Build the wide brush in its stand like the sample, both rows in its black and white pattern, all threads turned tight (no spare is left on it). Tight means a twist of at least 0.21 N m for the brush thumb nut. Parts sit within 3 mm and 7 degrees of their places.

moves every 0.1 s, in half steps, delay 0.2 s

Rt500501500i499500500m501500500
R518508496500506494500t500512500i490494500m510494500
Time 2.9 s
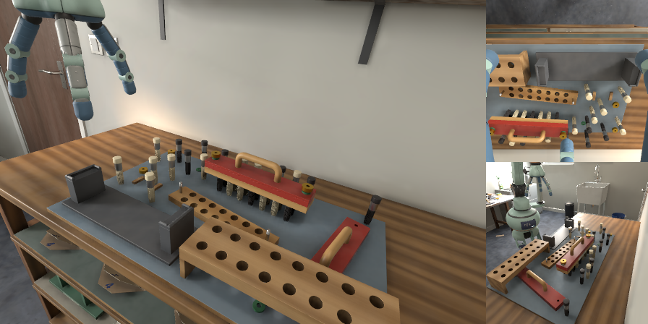C527 R445524335500600499446500584142t500418647i571541647m429541647e371451291

R549518490500514486500
R576528483500522477500t500510499i491495499m509495499
R590534480500526475500t500502501i495497501m505497501
R597534475501526470500t500515502i479488502m521488502
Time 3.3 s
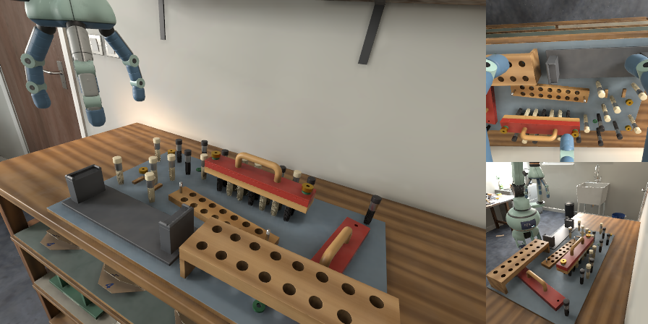C527 R453526334507600499452504588125t500429647i561535647m439535647e373451291

R599532474503526469500t500499500i500500499m500500499
R599532471505526469500t500498498i504502498m496502498
R600532470507524467500t500494498
R600530467507522467500
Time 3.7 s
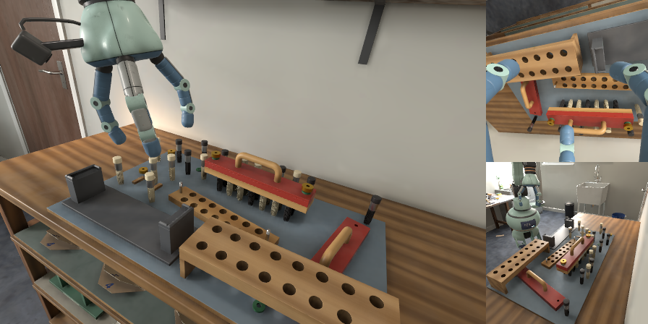C527 R474534328527596497472511595107t500435648i552530648m448530648e380455292

R597526467508522466500i502501500m498501500
R599526465511520466500
R600528464514518466500
R602528463518516465500
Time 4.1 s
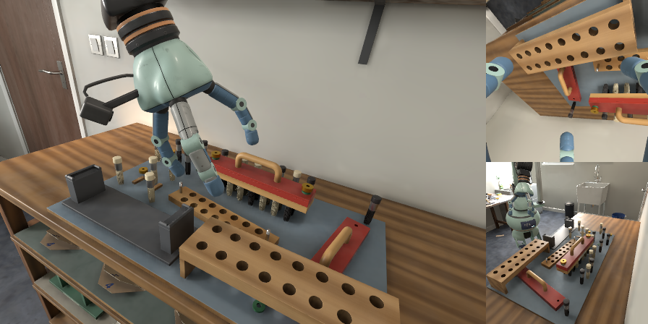C527 R497540321548588496491509599120t500432646i559534646m441534646e388459293

R600528461522514463500
R599532460528510463500
R597534461532508462500
R589542464541502464500
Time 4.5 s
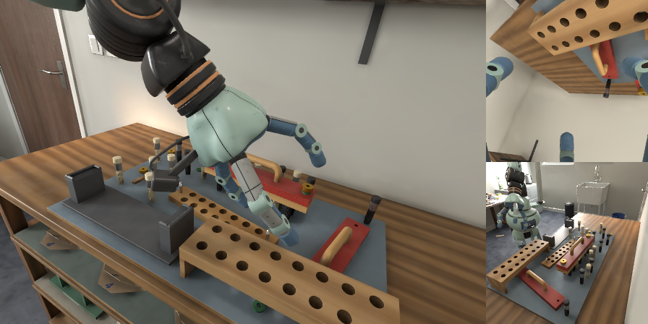C527 R519546312568573501503495600120t500432646i559534647m441534647e397465292

R576552468552494470500
R555552467556488477500
R531556472558482484500
R501558479558478495500
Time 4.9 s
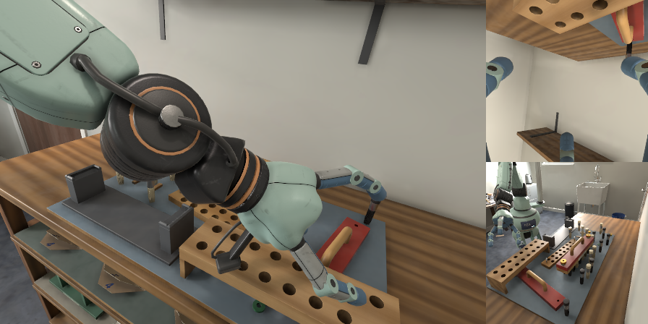C527 R537556306583551522499462593120t500432646i559534647m441534647e410475286

R480558483558474504500
R462554485557472511500
R448552482557472517500
R436546479555472521500
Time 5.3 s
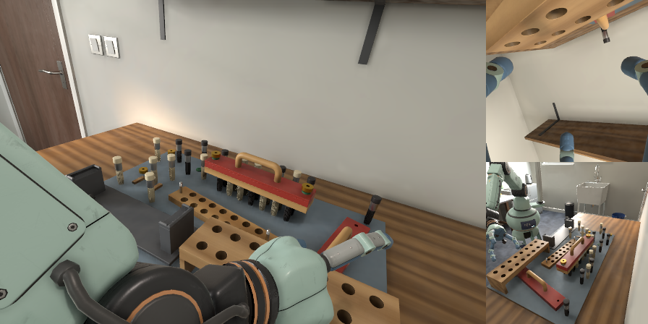C527 R536568302578534553486427567120t500432646i559534647m441534647e421487276

R429540478551470525500
R425534476548470528500
R422530476547472529500
R445526496538476524500
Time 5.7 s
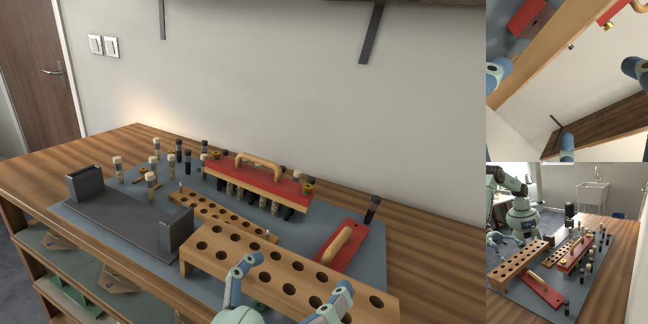C527 R521577299560519578490405530120t500432646i559534647m441534647e427498265

R478524523524484515500
R505522544510492507500
R517518548
R514512534
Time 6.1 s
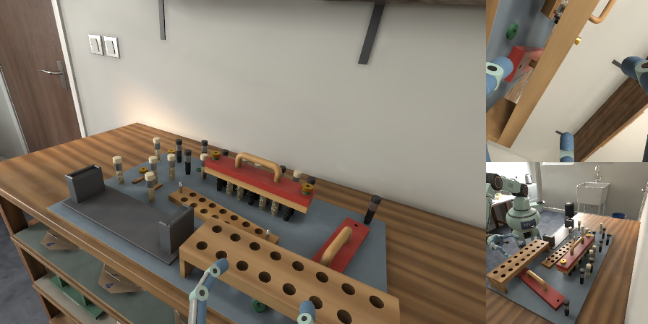C527 R512582300546507588503400506120t500432646i559534647m441534647e430508259

R506504514
hold
hold
R501502501
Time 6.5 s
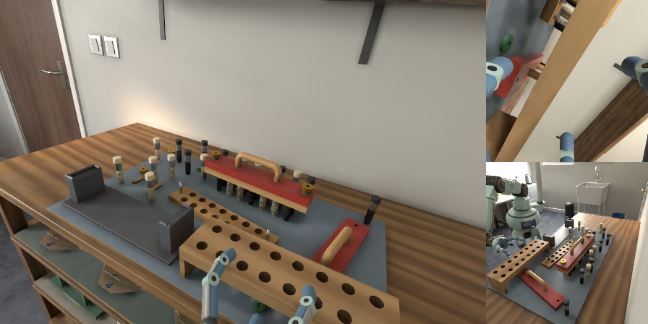C527 R514584306546507589503400506120t500432646i559534647m441534647e432512263

R503508508
R503514514501502501500
R504512518
R506508520
R506504520
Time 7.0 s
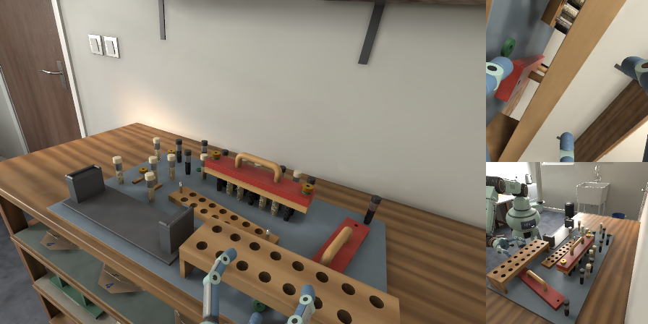C527 R515585308546506589503400506120t500432646i559534647m441534647e432513264

R504502521
R504502524
R504500524
R506502523t500498500
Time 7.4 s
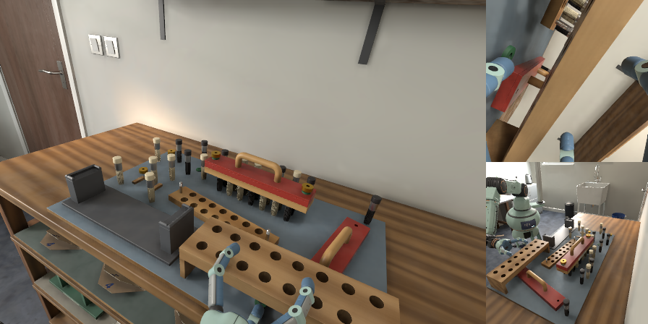C527 R516586312546507588503400506119t500433647i559534647m441534647e433514267

R504502521501500499500
R503502514
R501502504
R496500490t500497500
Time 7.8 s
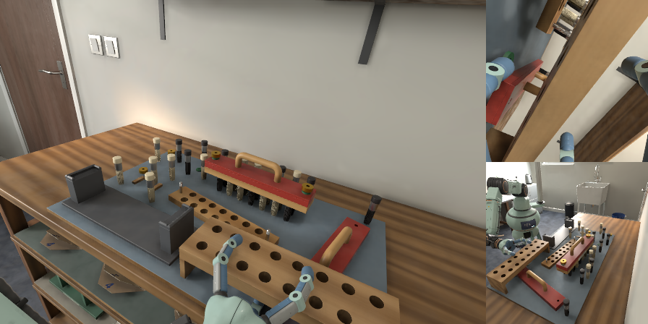C527 R517586317546506588503400506119t500433647i559534647m441534647e433515269

R493500482
R494500483t500497499
hold
hold
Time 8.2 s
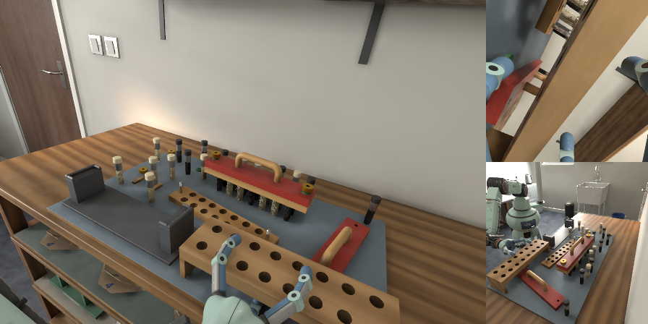C527 R516586316546506588503400505120t500432647i559534647m441534647e433514269

Rt500497499
R503500500
R517500497
R531502497
R528502503500502500500
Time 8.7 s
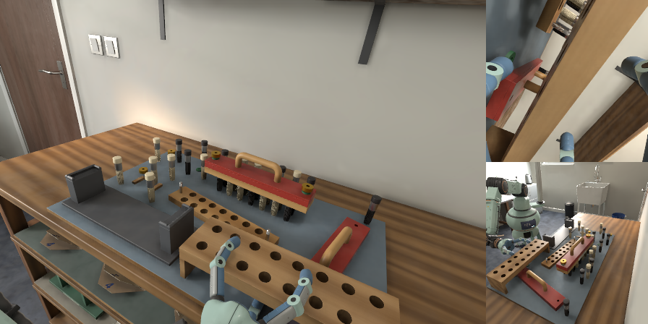C527 R516586315546506588503400505120t500432647i559534647m441534647e433514268

R518502513
R509502520
R503504523
R499504524
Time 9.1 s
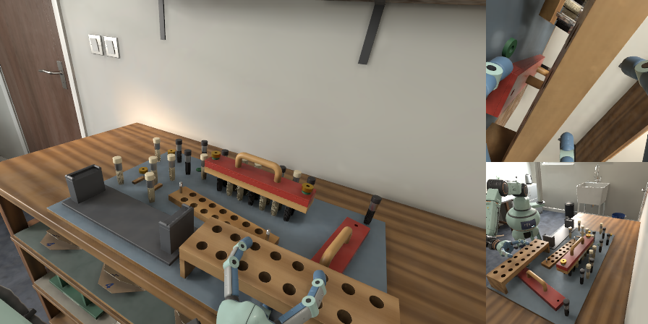C527 R521586315547506588503400505120t500432646i559534647m441534647e434517268

R497502523
R499502516
R499502507
R496502493t500497500
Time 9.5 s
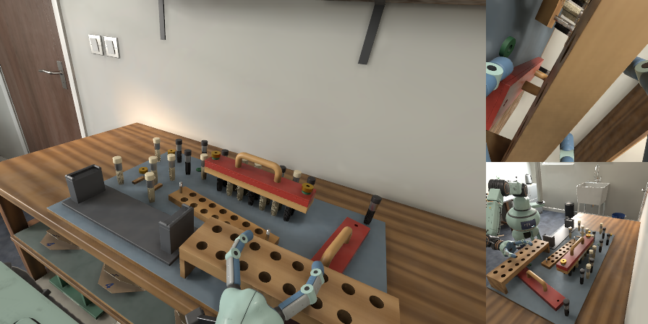C527 R521586320547507588503400506120t500432646i559534647m441534647e434517271

R493500484
R493500487
R496500493
hold
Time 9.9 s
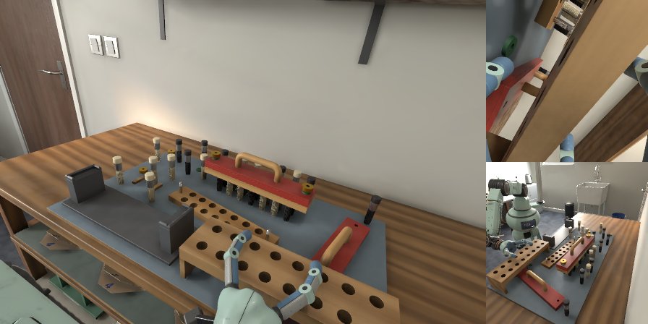C527 R521586319547506588503400505120t500432647i559534647m441534647e434517270

hold
R500502508
R499502518t500498499
R497502525
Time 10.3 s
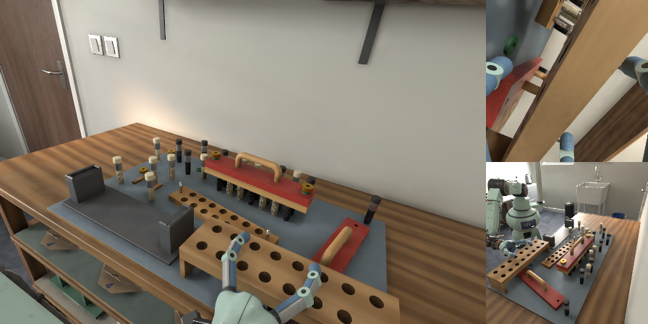C527 R520586318547506588503400505120t500432647i559534647m441534647e434516270

R499502527
R502502527
R502502524
R502502516
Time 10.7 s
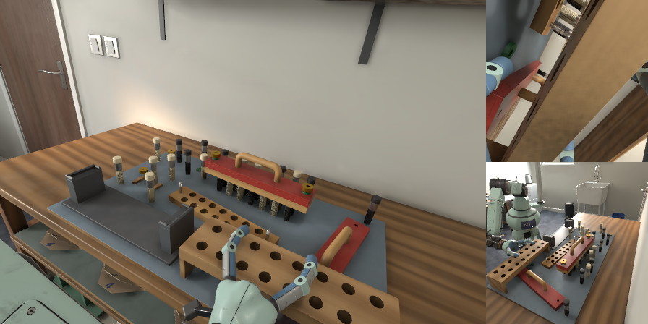C527 R520586323547506588503400506120t500432647i559534647m441534647e433516272

hold
R497502494
R491502486
R493500487
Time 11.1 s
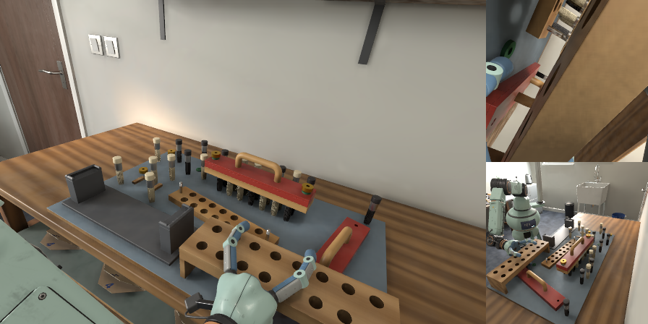C527 R520586325547507588503400506120t500432647i559534647m441534647e433516274

hold
R500500497t500497499
hold
R497500494
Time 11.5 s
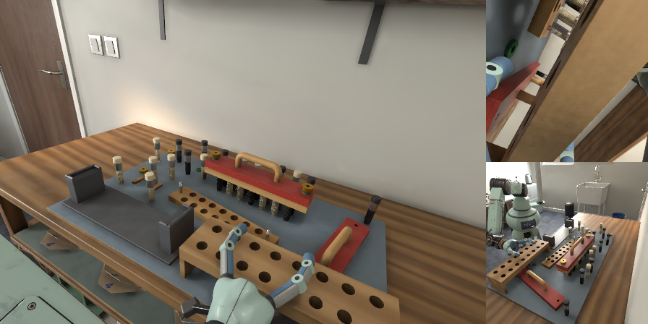C527 R519586323547506588503400505120t500432646i559534647m441534647e433515273

R484494470
R471486441
R460480418t500499500
R454472413t500502501
R464448431
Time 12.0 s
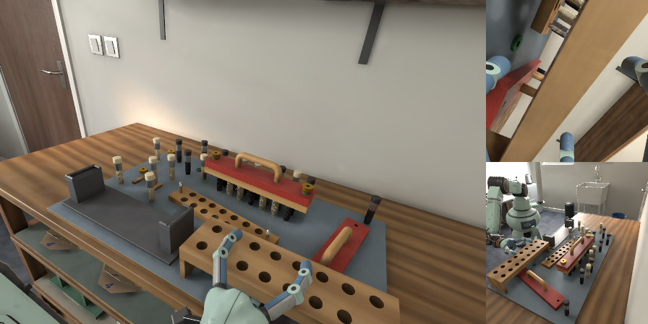C527 R516585316547506588503400505122t500430646i559534647m441534647e432512269

R477424458
R490406482
R503400500496500499500t500494500i505503500m495503500
R528424528486512494500t500489501i512507500m488507500
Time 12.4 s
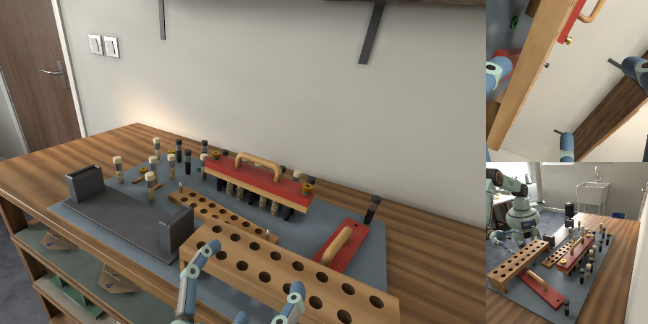C527 R508574301548506588503400505121t500431647i559534647m441534647e427500261

R553456558473526490500
R563478576462534490500t500493500
R557488579456540493500
R534494576452540500500t500498499
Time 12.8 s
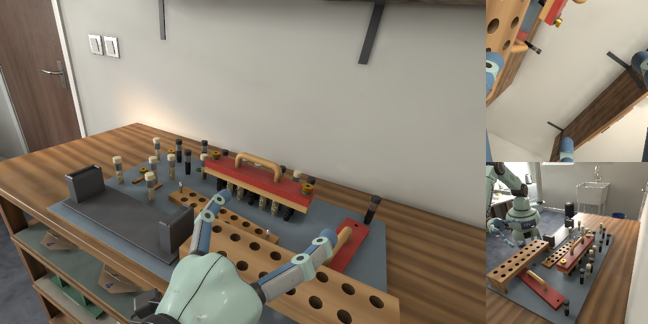C527 R514557307556513582500401516142t500422647i570540647m430540647e420486267

R508498575449538509500
R475502571449534517500
R442506570452530526500
R417508561458520531500
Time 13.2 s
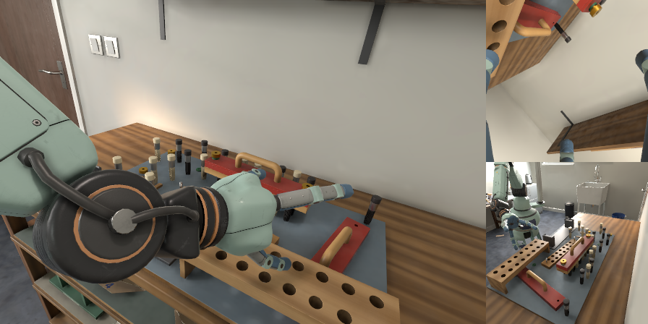C527 R523556322575537554509413548142t500418647i571541647m429541646e411475284

R404510552463512534500
R401508543471506533500
R396510540476502533500
R393508537479498533500
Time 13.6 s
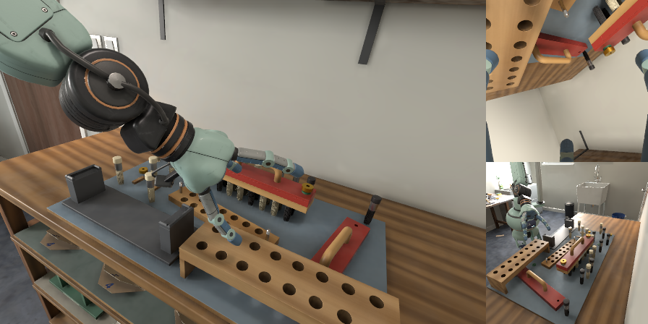C527 R507558335570566526534436569142t500418646i571541647m429541646e397465295

R393504535480496534500
R394502530482494533500
R394500528485492533500
R397496525486492531500
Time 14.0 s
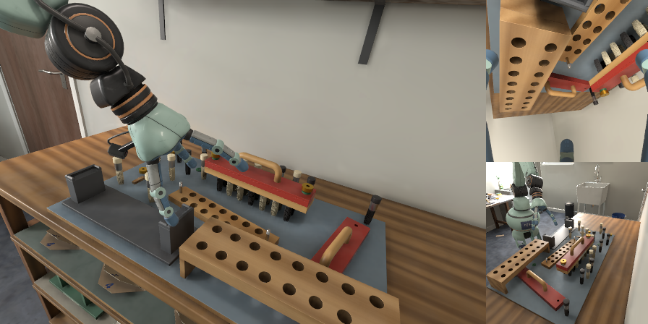C527 R484560342553584514546458578142t500418646i571541647m429541647e387460298

R398494523487490530500
R395492521489488531500
R395490518490488533500
R395486515490486533500
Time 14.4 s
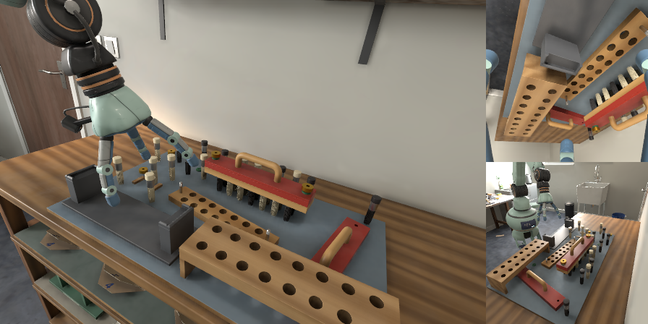C527 R460559348532595507548478585142t500418646i571541647m429541647e379456298

R400482513492486531500
R417486510495488525500
R436488507496490518500
R468494504497494511500
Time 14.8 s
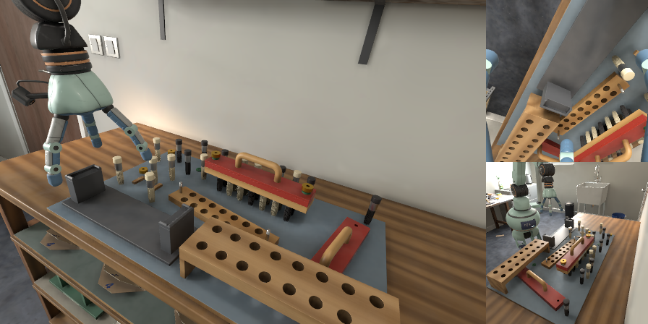C527 R436556351509600502543494590142t500418646i571541647m429541647e373453298

R490500501
hold
hold
hold
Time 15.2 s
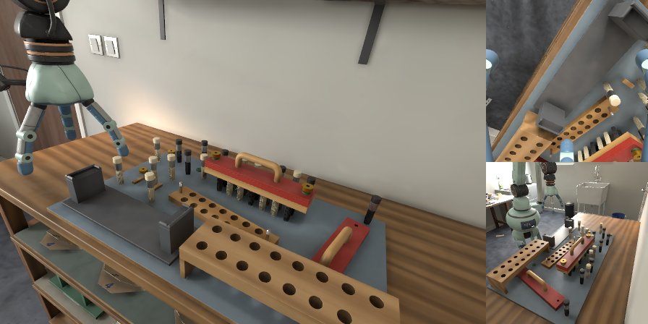C527 R427554352500600500539500592142t500418646i571541647m429541647e371452297

hold
B501499502
B506495506
B513490513
B520485520
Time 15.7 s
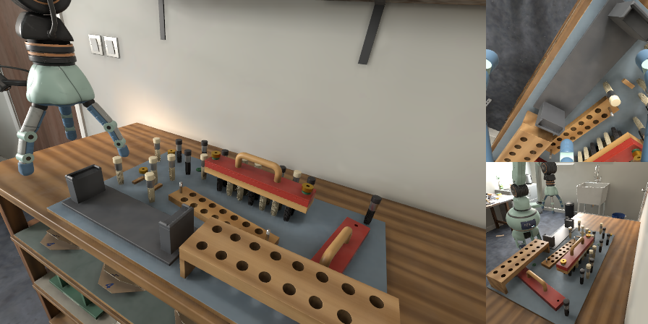C527 R427554352500600500538500592142t500418646i571541647m429541647e372453297

B526481527
B531477533
B536473538
B540471542
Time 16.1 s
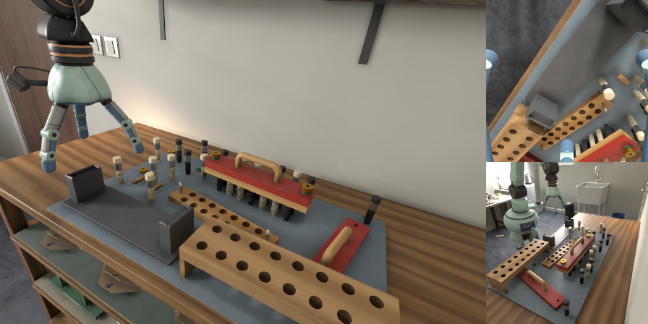C527 R434554357500600500532500595142t500418646i571541647m429541647e380453298

R503500500 B544469546
B546467548
B547466549
B547466549
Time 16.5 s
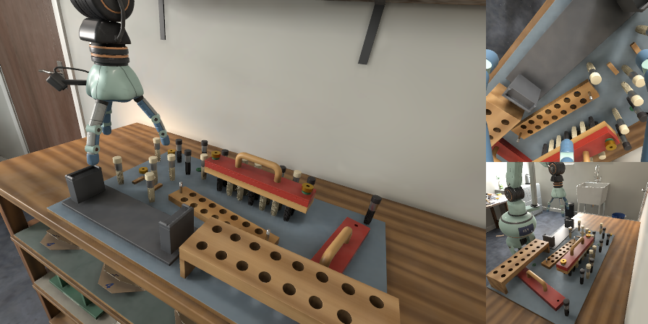C527 R445554367500600500519500598142t500418646i571541647m429541647e398453301

B546467548
B545468547
B543469544
B539472540
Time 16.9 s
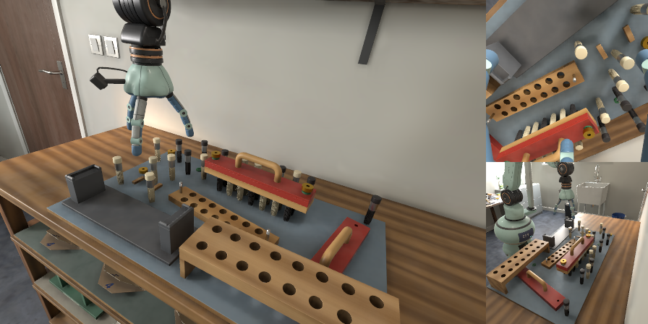C527 R456554379500600500504500600142t500418646i571541647m429541647e419453308

B534475536
B528479530
B522483525
B516488517
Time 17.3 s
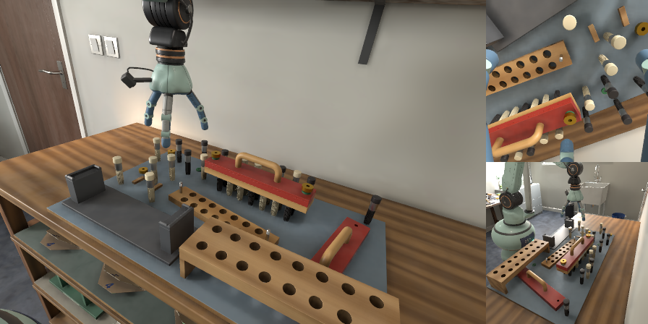C527 R463554391500600500493500600142t500418646i571541647m429541647e436453316

B510492511
hold
hold
R500502494500502500500t500501500i499499500m501499500 B500500500
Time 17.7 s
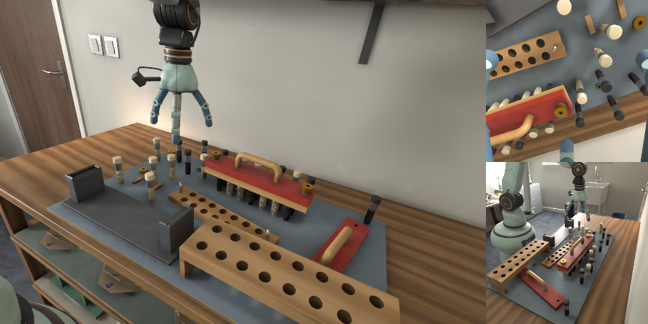C527 R465554396500600500488500599142t500418646i571541647m429541647e443453320

R521520484500514500500t500513500i489494500m511494500
R546540470500528500500
R559552457500538500500t500511500i490495500m510495500
R562558451500542500500t500506500i491495500m509495500
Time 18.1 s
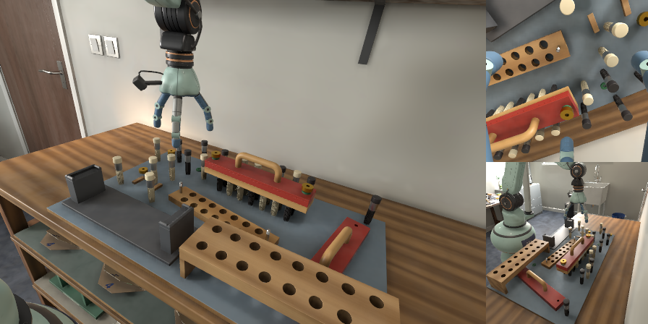C527 R468557393500600500495500600133t500426647i565537647m435537647e444453320

R565560451500544500500t500505500i490494500m510494500
R568560451499544499500t500505500i497498500m503498500
R566560453499544499500t500506500i497498500m503498500
R563558453499542499500t500501500i496498500m504498500
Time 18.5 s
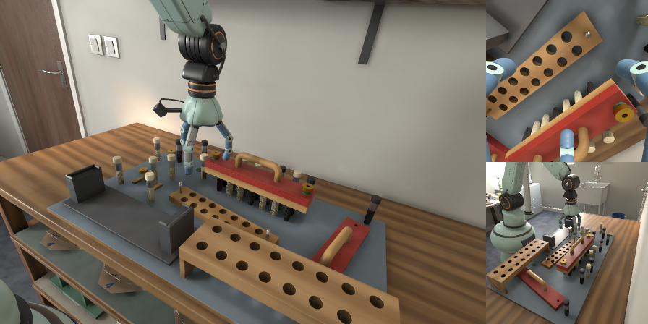C527 R482570383499600500527500596108t500435647i553531647m447531647e449454321

R553548460500536497500t500510501i480488499m520488499
R542538469501528499500t500502500i499499500m501499500
R520520483500514500500t500506500i495497500m505497500
Rt500498499i509505500m492505500
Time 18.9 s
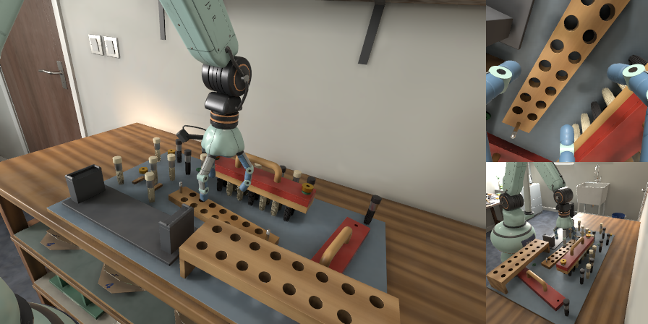C527 R495582373500600500554500584088t500443647i543525647m457525647e457457324

R500500500
hold
R500504500
R499526499
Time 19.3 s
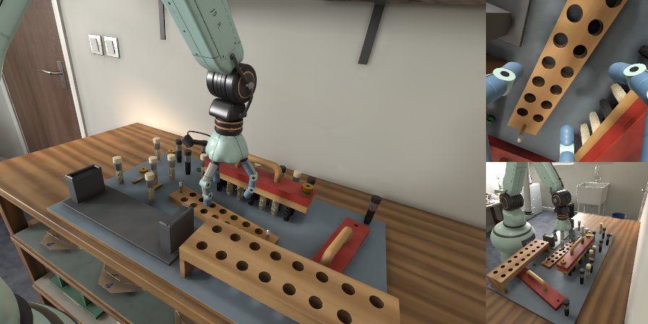C527 R497584372500600500558500582097t500442647i549528647m452528647e459458324

R499550499
R499558499
R499556499
R500548500
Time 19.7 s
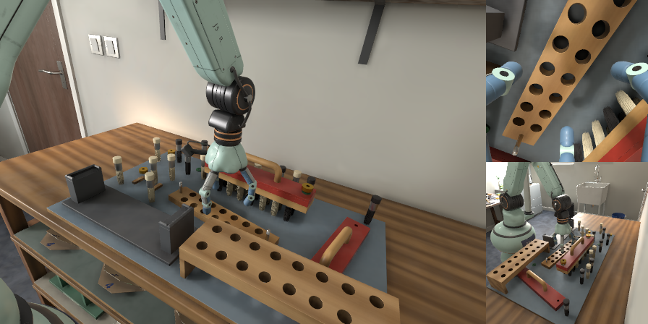C527 R496591371500600500557500582100t500442647i550529647m451529647e461460327

R500536500t500508500i496498500m504497500
R500520500t500514500i490495500m510494500
R500508500i490495500
Rt500509500i490494500m510494500
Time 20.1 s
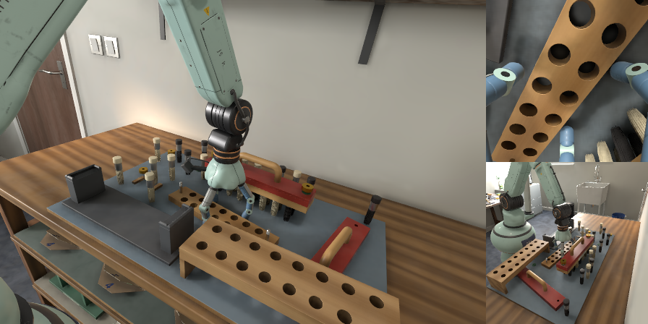C527 R496600371500600500557500582094t500446647i549528647m452527647e465465332

Rt500497500i490494500m499500500
Ri490493500
Rt500504499i498497499m504497499
Rt500512499i493494498m513492498
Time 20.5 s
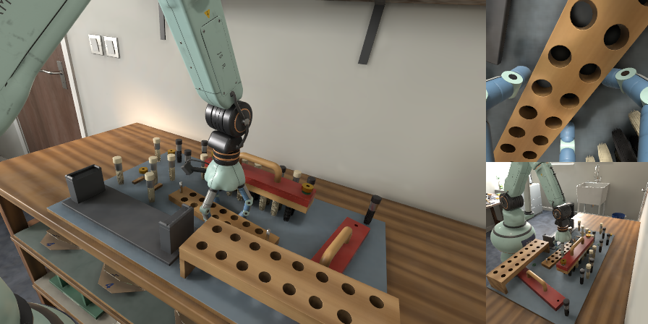C527 R496601371500600500557500582079t500450647i538523647m459524647e465466333

Rt500518497i487491495m520489495
Rt500518497i485489495m516489496
R500496500t500521496i485487495m512488496
R500474500t500520497i490487497m507488498
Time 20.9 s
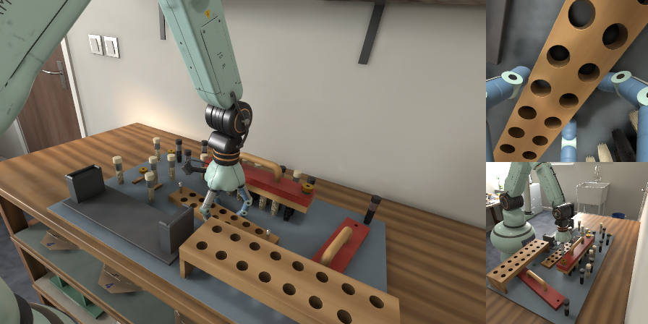C527 R496601371500600500557500582068t500451646i532522646m469522645e465466333

R500448500500498500500i492487497m506487498
R499424499500496500500i494486497
R496408499500496500500i494485497m506486497
R482404499500494500500
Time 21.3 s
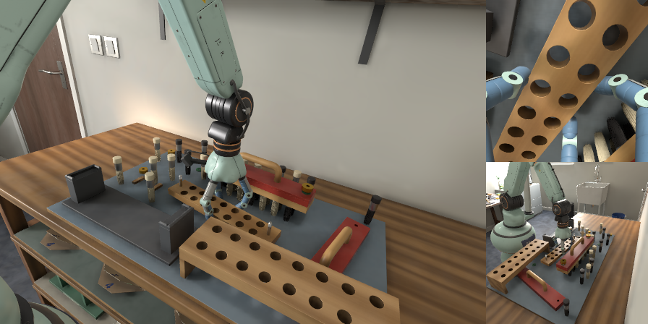C527 R496593371500600500557500582065t500451647i529522645m470522646e463463330

R463416497500494500500
R436444496500494500500i495485497m504486497
R415472492499494501500
R405494491499494501500i496485497
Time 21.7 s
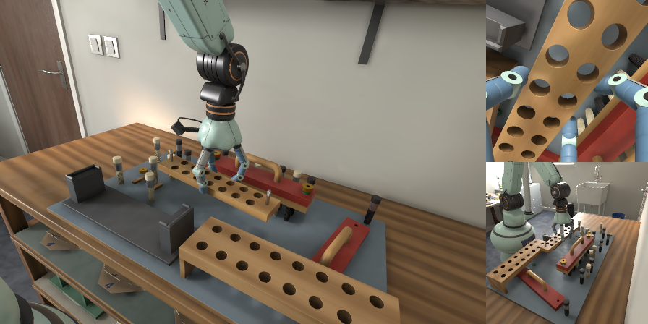C527 R491574371501600501553499585065t500451647i529521645m470521646e453454319

R404506492499496501500
R404510492499496501500i497485497m502486497
R404508492500494500500
R404510492501494501500
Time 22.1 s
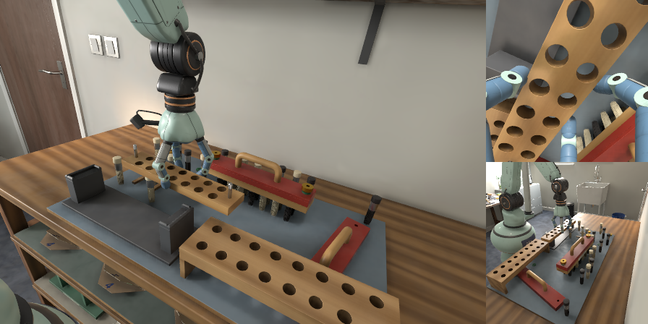C527 R470573369501600500550500587065t500450647i529520645m470520645e445450313

R407510492500496503500i498485497m501486498
R422508493
R442504496500498503500
R467502496
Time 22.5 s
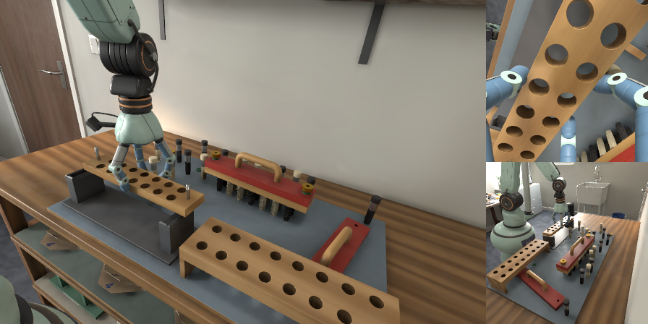C527 R449575368501600500547500588065t500450647i529520645m469520645e439448310

R490500499
hold
hold
hold
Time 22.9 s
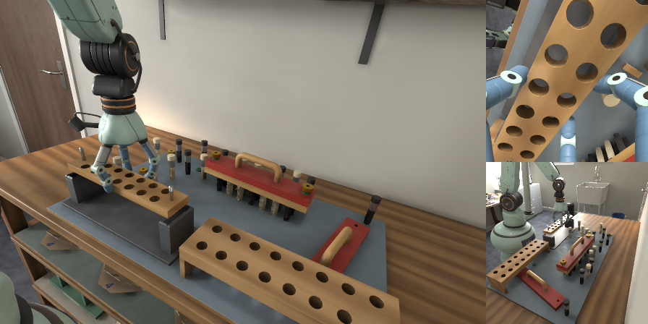C527 R443576367500600500546500589065t500450647i529520645m469520645e438448309

R497508503499498501500
R496518504496498501500
R499520504
R500518503
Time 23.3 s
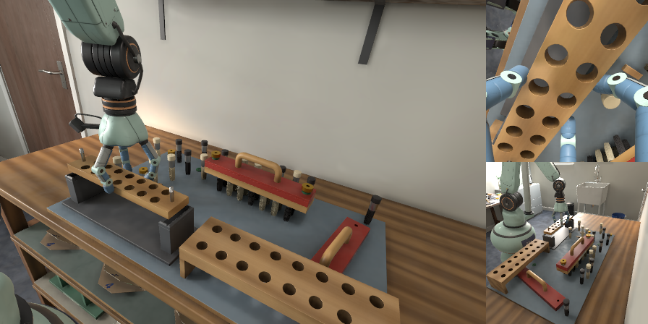C527 R443577367500600499545501589065t500450647i529520645m469520645e438448310

R499518499
R499516499
hold
R500508500t500517497i496494499m503494499
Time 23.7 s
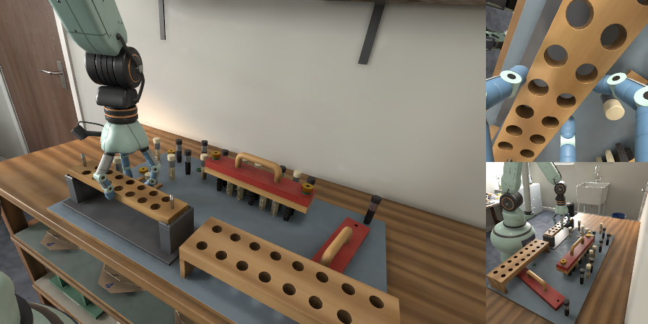C527 R443581368499600498545502589065t500449647i529520645m469519645e438450315

Rt500506500i499497500m500497500
R500508500t500499500i501500500m499501500
Rt500497500i503501500m497501500
Rt500495500i505502500m495502500
Rt500487500i522510501m480510501
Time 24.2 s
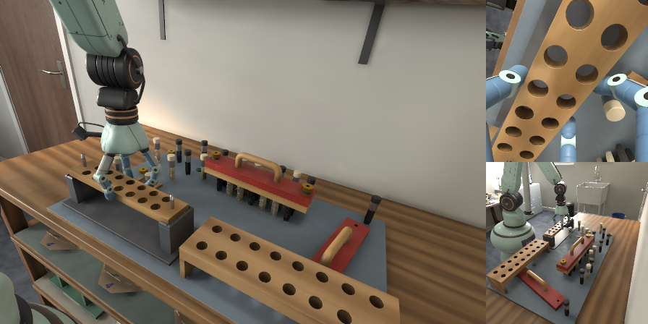C527 R443582368499600498545502589067t500448647i528521645m469520645e439450316

Ri520509502m482509501
R500500500t500496500i515506501
Rt500505500m496502500
Rm499500500
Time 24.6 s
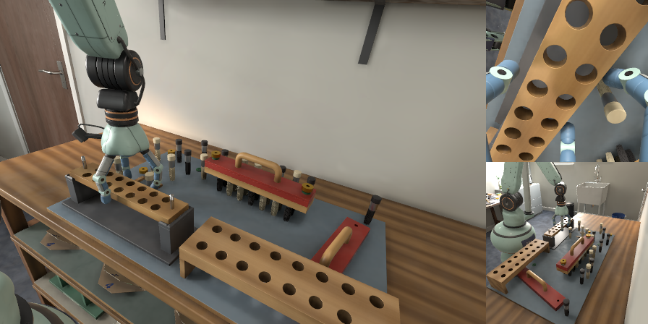C527 R443582368499600498545502589098t500436647i545528646m454528647e439450316

hold
hold
hold
R500468500500492500500
R503442506500482500500
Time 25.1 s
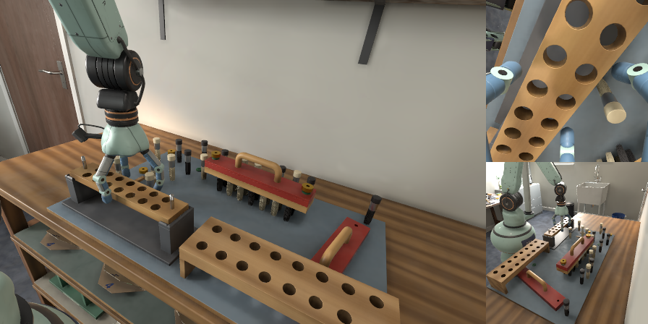C527 R443582368499600498545502589101t500441647i550530646m450529647e439450316

R513450532500466500500
R524478563500450500500t500505500i495496500m505497500
R533494586500444500500t500511500i490493500m510494500
R536502592501444499500i490494500m510494500
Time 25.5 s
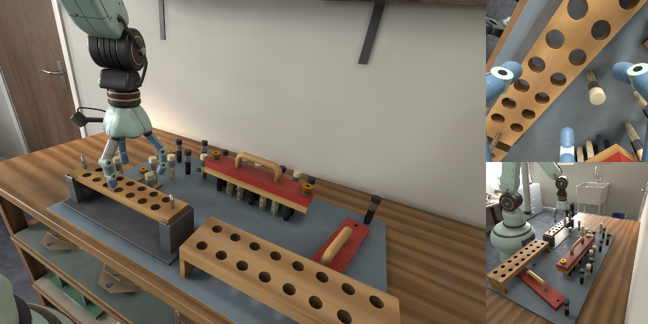C527 R445573372500600498527502596101t500441647i550529646m450529647e438449311

R536504589501444499500t500508500i489494500m510494500
R535502587503444500500t500505500i489494500m510494500
R535504590503444500500t500511500i490494500m510494500
R536504589501444499500t500512500i490494500m510494500
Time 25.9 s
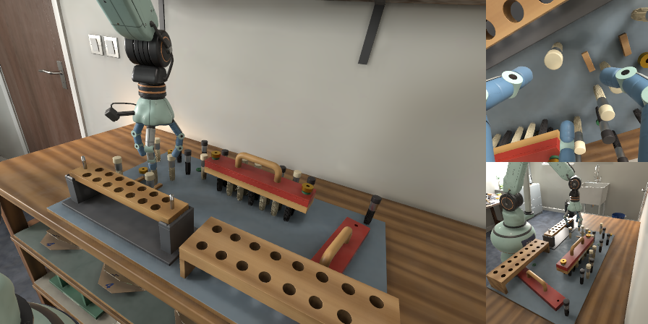C527 R453573392500600498484502599075t500453647i538522647m461523647e441454325

R536504589501444499500t500512500i490494500m511494500
R535504585503448500500t500512500i496498500m505497500
R529504573503456500500t500506500i496498500m505497500
R520502554503466500500t500501500i499499500m501499500
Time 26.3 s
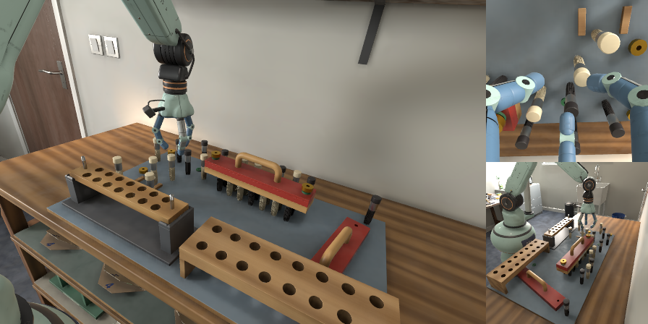C527 R461574412500600499445501583047t500466647i526515647m473516647e445463339

R512500528501482499500t500504498i493496498m507496498
R503500508501494499500t500502500i499500500m501499500
Rt500506498i494497498m506496498
Rt500500501i502501501m498501501
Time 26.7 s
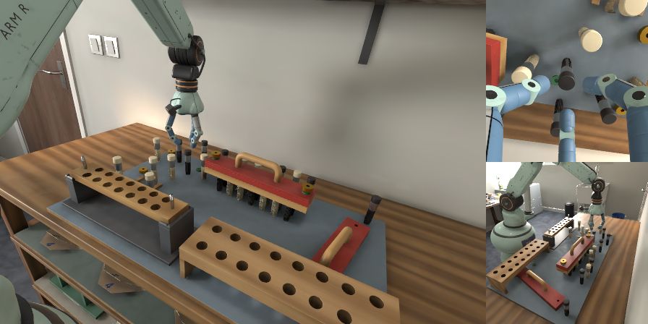C527 R465575422500600499429500570037t500472646i522513646m478513646e448470347

R500504500t500499500i501501500m499501500
R501518499t500502499i497498499m503498499
R501534499t500503500i498499500m502499500
R501538501t500503499i497498499m504498499
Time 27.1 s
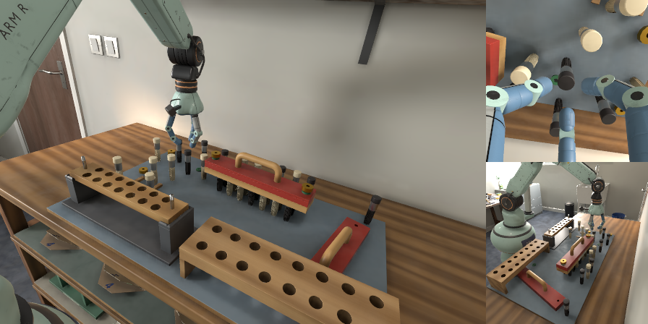C527 R465575421500600500429500570036t500474646i522513646m478513646e448470347

R501532501t500502501i499499501m502499501
R500520500t500503501i498499501m502499501
Rt500503501i498499501m502499501
R500502500t500504500i497498500m504498500
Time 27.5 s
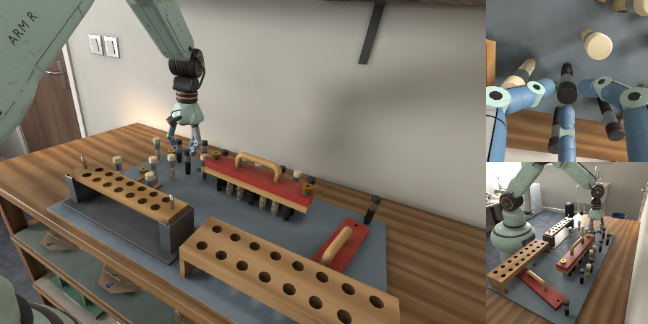C527 R465583421500600500429500570028t500477646i519511646m482511646e448473349

Rt500505500i496498500m504498500
Ri496498500
R500494500t500502499i497498499m503498499
R499466499t500506497i492495496m509495495
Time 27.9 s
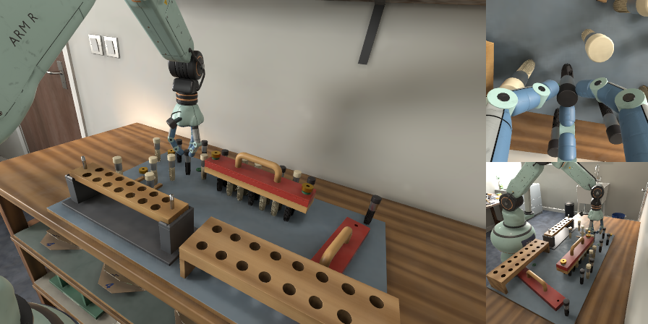C527 R465583421500600500429500570020t500482647i516510647m485509647e448473350

R496436496t500510494i487492492m514492491
R490414487t500511495i486492492m514492492
R480408480t500510495
R469412469i487493493m512492493
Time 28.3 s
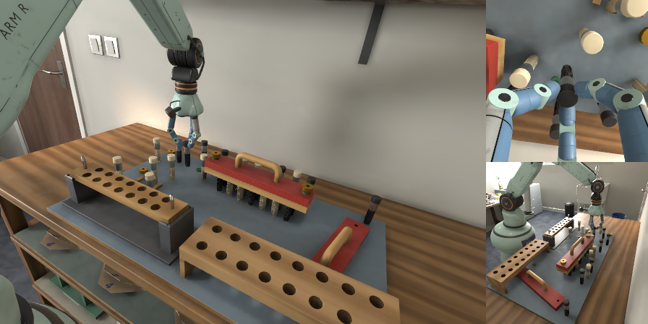C527 R464574421500600500429500570017t500483646i515508646m487508645e448470347

R459424456
R447442445499502501500
R437458438
R432476433
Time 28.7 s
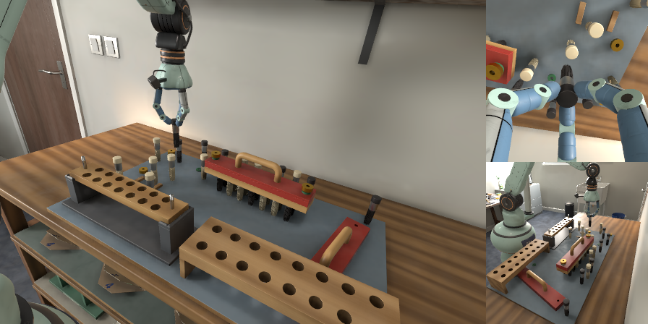C527 R456555413500600501429500570017t500483646i515508646m486508645e443460335

R429490430
R429502430
R429506430
R429508430
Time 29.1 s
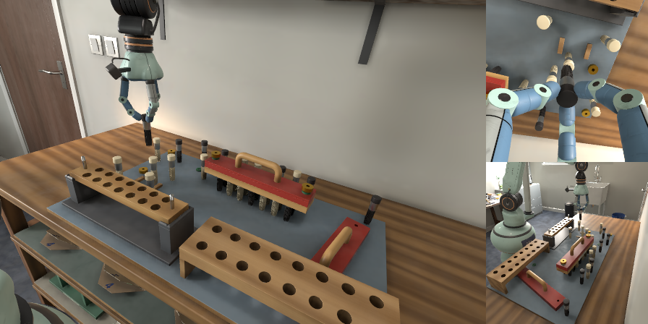C527 R441551398500600501429500571017t500483646i515508646m486508645e438452320

R429508430
R429508427
R433510431
R449520449
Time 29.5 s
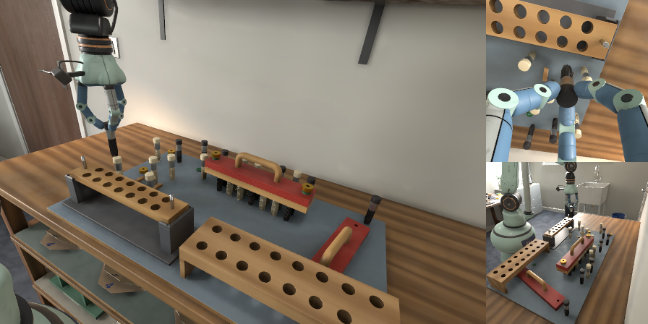C527 R425553383501600501429500571017t500483646i515508646m486508645e435448308

R467528471
R486522486
R496508496
hold
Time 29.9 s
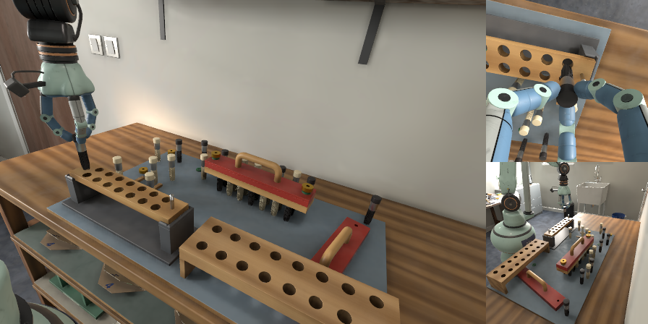C527 R415557373501600500429500571017t500483646i515508646m486508645e434446302

hold
R501508504497500503500
R504518507
R504526507497500503500
R500534503
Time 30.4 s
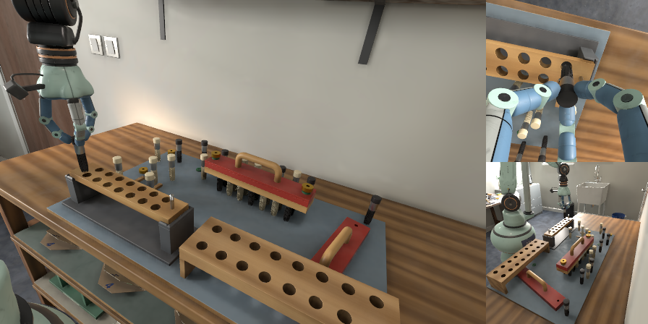C527 R415558373499600499429500571017t500483646i515508646m486508645e434446303

R500544500
R500552500
R500552500
R500548500
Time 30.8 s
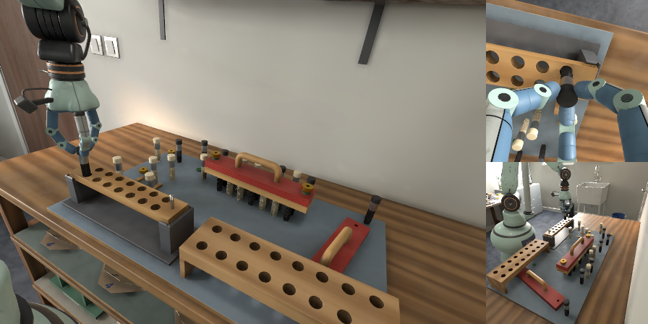C527 R416566374498600498429500571017t500483646i515508646m486508645e433448309

R500538500
R500528500t500508497i490494495m509494496
R500514500t500503499i497498499m503498499
Rt500499500i501501500m499500500
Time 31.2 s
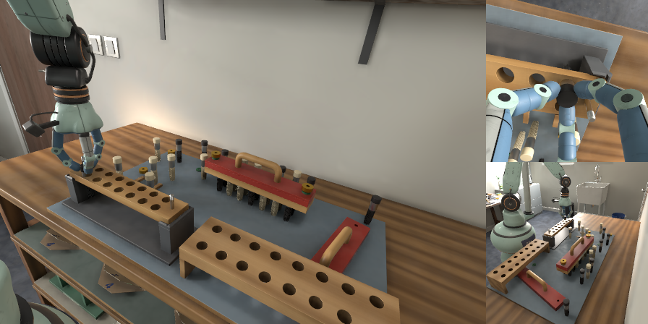C527 R416576373498600498429500571017t500483646i515508646m486508645e432450316

R500500500t500497500i502501500m498501500
hold
hold
hold
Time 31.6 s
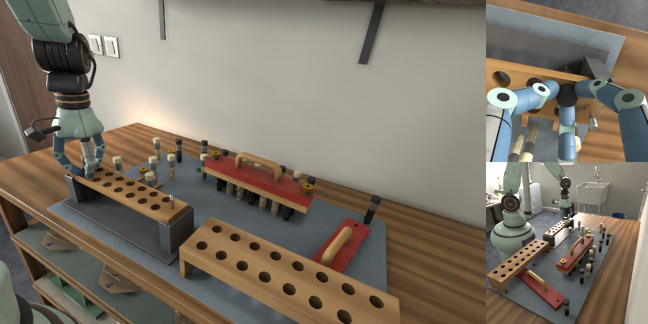C527 R416578373498600498429500571020t500481646i516509646m485509646e431450318

hold
R511468503501500499500
R527440507t500495500i505503500m495503500
R559460514501498499500t500494500i506503500m494504500
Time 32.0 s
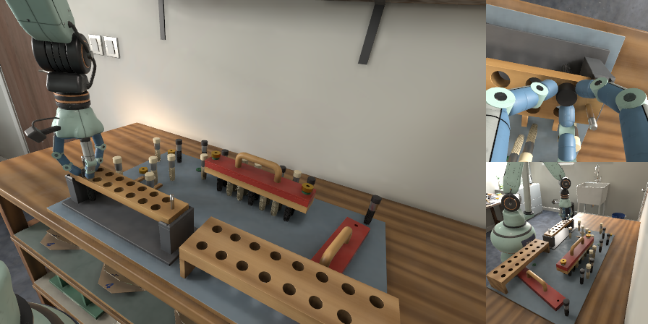C527 R416578373498600498429500571022t500480646i517510646m484509646e431451318

R591498522m494504500
R605516530501498499500t500497501i503502501
R603520529m498501501
R588518522501498496500t500499500
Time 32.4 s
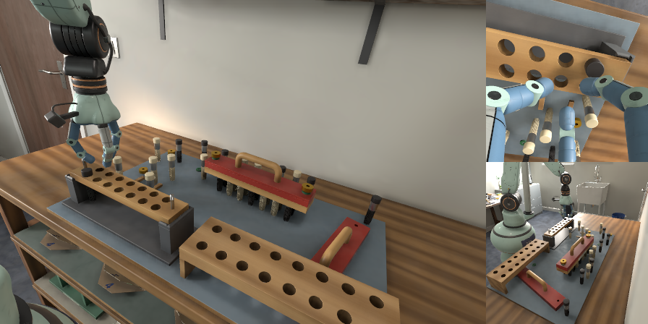C527 R428571376499600499429500570033t500475646i522512646m479512646e435449313

R568514517
R537508508
R513504504
hold
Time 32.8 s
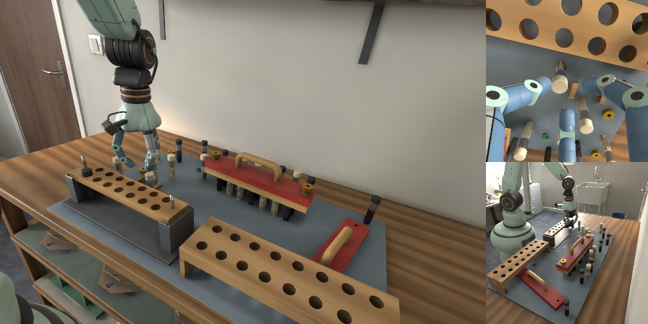C527 R447574381499600500428500569037t500473646i523513647m477513647e439451318

hold
R499518501i499499500m501499500
R497536503t500503499i495497498m505497498
R499538501t500503500i497498500m502499500
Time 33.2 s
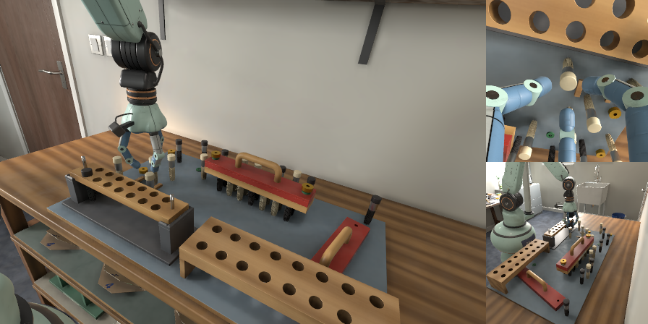C527 R449575382500600500428500569037t500473646i523513647m477513647e440452319

R500530500t500503499i496498498m504498498
R500518500t500503501i498499501m503499501
R500508500t500509501i497498501m503498501
Rt500503501m502498501
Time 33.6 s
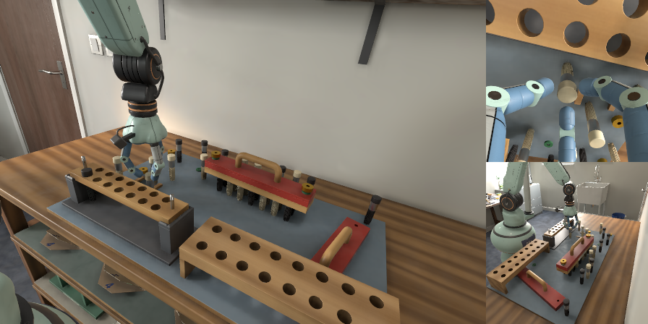C527 R449582382500600500428500569030t500476646i519511646m480512646e441454324

Rt500505500i496498500m504497500
R500500500t500503498i496498498m504498498
R500494500t500508497i491495496m509495496
R499464499t500511495i486492492m514492492
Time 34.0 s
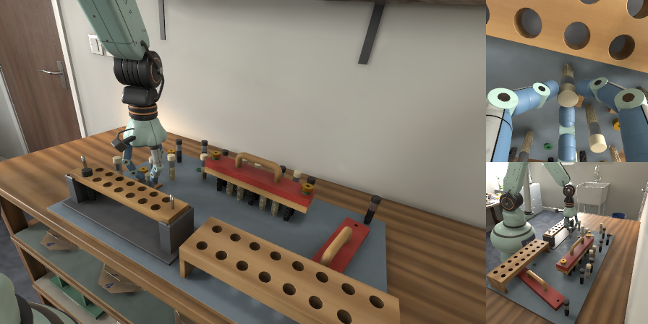C527 R449583382500600500428500569022t500482647i517510647m483509647e441454325

R496428499t500511495i486492492m514492492
R489404494500502500500i486492492
R480400489
R460410478m513493493
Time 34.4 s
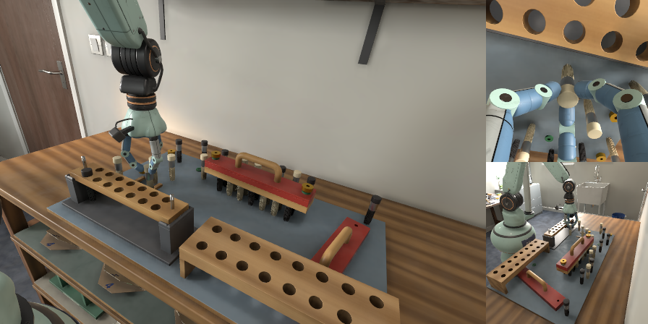C527 R448575382500600500428500569017t500484646i515509646m486508646e440452319

R440428469499502501500
R421458458
R412490453
R429516461
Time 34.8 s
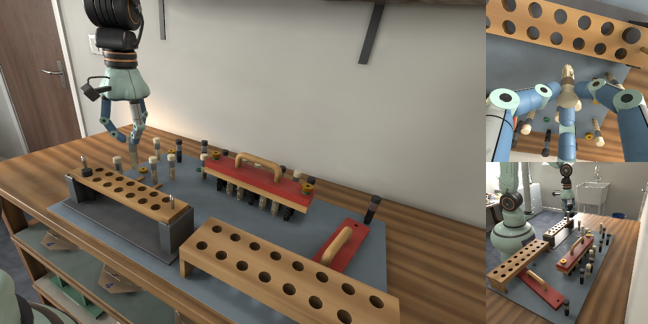C527 R440555378500600500429500570017t500484646i515509646m486508646e436446303

R452528475499502501500
R474522489
hold
hold
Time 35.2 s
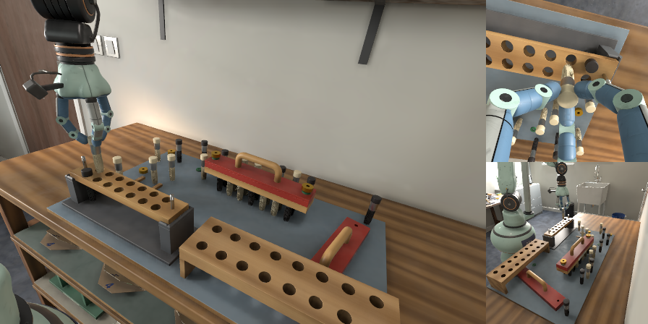C527 R425557370501600500429500571017t500484646i515509646m486508646e435445298

hold
R501510499
R503520500
R503528500
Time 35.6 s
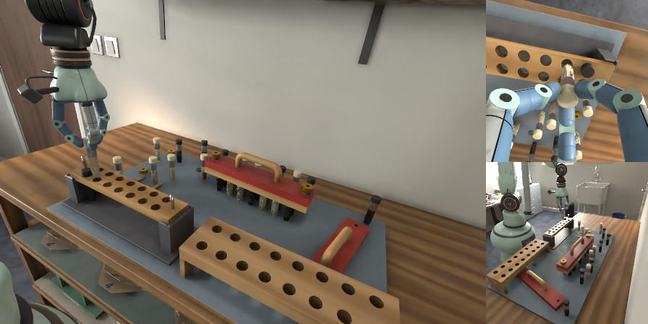C527 R424557369500600500430500571017t500484646i515509646m486508646e435445298

R500534500
R500544500
R500552500
R499550501
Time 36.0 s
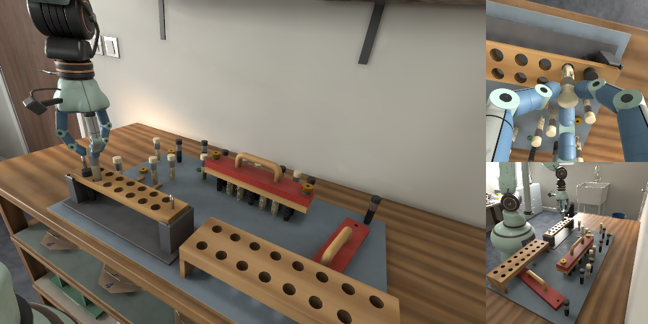C527 R424563369500600500430500571017t500484646i515509646m486508646e435446302

R500548500
R500538500
R500528500t500508496i490494495m510495495
R500514500t500503499i496498499m503498499
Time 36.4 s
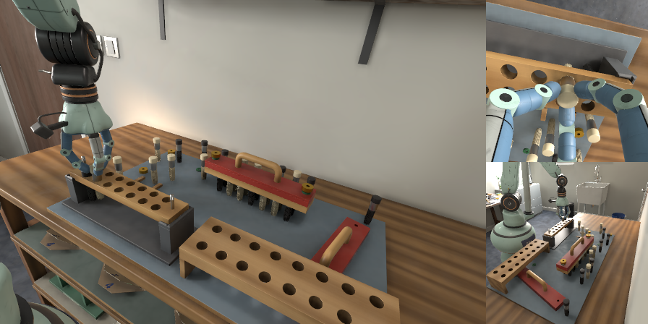C527 R424574369500600500430500571017t500484646i515509646m486508646e434448310

Rt500499500i501501500m499500500
Rt500497500i503502500m497501500
Rt500497500
hold
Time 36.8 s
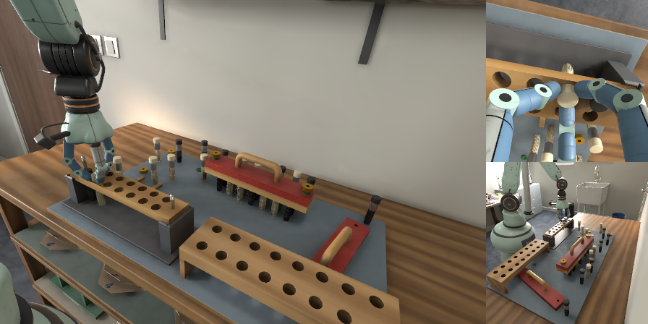C527 R424578369500600500429500571018t500483646i515509646m485508646e434449313

hold
hold
R500472500499498499500
R500446506500496500500t500492500i506503500m495503500
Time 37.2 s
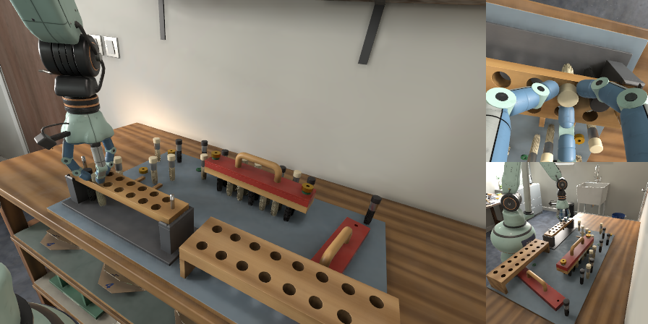C527 R424578369500600500429500571023t500482646i517510646m483509646e434449313

R496454533500494500500t500493500m495504500
R492476565500492500500i504502501m495503501
R488496586500492500500t500498501i502501501m497502501
R488504592500494500500
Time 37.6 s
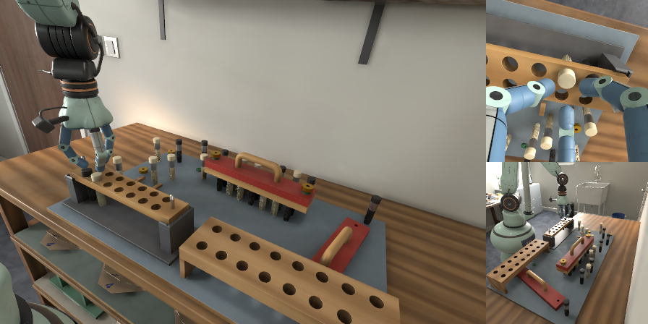C527 R424570372500600500428500569032t500476646i521512646m480511646e434448309

R489508588500494500500
R491510584501492501500
R492520559503494500500
R496528533503496500500
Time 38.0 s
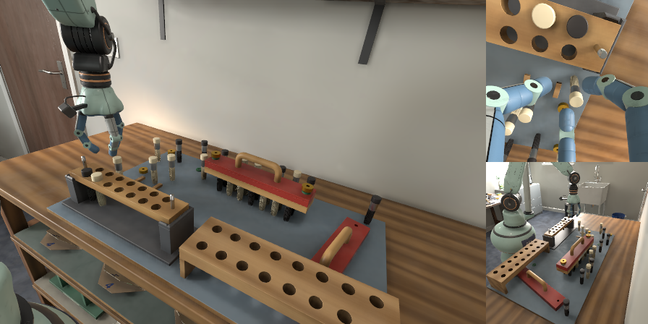C527 R421570391500600499424501565037t500473647i523513647m477513647e432453324

R497520511
hold
hold
hold
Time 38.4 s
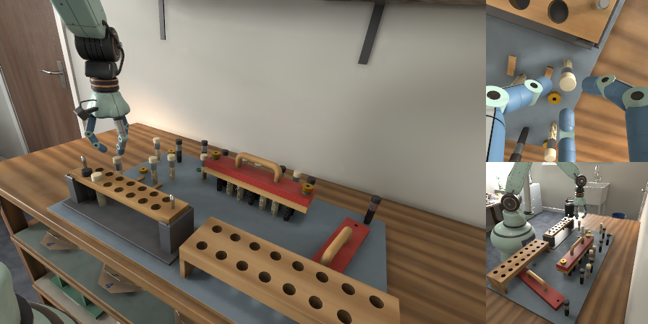C527 R420575400500600500422500562037t500473647i523513647m477513647e431458333

R501518501t500503499i497498499m503498499
R503536503t500507498i492496497m508496497
R503538503t500502499i497499499m503499499
R501530501t500504499i494497498m506497498
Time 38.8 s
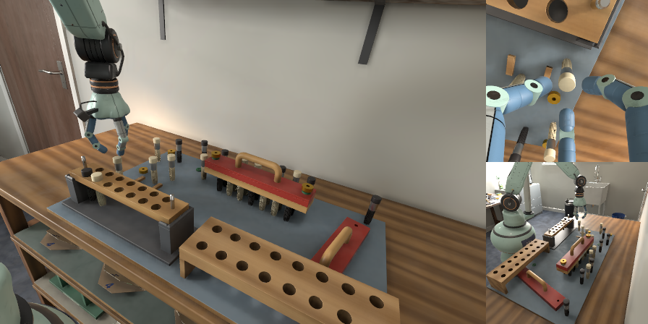C527 R420576400500600500422500562036t500474647i523513647m477513647e431458333

R500518500t500502501i499499502m501499502
R500508500
Rt500502501i499499502m501499502
Rt500504500i496498500m504498500
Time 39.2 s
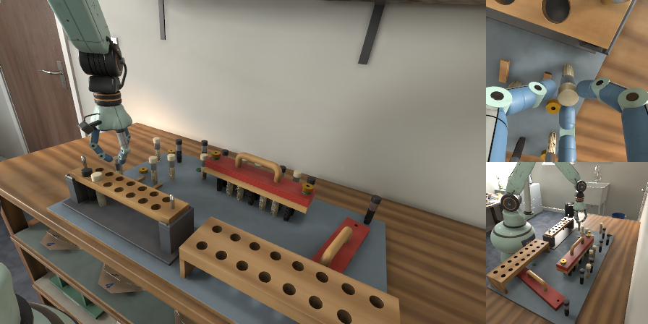C527 R421583400500600500422500562023t500479645i517510645m483510645e431461337

Rt500502500i498499499m502499499
R500494500t500504498i494496497m506497497
R500468497t500508496i489493494m511494494
R501438493500502500500t500511495i485491492m515492492
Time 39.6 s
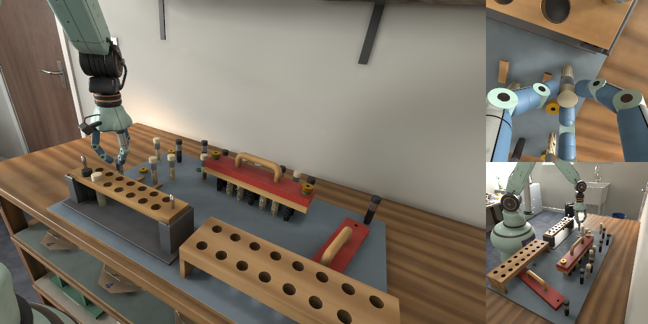C527 R421583400500600500422500562020t500482646i516509647m484509647e431461337

R507420479500504500500i486492492
R512414462500506500500
R518422445500506500500
R524438431497506500500m513492493
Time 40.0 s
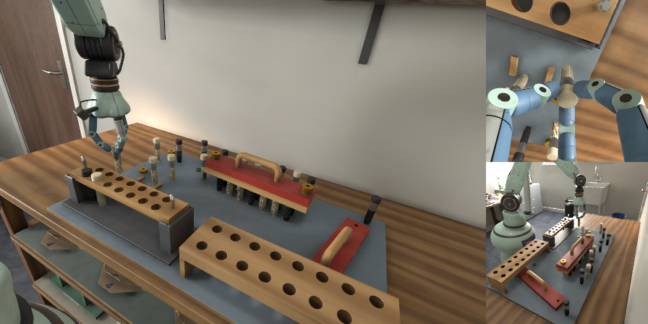C527 R421572398500600500423500563017t500483646i514508646m486508646e432456329

R528452421497506500500
R529464414499506499500
R529472411500506500500
R528482415500506500500
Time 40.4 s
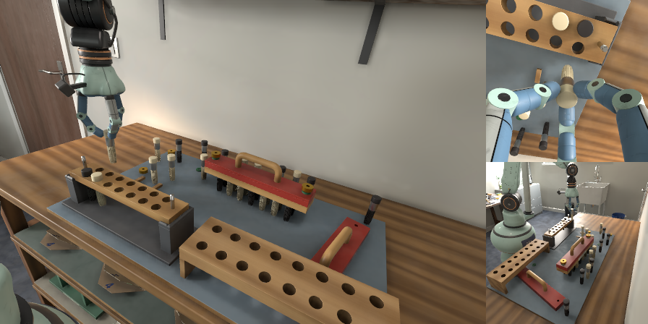C527 R426557384500600500426500567017t500483646i514508646m486508646e434448310

R521508439497504500500
R511532469497504500500
R506528491
R501510499
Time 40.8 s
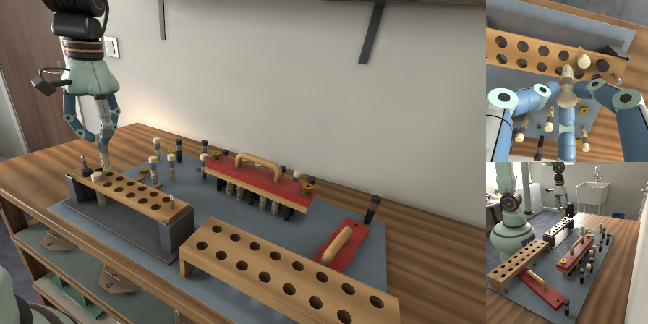C527 R431554366500600501428499570017t500483646i514508646m486508646e436445292

hold
hold
R497510500499500499500
R497520500497500497500
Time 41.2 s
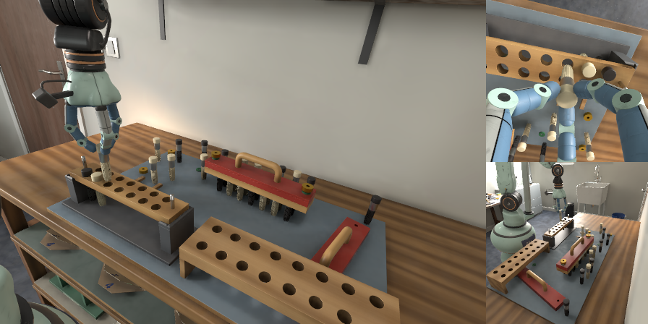C527 R432557365500600500429500571017t500483646i514508646m486508646e436445293

R500528500
R500534500
R500544500
R500552500
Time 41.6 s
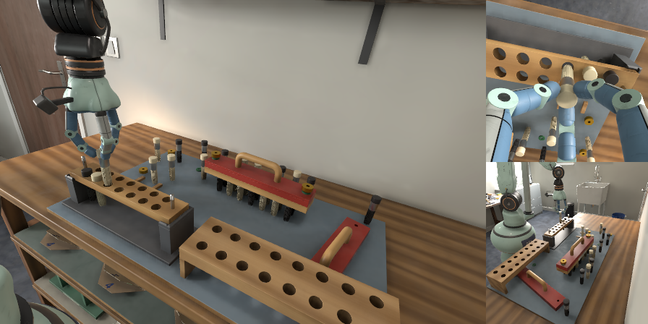C527 R432561365501600499429502571017t500483646i514508646m486508646e436445297

R500552500
R500546500
R500536500
R500526500t500508496i490495495m510495495
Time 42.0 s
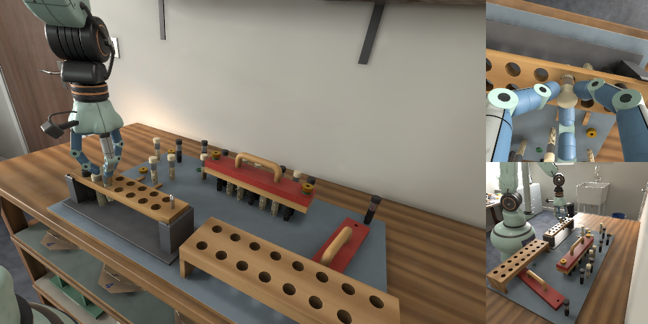C527 R432572365501600499429502571017t500483646i514508646m486508646e436447305

R500514500t500503499i496498499m504498499
Rt500499500i501500500m499500500
Rt500497500i503501500m497501500
Ri502501500
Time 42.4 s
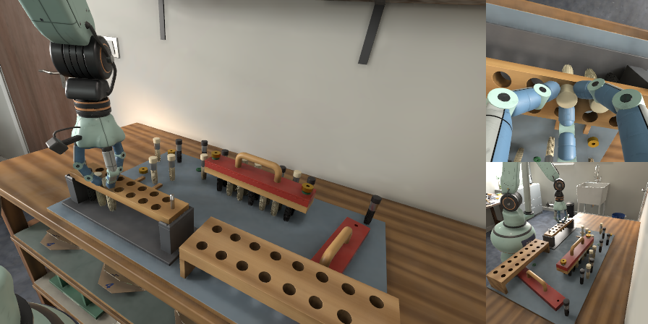C527 R432578365501600499429501571017t500483646i514508646m486508646e435448310

hold
Ri501501500m499501500
hold
hold
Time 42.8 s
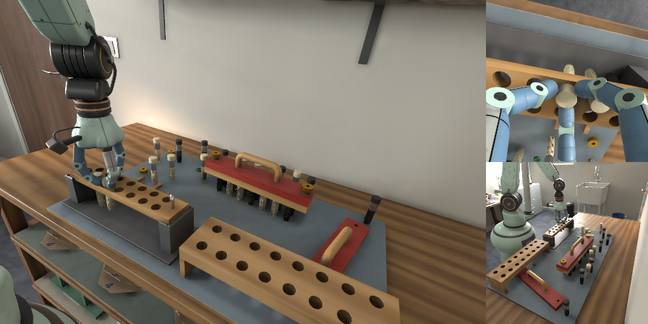C527 R432578365501600499429501571022t500480646i516508646m484509646e435448310

hold
R503468508t500501500i501501501
R506440523t500495500i507504501m494504501
R515454554500498500500t500494501
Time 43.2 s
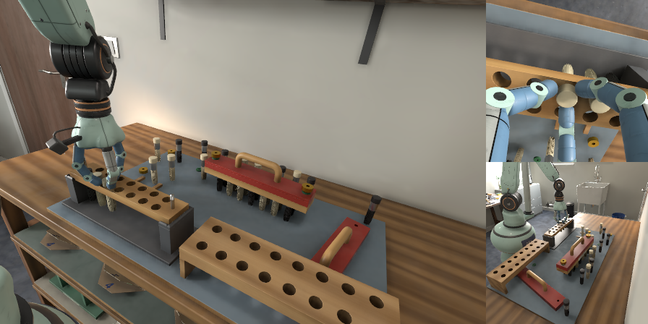C527 R432578365501600499429501571023t500480646i517509645m483509645e435448310

R523484585t500494501
R529502602500498500500
R528508603m499501500
R528508600t500499500
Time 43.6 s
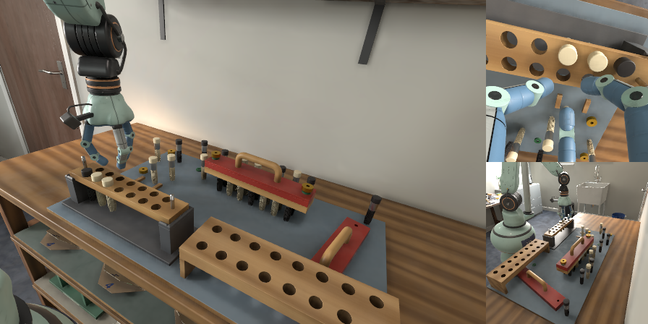C527 R435569376501600499429501570035t500475646i523513646m478512646e436449312

R528508600503498500500
R528508603
R528510603
R528510603
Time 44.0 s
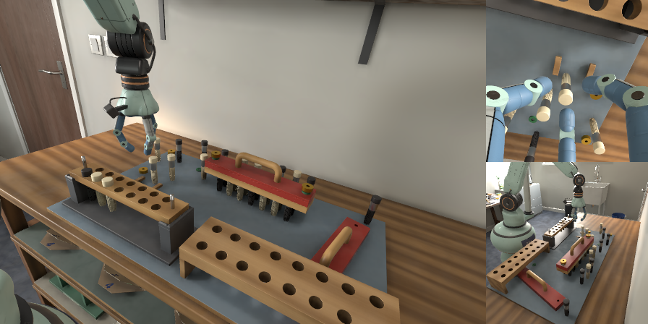C527 R441571399500600499428501569037t500473647i523513647m477513646e438456329

R529508602503498500500
R528508600
R526510599
R523508585
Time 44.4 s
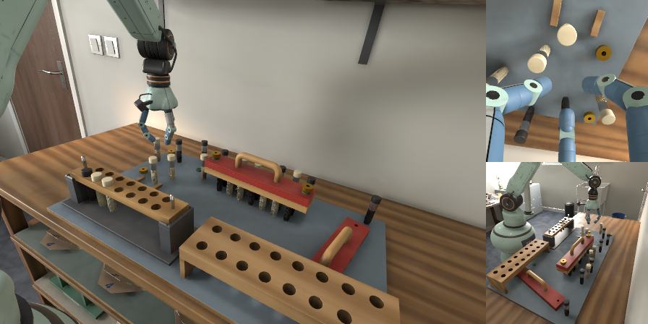C527 R448573421500600499427501569037t500473647i523513647m477513646e441468345

R517506565503498500500
R510502535
hold
R500498500
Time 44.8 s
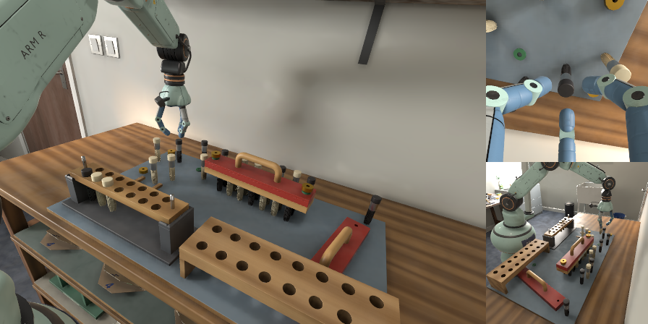C527 R453575439500600499427500568037t500473647i523513647m477513646e443482358

R500500500500500500500
R500500500
hold
R500502500t500501500i499500500m501500500
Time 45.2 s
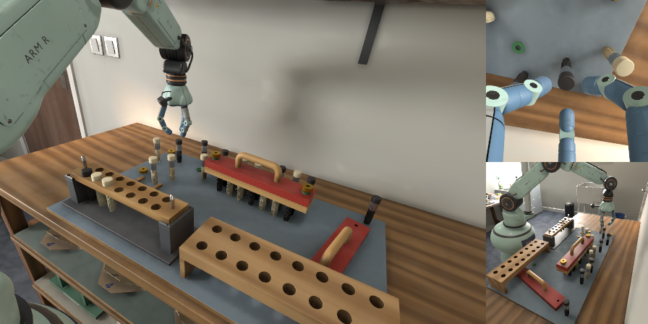C527 R453575441500600500427500568037t500473647i523513647m477513646e443483359

R501518501t500504498i495497498m505497498
R501536501t500503500i497499500m503498500
R501540501t500503499i496498499m504498499
R501532501t500502501i498499501m502499501
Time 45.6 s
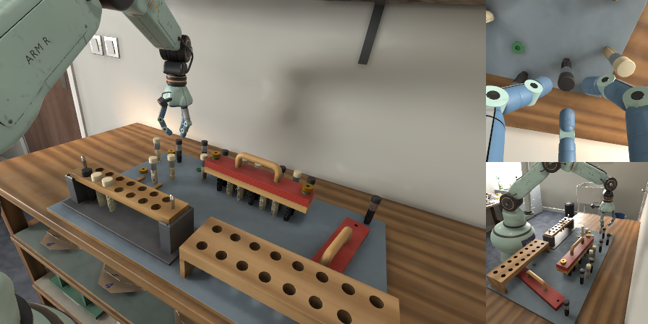C527 R453576441500600500427500568035t500474646i522513646m478513646e443483360

R501518501t500503501i497498501m503498501
R500508500t500503501
Rt500505500i496498500m504498500
Rt500505500i496498500m504498500
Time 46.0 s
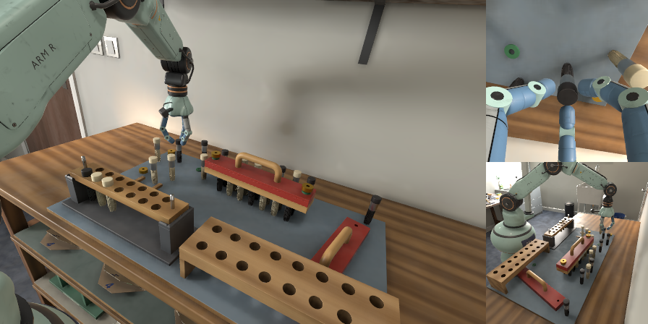C527 R454583441500600500427500568027t500478646i519511646m482511646e444486361

Rt500504499i495497498m505497498
R501494499t500507497i490494495m510494495
R499464496t500511494i485491491m515491491
R499430490
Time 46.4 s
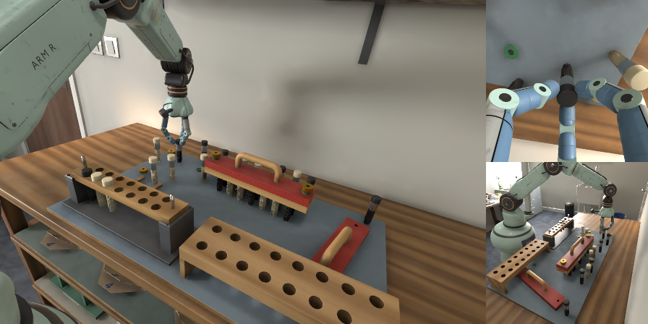C527 R453583441500600500427500568019t500482647i516509647m485509647e444486361

R494412475500502500500
R491412455
R490424434
R487442414500502500500
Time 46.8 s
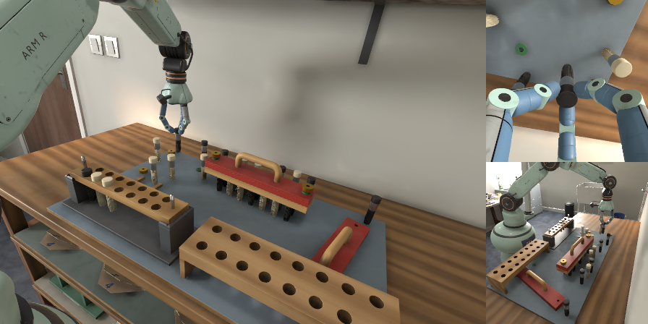C527 R453571438500600500427500568017t500483646i514508646m486508646e443479356

R485466401
R485482395
R484492394497502500500
R482494395
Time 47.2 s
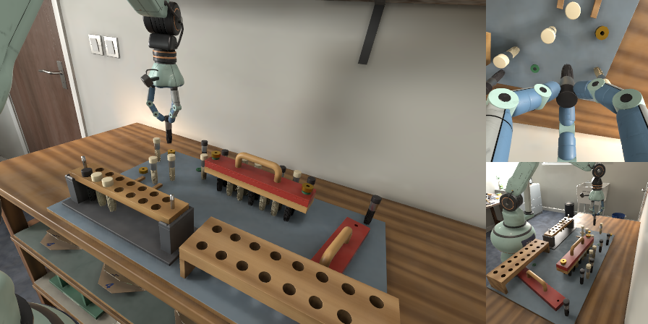C527 R450558421500600501428499569017t500483646i514508646m486508646e441463339

R482494393
R482494393
R484494394
R482494393497502500500
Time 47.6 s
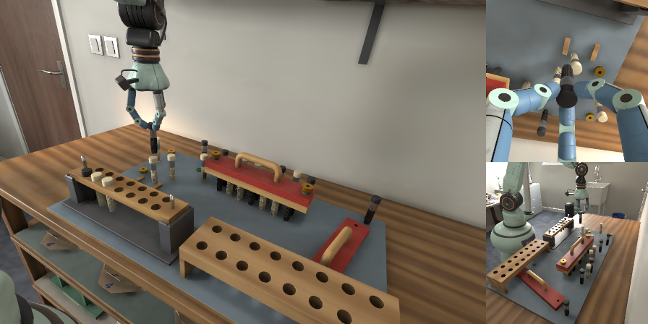C527 R446556397500600501428500570017t500483646i514508646m486508646e439452320

R481494394
R482498398
R488510421
R493522448499502501500
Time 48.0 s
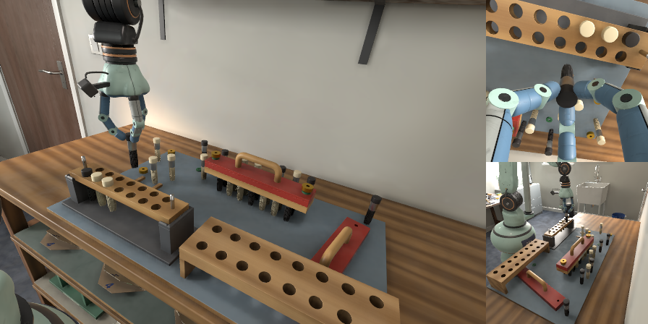C527 R442555374501600500429500570017t500483646i514508646m486508646e436446299

R496518476
hold
R500500500
hold
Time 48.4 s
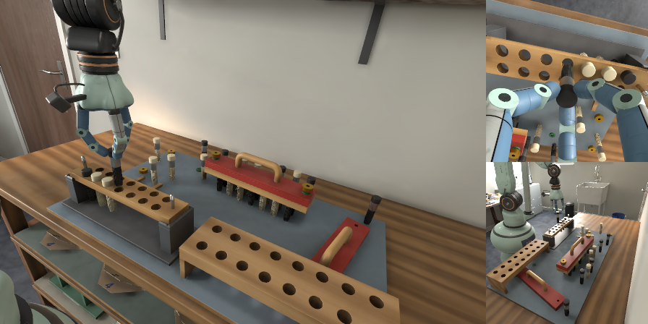C527 R440558361500600500429500571017t500483646i514508646m486508646e435445290

R500502500
R500510500
R499518499
R499528499
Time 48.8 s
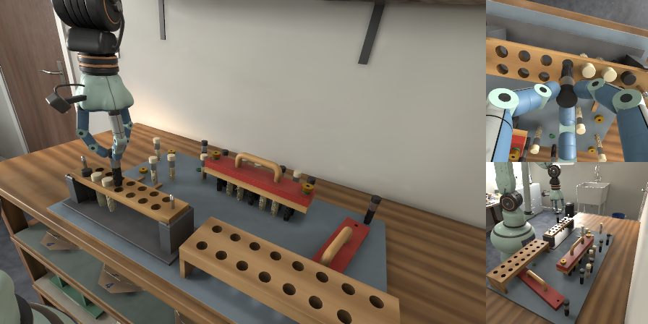C527 R440558361500600500430500571017t500483646i514508646m486508646e435445290

R500536500
R501544501
R500550500
R499550501
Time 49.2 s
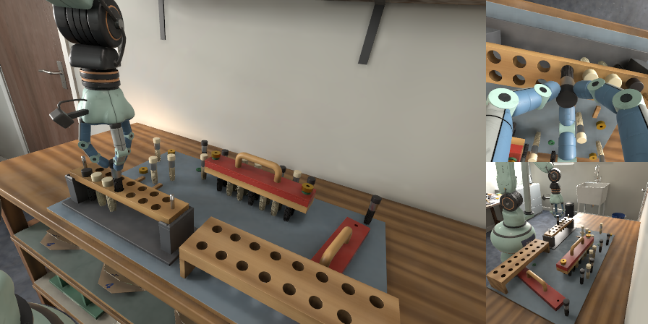C527 R440565361500600500429500571017t500483646i514508646m486508646e436445294

R500544500
R500536500
R500526500t500508497i490495495m510494495
R500514500t500503499i496498499m504498499
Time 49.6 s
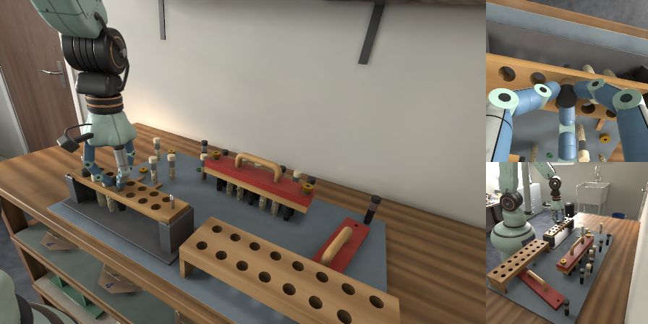C527 R440575361500600499430500571017t500483646i514508646m486508646e437446303

Rt500499500i501500500m499501500
Rt500497500i503501500m497502500
hold
hold
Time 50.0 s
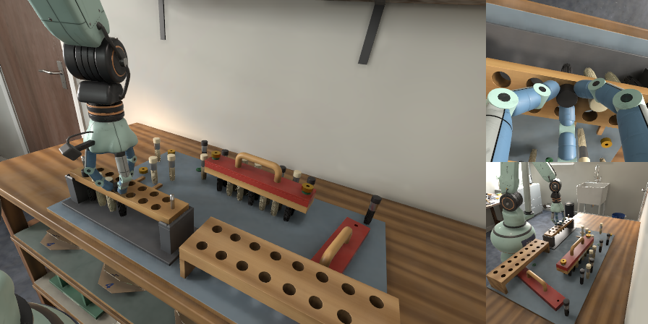C527 R440578361500600500430500571020t500482646i516509646m485509646e437447306

hold
Rt500499500
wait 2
R501468510500498500500
R503440523t500495500i505503500m495503500
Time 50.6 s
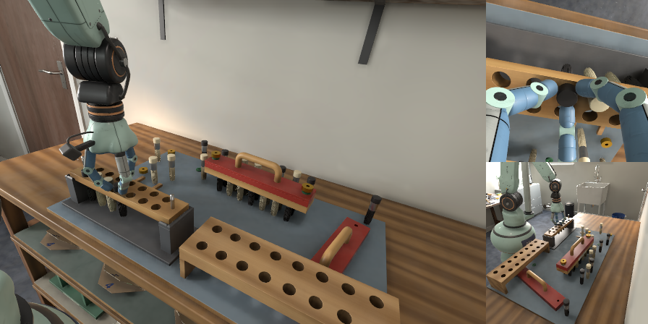C527 R440578361500600500429500571024t500480646i517509646m483510646e437447306

R503458554500498500500t500494500i505504500m494503500
R506490588500496500500i505504500
R508510606
R508514609500498500500t500499501
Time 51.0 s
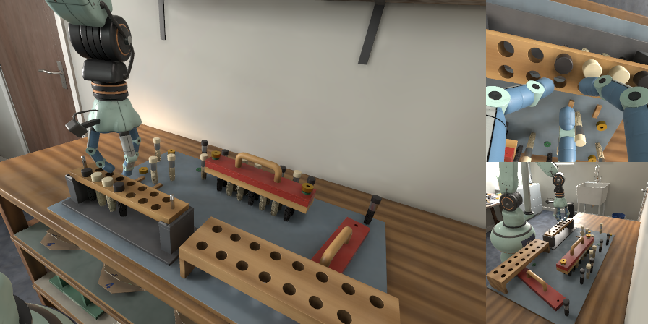C527 R440570369500600500428500570033t500475646i521512646m479512646e437447304

R508516606501496499500
R508516598
R506514588503498500500
R505510566501498501500
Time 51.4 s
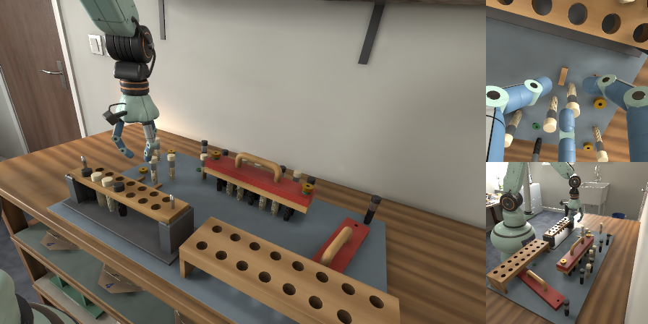C527 R442573393500600499426501568037t500473647i523513646m477513646e438453324

R503506537
hold
hold
hold
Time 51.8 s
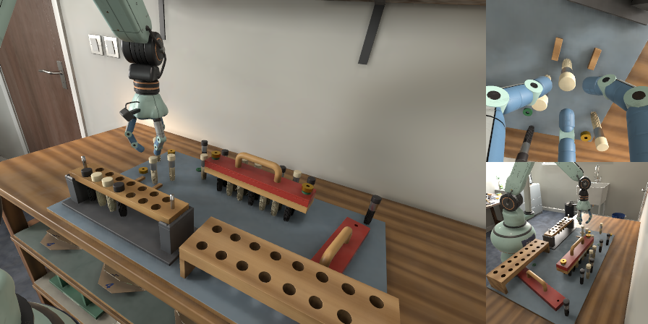C527 R443575405500600499426500567037t500473647i523514646m477513646e439460335

R501518501t500501499
R501536501t500505499i496498499m504498499
R501540501t500503500i497498501m503499501
R501530501t500503499i497498499m503498499
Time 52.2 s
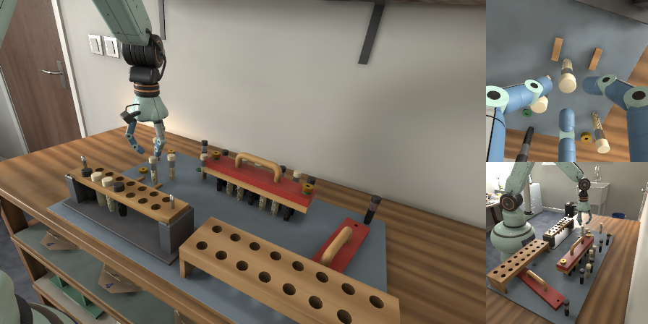C527 R443577405500600500426500567037t500474646i523514646m477513646e439460336

R500518500t500503501i498499501m502499501
Rt500504500i496498500m504498500
R499502499t500504501i497498501
Rt500505500i496498500m504498500
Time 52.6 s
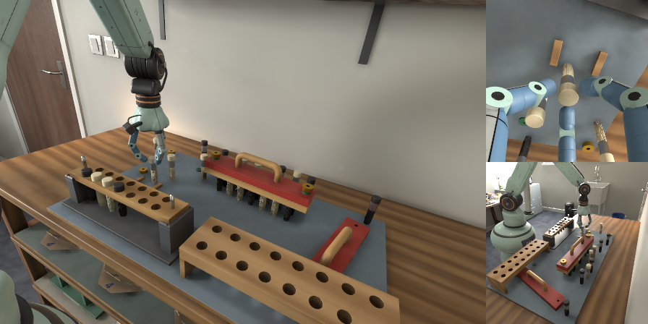C527 R444583405500600500426500567028t500479646i520512646m481511646e440463339

Ri496497500m504498500
R500494500t500504498i495497498m504497498
R501464496t500507496i490494495m510494495
R501430487500502500500t500511494i485492491m514492491
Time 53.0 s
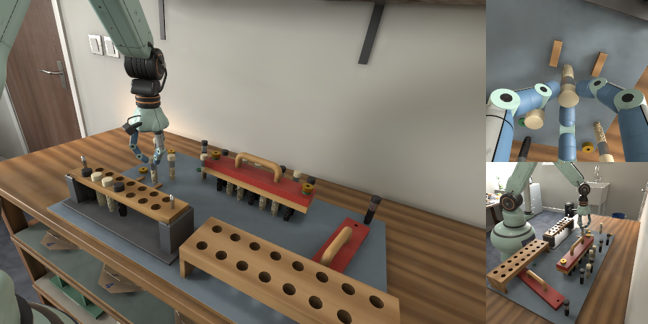C527 R443583405500600500426500567020t500483647i516509647m484509647e439463339

R504414467t500511495m514492492
R505416446500502500500
R508432424500504500500m513493493
R509452405i487492493
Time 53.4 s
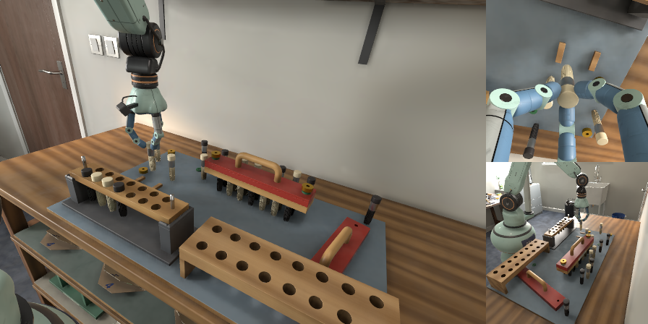C527 R444568400500600500426500568017t500485646i515508646m486508645e439457330

R511468395499502499500
R511478392
R511480392497502500500
R509484397
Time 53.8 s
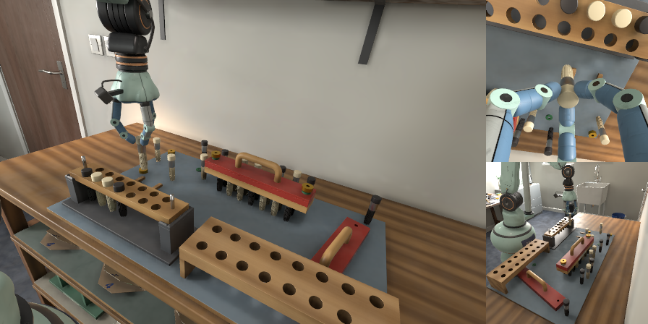C527 R446558379500600501428500569017t500485646i515508646m486508645e438448309

R508500418497502500500
R507516445
R504514473500502500500
hold
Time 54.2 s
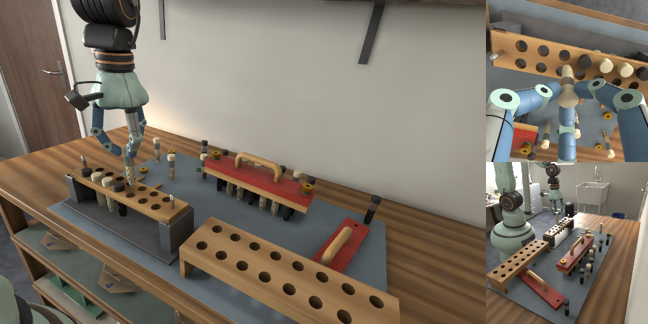C527 R448556359500600500429500570017t500485646i515508646m486508645e435445289

hold
R500500500497500500500
hold
hold
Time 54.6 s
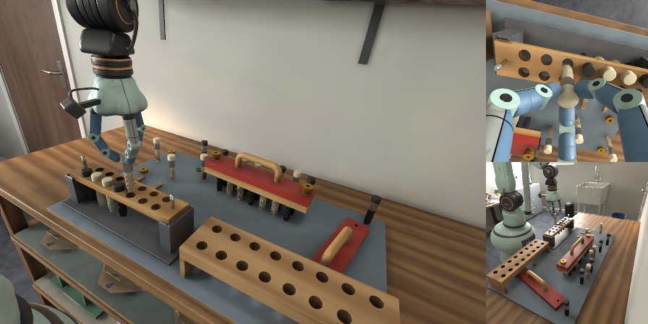C527 R448557357500600501429500571017t500485646i515508646m486508645e434444286

R500510500
R501520499500500503500
R500530500
R501536501
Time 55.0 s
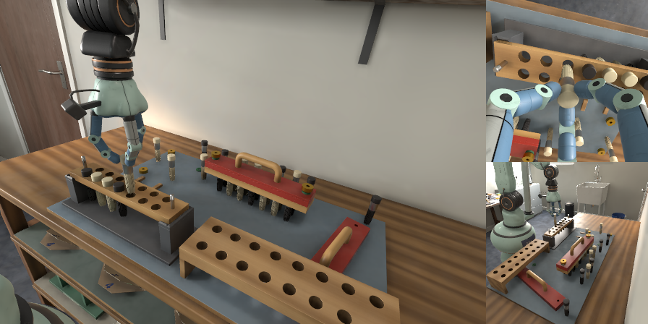C527 R448559357500600500429500571017t500485646i515508646m486508645e434444287

R501544501
R500550500
R500550500
R500544500
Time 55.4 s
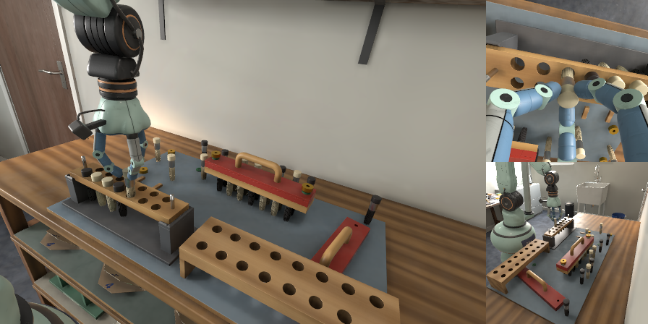C527 R448568357499600499429499571017t500485646i515508646m486508645e436445294

R500536500
R500536500t500508497i489494495m510494496
R501516501t500503498i496498498m504498498
R501504501t500499500i501500500m499500500
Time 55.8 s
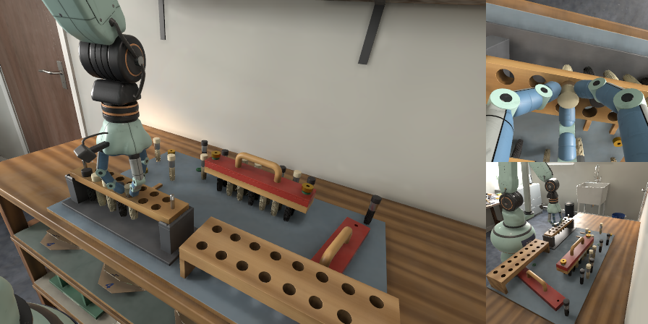C527 R448577357499600499429499571017t500484646i515508646m486508645e438446302

Rt500497500i502501500m498501500
Rm498501499
hold
Rm500500499
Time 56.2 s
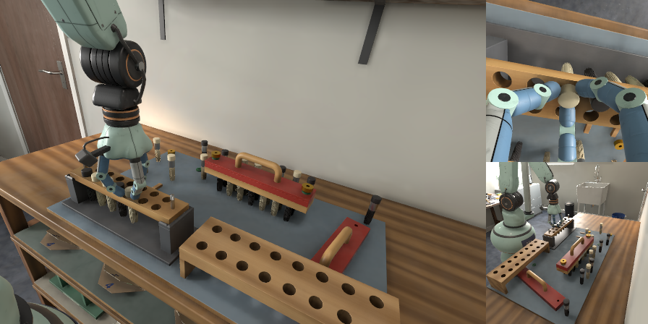C527 R448578357499600500429499571020t500483645i517509646m485509646e438447304

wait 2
R500468508t500498501
R502442521t500491501i505504500m496502501
R505456552501498499500t500492500i505504500m494503501
R510486586t500494500m494503501
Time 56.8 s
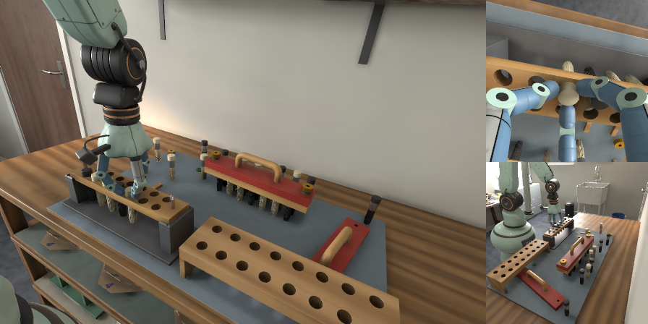C527 R448575358499600500429499571022t500481646i518509646m484509644e438446302

R512504605m496502501
R513510606500498500500m497502501
R512512602
R511512603
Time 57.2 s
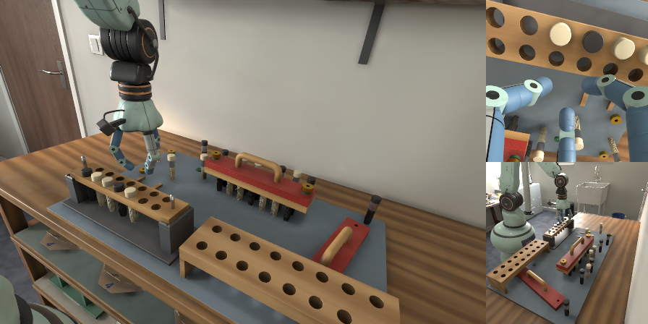C527 R450570374499600500429500570036t500474646i523513646m478512646e439449311

R511512603501498499500
R512512599
R512510585
R507506564
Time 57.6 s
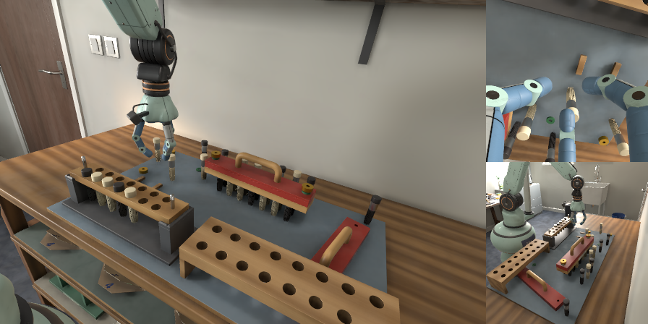C527 R453573397500600499428500569037t500474646i523513646m477513646e442456329

R503504534
hold
hold
hold
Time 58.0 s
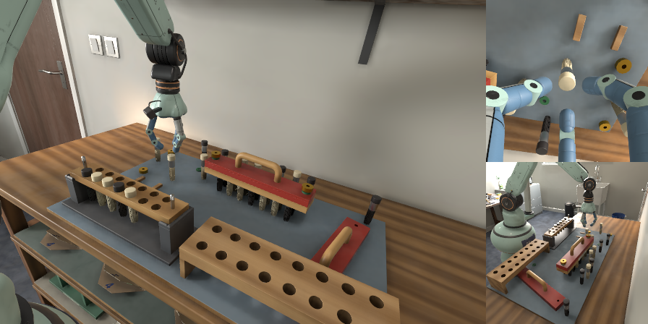C527 R455575411500600499428500569037t500474646i523513646m477514646e443463339

R501518501
R501536501t500503499i496498499m504498499
R501538501t500503500i497498500m503498500
R501530499t500502499i497498499m503498499
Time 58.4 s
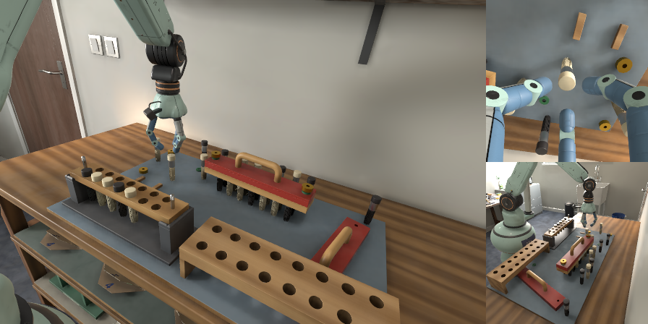C527 R455576411500600500428500569037t500474646i523513646m477514646e443464340

R501520499t500502501i498499501m502499501
Rt500502500i499500500m501499500
Rt500504499i495497498m505497498
R500500500t500503500i497498500m503498500
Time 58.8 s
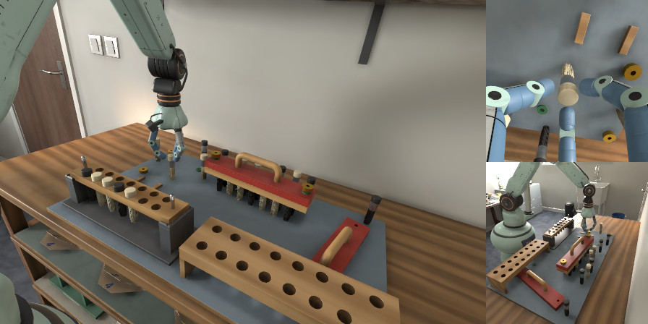C527 R455583411500600500428500569030t500476646i520511646m480512646e444466343

Rt500503501i498499501
R500496497t500502501i499499501m501499501
R500474486t500504501i497498501m503498501
R500450466t500501500i499499500m501500500
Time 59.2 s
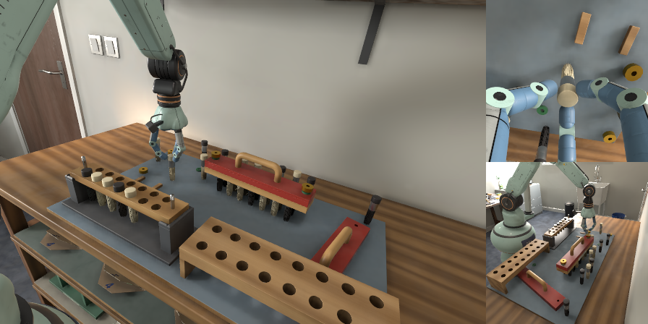C527 R455583411500600500428500569023t500480646i517510646m483510646e444466343

R501446436t500506498i493496497m507496497
R502450415500502500500t500501500i499500500m501500500
R504454408t500505498i495497498m505497498
R502458407t500507497i491495496m509495496
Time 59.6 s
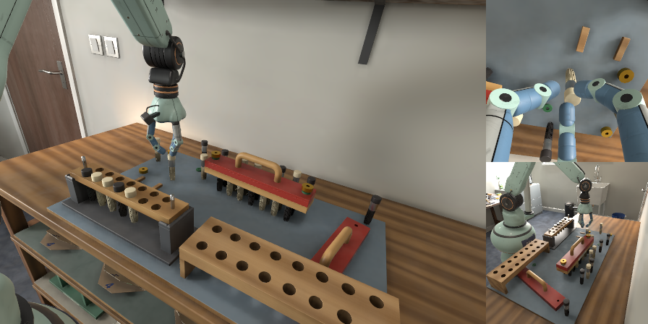C527 R455575403500600500428500569017t500484646i514508646m486508646e443460334

R501458408t500499501i502501501m498501501
R502456407i504502502m496502502
R502456407
R501458408497502500500
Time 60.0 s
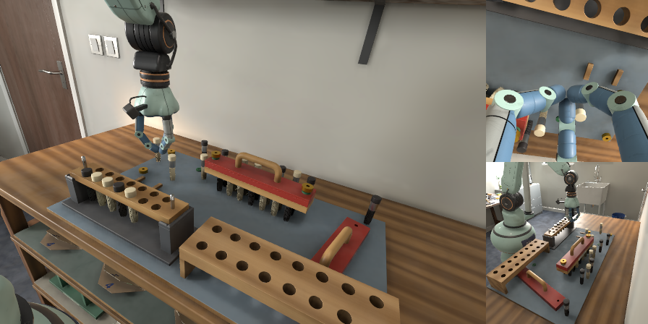C527 R455565383500600501428499570003t500489644i508505643m492505643e440450314

R502460407
R502468409
R501498434
R500528463
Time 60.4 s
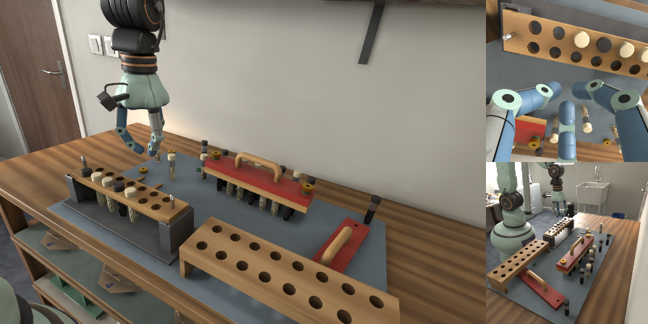C527 R456555363500600501429500570014t500485647i513507646m487508646e435445292

R501526487
R501508499500502500500
R501500499
hold
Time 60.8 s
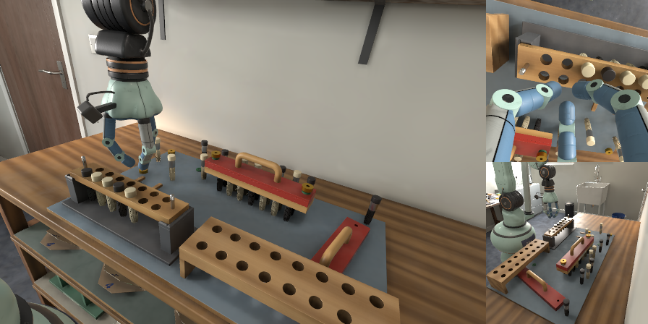C527 R456558353500600500429500570015t500485647i513507646m487508646e433444285

R500500503t500496500i503502501m497502501
R497508528t500488500i510506501m490506501
R498518559
R499524583500498500500m493504500
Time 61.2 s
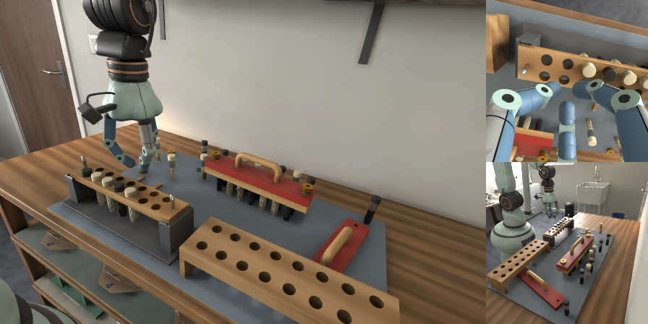C527 R456558353500600501430500571016t500484647i514508646m486508646e432444285

R498526596500498500500
R496528598
R496530600
R496528600503498500500
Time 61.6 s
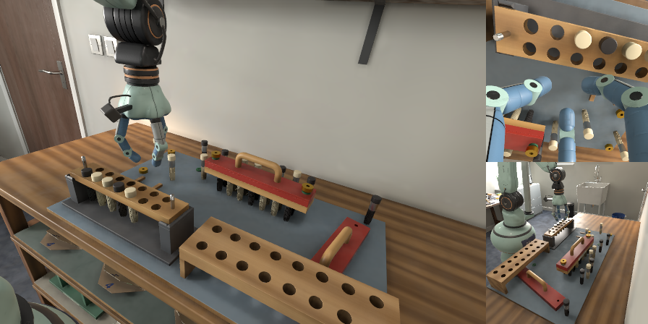C527 R456562369500600500429500570037t500473647i523513647m477513647e438446302

R496528598
R496528598
R498528599500498500500
R499524586
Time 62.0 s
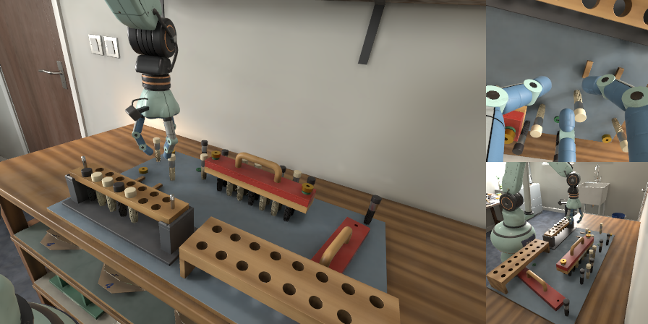C527 R455569391500600500428500570038t500473647i523513647m477513647e442453323

R499518566
R499510538
R499504513
hold
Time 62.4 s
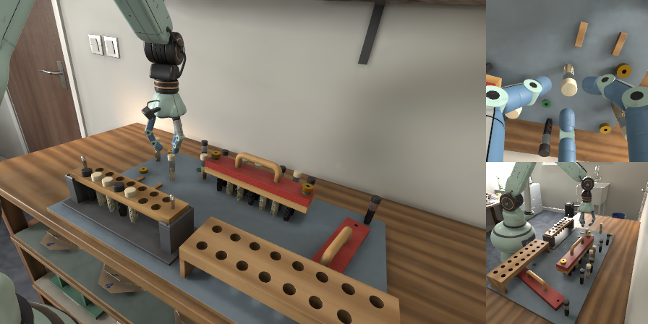C527 R455574409500600499428501569038t500473647i523513647m477513647e443462338

hold
R501518499t500502499i497498499m503499499
R503536500t500506498i492496497m507496497
R503538500t500502499i497498499m503498499
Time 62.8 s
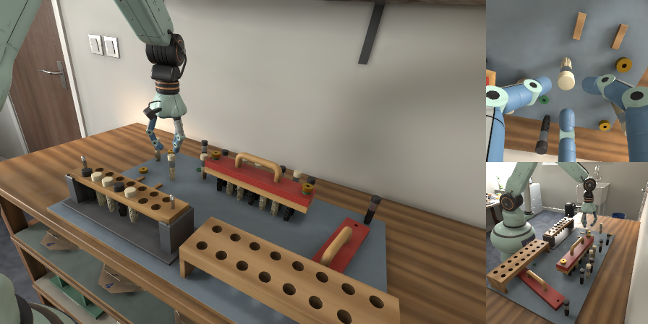C527 R455575411500600500428500569038t500473647i523513647m477513647e443463339

R501530499t500505499i494497498m506497498
R501518499t500508501i498499501m505497501
R500506500m501499501
Rt500503501i499499502m501499502
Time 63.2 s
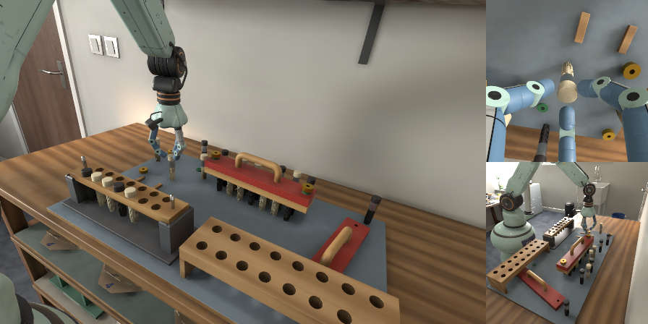C527 R455582411500600500428500569028t500477645i518510645m481511645e444466343

R500500500t500499500i497498501m503498501
Rt500502499i497498499m503498499
R500496497t500508497i492495495m508496495
R501474484t500512495i487493492m513493492
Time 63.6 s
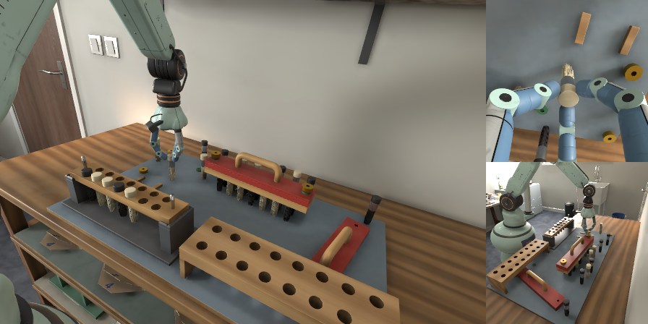C527 R455583411500600500428500569020t500483647i516509647m484509647e444466343

R500450466t500511495i487493492
R500446438
R502452415500502500500
R504456408
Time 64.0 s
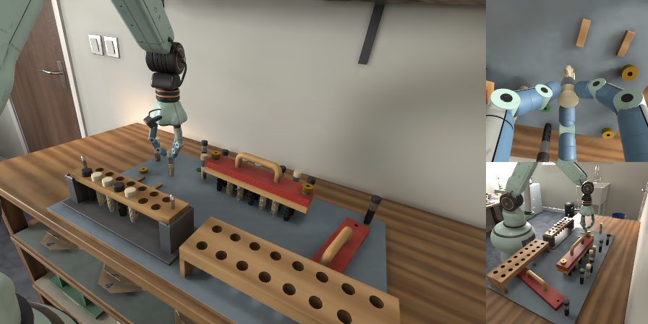C527 R455578407500600500428500569017t500485646i515509646m485508645e443462338

R502456407
R502456407
R502456407
R502456407
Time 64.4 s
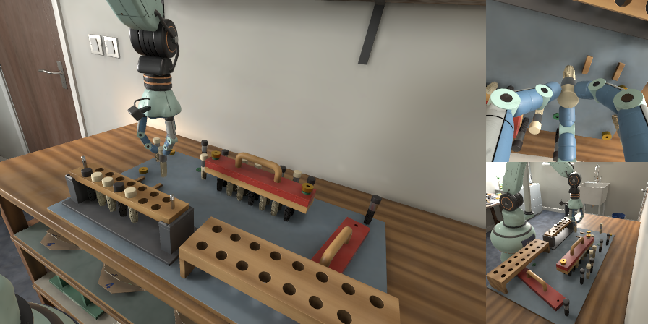C527 R455567388500600501428500570017t500485646i515509645m485508645e441452319

R502456407497502500500
R502460407
R501468411
R501498434
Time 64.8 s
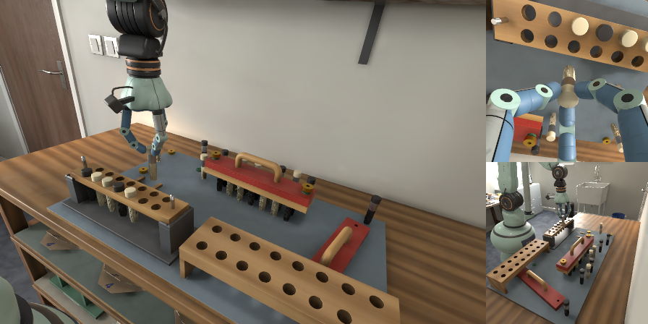C527 R456557368500600501429500570017t500485646i515509645m485508645e437445297

R501528462499502501500
R501526487
hold
hold
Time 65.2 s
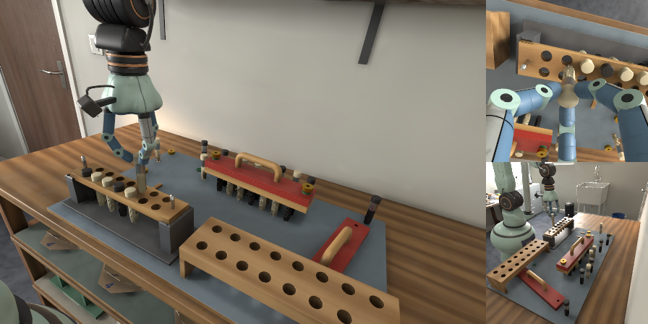C527 R456556353500600501429499571017t500485646i515509645m485508645e432444285

hold
R500506500496500496500
R500514500493500493500
R500524500
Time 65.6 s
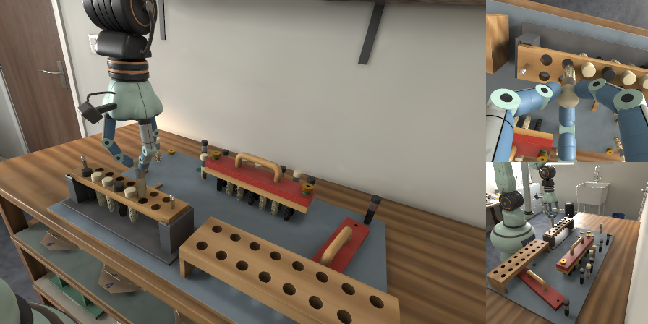C527 R456558353500600500429500571017t500485646i515509645m485508645e432444285

R500532500t500511495i488494494m513494494
R500544500
R500554500
R500554500
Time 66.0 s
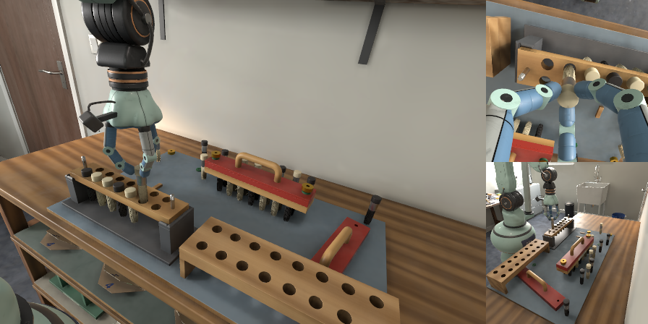C527 R456562353503600497429504571017t500485646i515509645m485508645e434445290

R500550500
R500538500500500500500
R500532500t500507497i490494495m509494495
R500516500t500502499i496497498m503498498
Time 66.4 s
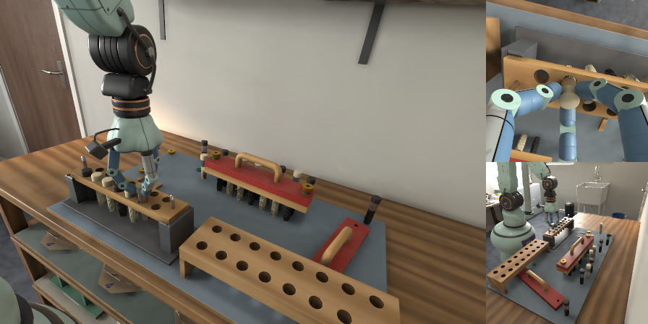C527 R456574352503600497429504571017t500486646i515509646m486509646e437446299

R500506500t500499500i501500500m499500500
Rt500497500i503502500m498502500
hold
Ri502501500
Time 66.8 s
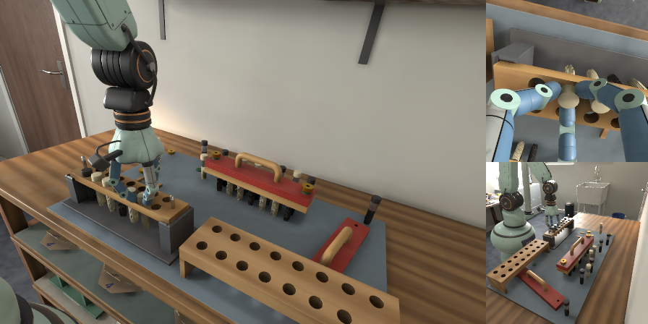C527 R456578352503600497429504571018t500484646i515509646m485509646e439447303

hold
hold
R503468506m498501501
R509440517t500493500i507504501m493504501
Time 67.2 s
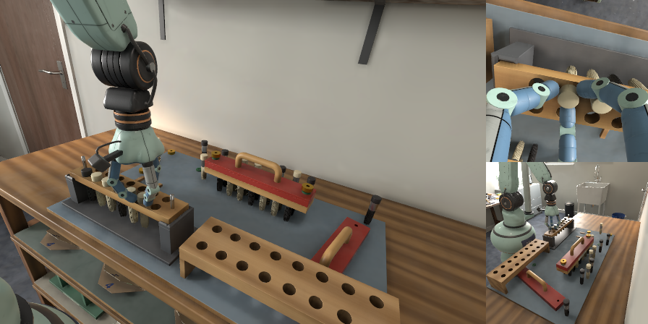C527 R456578352503600497429504571022t500482646i517510645m484510645e439447303

R523452545500502500500t500492500i506503501
R536478575501502501500i504502501
R544494592
R544500592t500499500
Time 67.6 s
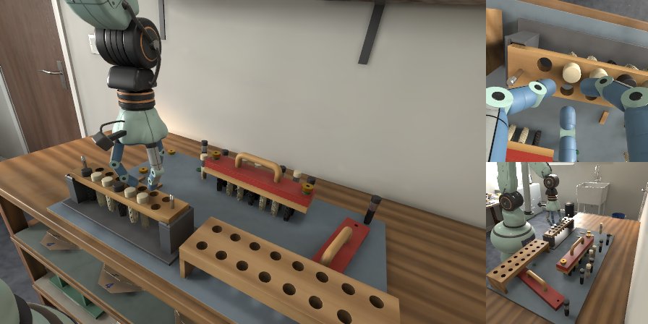C527 R458569357503600497430504571033t500477646i522513646m480513646e438446300

R544504589501502501500m499500500
R544504592
R544504592503502500500
R544504589
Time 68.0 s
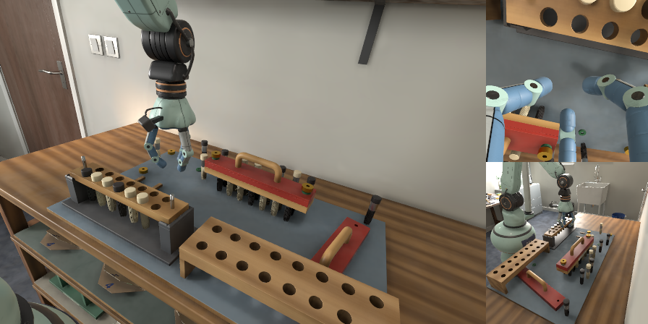C527 R468569377501600497431503572037t500474646i523514646m477514646e444451315

R544502589
R543502590503502500500t500499500
R543504590
R543504590503502500500
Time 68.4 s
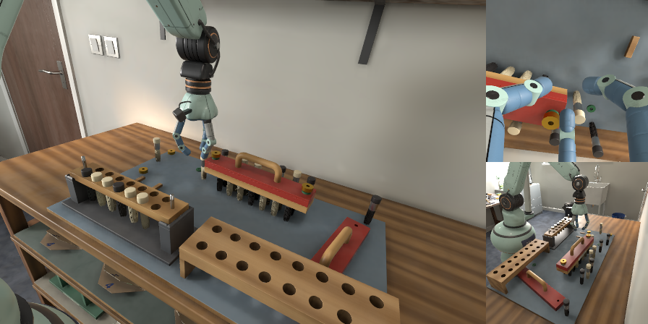C527 R478570397501600498431502573037t500474646i523514646m477514646e450459331

R544504589
R544506586
R533516566503502500500
R520526542
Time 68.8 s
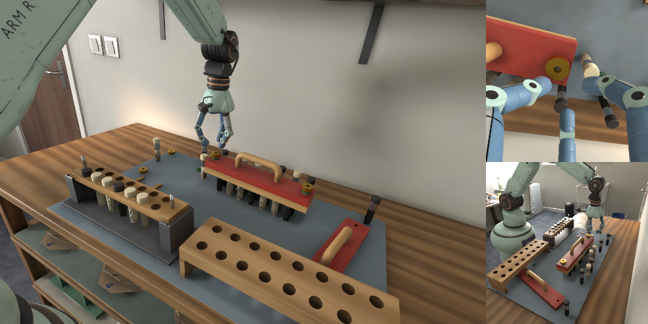C527 R488570417500600498432501574038t500473646i523514646m477514646e457471345

R510520521
hold
hold
hold
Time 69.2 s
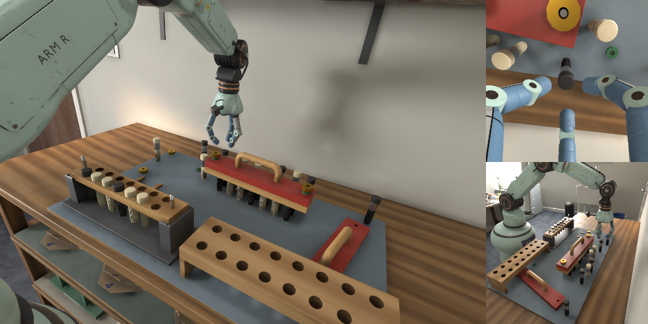C527 R493575427500600499433501574038t500473646i523513646m477514646e461482353

R501518499t500503500i498499500m502499500
R503536497t500502500i496497499m503498499
R501540499t500503500i498498500m503498500
R500532500i496498499m504498499
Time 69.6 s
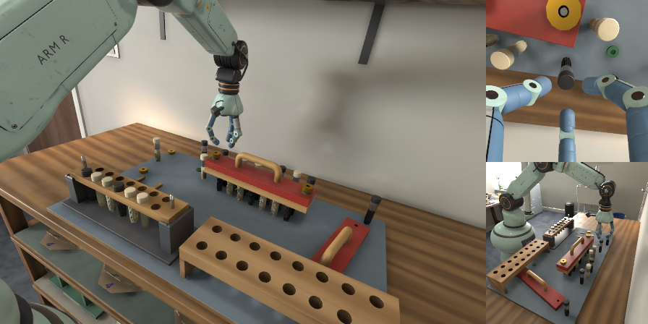C527 R493576427500600500433500574037t500473646i523513646m477514646e461482353

R500520500t500503501i497498501m502498501
Rt500504501i497498501m503498501
R500502500t500504501i497498501
Rt500506500i495498500m504498500
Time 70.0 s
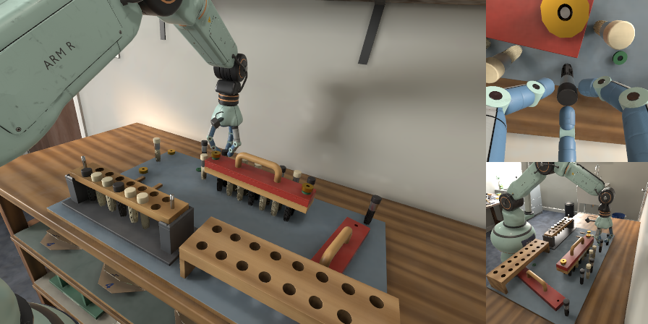C527 R494583427500600500433500574029t500477646i519511646m481511646e462484354

Rt500502499i498499499m502499499
Rt500506497i492496496m508496497
R500496500t500510495i487493493m513493494
R500486500t500512495i485491492m515491492
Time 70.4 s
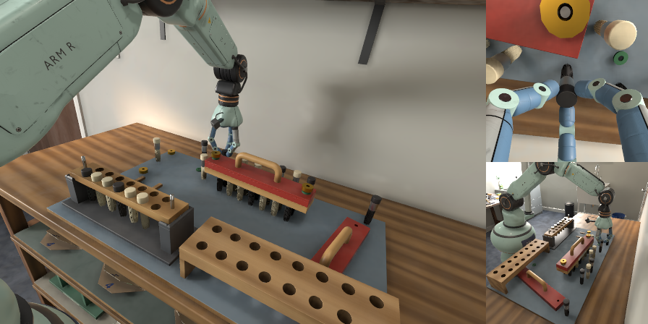C527 R494583427500600500433500574020t500482647i515509647m484509647e462484354

R500460500
R500430500
R500406497
R497396494
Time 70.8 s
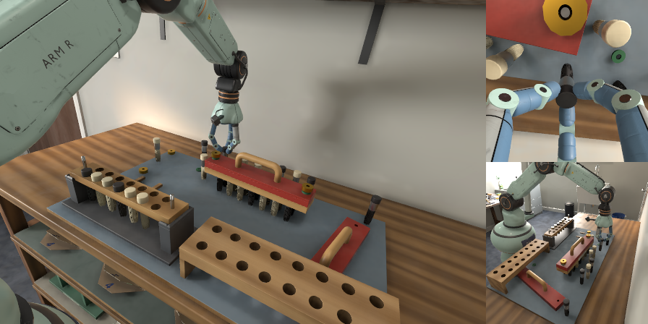C527 R494579427500600500433500574017t500483646i513508646m485508646e461483353

R491404477
R483426452500498500500
R474456424
R465486404
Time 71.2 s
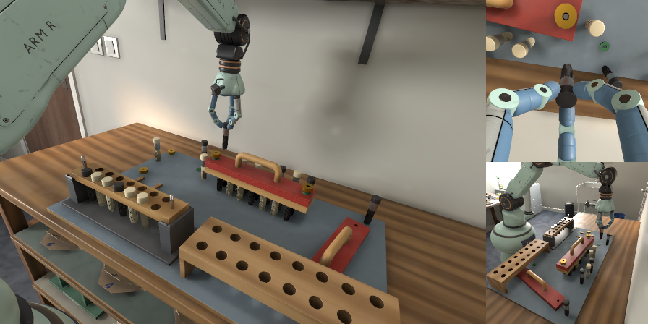C527 R493558425500600500433500574017t500483646i513508646m485508646e459475347

R461500397500498500500
R461502397
R461500394499498501500
R461500397
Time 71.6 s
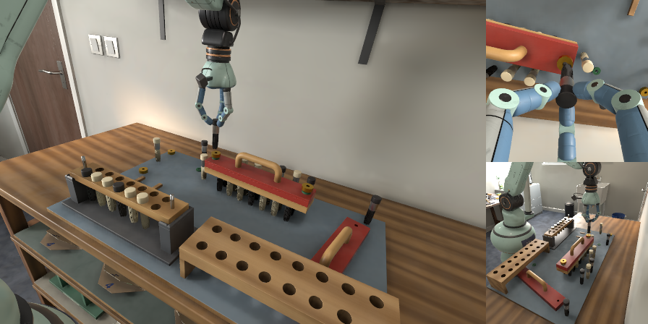C527 R486553406501600501432500573017t500483646i513508646m485508646e452459331

R461500397497498500500
R461502394
R461502394497498500500
R463500396499498501500
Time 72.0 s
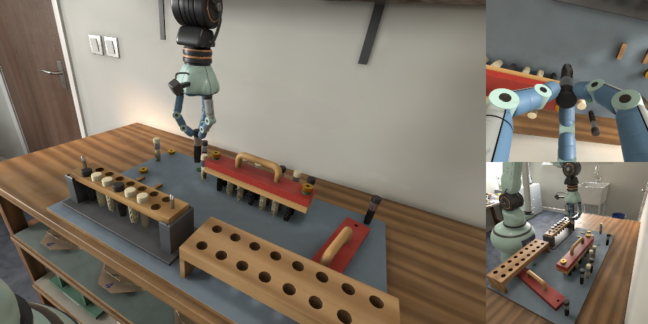C527 R477553383501600501431500572017t500483646i513508646m485508646e444450312

R463500396499498501500
R464504403
R471518427497498500500
R483530455
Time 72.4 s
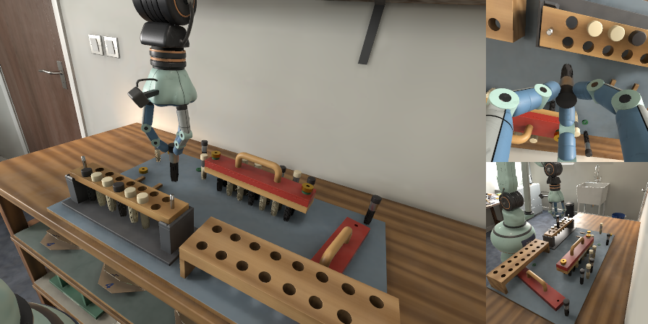C527 R468553360501600501430500571017t500483646i513508646m485508646e435445292

R494524480
hold
R500500500
hold
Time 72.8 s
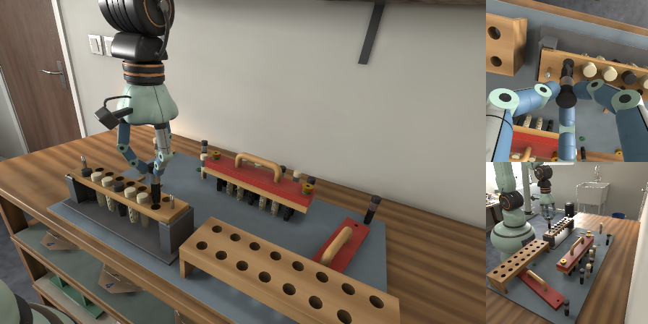C527 R464558348501600500429500571017t500483646i513508646m485508646e431444285

R500502500
R497510500
R496518499501500499500
R497526500
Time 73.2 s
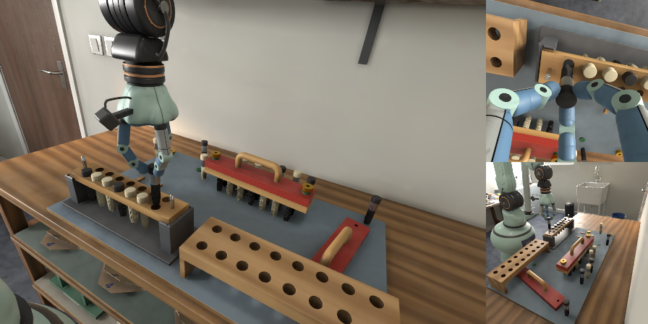C527 R464558348501600500429500571017t500483646i513508646m485508646e431444285

R499534501i487491493
R500544500
R500550500
R500550500
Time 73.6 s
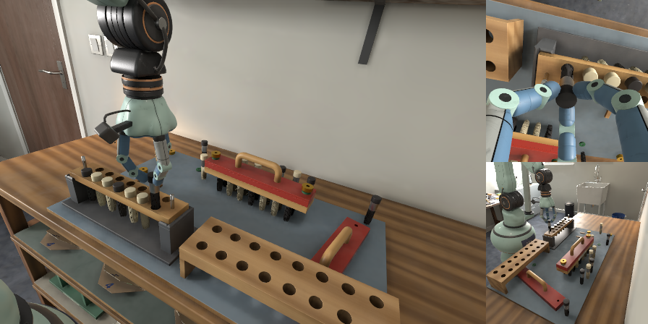C527 R463564348501600501429500571017t500483646i513508646m485508646e433444288

R500546500
R500536500
R500526500t500508496i490494495m511493494
R500514500t500503499i496498499m504498499
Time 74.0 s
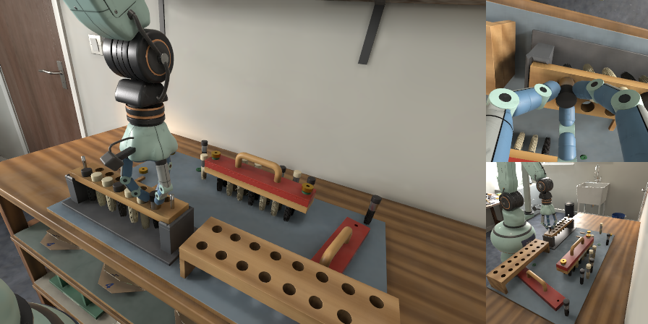C527 R463574348501600500429500571017t500483646i514507646m486508646e437445297

Rt500499500i501501500m499501500
Rt500497500i503502500m497502500
Rt500497500
hold
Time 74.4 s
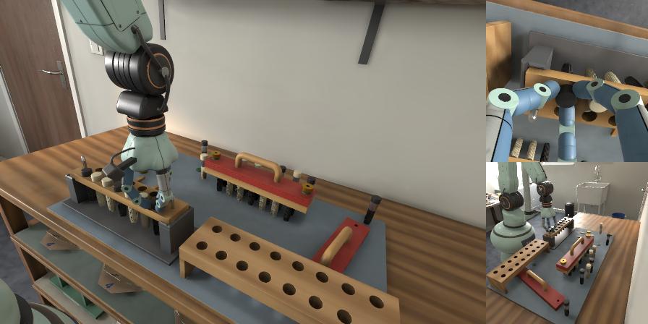C527 R463578348501600501429500571018t500482646i514508646m485509647e439446300

Rt500498500
Ri502501500
hold
Rt500498501i502501501
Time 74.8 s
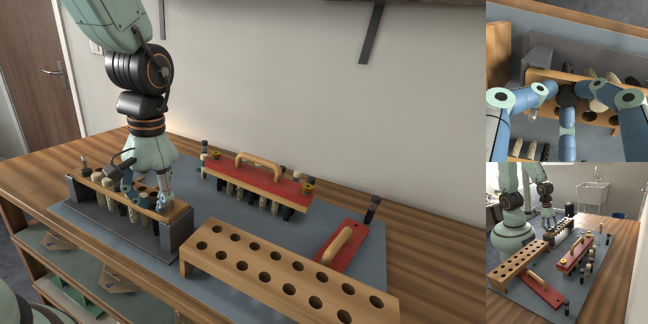C527 R463578348501600501429500571023t500480646i516509646m482510646e439446300

hold
R500496500
R500468503t500499500
R501440513500498500500t500495500i506504500m495503500
R504436538
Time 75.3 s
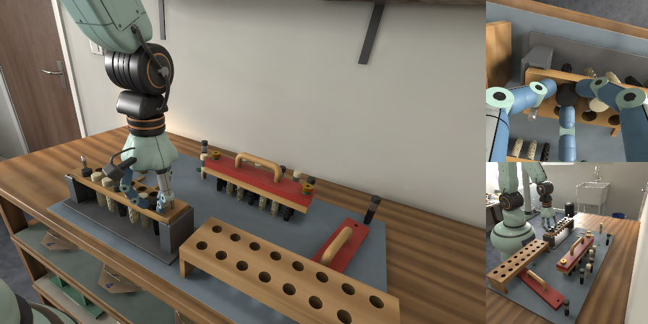C527 R463578348501600501429500571025t500478647i518510646m482510646e438446300

R508452569500496500500
R511480592m497501500
R512502602500498503500
R511512600500496503500
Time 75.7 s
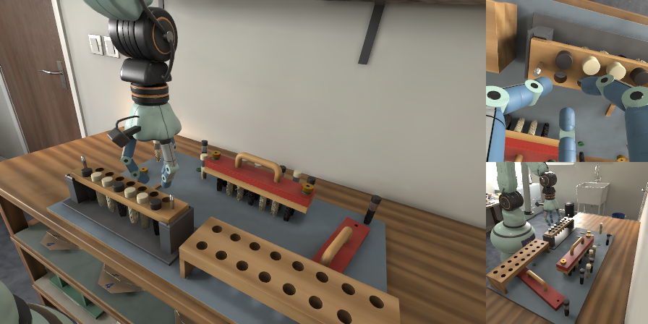C527 R464565356501600501428500569036t500474647i523513646m478513646e437445296

R511512600
R511512600501498499500
R512514602501498499500
R511514600503498500500
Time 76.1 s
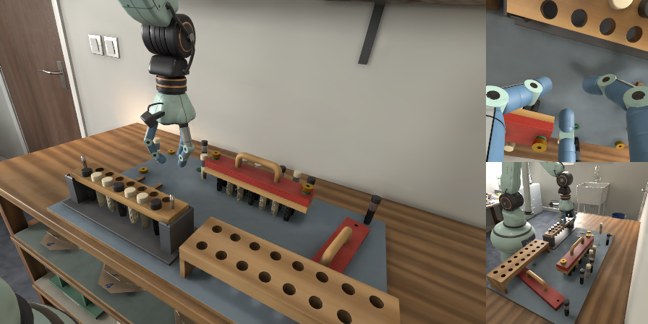C527 R467567379500600500426500568038t500473647i524513646m477513646e443450314

R511512600501496501500
R512512602
R512512602503498500500
R512512602503498500500
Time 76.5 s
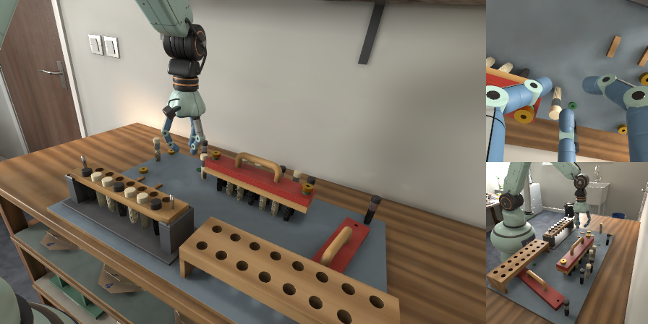C527 R469569401500600500425500566038t500473647i524513646m476513646e448459331

R511512600501496499500
R511512600
R511512598503498500500
R509510582501498501500
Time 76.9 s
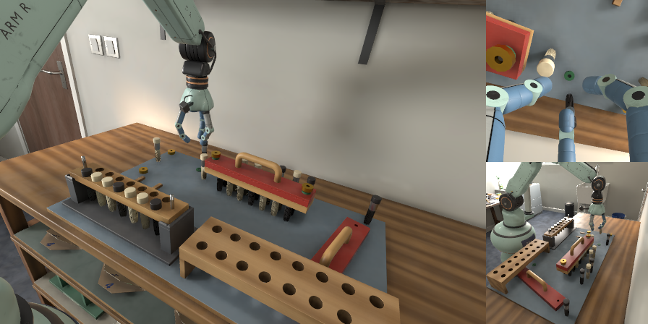C527 R472572423500600499424501565038t500473647i524513646m476513646e451472348

R507508564
R504504535
hold
hold
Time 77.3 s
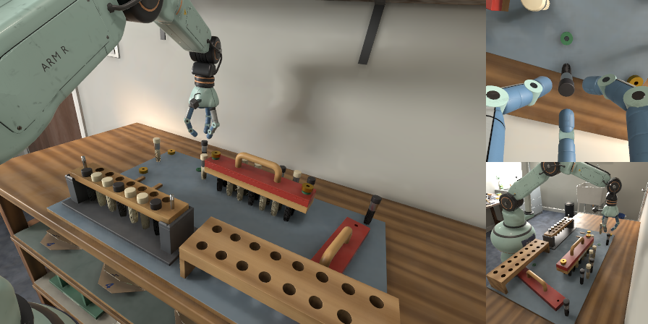C527 R474574441500600499423500564038t500473647i524514646m476513646e453488360

hold
R501520501m500501500
R503538500500498500500t500504499i496497499m504498499
R503540500t500503500i497498500m503499500
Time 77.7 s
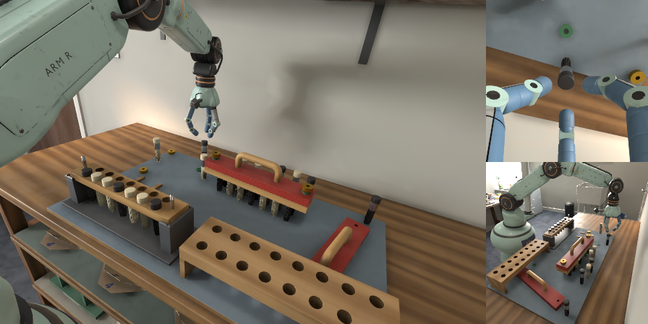C527 R475574443500600500423500564038t500473647i524514646m476513646e453489361

R501530501t500503499i496498499m503498499
R500520500t500503501i497499501m502499501
Rt500504501i497498501m507496501
R500502500i497498501m507496501
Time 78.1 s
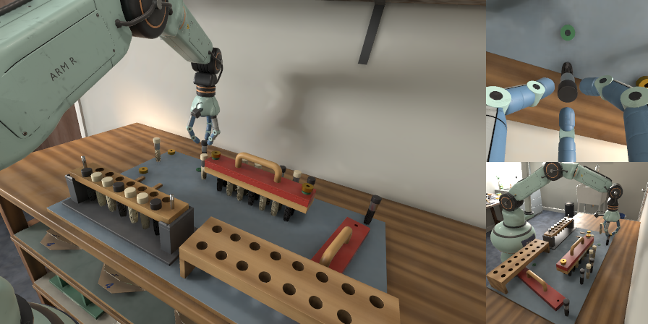C527 R475582443500600500422500563031t500476646i521512646m479512646e454492363

Rt500506500i495497500m504498500
Rt500503499i497498499m502499499
R497498497t500508497i491495496m508496496
R481486479t500511495i486492493m514492493
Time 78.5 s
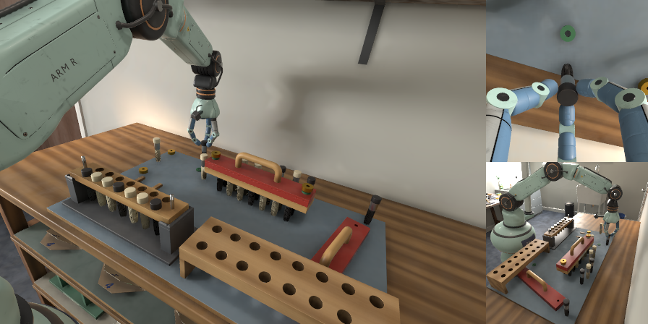C527 R475583443500600500422500563021t500481647i517510647m485509647e454492363

R463474458t500512494i485491491m515491491
R447466440m514492492
R440468430500498500500i486492492
R439468428t500510495i487493493m512493493
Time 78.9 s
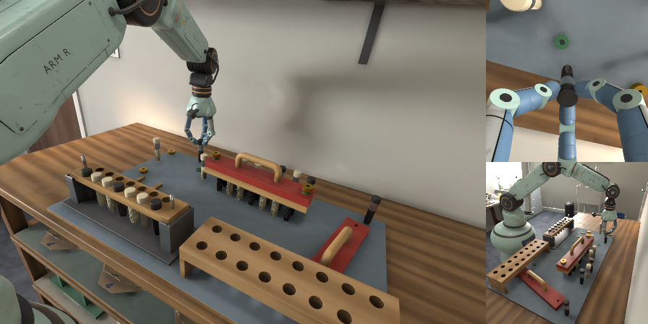C527 R471581438500600500422500563017t500483646i515509646m487508646e451486359

R439468428500498500500t500511495i486492493m513492493
R439468428
R439468428499498501500
R437468427i486492492
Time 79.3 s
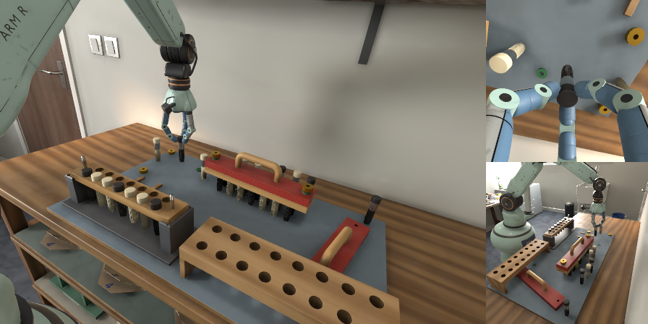C527 R457573423500600501421500562017t500484646i515509646m487508646e444469346

R437468430497498500500
R437468430
R437468430499498501500
R439468428499498501500
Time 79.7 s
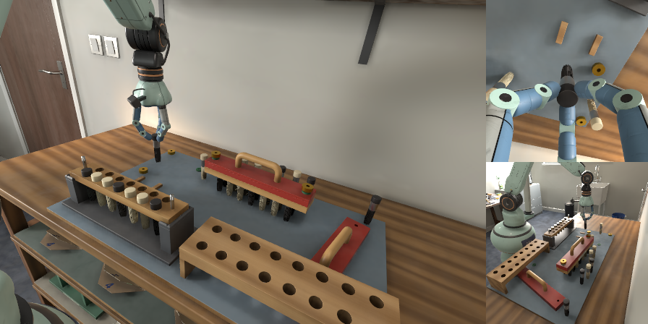C527 R444566407501600501421500561017t500484646i515509646m487508646e439458332

R439466428499498501500
R437468430
R440472433499498501500
R456492451
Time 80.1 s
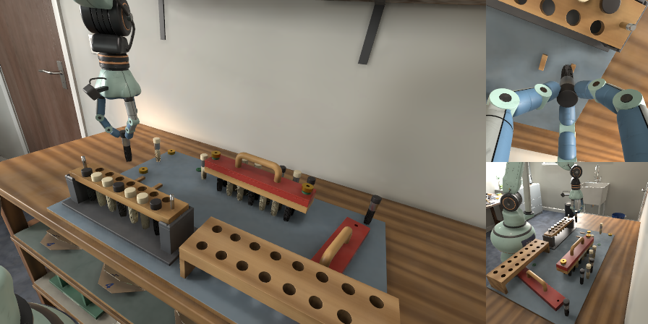C527 R430559391501600501420500560017t500484646i515509646m487508646e435450317

R473510470
R489512489t500509496i488493494m511493494
R497506497t500507497i491494495m509494495
hold
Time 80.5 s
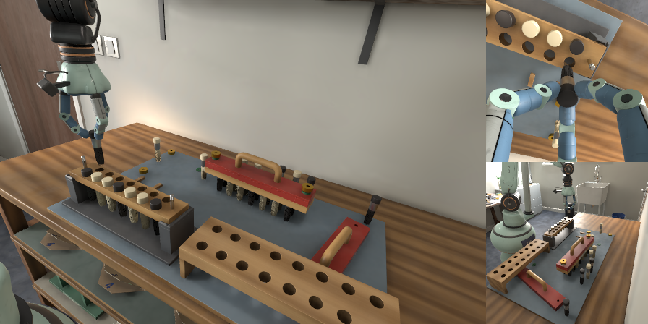C527 R420557380500600501419500559017t500484646i515509646m487508646e434447307

R500500500
hold
R500508503497498500500
R501518504494498500500
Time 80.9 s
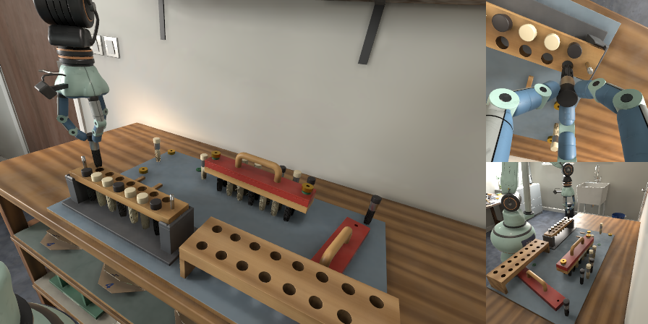C527 R419558380500600501419500559017t500483646i515509646m487508646e434447308

R501528504496500501500
R500534503
R500544500
R500550500
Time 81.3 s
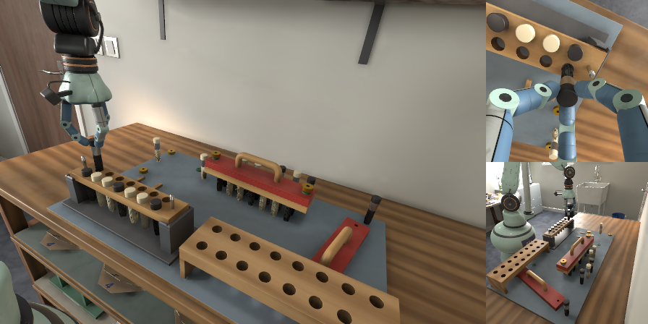C527 R420562380499600498419501559017t500483646i515509646m487508646e433448311

R500548500
R500546500
R500536500
R500526500t500506498i493496497m507496497
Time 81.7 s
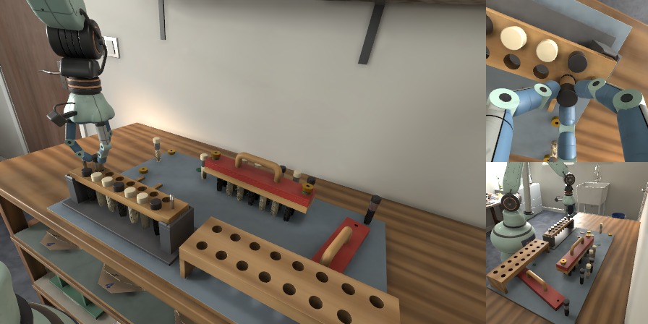C527 R419573380499600498419501559017t500483646i515509646m487508646e432451318

R500514500t500502499i497498499m502499499
Rt500499500i501501500m499501500
Rt500497500i503502500m497501500
Rt500497500m497501500
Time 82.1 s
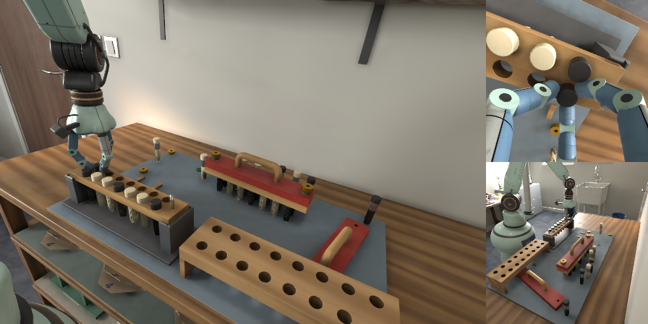C527 R419578380499600498419501559018t500483647i516509647m486508646e432452322

hold
Rm498501500
Rt500499500m498501500
hold
Rm499501500
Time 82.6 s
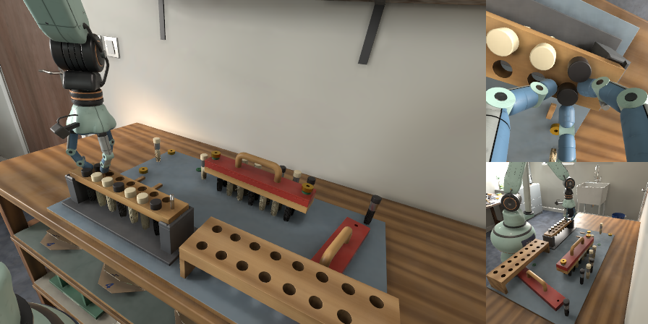C527 R419578380499600498419501559025t500479647i518511647m482510646e432452322

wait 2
R501468501
R503440508500502500500t500494500i505503500m495503500
R510452541501504499500
R517484576
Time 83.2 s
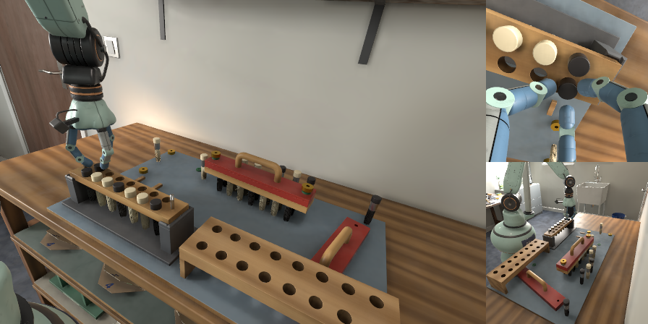C527 R420573381499600498419501559027t500478647i518511647m481511646e432451320

R523504596500504500500
R523510599
R523510596501502499500
R525510595501504499500
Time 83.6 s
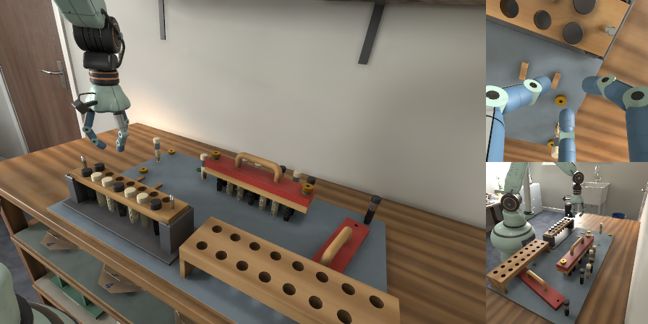C527 R424570397499600498421501561038t500473647i523513647m477513646e433454326

R525512595503504500500
R523512596503502500500
R523510596503504500500
R522510595
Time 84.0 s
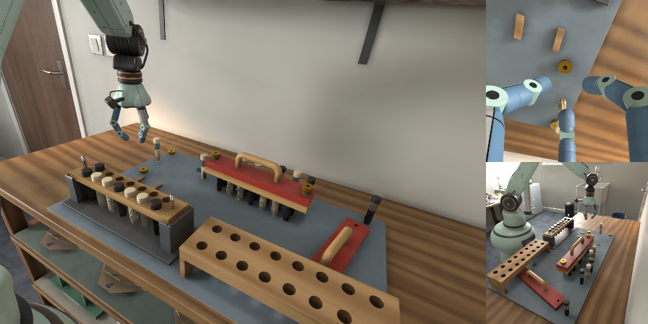C527 R429572418500600498422501563038t500473647i523513647m477513646e433464342

R519510578503502500500
R515508559
R509504531
R501500507501502499500
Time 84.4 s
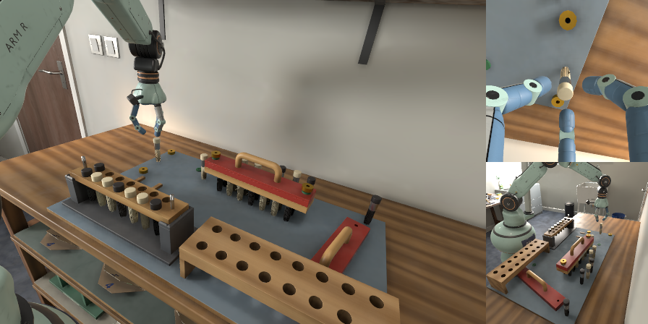C527 R434574437499600499424500565038t500473647i523513647m477513646e435477356

hold
hold
R501520501t500501500
R503538503t500504499i495497499m504498499
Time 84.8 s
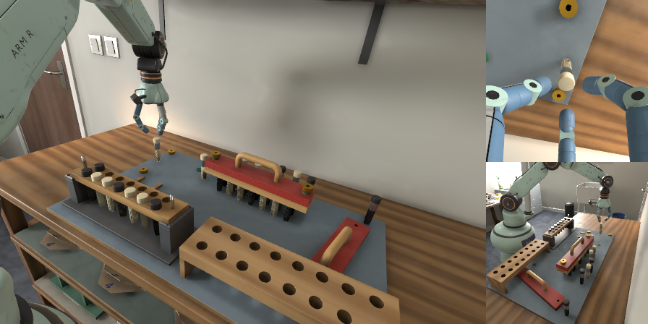C527 R435575439500600500424500565038t500473647i523513647m477513646e435480358

R503540503t500504500i497498500m503498500
R501530501t500503499i496497499m504498499
R500518500t500504500i497498500m502499500
R500508500t500504500i496498500m503498500
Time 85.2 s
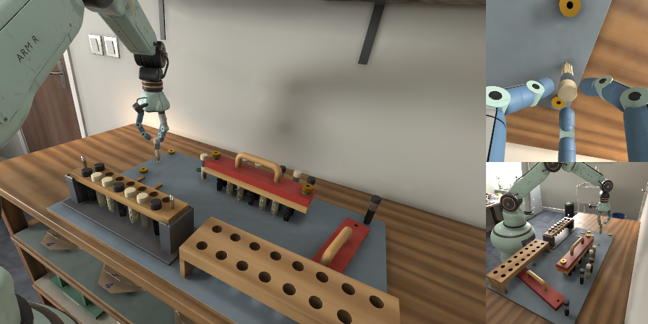C527 R435582440500600500424500565032t500476646i520512646m479512646e435483360

Rm502499501
Rt500504501i496498501m503498501
Rt500504500i496498500m503498500
R499498496t500504500m504498500
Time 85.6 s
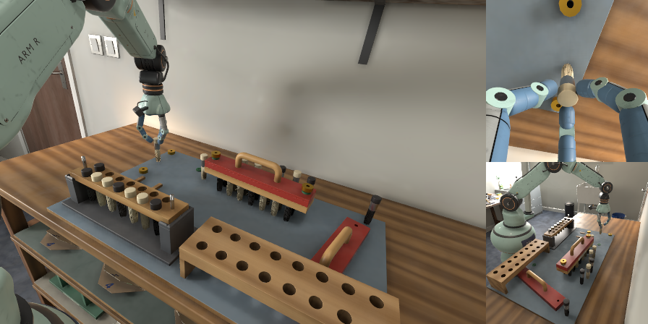C527 R435583440500600500424500565024t500480646i517510646m482510646e435484361

R496482470t500503498i496498498m504498498
R493464442t500507496i491494495m509495495
R492452419500502500500t500511495i485491492m514492492
R491452407500504500500t500511495m514492492
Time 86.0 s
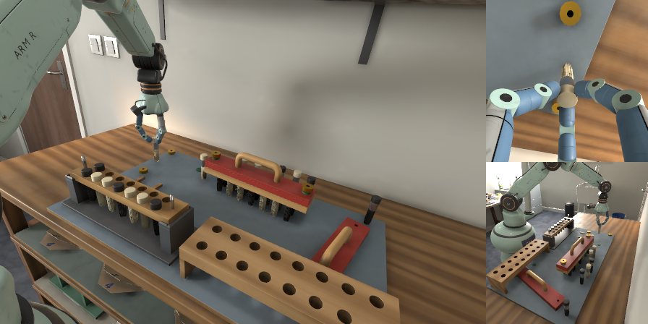C527 R435581436500600500424500565019t500483646i514509647m484509646e435481359

R488452404500504500500i486492492
R488452404
R491452404497502500500
R489452402497504500500
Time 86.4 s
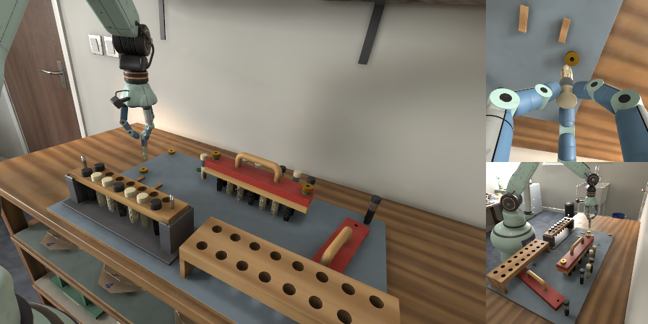C527 R432570416500600501426499567017t500484646i513508646m485509646e435465342

R489452402
R489452402497504500500
R489452402
R491460407499502501500
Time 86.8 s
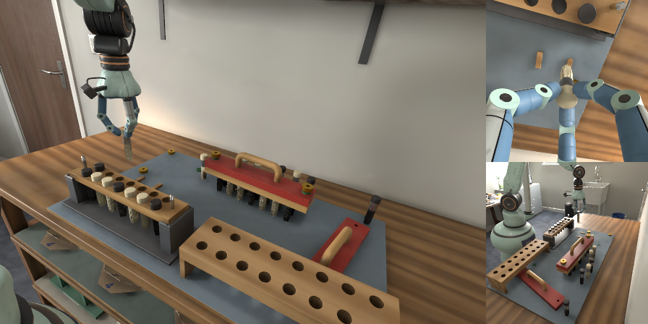C527 R430560395500600501427500568017t500484646i513508646m485509646e435452322

R492496431499504501500
R495526459
R498524484
hold
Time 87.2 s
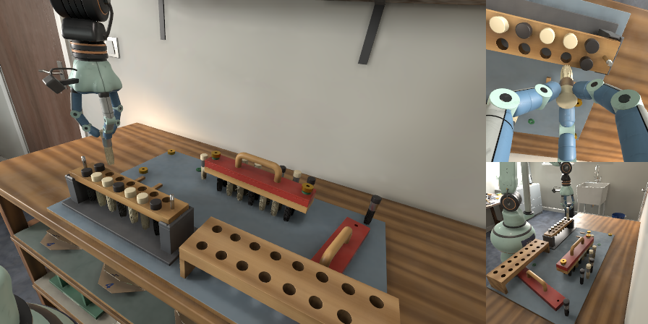C527 R427556377500600501429499570017t500484646i513508646m485509646e435446303

hold
R500500500
R500502500
R500510500
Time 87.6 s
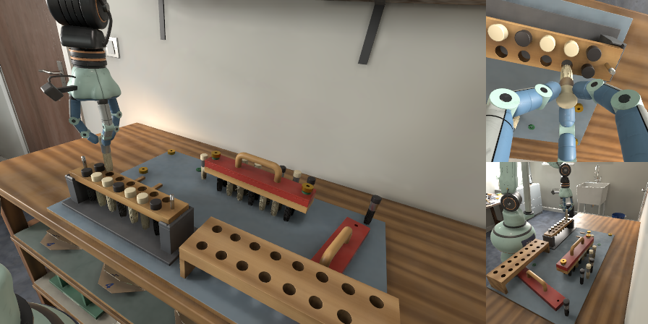C527 R427558376500600500429500570017t500484646i513508646m485509646e435446303

R500520500499500501500
R500528500
R500536500
R501544501
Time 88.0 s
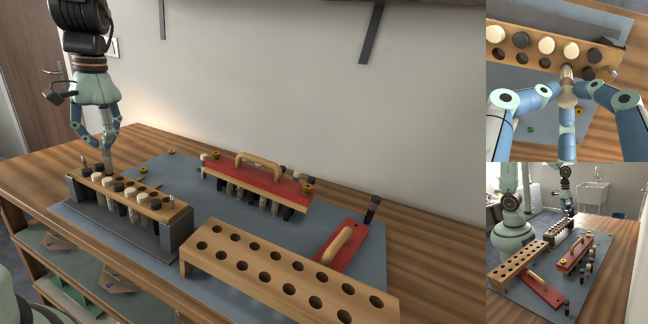C527 R427561376499600500429500570017t500484646i513508646m485509646e435447305

R501550501
R500550500
R500544500
R500536500
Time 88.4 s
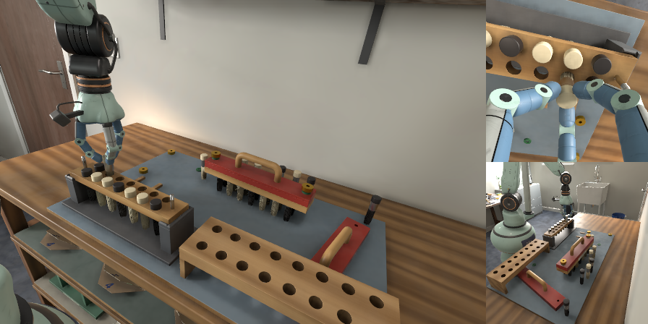C527 R427571376499600499429500570017t500484646i513508646m485509646e435448311

R500538500t500508497i489494495m510494496
R501518501t500503499i496498499m504498499
Rt500499500i501501500m499500500
Rt500497500i502501500m498501500
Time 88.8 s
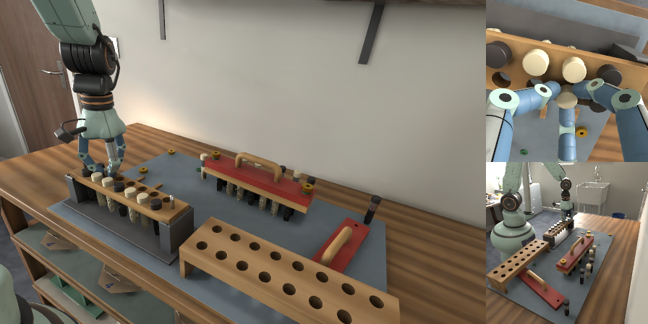C527 R427578376499600499429500570017t500484646i514507646m485509646e434451318

Rm499500499
Rm499500499
hold
Ri501501500
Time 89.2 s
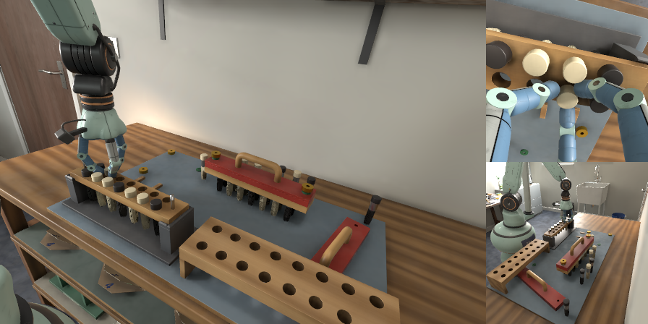C527 R427578376499600499429500570021t500482645i516508646m483510645e434451318

Rt500498501m501499500
hold
Rt500497501
R500496503500502500500
R506468506500510500500m501499500
R516442513500518500500t500493500i506504500m496503500
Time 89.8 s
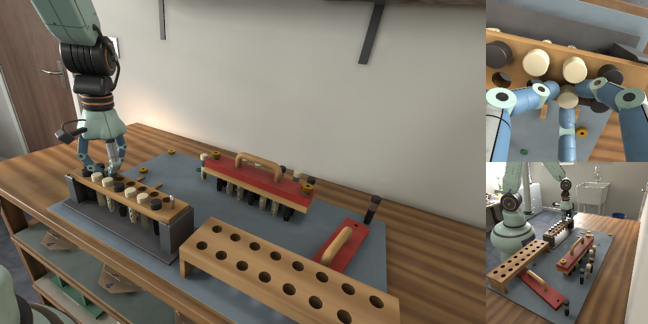C527 R428578376499600499429500570021t500482645i516509646m483509645e434451318

R540456531500528500500t500494500m494504501
R565482553500534500500t500495500i505504501
R578502566500536500500i503502501m496502501
R582508567501536499500
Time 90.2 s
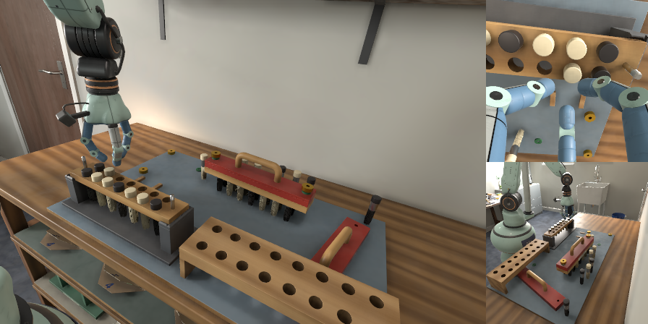C527 R432570379499600500439500579031t500475646i520511646m481511645e436449314

R582510564500534497500
R580510562500532497500
R580510565501534499500
R581510566501534499500
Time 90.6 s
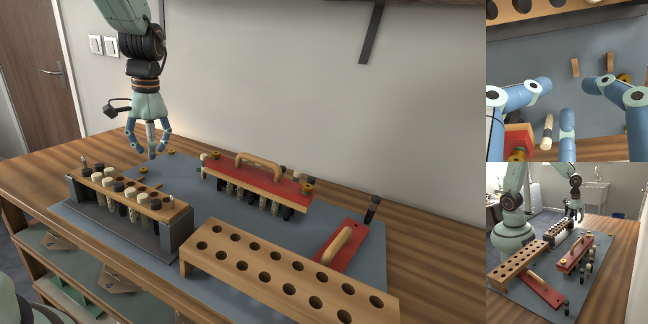C527 R449571393499600499462500593037t500474646i523513647m477513646e441454325

R581510566501534499500
R577510562501532499500
R565508553501526499500
R548506539501520499500
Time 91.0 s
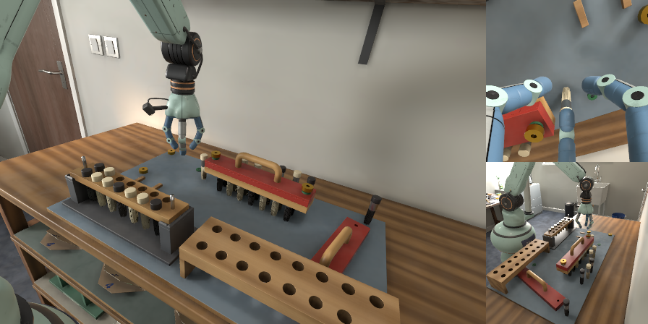C527 R467573407499600499487500599037t500473646i523513647m477513646e448463337

R527504521501512499500
hold
hold
hold
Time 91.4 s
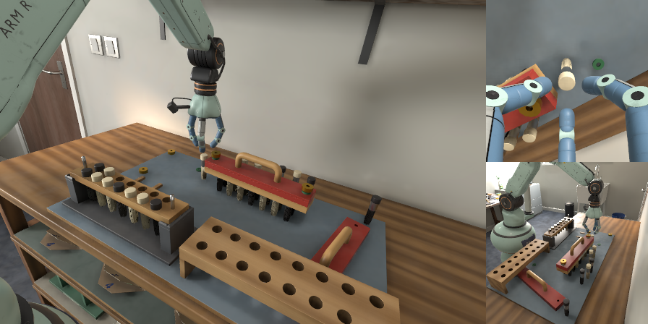C527 R478575416500600500503500600037t500473646i523513647m477513646e453469344

R500518500
R501538499t500503499i495497498m504498498
R501540499t500503500i497499500m502499500
R500530500t500502500i496498499m503498499
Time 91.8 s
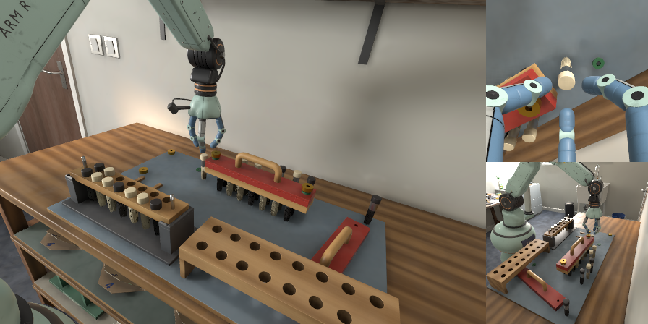C527 R478576416500600500503500600037t500473646i523513647m477513646e453470344

R500518500t500502501i498499501m501499501
R500508500t500508501i497498501m507496501
Rt500504501i497498501m502499501
Rt500505500i496497500m504498500
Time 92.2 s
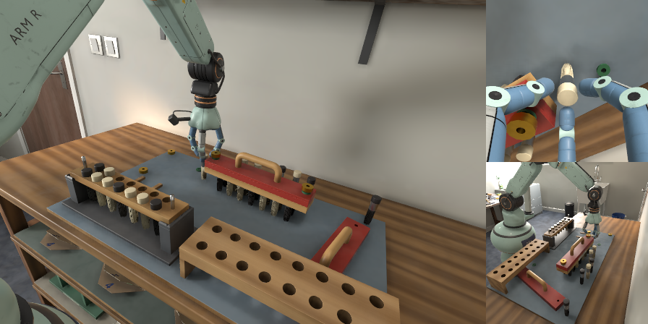C527 R478583416500600500503500600030t500476646i519511646m480511646e454472347

Rt500503499i497498499m503499499
R497496497500498500500t500507497i492496496m508495496
R481482479500490500500t500511495i487493493m513492493
R462468459500480500500t500512494i486492492m515491492
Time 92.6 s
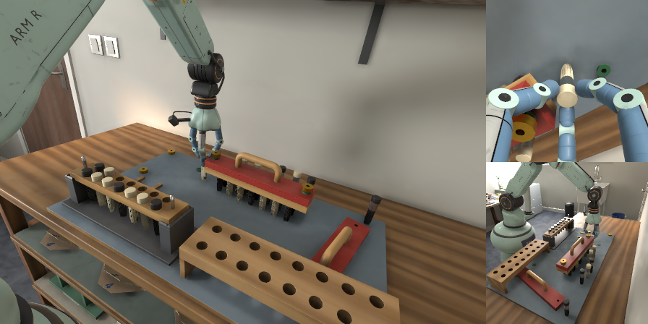C527 R478583416500600500503500600020t500482647i516509647m484509646e454472347

R446460444500474500500t500511495m514492493
R437458435500468500500
R436458434499466499500
R434458433497466500500
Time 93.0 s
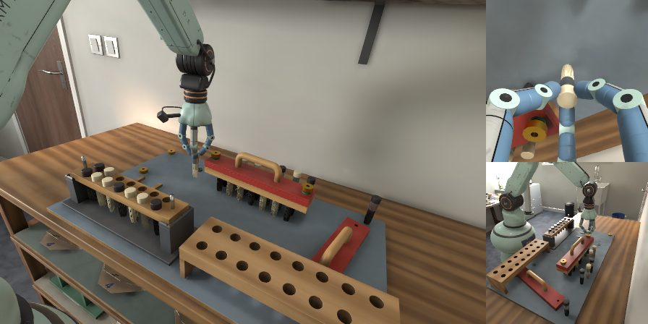C527 R471577408500600501490499599017t500484646i514508646m485508646e450464339

R433458431499466501500
R434458433499466501500
R434456433499466501500
R436458434499466501500
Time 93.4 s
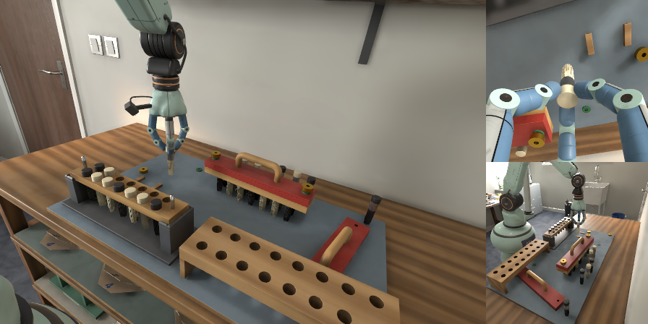C527 R457568394501600501465499594017t500484646i514508646m485508646e442454324

R436458434497466500500
R437462435497468500500
R454484452499472501500
R474508475499478501500
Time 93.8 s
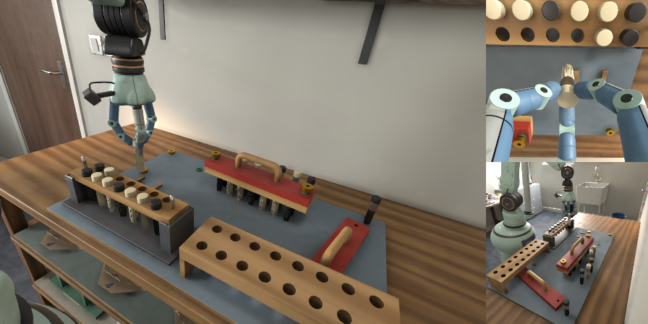C527 R442559379501600501442500581017t500484646i514508646m485508646e437447306

R489512492499488501500
hold
hold
hold
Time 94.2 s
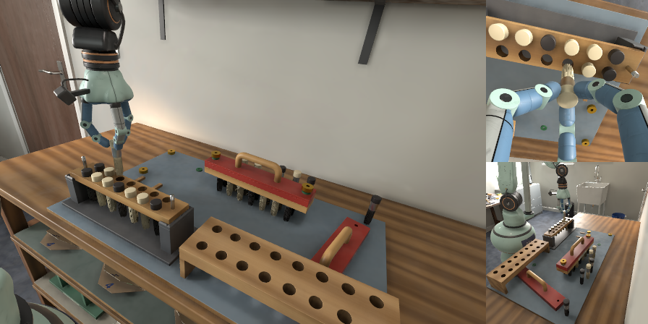C527 R436558372500600500429500571017t500484646i514508646m485508646e436446299

R500510500
R500520497500500497500
R501528499
R500534500
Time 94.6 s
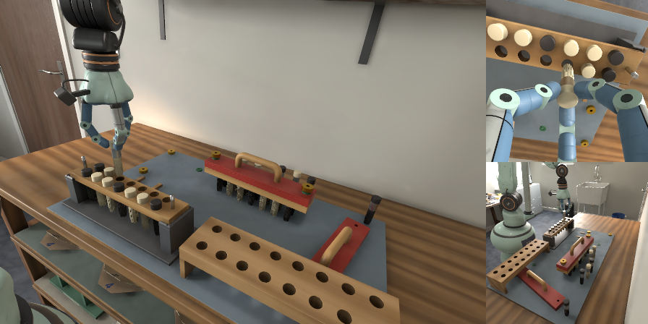C527 R435559372500600500429500571017t500484646i514508646m485508646e436446300

R500544500
R500552500
R500550500
R500544500
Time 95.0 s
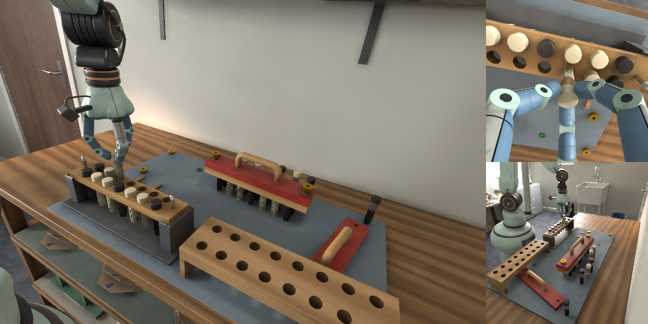C527 R436566372501600500429501571017t500484646i514508646m485508646e436447305

R500536500
R500528500t500508496i491494495m511494494
R500514500t500503499i497498499m504498499
Rt500499500i501501500m499500500
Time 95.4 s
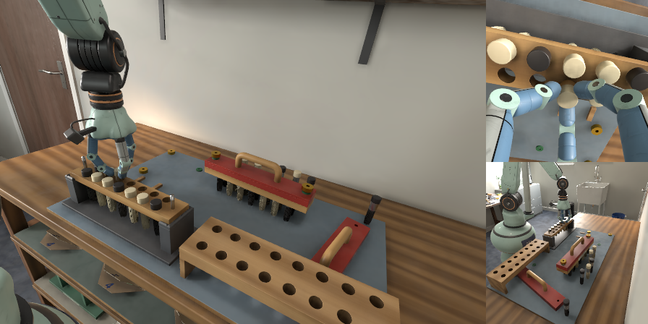C527 R435576372501600500429501571017t500484646i514508646m486508646e436449313

Rt500497500i503502500m497501500
Rt500497500
hold
hold
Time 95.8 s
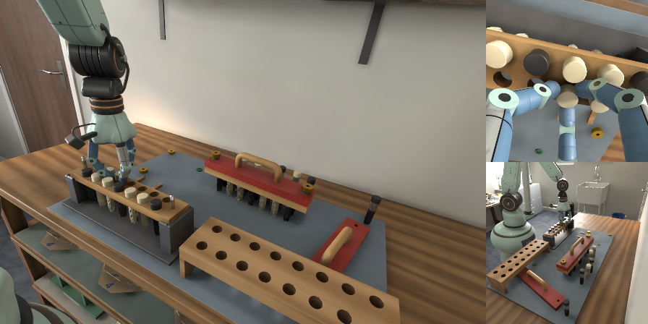C527 R435578372501600500429501571020t500483646i516509646m484509646e436449314

hold
R504464501500502500500
R514430506500504500500t500492500i505503500m495503500
R543428514500508500500
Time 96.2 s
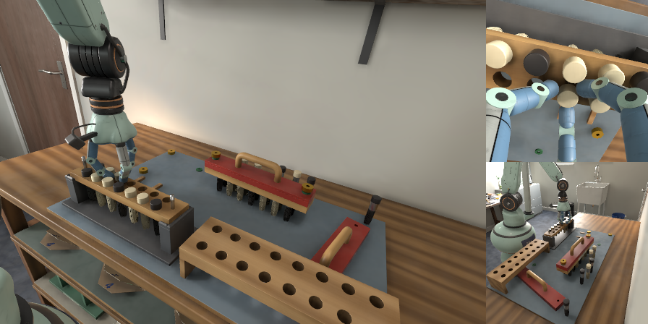C527 R435578372501600500429501571023t500481646i517510646m483510646e436449314

R572446524500510500500i505503501
R592470535500510500500t500498501m497502501
R601490538500508500500
R605498539500508500500
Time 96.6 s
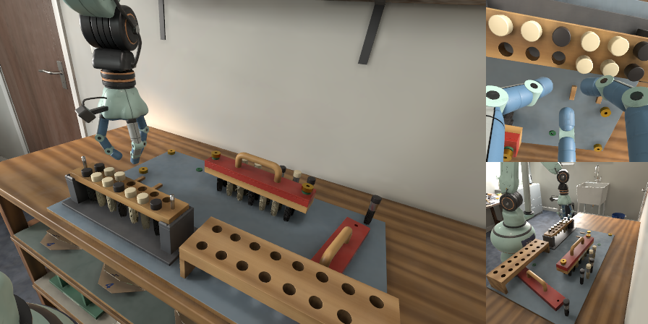C527 R445564374501600500433500574035t500474646i522513646m478512646e437447306

R603500537501508499500
R603500537500508497500
R602500536500508497500
R603500537501508499500
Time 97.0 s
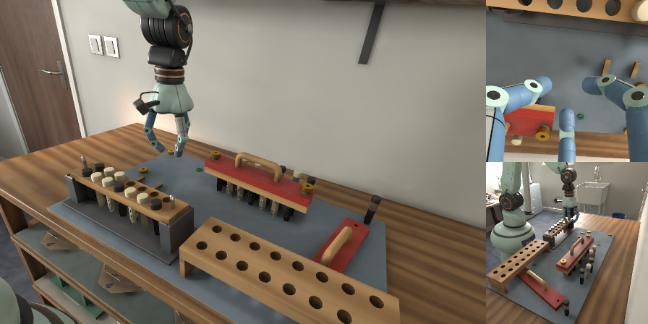C527 R467563383500600500438500578037t500473647i523513647m477513647e443450315

R603498537501508499500
R603498537499508499500
R603500537499508499500
R602500536501508499500
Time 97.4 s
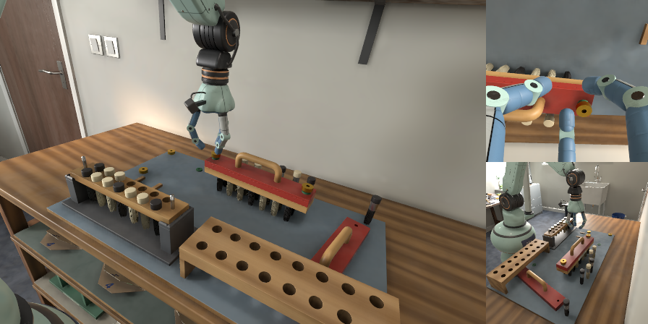C527 R490562391500600500443500582037t500473647i523513647m477513647e453456324

R603500537501508499500
R605500536501508499500
R602504536501508499500
R595520535501508499500
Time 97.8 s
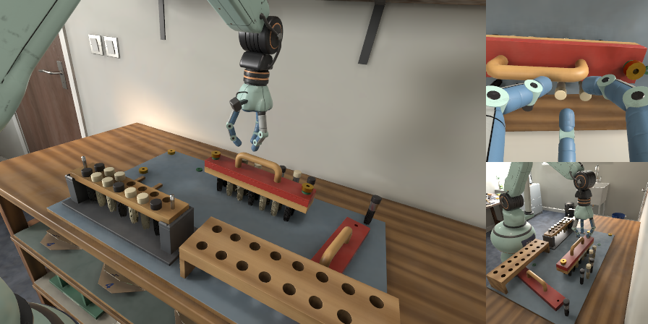C527 R513562399500600500448500585037t500473647i523513647m477513647e465466334

R584538532501508499500
R555554521
R526558511501502499500
R507536504
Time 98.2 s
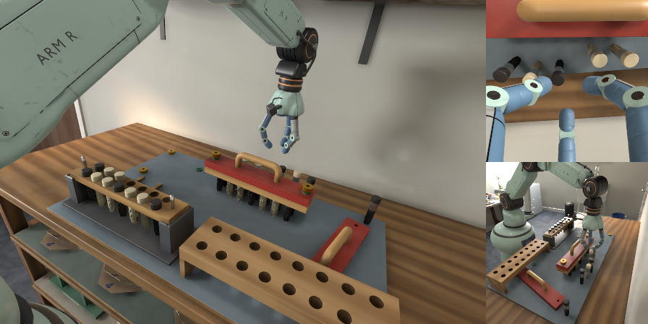C527 R534566406500600500453500588037t500473647i523513647m477513647e478482342

hold
hold
hold
R500520497t500503499i497498499m504498499
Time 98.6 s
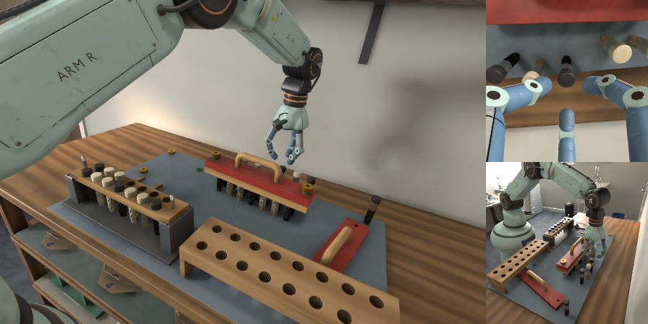C527 R537575407500600500454500589037t500473647i523513647m477513647e481487344

R500538494t500507498i493496497m508496497
R500540497t500503499i498499499m503499499
R500532500t500505498i494497498m506497498
R500520500t500502501i495497502m501499502
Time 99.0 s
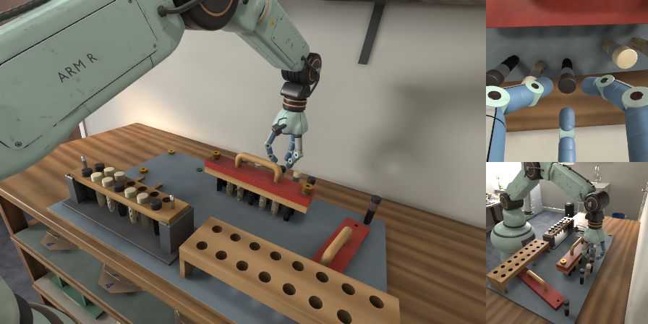C527 R537579406500600500454500589031t500476646i520512646m480512646e482488345

hold
Rt500501502i499499502m501499502
R499500499t500504500i498499500m504498500
Rt500501500i498499499m502499499
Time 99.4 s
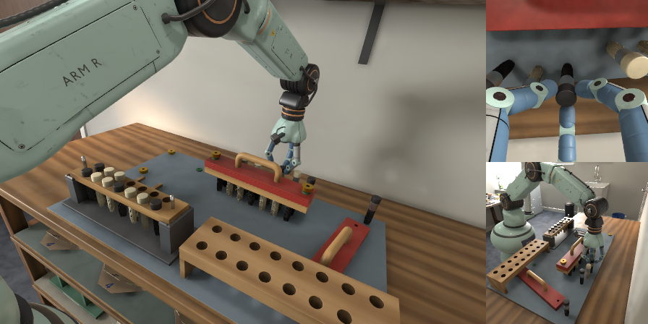C527 R537583406500600501454500589022t500480646i515509646m483510646e482489346

R500500500t500505497i492495496m507496496
R501496501t500509496i486492493m512492493
R500488500t500512495i485491492m515491492
R500464500t500509496i488493494m512493494
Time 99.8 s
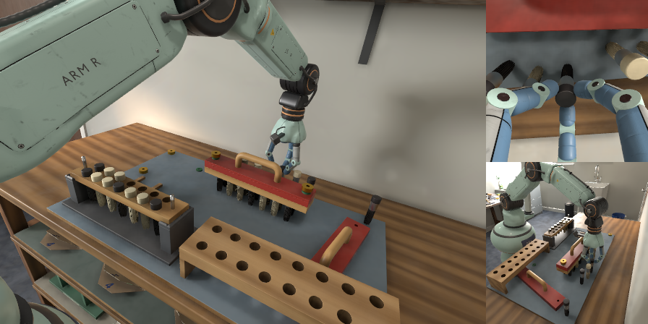C527 R537583406500600501454500589019t500481646i514508646m485509646e482489345

R500436500t500507497i491495496m509495496
R499412499i491495495
R499402499
R489402500i490494495
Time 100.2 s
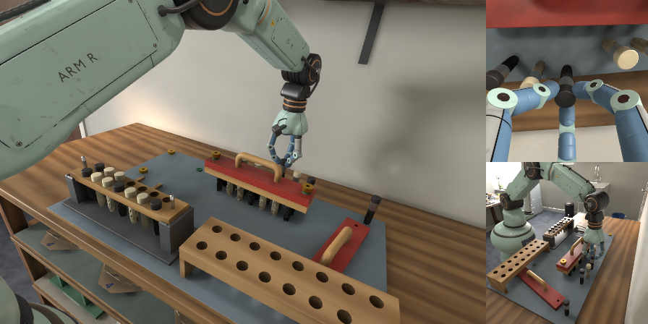C527 R537575406500600501454500589017t500482646i513507646m486508646e481487344

R473410504499498501500t500509496i489493494m511493494
R442440507499496501500t500508497i490494495m510494495
R412470509497494500500t500507497m509494495
R398482506499492499500
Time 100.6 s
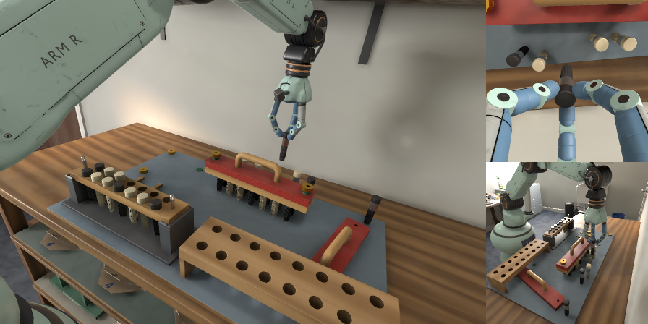C527 R535554407500600501454500589017t500482646i513507646m485508646e477480341

R398486501500492500500
R398490492499492501500t500509496i489493494m511494495
R399492485499492501500t500510495i488492493m512493493
R399492479500492503500t500511495i486492492m514492493
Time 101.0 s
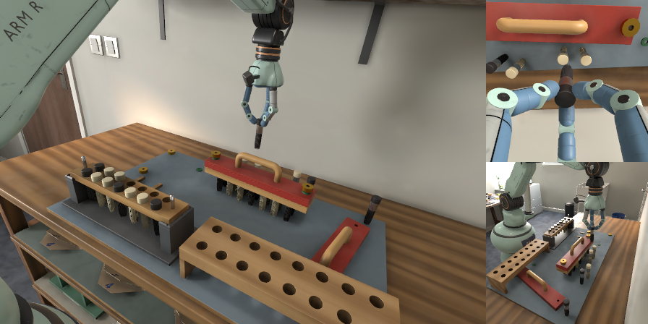C527 R514549408501600500449501586017t500482646i513507646m485508646e465469337

R401494472500492503500
R402496465499492501500m513492493
R406498461499490501500
R409502455500490500500
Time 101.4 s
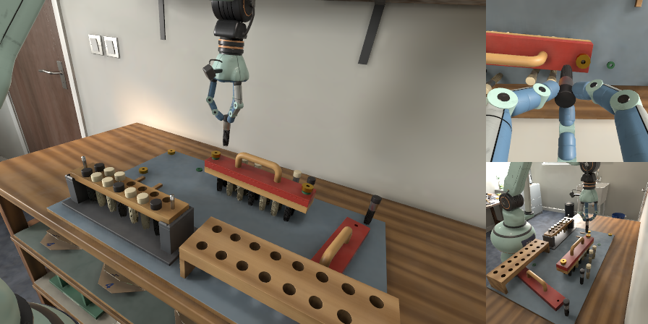C527 R491548404500600500444500583017t500482646i513507646m486508646e453459329

R411504448500492500500
R415506441499492501500
R420508438500492503500
R425510434500490503500
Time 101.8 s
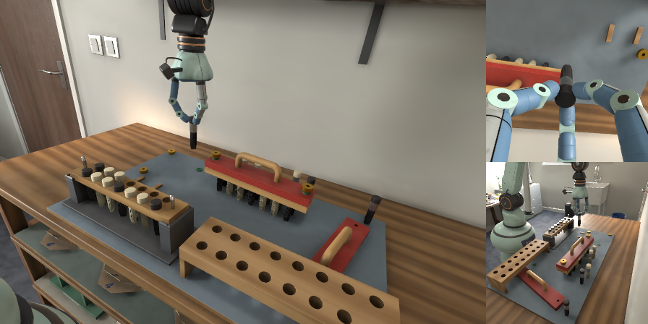C527 R471548394501600500438501579017t500482646i513507646m486508646e444452318

R426512430499490501500
R430516426499492501500
R439520428499492501500
R459530448
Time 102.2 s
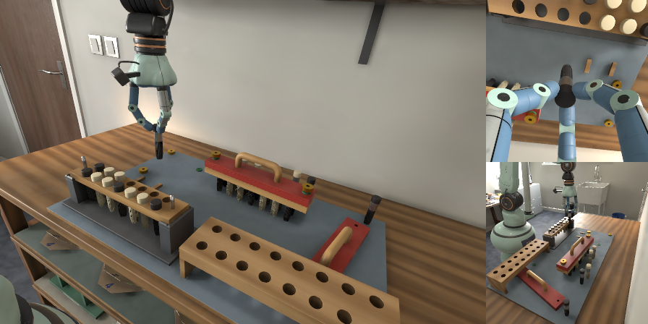C527 R454550380501600500433500574017t500482646i513507646m486508646e438447304

R480538472499496501500
R491528489t500509496i488492493m510493494
Rt500507497i491494495m508494496
hold
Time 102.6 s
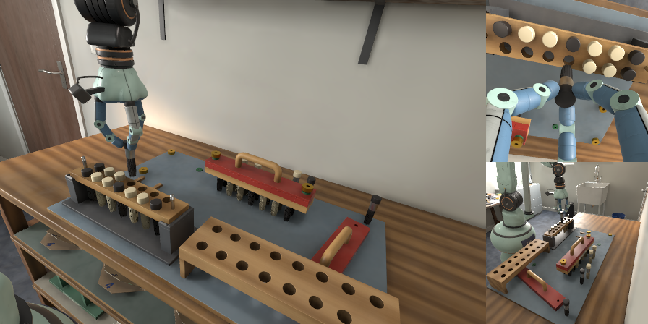C527 R444556368501600500429500571017t500482646i513507646m486508646e436445296

hold
R499512501501500499500
R496528501500500497500
R496542499
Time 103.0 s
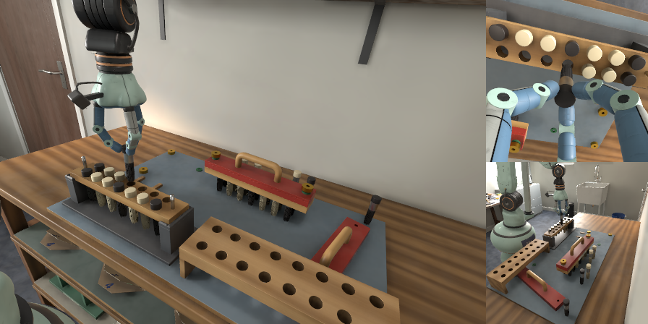C527 R443558368500600500429500571017t500482646i513507646m485508646e436445296

R499550499
R500558500
R501560501t500508496i490493494m509494495
R501550501
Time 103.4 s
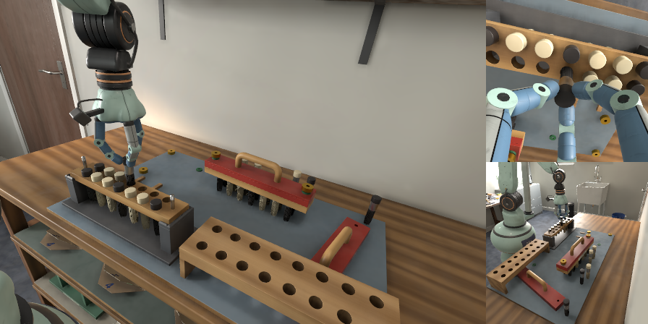C527 R443566368502600499429501571017t500482646i513507646m485508646e437446302

R500534500t500507497i492495496m508495496
R500518500t500503499i497498499m502498499
Rt500499500i501501500m499501500
Rt500497500i503502500m497502500
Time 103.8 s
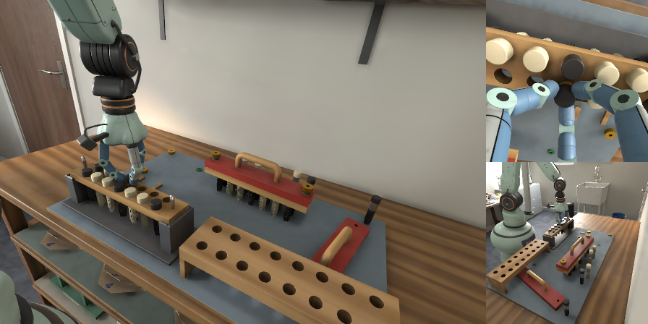C527 R443577368501600499429501571017t500482646i513507646m485508646e438448311

Rt500497500
Rm498501500
Rt500501500
Rt500501500
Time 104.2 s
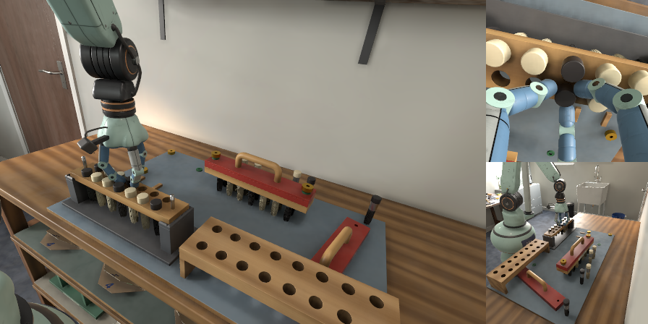C527 R443578368501600500429501571023t500479646i515509646m483510646e438449311

hold
Ri502501500m499500500
Ri502502500
R500494500t500499500m499501500
R507466504500504500500
R517440511500508500500t500494500i506503500m495503500
R544444529500510500500
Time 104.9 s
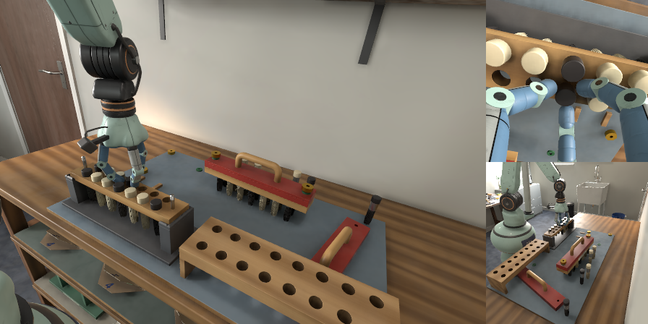C527 R443577368502600500429501571026t500479646i518510646m481510646e438448311

R571462550500512500500
R587476563500514500500
R588482564500514500500
R587484563501512499500
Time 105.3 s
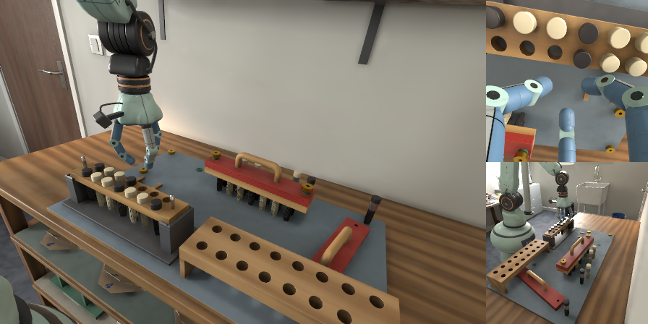C527 R452566374501600500435501576037t500473646i523513646m477513646e439448308

R587484563501512499500
R588484564500512500500
R587486563500512500500
R585486562501512499500
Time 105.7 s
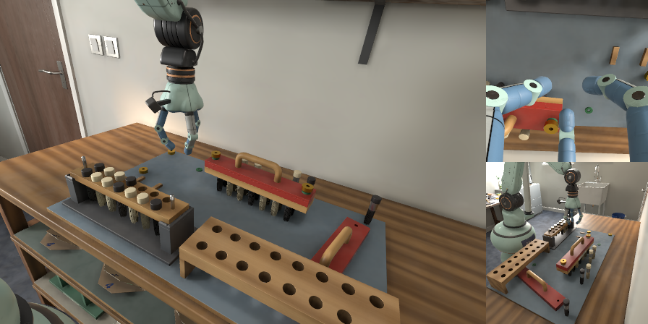C527 R472562388501600500443501582038t500473646i523513646m477513646e445452319

R588486562501512499500
R588492562501514499500
R585504562501514499500
R572532555503510500500
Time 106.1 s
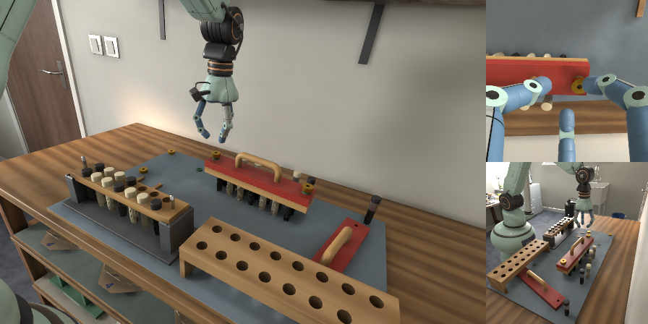C527 R491559402500600499450501587038t500473646i523513646m477513646e455461331

R557560542503508500500
R534570525
R514564511
R503538503
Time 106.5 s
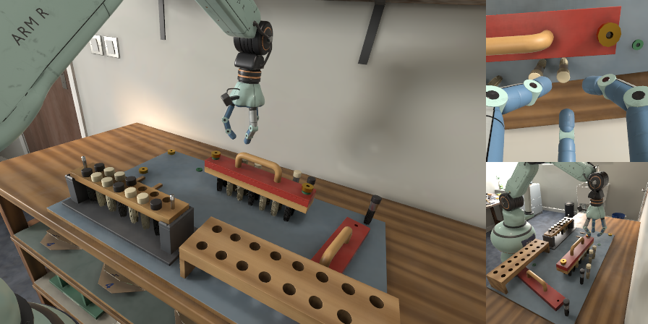C527 R508566413499600500458500591038t500473646i523513646m477513646e465474343

hold
hold
hold
R499518499
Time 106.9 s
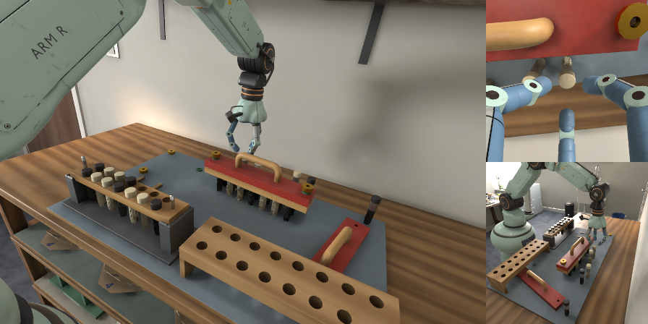C527 R510575415500600500458500591038t500473646i523513646m477513646e467478346

R500538497t500503499i496498499m505498499
R501540499t500503500i497498500m503499500
R501530499t500503499i496498499m504498499
R499518499t500503501i498499501m503498501
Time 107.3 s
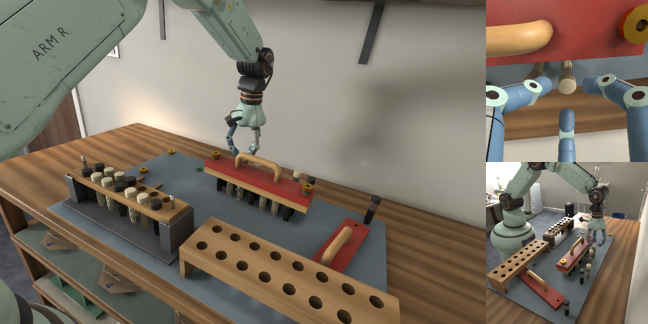C527 R509579414500600500458500591037t500474646i523513646m477513646e468479347

R499508499t500509501i497498501m503498501
Rt500503501m503498501
Rt500505500i496498500m505497500
Rt500503500i495497500
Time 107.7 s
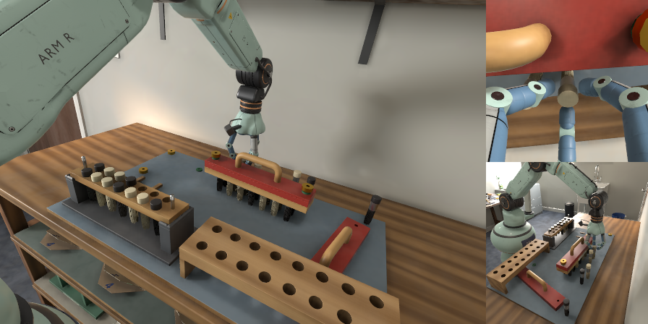C527 R509583414500600500458500591027t500479647i519511647m481511647e469480348

R500494500t500506498i494497497m506497497
R500464500499498499500t500509496i489494494m510494494
R500428500499494499500t500511494i487492492m514492492
R497406497500490500500
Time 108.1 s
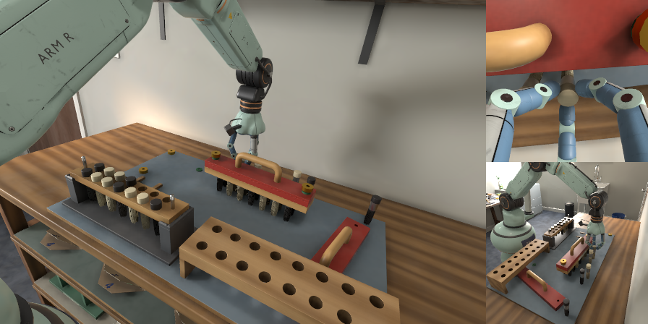C527 R509583414500600500458500591019t500483647i516509647m485509647e469480347

R491398492500488500500t500511495i487493493
R472408475500488500500m513492492
R449428455499486501500
R430462440499488501500
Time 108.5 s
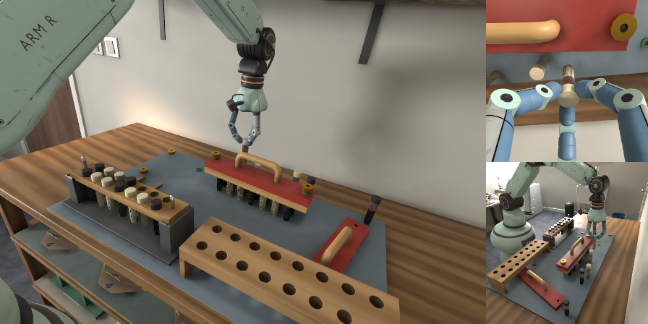C527 R509564413501600500453500588017t500485646i515509646m486508646e465473342

R422490431500490500500
R419504428500488500500
R419506428499488501500
R417506427499490501500
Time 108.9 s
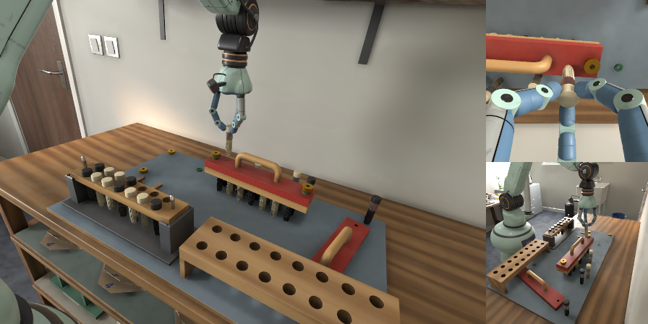C527 R495554401501600501445500583017t500485646i515509646m486508646e455460329

R420506427499490501500
R419508428499490501500
R420506430499490501500
R419506428499490501500
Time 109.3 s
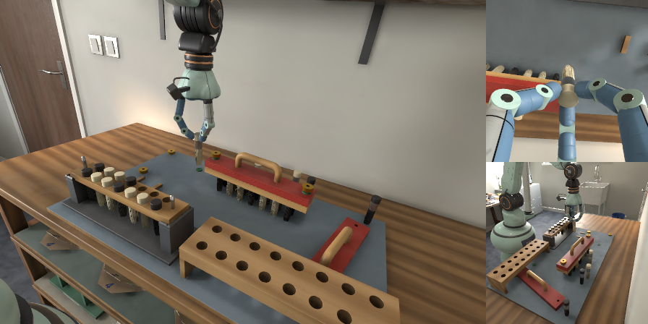C527 R477556385501600501438500578017t500485646i515509646m486508646e445451315

R420506430499490501500
R433506440499492501500
R450504454499494501500
R473502476499496501500
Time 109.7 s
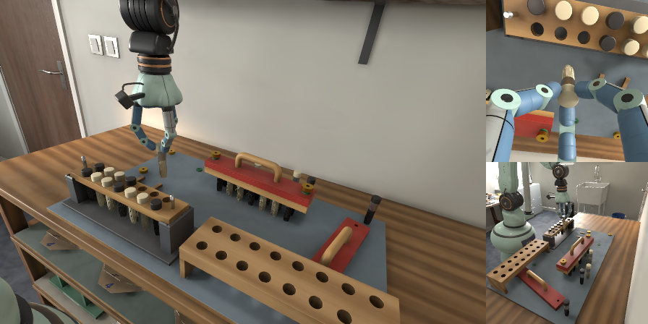C527 R458557370501600501432500573017t500485646i515509646m486508646e437446299

hold
hold
R501500501499500501500
hold
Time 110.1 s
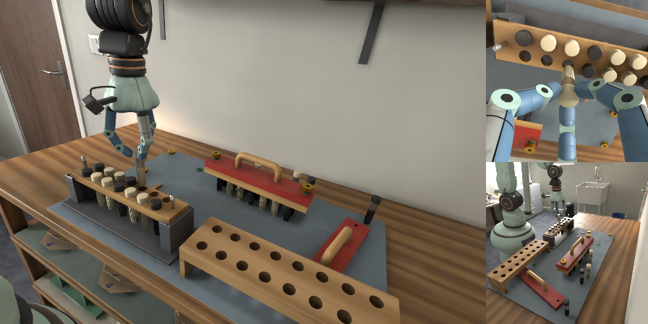C527 R451558363501600501430500571017t500485646i515509646m486508646e435445293

hold
R500508500497500500500
R500516500493500499500
R499524501m513493493
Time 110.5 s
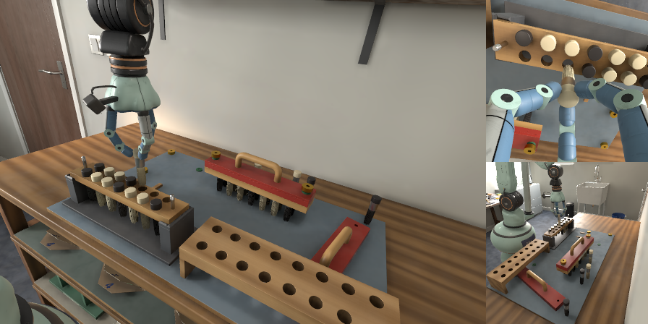C527 R452558363500600500430500571017t500485646i515509646m486508646e436445293

R499534501
R500544500
R501550499
R501550499
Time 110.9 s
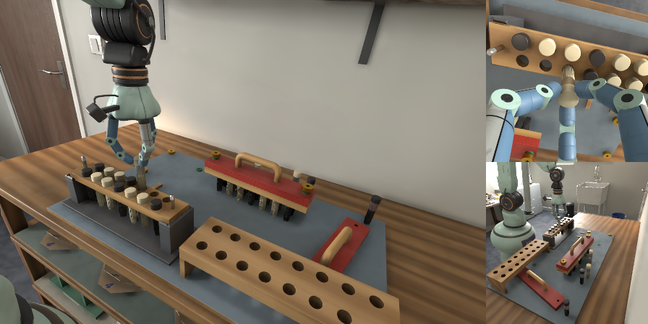C527 R451563363501600497430503571017t500485646i515509646m486508646e437446299

R500546500
R500538500
R500526500t500508496i490494495m510495495
R500514500t500503499i496498499m503498499
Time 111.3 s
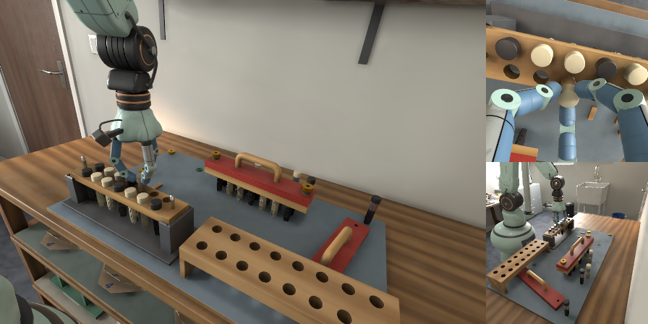C527 R452574363501600497430503571017t500485646i515509646m486508646e439447307

Rt500499500i501501500m499500500
Rt500497500i503502500m497501500
Rt500497500m497501500
hold
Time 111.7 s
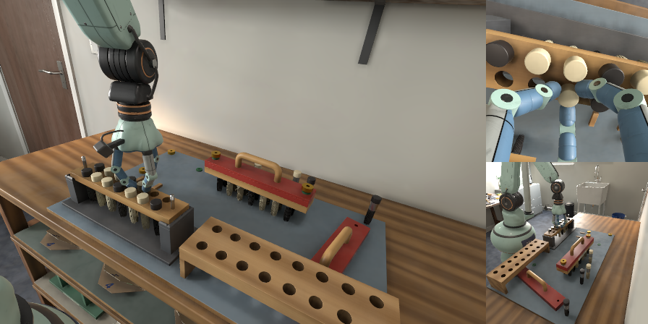C527 R452578363501600497430503571019t500484646i516509647m485509646e440448310

Rt500497500m499501500
Rm499501500
Rt500498500
hold
hold
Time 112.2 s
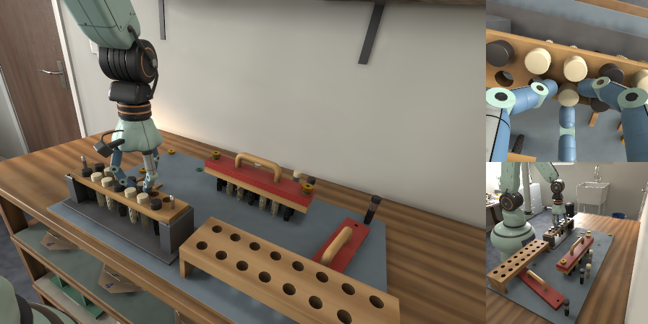C527 R452578363501600497430503571026t500479646i518511646m482510646e439448310

R507466504500502500500
R518436513501504499500t500494500i505503500m495503500
R544440529503506500500
R572462549501508501500
R587478560500508500500
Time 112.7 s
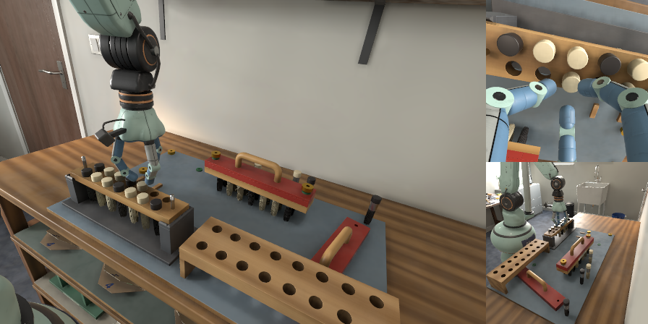C527 R453571365501600497431502572029t500477646i519511646m481511646e439447305

R590484563500508500500
R590484560501508499500
R590484560501508499500
R588484559501508499500
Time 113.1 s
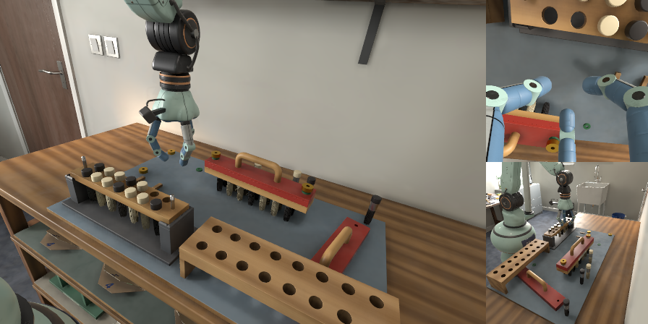C527 R471564376500600498435501576038t500473646i523514646m477514646e444450313

R590484560501508499500
R588486562501508499500
R587488560501508499500
R590492560503508497500
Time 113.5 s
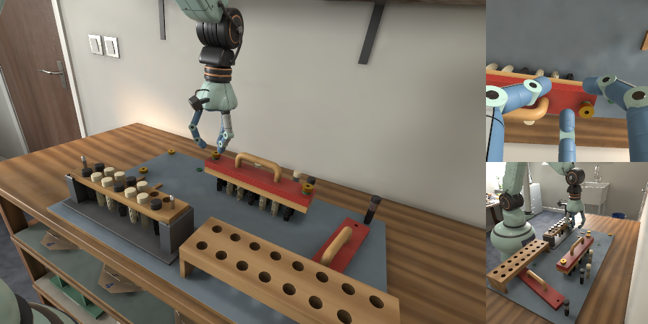C527 R491561389499600499440501580038t500473646i523514646m477514646e453456324

R585504559503508497500
R574532550501506499500
R561562541501504499500
R537570525
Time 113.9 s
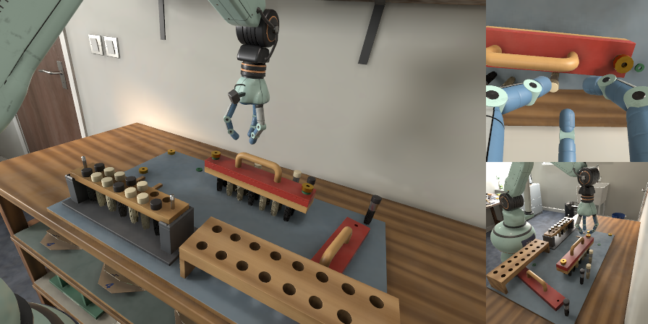C527 R510559403500600499445501583038t500473646i523514646m477514646e464467335

R514562511
R503538503
hold
hold
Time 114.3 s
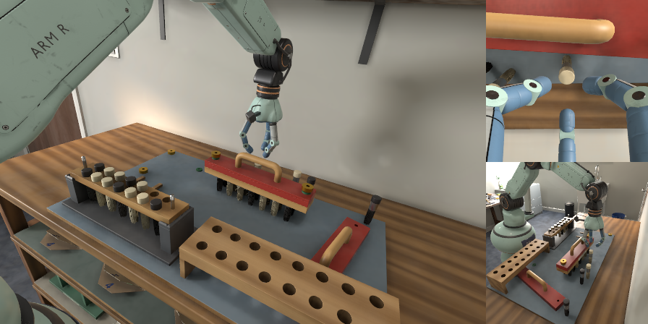C527 R519573409500600499447501584038t500473646i523514646m477514646e471478343

hold
R499520499501502501500
R499538496t500503499i496497499m504497499
R500538497500500500500t500504500i497498500m503498500
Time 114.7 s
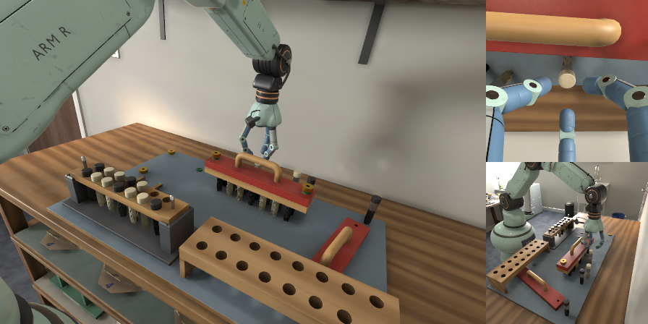C527 R519575409500600500446500584038t500473646i523514646m477514646e472478343

R501530499t500503499i497498499m504498499
R500520500t500503501i498499501m503499501
Rt500504501i497498501m503498501
Rm503498501
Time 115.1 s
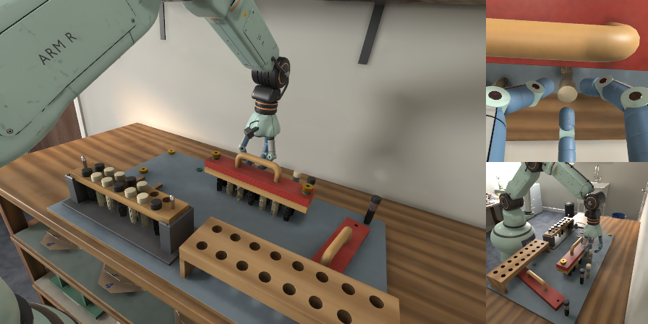C527 R519582408500600500447500585031t500476646i521512646m480512646e473480345

R500500500t500505500i496498500m504497500
Rt500505500i495497500m505497500
R497496500t500505498i494497497m506497497
R486468506t500508496i489494494m511494494
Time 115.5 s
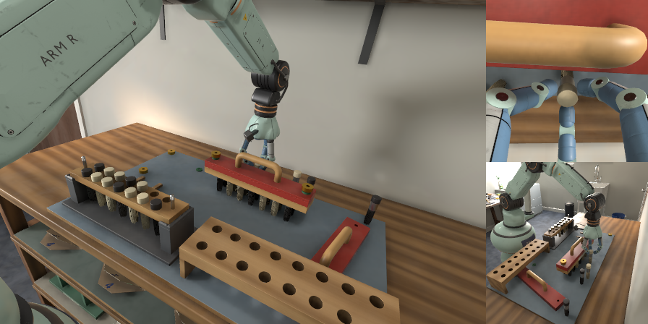C527 R519583408500600500447500585023t500481647i518510647m483510647e473481345

R470444516500498500500t500512494i485492491m515492491
R441450529500496500500m514492492
R415470543500496500500i486492493
R404480549500494500500
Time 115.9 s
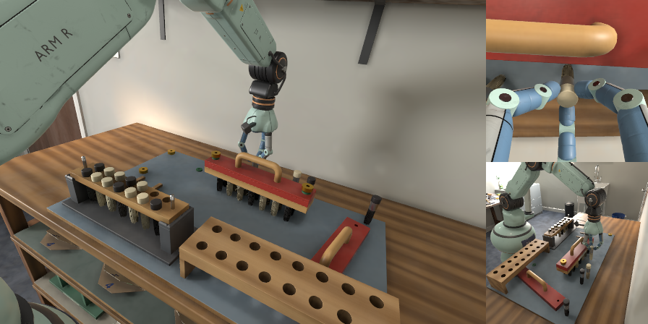C527 R516577410500600500446500584017t500484646i515508646m486508646e470478344

R404482549499494501500t500510495
R404480546499494501500
R407478537501494501500
R417464505501494501500
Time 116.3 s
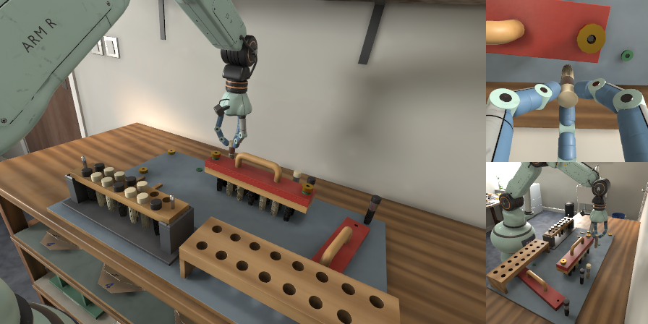C527 R496571420500600500443500582017t500484646i515508646m486508646e461475347

R432448467500494500500
R454440435500494500500
R473440417499494501500
R478448408499494501500
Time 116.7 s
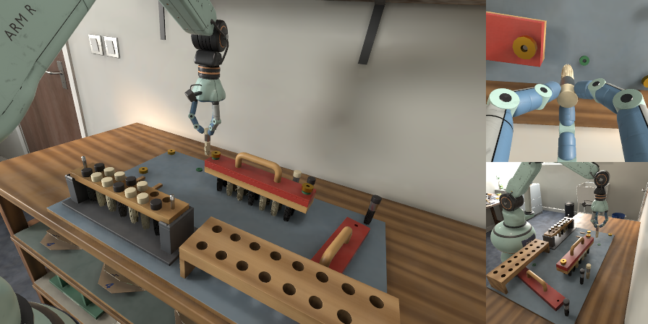C527 R478563421501600500439500579017t500484646i515508646m486508646e452469344

R478460403499494501500
R474476396499494501500
R472490394499494501500
R471504396499494501500
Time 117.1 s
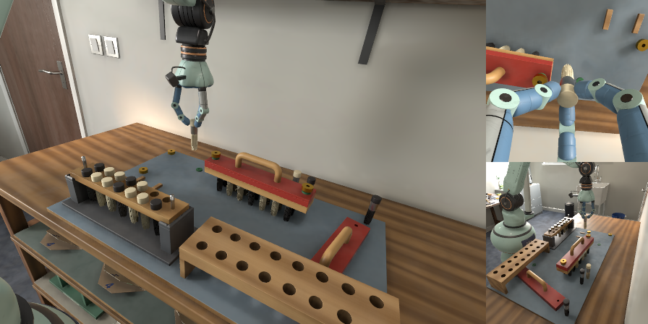C527 R472552402501600501436500577017t500484646i515508646m486508646e446455325

R471516398499494501500
R470524397497494500500
R471526401499494499500
R477522415
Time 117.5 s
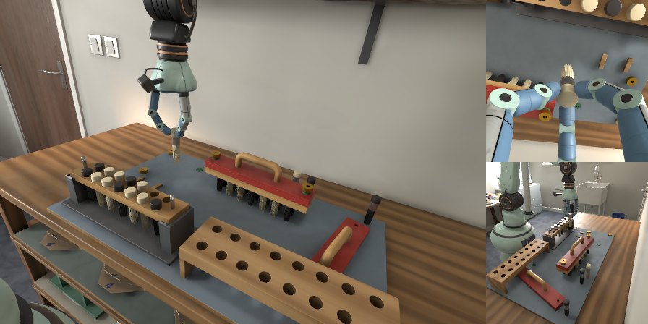C527 R465552379500600501432499574017t500484646i515508646m486508646e440447306

R483518435499496501500
R490510465
hold
hold
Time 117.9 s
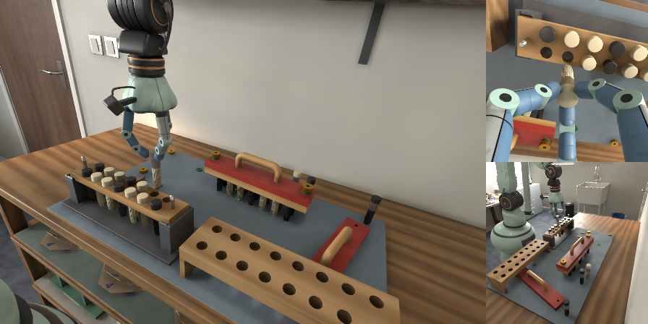C527 R460557361500600501430499571017t500484646i515508646m486508646e435445293

hold
R500514500497500500500
R500530500
R500542500
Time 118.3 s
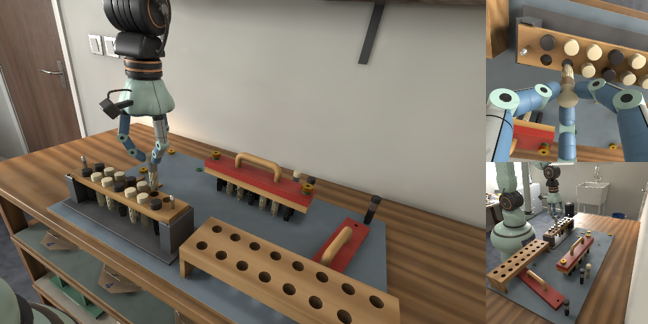C527 R459558359500600500429500571017t500484646i515508646m486508646e435445292

R500550500
R500558500
R500560500
R501550501
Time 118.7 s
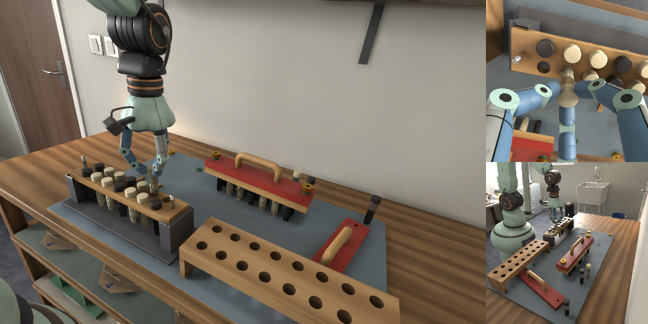C527 R459566359500600499429500571017t500484646i515508646m486508646e437446298

R500534500t500508497i490493495m510494495
R500518500t500503499i496498499m503498499
Rt500499500i501501500m499501500
Rt500497500i502502500m497502500
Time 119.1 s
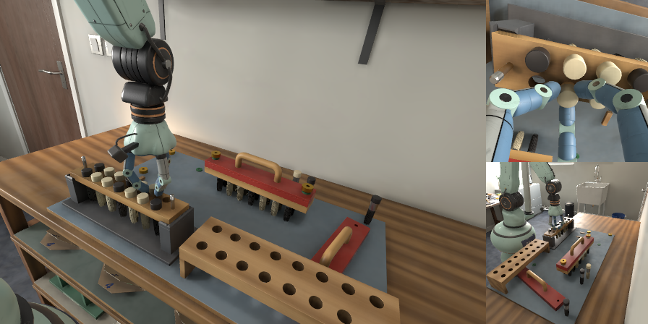C527 R459577359500600499429500571017t500484646i515508646m486508646e440448307

Ri502501500
hold
hold
Ri501501500
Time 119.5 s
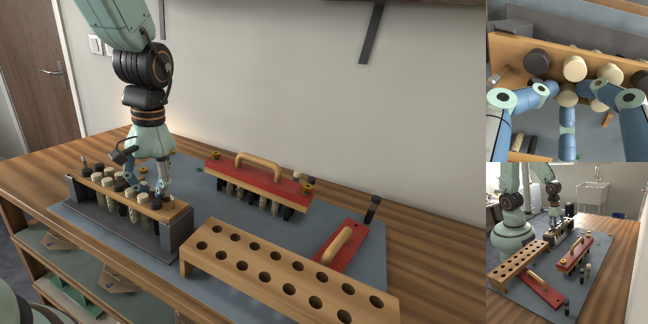C527 R459578359500600499429500571022t500481646i517510646m484510646e441448307

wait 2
R503466500
R511432503500502500500t500494500i505502500m495503500
R537428514t500493500i505503500
R567444524m495503500
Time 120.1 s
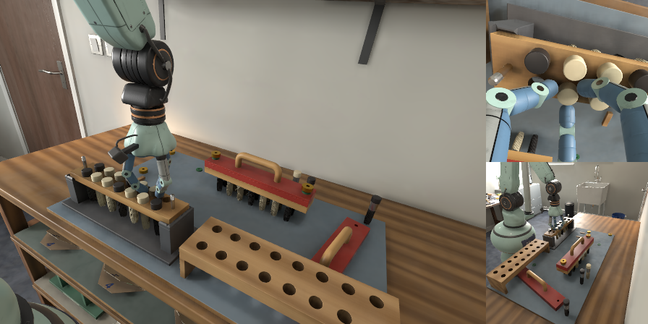C527 R460575359500600499429500571024t500481646i518511646m483510646e440447305

R588468533499502499500
R596490536t500499500
R599500536500502500500i501500500
R601500538
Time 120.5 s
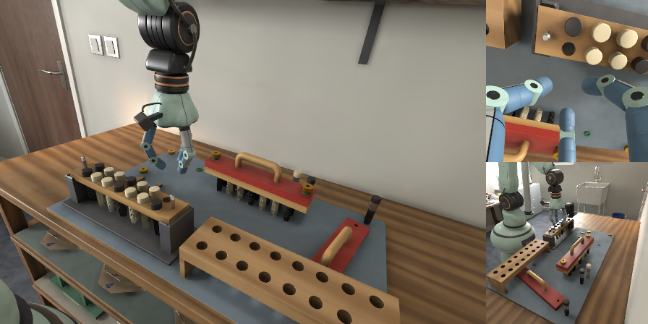C527 R473563364500600499430500572036t500474646i522513646m478513646e440447303

R599500536
R599500536500502497500
R599500536
R599500536501502499500
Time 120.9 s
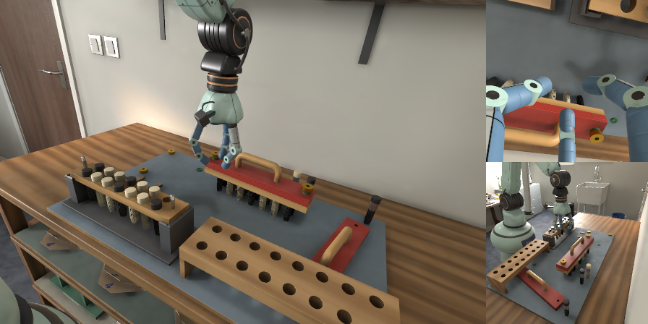C527 R495562372499600499431500572037t500473646i523513646m477513646e451452314

R598500535
R596500536
R599498536500502497500
R598500535
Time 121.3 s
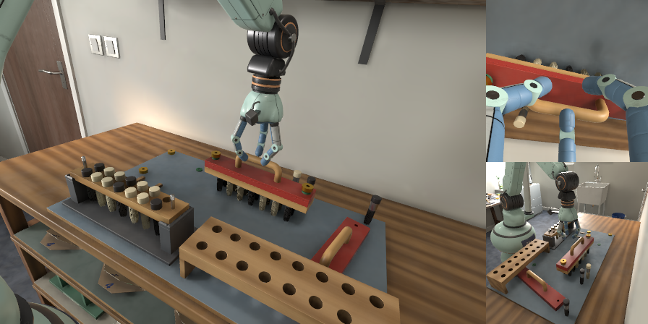C527 R516562379499600499432500573037t500473646i523513646m477513646e463460324

R599500536501502499500
R598504538
R592522535
R579542531501502499500
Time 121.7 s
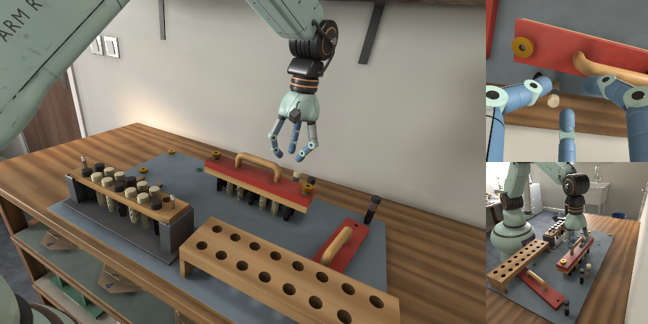C527 R538562387499600499433500574037t500473646i523513646m477513646e477472332

R551554519
R523554508
R506532503
hold
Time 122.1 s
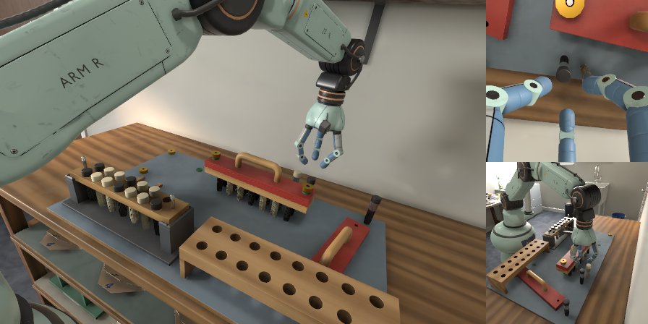C527 R555570393499600499434500575037t500473646i523513646m477513646e490490338

R500502500
hold
R500504500m499500500
R499518499t500503499i495497499m504498499
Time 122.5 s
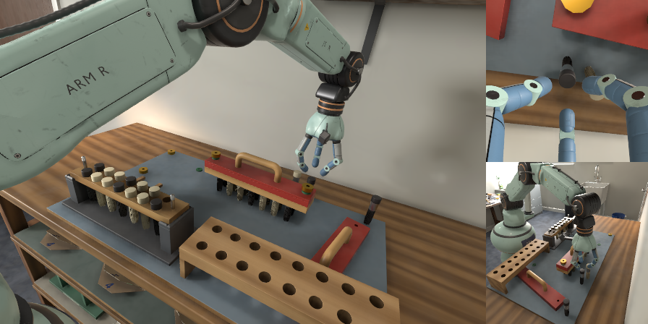C527 R556575393500600500434500575037t500473646i523513646m477513646e491492339

R500536497t500503500i497498500m503498500
R500538497t500503499i496498499m503498499
R499532499501500499500t500503501i497499501m502499501
R500518500t500505501i497498501m503499501
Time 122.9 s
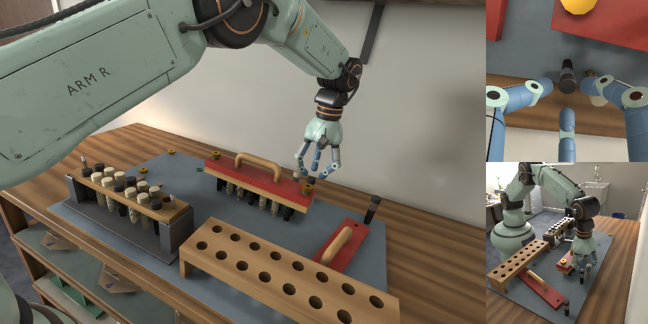C527 R556579393500600500434500575032t500475646i521512646m479512646e491492339

R500508500t500503501i497498501
Rt500505500i495497500m504498500
Rt500505500m504497500
Rt500501499i498499499m501499499
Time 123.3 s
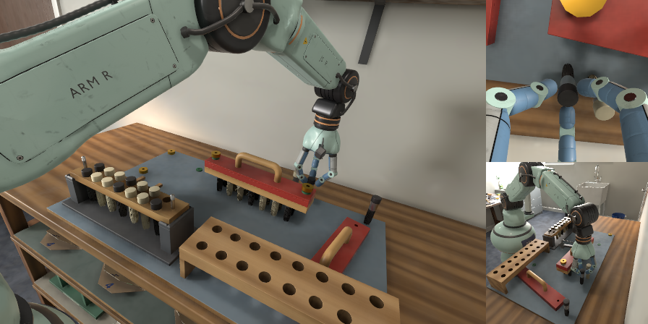C527 R556583393500600500434500575025t500480647i518510647m482511647e492493340

R500494497t500504498i493496497m506496497
R504470487500498500500t500509495i488493493m512493493
R513442473t500512494i485491491m515492492
R521432448500496500500t500511495i486492492
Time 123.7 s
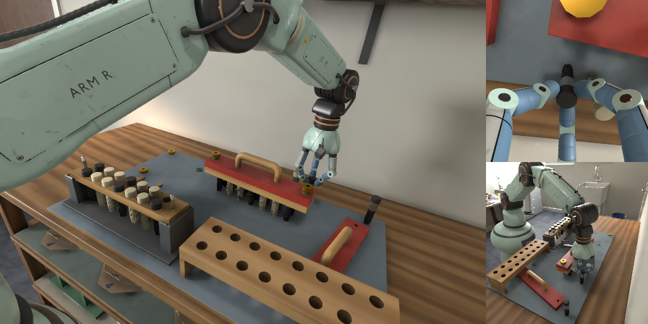C527 R556583393500600500434500575019t500482646i515508647m484509646e492493339

R525436429500494500500
R515442416499494501500
R498448411499494501500
R473454414499494499500
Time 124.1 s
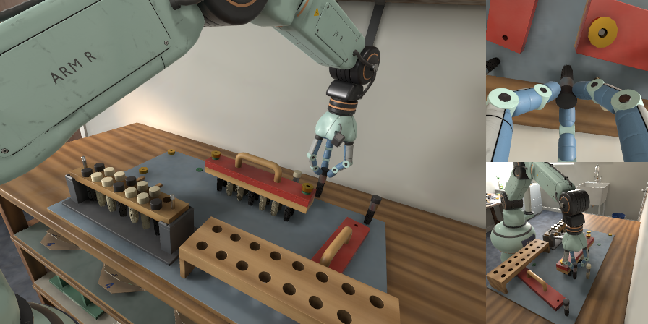C527 R560570382500600501431500573017t500484646i513508646m485509646e491485332

R450460423499494499500
R427468443499494501500
R409474464499492501500
R399480482499492501500
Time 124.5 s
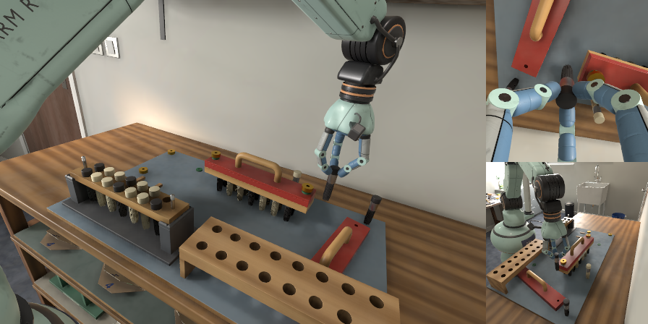C527 R554559364501600501428500570017t500484646i513508646m485509646e482469321

R395482492499494501500
R393484498499494501500
R395484501499494501500
R395484501499494501500
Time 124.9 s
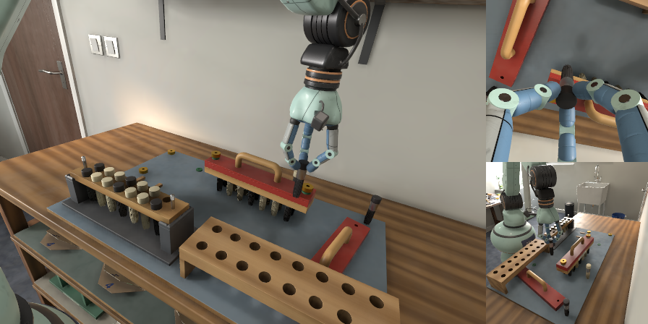C527 R533554358501600500425500566017t500484646i513508646m485509646e466456314

R397486499499494501500
R395488498500494503500
R395494498500494503500
R394502496500494503500
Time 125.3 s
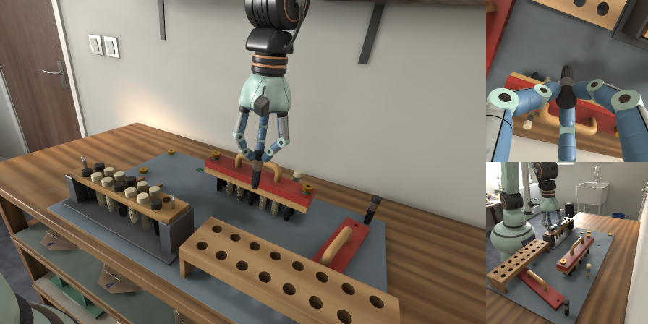C527 R510551358501600500422501562017t500484646i513508646m485509646e450449307

R395510495500494503500
R398520492499494501500
R402528491499494501500
R416530491501494501500
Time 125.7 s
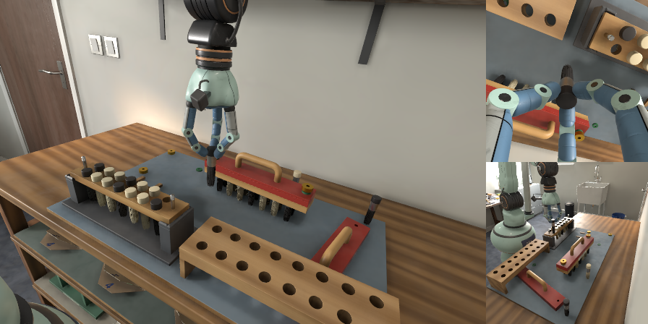C527 R487551357501600500419501558017t500484646i513508646m485509646e438446298

R438524492
R467514496500498503500
hold
R499502501
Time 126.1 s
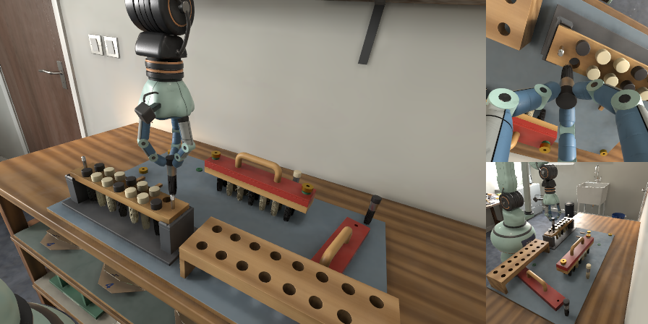C527 R469557355501600500417501555017t500484646i513508646m485509646e434445292

hold
hold
R499508499501500499500
R499518499
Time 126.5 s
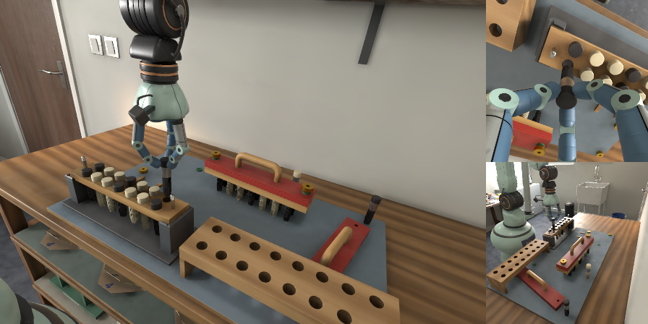C527 R467558355500600500416500555017t500484646i513508646m485509646e434445292

R499528499501500499500
R500534500
R500544500
R500550500
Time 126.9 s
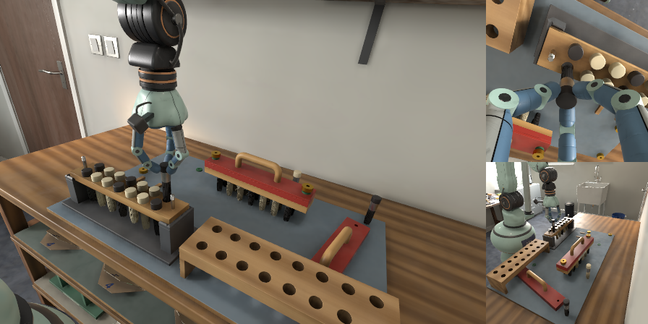C527 R467561355501600501416500555017t500484646i513508646m485509646e435445293

R500552500
R500546500
R500536500
R500528500t500508497i490494495m510494495
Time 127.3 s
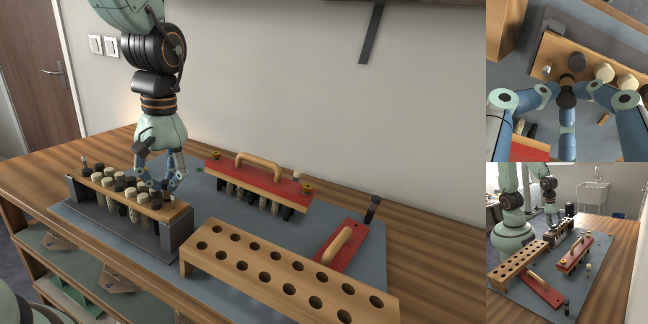C527 R467572355501600501416500555017t500484646i513508646m485509646e439446301

R500514500t500503499i497498499m504498499
R500506500t500499500i501501500m499500500
Rt500497500i502502500m497502500
hold
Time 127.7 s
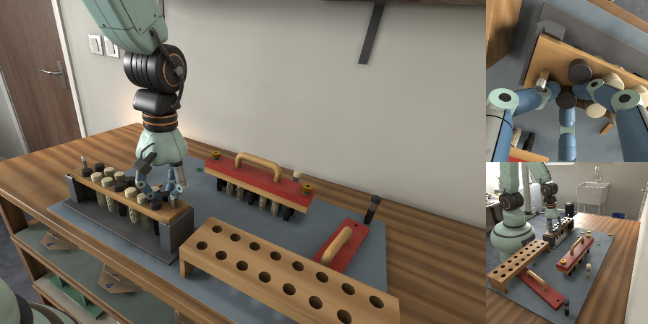C527 R467578355501600501416501555017t500483646i514508646m485509646e441447305

R500502500t500498500i502501500
Rm501500500
Rt500498500i502501501
Rm501499500
hold
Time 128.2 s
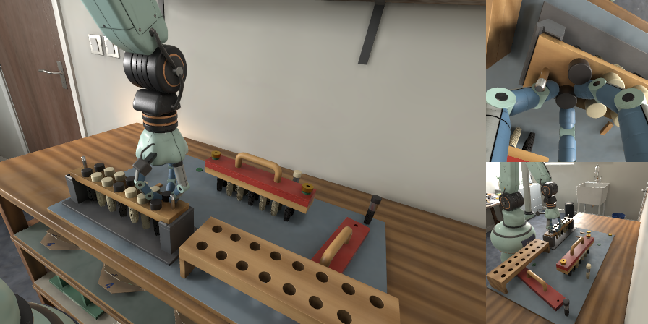C527 R467578355501600501416501555022t500482645i515508645m482511646e441447306

Ri502502502
Rt500499501
hold
hold
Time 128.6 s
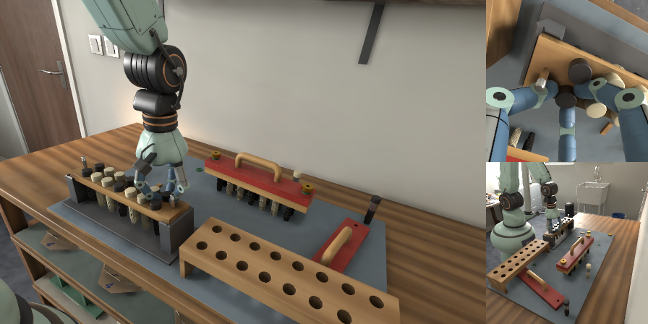C527 R467578355501600501416500555022t500480645i515508645m483510646e441447306

R503468500
R513438499500502500500t500493500i509506501m495503500
R540436494500504500500t500481501i518510500m484509501
R569454492500506500500t500471501i526515500m474515501
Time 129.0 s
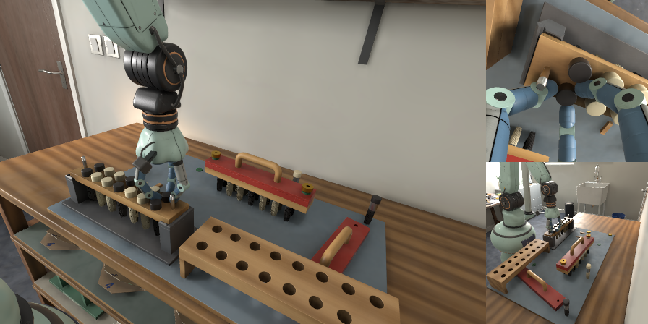C527 R467575355501600501416500555023t500480646i516510647m483510646e440447303

R589480492t500470500i527515499m472516500
R598504489499504499500i519511500
R602514488499504499500
R602516488499504499500i504502500
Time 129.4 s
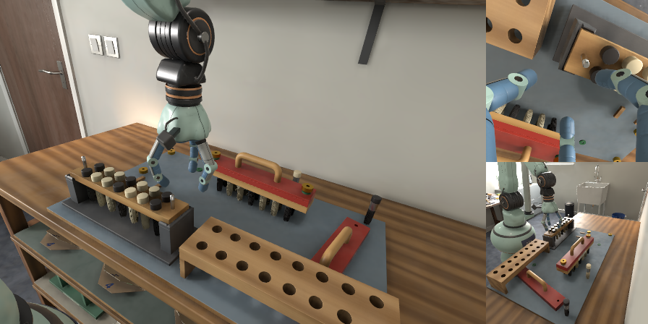C527 R481565353501600501418500557077t500452647i540523647m461523647e440446300

R600516489499504499500m498501500
R600514489499504499500t500499500
R600514489499504499500
R600516489500504497500
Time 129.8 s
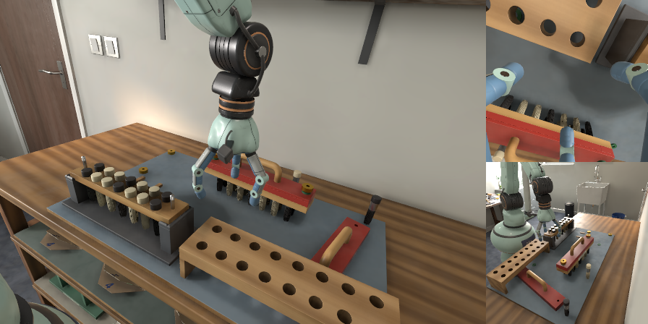C527 R503568351500600500420500560099t500443646i550529647m451529646e451450308

R602516488500504497500
R599516488500504500500
R600516489500504500500
R599516491500504497500
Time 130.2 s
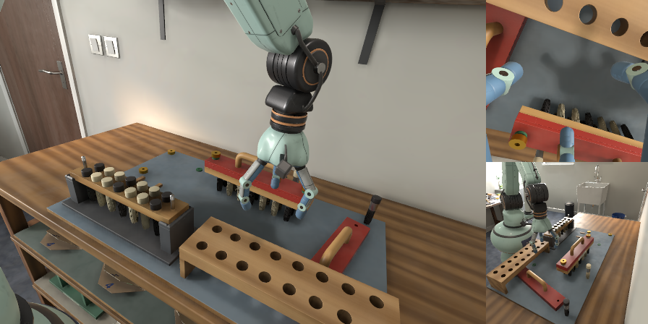C527 R525571348500600500422500562100t500442646i550529647m450529646e465456313

R596520491500504497500
R590528491499504499500
R562540494500504500500
R531546497
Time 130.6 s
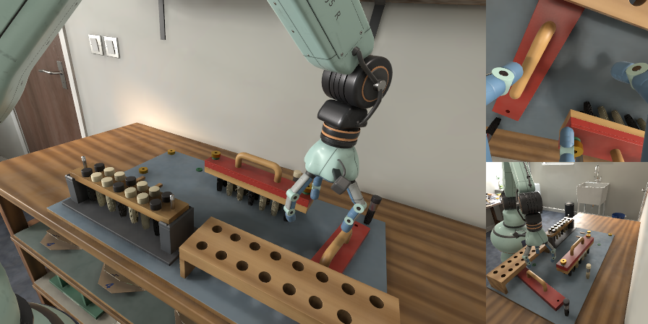C527 R547575345500600500424500565100t500442646i550529647m450529646e480465315

R510530499500502497500
hold
hold
hold
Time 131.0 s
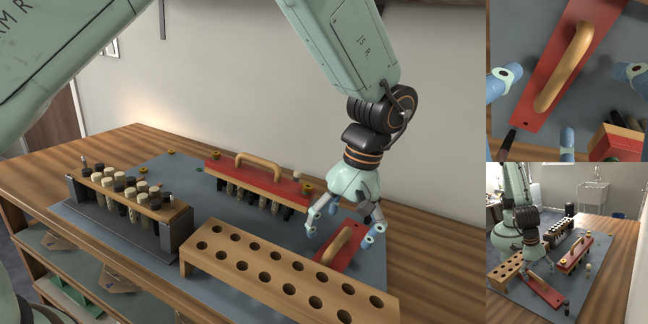C527 R556583344500600500425500566100t500442646i550529647m450529646e489472317

R499528499
R496554496
R497562497
R499558499
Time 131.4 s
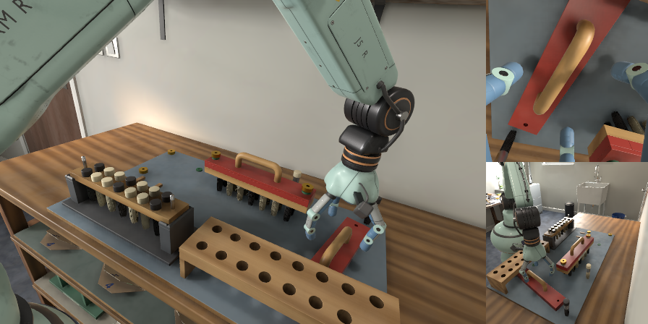C527 R555586344500600500425500566100t500442646i550529647m450529646e489473317

R500548500
R500536500t500507500i495498500m506497500
R500520500t500513500i490495500m511494500
R500508500i490494500m511494500
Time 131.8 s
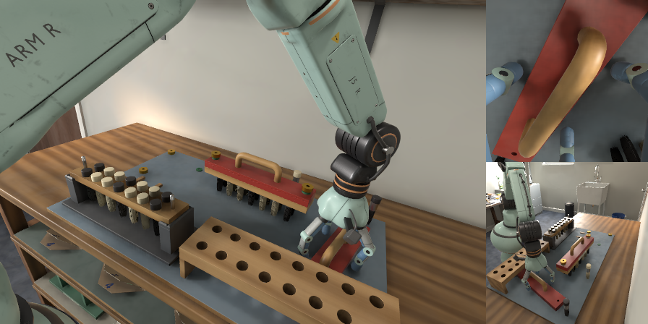C527 R555598344500600500425500566100t500442646i550529647m450529646e494478319

Rt500502500i490494500m511494500
Rt500492500i490494500m500499500
Ri490494500m498500500
Rt500501500i497498500m500499500
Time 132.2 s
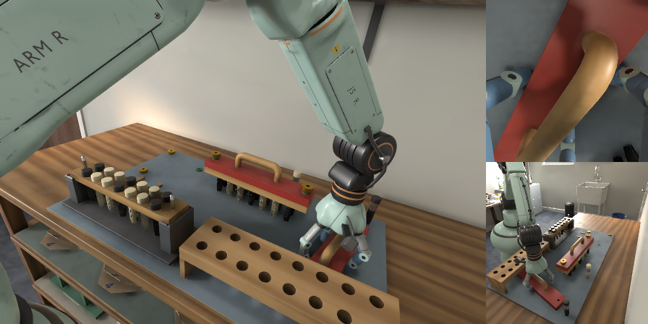C527 R555601344500600500425500566081t500451647i543525647m460524647e495480320

Rt500510500i494496499m509495499
Rt500516499i487492497m517490497
Rt500517498i482489495m519489495
Ri486490496m514489496
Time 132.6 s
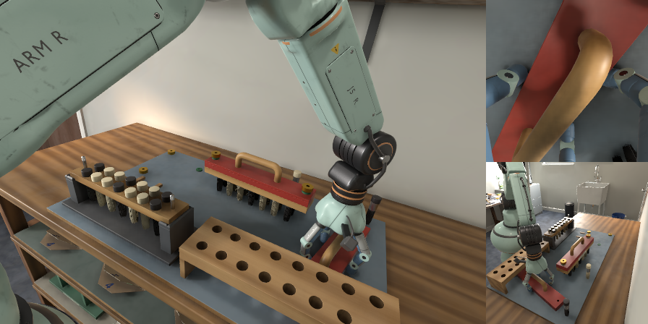C527 R555601344500600500425500566077t500449647i538522647m462522646e495480320

R500494503t500521496i489488496m511487496
R499488510i493488497m508487497
R499490527t500520497m507486497
R500494542i494487497
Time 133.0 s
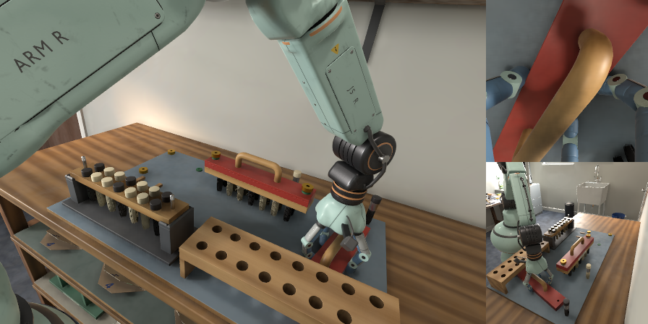C527 R555601344500600500425500566064t500450647i528521645m473521645e495480320

R500496548i495486497m506485497
R500496548
R499496550
R499496550i496486497m505485496
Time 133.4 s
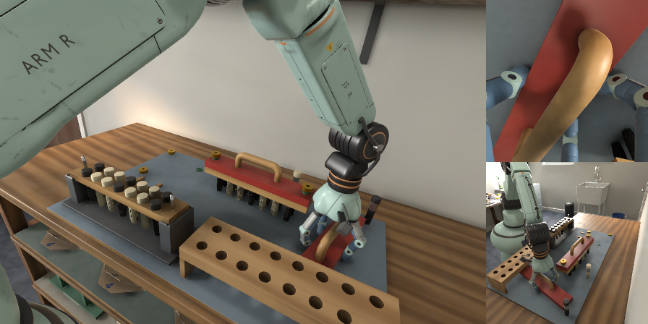C527 R555599352500600500425500566063t500450647i529520645m472520645e494481323

R499496550m504484497
R500494542
R502470527501506499500
R500450508503510500500i497486498m503484497
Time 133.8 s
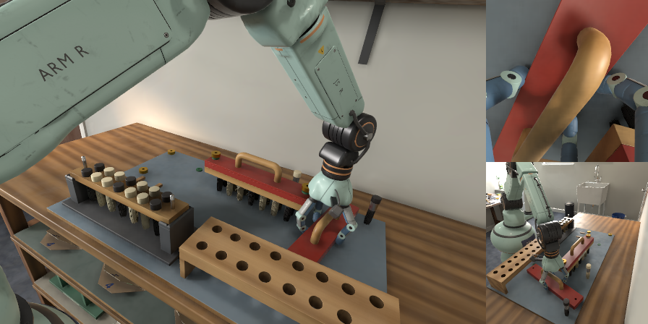C527 R555599363500600500425500566064t500450647i529519645m472520645e494484328

R499460501
R499486499500502500500
hold
hold
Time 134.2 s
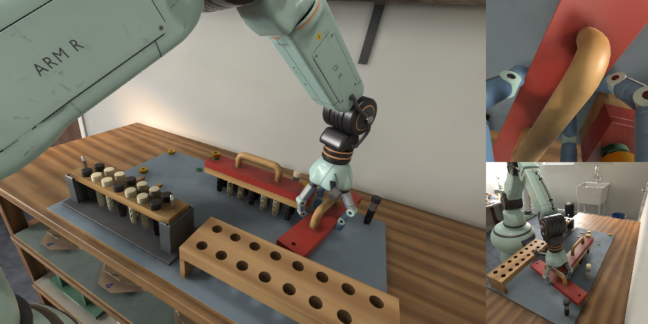C527 R555592366500600501428500570064t500449647i529519646m472519646e492482328

R500454500499510501500
R500410500499522501500
R497392500500526500500i497487497m502485497
R494392500500526500500
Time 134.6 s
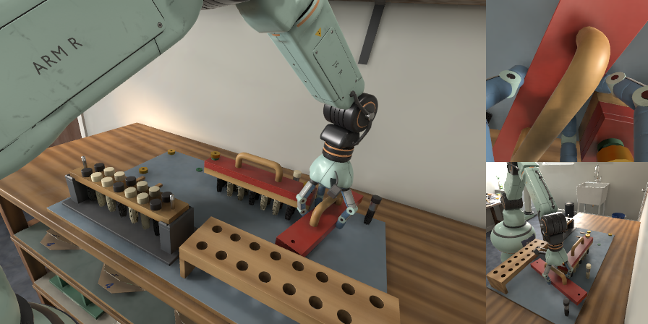C527 R555588366500600500431500572064t500449647i529519646m472519646e490480327

R477398500499530501500
R458412500499532501500
R431432499500532500500
R411456499500532500500
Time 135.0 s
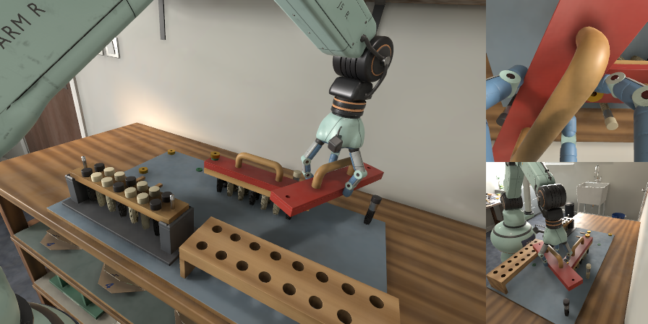C527 R553565366500600500447500585064t500449647i529518646m472519646e483471323

R401478501501530501500
R397496502500528503500
R397506502499526501500
R395508501499524501500
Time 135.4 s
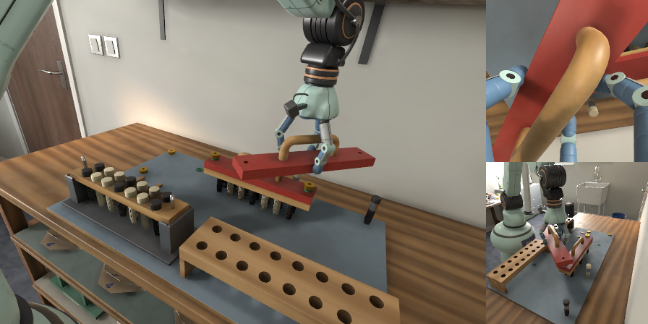C527 R535555366501600500469500595064t500448647i529518646m472519646e469460318

R394508499500524503500
R397508499500524503500
R398508501500524500500
R398508501500524500500
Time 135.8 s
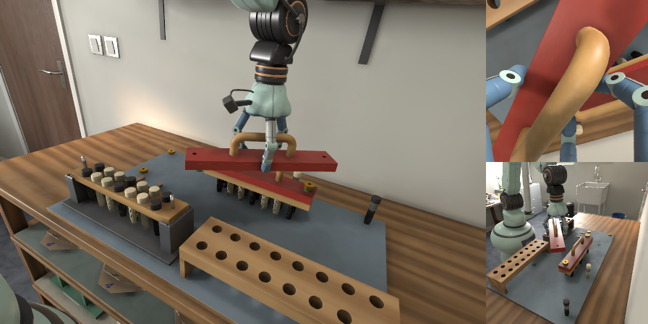C527 R512556367500600500488500599064t500448647i529518646m472519646e456453314

R395508501500524503500
R395510501500524503500
R398508501500524503500
R395508501500524503500
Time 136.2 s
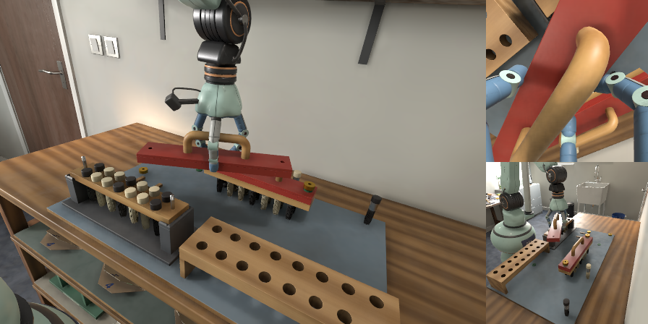C527 R489558367501600500507500600064t500448647i529518646m472519646e445448307

R397508502500524503500
R395508501500524503500
R398508501500526503500
R401510501500524503500
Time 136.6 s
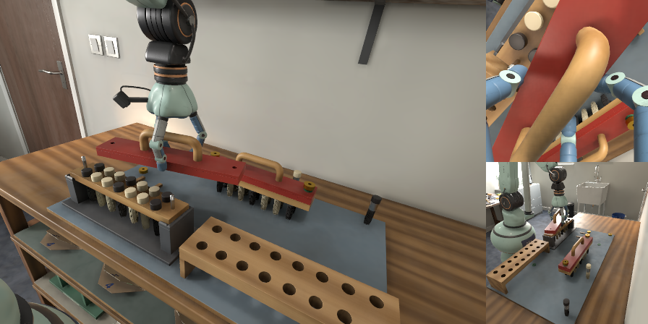C527 R466560367501600500526500597064t500448647i529518646m472519646e439446302

R424520501500520503500
R456528502501516501500
R482520502500510503500
hold
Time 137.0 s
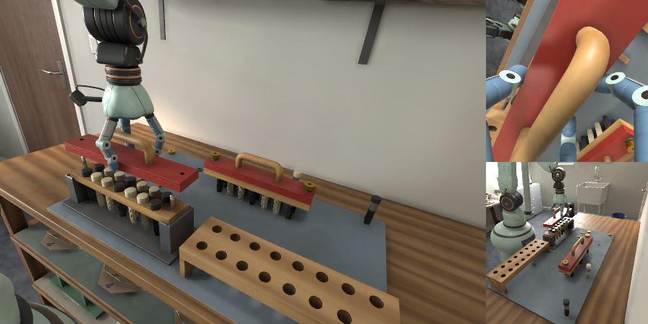C527 R446563367501600500542500591064t500448647i529518646m472519646e437446300

hold
hold
R500508503497500500500
R501516504496500499500t500521496m501486497
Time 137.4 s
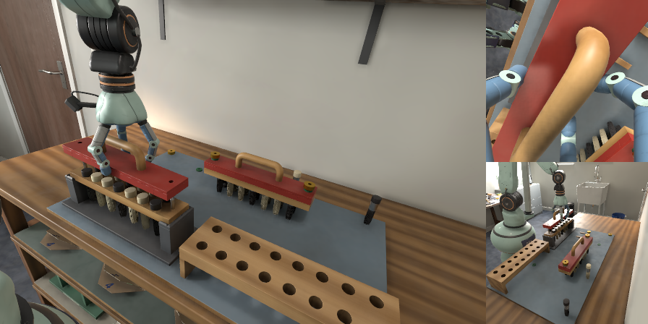C527 R443566368500600500546500589064t500448647i529518646m472519646e437446302

R501516504
R501512501
R500510500
R499508499
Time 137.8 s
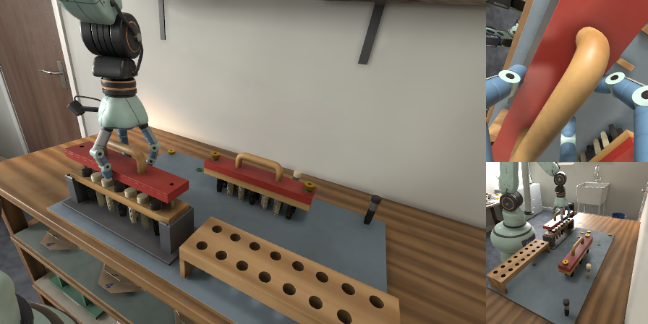C527 R444569368500600498546502589064t500448647i529518646m472518645e437447305

hold
R500502500499500499500
hold
hold
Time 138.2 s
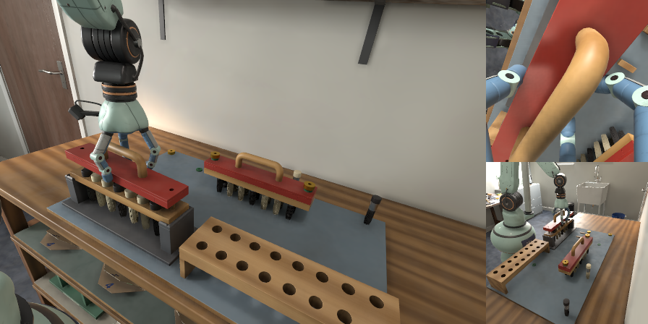C527 R444570368500600498546501589064t500448646i528518645m471518645e437447306

hold
R500486500
R500474500
R500480500
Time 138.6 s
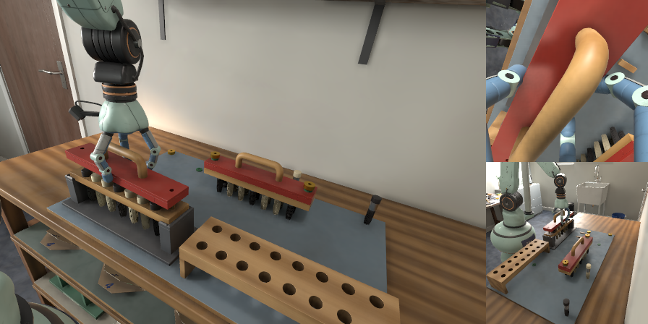C527 R444570368500600498546502589064t500448646i528518645m471518645e437447307

hold
hold
hold
R500506500
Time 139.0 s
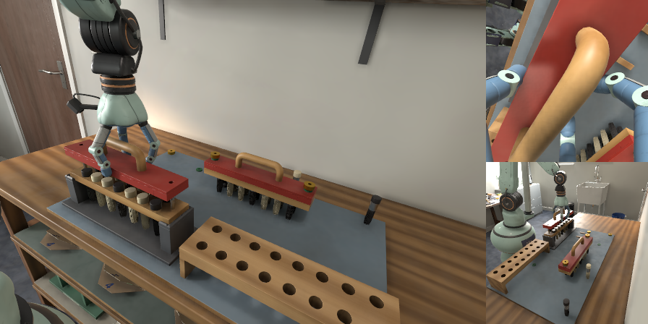C527 R444567368501600498546502589064t500448646i529518645m471518645e437447304

R500512500500498500500
R500512500
R500508500
R501504499
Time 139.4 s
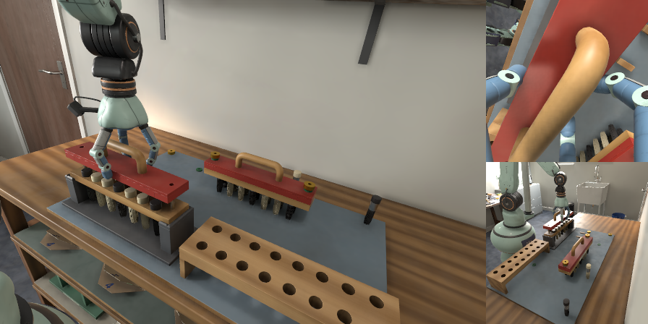C527 R444569368501600498545502589064t500448646i529518645m471518645e437447305

hold
R503500500
R501500501
hold
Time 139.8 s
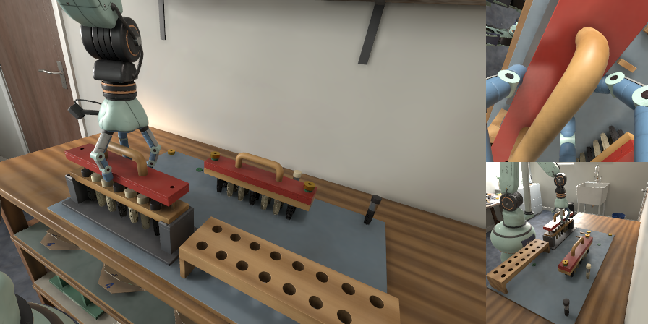C527 R444570368501600498545502589064t500448646i529518645m471518645e437447306

R500500503
hold
R499500501
Ri499488499
R497500500
R499500499
hold
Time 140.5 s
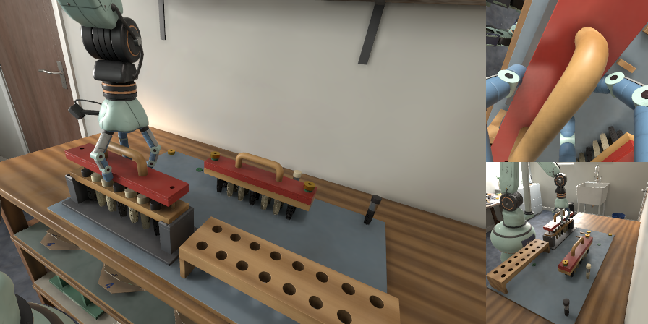C527 R444570368501600498545502589064t500447646i529518645m471517645e437447306

R500500497
hold
R501498499
R504498499
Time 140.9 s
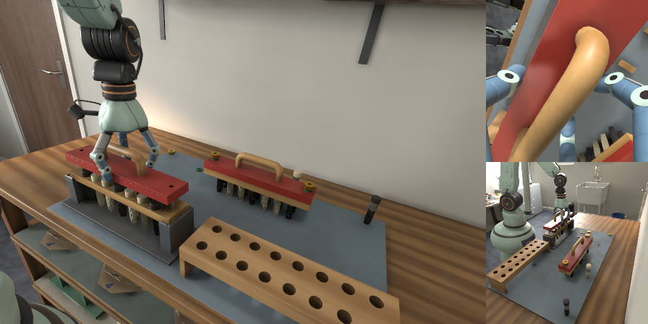C527 R443570368501600498545502589064t500447646i529518646m471517645e437447306

R503500500
hold
R501502501
R500502500
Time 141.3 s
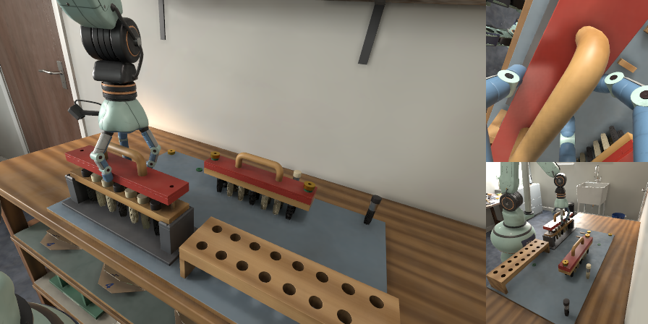C527 R444570368501600498545502589064t500447646i529518646m471517645e437447306

hold
R500500500
hold
hold
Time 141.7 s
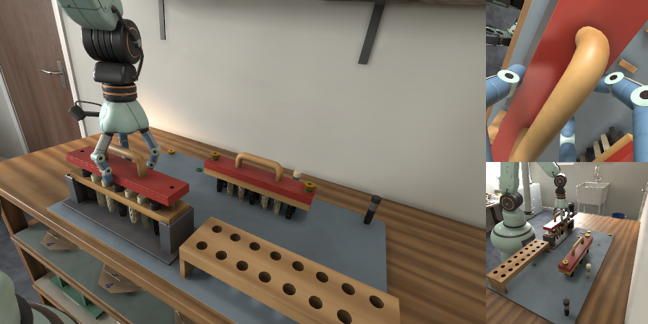C527 R444571368501600498545502589064t500447646i529518646m471517645e437447307

R500484500
R499472501
R500480500
R500494500
hold
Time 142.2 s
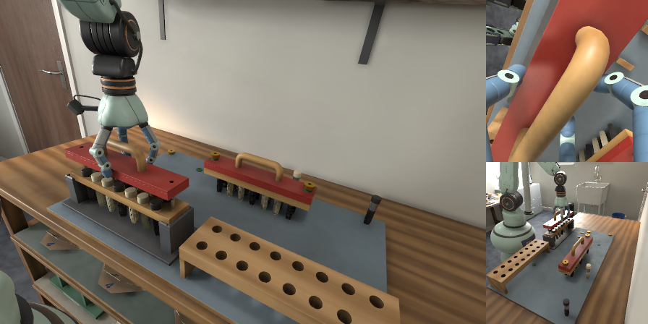C527 R444567368501600498545501589064t500447646i529518646m471517645e437447305

hold
R500504500500500503500
R500510500501500504500
R500512500i498488497m502488498
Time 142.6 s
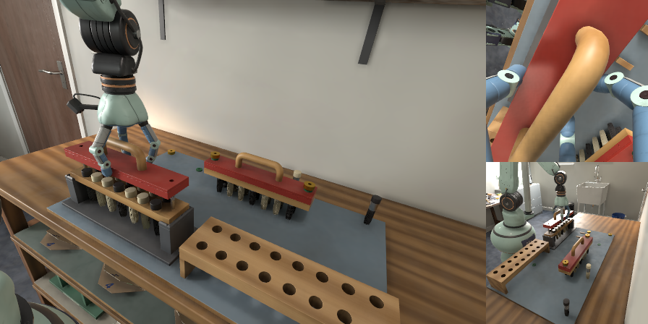C527 R444567368501600498545502589064t500447646i529518646m471517645e437447304

R501510499
hold
R503500497
R503500500
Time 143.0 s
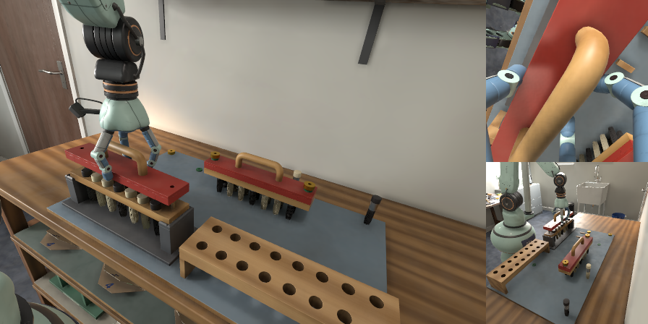C527 R444570368499600498545502589064t500447646i529518646m471517645e437447306

R501500501
R500500503
hold
R497498503
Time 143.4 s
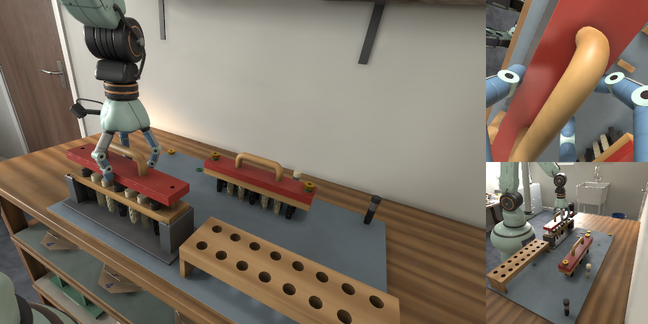C527 R444570368499600498546502589064t500447646i529518646m471517645e437447306

R496498501
R497500500
R497500500
R497500497
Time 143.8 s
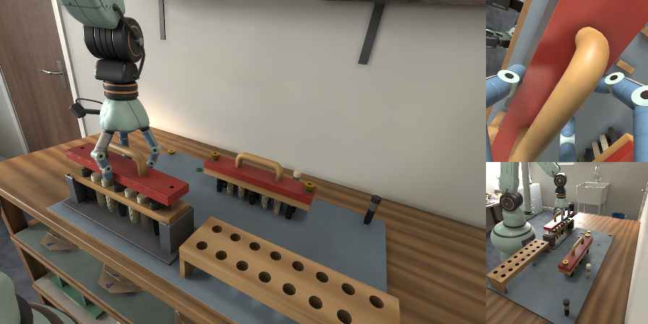C527 R444570369499600498546502589064t500447646i529518646m471517645e437447306

R499500496
hold
R503500497
hold
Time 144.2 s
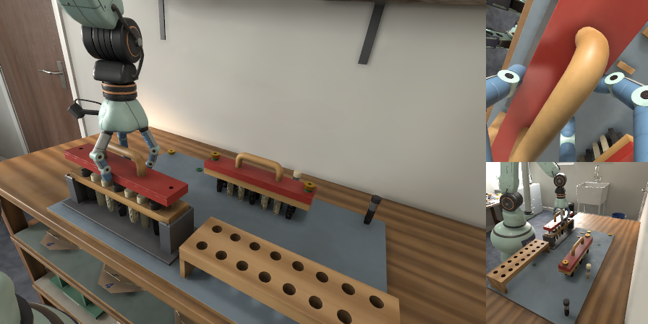C527 R443570368499600499545502589064t500447646i529518646m471518645e437447306

R504498499
hold
R503500500
R501502501
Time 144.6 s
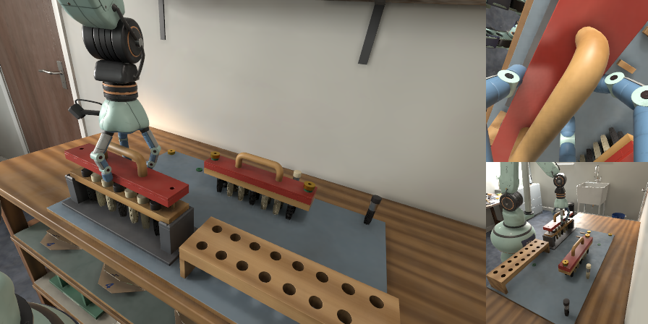C527 R444570368499600499545502589064t500447646i529518646m471517645e437447306

R499504501
R499502501
hold
hold
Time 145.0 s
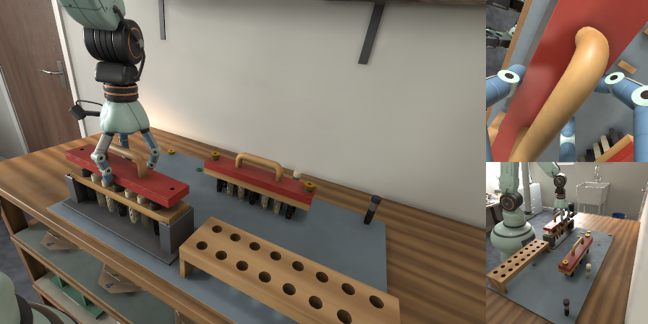C527 R444571368499600498545502589064t500447646i529518646m471517645e437447306

hold
R500504500
R500508500
R500508500
R500508500
R500510500
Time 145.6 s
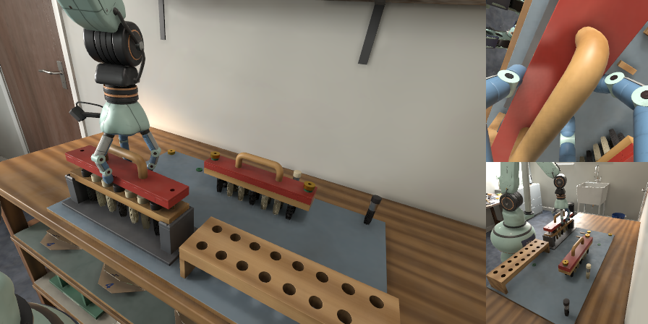C527 R444571368499600498545502589064t500447646i529518646m471517645e438447307

R500510500
R500510500
R500508500
R500508500
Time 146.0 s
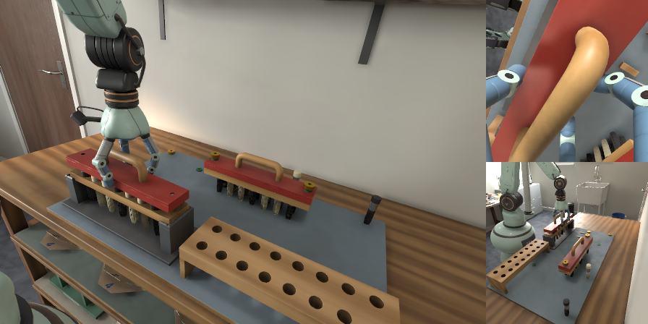C527 R444574368499600498545502589064t500447646i529518646m471517645e438448309

R500508500
R500510500
R500510500
R500510500
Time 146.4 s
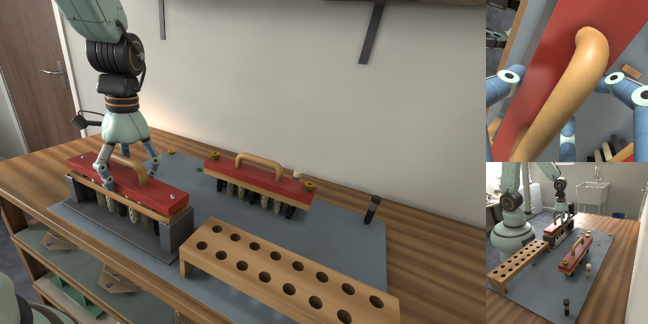C527 R444576368499600498545502589064t500447646i529518646m471517645e438448311

R500508500
hold
hold
R500504500t500518498i498493499m502493499
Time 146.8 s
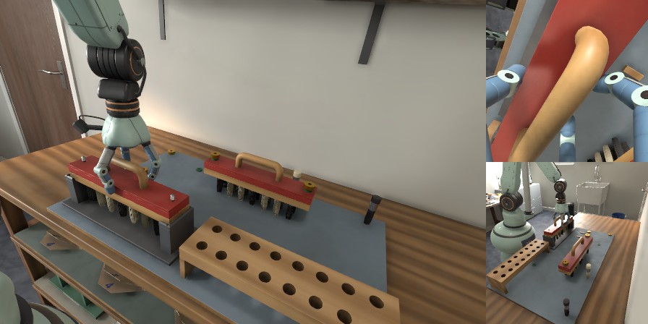C527 R444578368499600498545502589064t500447646i529518646m472517645e438449312

Rt500508502i510499503m491498503
Rt500489504i526511505m474511505
Rt500476502i534518503m465518503
Rt500474498i532520497m467520498
Rt500484497i520514495m479514496
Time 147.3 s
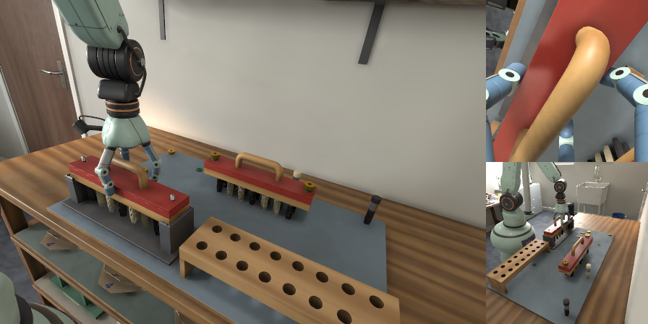C527 R444578368499600498545502589089t500442650i544523651m456523650e438449313

Rt500492498i511507497
hold
Rt500497499
Rt500498499
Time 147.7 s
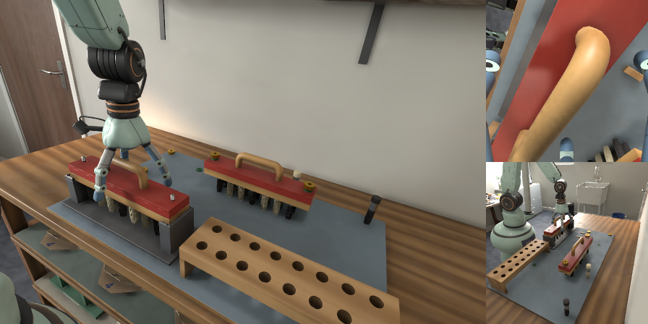C527 R444578368499600498545502589142t500419647i571541647m430540647e438449313

R500486500t500500499
R500456500501498499500t500501500
R501426504501492499500
R506410511500480500500
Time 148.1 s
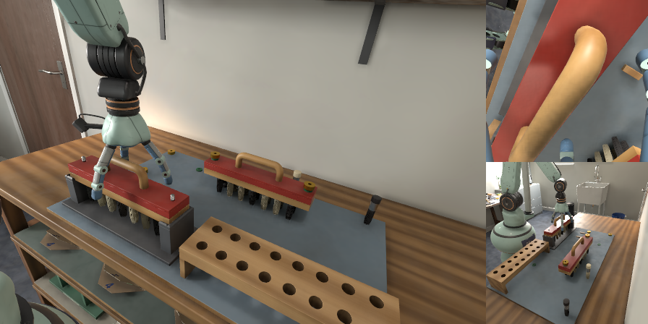C527 R444576368499600498545502589142t500418646i571541647m429540647e438449312

R513412527500468500500t500509500i491495500m508496500
R524436555500462500500t500512500i489494500m510495500
R533468578500462500500t500511500m509495499
R539502589500464500500t500508500i492495499m509495499
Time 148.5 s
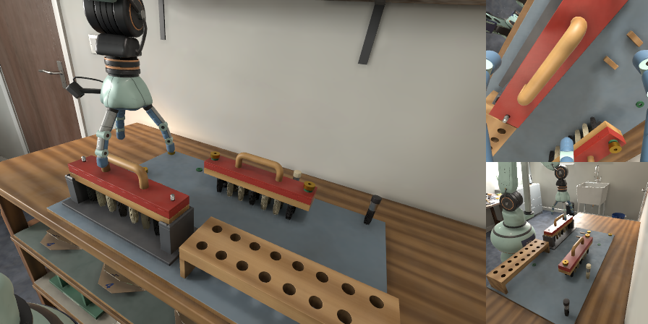C527 R446557373500600500529500596137t500424647i566538648m434538647e437446301

R540524590500468500500t500506500i491495500m509495500
R540536587501474499500t500505500i491495500m510494500
R540540587501476499500t500506500i490495500m511494500
R539540586501474499500t500507500i491495500m510494500
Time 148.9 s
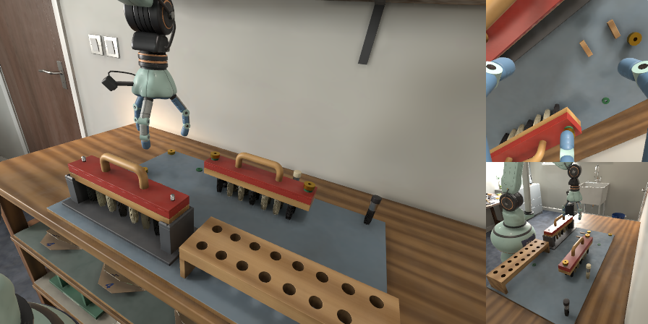C527 R454559392499600499503501600112t500435647i555532647m445532647e440450316

R540540587501474499500t500507500i491494500m510494500
R539540589503474500500t500508500i490494500m510494498
R539546586503474500500t500508500i490494496m510494494
R534556579504472499500t500508500i490494492m510494490
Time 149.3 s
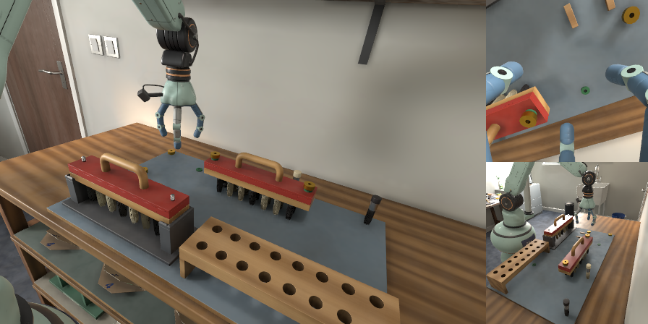C527 R463567411500600498483501599088t500443647i544525647m458524647e445460335

R530570569503476497500t500508500i489494487m511494488
R524582552501486499500t500511494i490494489m510494491
R516586535t500512491i491495494m508495496
R509578520503498500500t500511489i497498498m502499499
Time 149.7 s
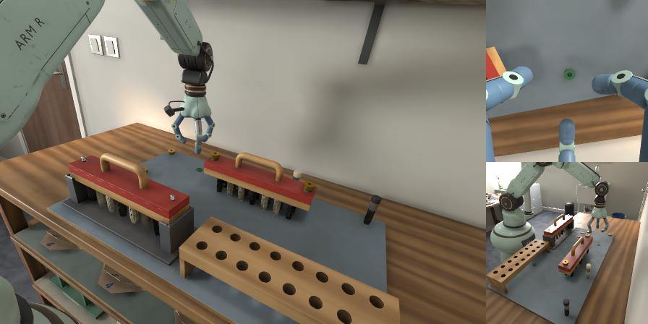C527 R471580427500600499466501594060t500453647i530517637m472516635e450475351

R503556508t500512491i496498499m503498500
R500526503t500509495m502499500
R500506500t500507498
Rt500498503i498499499m503499499
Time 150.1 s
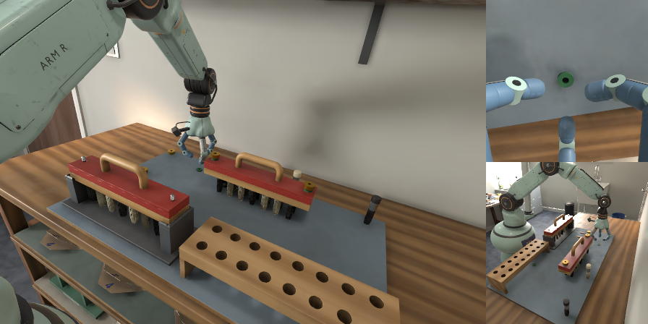C527 R472595430500600500464500593040t500469634i524514633m477513633e453486359

Rt500493502i499499500m501500500
Rt500499498
Rt500507497m501499500
Rt500511496i496498498m505497498
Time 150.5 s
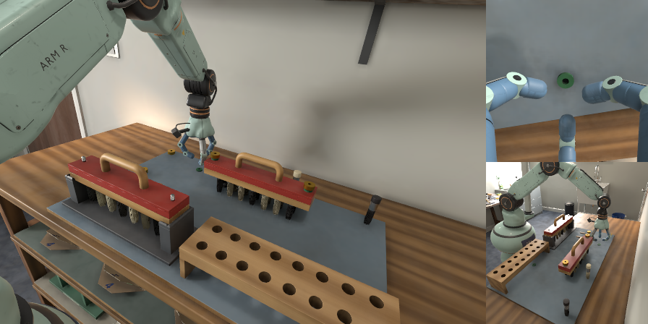C527 R472595430500600500464500593038t500468635i522512632m479512632e453486359

Rt500505499i499499500m500499500
Rt500502499i496498499m503498499
R500512500
R500534497t500499500i499500500m500500499
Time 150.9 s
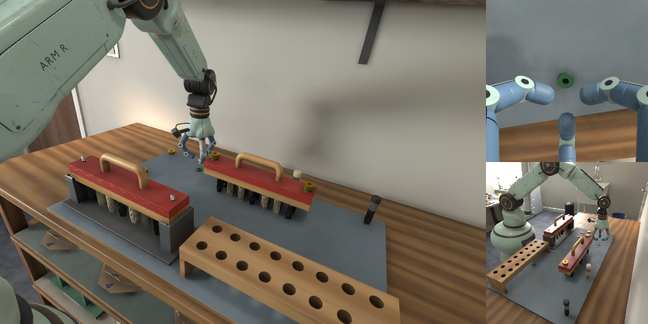C527 R472595430500600500464500593029t500477632i520511632m481511632e453486359

R501542496t500498501i503502501m497502501
R503534497i504502501m496503501
R503524500
R500520500
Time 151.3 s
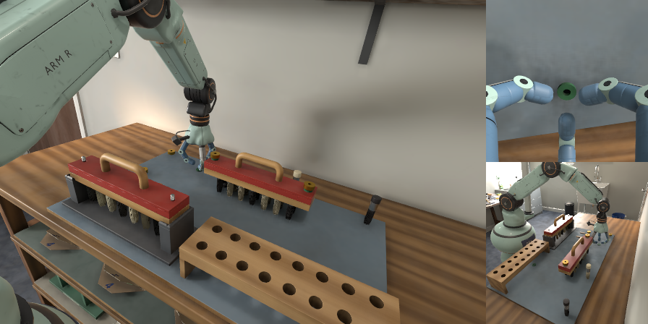C527 R472601430500600500464500593030t500476632i519511632m481511632e454488360

R500514500
hold
hold
hold
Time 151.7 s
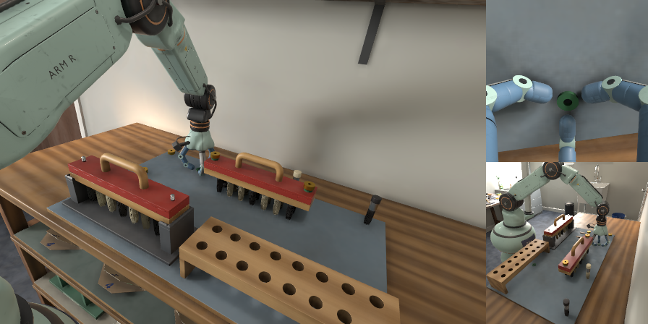C527 R473605430500600500464500593033t500475633i521512632m479513632e454491362

R500500500
hold
hold
R500502500
R500504500
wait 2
Rt500506500i491495500m509494500
hold
Ri494497500m504497500
Rt500503500i496498500m504498500
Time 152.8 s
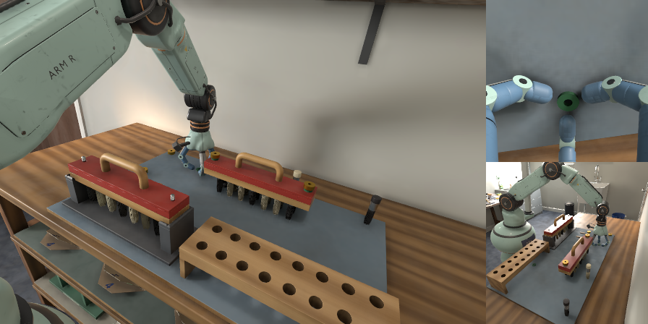C527 R473605430500600500464500593031t500476632i520512632m480512632e454491362

Rt500503500i500500501
hold
Ri499500500m501500500
Rt500501499i496498498m504498498
Rt500502499i494497497m505497497
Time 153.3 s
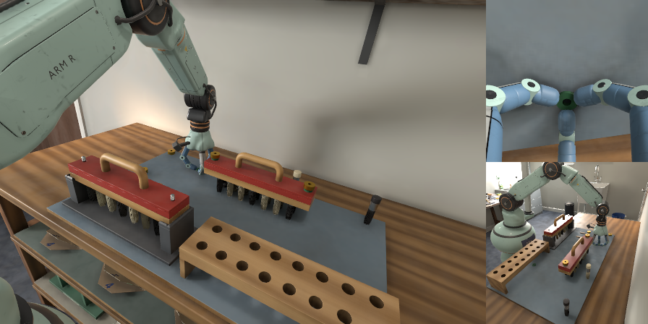C527 R473605430500600500464500593017t500483632i515508633m486508633e454491362

Rm506497497
hold
Rt500503498
hold
Rm505498497
hold
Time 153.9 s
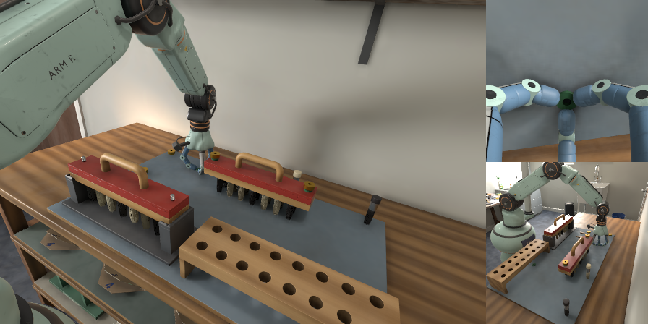C527 R473605430500600500464500593016t500483632i514508632m487507632e454491362

R500500500t500504498i493496496m506497496
R500494500
R499474499t500505497i492495495m507496496
R499448496500496500500
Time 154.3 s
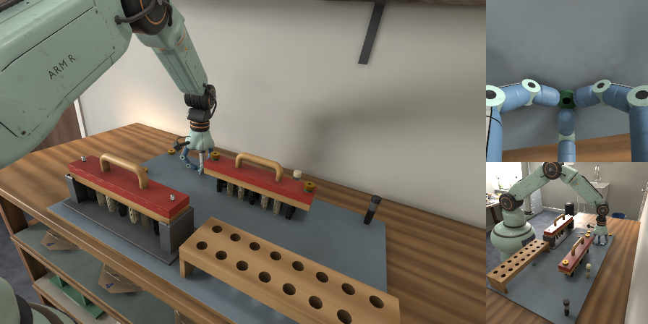C527 R473605430500600500464500593016t500483632i513508632m487507632e454491362

R500428486500490500500
R500414475499488499500m508496495
R500416458499486499500
R500426441500486500500t500506496i491494494
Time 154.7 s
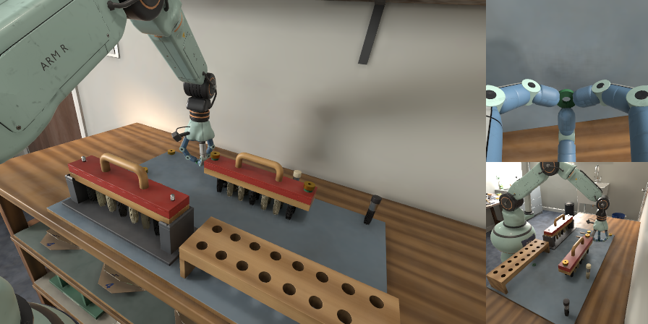C527 R473595429500600501461499592015t500483632i513508633m487507632e453484358

R501438425499486501500m509495494
R501452414499486501500
R499466407497486500500
R501476402497488500500
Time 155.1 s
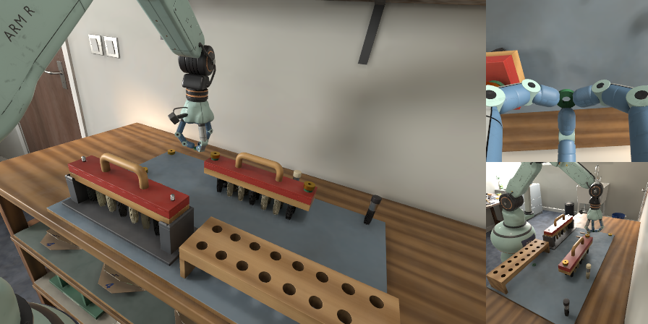C527 R473578416500600501451500587015t500483632i513508633m487507632e451469345

R501480402499488499500
R501482402499488499500
R499482401499490501500
R499482401499490501500
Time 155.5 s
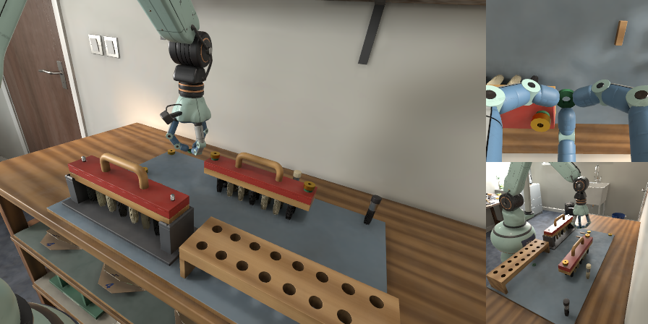C527 R472572395501600501443500582015t500483632i513508633m487507632e448457328

R501480402497488500500
R501480402497488500500
R501482402497488500500
R501482402499488499500
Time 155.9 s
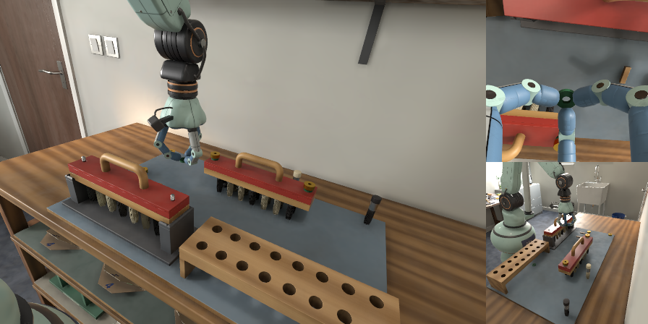C527 R472567373500600501436500577015t500483632i513508633m487507632e444449311

R501492414499490499500
R501510439497492500500
R501516467497494500500
hold
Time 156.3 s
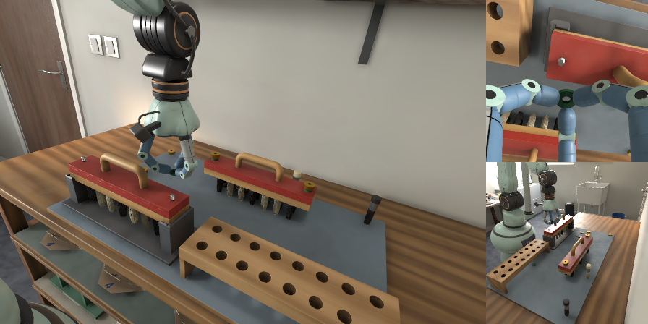C527 R472564352501600501430500571015t500483632i513508633m487507632e436445295

hold
hold
R499522501
R499540501
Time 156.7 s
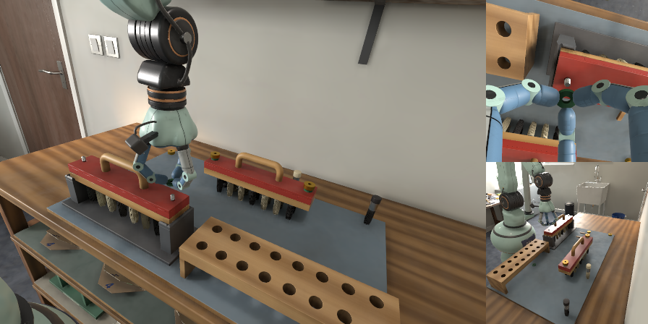C527 R472566348500600500428500569015t500483632i513508633m487507632e436445294

R500536503
R500522503
R500520500
R500522500t500505497i493495495m506496496
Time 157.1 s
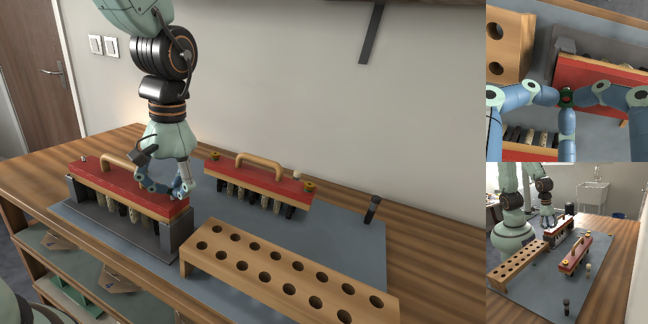C527 R472572349500600500428500569015t500483632i513508633m487507632e439446299

R500514500t500502499i498498499m502499499
R500506500t500499500i501501500m499501500
Rt500497500i503502500m497502500
Rt500494500i505503500m495503500
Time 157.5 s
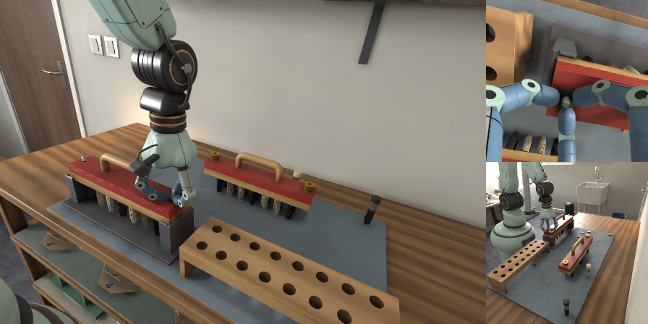C527 R472576349500600500428500569015t500483632i513507633m487507632e441447302

Rt500495500i506504500m493504500
Rm495503500
hold
hold
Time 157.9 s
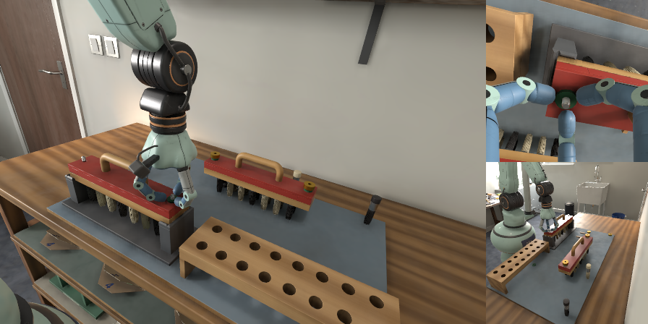C527 R472576349500600500428500569026t500478632i518510632m483510632e441447302

hold
hold
R500464500500498500500
R499430507500496500500t500495500i504502500m496503500
R490424530500494500500
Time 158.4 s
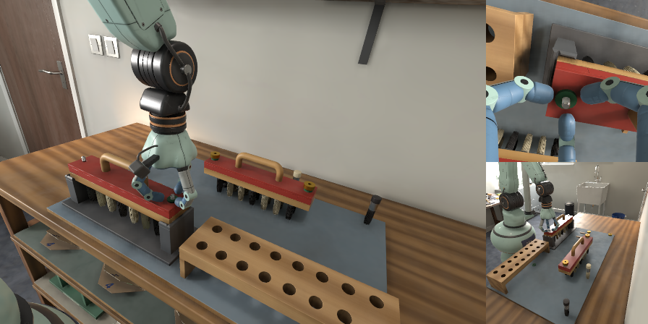C527 R472575349500600500428500569031t500477632i520512633m480511632e441447302

R482436558500490500500
R477472584499490501500
R474508595500492503500
R472526599501494501500
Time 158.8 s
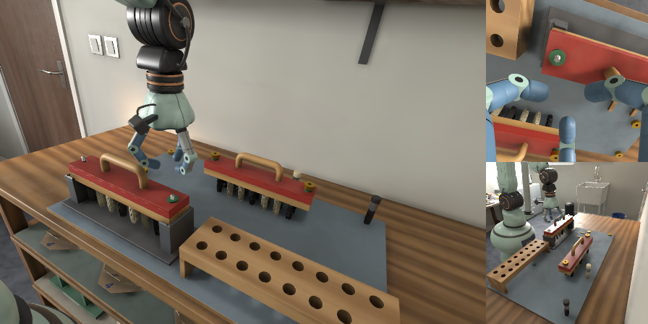C527 R469560357501600500424501565039t500472632i524514633m476514632e436445295

R471530598501494501500
R470532596501492501500
R471534598501492501500
R474534598501494501500
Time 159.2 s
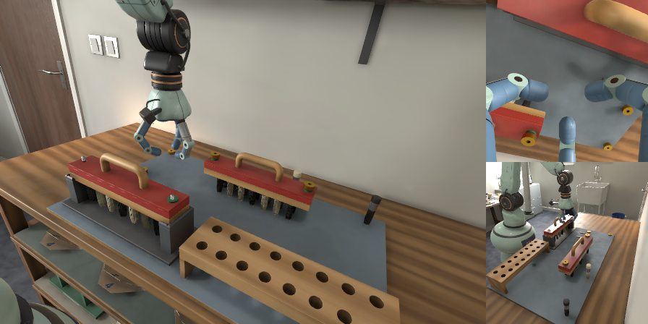C527 R463566379500600499421501561040t500471632i524514633m476514632e442449311

R474532595503494500500
R472532596503494500500
R471532598503494500500
R472534599501494501500
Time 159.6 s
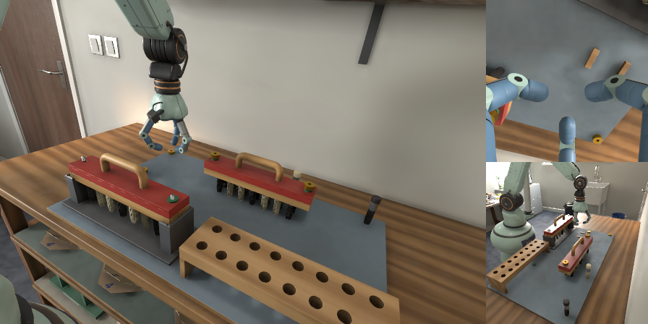C527 R457573400500600499417501556040t500471632i524514633m476514632e444457329

R474534598501492501500
R472534596503492500500
R471532598503494500500
R471532598503494500500
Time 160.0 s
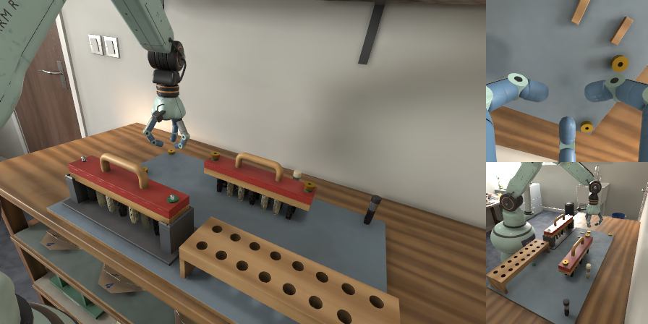C527 R451580421500600499414500552040t500471632i524514633m476514632e443469346

R475532596503494500500
R475532596501492501500
R475534594500492500500
R479540569501494499500
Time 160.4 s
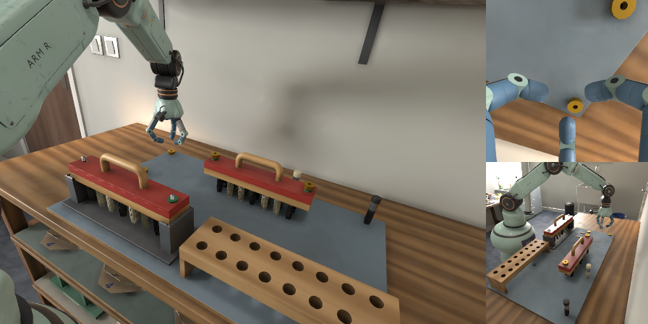C527 R445586443500600499412500548040t500471632i524514633m476514632e440486362

R486542543503496500500
R497526520
R500508506
hold
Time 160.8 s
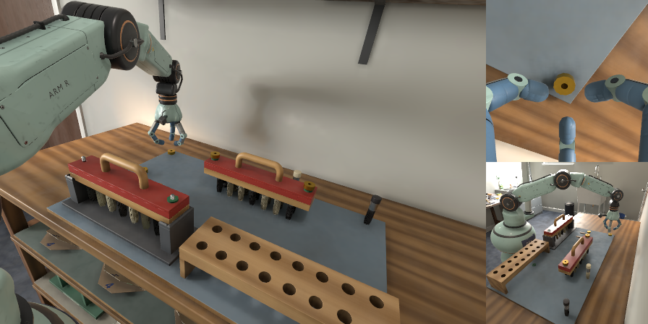C527 R441595456500600499410500544040t500471632i524514633m476514632e438506372

hold
R503522500
R506542500
R506542500
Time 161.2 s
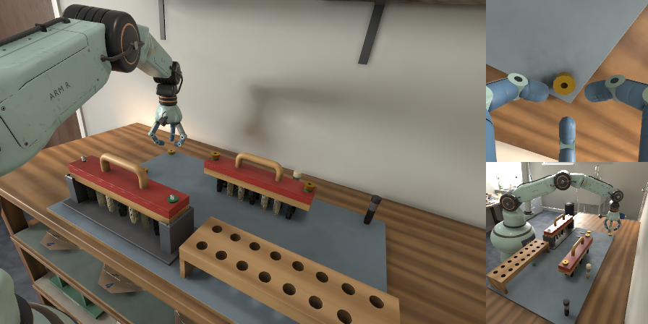C527 R442595456500600500410500544040t500471632i524514633m476514632e437508373

R503530500
R500520500
R500514500
R500508500
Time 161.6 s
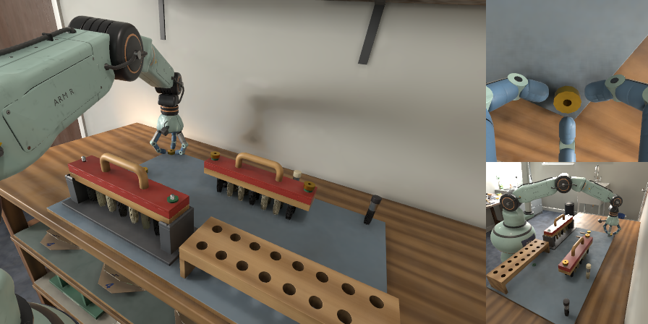C527 R442604456500600500410500544040t500471632i524514633m476514632e438512374

hold
hold
R500502500
hold
R500502500
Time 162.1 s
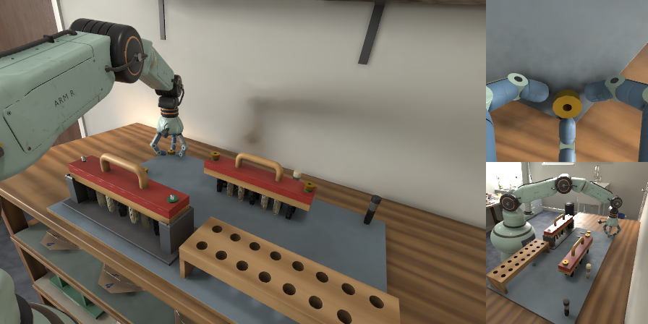C527 R442605456500600500410500544040t500471632i524514633m476514632e438513374

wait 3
Rt500511500i491495500m509494500
Rt500503500i497498499m503498499
Rt500504500i497498500m503498500
Rt500502500i496497500m504498500
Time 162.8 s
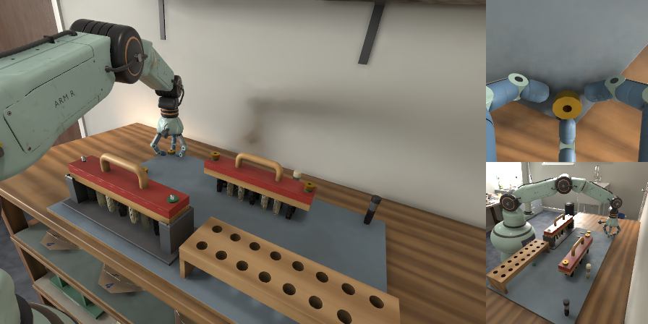C527 R442605456500600500410500544036t500474632i523513633m477513633e438513374

Ri496498500
Rt500503500i496498500m504498500
Rt500499499i499500499m501500499
Rt500502498i495497497m505497497
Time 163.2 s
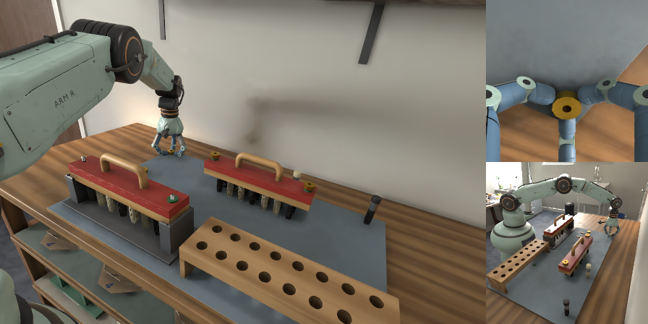C527 R442605456500600500410500544025t500479633i518510633m483510633e438513374

Rt500506496i491495494m509495494
Rt500508496i489494493m511494493
hold
Rt500506497
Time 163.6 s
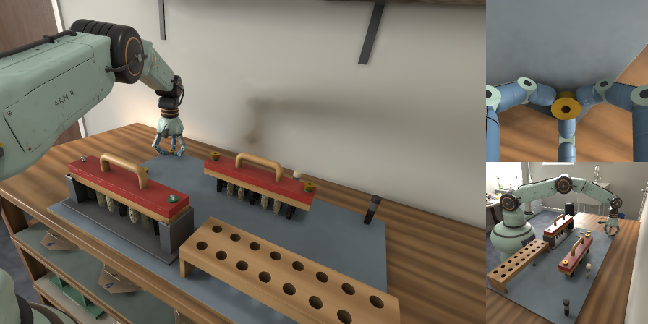C527 R442605456500600500410500544022t500480631i516509632m484509632e438513375

hold
hold
R500492500
R500482497500498500500
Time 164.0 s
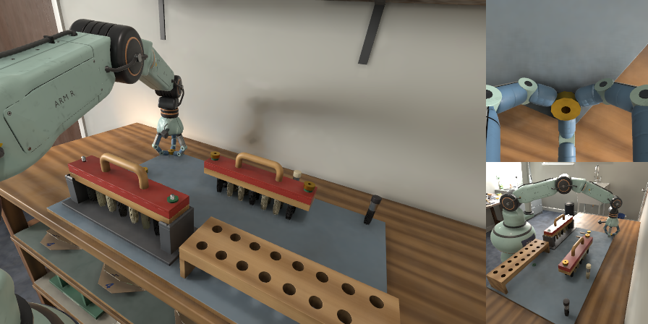C527 R442605456500600500410500544021t500480632i516508632m484509632e438513375

R501460487500494500500
R501440476500488500500
R504426459500482500500
R510422445500476500500
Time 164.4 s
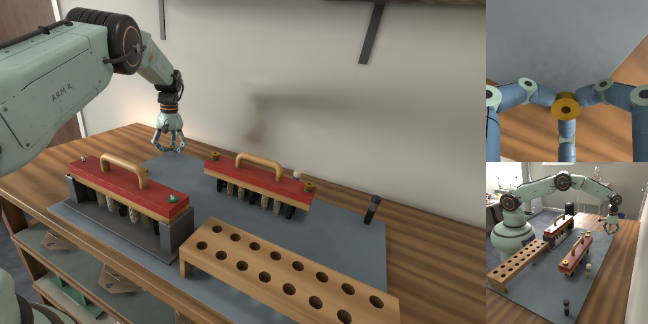C527 R443599455500600500409500541021t500480632i516508632m484509632e438509373

R516430429500476500500
R521446419499476499500
R523460411499476499500
R528472406497478500500
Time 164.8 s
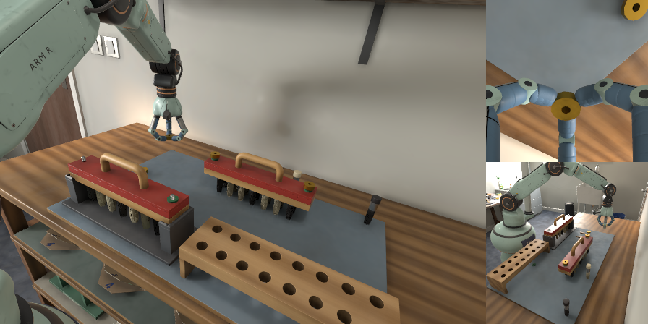C527 R445584441500600501403500525021t500480632i516508632m484509632e439488363

R529478405497480500500
R529480405500480500500
R529480405500478500500
R530480404497478500500
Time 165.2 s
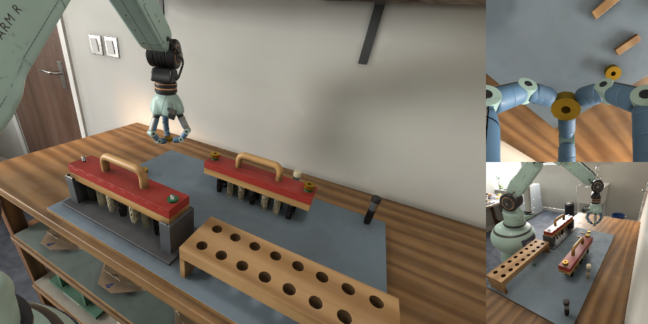C527 R451577421500600501400500508021t500480632i516508632m484509632e442470348

R530482404497480500500
R530482404499480499500
R529480405499478499500
R529480405499478499500
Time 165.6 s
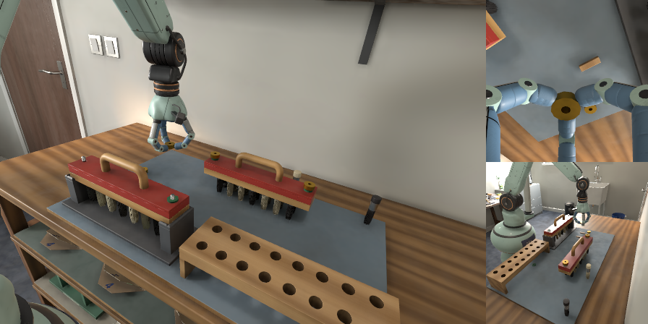C527 R457573399500600501400500492021t500480632i516508632m484509632e444459333

R530480404497480500500
R530480406497480500500
R529480405499478499500
R529482405499478499500
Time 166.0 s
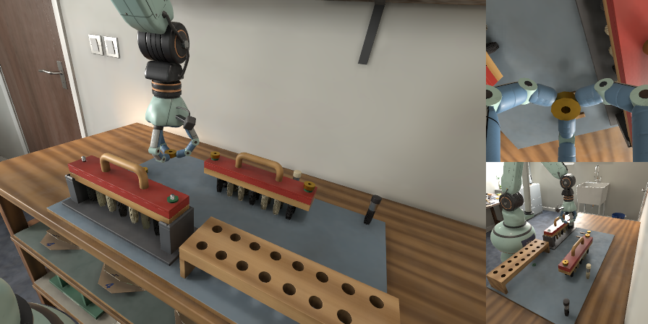C527 R464569378500600501403500476021t500480632i516508632m484509632e443451316

R529482405497480500500
R529484411497480500500
R524500431499482499500
R515514453499484499500
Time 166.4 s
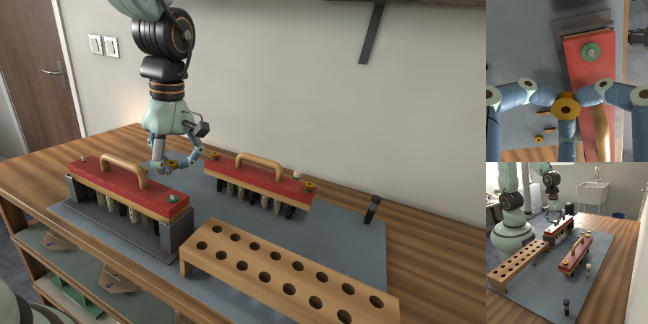C527 R470565357499600501408500461021t500480632i516508632m484509632e439446300

R508512480
R504504496
hold
R500500500
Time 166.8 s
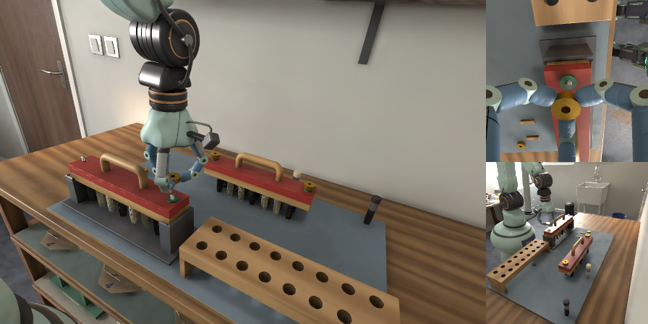C527 R472567348500600501412500452021t500480632i516508632m484509632e436445295

R500504500
R499520499
R497534497
R496532499
R497522500
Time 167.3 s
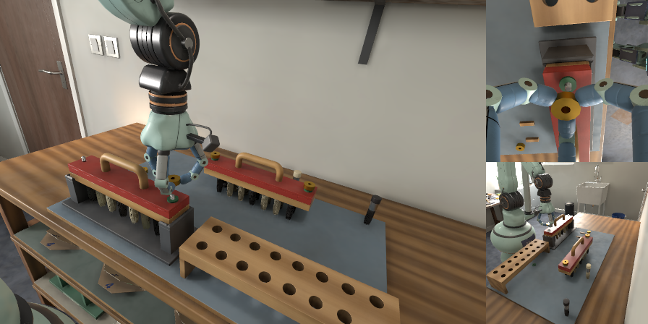C527 R472569348500600500412500452021t500480632i516508632m484509632e437445296

hold
R500502500
hold
Ri491496495m510494493
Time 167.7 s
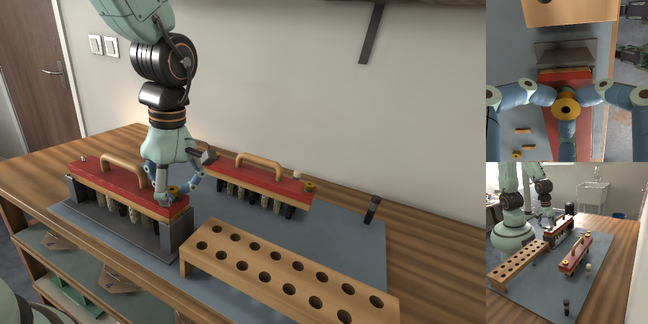C527 R472574348500600500412500452021t500480632i516508632m484509632e439446299

hold
R500502500
R500504500
R500506500
R500506500
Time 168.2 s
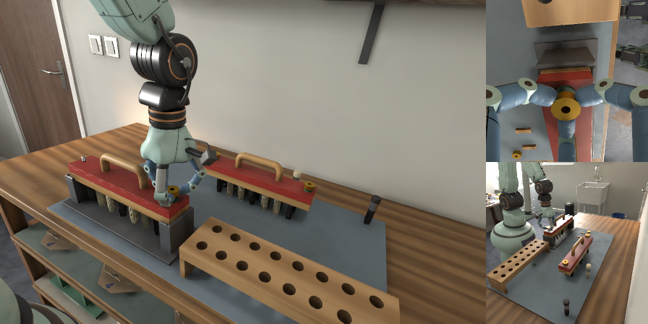C527 R472574348500600500412500452021t500480632i516508632m484509632e439446300

R500498500
hold
hold
hold
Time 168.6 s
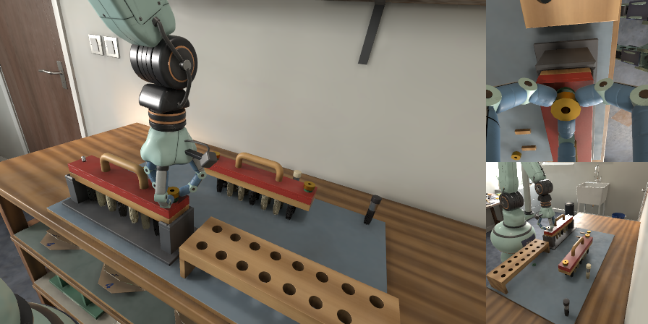C527 R472574348500600500412500452021t500480631i516508632m484509631e439446300

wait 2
R500500500500544500500t500508496i488495493m512493492
R499500501500588500500t500513492i482491487m518489486
R499498501500604500500i481491486m518489485
R499498501500602500500t500513492i481491486m518489485
R500498503501604501500
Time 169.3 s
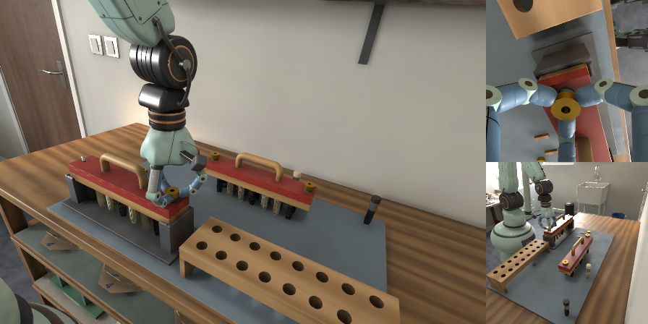C527 R472574348500600500401500483021t500481631i516508632m484509631e439446300

R500498503501606501500
R500498503500604500500
R500498503500604500500
R500498503501604501500
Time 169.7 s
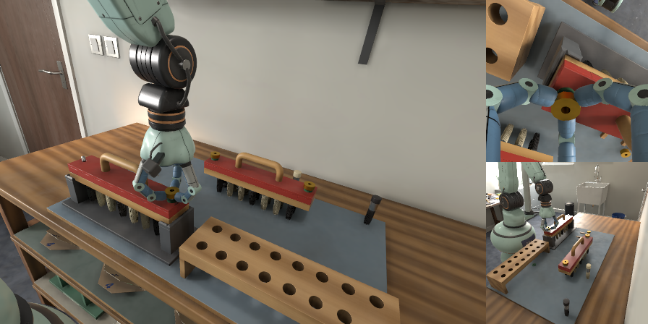C527 R471574348500600500419500558020t500481631i515508631m484509631e439446300

R500498503501606501500
R503498503501604501500
R503498503500604500500
R503498503499604501500
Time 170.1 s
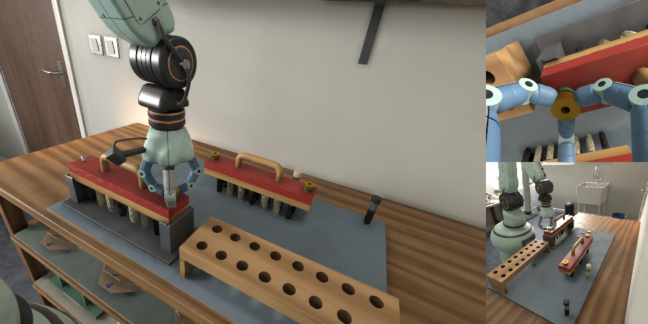C527 R471575348500600500485500599020t500481631i515507631m484508631e440446300

R501500501501604501500
R503500500501606501500
R503498500500604500500
R503498500500606500500
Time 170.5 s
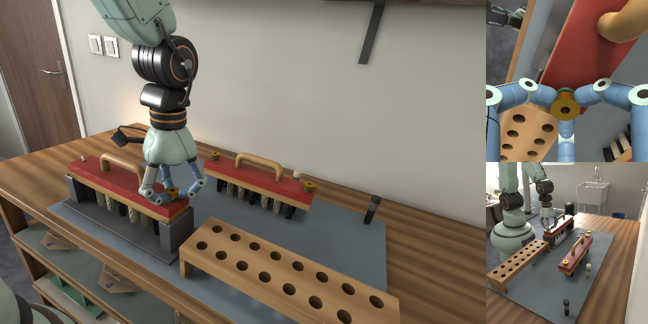C527 R472575349500600500560500580020t500481631i515507631m484508631e440446301

R503498500501606501500
R503498500501606501500
R503498500500606500500
R501498499500604500500
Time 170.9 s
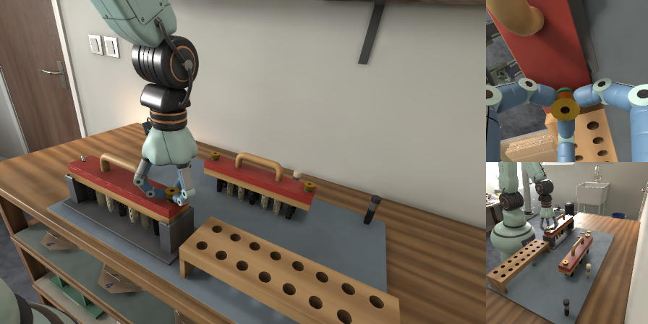C527 R472575349500600500599500514020t500481631i515507631m484508631e440446301

R501498499500604500500t500513491i482493487m519489485
R500498500500604500500
R500498500500606500500
R499498499501604501500
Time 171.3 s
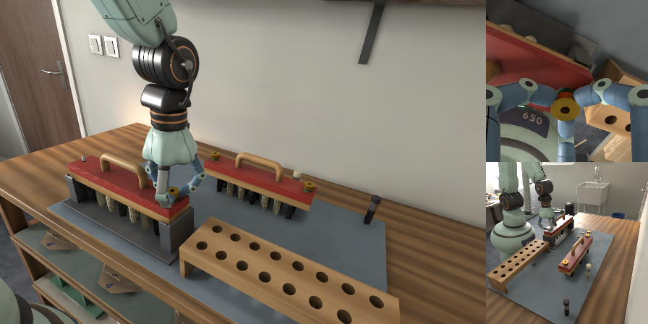C527 R472575348500600500579500439020t500481631i515508631m484508631e440446301

R499498499501604501500
R500498500500604500500
R500498500500598500500
R500498500500560500500
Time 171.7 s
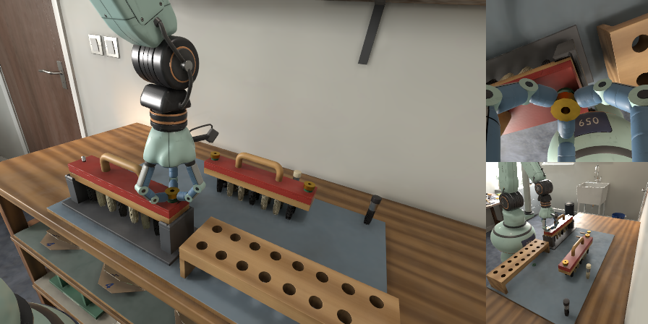C527 R472575348500600500512500401020t500481631i515508631m484508631e440446300

hold
R500498500500502500500
R500498500500500500500
hold
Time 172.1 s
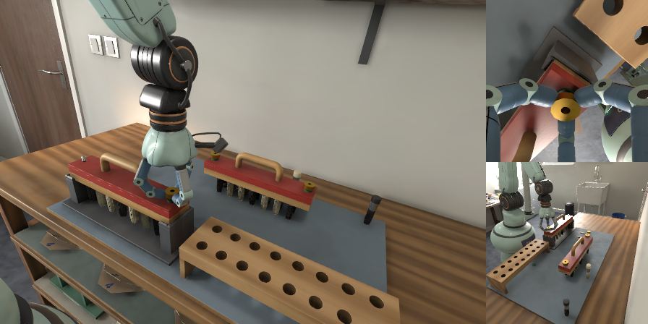C527 R472575348500600500466500406020t500481631i515508631m484509631e440446300

Rt500510494i486494491m515491489
R500498500500496500500t500503498i495498497m506497497
R499498501500486500500t500499500i501500500m499500500
R500498500500450500500t500497500i502501500m498501500
R501500501500414500500t500497500i502501500m498501500
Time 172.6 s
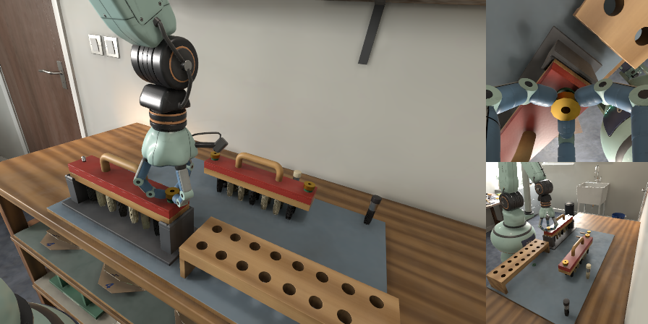C527 R472575348500600500468500405022t500480631i516509632m483509632e440446300

R501500501500396500500
R501500501500392500500m500501499
R501500501500392500500t500500499i500500499
R501500501500392500500
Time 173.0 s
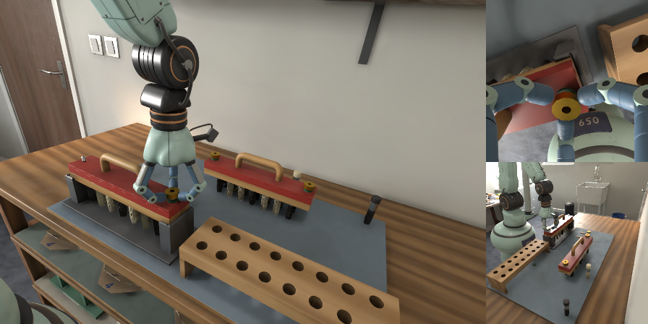C527 R472574348500600500532500405028t500477632i518510632m480510632e440446300

R499500501500392500500
R499500501501392499500
R500500503501392499500
R500500503499392499500
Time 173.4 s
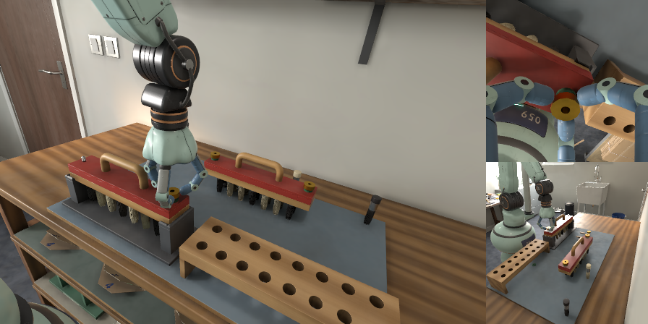C527 R472574348500600500591500458027t500477631i518510631m480510631e440446301

R499500501499392499500
R499500501500392500500m501500500
R500500500500392500500
R499500499499392499500
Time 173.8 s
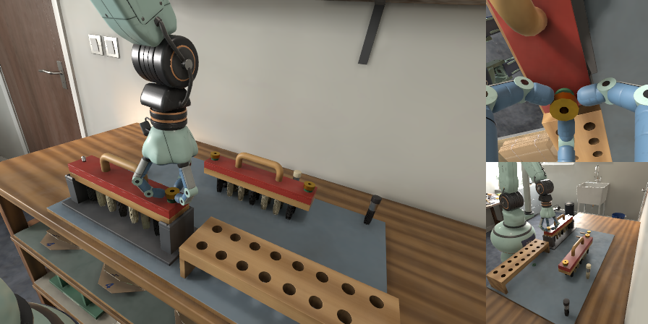C527 R472574349500600500593500538027t500477631i518510631m480511631e440446301

R497500500499392499500
R499500501500392500500t500501500
R500500500500392500500t500500501i502501501m500500501
R499500499500394500500
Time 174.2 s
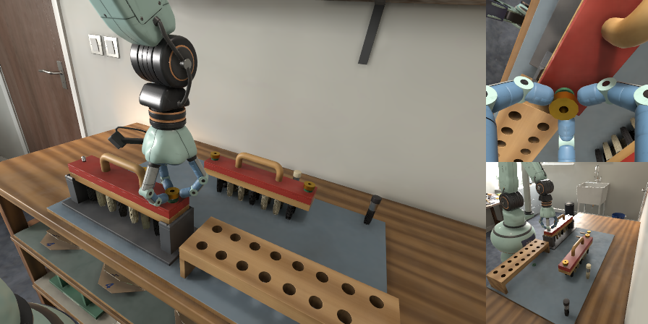C527 R472574349500600500535500594027t500477631i518510631m481510631e440446301

R499500499500392500500
R499500499499394499500t500501500
R499500499499394499500
R501500499500390500500
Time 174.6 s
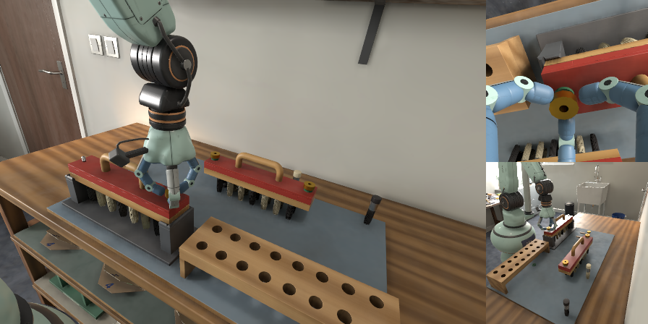C527 R471574349500600500457500590029t500477632i519511632m481511632e440446300

R501500499500392500500
R500500500500394500500
R500500500500392500500m499501500
R501500499501392499500
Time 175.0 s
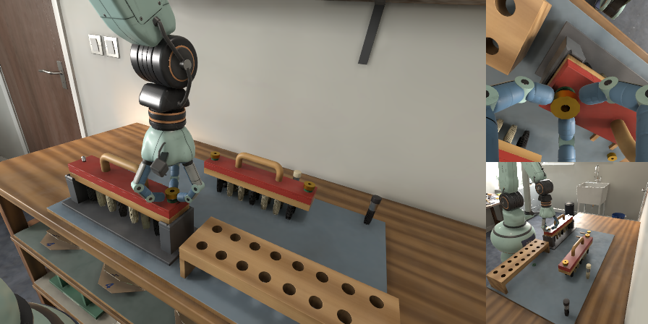C527 R471574348500600500404500529029t500477632i519511632m481511632e440446300

R501500499500394497500
R501500499499400499500t500505501i496498501m504498500
R500500500500432500500
R500500500500472500500t500499500i496498500m504498500
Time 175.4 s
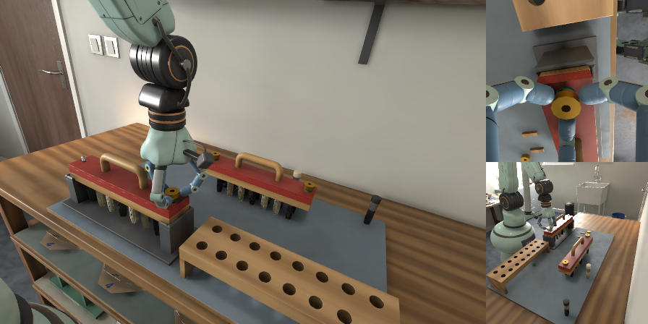C527 R472574348500600500413500451029t500477632i519511632m480511632e440446300

R499500499500492500500i500500499
Rt500506496i492495494m508496495
Rt500513493i484491488m515492489
Rt500515492i482490486m517491486
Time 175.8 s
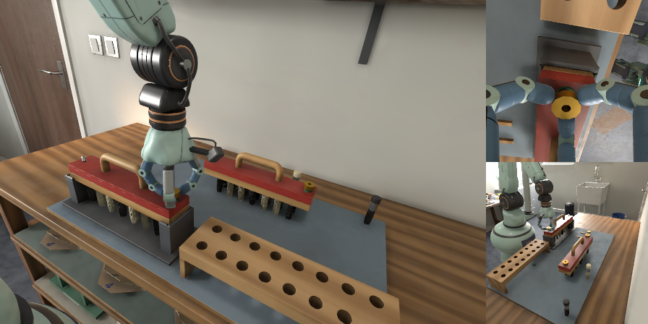C527 R472574348500600500426500433025t500478632i517510633m483509633e440446300

R500500500500506500500t500511494i485492490m514493490
R500498500500542500500t500510495m513493491
R500498500500584500500
R500500500500604500500t500510494i485491489m514493490
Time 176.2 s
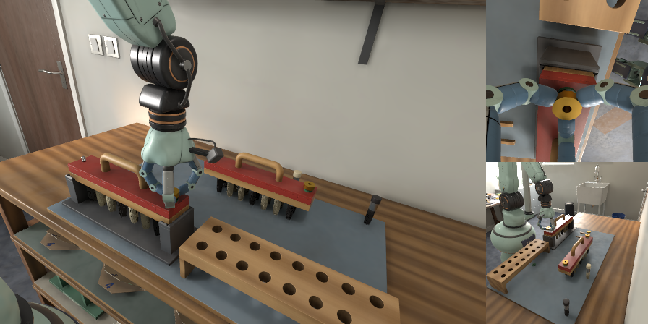C527 R472575348500600500422500438021t500481631i516509632m484508631e440446300

R499500501501608501500t500512492i483490487m516492488
R499500501501610501500t500514491i481489485m518491486
R499498501500610500500i480488484m519491486
R499498501500608500500
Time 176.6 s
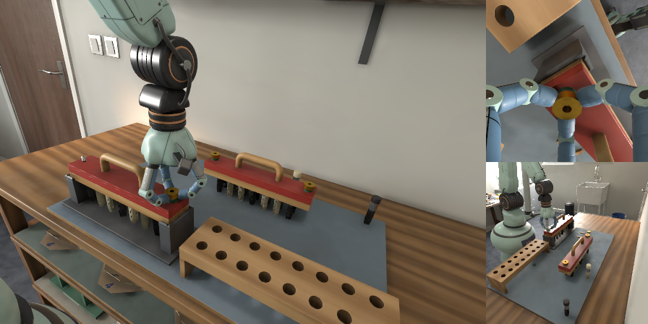C527 R472575348500600500401500511020t500481631i516509632m485508631e440446300

R500498503501610501500
R500500503501610501500
R499500501500608500500
R499498501500610500500
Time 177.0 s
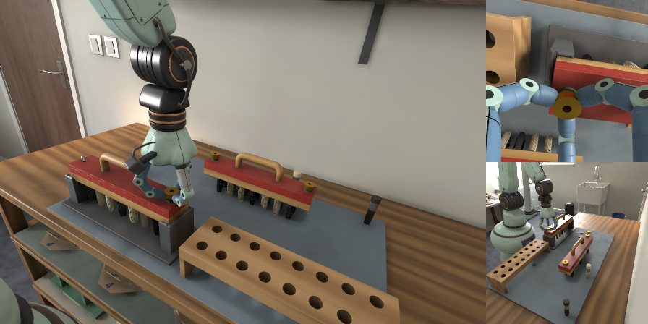C527 R472575348500600500440500580020t500481631i516509632m485508631e440446300

R500498503501610501500
R500498503501610501500
R500498503500608500500
R501500504500608500500
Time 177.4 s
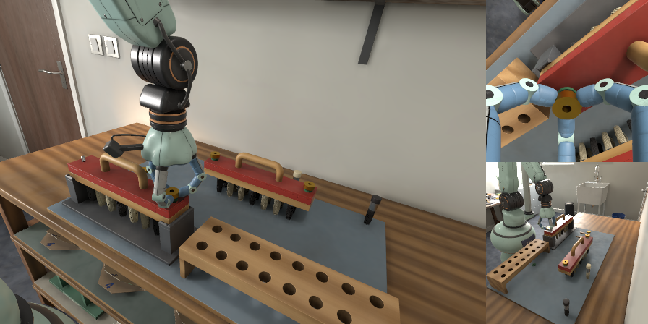C527 R472575348500600500520500598020t500481631i516509632m485508631e440446301

R501500504501608501500
R503498503501608501500
R503498503500610500500
R503500503500610500500
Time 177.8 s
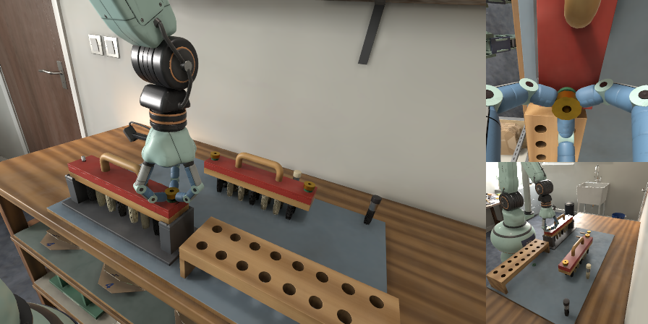C527 R472575348500600500585500552020t500481631i515509632m485508631e440446301

R504500501500610500500
R504500501500608500500t500514491m519493486
R503500500500610500500
R503500500500608500500
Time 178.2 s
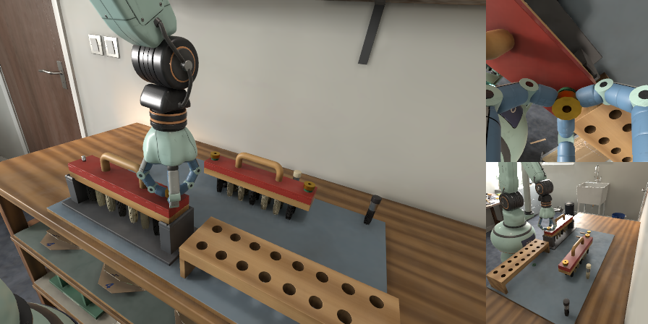C527 R472575348500600500596500472020t500481631i515509632m485508631e440446301

R503500500501608501500
R503500500501610501500
R503500500500610500500
R501500499500610500500
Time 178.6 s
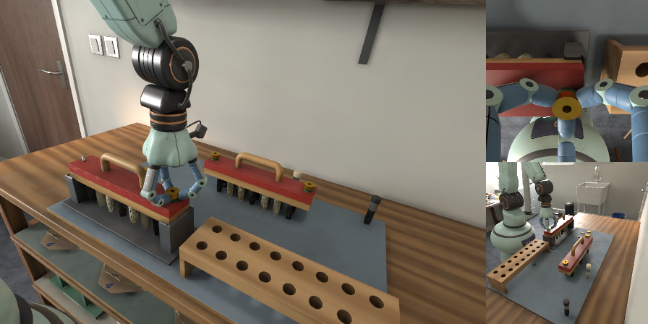C527 R472575348499600500545500411020t500481631i515509632m485508631e440446301

R501500499500604500500
R501500499500568500500
R501498499500528500500
hold
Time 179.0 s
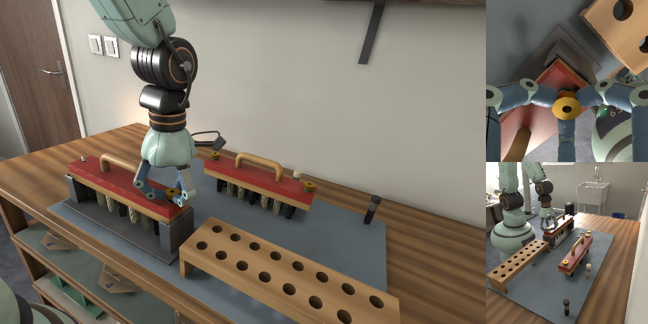C527 R472575348500600500470500404020t500481631i515509632m485508631e440446301

hold
R501498499500494500500t500512493i483491489m516494490
R503498500500484500500t500505498i493496497m507498497
R504498499500448500500t500499500i501500500m499500500
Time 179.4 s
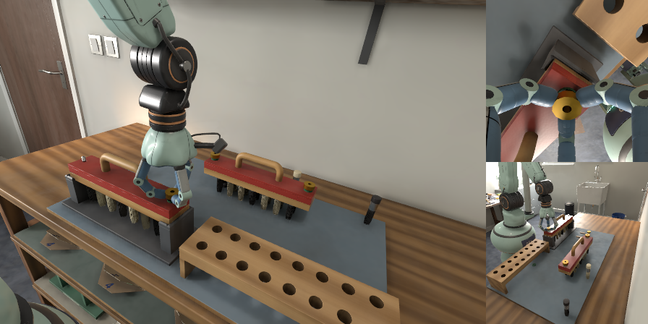C527 R472575348500600500465500406020t500481631i515509632m485508631e440446300

R503500500500412500500t500497500i502500500m498501500
R503500500500394500500t500496499i503501499m499502499
R503500500500390500500
R501500501500392500500t500499500
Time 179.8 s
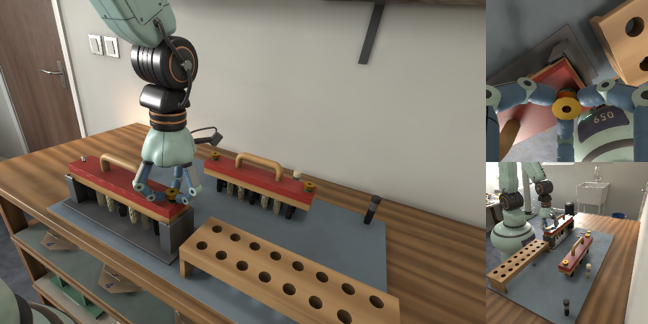C527 R472575348500600500511500401025t500479632i517511632m481509632e440446300

R501500501500390500500i501500500
R500500503500390500500t500501500
R500500503500390500500
R500502503500392500500
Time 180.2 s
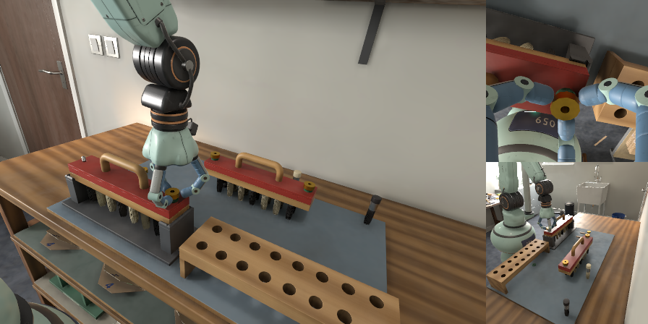C527 R472575348500600500580500440028t500477632i518511632m481510632e440446301

R499502501501392499500
R499500501501392499500
R499498501499392499500
R499500501499392499500
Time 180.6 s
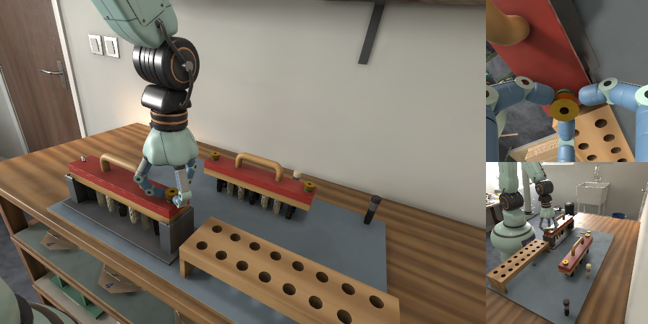C527 R472575349500600500598500519028t500478631i519511632m481511632e440446301

R500500500500390500500
R499500499500392500500
R499500499499392499500
R497500500499392499500
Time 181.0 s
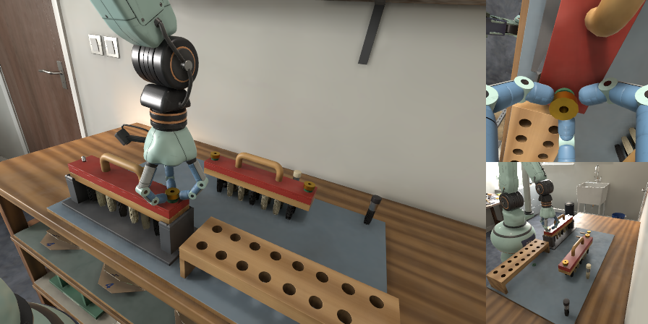C527 R472575349500600500553500585028t500477632i519511632m481511632e440446301

R500500500500392500500
R500500500500392500500
R500500500500392500500
R499500499500394500500
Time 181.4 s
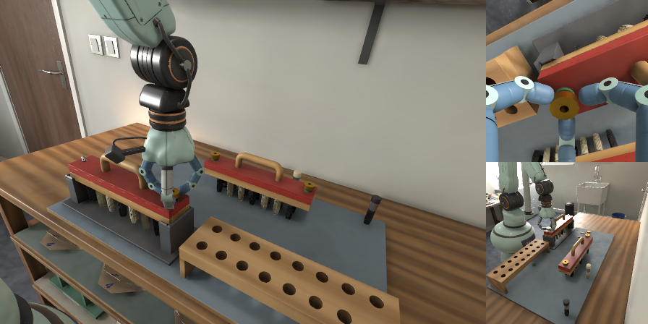C527 R472575349500600500474500597028t500477632i519511632m481511632e440446301

R500500497499392499500
R501500499500390497500
R500500500500392500500
R500500497500394500500i501501500m499500500
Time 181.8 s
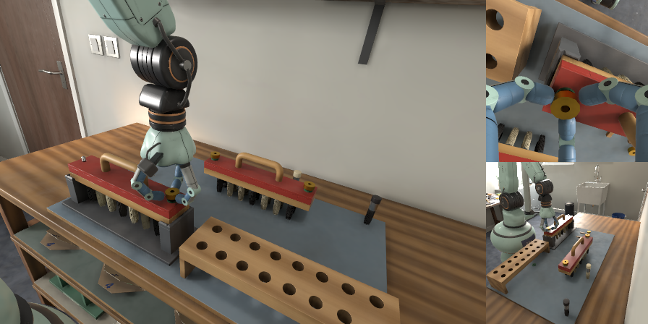C527 R472575348500600500412500547028t500477632i519511632m481511632e440446301

R501500499500392500500t500500501
R500500500500390500500
R500500500500398497500t500504501i497498501m504498501
R501500499501434499500t500505501
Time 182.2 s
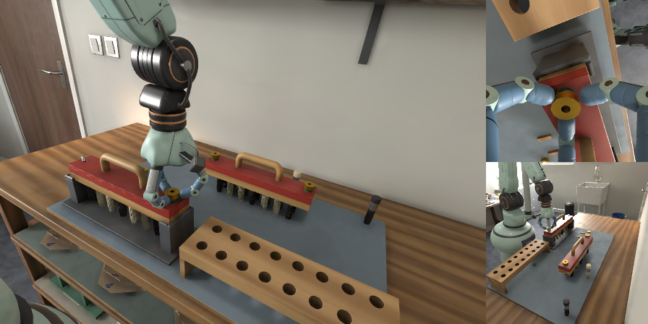C527 R472575348500600500405499468029t500478632i519512632m481511632e440446300

R501500499500474500500t500502500
Rt500499500i496497500m500501500
Rt500501499i499499499m502499499
R500500500500500500500t500507496i492495494m510495494
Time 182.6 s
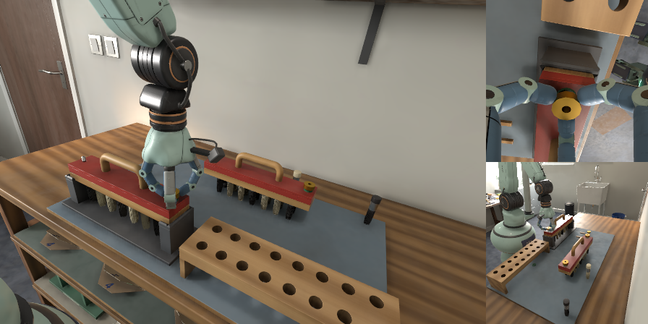C527 R472575348500600500426500432024t500479633i517510633m482509633e440446300

Rt500512493i486492489m516491489
R499500501500506500500t500512493m516491489
R497500500500542500500
R497500500500582500500
R499500501500598500500i486494491
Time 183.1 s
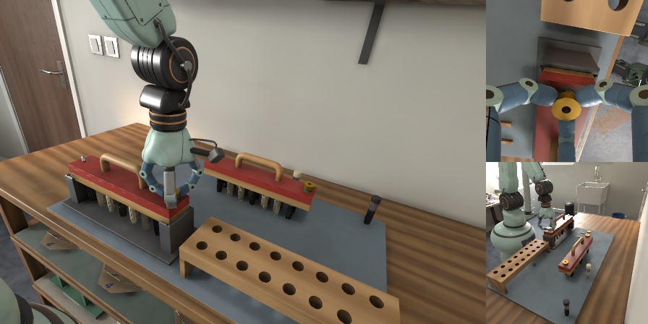C527 R472575348500600500425500434021t500481632i516508632m484509632e440446300

R499500501501602501500t500512493i484493489m515490488
R499500501501602501500t500513492i482492487m517488486
R499500501500604500500t500515490i480492485m519487484
R497500503499602501500
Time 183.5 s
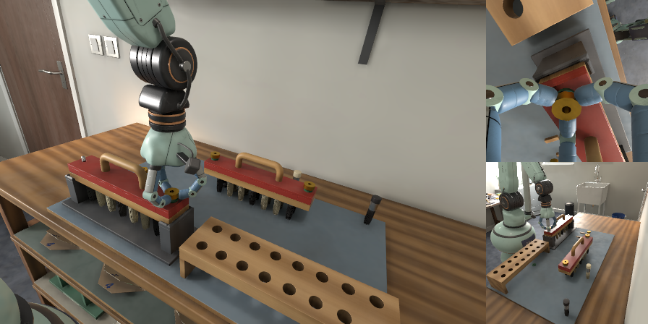C527 R472575348500600500400500495020t500481632i516507632m485509632e440446300

R499500504499602501500
R500500503500600500500
R500500503500602500500
R500500503501602501500
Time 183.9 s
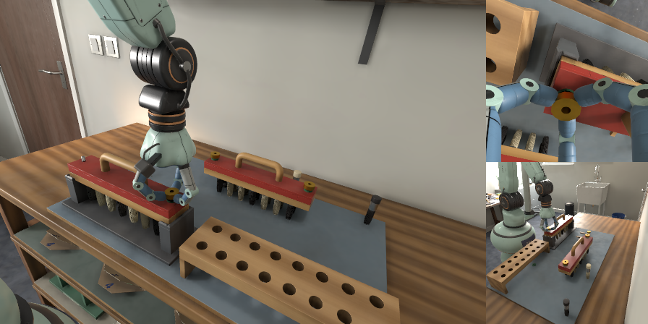C527 R471575348500600500426500567020t500481632i516507631m485509632e440446301

R501500504501602501500
R501500504500604500500
R501500504500602500500
R503500503501602501500
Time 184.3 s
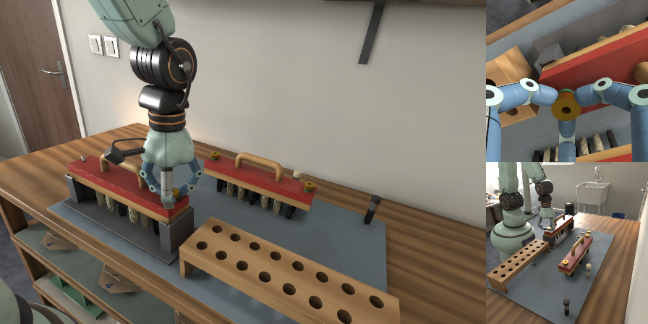C527 R471575348500600500494500600020t500481632i516507631m484509632e440446301

R503500503501602501500i480493486m519487484
R503500503500604500500
R503500503500602500500
R504500501501604501500
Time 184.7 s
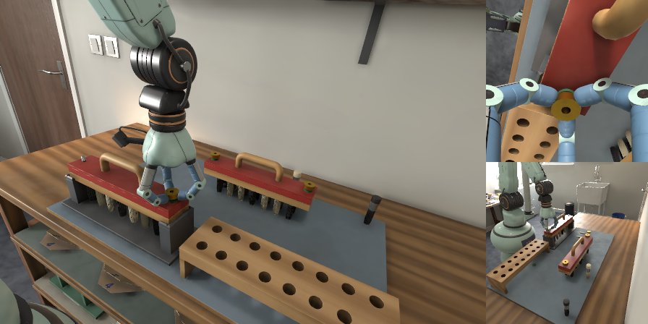C527 R472575349500600500565500576020t500481632i515507631m484509632e440446301

R504500501501602501500
R503500500500602500500
R503500500500604500500
R503500500501600501500
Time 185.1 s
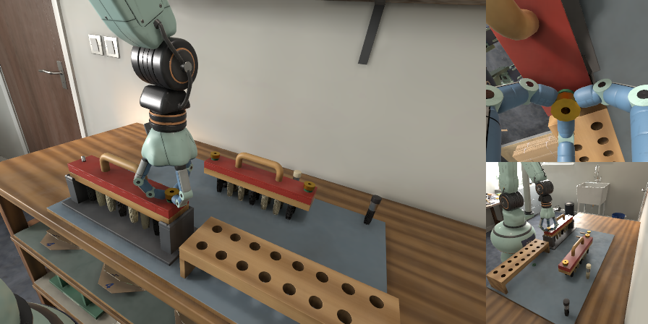C527 R472575349500600500600500509020t500481632i515508631m484508632e440446301

R503500500501602501500
R501500499500602500500
R501500499500604500500
R501500499500602500500
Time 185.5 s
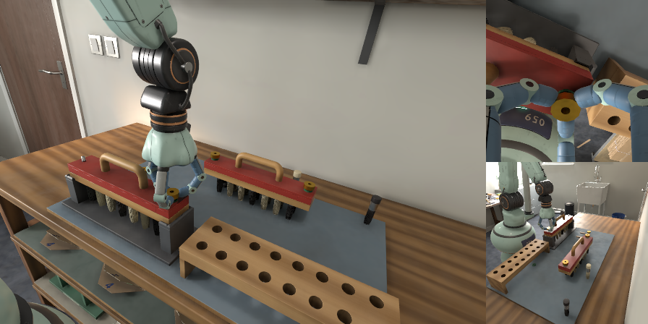C527 R472575348500600500577500437020t500481632i514508631m483508632e440446301

R500500497500602500500
R499500499500602500500
R499500499500596500500
R500500500500560500500
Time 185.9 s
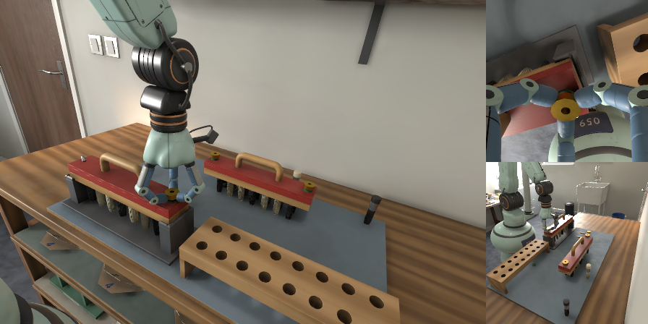C527 R472575348500600500511500401020t500481632i515508631m483508632e440446301

R500498500500522500500
Rt500513492i483494488m518487485
R500500500t500510495i486496492m514489489
Rt500507496i490497494m511492492
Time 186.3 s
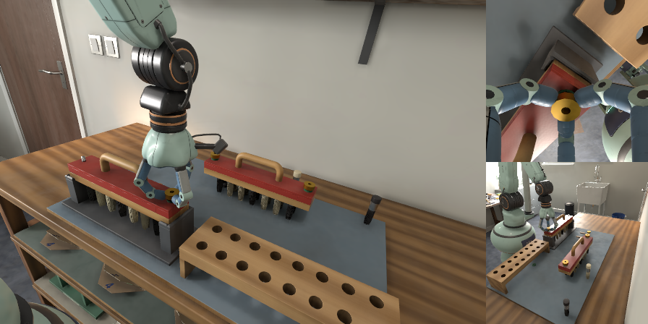C527 R472575348500600500465500406020t500481632i515508631m484508632e440446301

R500500500500496500500t500503499i496498499m505497498
R500500500500486500500t500499500i501500500m500501500
R500500500500450500500t500497500i503501500m499501500
R500500500500412500500t500497499i503501499m498502499
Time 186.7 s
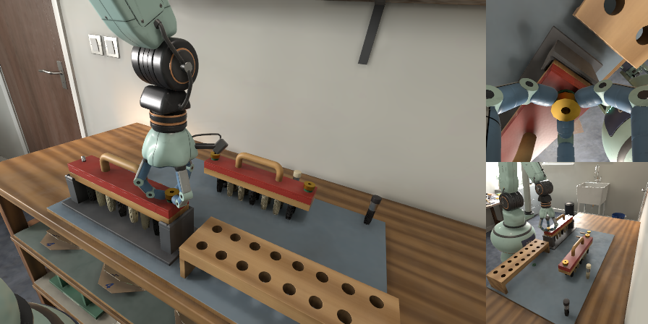C527 R472575348500600500466500406021t500481632i515509632m482508633e440446301

R501500501501394499500
R501500501501392499500
R501500501499392499500
R501500501499392499500i502501500
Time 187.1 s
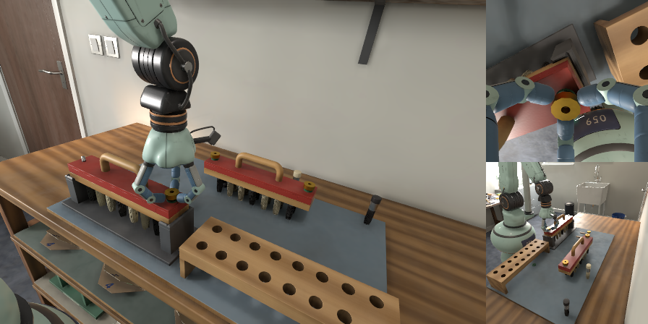C527 R472575348500600500522500402028t500477632i518510632m480510632e440446301

R501500501500392500500t500500501i502501501m500501501
R500500500500392500500
R499500501500392500500
R499500501500394500500
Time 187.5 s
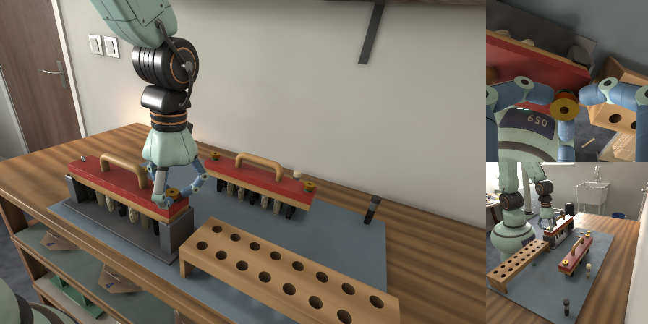C527 R472575348500600500586500449029t500477632i519511632m480511632e440446301

R499500501500394500500
R499500501500392500500
R499500501499392499500
R499502501500392497500
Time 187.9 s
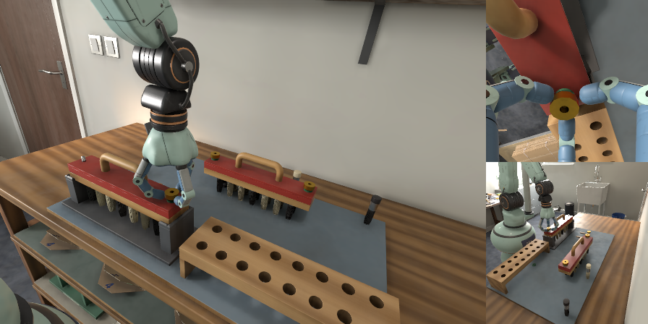C527 R472575349500600500596500528030t500477633i520511632m480511633e440446301

R500500500500394500500
R499500499500394500500
R499500499500392500500
R499500499500392500500
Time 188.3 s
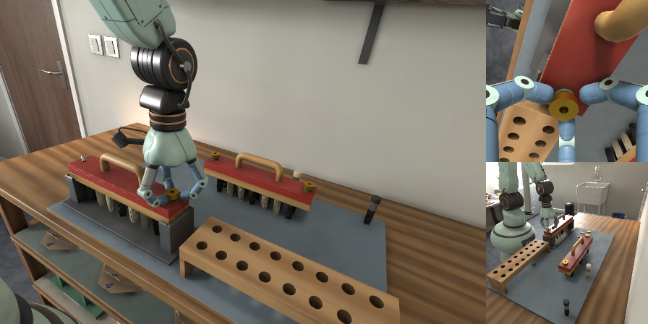C527 R472575349500600500545500589030t500477633i520511632m480511633e440446301

R500500500499394499500
R499500499499392499500
R499500499500392500500
R500500497500392500500
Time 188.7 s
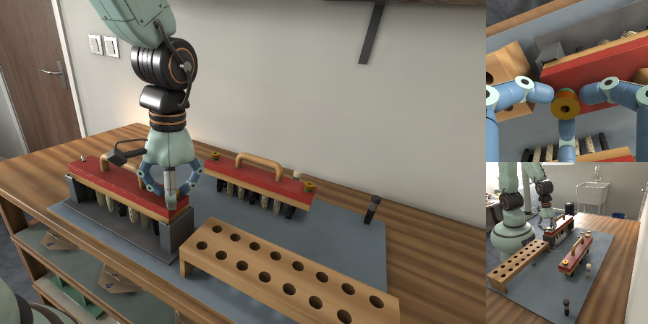C527 R472575349500600500465500594030t500477633i520511632m480511633e440446301

R501500499501392499500
R500500500501392499500
R500500500499394499500
R501500499499392499500
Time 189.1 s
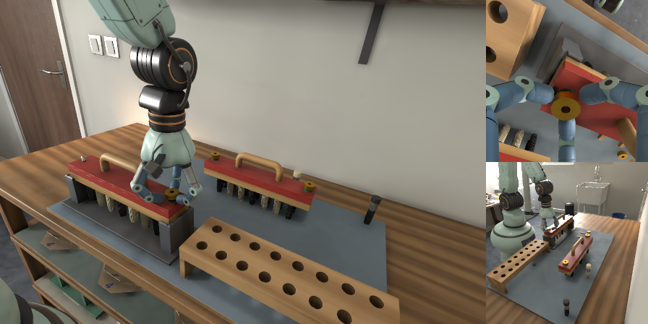C527 R471575348500600500407500538030t500477633i520511632m480511633e440446301

R501500499500392500500
R501500499500398500500t500505500i496498501m505497500
R501500499500434500500
R500500500500470500500t500502500i496498500m505497500
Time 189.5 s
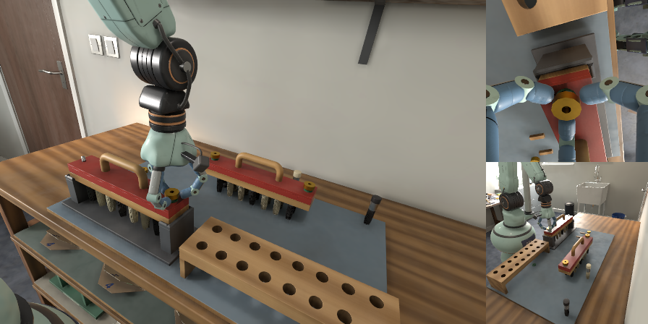C527 R472575348500600500409500459030t500477633i520511632m480511633e440446301

Rt500499499i495497499m501500499
Rt500505496i492495495m509495494
Rt500512493i486492489m516492488
Rt500512493i486492489
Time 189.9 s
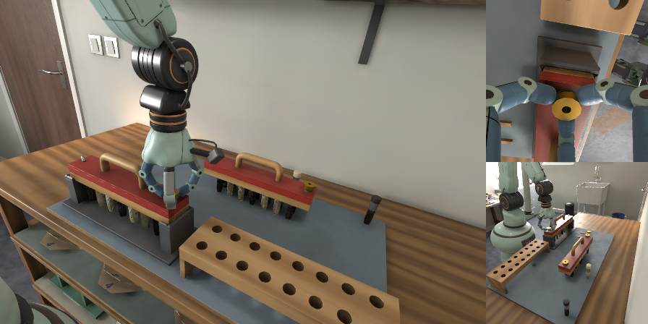C527 R472575348500600500426499433024t500479633i516509633m482510634e440446301

R500498500501508499500
R500498500501546499500t500510494
R499498499500586500500m515492490
R499498501499604501500t500511494i485492489m515491489
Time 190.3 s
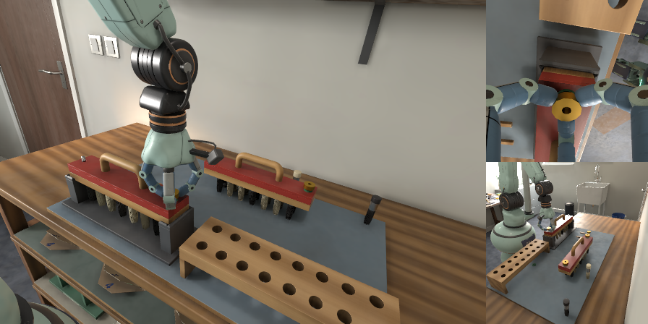C527 R472575348500600500424500435021t500481632i515508632m484509632e440446301

R499498501501610501500t500512492i483492487m517490487
R499498501501608501500t500514491i481491485m518489486
R499498501500608500500i480490484m519489485
R500498503500610500500
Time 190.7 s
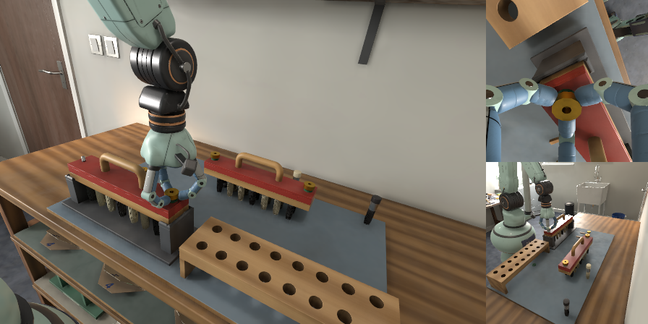C527 R472575348500600500400500502021t500481632i516508632m484509632e440446301

R500498503501610501500
R499498501501610501500
R499498501500610500500
R500500503499610501500
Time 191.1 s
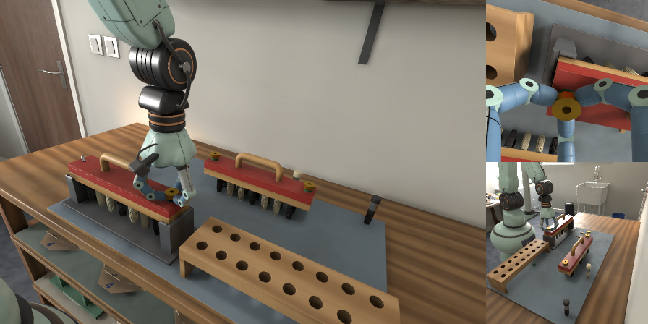C527 R472575348500600500434500575020t500481632i516508632m484508632e440446301

R500500503501610501500
R500498503501608501500
R500498503501608501500
R503498503500608500500
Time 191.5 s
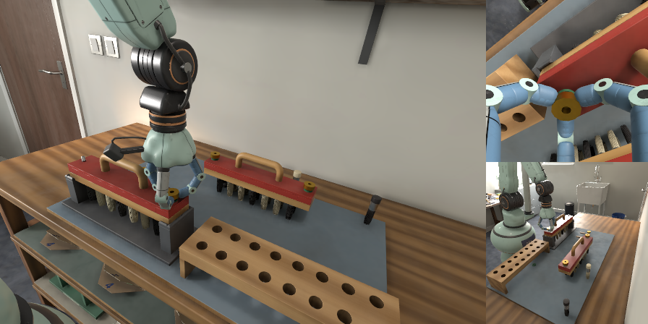C527 R472576348500600500511500599020t500481632i515508632m484507632e440446301

R503498503500610500500
R503498503500608500500
R501498501501610501500
R503500500501610501500
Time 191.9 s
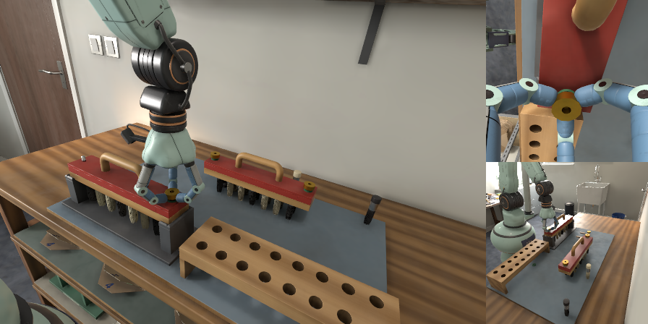C527 R472575348500600500581500559020t500481632i515508632m484507632e440446301

R503500500500608500500
R503498500500610500500
R503498500500610500500
R503498500500608500500
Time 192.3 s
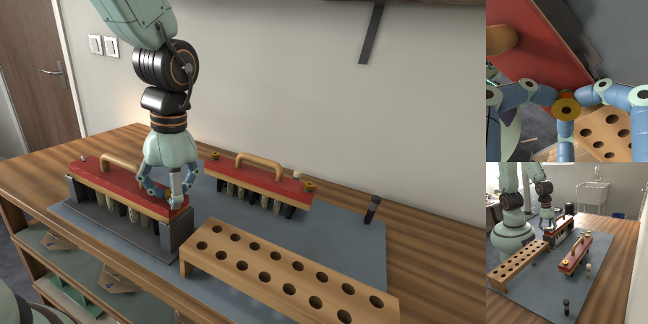C527 R472576348500600500598500481020t500481632i515508632m484507632e440446301

R500498500500610500500i481489484m520491486
R500498500500610500500
R501498499500610500500
R501498499500610500500
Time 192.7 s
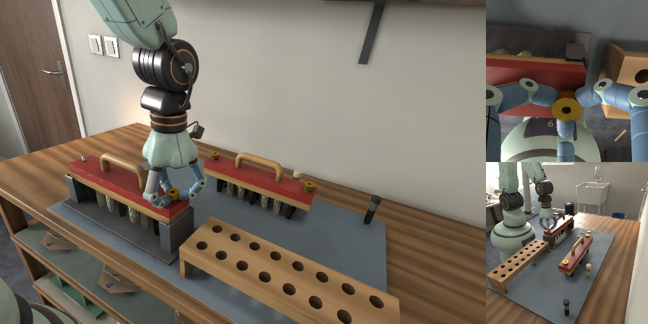C527 R472576348500600500552500414020t500481632i515508632m484508632e440446301

R499498499500600500500
R500498500500562500500
R501498499500522500500
hold
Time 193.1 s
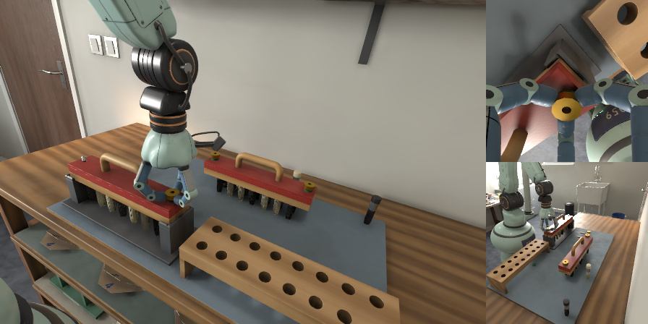C527 R472576348500600500474500403020t500481632i516508632m484508632e440446301

hold
R501498499500496500500t500511493i485491489m515493490
R501498499501486499500t500504498i494497497m506497497
R501498499501450499500t500499500i501500500m499500500
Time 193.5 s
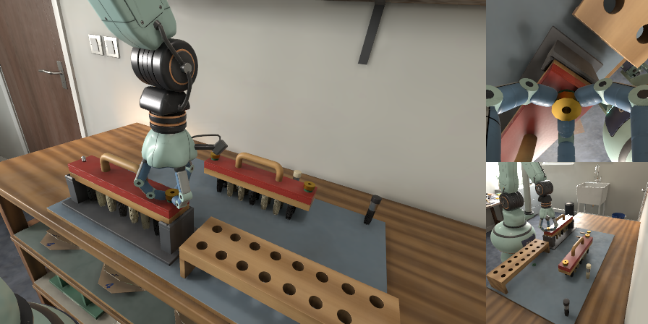C527 R472576348500600500464500407020t500481632i515508632m484508632e440446301

R503498500500412500500t500497500i503501500m498502500
R501498501500396500500t500496499i503501499m498502499
R501500501500390500500m499502499
R501500501499392499500t500499500
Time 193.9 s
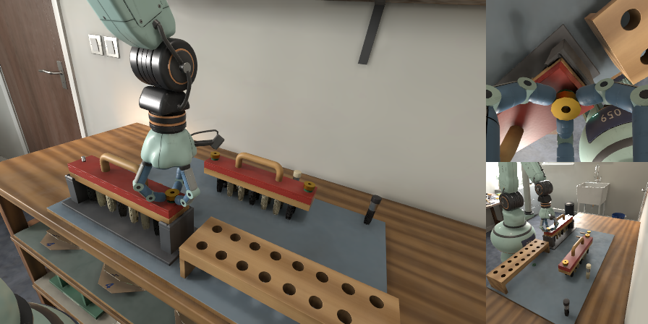C527 R472575348500600500500500400025t500479633i517509633m481508633e440446301

R501500501499392499500i502501500m499501500
R499500501500392500500
R499500501500392500500m500501500
R500500500500394500500
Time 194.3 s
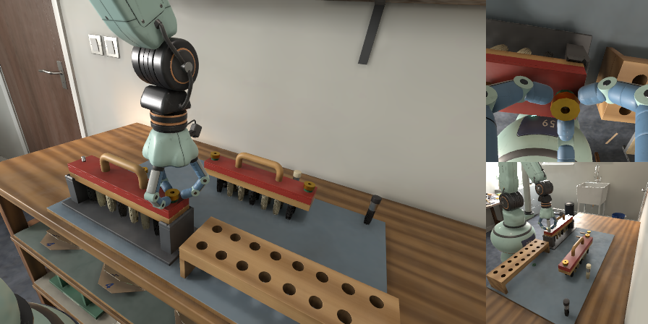C527 R472575348500600500574500432029t500476632i519510632m480510632e440446301

R500500503500394500500
R499500501499392499500i500501500
R499500501499392499500
R499500501500390500500
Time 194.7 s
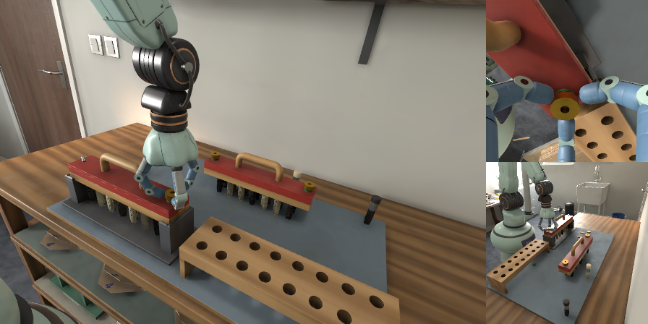C527 R472575349500600500600500508030t500477632i520511632m480511632e440446301

R500500500500390500500
R499500499500390500500
R497500500500392500500
R497500500500394497500
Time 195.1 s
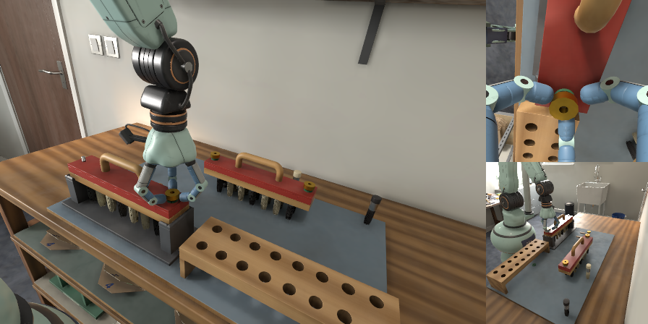C527 R472575349500600500562500578030t500477632i520512632m480511632e440446301

R499500499500392497500
R499500499500392500500
R500500500500392500500
R501500499499394499500
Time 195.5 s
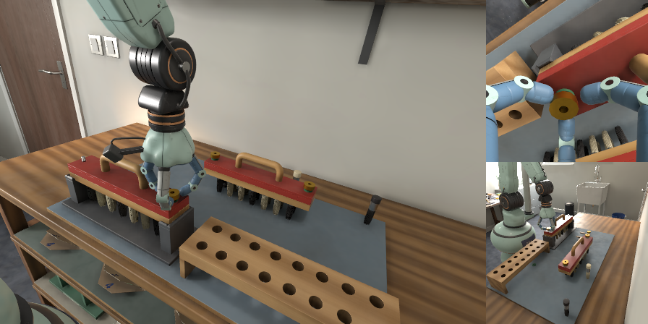C527 R471575349501600500485500599030t500477632i520512632m480511632e440446301

R500500497499394499500
R499500499500392500500
R501500499500392500500
R501500499500390497500
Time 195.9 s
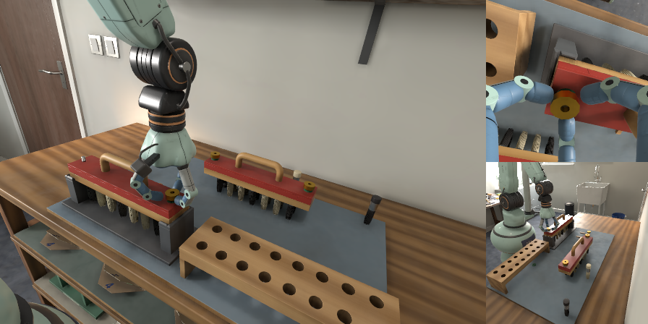C527 R471575348500600500417500556030t500477632i520512632m480511632e440446301

R500500500500392497500
R500500500500392500500
R501500499500398500500t500505500i496498500m504498500
R501500499500436500500
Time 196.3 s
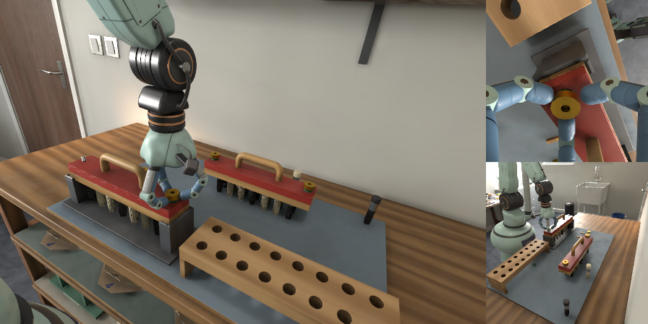C527 R471575348500600500402500478030t500477632i520512632m480511632e440446301

R501500499500472500500t500501500m504498500
Rt500498500i496498500m500501500
Rt500499500i500499500m501500500
Rt500506497i493495495m509495495
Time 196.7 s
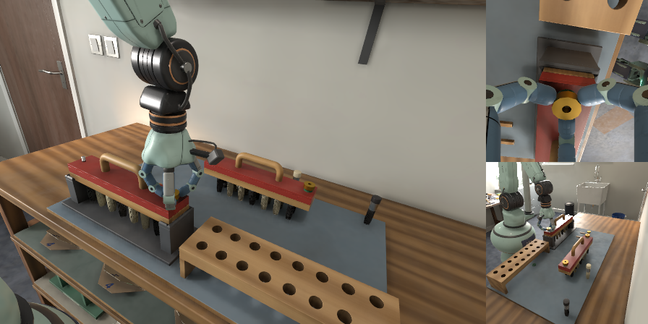C527 R472575348500600500426500433025t500479633i517510632m482510633e440446301

Rt500512494i487492490m515492490
R499500501500506500500
R499500501500542500500t500510494i487493491m514493490
R499500501500582500500
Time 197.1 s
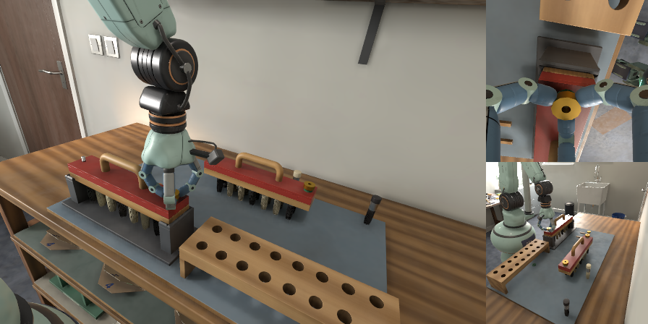C527 R472575348500600500426500433021t500480632i516509631m484509632e440446301

R499500501500600500500t500510494i485492490m514492490
R499500501500602500500t500512493i483491488m516491488
R499500501500602500500t500513492i482490486m518490486
R499500501501602501500t500514491i481490485
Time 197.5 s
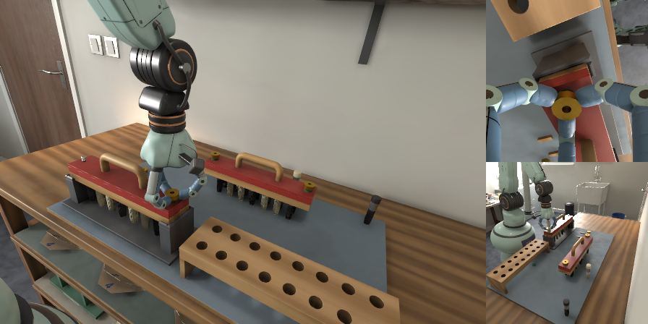C527 R472576348500600500401500487021t500481632i516509631m484509631e440446301

R499500501501602501500
R499500501500600500500
R500498503499600501500
R500498503501604501500
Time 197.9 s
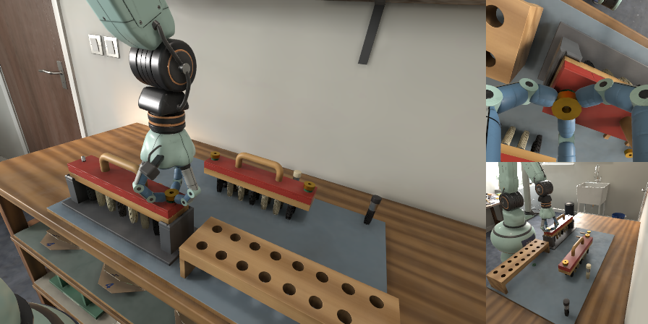C527 R472576348500600500420500560020t500481631i516509631m485508631e440446301

R500500503501604501500
R500498503501602501500
R500498503500602500500
R500500503500602500500
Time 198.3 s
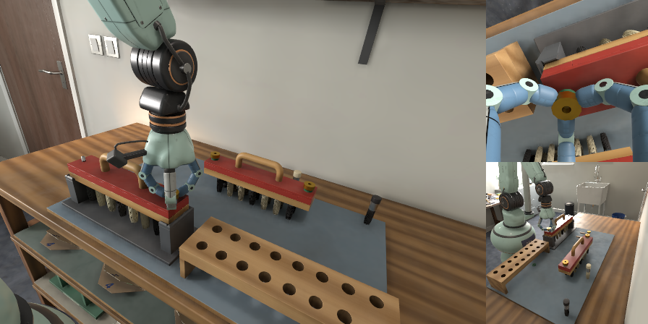C527 R472576348500600500485500599020t500481631i515509631m484508631e440446301

R500500503501602501500
R501498504501602501500i482490486m519492486
R501498504500602500500
R503500503500602500500
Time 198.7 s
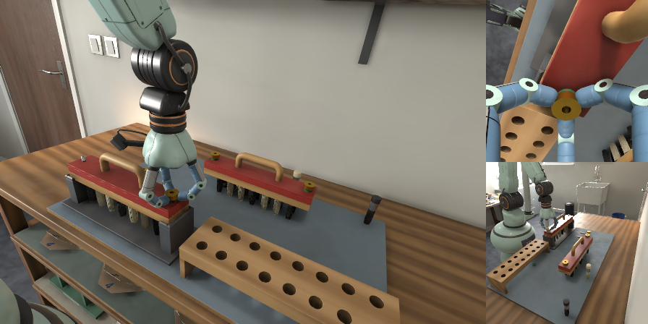C527 R472576348500600500559500581020t500481631i515509631m484508631e440446301

R503500503501604501500
R503500503501602501500
R503500503500602500500
R503500503500602500500
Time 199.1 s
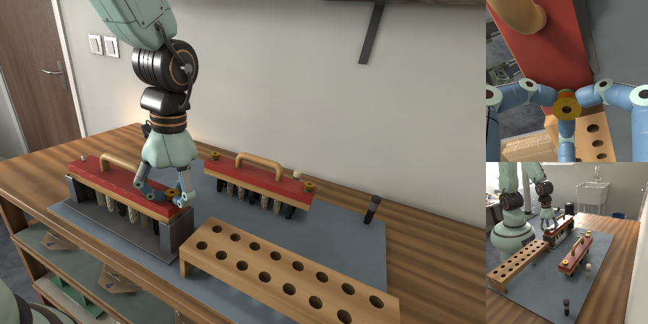C527 R472576348500600500599500516020t500481631i516508631m485509631e440446302

R504500501501602499500
R503500500500604500500i480493486m517489486
R501498499501602501500
R501498499501602501500t500511493i480499489m513485488
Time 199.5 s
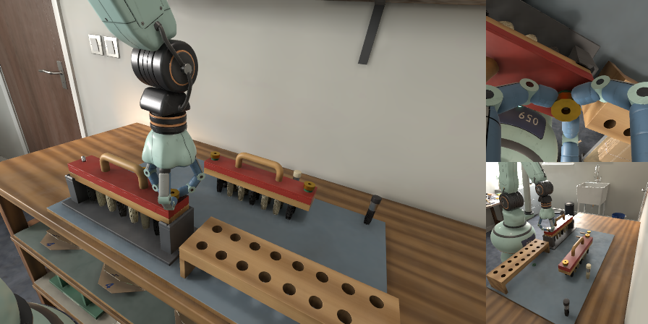C527 R472576348500600500582500443020t500482631i517504630m487513631e440446302

R501498499500604500500i479500488m513483487
R500500500500496500500t500512492i478500487m513481486
Ri478501487
Ri479500487
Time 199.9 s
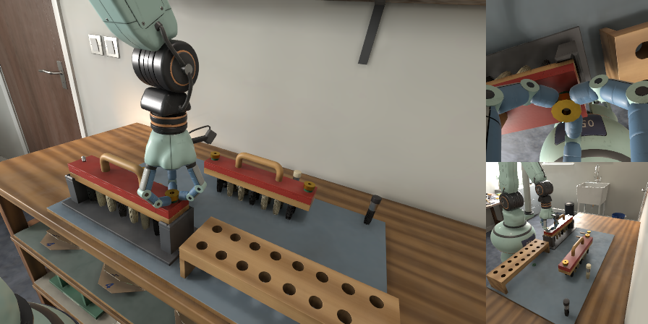C527 R472576348500600500529500404019t500482631i516503630m488515631e440446301

hold
hold
R499500499500512500500i480500488m516482485
R497498497500524500500
R497498497500530500500
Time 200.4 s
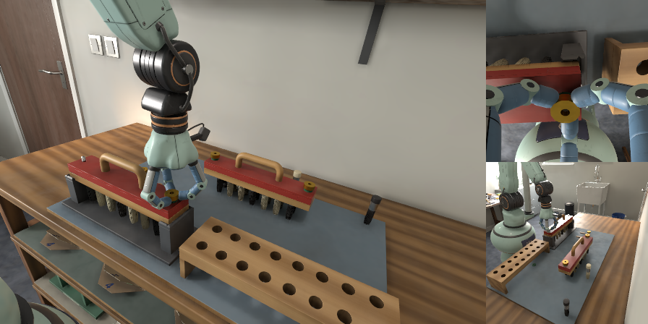C527 R472576348500600500548500412019t500482631i514505630m485512631e441446302

R497500497500530500500
R499500499500524500500i479502487m515480485
R500500500500490500500i478503487m515479484
hold
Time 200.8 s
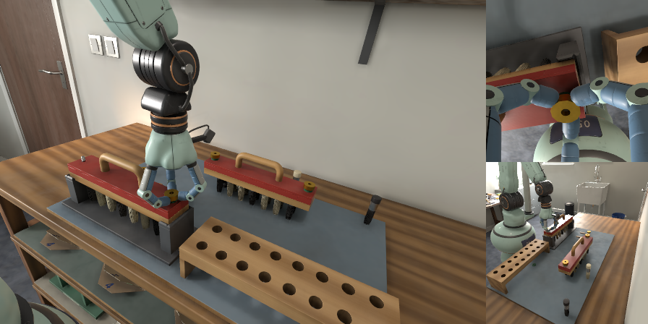C527 R472576348500600500531500405019t500482631i515504630m486513631e440446301

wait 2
Ri478503487m515479484
Rt500506496i488500494m510490493
Rt500499500i499500500m501500500
Rt500498500i502501500m499501500
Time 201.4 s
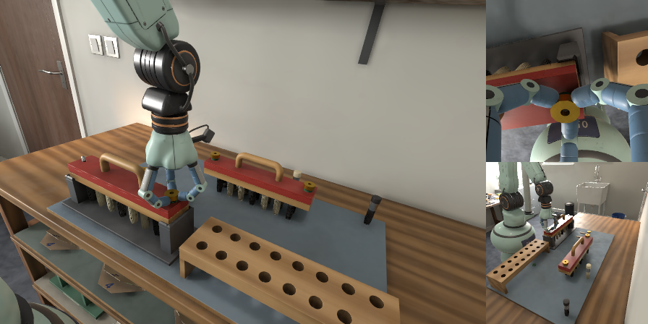C527 R472576348499600500536500407019t500482631i514505630m485512631e441447302

Rt500496500i503503500m497501500
Rt500494501i506506500m494501500
Rt500494501i506508501m493500501
Rt500497501m496499501
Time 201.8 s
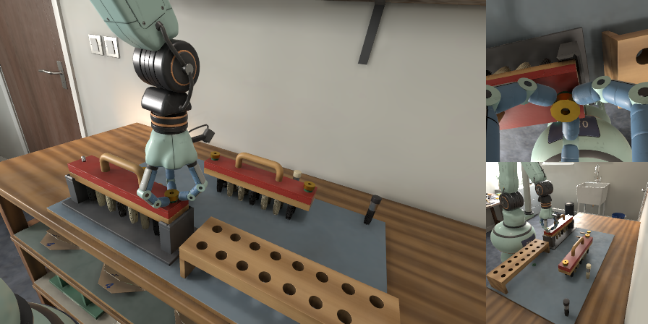C527 R472576348500600500536500407024t500479631i517505631m483514632e440446301

Ri502503501
R500490500t500498500i502502501m498500500
R500474500
R500472500
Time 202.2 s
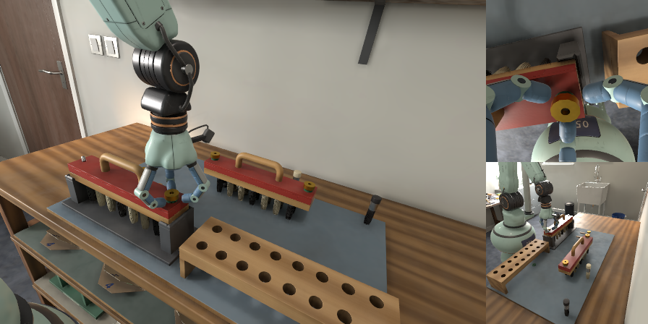C527 R472576348500600500535500406036t500474632i523513632m478514633e440446301

R499486499
R500496500
hold
hold
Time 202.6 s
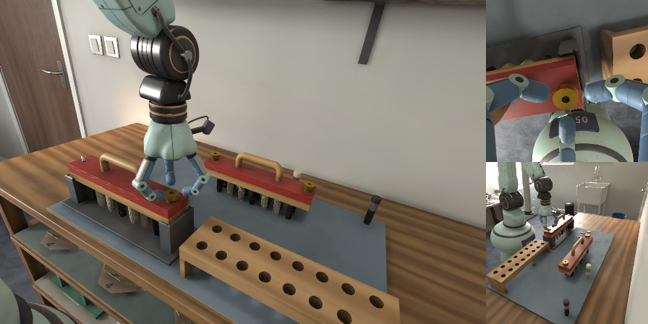C527 R472571348500600500535500406039t500472632i524514633m476514633e438446298

R518500496509478508500t500494503i510506508m490505508
R538498490516454515500t500486511i518511513m482510513
R552496487520442520500t500469513i525514511m475514511
R555498487523438522500t500465509i529517506m471517506
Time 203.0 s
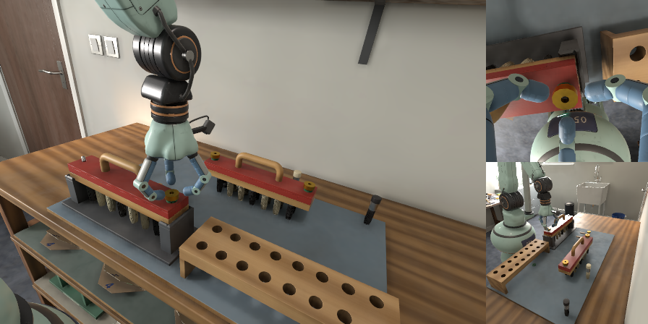C527 R473571348497600502541503409043t500471633i526515635m474515635e438446298

R556498488524434524500t500474504i521512502
R556498488524432524500
R556498488524432524500t500494500
R555498487524432524500
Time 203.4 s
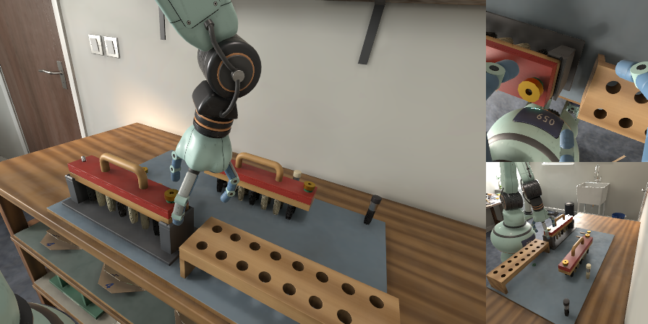C527 R484570345476596513574527439116t500435647i557533647m443533647e448448303

R555498487523434522500
R555500490523434522500
R554500491523434522500
R555500490524434524500
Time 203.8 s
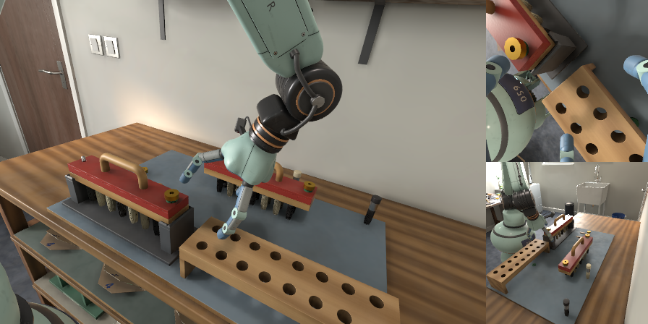C527 R496569342452587512586550488126t500429647i561535647m439535646e467456309

R554498488524434524500
R552498490523434522500
R552500493521434524500
R552500493523434525500
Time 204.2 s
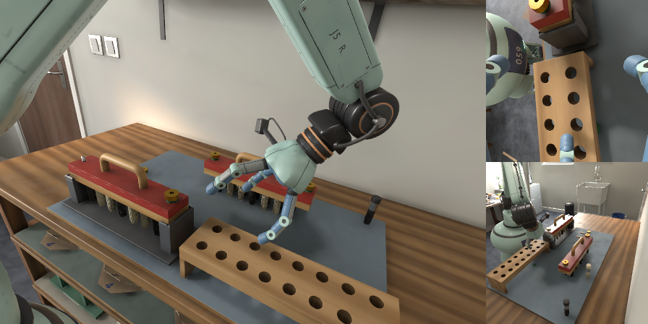C527 R508569339434575499569561539126t500429647i561535647m439535646e485468315

R551500491524432524500
R548500491524434524500
R544504493521434524500
R542510494523436522500
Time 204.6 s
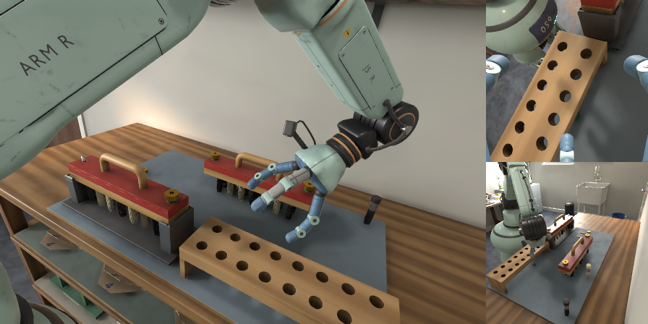C527 R519568336427564476528560575126t500429647i561535647m439535646e496482321

R538522496521442521500
R534534494517452517500
R525546494510472510500
R516552496503490503500
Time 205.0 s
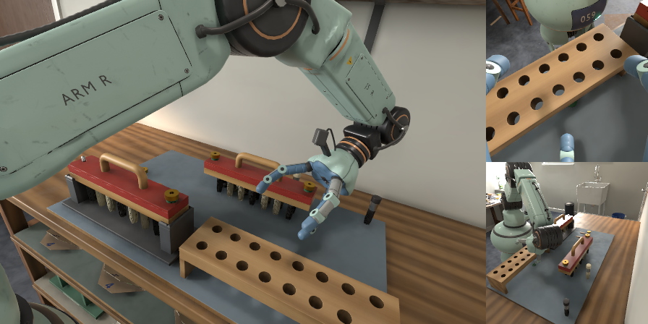C527 R529570334434558453479546586126t500429647i561535647m439535646e501494328

R507536499
hold
hold
hold
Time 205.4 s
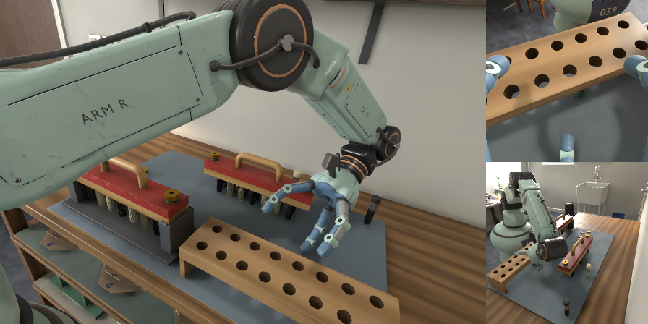C527 R533579333437557447466541585126t500429647i561535647m439535646e504502330

R484506487
R470512476
R464516471
R466516469
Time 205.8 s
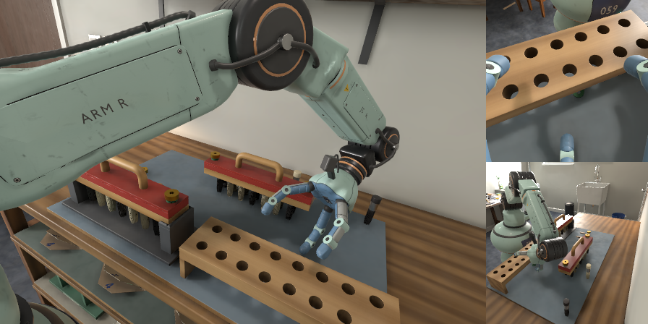C527 R532580332437558447466541585126t500429647i561535647m439535646e504501330

R466516469
R464516471
R464514471
R466514472
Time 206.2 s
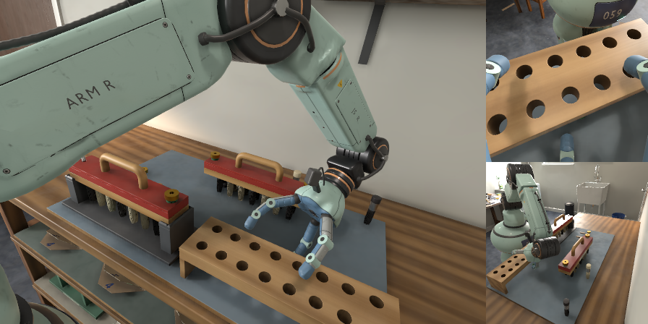C527 R524584326437558448466541585126t500429647i561535647m439535646e501494328

R473512479
R479508490
R486502506
R487500516
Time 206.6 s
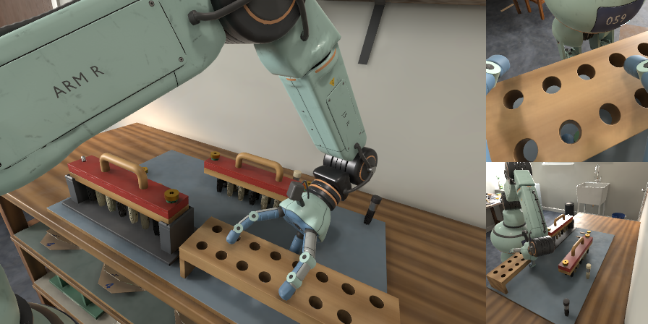C527 R516587320437558448466541585126t500429647i561535647m439535646e499490326

R487500518
R487500521
R489500520
R489500517
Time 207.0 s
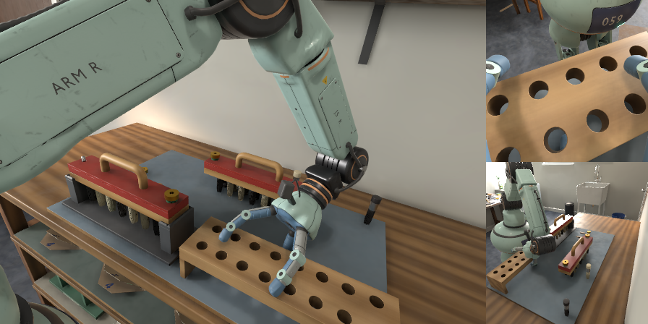C527 R513587322437558447466541585126t500429647i561535647m439535646e498489328

R493500510
hold
hold
R500500500
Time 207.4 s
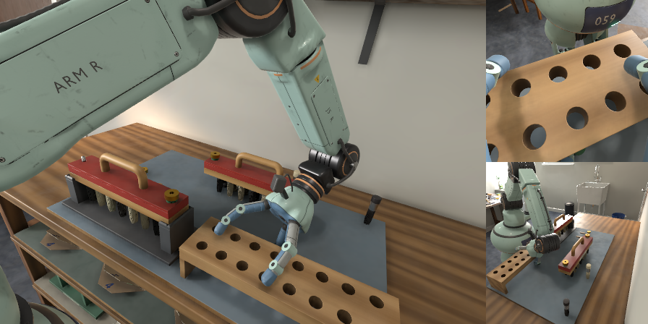C527 R511587326437558447466541585126t500429647i561535647m439535646e496489329

R503500503
R514496511
R527490521
R533486527
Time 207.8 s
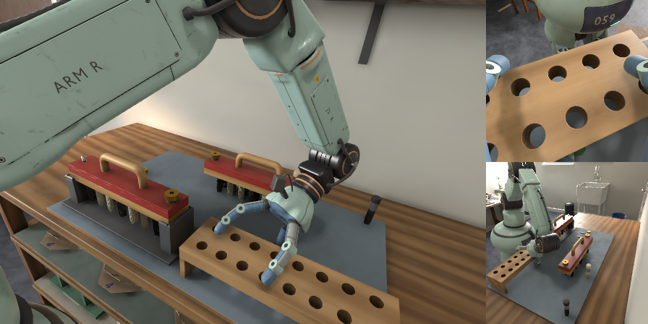C527 R511587326437558448466541585126t500429647i561535647m439535646e496489329

R536486527499504501500
R531486517497518506500
R525484505494536511500
R527484498493550516500
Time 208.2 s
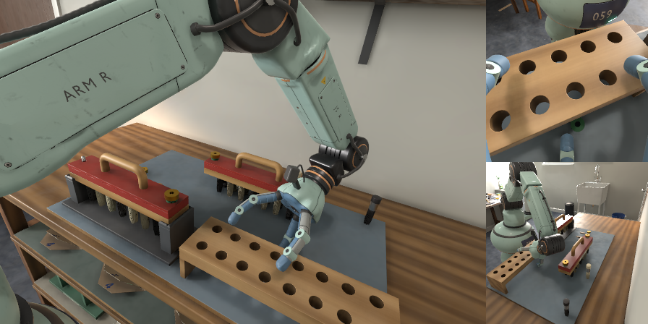C527 R518584331437557448467541585126t500429647i561535647m439535646e499493331

R525484497493556518500
R521486498493548516500
R511490497496536510500
R504496499499520504500
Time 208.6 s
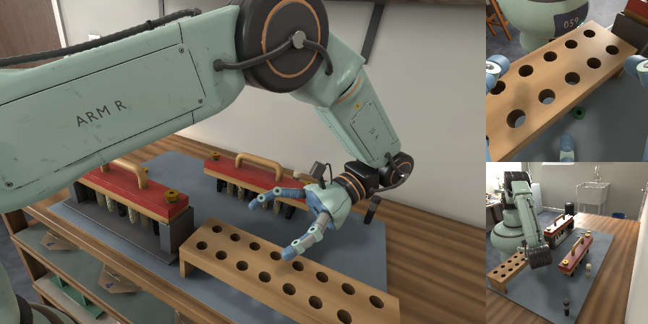C527 R523581332417548471493543590126t500429647i561536647m439535646e508502323

R500498500
hold
hold
hold
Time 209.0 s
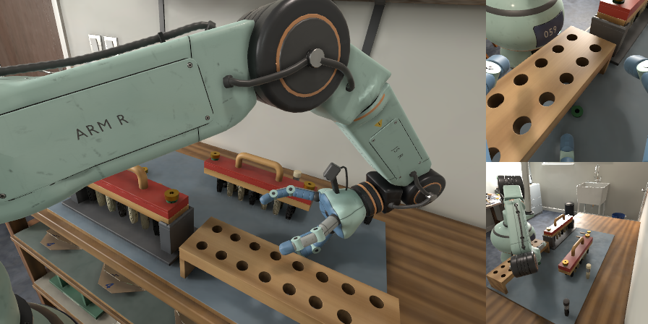C527 R525579333411543484506545589126t500429647i561536647m439535646e511504319

hold
R487506496499500501500
R472514492
R462518490
R459520490
R460520492
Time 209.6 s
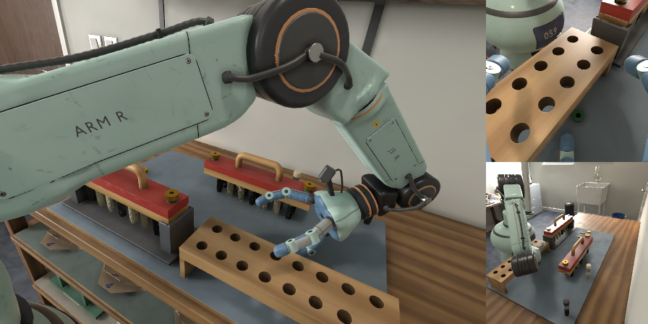C527 R522581332411543484506545589126t500429647i561536647m439535646e510503319

R465518493
R475512497
R482506504
R492504514
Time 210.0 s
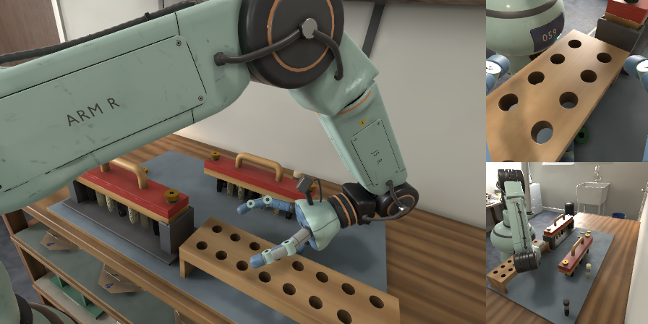C527 R513585330411543484506545589126t500429647i561536647m439535646e508499320

R497502520
R499500521500500503500
R499498521
R500500523500500500500
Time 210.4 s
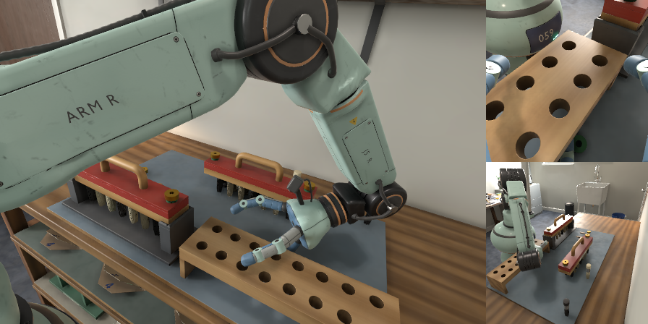C527 R511586332411543484506545589126t500429647i561536647m439535646e507498322

R500500520
R500500511
hold
hold
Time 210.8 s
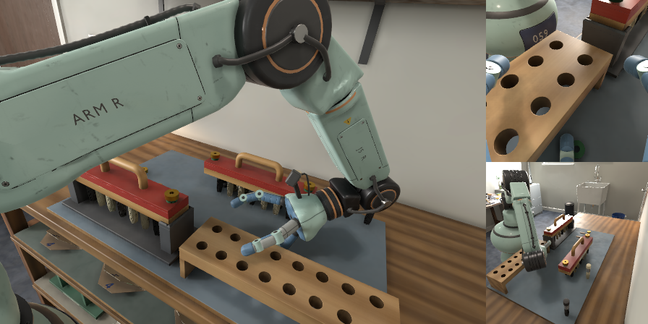C527 R511586337411542484505546589126t500429647i561536647m439535646e507500324

R506500494
R511500491
R508502500
R501502513
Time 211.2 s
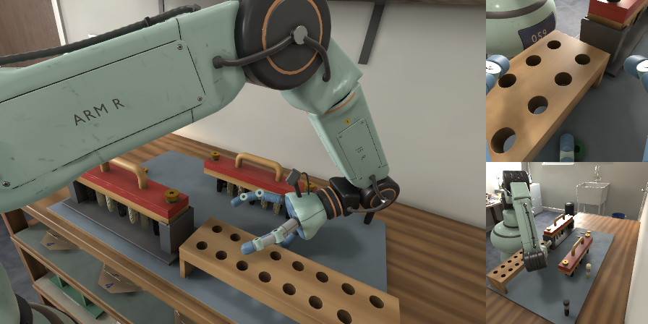C527 R511586337411542484505546589126t500429647i561536647m439535646e507500324

R499500521
R500500523
R500500520
R500500520
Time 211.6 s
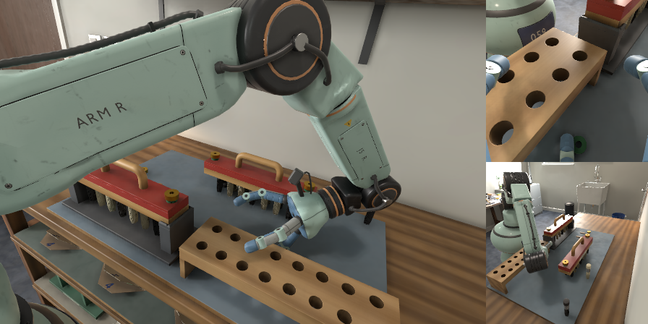C527 R512586339411542484505546589126t500429647i561536647m439535646e507502325

R499500521
R499500518
R500500511
hold
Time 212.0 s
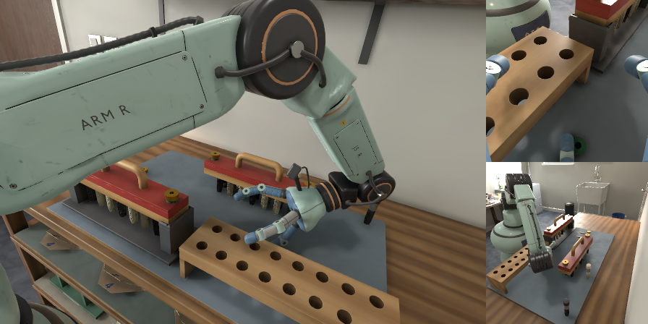C527 R512586344411542484505546589126t500429647i561536647m439535646e507503327

hold
hold
R500486497
R500474497503498497500t500507500i495497500m506497500
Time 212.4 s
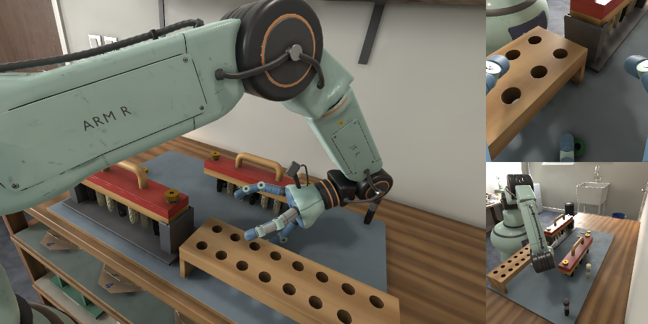C527 R512586345411542484505546589126t500429647i561536647m439535646e507504327

R499472499513486484500t500514500i490494500m511494500
R499474501522474469500t500512500i490494500m511494500
R501476504529466459500t500507500i490494500m511494500
R503478506534460455500t500503500i490494500m511494500
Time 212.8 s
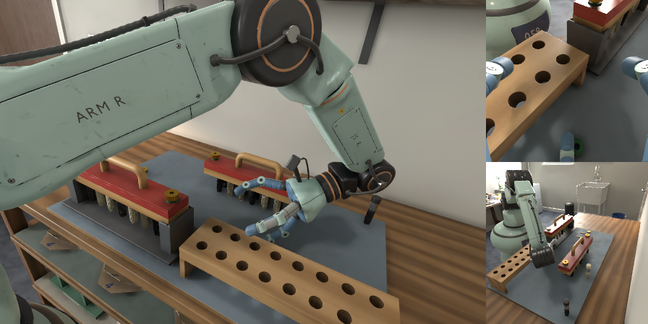C527 R512582345414547482504542591114t500435647i557533647m444533646e504498327

R506480508535458450500t500503500i490494500m511493500
R510482510535458450500t500506500i490494499m511494497
R511488511535458450500t500508500i490494495m510494493
R514494511535460450500t500509500i490494491m512493487
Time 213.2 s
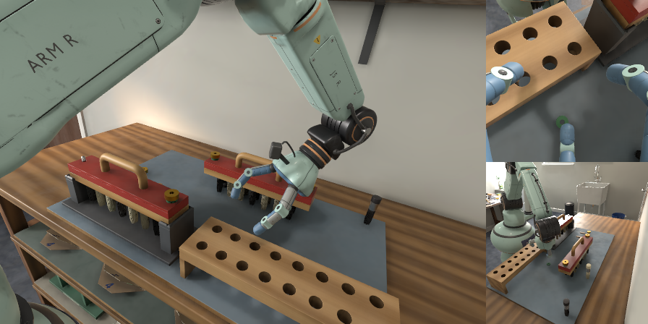C527 R514578346441577476487520597089t500443647i544526647m457525646e489478326

R514504511536460452500t500509498i488493487m510494489
R513520510534462455500t500512493i490494491m509494494
R511546508525472463500t500512489i491495495m503498498
R511566508517482477500t500512488i497499498m504497499
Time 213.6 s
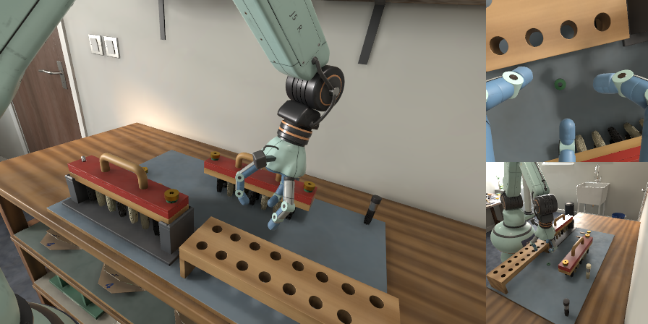C527 R518578348480597488460503592060t500454646i531518638m472516635e473462319

R510572507508492489500t500511492i497498499
R506560503t500508497i498499500
R500534500t500503501i499499500m501500500
R500510500500500500500t500498502i494496497m507497497
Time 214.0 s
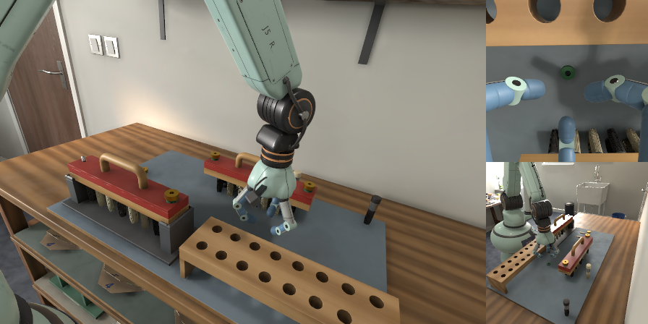C527 R520591350500600500447500585040t500469633i523514632m477513633e472462320

R500500500t500495501i499500500m501500500
Rt500504498i499500500m501500500
R500504500t500505498i502501501m497501501
R499522499m498501501
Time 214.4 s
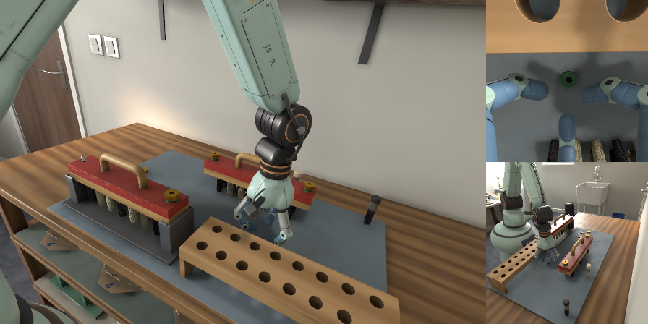C527 R520595351500600500447500585033t500470635i519511631m481511631e474464321

R496538496
R497538497
R499530499
R499522499
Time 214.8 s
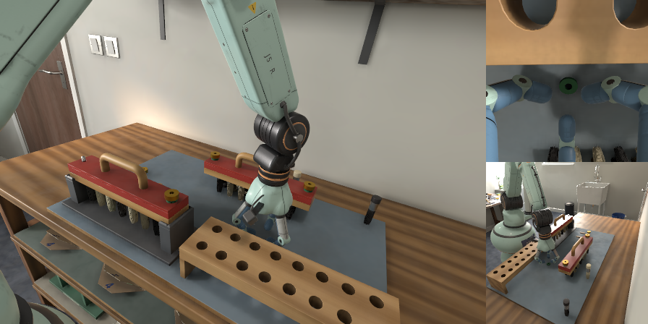C527 R520599350500600500447500585033t500475633i521512632m479512632e476466323

R500514500
R500508500
hold
hold
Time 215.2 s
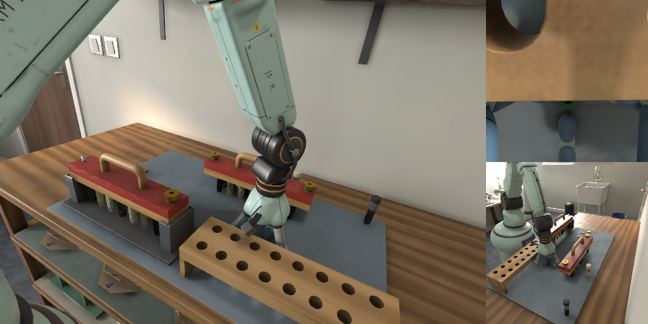C527 R520604350500600500447500585033t500475633i521512632m478512633e479469325

hold
R500502500
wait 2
Rt500505500i495498501m505497500
R499502501t500501500i499500500m501499500
Rt500503499i496498498m505497498
Rt500505497i492496495m508496495
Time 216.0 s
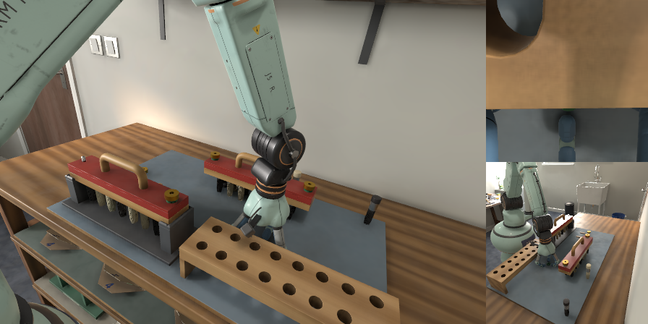C527 R520605350500600500447500585032t500476632i521512632m479512633e479469325

Rt500507497i491495495m509495495
hold
Rt500504499i496497499m504497499
Ri495497498m505497498
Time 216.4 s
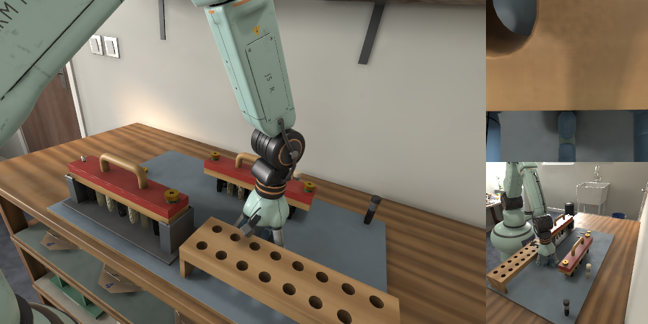C527 R519605350500600500447500585017t500482630i514508629m486508629e479469325

Rt500505498
R500500500
hold
R500502500m506497497
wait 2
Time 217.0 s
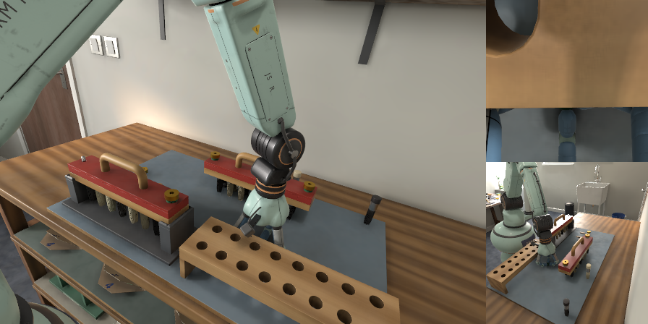C527 R519605350500600500447500585016t500483631i513508630m487508630e479469325

R501494501
R500482500
R500458500500494500500
R496432501500488500500
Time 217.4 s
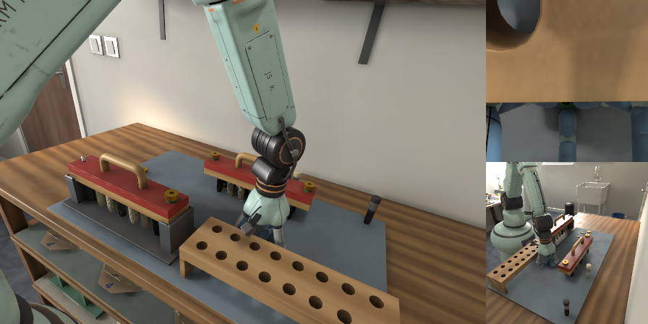C527 R520604350500600500447500585016t500483631i514508630m487508630e479469325

R489412503500482500500
R479400504500478500500
R468402507500476500500
R455404512499474501500
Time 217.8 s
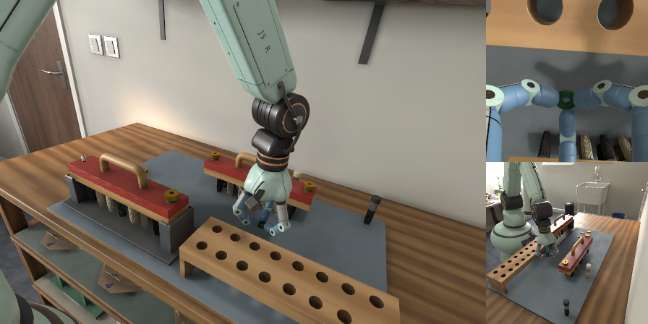C527 R518588351500600500438500579016t500483631i514508630m487508630e471461320

R442414516499474501500
R431428519499474501500
R418442523500474500500i494497497m505496496
R407454526501474501500
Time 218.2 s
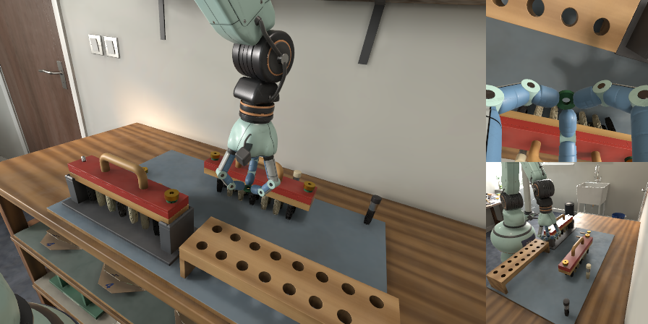C527 R507568353501600500424500565016t500483631i514508630m487508630e456452311

R401468526500476503500
R400480528499478501500
R398492529500478503500
R396498529500480503500
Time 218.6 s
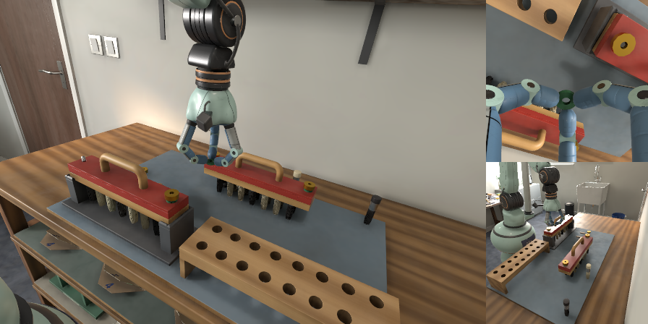C527 R487558359501600500413501550016t500483631i513508631m487508630e443447303

R397502528501482501500
R396504529501480501500
R394504530500480503500
R396502532500482503500
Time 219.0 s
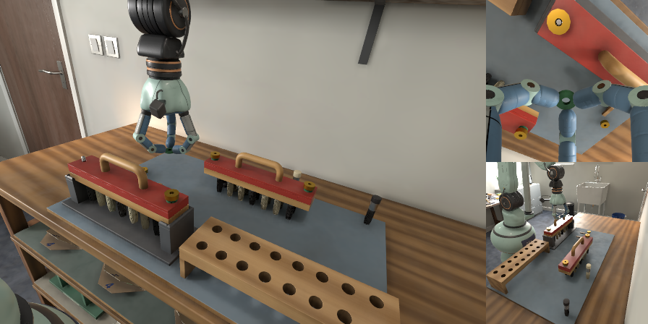C527 R464558365501600500407501536016t500483631i513508631m487508630e438446298

R397504530500482503500
R396504529500482503500
R393504529500480503500
R396504529501480501500
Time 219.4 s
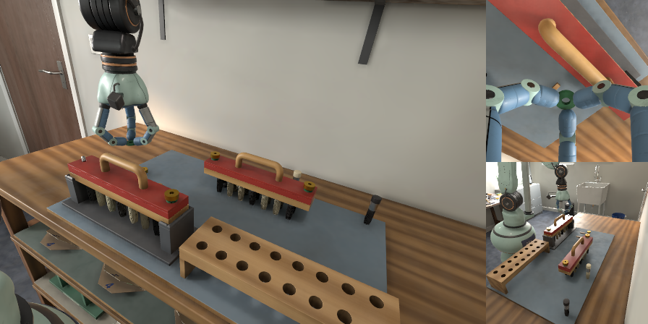C527 R441558372501600500402501522016t500483631i513508631m487508630e436446300

R396508532501480501500
R401516529500480503500t500504498i493497496m505496496
R429534520500482503500
R460548512500486503500
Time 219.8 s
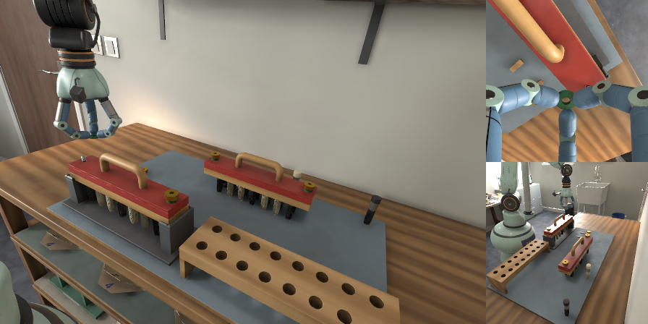C527 R419559378501600500400501506016t500483631i513508631m487508630e434447306

R486536506500492503500
hold
R500500500
hold
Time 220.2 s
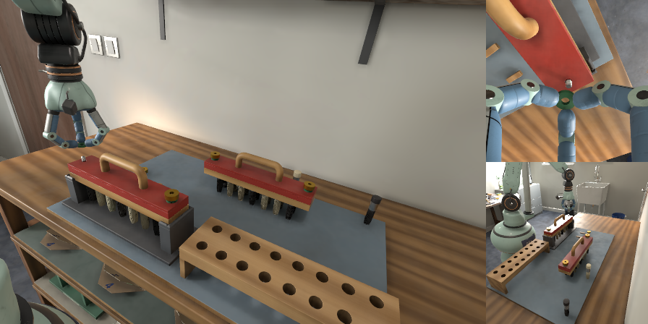C527 R411566380500600499400500498016t500482632i513508630m486507631e431449315

R499504501
R496522501
R494536500
R494534500
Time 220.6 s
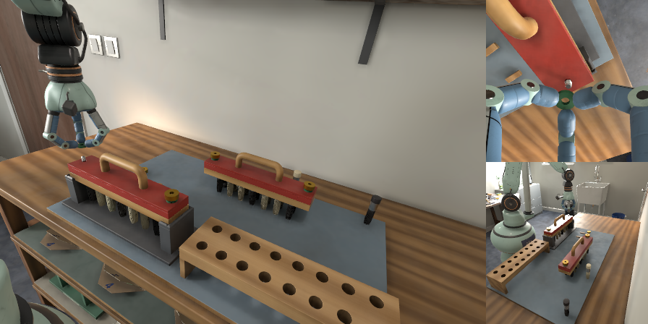C527 R411567381500600500400500498016t500482632i513508630m486507631e431449315

R497524500
R500522500
R501522499t500504498i496497497m505498497
R500516500t500501499i499499499m502499499
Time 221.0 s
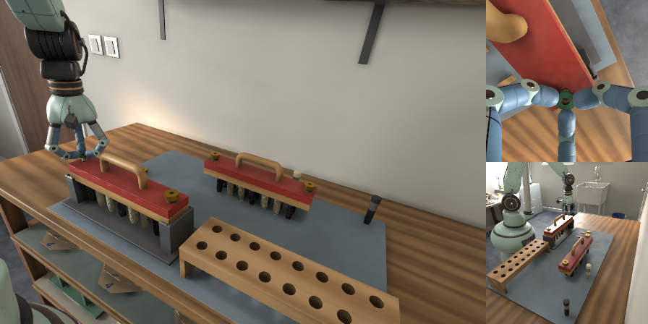C527 R410574380500600500400500498016t500482632i513508630m487507630e429451319

Rt500499500i501500500m499501500
Rt500497500i503501500m497502500
Rt500495500i504502500m495502500
Ri505502501m495502501
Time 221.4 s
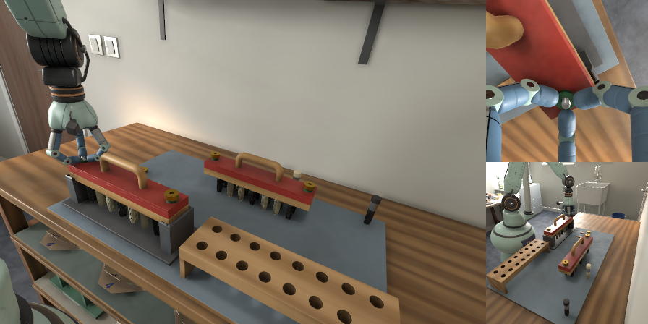C527 R410576380500600500400500498017t500482632i513508630m487508630e429452321

Rt500498501m496502502
Ri503501502
Rm499502501
Rm499501501
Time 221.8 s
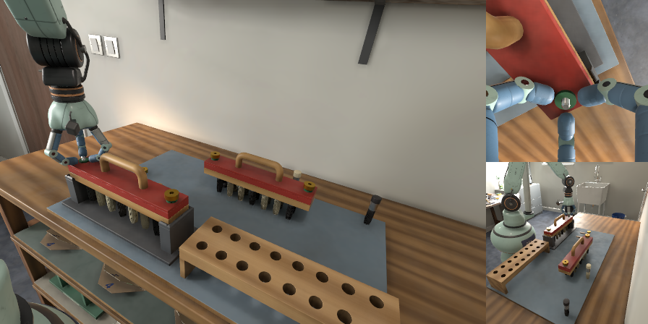C527 R410576380500600500400500498028t500477632i518510631m481510632e429452321

hold
Ri501501500
hold
R501496501
R503468506
R509446517500502500500t500495500i504502500m495503500
R523470548
R537510576500504500500
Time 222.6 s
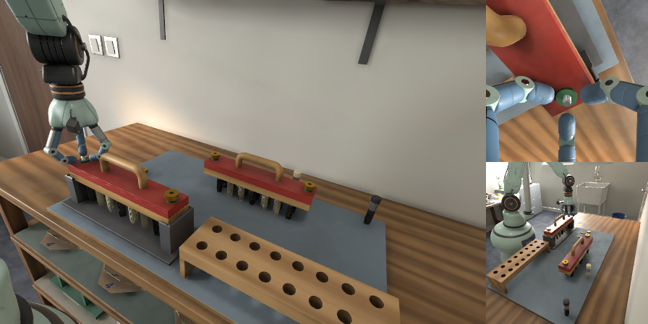C527 R411574381500600500400500498030t500477633i520512632m480511633e429451320

R543530590i502501500
R544534589
R546538587501504499500
R543542585
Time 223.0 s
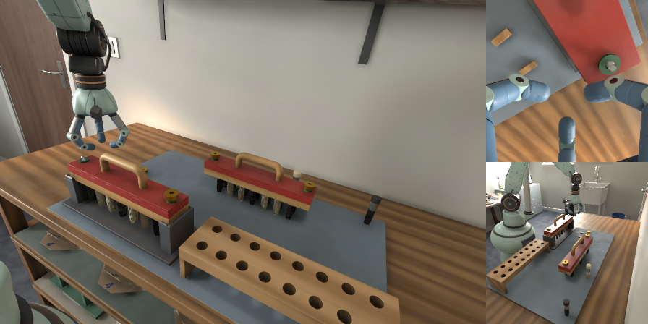C527 R418573395500600499400500500039t500472633i524514633m476514633e431455328

R537556576503502500500
R530570563503502500500
R520570539
R509560517
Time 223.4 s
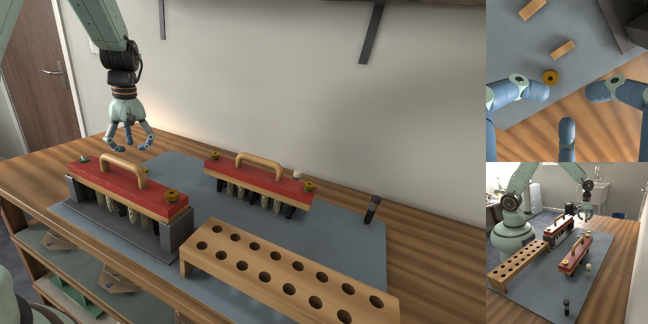C527 R427582413499600499400499502040t500472633i524514633m475514633e433466344

R501536504
hold
hold
hold
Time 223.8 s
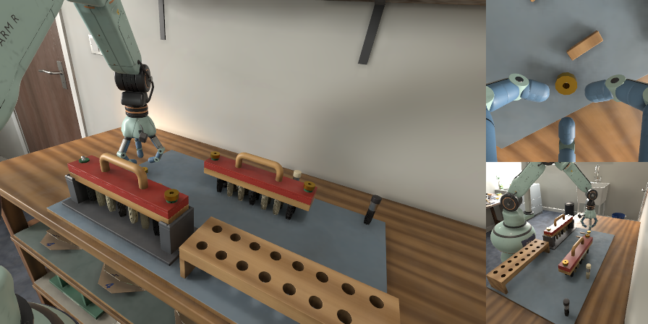C527 R430595418500600500400500503040t500472633i524514633m475514633e434474353

R500522503
R500540503
R501540501
R501528501
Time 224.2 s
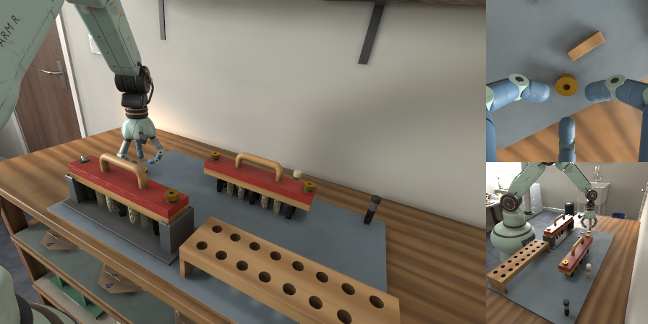C527 R430597419500600500400500503040t500472633i524514633m475514633e434475354

R500520500
R500516500
hold
hold
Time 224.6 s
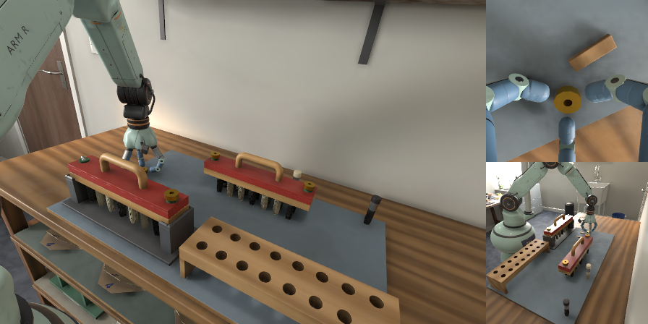C527 R430604419500600500400500503040t500472633i524514633m475514633e434479357

hold
R500500500
hold
R500502500
hold
R500502500
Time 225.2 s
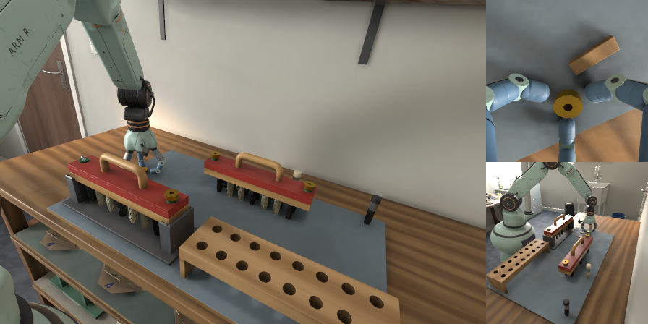C527 R430605419500600500400500503040t500472633i524514633m475514633e434480358

hold
hold
R500500500499502499500t500506500i495497500m505497500
Ri491495500m510494500
R500500500500500500500t500505500m509495500
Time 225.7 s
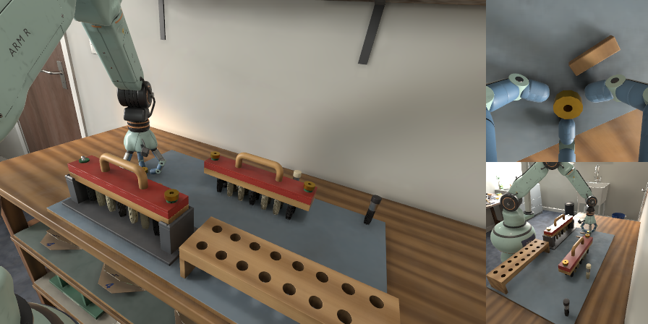C527 R430605419500600500400500503040t500472633i524514632m475514633e434480358

Rt500503500i496498500m505497500
Rt500502500i501500500m501500500
Rt500503500
Rt500500499i497498498m503498498
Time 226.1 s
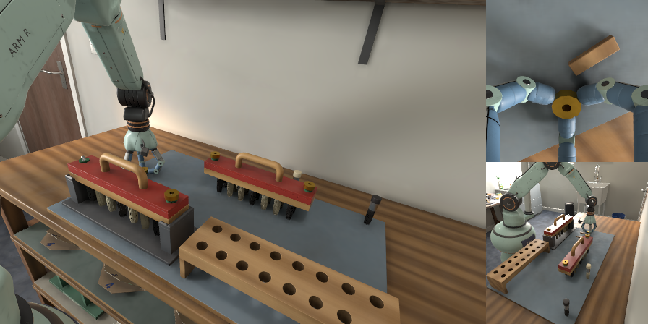C527 R430605419500600500400500503025t500479633i517510633m483510633e434480358

Rt500502497i491496495m507496495
Rt500505496i488494493m511494493
Rt500507496i488494493m511494493
R500500500t500506497i489495494m511495494
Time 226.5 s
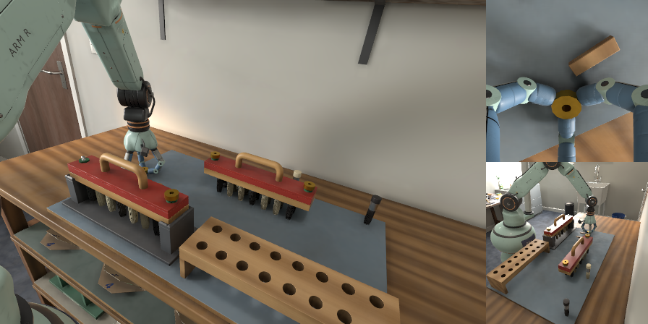C527 R430605419500600500400500503023t500479632i517509632m484508632e434480358

hold
hold
R500492500
R500480497500496500500
R499458496500480500500
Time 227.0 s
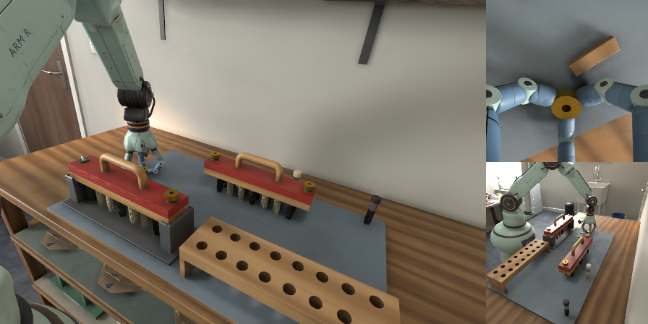C527 R430605419500600500400500503021t500480631i516509632m484508632e434480358

R496438490500462500500
R487426476500448500500
R480424461500438500500
R473430442500434500500
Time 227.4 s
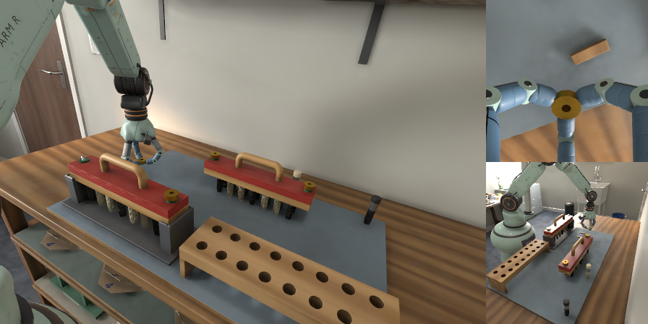C527 R429594417500600500401500483021t500480631i516509632m484508632e434475353

R467442428499436499500
R461450420499436499500
R458452417499436499500
R458452414497436500500
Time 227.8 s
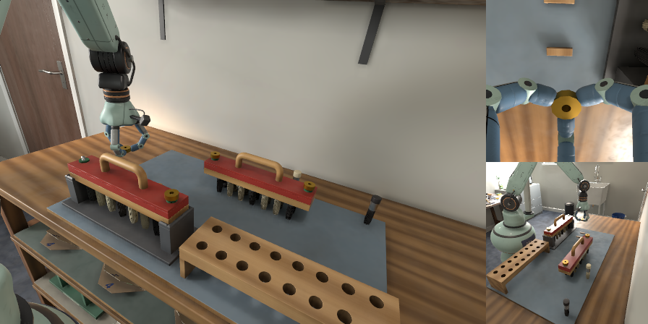C527 R423580404500600501421501439021t500480631i516509632m484508632e432462339

R460454415499438501500
R466460427499446501500
R474470446497460500500
R486484472497478500500
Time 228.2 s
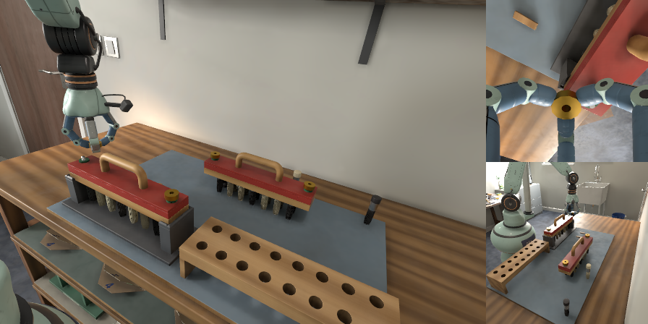C527 R414570386500600501458501409021t500480631i516509632m484508632e430452322

R494496492i489494493m511497494
hold
hold
R497518500
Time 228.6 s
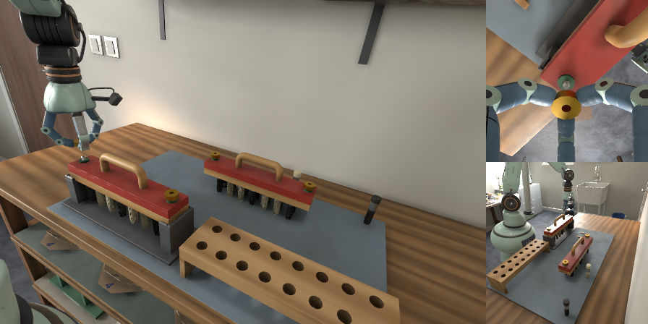C527 R411567380500600500471500404021t500480631i516509632m485508632e431449315

R496536499
R497536500
R500522500
R500510500
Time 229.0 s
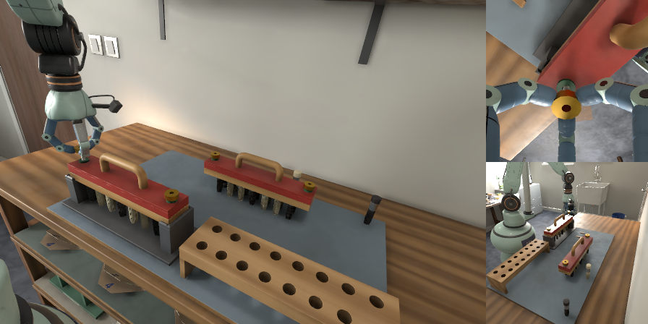C527 R410572380500600499471499404021t500480631i517508632m485508632e430450318

hold
R500500500
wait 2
R500502500
R500504500
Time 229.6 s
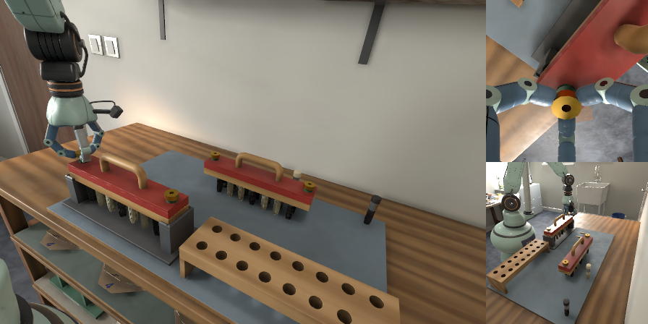C527 R410574380500600500471500404021t500480631i517508632m485508632e429451320

R500504500
R500504500
R500498500
hold
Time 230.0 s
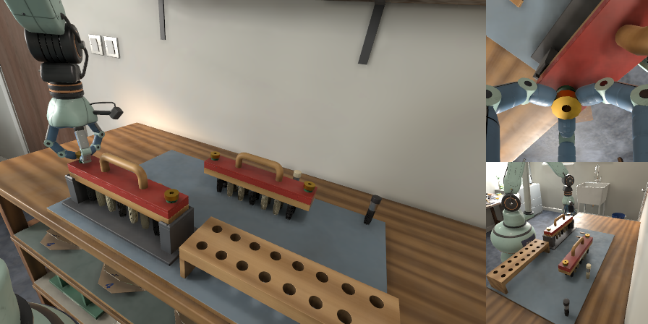C527 R410574380500600500471500404021t500480631i516508632m485508632e429451320

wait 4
R499500501501542501500t500510494i483492488m515492489
R499500501501586501500t500513492i480490484m519490485
R499498501500600500500i479490484
R499498501500602500500
R499498501500602500500m518491486
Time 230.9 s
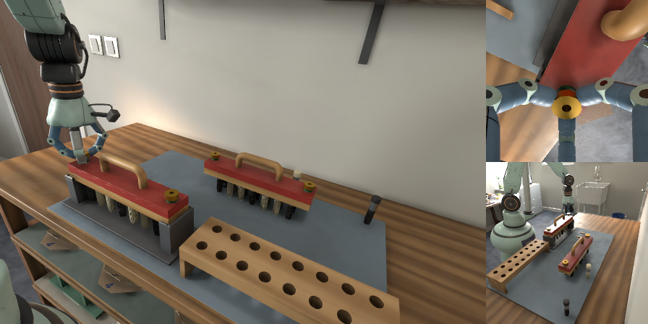C527 R410575380500600500443500418020t500481631i517508632m486508632e429451320

R499498501499602501500
R499498501499602501500
R499498501500602500500
R499498501500602500500
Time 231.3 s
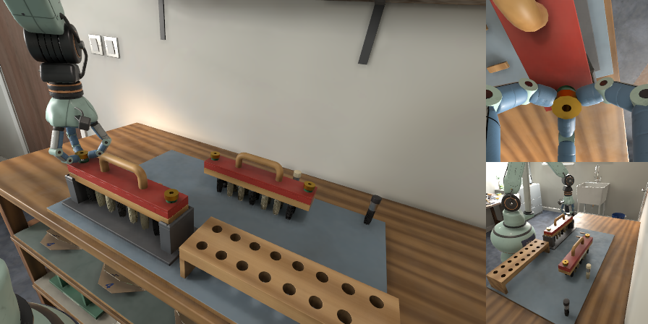C527 R410575380500600500402500482020t500481631i517508631m486508631e429451320

R500498503501600501500
R500498503501602501500
R500498503499602501500
R499498504499602501500
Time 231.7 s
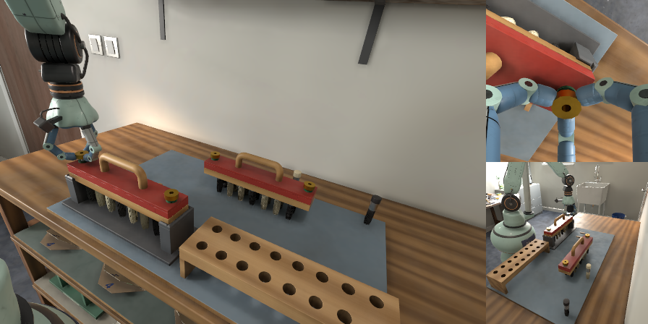C527 R410575381500600500417500556020t500481631i516508631m486507631e429451320

R499498504500602500500
R500498503501602501500
R500498503501602501500
R500498503500604500500
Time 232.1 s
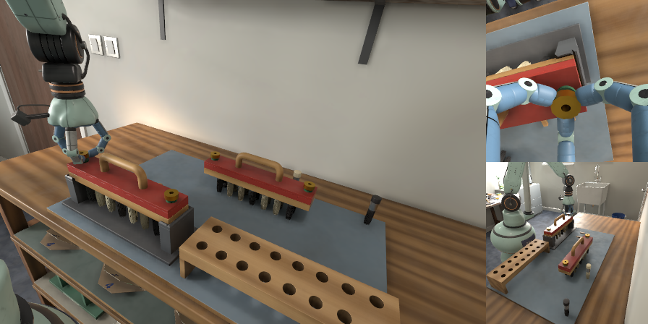C527 R411575381500600500479500598020t500480631i516508631m485507631e429452320

R500498503500602500500
R500498503501602501500
R500498503501604501500
R499498501499602501500
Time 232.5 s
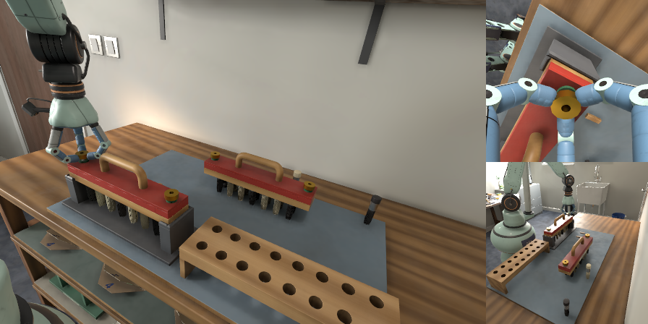C527 R411575380500600500553500585020t500480631i516508631m485507631e429451320

R499498501499602501500
R499498501500600500500
R499498501500602500500
R499498501501602501500
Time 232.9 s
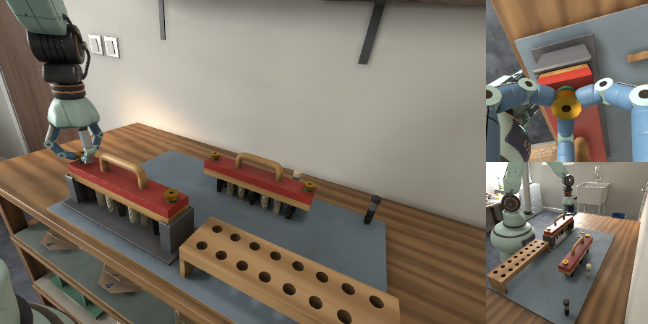C527 R411575380500600500597500523020t500480631i516508631m485507631e430451320

R499498501500604500500
R499498501500602500500
R499498501500594500500
R500498500500558500500
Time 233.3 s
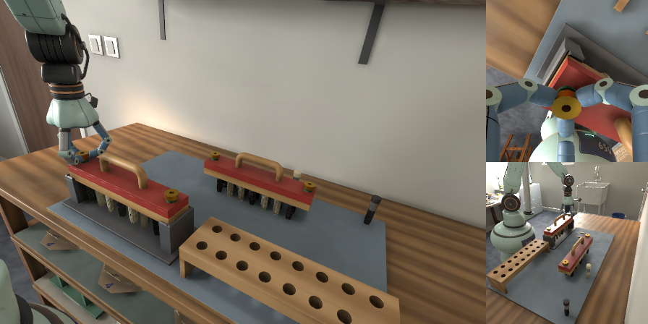C527 R411575380500600500585500448020t500481631i516508631m485507631e429451320

R501498501500520500500m519492486
R501498501500504500500
hold
Rt500510494i484492489m515494490
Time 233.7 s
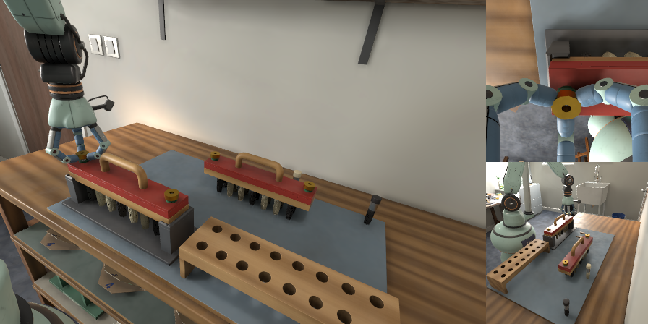C527 R411575380500600500554500416020t500481631i516508631m485507631e429451320

R500498500500496500500t500503498i494497497m506498497
R500498500500486500500t500499500i501500500m499500500
R501498501500450500500t500497500i502501500m498501500
R501498501500412500500t500497499i502501499m498501499
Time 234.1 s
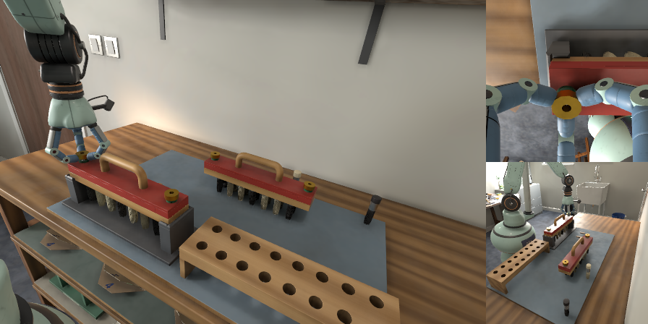C527 R411575380500600500555500417021t500480631i517509632m484508632e429451320

R501500501500394500500
R501500501500392500500t500499500
R501500501501392499500i501500500
R500500503501394499500t500501500
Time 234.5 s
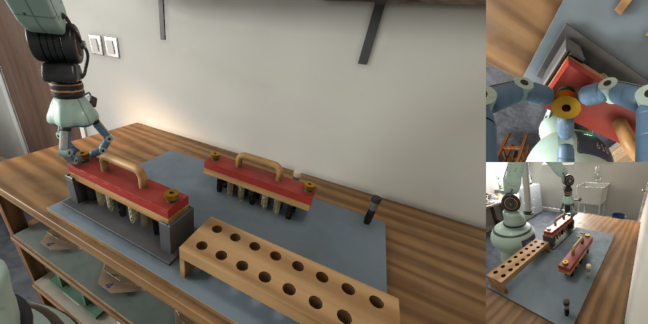C527 R411574380500600500595500468027t500477631i519510632m482509631e430451320

R500500503500394500500t500501500
R500500503500392500500
R500500503501392499500
R499500501501394499500
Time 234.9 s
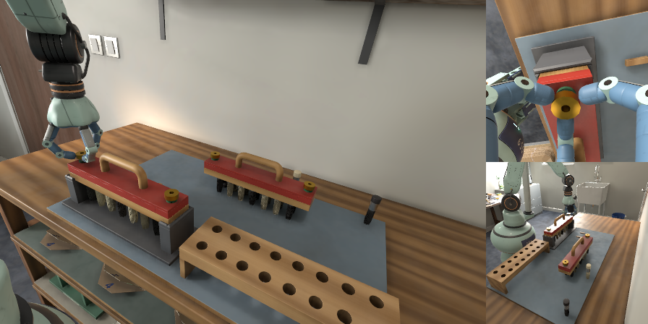C527 R411574381500600500588500547027t500477631i519510632m481509631e430451320

R497500500499392499500
R499500501499392499500
R499500501500390500500
R499500501500390500500
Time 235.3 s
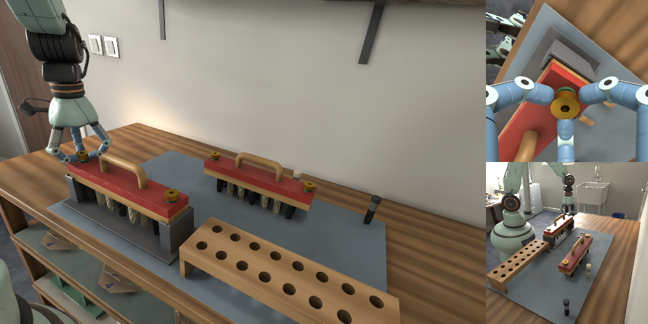C527 R411574381500600500526500596028t500477631i519510632m481509631e429451320

R497500500501392499500
R497500500501392499500
R499500499500392500500
R499500499500392500500
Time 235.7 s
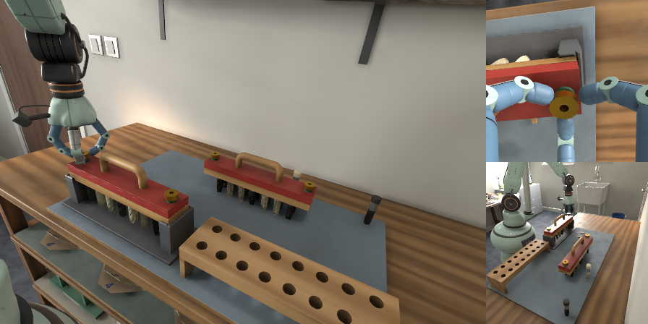C527 R410574381500600500447500585028t500477632i519510632m481509631e429452320

R499500499501392499500
R499500499501392499500
R499500499499392499500
R500500500499392499500
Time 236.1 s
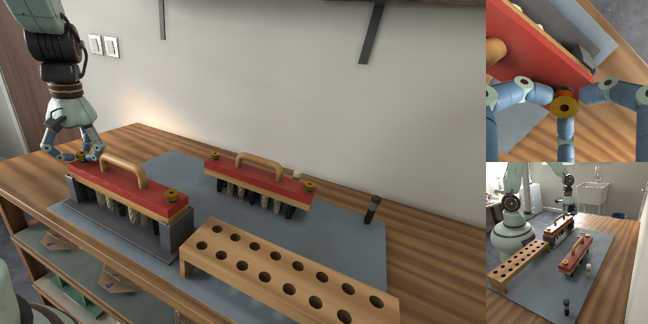C527 R410574380500600501402500519028t500477632i519510632m482509631e429451320

R500500500501394499500
R500500497501392499500t500501499
R500500497500392500500
R501500499500390500500
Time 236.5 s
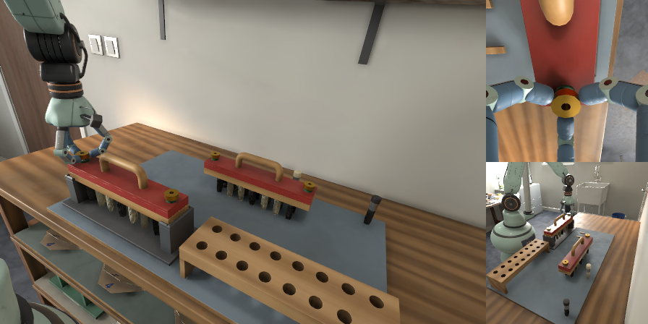C527 R410574380500600500419500442028t500477631i519510632m482509631e429451320

R501500499501394499500t500501500
R501500499501400499500t500500501i496499501m504500501
R501500499500434500500t500499502
R501500499500474500500i496498501m504499501
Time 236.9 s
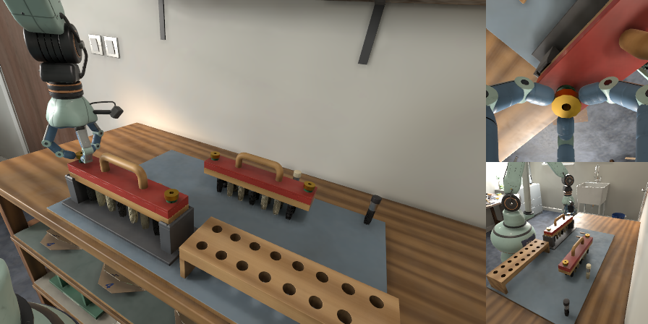C527 R410574380500600500487500401027t500478631i519510632m482509631e429451320

R500500500500492500500t500501501i499500500m501500500
Rt500507497i492495495m507496495
Rt500513493i485491488m515491488
Rt500515490i481488483m519489483
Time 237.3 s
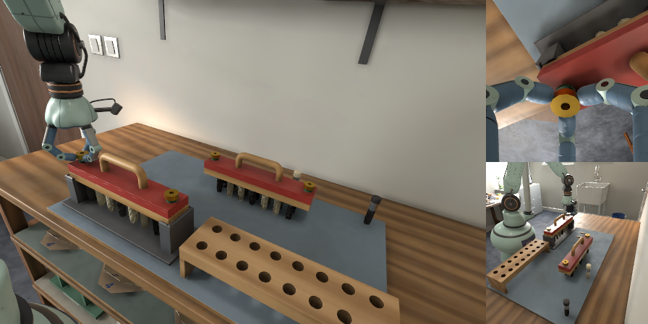C527 R410574380500600500509500400024t500477633i517510633m485509633e429451319

R500500500500508500500t500513492i484490486m516490487
R499498501500546500500t500509495i488492491m511493492
R499498501500588500500i488492492
R499498501500606500500t500510494i487491491m512492491
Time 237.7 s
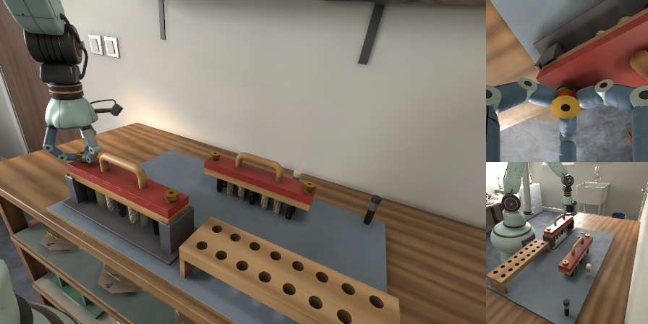C527 R410575380500600500502500400019t500480631i515509631m487509631e429451320

R499500501499608501500t500511493i485490489m514491489
R499500501499610501500t500513491i483490486m515490487
R499498501499610501500t500514491i482489485m516489486
R499498501500608500500i482489486
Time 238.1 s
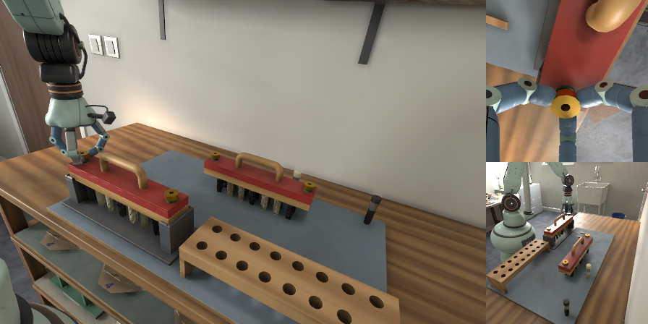C527 R410575380500600500430500429020t500480632i515509631m487509631e429451320

R500498503500608500500
R500498503499610501500
R500498503500610503500
R500498503500610500500
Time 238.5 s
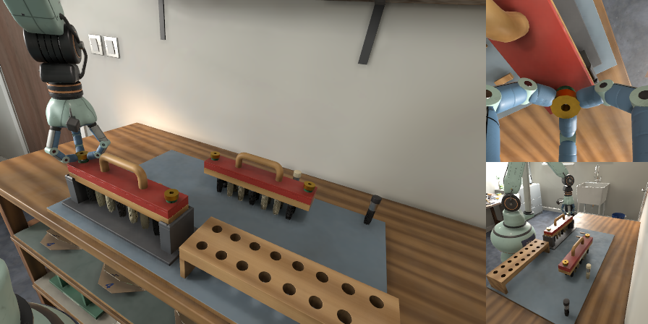C527 R410575380500600500400500503019t500480631i515509631m487509631e429452320

R500498503500608500500
R500498503500610500500
R501498501501610501500
R501498501501610501500
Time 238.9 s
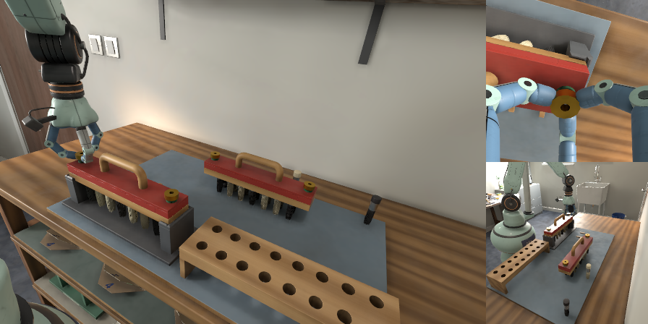C527 R410575381500600500435500576019t500480631i514509631m487508631e429452321

R501498501500610503500
R499498501499608501500
R499498501500608500500
R500498500500610500500
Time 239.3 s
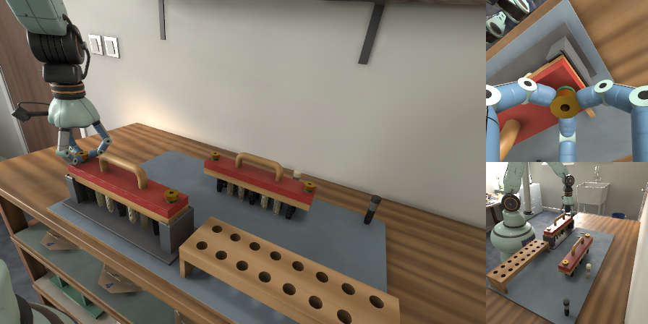C527 R411575381500600500512500599019t500480631i514509631m487508631e429452320

R500498500501612501500
R499498501500610500500
R499498501500610500500
R499498501500608500500
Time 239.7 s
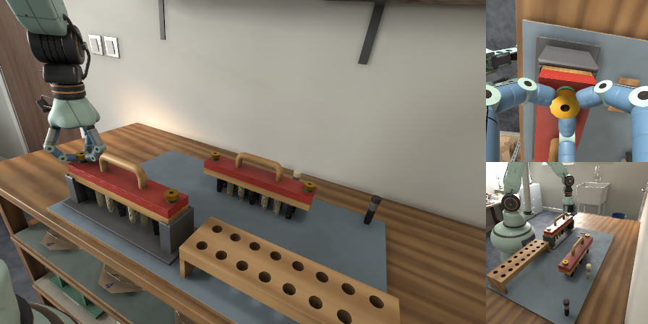C527 R411575380500600500581500558019t500480631i514510631m486508631e430452320

R499498501500610500500
R499498501500608500500
R499498501500608500500
R497498500500612500500
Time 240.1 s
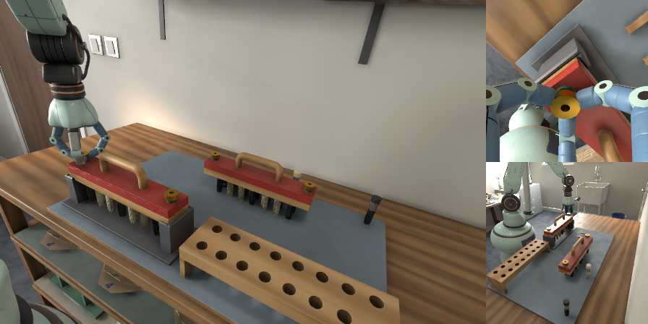C527 R411575380500600500598500480019t500480631i514510631m486508631e429451320

R497498500500604500500i484488487m516489487
R499498501500564500500
hold
hold
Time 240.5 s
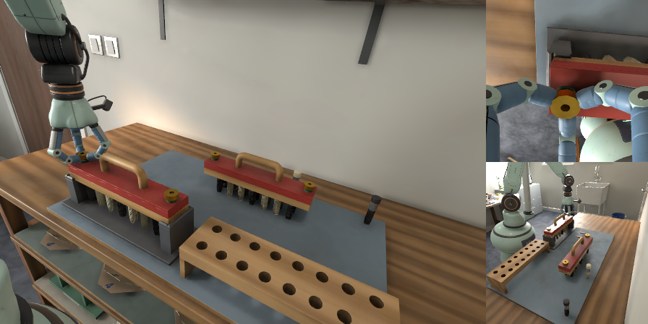C527 R411575380500600500557500418019t500480631i514510631m487508631e429451320

hold
R499498501500496500500t500507496i491494494m509494494
R499498501500486500500t500499500i499500500m501500500
R499500501500450500500t500498500i501501500m499501500
R500500503501412499500t500496500i503501500m497502500
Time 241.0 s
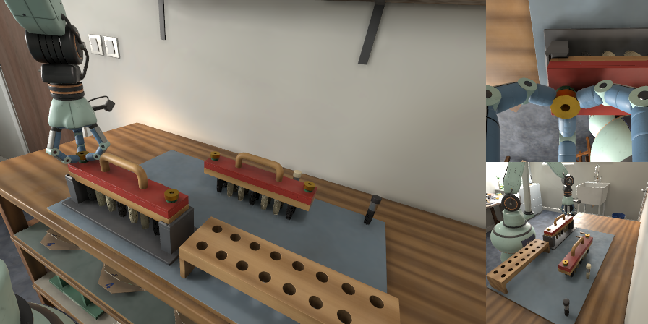C527 R411575380500600500554500416020t500480631i514510632m487508631e429451320

R501500501501394499500m498501499
R501500501500390500500t500499499
R501500501500392500500t500501500i501499499
R500500503500392500500
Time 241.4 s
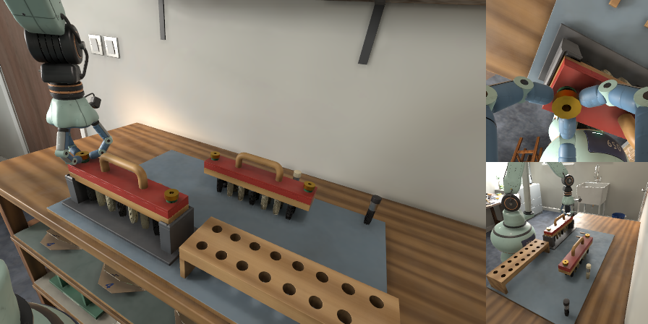C527 R411575380500600501591500458027t500476632i517512632m483510632e429451320

R499500501500392500500
R499500501501392499500
R500500503501392499500m501500500
R500500503499392499500
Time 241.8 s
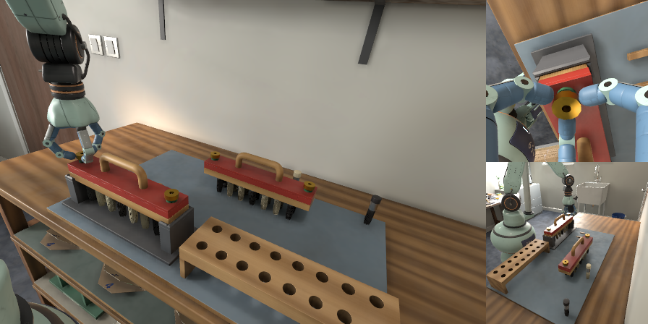C527 R411575380500600500593500538027t500477632i518511632m482510631e429451320

R499500501499394499500
R496500501500392500500
R497500500501392499500
R497500500501390499500
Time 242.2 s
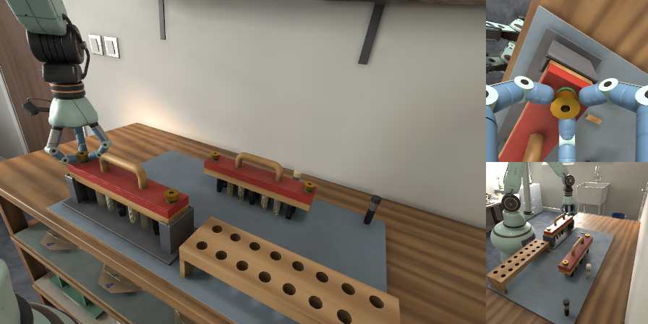C527 R411575381500600500536500593027t500477632i518511631m483510631e429452320

R497500500500392500500
R497500500500392500500
R499500499500392500500
R499500499501392499500
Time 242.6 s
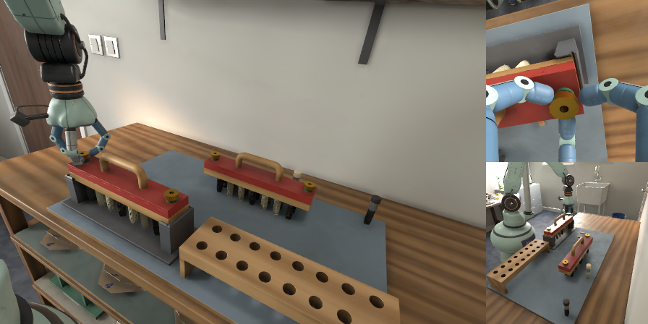C527 R410575381500600500456500590027t500477632i518511631m482510632e429452320

R499500499501394499500
R499500499499392499500t500501499
R500500500499392499500t500501499
R499500499501392499500
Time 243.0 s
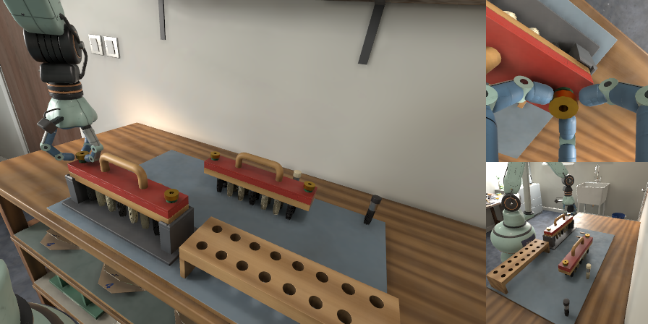C527 R410575380500600501404500529027t500476632i518511631m483510631e429451320

R500500497501392499500
R500500497500392500500t500501499
R500500500500390500500
R501500499501392499500t500502499
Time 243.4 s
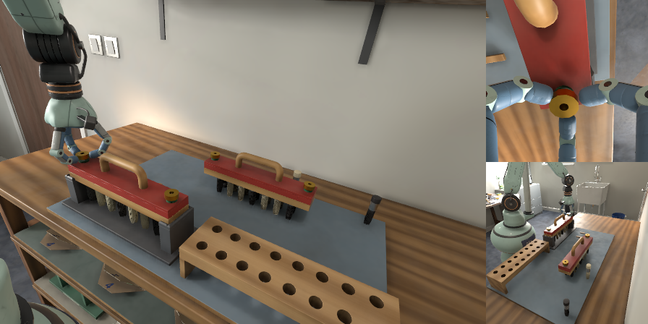C527 R410575380500600500413500451027t500476632i518511631m483510631e429451320

R501500499501392499500
R501500499500398500500t500500501i497497501m503498501
R501500499500434500500t500499502
R500500500500472500500m503498501
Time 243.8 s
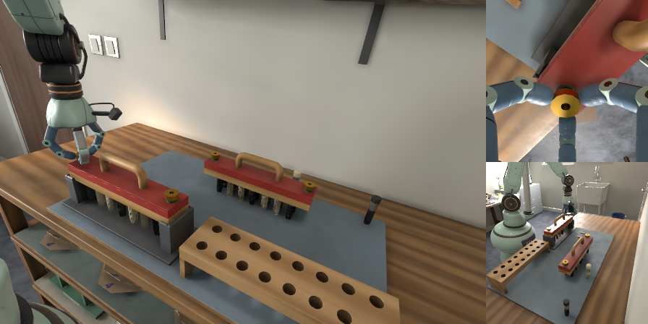C527 R410575380500600500477500403027t500477631i518512632m483510631e429451320

Rt500503499i498498498m502498498
Rt500509496i491494493m509495493
Rt500514492i484490487m515491487
Rt500513492i483489486m516490486
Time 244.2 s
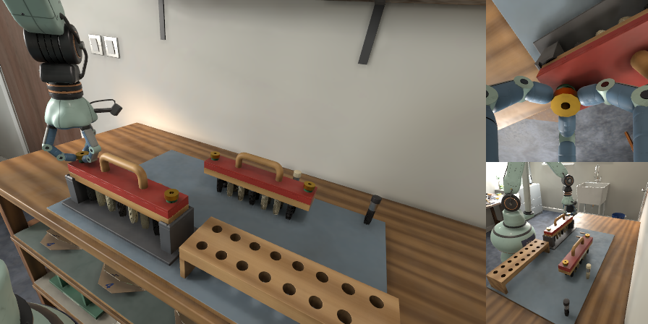C527 R410575379500600500508500400024t500477632i517510633m485509633e429451320

R500500500500506500500t500509495i487491491m511493491
R500498500500544500500t500510495i486490490m513492491
R499498501500588500500i487491491m512492492
R499500501500606500500m512492491
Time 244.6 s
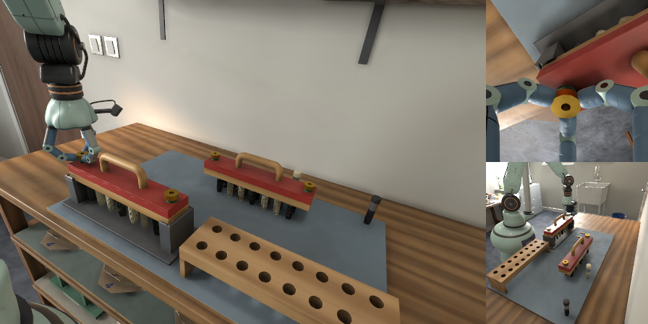C527 R410575380500600500506500400020t500480631i515510631m487508631e429451320

R500500500500610500500t500511493i485490488m514491489
R500500500499610501500t500513492i483489487m515490487
R499500501499608501500t500514491i483489486m516489486
R499498501499608501500
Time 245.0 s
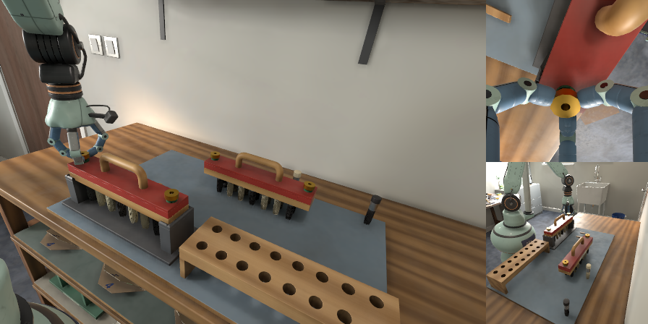C527 R410575380500600501437501422020t500480631i515510631m487508631e429451320

R499498501500610500500
R500500500500610500500
R500498500500608503500
R500498500500608503500
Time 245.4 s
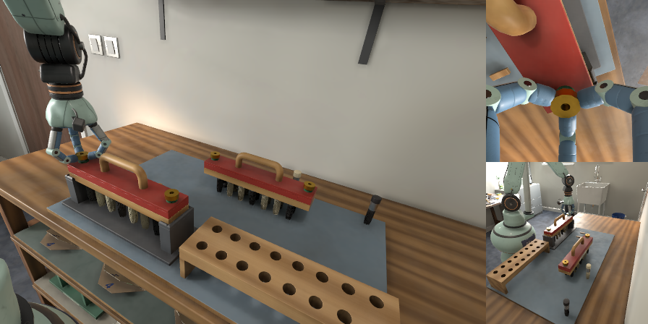C527 R410575380500600500400501493019t500480631i515510631m487508631e429452320

R499500501500610500500
R499500501500608500500
R499498501500610500500
R500498500500608503500
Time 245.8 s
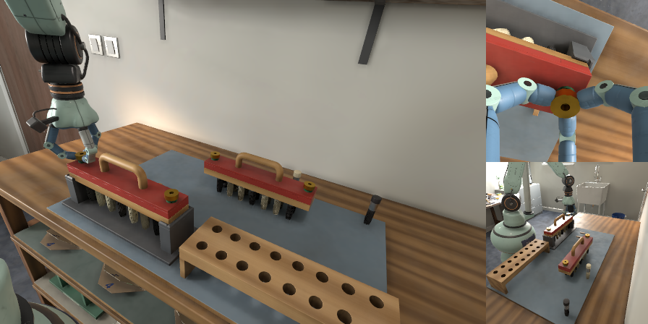C527 R410575381500600500427500569019t500480631i514510631m487508631e429452321

R500500500501610501500
R497500500500610500500
R497498500500610500500
R499498501501610501500
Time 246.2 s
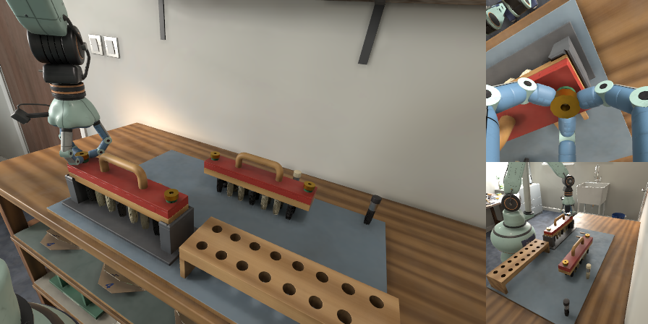C527 R411575381500600500501500600019t500480631i514510631m487508631e429452321

R499498501501610501500
R497498500500610500500i485488487m517490487
R497498500500610500500
R496498501501610501500
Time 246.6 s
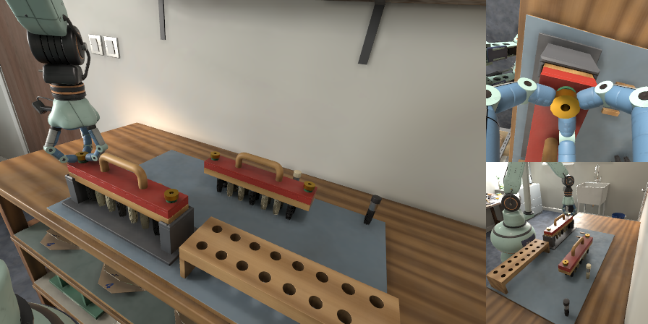C527 R411575380500600500574500567019t500480631i514510631m487508631e429452320

R496498501501610501500
R497498503500610500500
R497498503500608500500
R497498503500608500500
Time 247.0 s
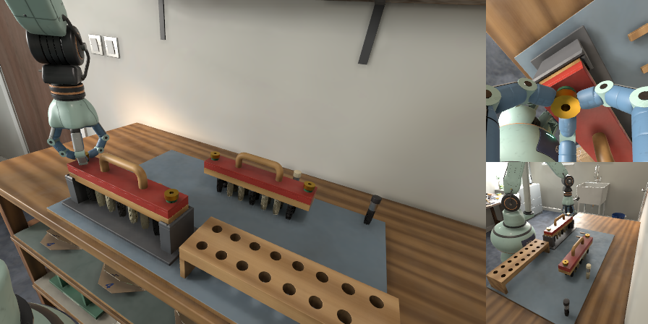C527 R411575380500600500599500490019t500480631i514510631m487508631e430451320

R497498500500602500500
R499498501500564500500
R499498501500522500500
hold
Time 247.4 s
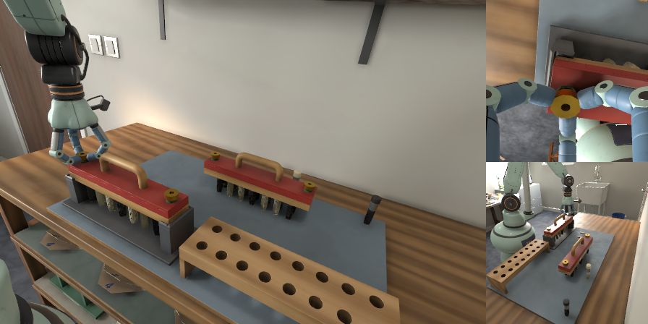C527 R411575379500600500561500421019t500480631i514510631m487508631e429451320

hold
R499498501500496500500t500510494i488490491m513492491
R500498503500486500500t500504498i495496497m505497497
R500498503500450500500t500499500i501500500m499500500
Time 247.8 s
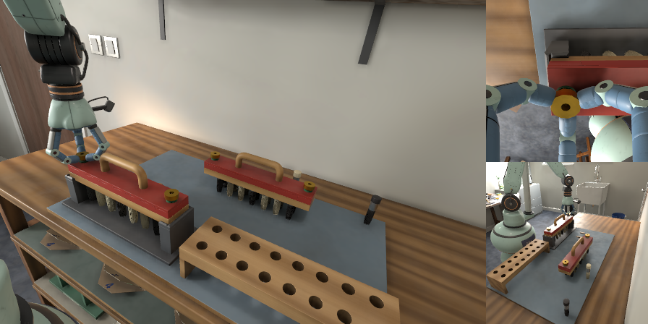C527 R411575379500600500553500415019t500480631i514510631m487508631e429451320

R500500503501412499500t500497500i502501500m498501500
R500500503501394499500t500496499i503501499m498501499
R500500503500390500500
R500500503500390500500t500500499m500501499
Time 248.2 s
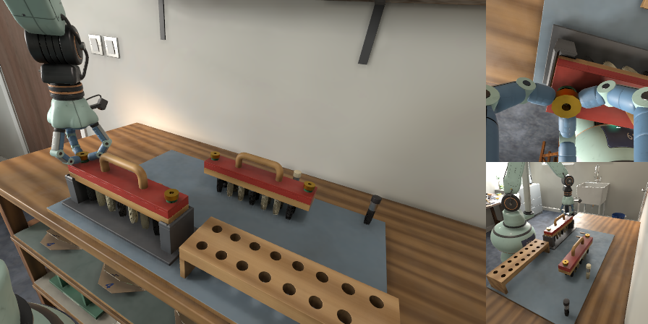C527 R411575380500600500580500440024t500478632i516512632m485509632e429451320

R500500503499392499500t500501501i500499500
R500500503500392497500
R500500503500390500500t500501500
R500500503500392500500
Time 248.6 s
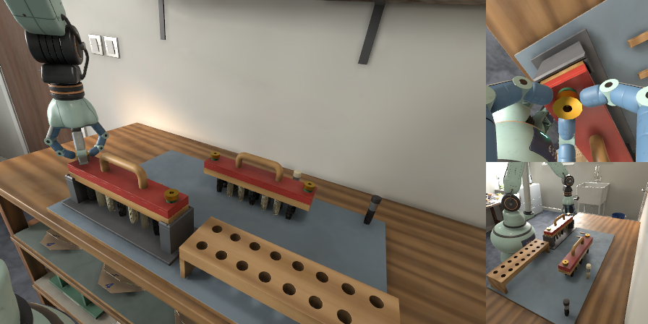C527 R411575380500600500598500518028t500476631i518512631m483510631e429452320

R500500503500392500500
R497500503500392500500m503500499
R497500500500392500500
R497500500501392499500
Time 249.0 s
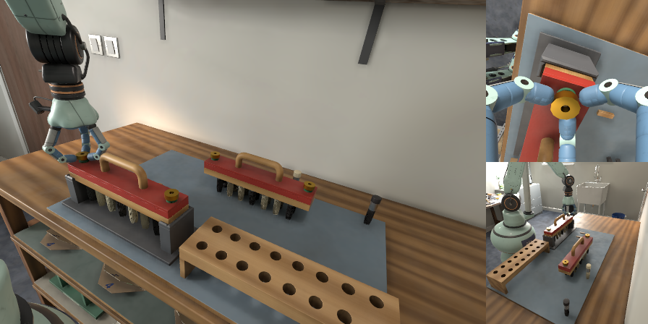C527 R411575381500600500554500584027t500477631i518512631m483511631e429452321

R497500500501392499500
R497500500499390499500
R497500500499392499500m503500499
R497500500500390500500
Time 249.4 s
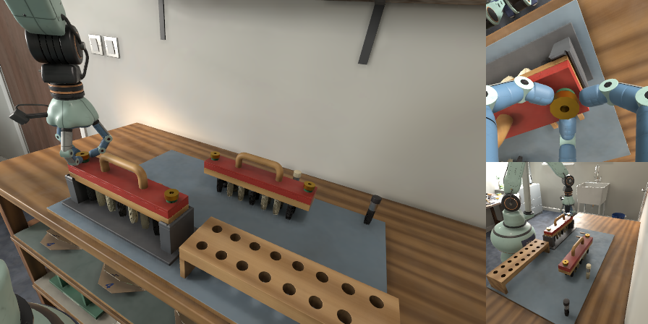C527 R410575381500600501475499597027t500477631i518512631m483511631e429452320

R499500499501392499500
R499500499501392499500t500500501m502499500
R499500499500392500500
R499500499499392499500t500501500m501499500
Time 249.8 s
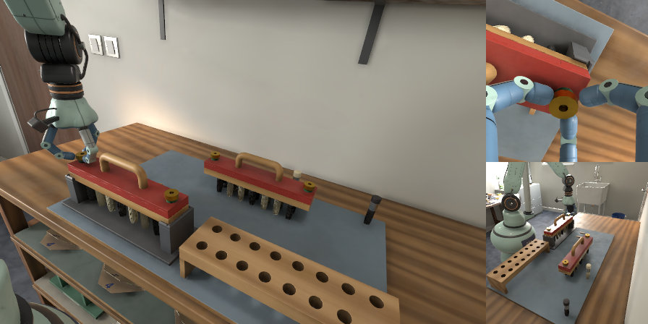C527 R410575381500600500412500548026t500477631i518512631m485511631e429452320

R499502499500392497500
R500502497501392499500
R500500497500392500500
R501500499500392500500m500500499
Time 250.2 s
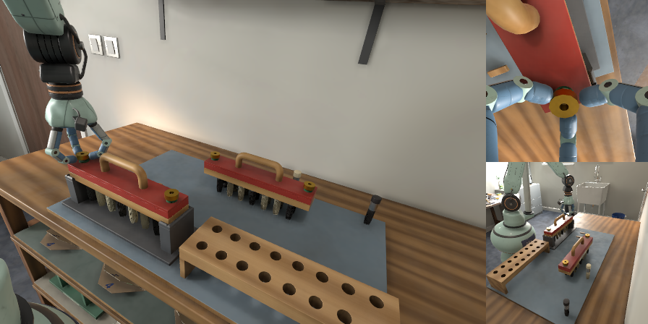C527 R410575380500600500405500468026t500476632i518512631m485510631e429452320

R501500499500392500500m499500500
R501500499501392499500t500502499
R501500499501398499500t500501501i498497501m502498502
R501500499500434500500t500500501m498500501
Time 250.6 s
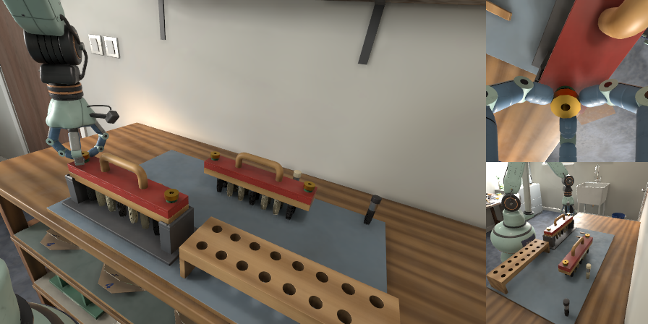C527 R410575380500600500458500409026t500477632i518512632m485510631e429451320

R501500499500474500500i500498501m498500501
R500500500500492500500t500507497i494495496m506496496
Rt500513493i487491489m515492489
Rt500517490i482488484m519489484
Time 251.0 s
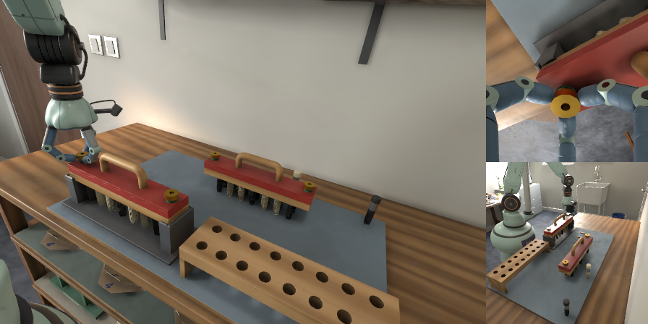C527 R410575380500600500508500400025t500477632i517511633m484509632e429451320

Rt500514492i484490487m515491488
R500498500500508500500t500510494i489492491m510493493
R500498500500546500500i489492492
R497498500500588500500m509492493
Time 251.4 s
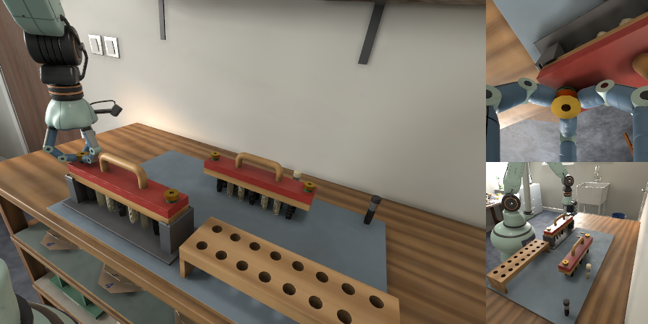C527 R410575380500600500509500400020t500480631i515510631m488508630e429451320

R497498500500604500500t500511494i487492491m510491492
R499498501499610501500
R499498501499610501500t500512492i485490489m512490490
R499498501500610500500t500514491i484489487m514489489
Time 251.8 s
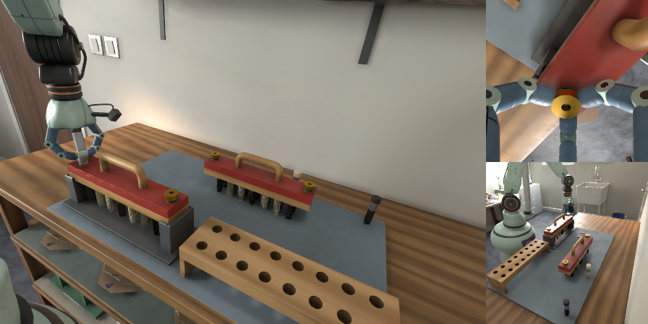C527 R410575380500600501456501410020t500480632i515510631m487509631e429451320

R499498501500608500500t500515490i483489486m515489487
R499498501499610501500
R500498500499610501500m514489488
R500498500500610500500
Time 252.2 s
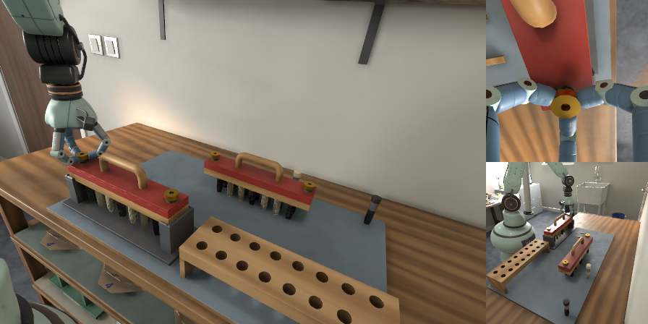C527 R410575380501600500404501472019t500480632i515510631m488508631e429452320

R499498501500610500500
R499498501501608501500
R499498501501610501500
R499498501500610503500
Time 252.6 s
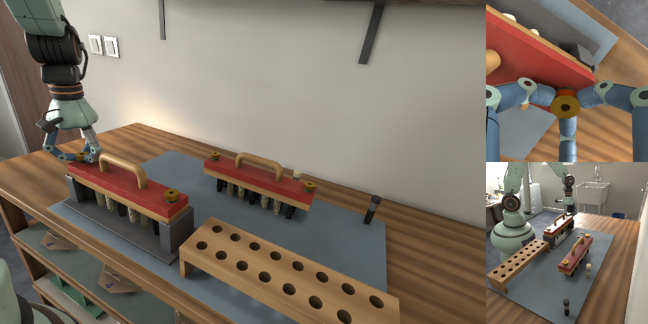C527 R410575381501600500415501552019t500480632i515510631m487508631e429452321

R499498501499610501500
R497498500500608500500
R497498500500610500500
R497498500501610501500
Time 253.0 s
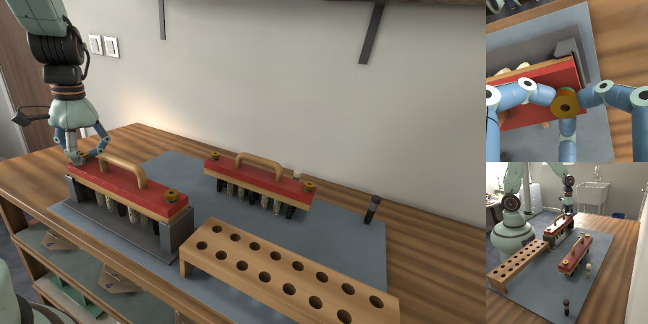C527 R411575381500600500481500598019t500480632i514510631m487508631e429452321

R497498500501610501500
R497498500500608500500
R497498500500610500500i485488487m515488488
R497498500500610500500
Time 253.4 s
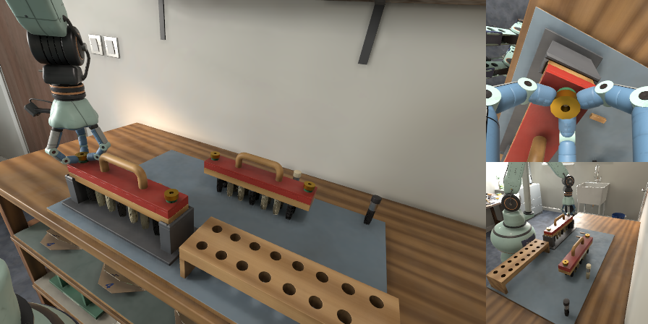C527 R411575380500600500559500581019t500480631i514510631m487508631e429452321

R497498500501608501500
R496498501501608501500
R496498501500610500500
R497498500500608500500
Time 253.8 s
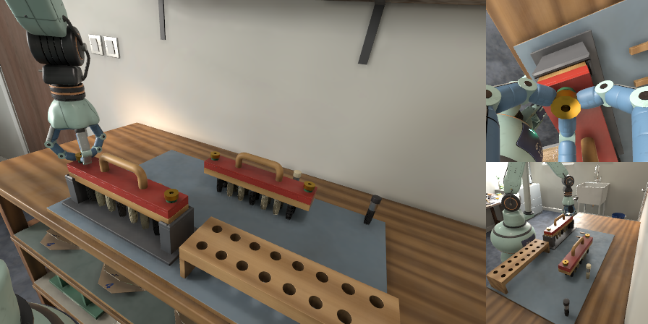C527 R411576380500600500599500511019t500480631i514510631m487508631e429452320

R496498501500608500500
R496498501500604500500
R499498501500564500500
hold
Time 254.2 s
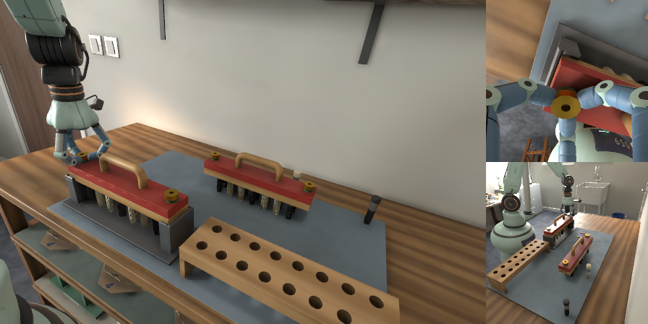C527 R411576379500600500575500434019t500480631i514510631m487508631e429451320

hold
Rt500513490i487489488m512488490
Rt500511493i489491491m510491492
R499498501500498500500t500504498i496497498m504497498
R499498501500488500500t500499500i500501500m500501500
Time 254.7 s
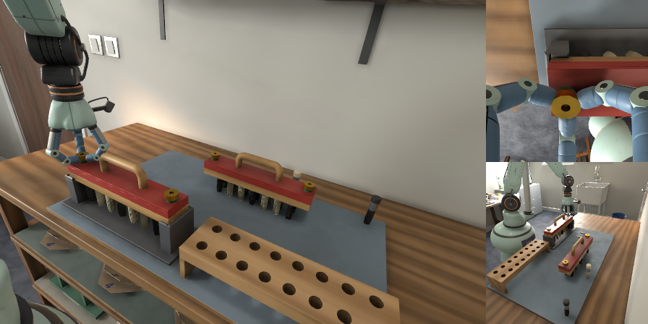C527 R411576379500600500554500416020t500480631i515510631m487508631e429451320

R500498503501450499500t500497500i502501500m498501500
R500500503501412499500t500497499i502501499m498501499
R500500503500396500500
R501500501499392499500t500499500i501499499
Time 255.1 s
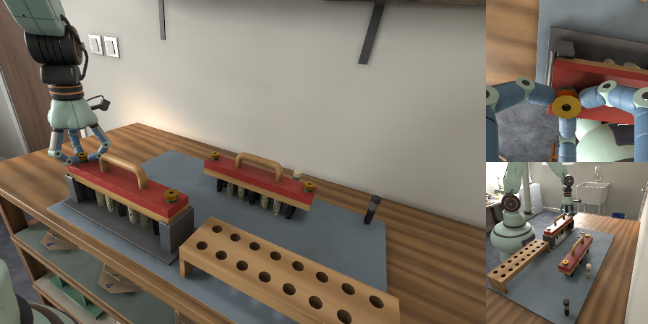C527 R411575380500600500574500433025t500477632i516513632m484509632e429451320

R501500501500390497500t500501501
R500500503500392500500t500501500
R500500503500394500500
R500500503500392500500
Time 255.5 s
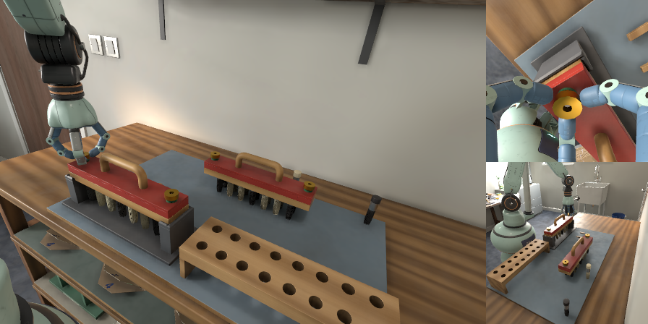C527 R411575380501600500600499508027t500477632i518513631m483510631e429452320

R500500503500394500500
R497500503500394500500
R497500503500392500500
R499500501501392499500
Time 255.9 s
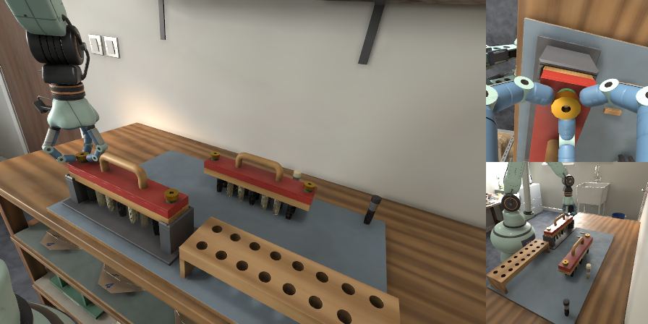C527 R411575381500600500563500578027t500477631i518512631m483510631e429452321

R497500500501392499500m503501499
R497500500499392499500
R497500500499390499500m503500499
R497500500501392499500
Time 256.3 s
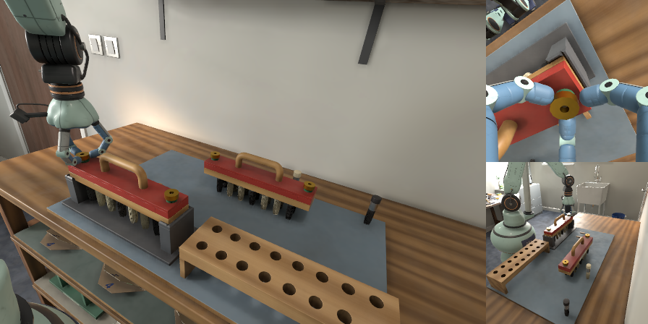C527 R410575381500600500486500599027t500477631i518512631m483511631e429452321

R497500500501394499500
R499500499500392500500
R499500499499392499500m502499500
R499500499500392497500t500501500
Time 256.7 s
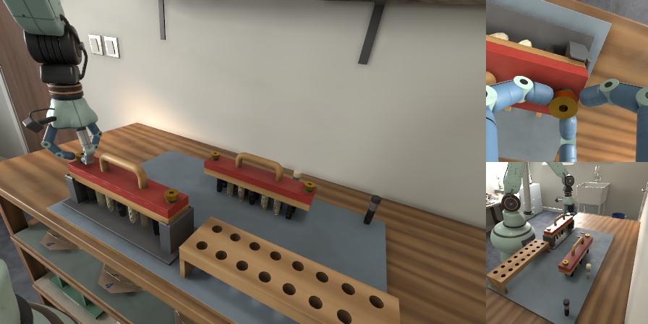C527 R410575381500600500418500557027t500476631i518512631m484511631e429452321

R499502499500390500500
R499502499500392500500
R499500499501392499500
R500500497501392499500
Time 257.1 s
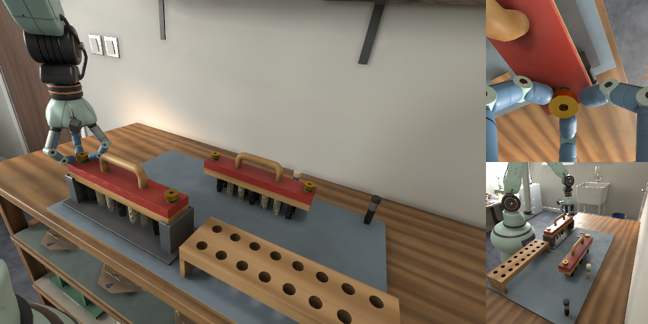C527 R410575380500600500402500479027t500476632i518512631m485510631e429452321

R503500497500392500500t500502500m499500500
R501500499499394499500
R500500500500392497500
R501500499501400499500i498497501m498500501
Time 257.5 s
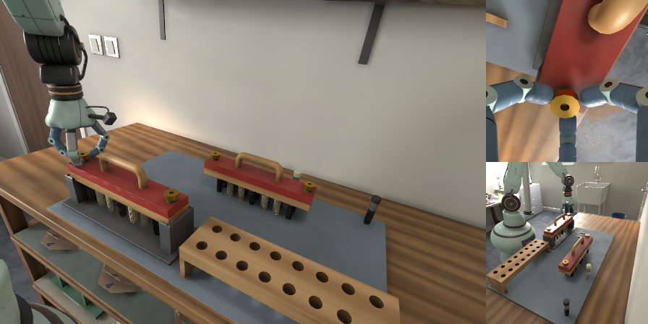C527 R410575380500600500449500414026t500477632i518512631m484510631e429451320

R501500499500436500500t500500501
R501500499500474500500i502499501m499500501
R500500500500492500500t500507497i495495496m507496496
Rt500513493i487491490m515492490
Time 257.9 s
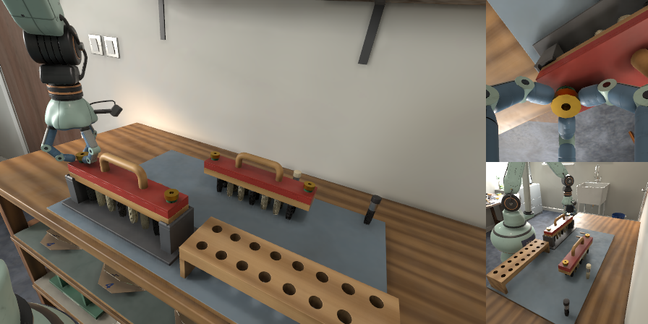C527 R410575380500600500506500400026t500477633i517511632m483510632e429451320

Rt500517490i481489485m519489485
Rt500513492i484490488m514491489
R500498500500508500500t500510494i489492492m510493493
R499498499500546500500
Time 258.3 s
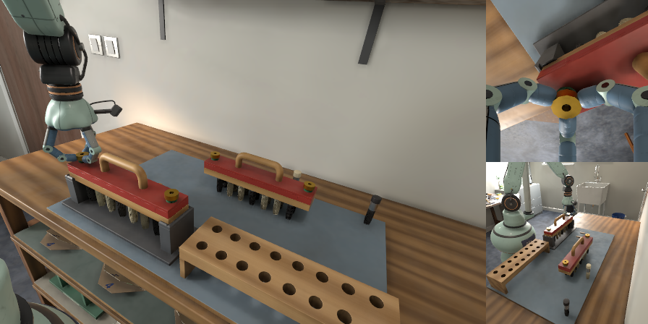C527 R410576380500600500508500400020t500480632i515511631m487508630e429451320

R497500500500586500500m509493493
R497500500499606501500i488492491m510492493
R499498501499608501500t500512492i485492489m512491491
R499500501500608500500t500514491i484491487m513490489
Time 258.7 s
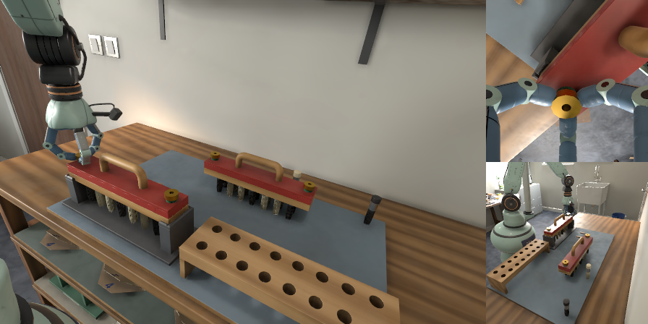C527 R410575380500600500464500407020t500480632i516510631m487509630e429452320

R497500500500608500500i483490486m514489488
R497498500500610500500t500514491
R497498500500608500500i483491487
R499500501500610503500
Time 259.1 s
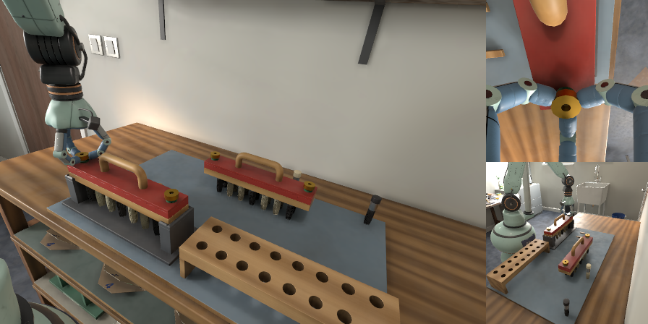C527 R410576380500600500407500462020t500480632i516510631m487508630e429452321

R499500501500608503500
R497498500500608500500
R497498500500610500500
R497498500499610501500
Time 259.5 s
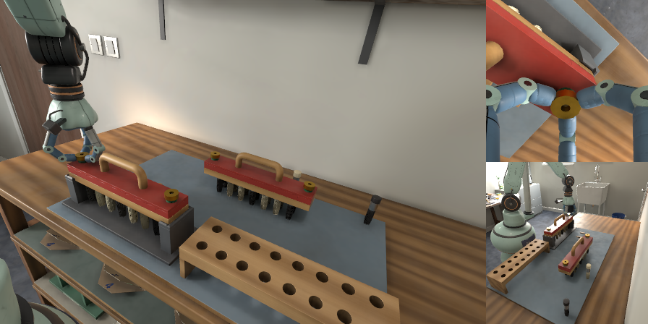C527 R410576381500600500409500542020t500480632i515510630m487508630e429452321

R499498501499610501500
R499500501500610500500
R497498500501608501500
R497498500501610501500
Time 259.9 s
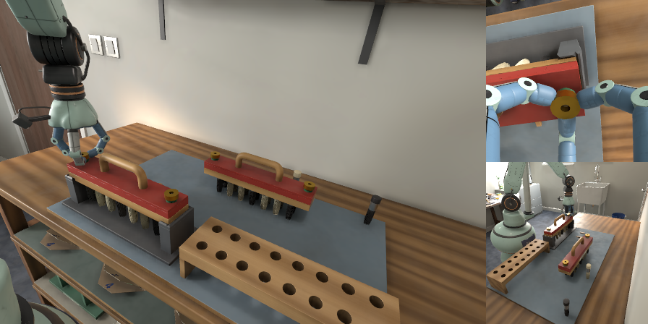C527 R411576381500600499470501595020t500480632i515510630m486508630e429452321

R499500501500608500500
R497498500500610500500
R497498500501610501500i485490488m514489489
R497498500501610501500
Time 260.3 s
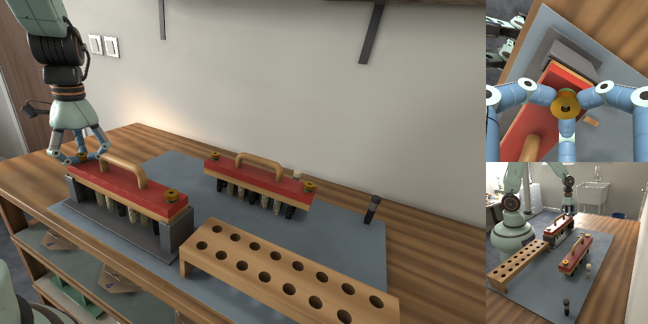C527 R411576380500600499550500587020t500480631i514510630m486508630e429452321

R497498500500608500500
R497500500500608500500
R497500500500608500500
R497498500500608500500
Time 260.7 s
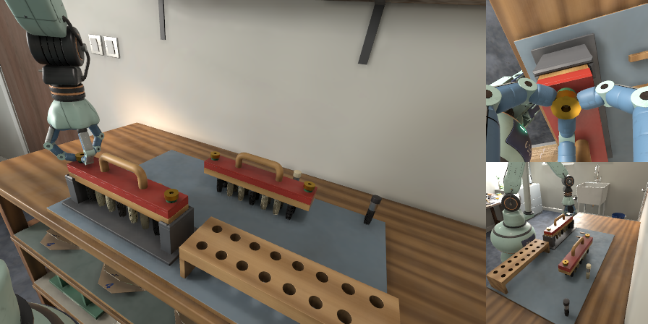C527 R411576380500600500598500522020t500480631i514511630m486508630e429452321

R497498500500610500500
R497498500500610500500
R497498500500600500500
R497498500500564500500
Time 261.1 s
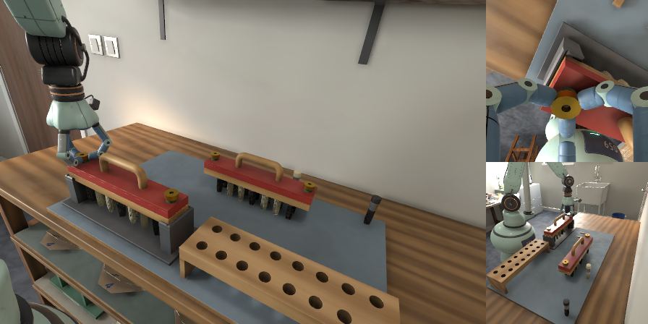C527 R411576380500600500582500443020t500480631i514511631m486508630e429452320

hold
hold
hold
R499498501501496499500t500508495i492494494m507494495
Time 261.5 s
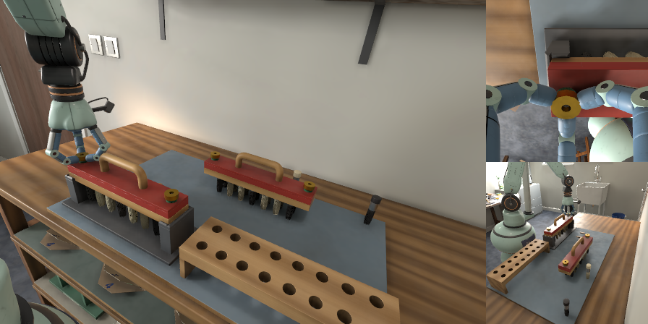C527 R410576379500600500555500416020t500480631i515511631m486508630e429452320

R499498501501486499500t500500499i499500500m501500500
R500498503500452500500t500498500i501501500m499501500
R500500503500418500500t500497500i502501500m498501500
R501500501500402500500
R501500501501400499500
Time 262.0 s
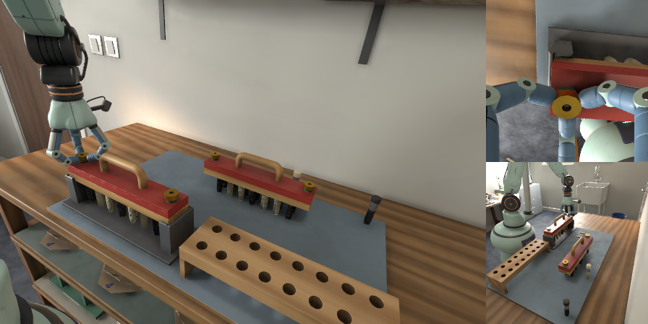C527 R410576380500600500568500427024t500479632i516513632m485509631e429452320

R501500501501398499500
R500500503499398499500
R500500503499400499500
R500502503500398500500m501500499
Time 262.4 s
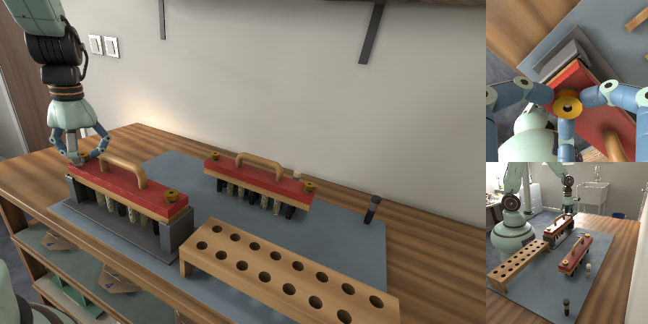C527 R411576380500600501600500494027t500477632i517513631m483509631e429451320

R500500503500398500500
R500500503500398500500
R497500503500398500500m503501499
R496500501501398499500
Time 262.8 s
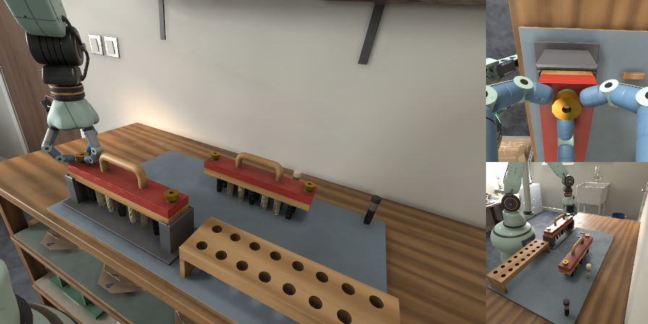C527 R411576380500600500576500565028t500477632i517513631m482509631e429452321

R497500500501398499500m502500499
R497500500499400499500
R496500501499400499500m503500499
R496500501500398500500
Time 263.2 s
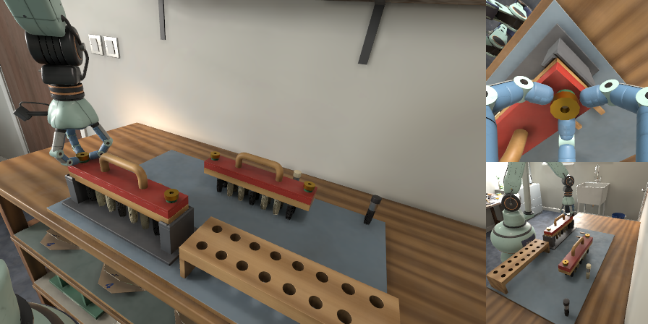C527 R410576381500600501509499600028t500477632i517513631m482510631e429452321

R499500499500396500500m503500499
R499500499501398499500t500501500
R499500499501400499500
R499500499499400499500
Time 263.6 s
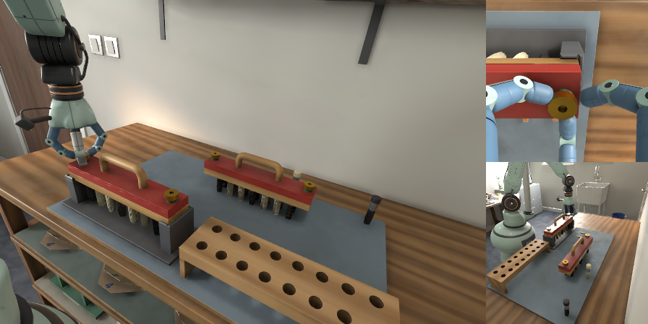C527 R410576381500600500437500578027t500476632i517513631m484510631e429452321

R499500499499398499500m501499499
R499500499500398500500
R499500499501398499500t500502499
R499500499501406499500t500501500i498496501m498501502
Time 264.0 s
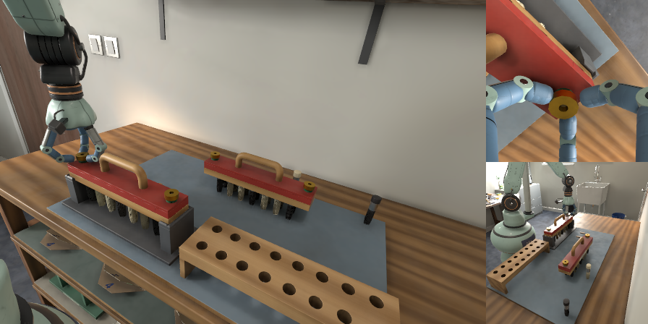C527 R410576380500600500401500513027t500476632i517513631m484510630e429452321

R499500499500438500500m497501502
R500502500500474500500m497501502
Ri500499500m499500501
Rt500508497i493495495m508495496
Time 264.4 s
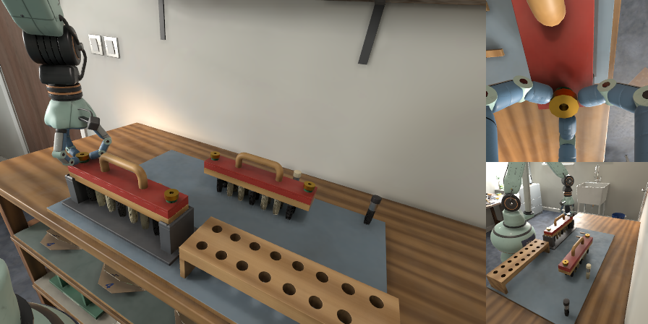C527 R410575380500600500413500450026t500476632i517510632m483510631e429452320

R500500500500500500500t500514493i485491488m516491489
Rt500517490i481488484m519489485
R497500500500508500500m516491488
R499498501500544500500t500511494i486491490m511493493
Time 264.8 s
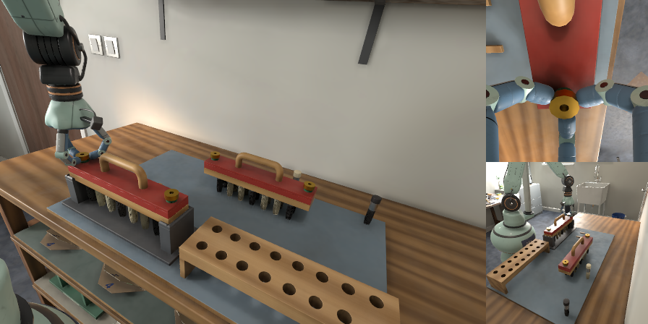C527 R410576380500600500415500447022t500478632i515510632m485508630e429452321

R499498501500582500500m511495493
R499500501499600501500t500510495i487492491m510495494
R499500501499602501500t500512493i485491489m512494491
R499500501500604500500t500513492i484489487m514493490
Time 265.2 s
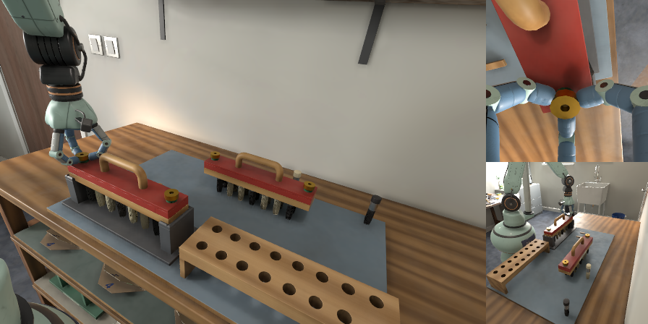C527 R410576380500600500403501477021t500479632i515510631m486508630e429452321

R499500501500604500500t500515490i482488485m516492487
R499500501501604501500m516492488
R499500501501602501500
R499498501499604501500t500514491
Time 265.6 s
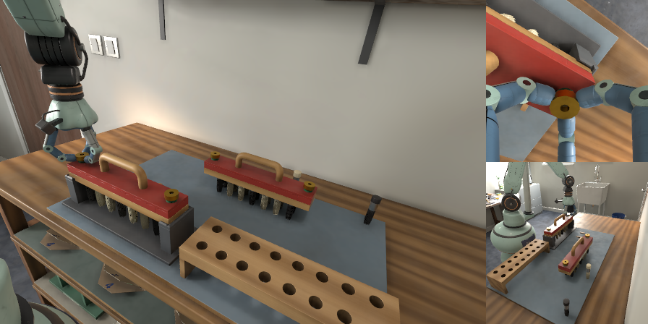C527 R410576381500600500415500552021t500479632i515509631m486508630e429452321

R497498500499602501500
R497500500500602500500
R497498500500602500500
R497498500500602500500
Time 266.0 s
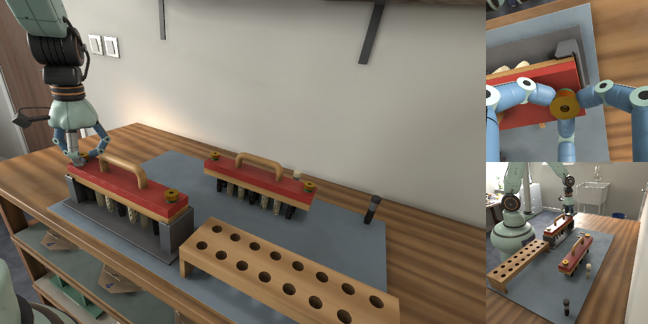C527 R411576381500600500476500597020t500479632i514510631m485507630e429452321

R497500500501606501500
R497498500501606501500
R497498500500604500500
R497500500500604500500
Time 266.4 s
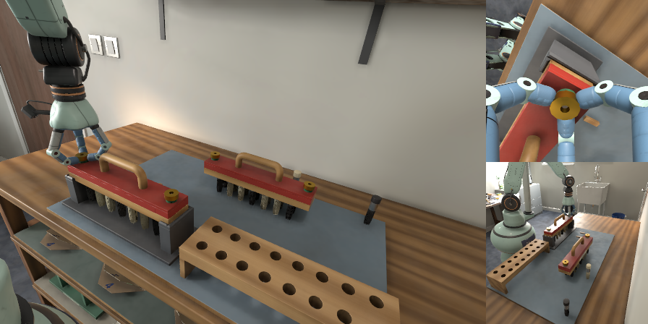C527 R411576380500600500551500586021t500479631i514510631m485508630e429452321

R497498500500602500500
R497498500500604500500
R497500500500604500500
R496500499500602500500
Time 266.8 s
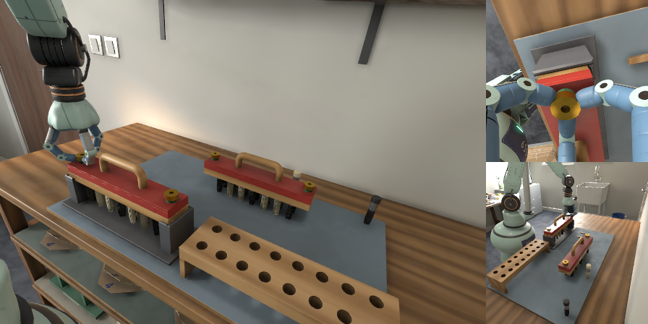C527 R411576380500600500597500525021t500479631i515510631m486509630e429452321

R496498499500602500500
R496498499500602500500t500512493i480492486m511485489
R496498499500596500500
R500500500500470500500i479495485m508483489
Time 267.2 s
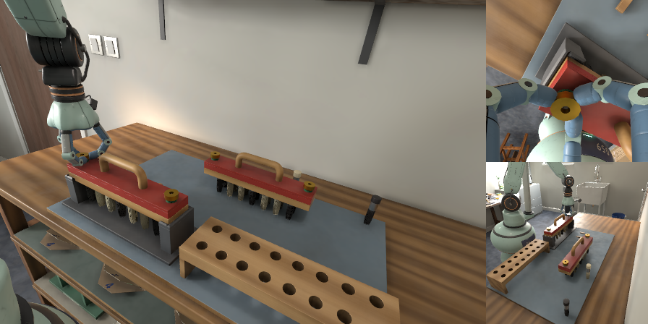C527 R411576380500600500586500450020t500481631i517506631m491514630e429452321

hold
hold
hold
Ri482492487m513484488
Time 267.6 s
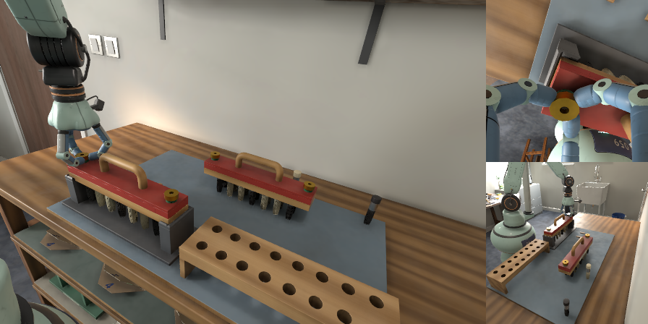C527 R411576380500600500583500444019t500480631i514508631m487512630e429452321

R496500499500496500500t500508496i489495493m509491494
R494500497500494500500t500501499i498499499m502498499
R494500497501476499500t500498500i501500500m499501500
R494500497501436499500t500496500i502501500m497501500
R496500499500404497500i501500499
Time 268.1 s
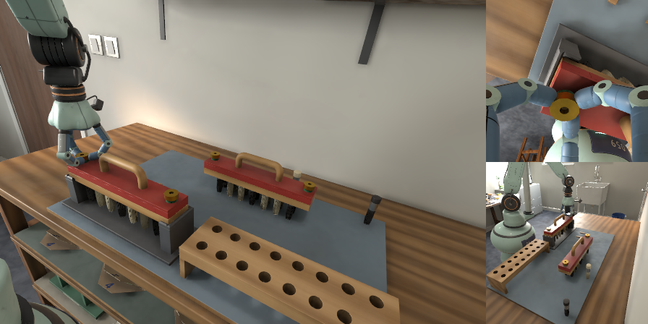C527 R411576380499600500584500446021t500480631i514509631m487512631e429452321

R499502501500394497500
R500502503500392500500t500501500
R499500501500392500500i499498499
R499500501500408500500t500505501i502499501m501496502
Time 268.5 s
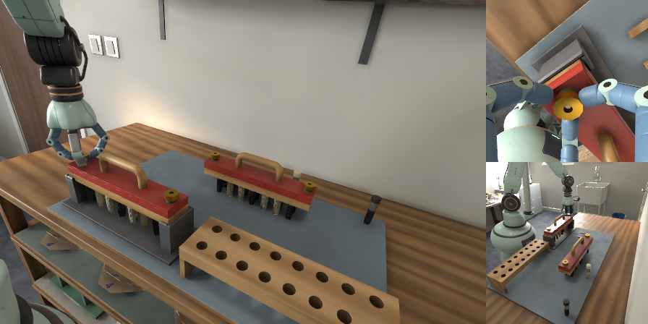C527 R410576380501600500600499504028t500476631i517511632m484513631e429452321

R499500501500446500500t500505501i502500501m497498501
R499500501500480500500m497499501
Rt500500499i498499500m502498499
Rt500506496i490494494m512493493
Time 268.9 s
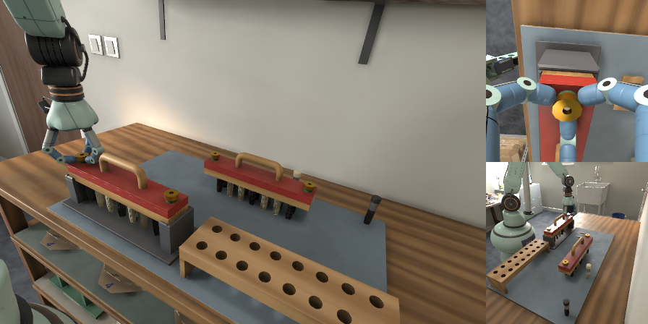C527 R410576380500600500578500563025t500480632i518510632m482511632e429452321

Rt500508494i487492491m516492490
Rt500509495i488494492
R499500501500504500500t500510494i486493491m516492489
R501498501500516500500t500511493i484492489m518491487
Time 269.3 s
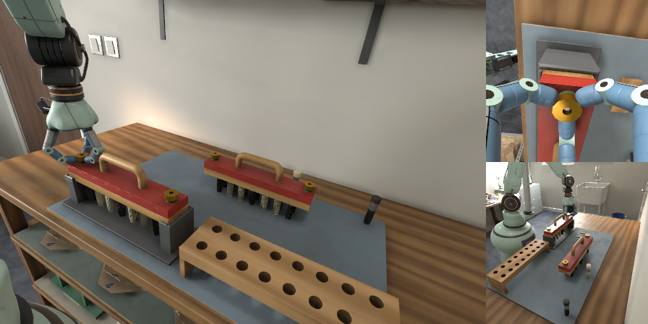C527 R410576380500600500577500564022t500481631i516509631m483510631e429452321

R501498501500526500500t500513492i483491488m520490486
R501498501500528500500t500512493m518490487
R500498500500528500500t500509495i486495492m513492491
R499498501500528500500t500510493i484494490m514490489
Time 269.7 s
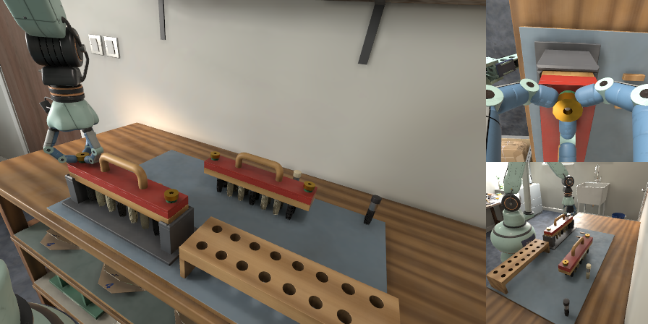C527 R411576380500600500583500556021t500482631i517508631m485510631e429452321

R500498500500530500500t500512492i481494488m516488487
R500498500500530500500i480494487m516487486
R500498500500528500500t500512492i480496487m516486486
R501500499500528500500
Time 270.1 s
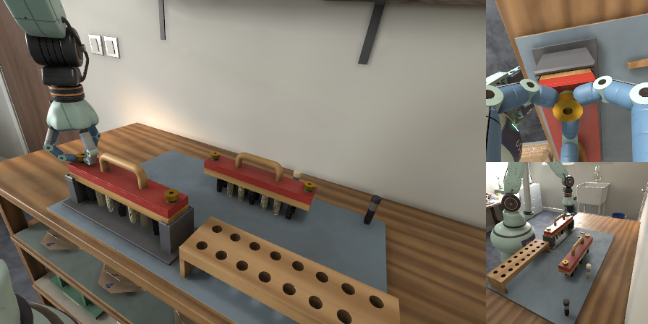C527 R410576380500600500593500537020t500482631i517505631m486512631e429452321

R501498499500530500500i480498488m515484486
R501498499500530500500
R500498497500526500500t500511493i479500488m513482486
R500498497500518500500
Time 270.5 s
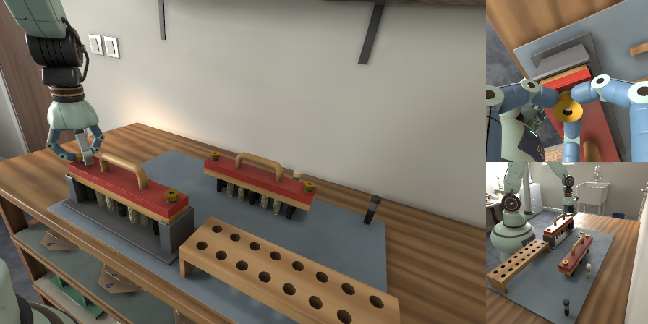C527 R411576380500600500599500516019t500483630i517503630m488514631e429452321

R501498499500512500500i479503488m512480486
R501498499500512500500
R500500500500498500500
Ri478504488m512478485
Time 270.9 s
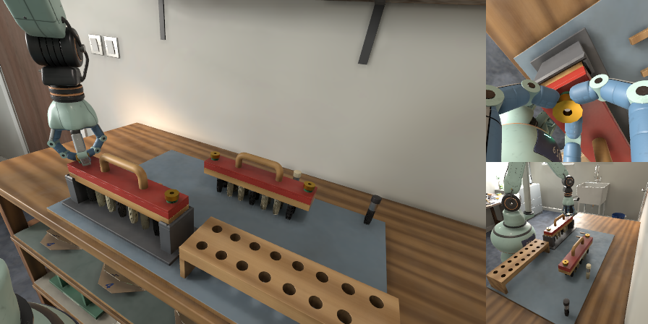C527 R411576380500600500600500502019t500483630i517502630m488515631e429452321

hold
Ri478505488m511478485
hold
Rt500507496i485503493m509485491
Rt500502499i496500499m503496499
Rt500498500i501500500m499500500
Rt500496500i503502500m497501500
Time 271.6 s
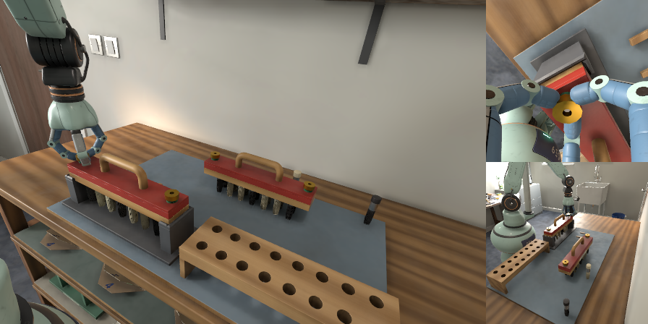C527 R410576380500600500600500504019t500483630i516503630m487514631e429452321

Rt500494500i505505500m494501500
Rt500493501i506507501m493500500
Rt500495502i504508502m493498501
Ri501506502m496497501
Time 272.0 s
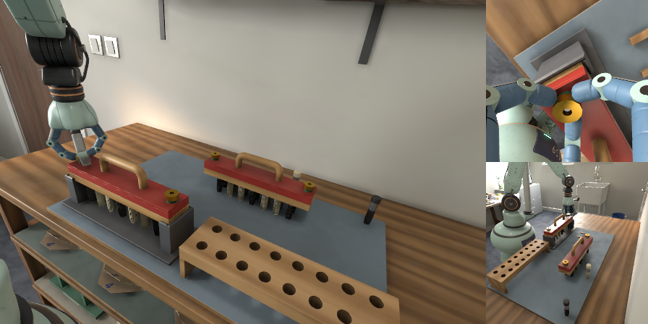C527 R411576380500600500600500503027t500479631i520504630m484516631e429452321

R499492499t500493502i505507502m492501502
R500470497t500491507i515511514m483508514
R499442496t500473514i521513513m479512513
R494416489t500473512i522513510m478512510
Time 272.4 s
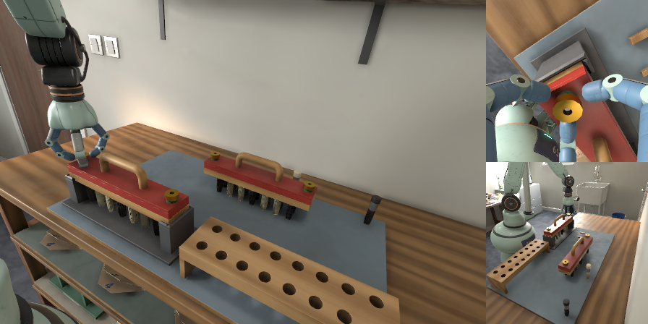C527 R410576380500600500600500503038t500473633i524513633m477514633e429452321

R493404484
R494416486
R494436492
R497466494i501501500
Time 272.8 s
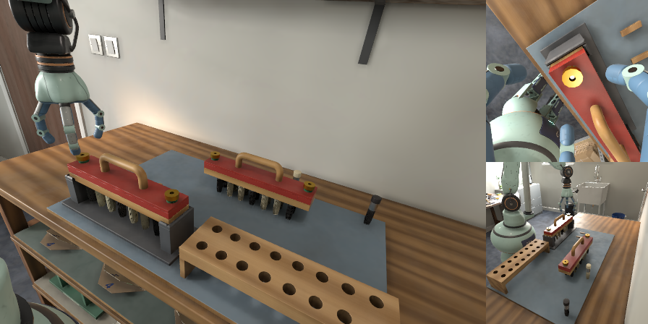C527 R409559378500600500600500503094t500444647i548527646m453527647e432448309

hold
hold
hold
hold
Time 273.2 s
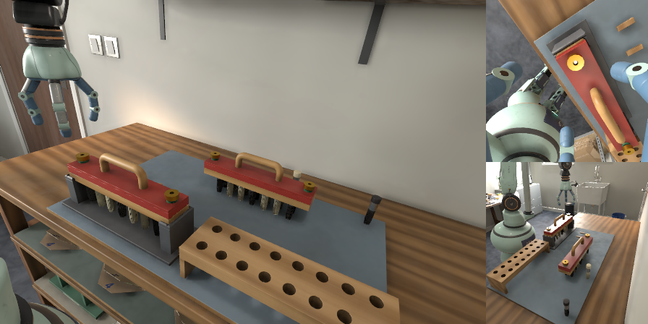C527 R409550376500600500600500503099t500442647i550529647m450529647e433446303

hold
hold
hold
hold
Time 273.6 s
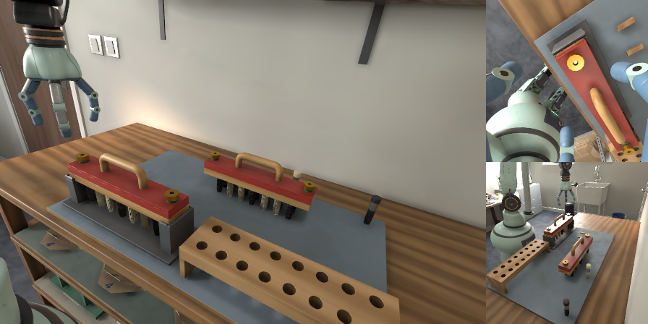C527 R409550376500600500600500503099t500442647i550529647m450529647e433446304

hold
hold
hold
hold
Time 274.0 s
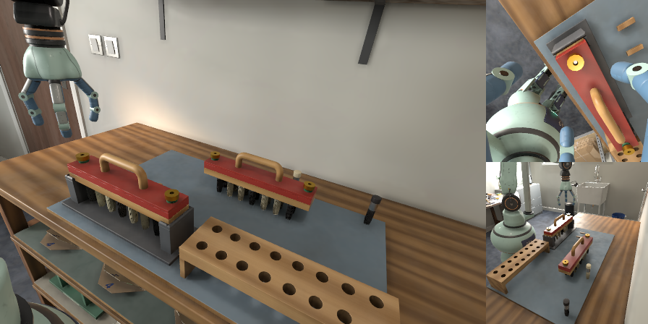C527 R409550376501600500600500503099t500442647i550529647m450529647e433446304

done
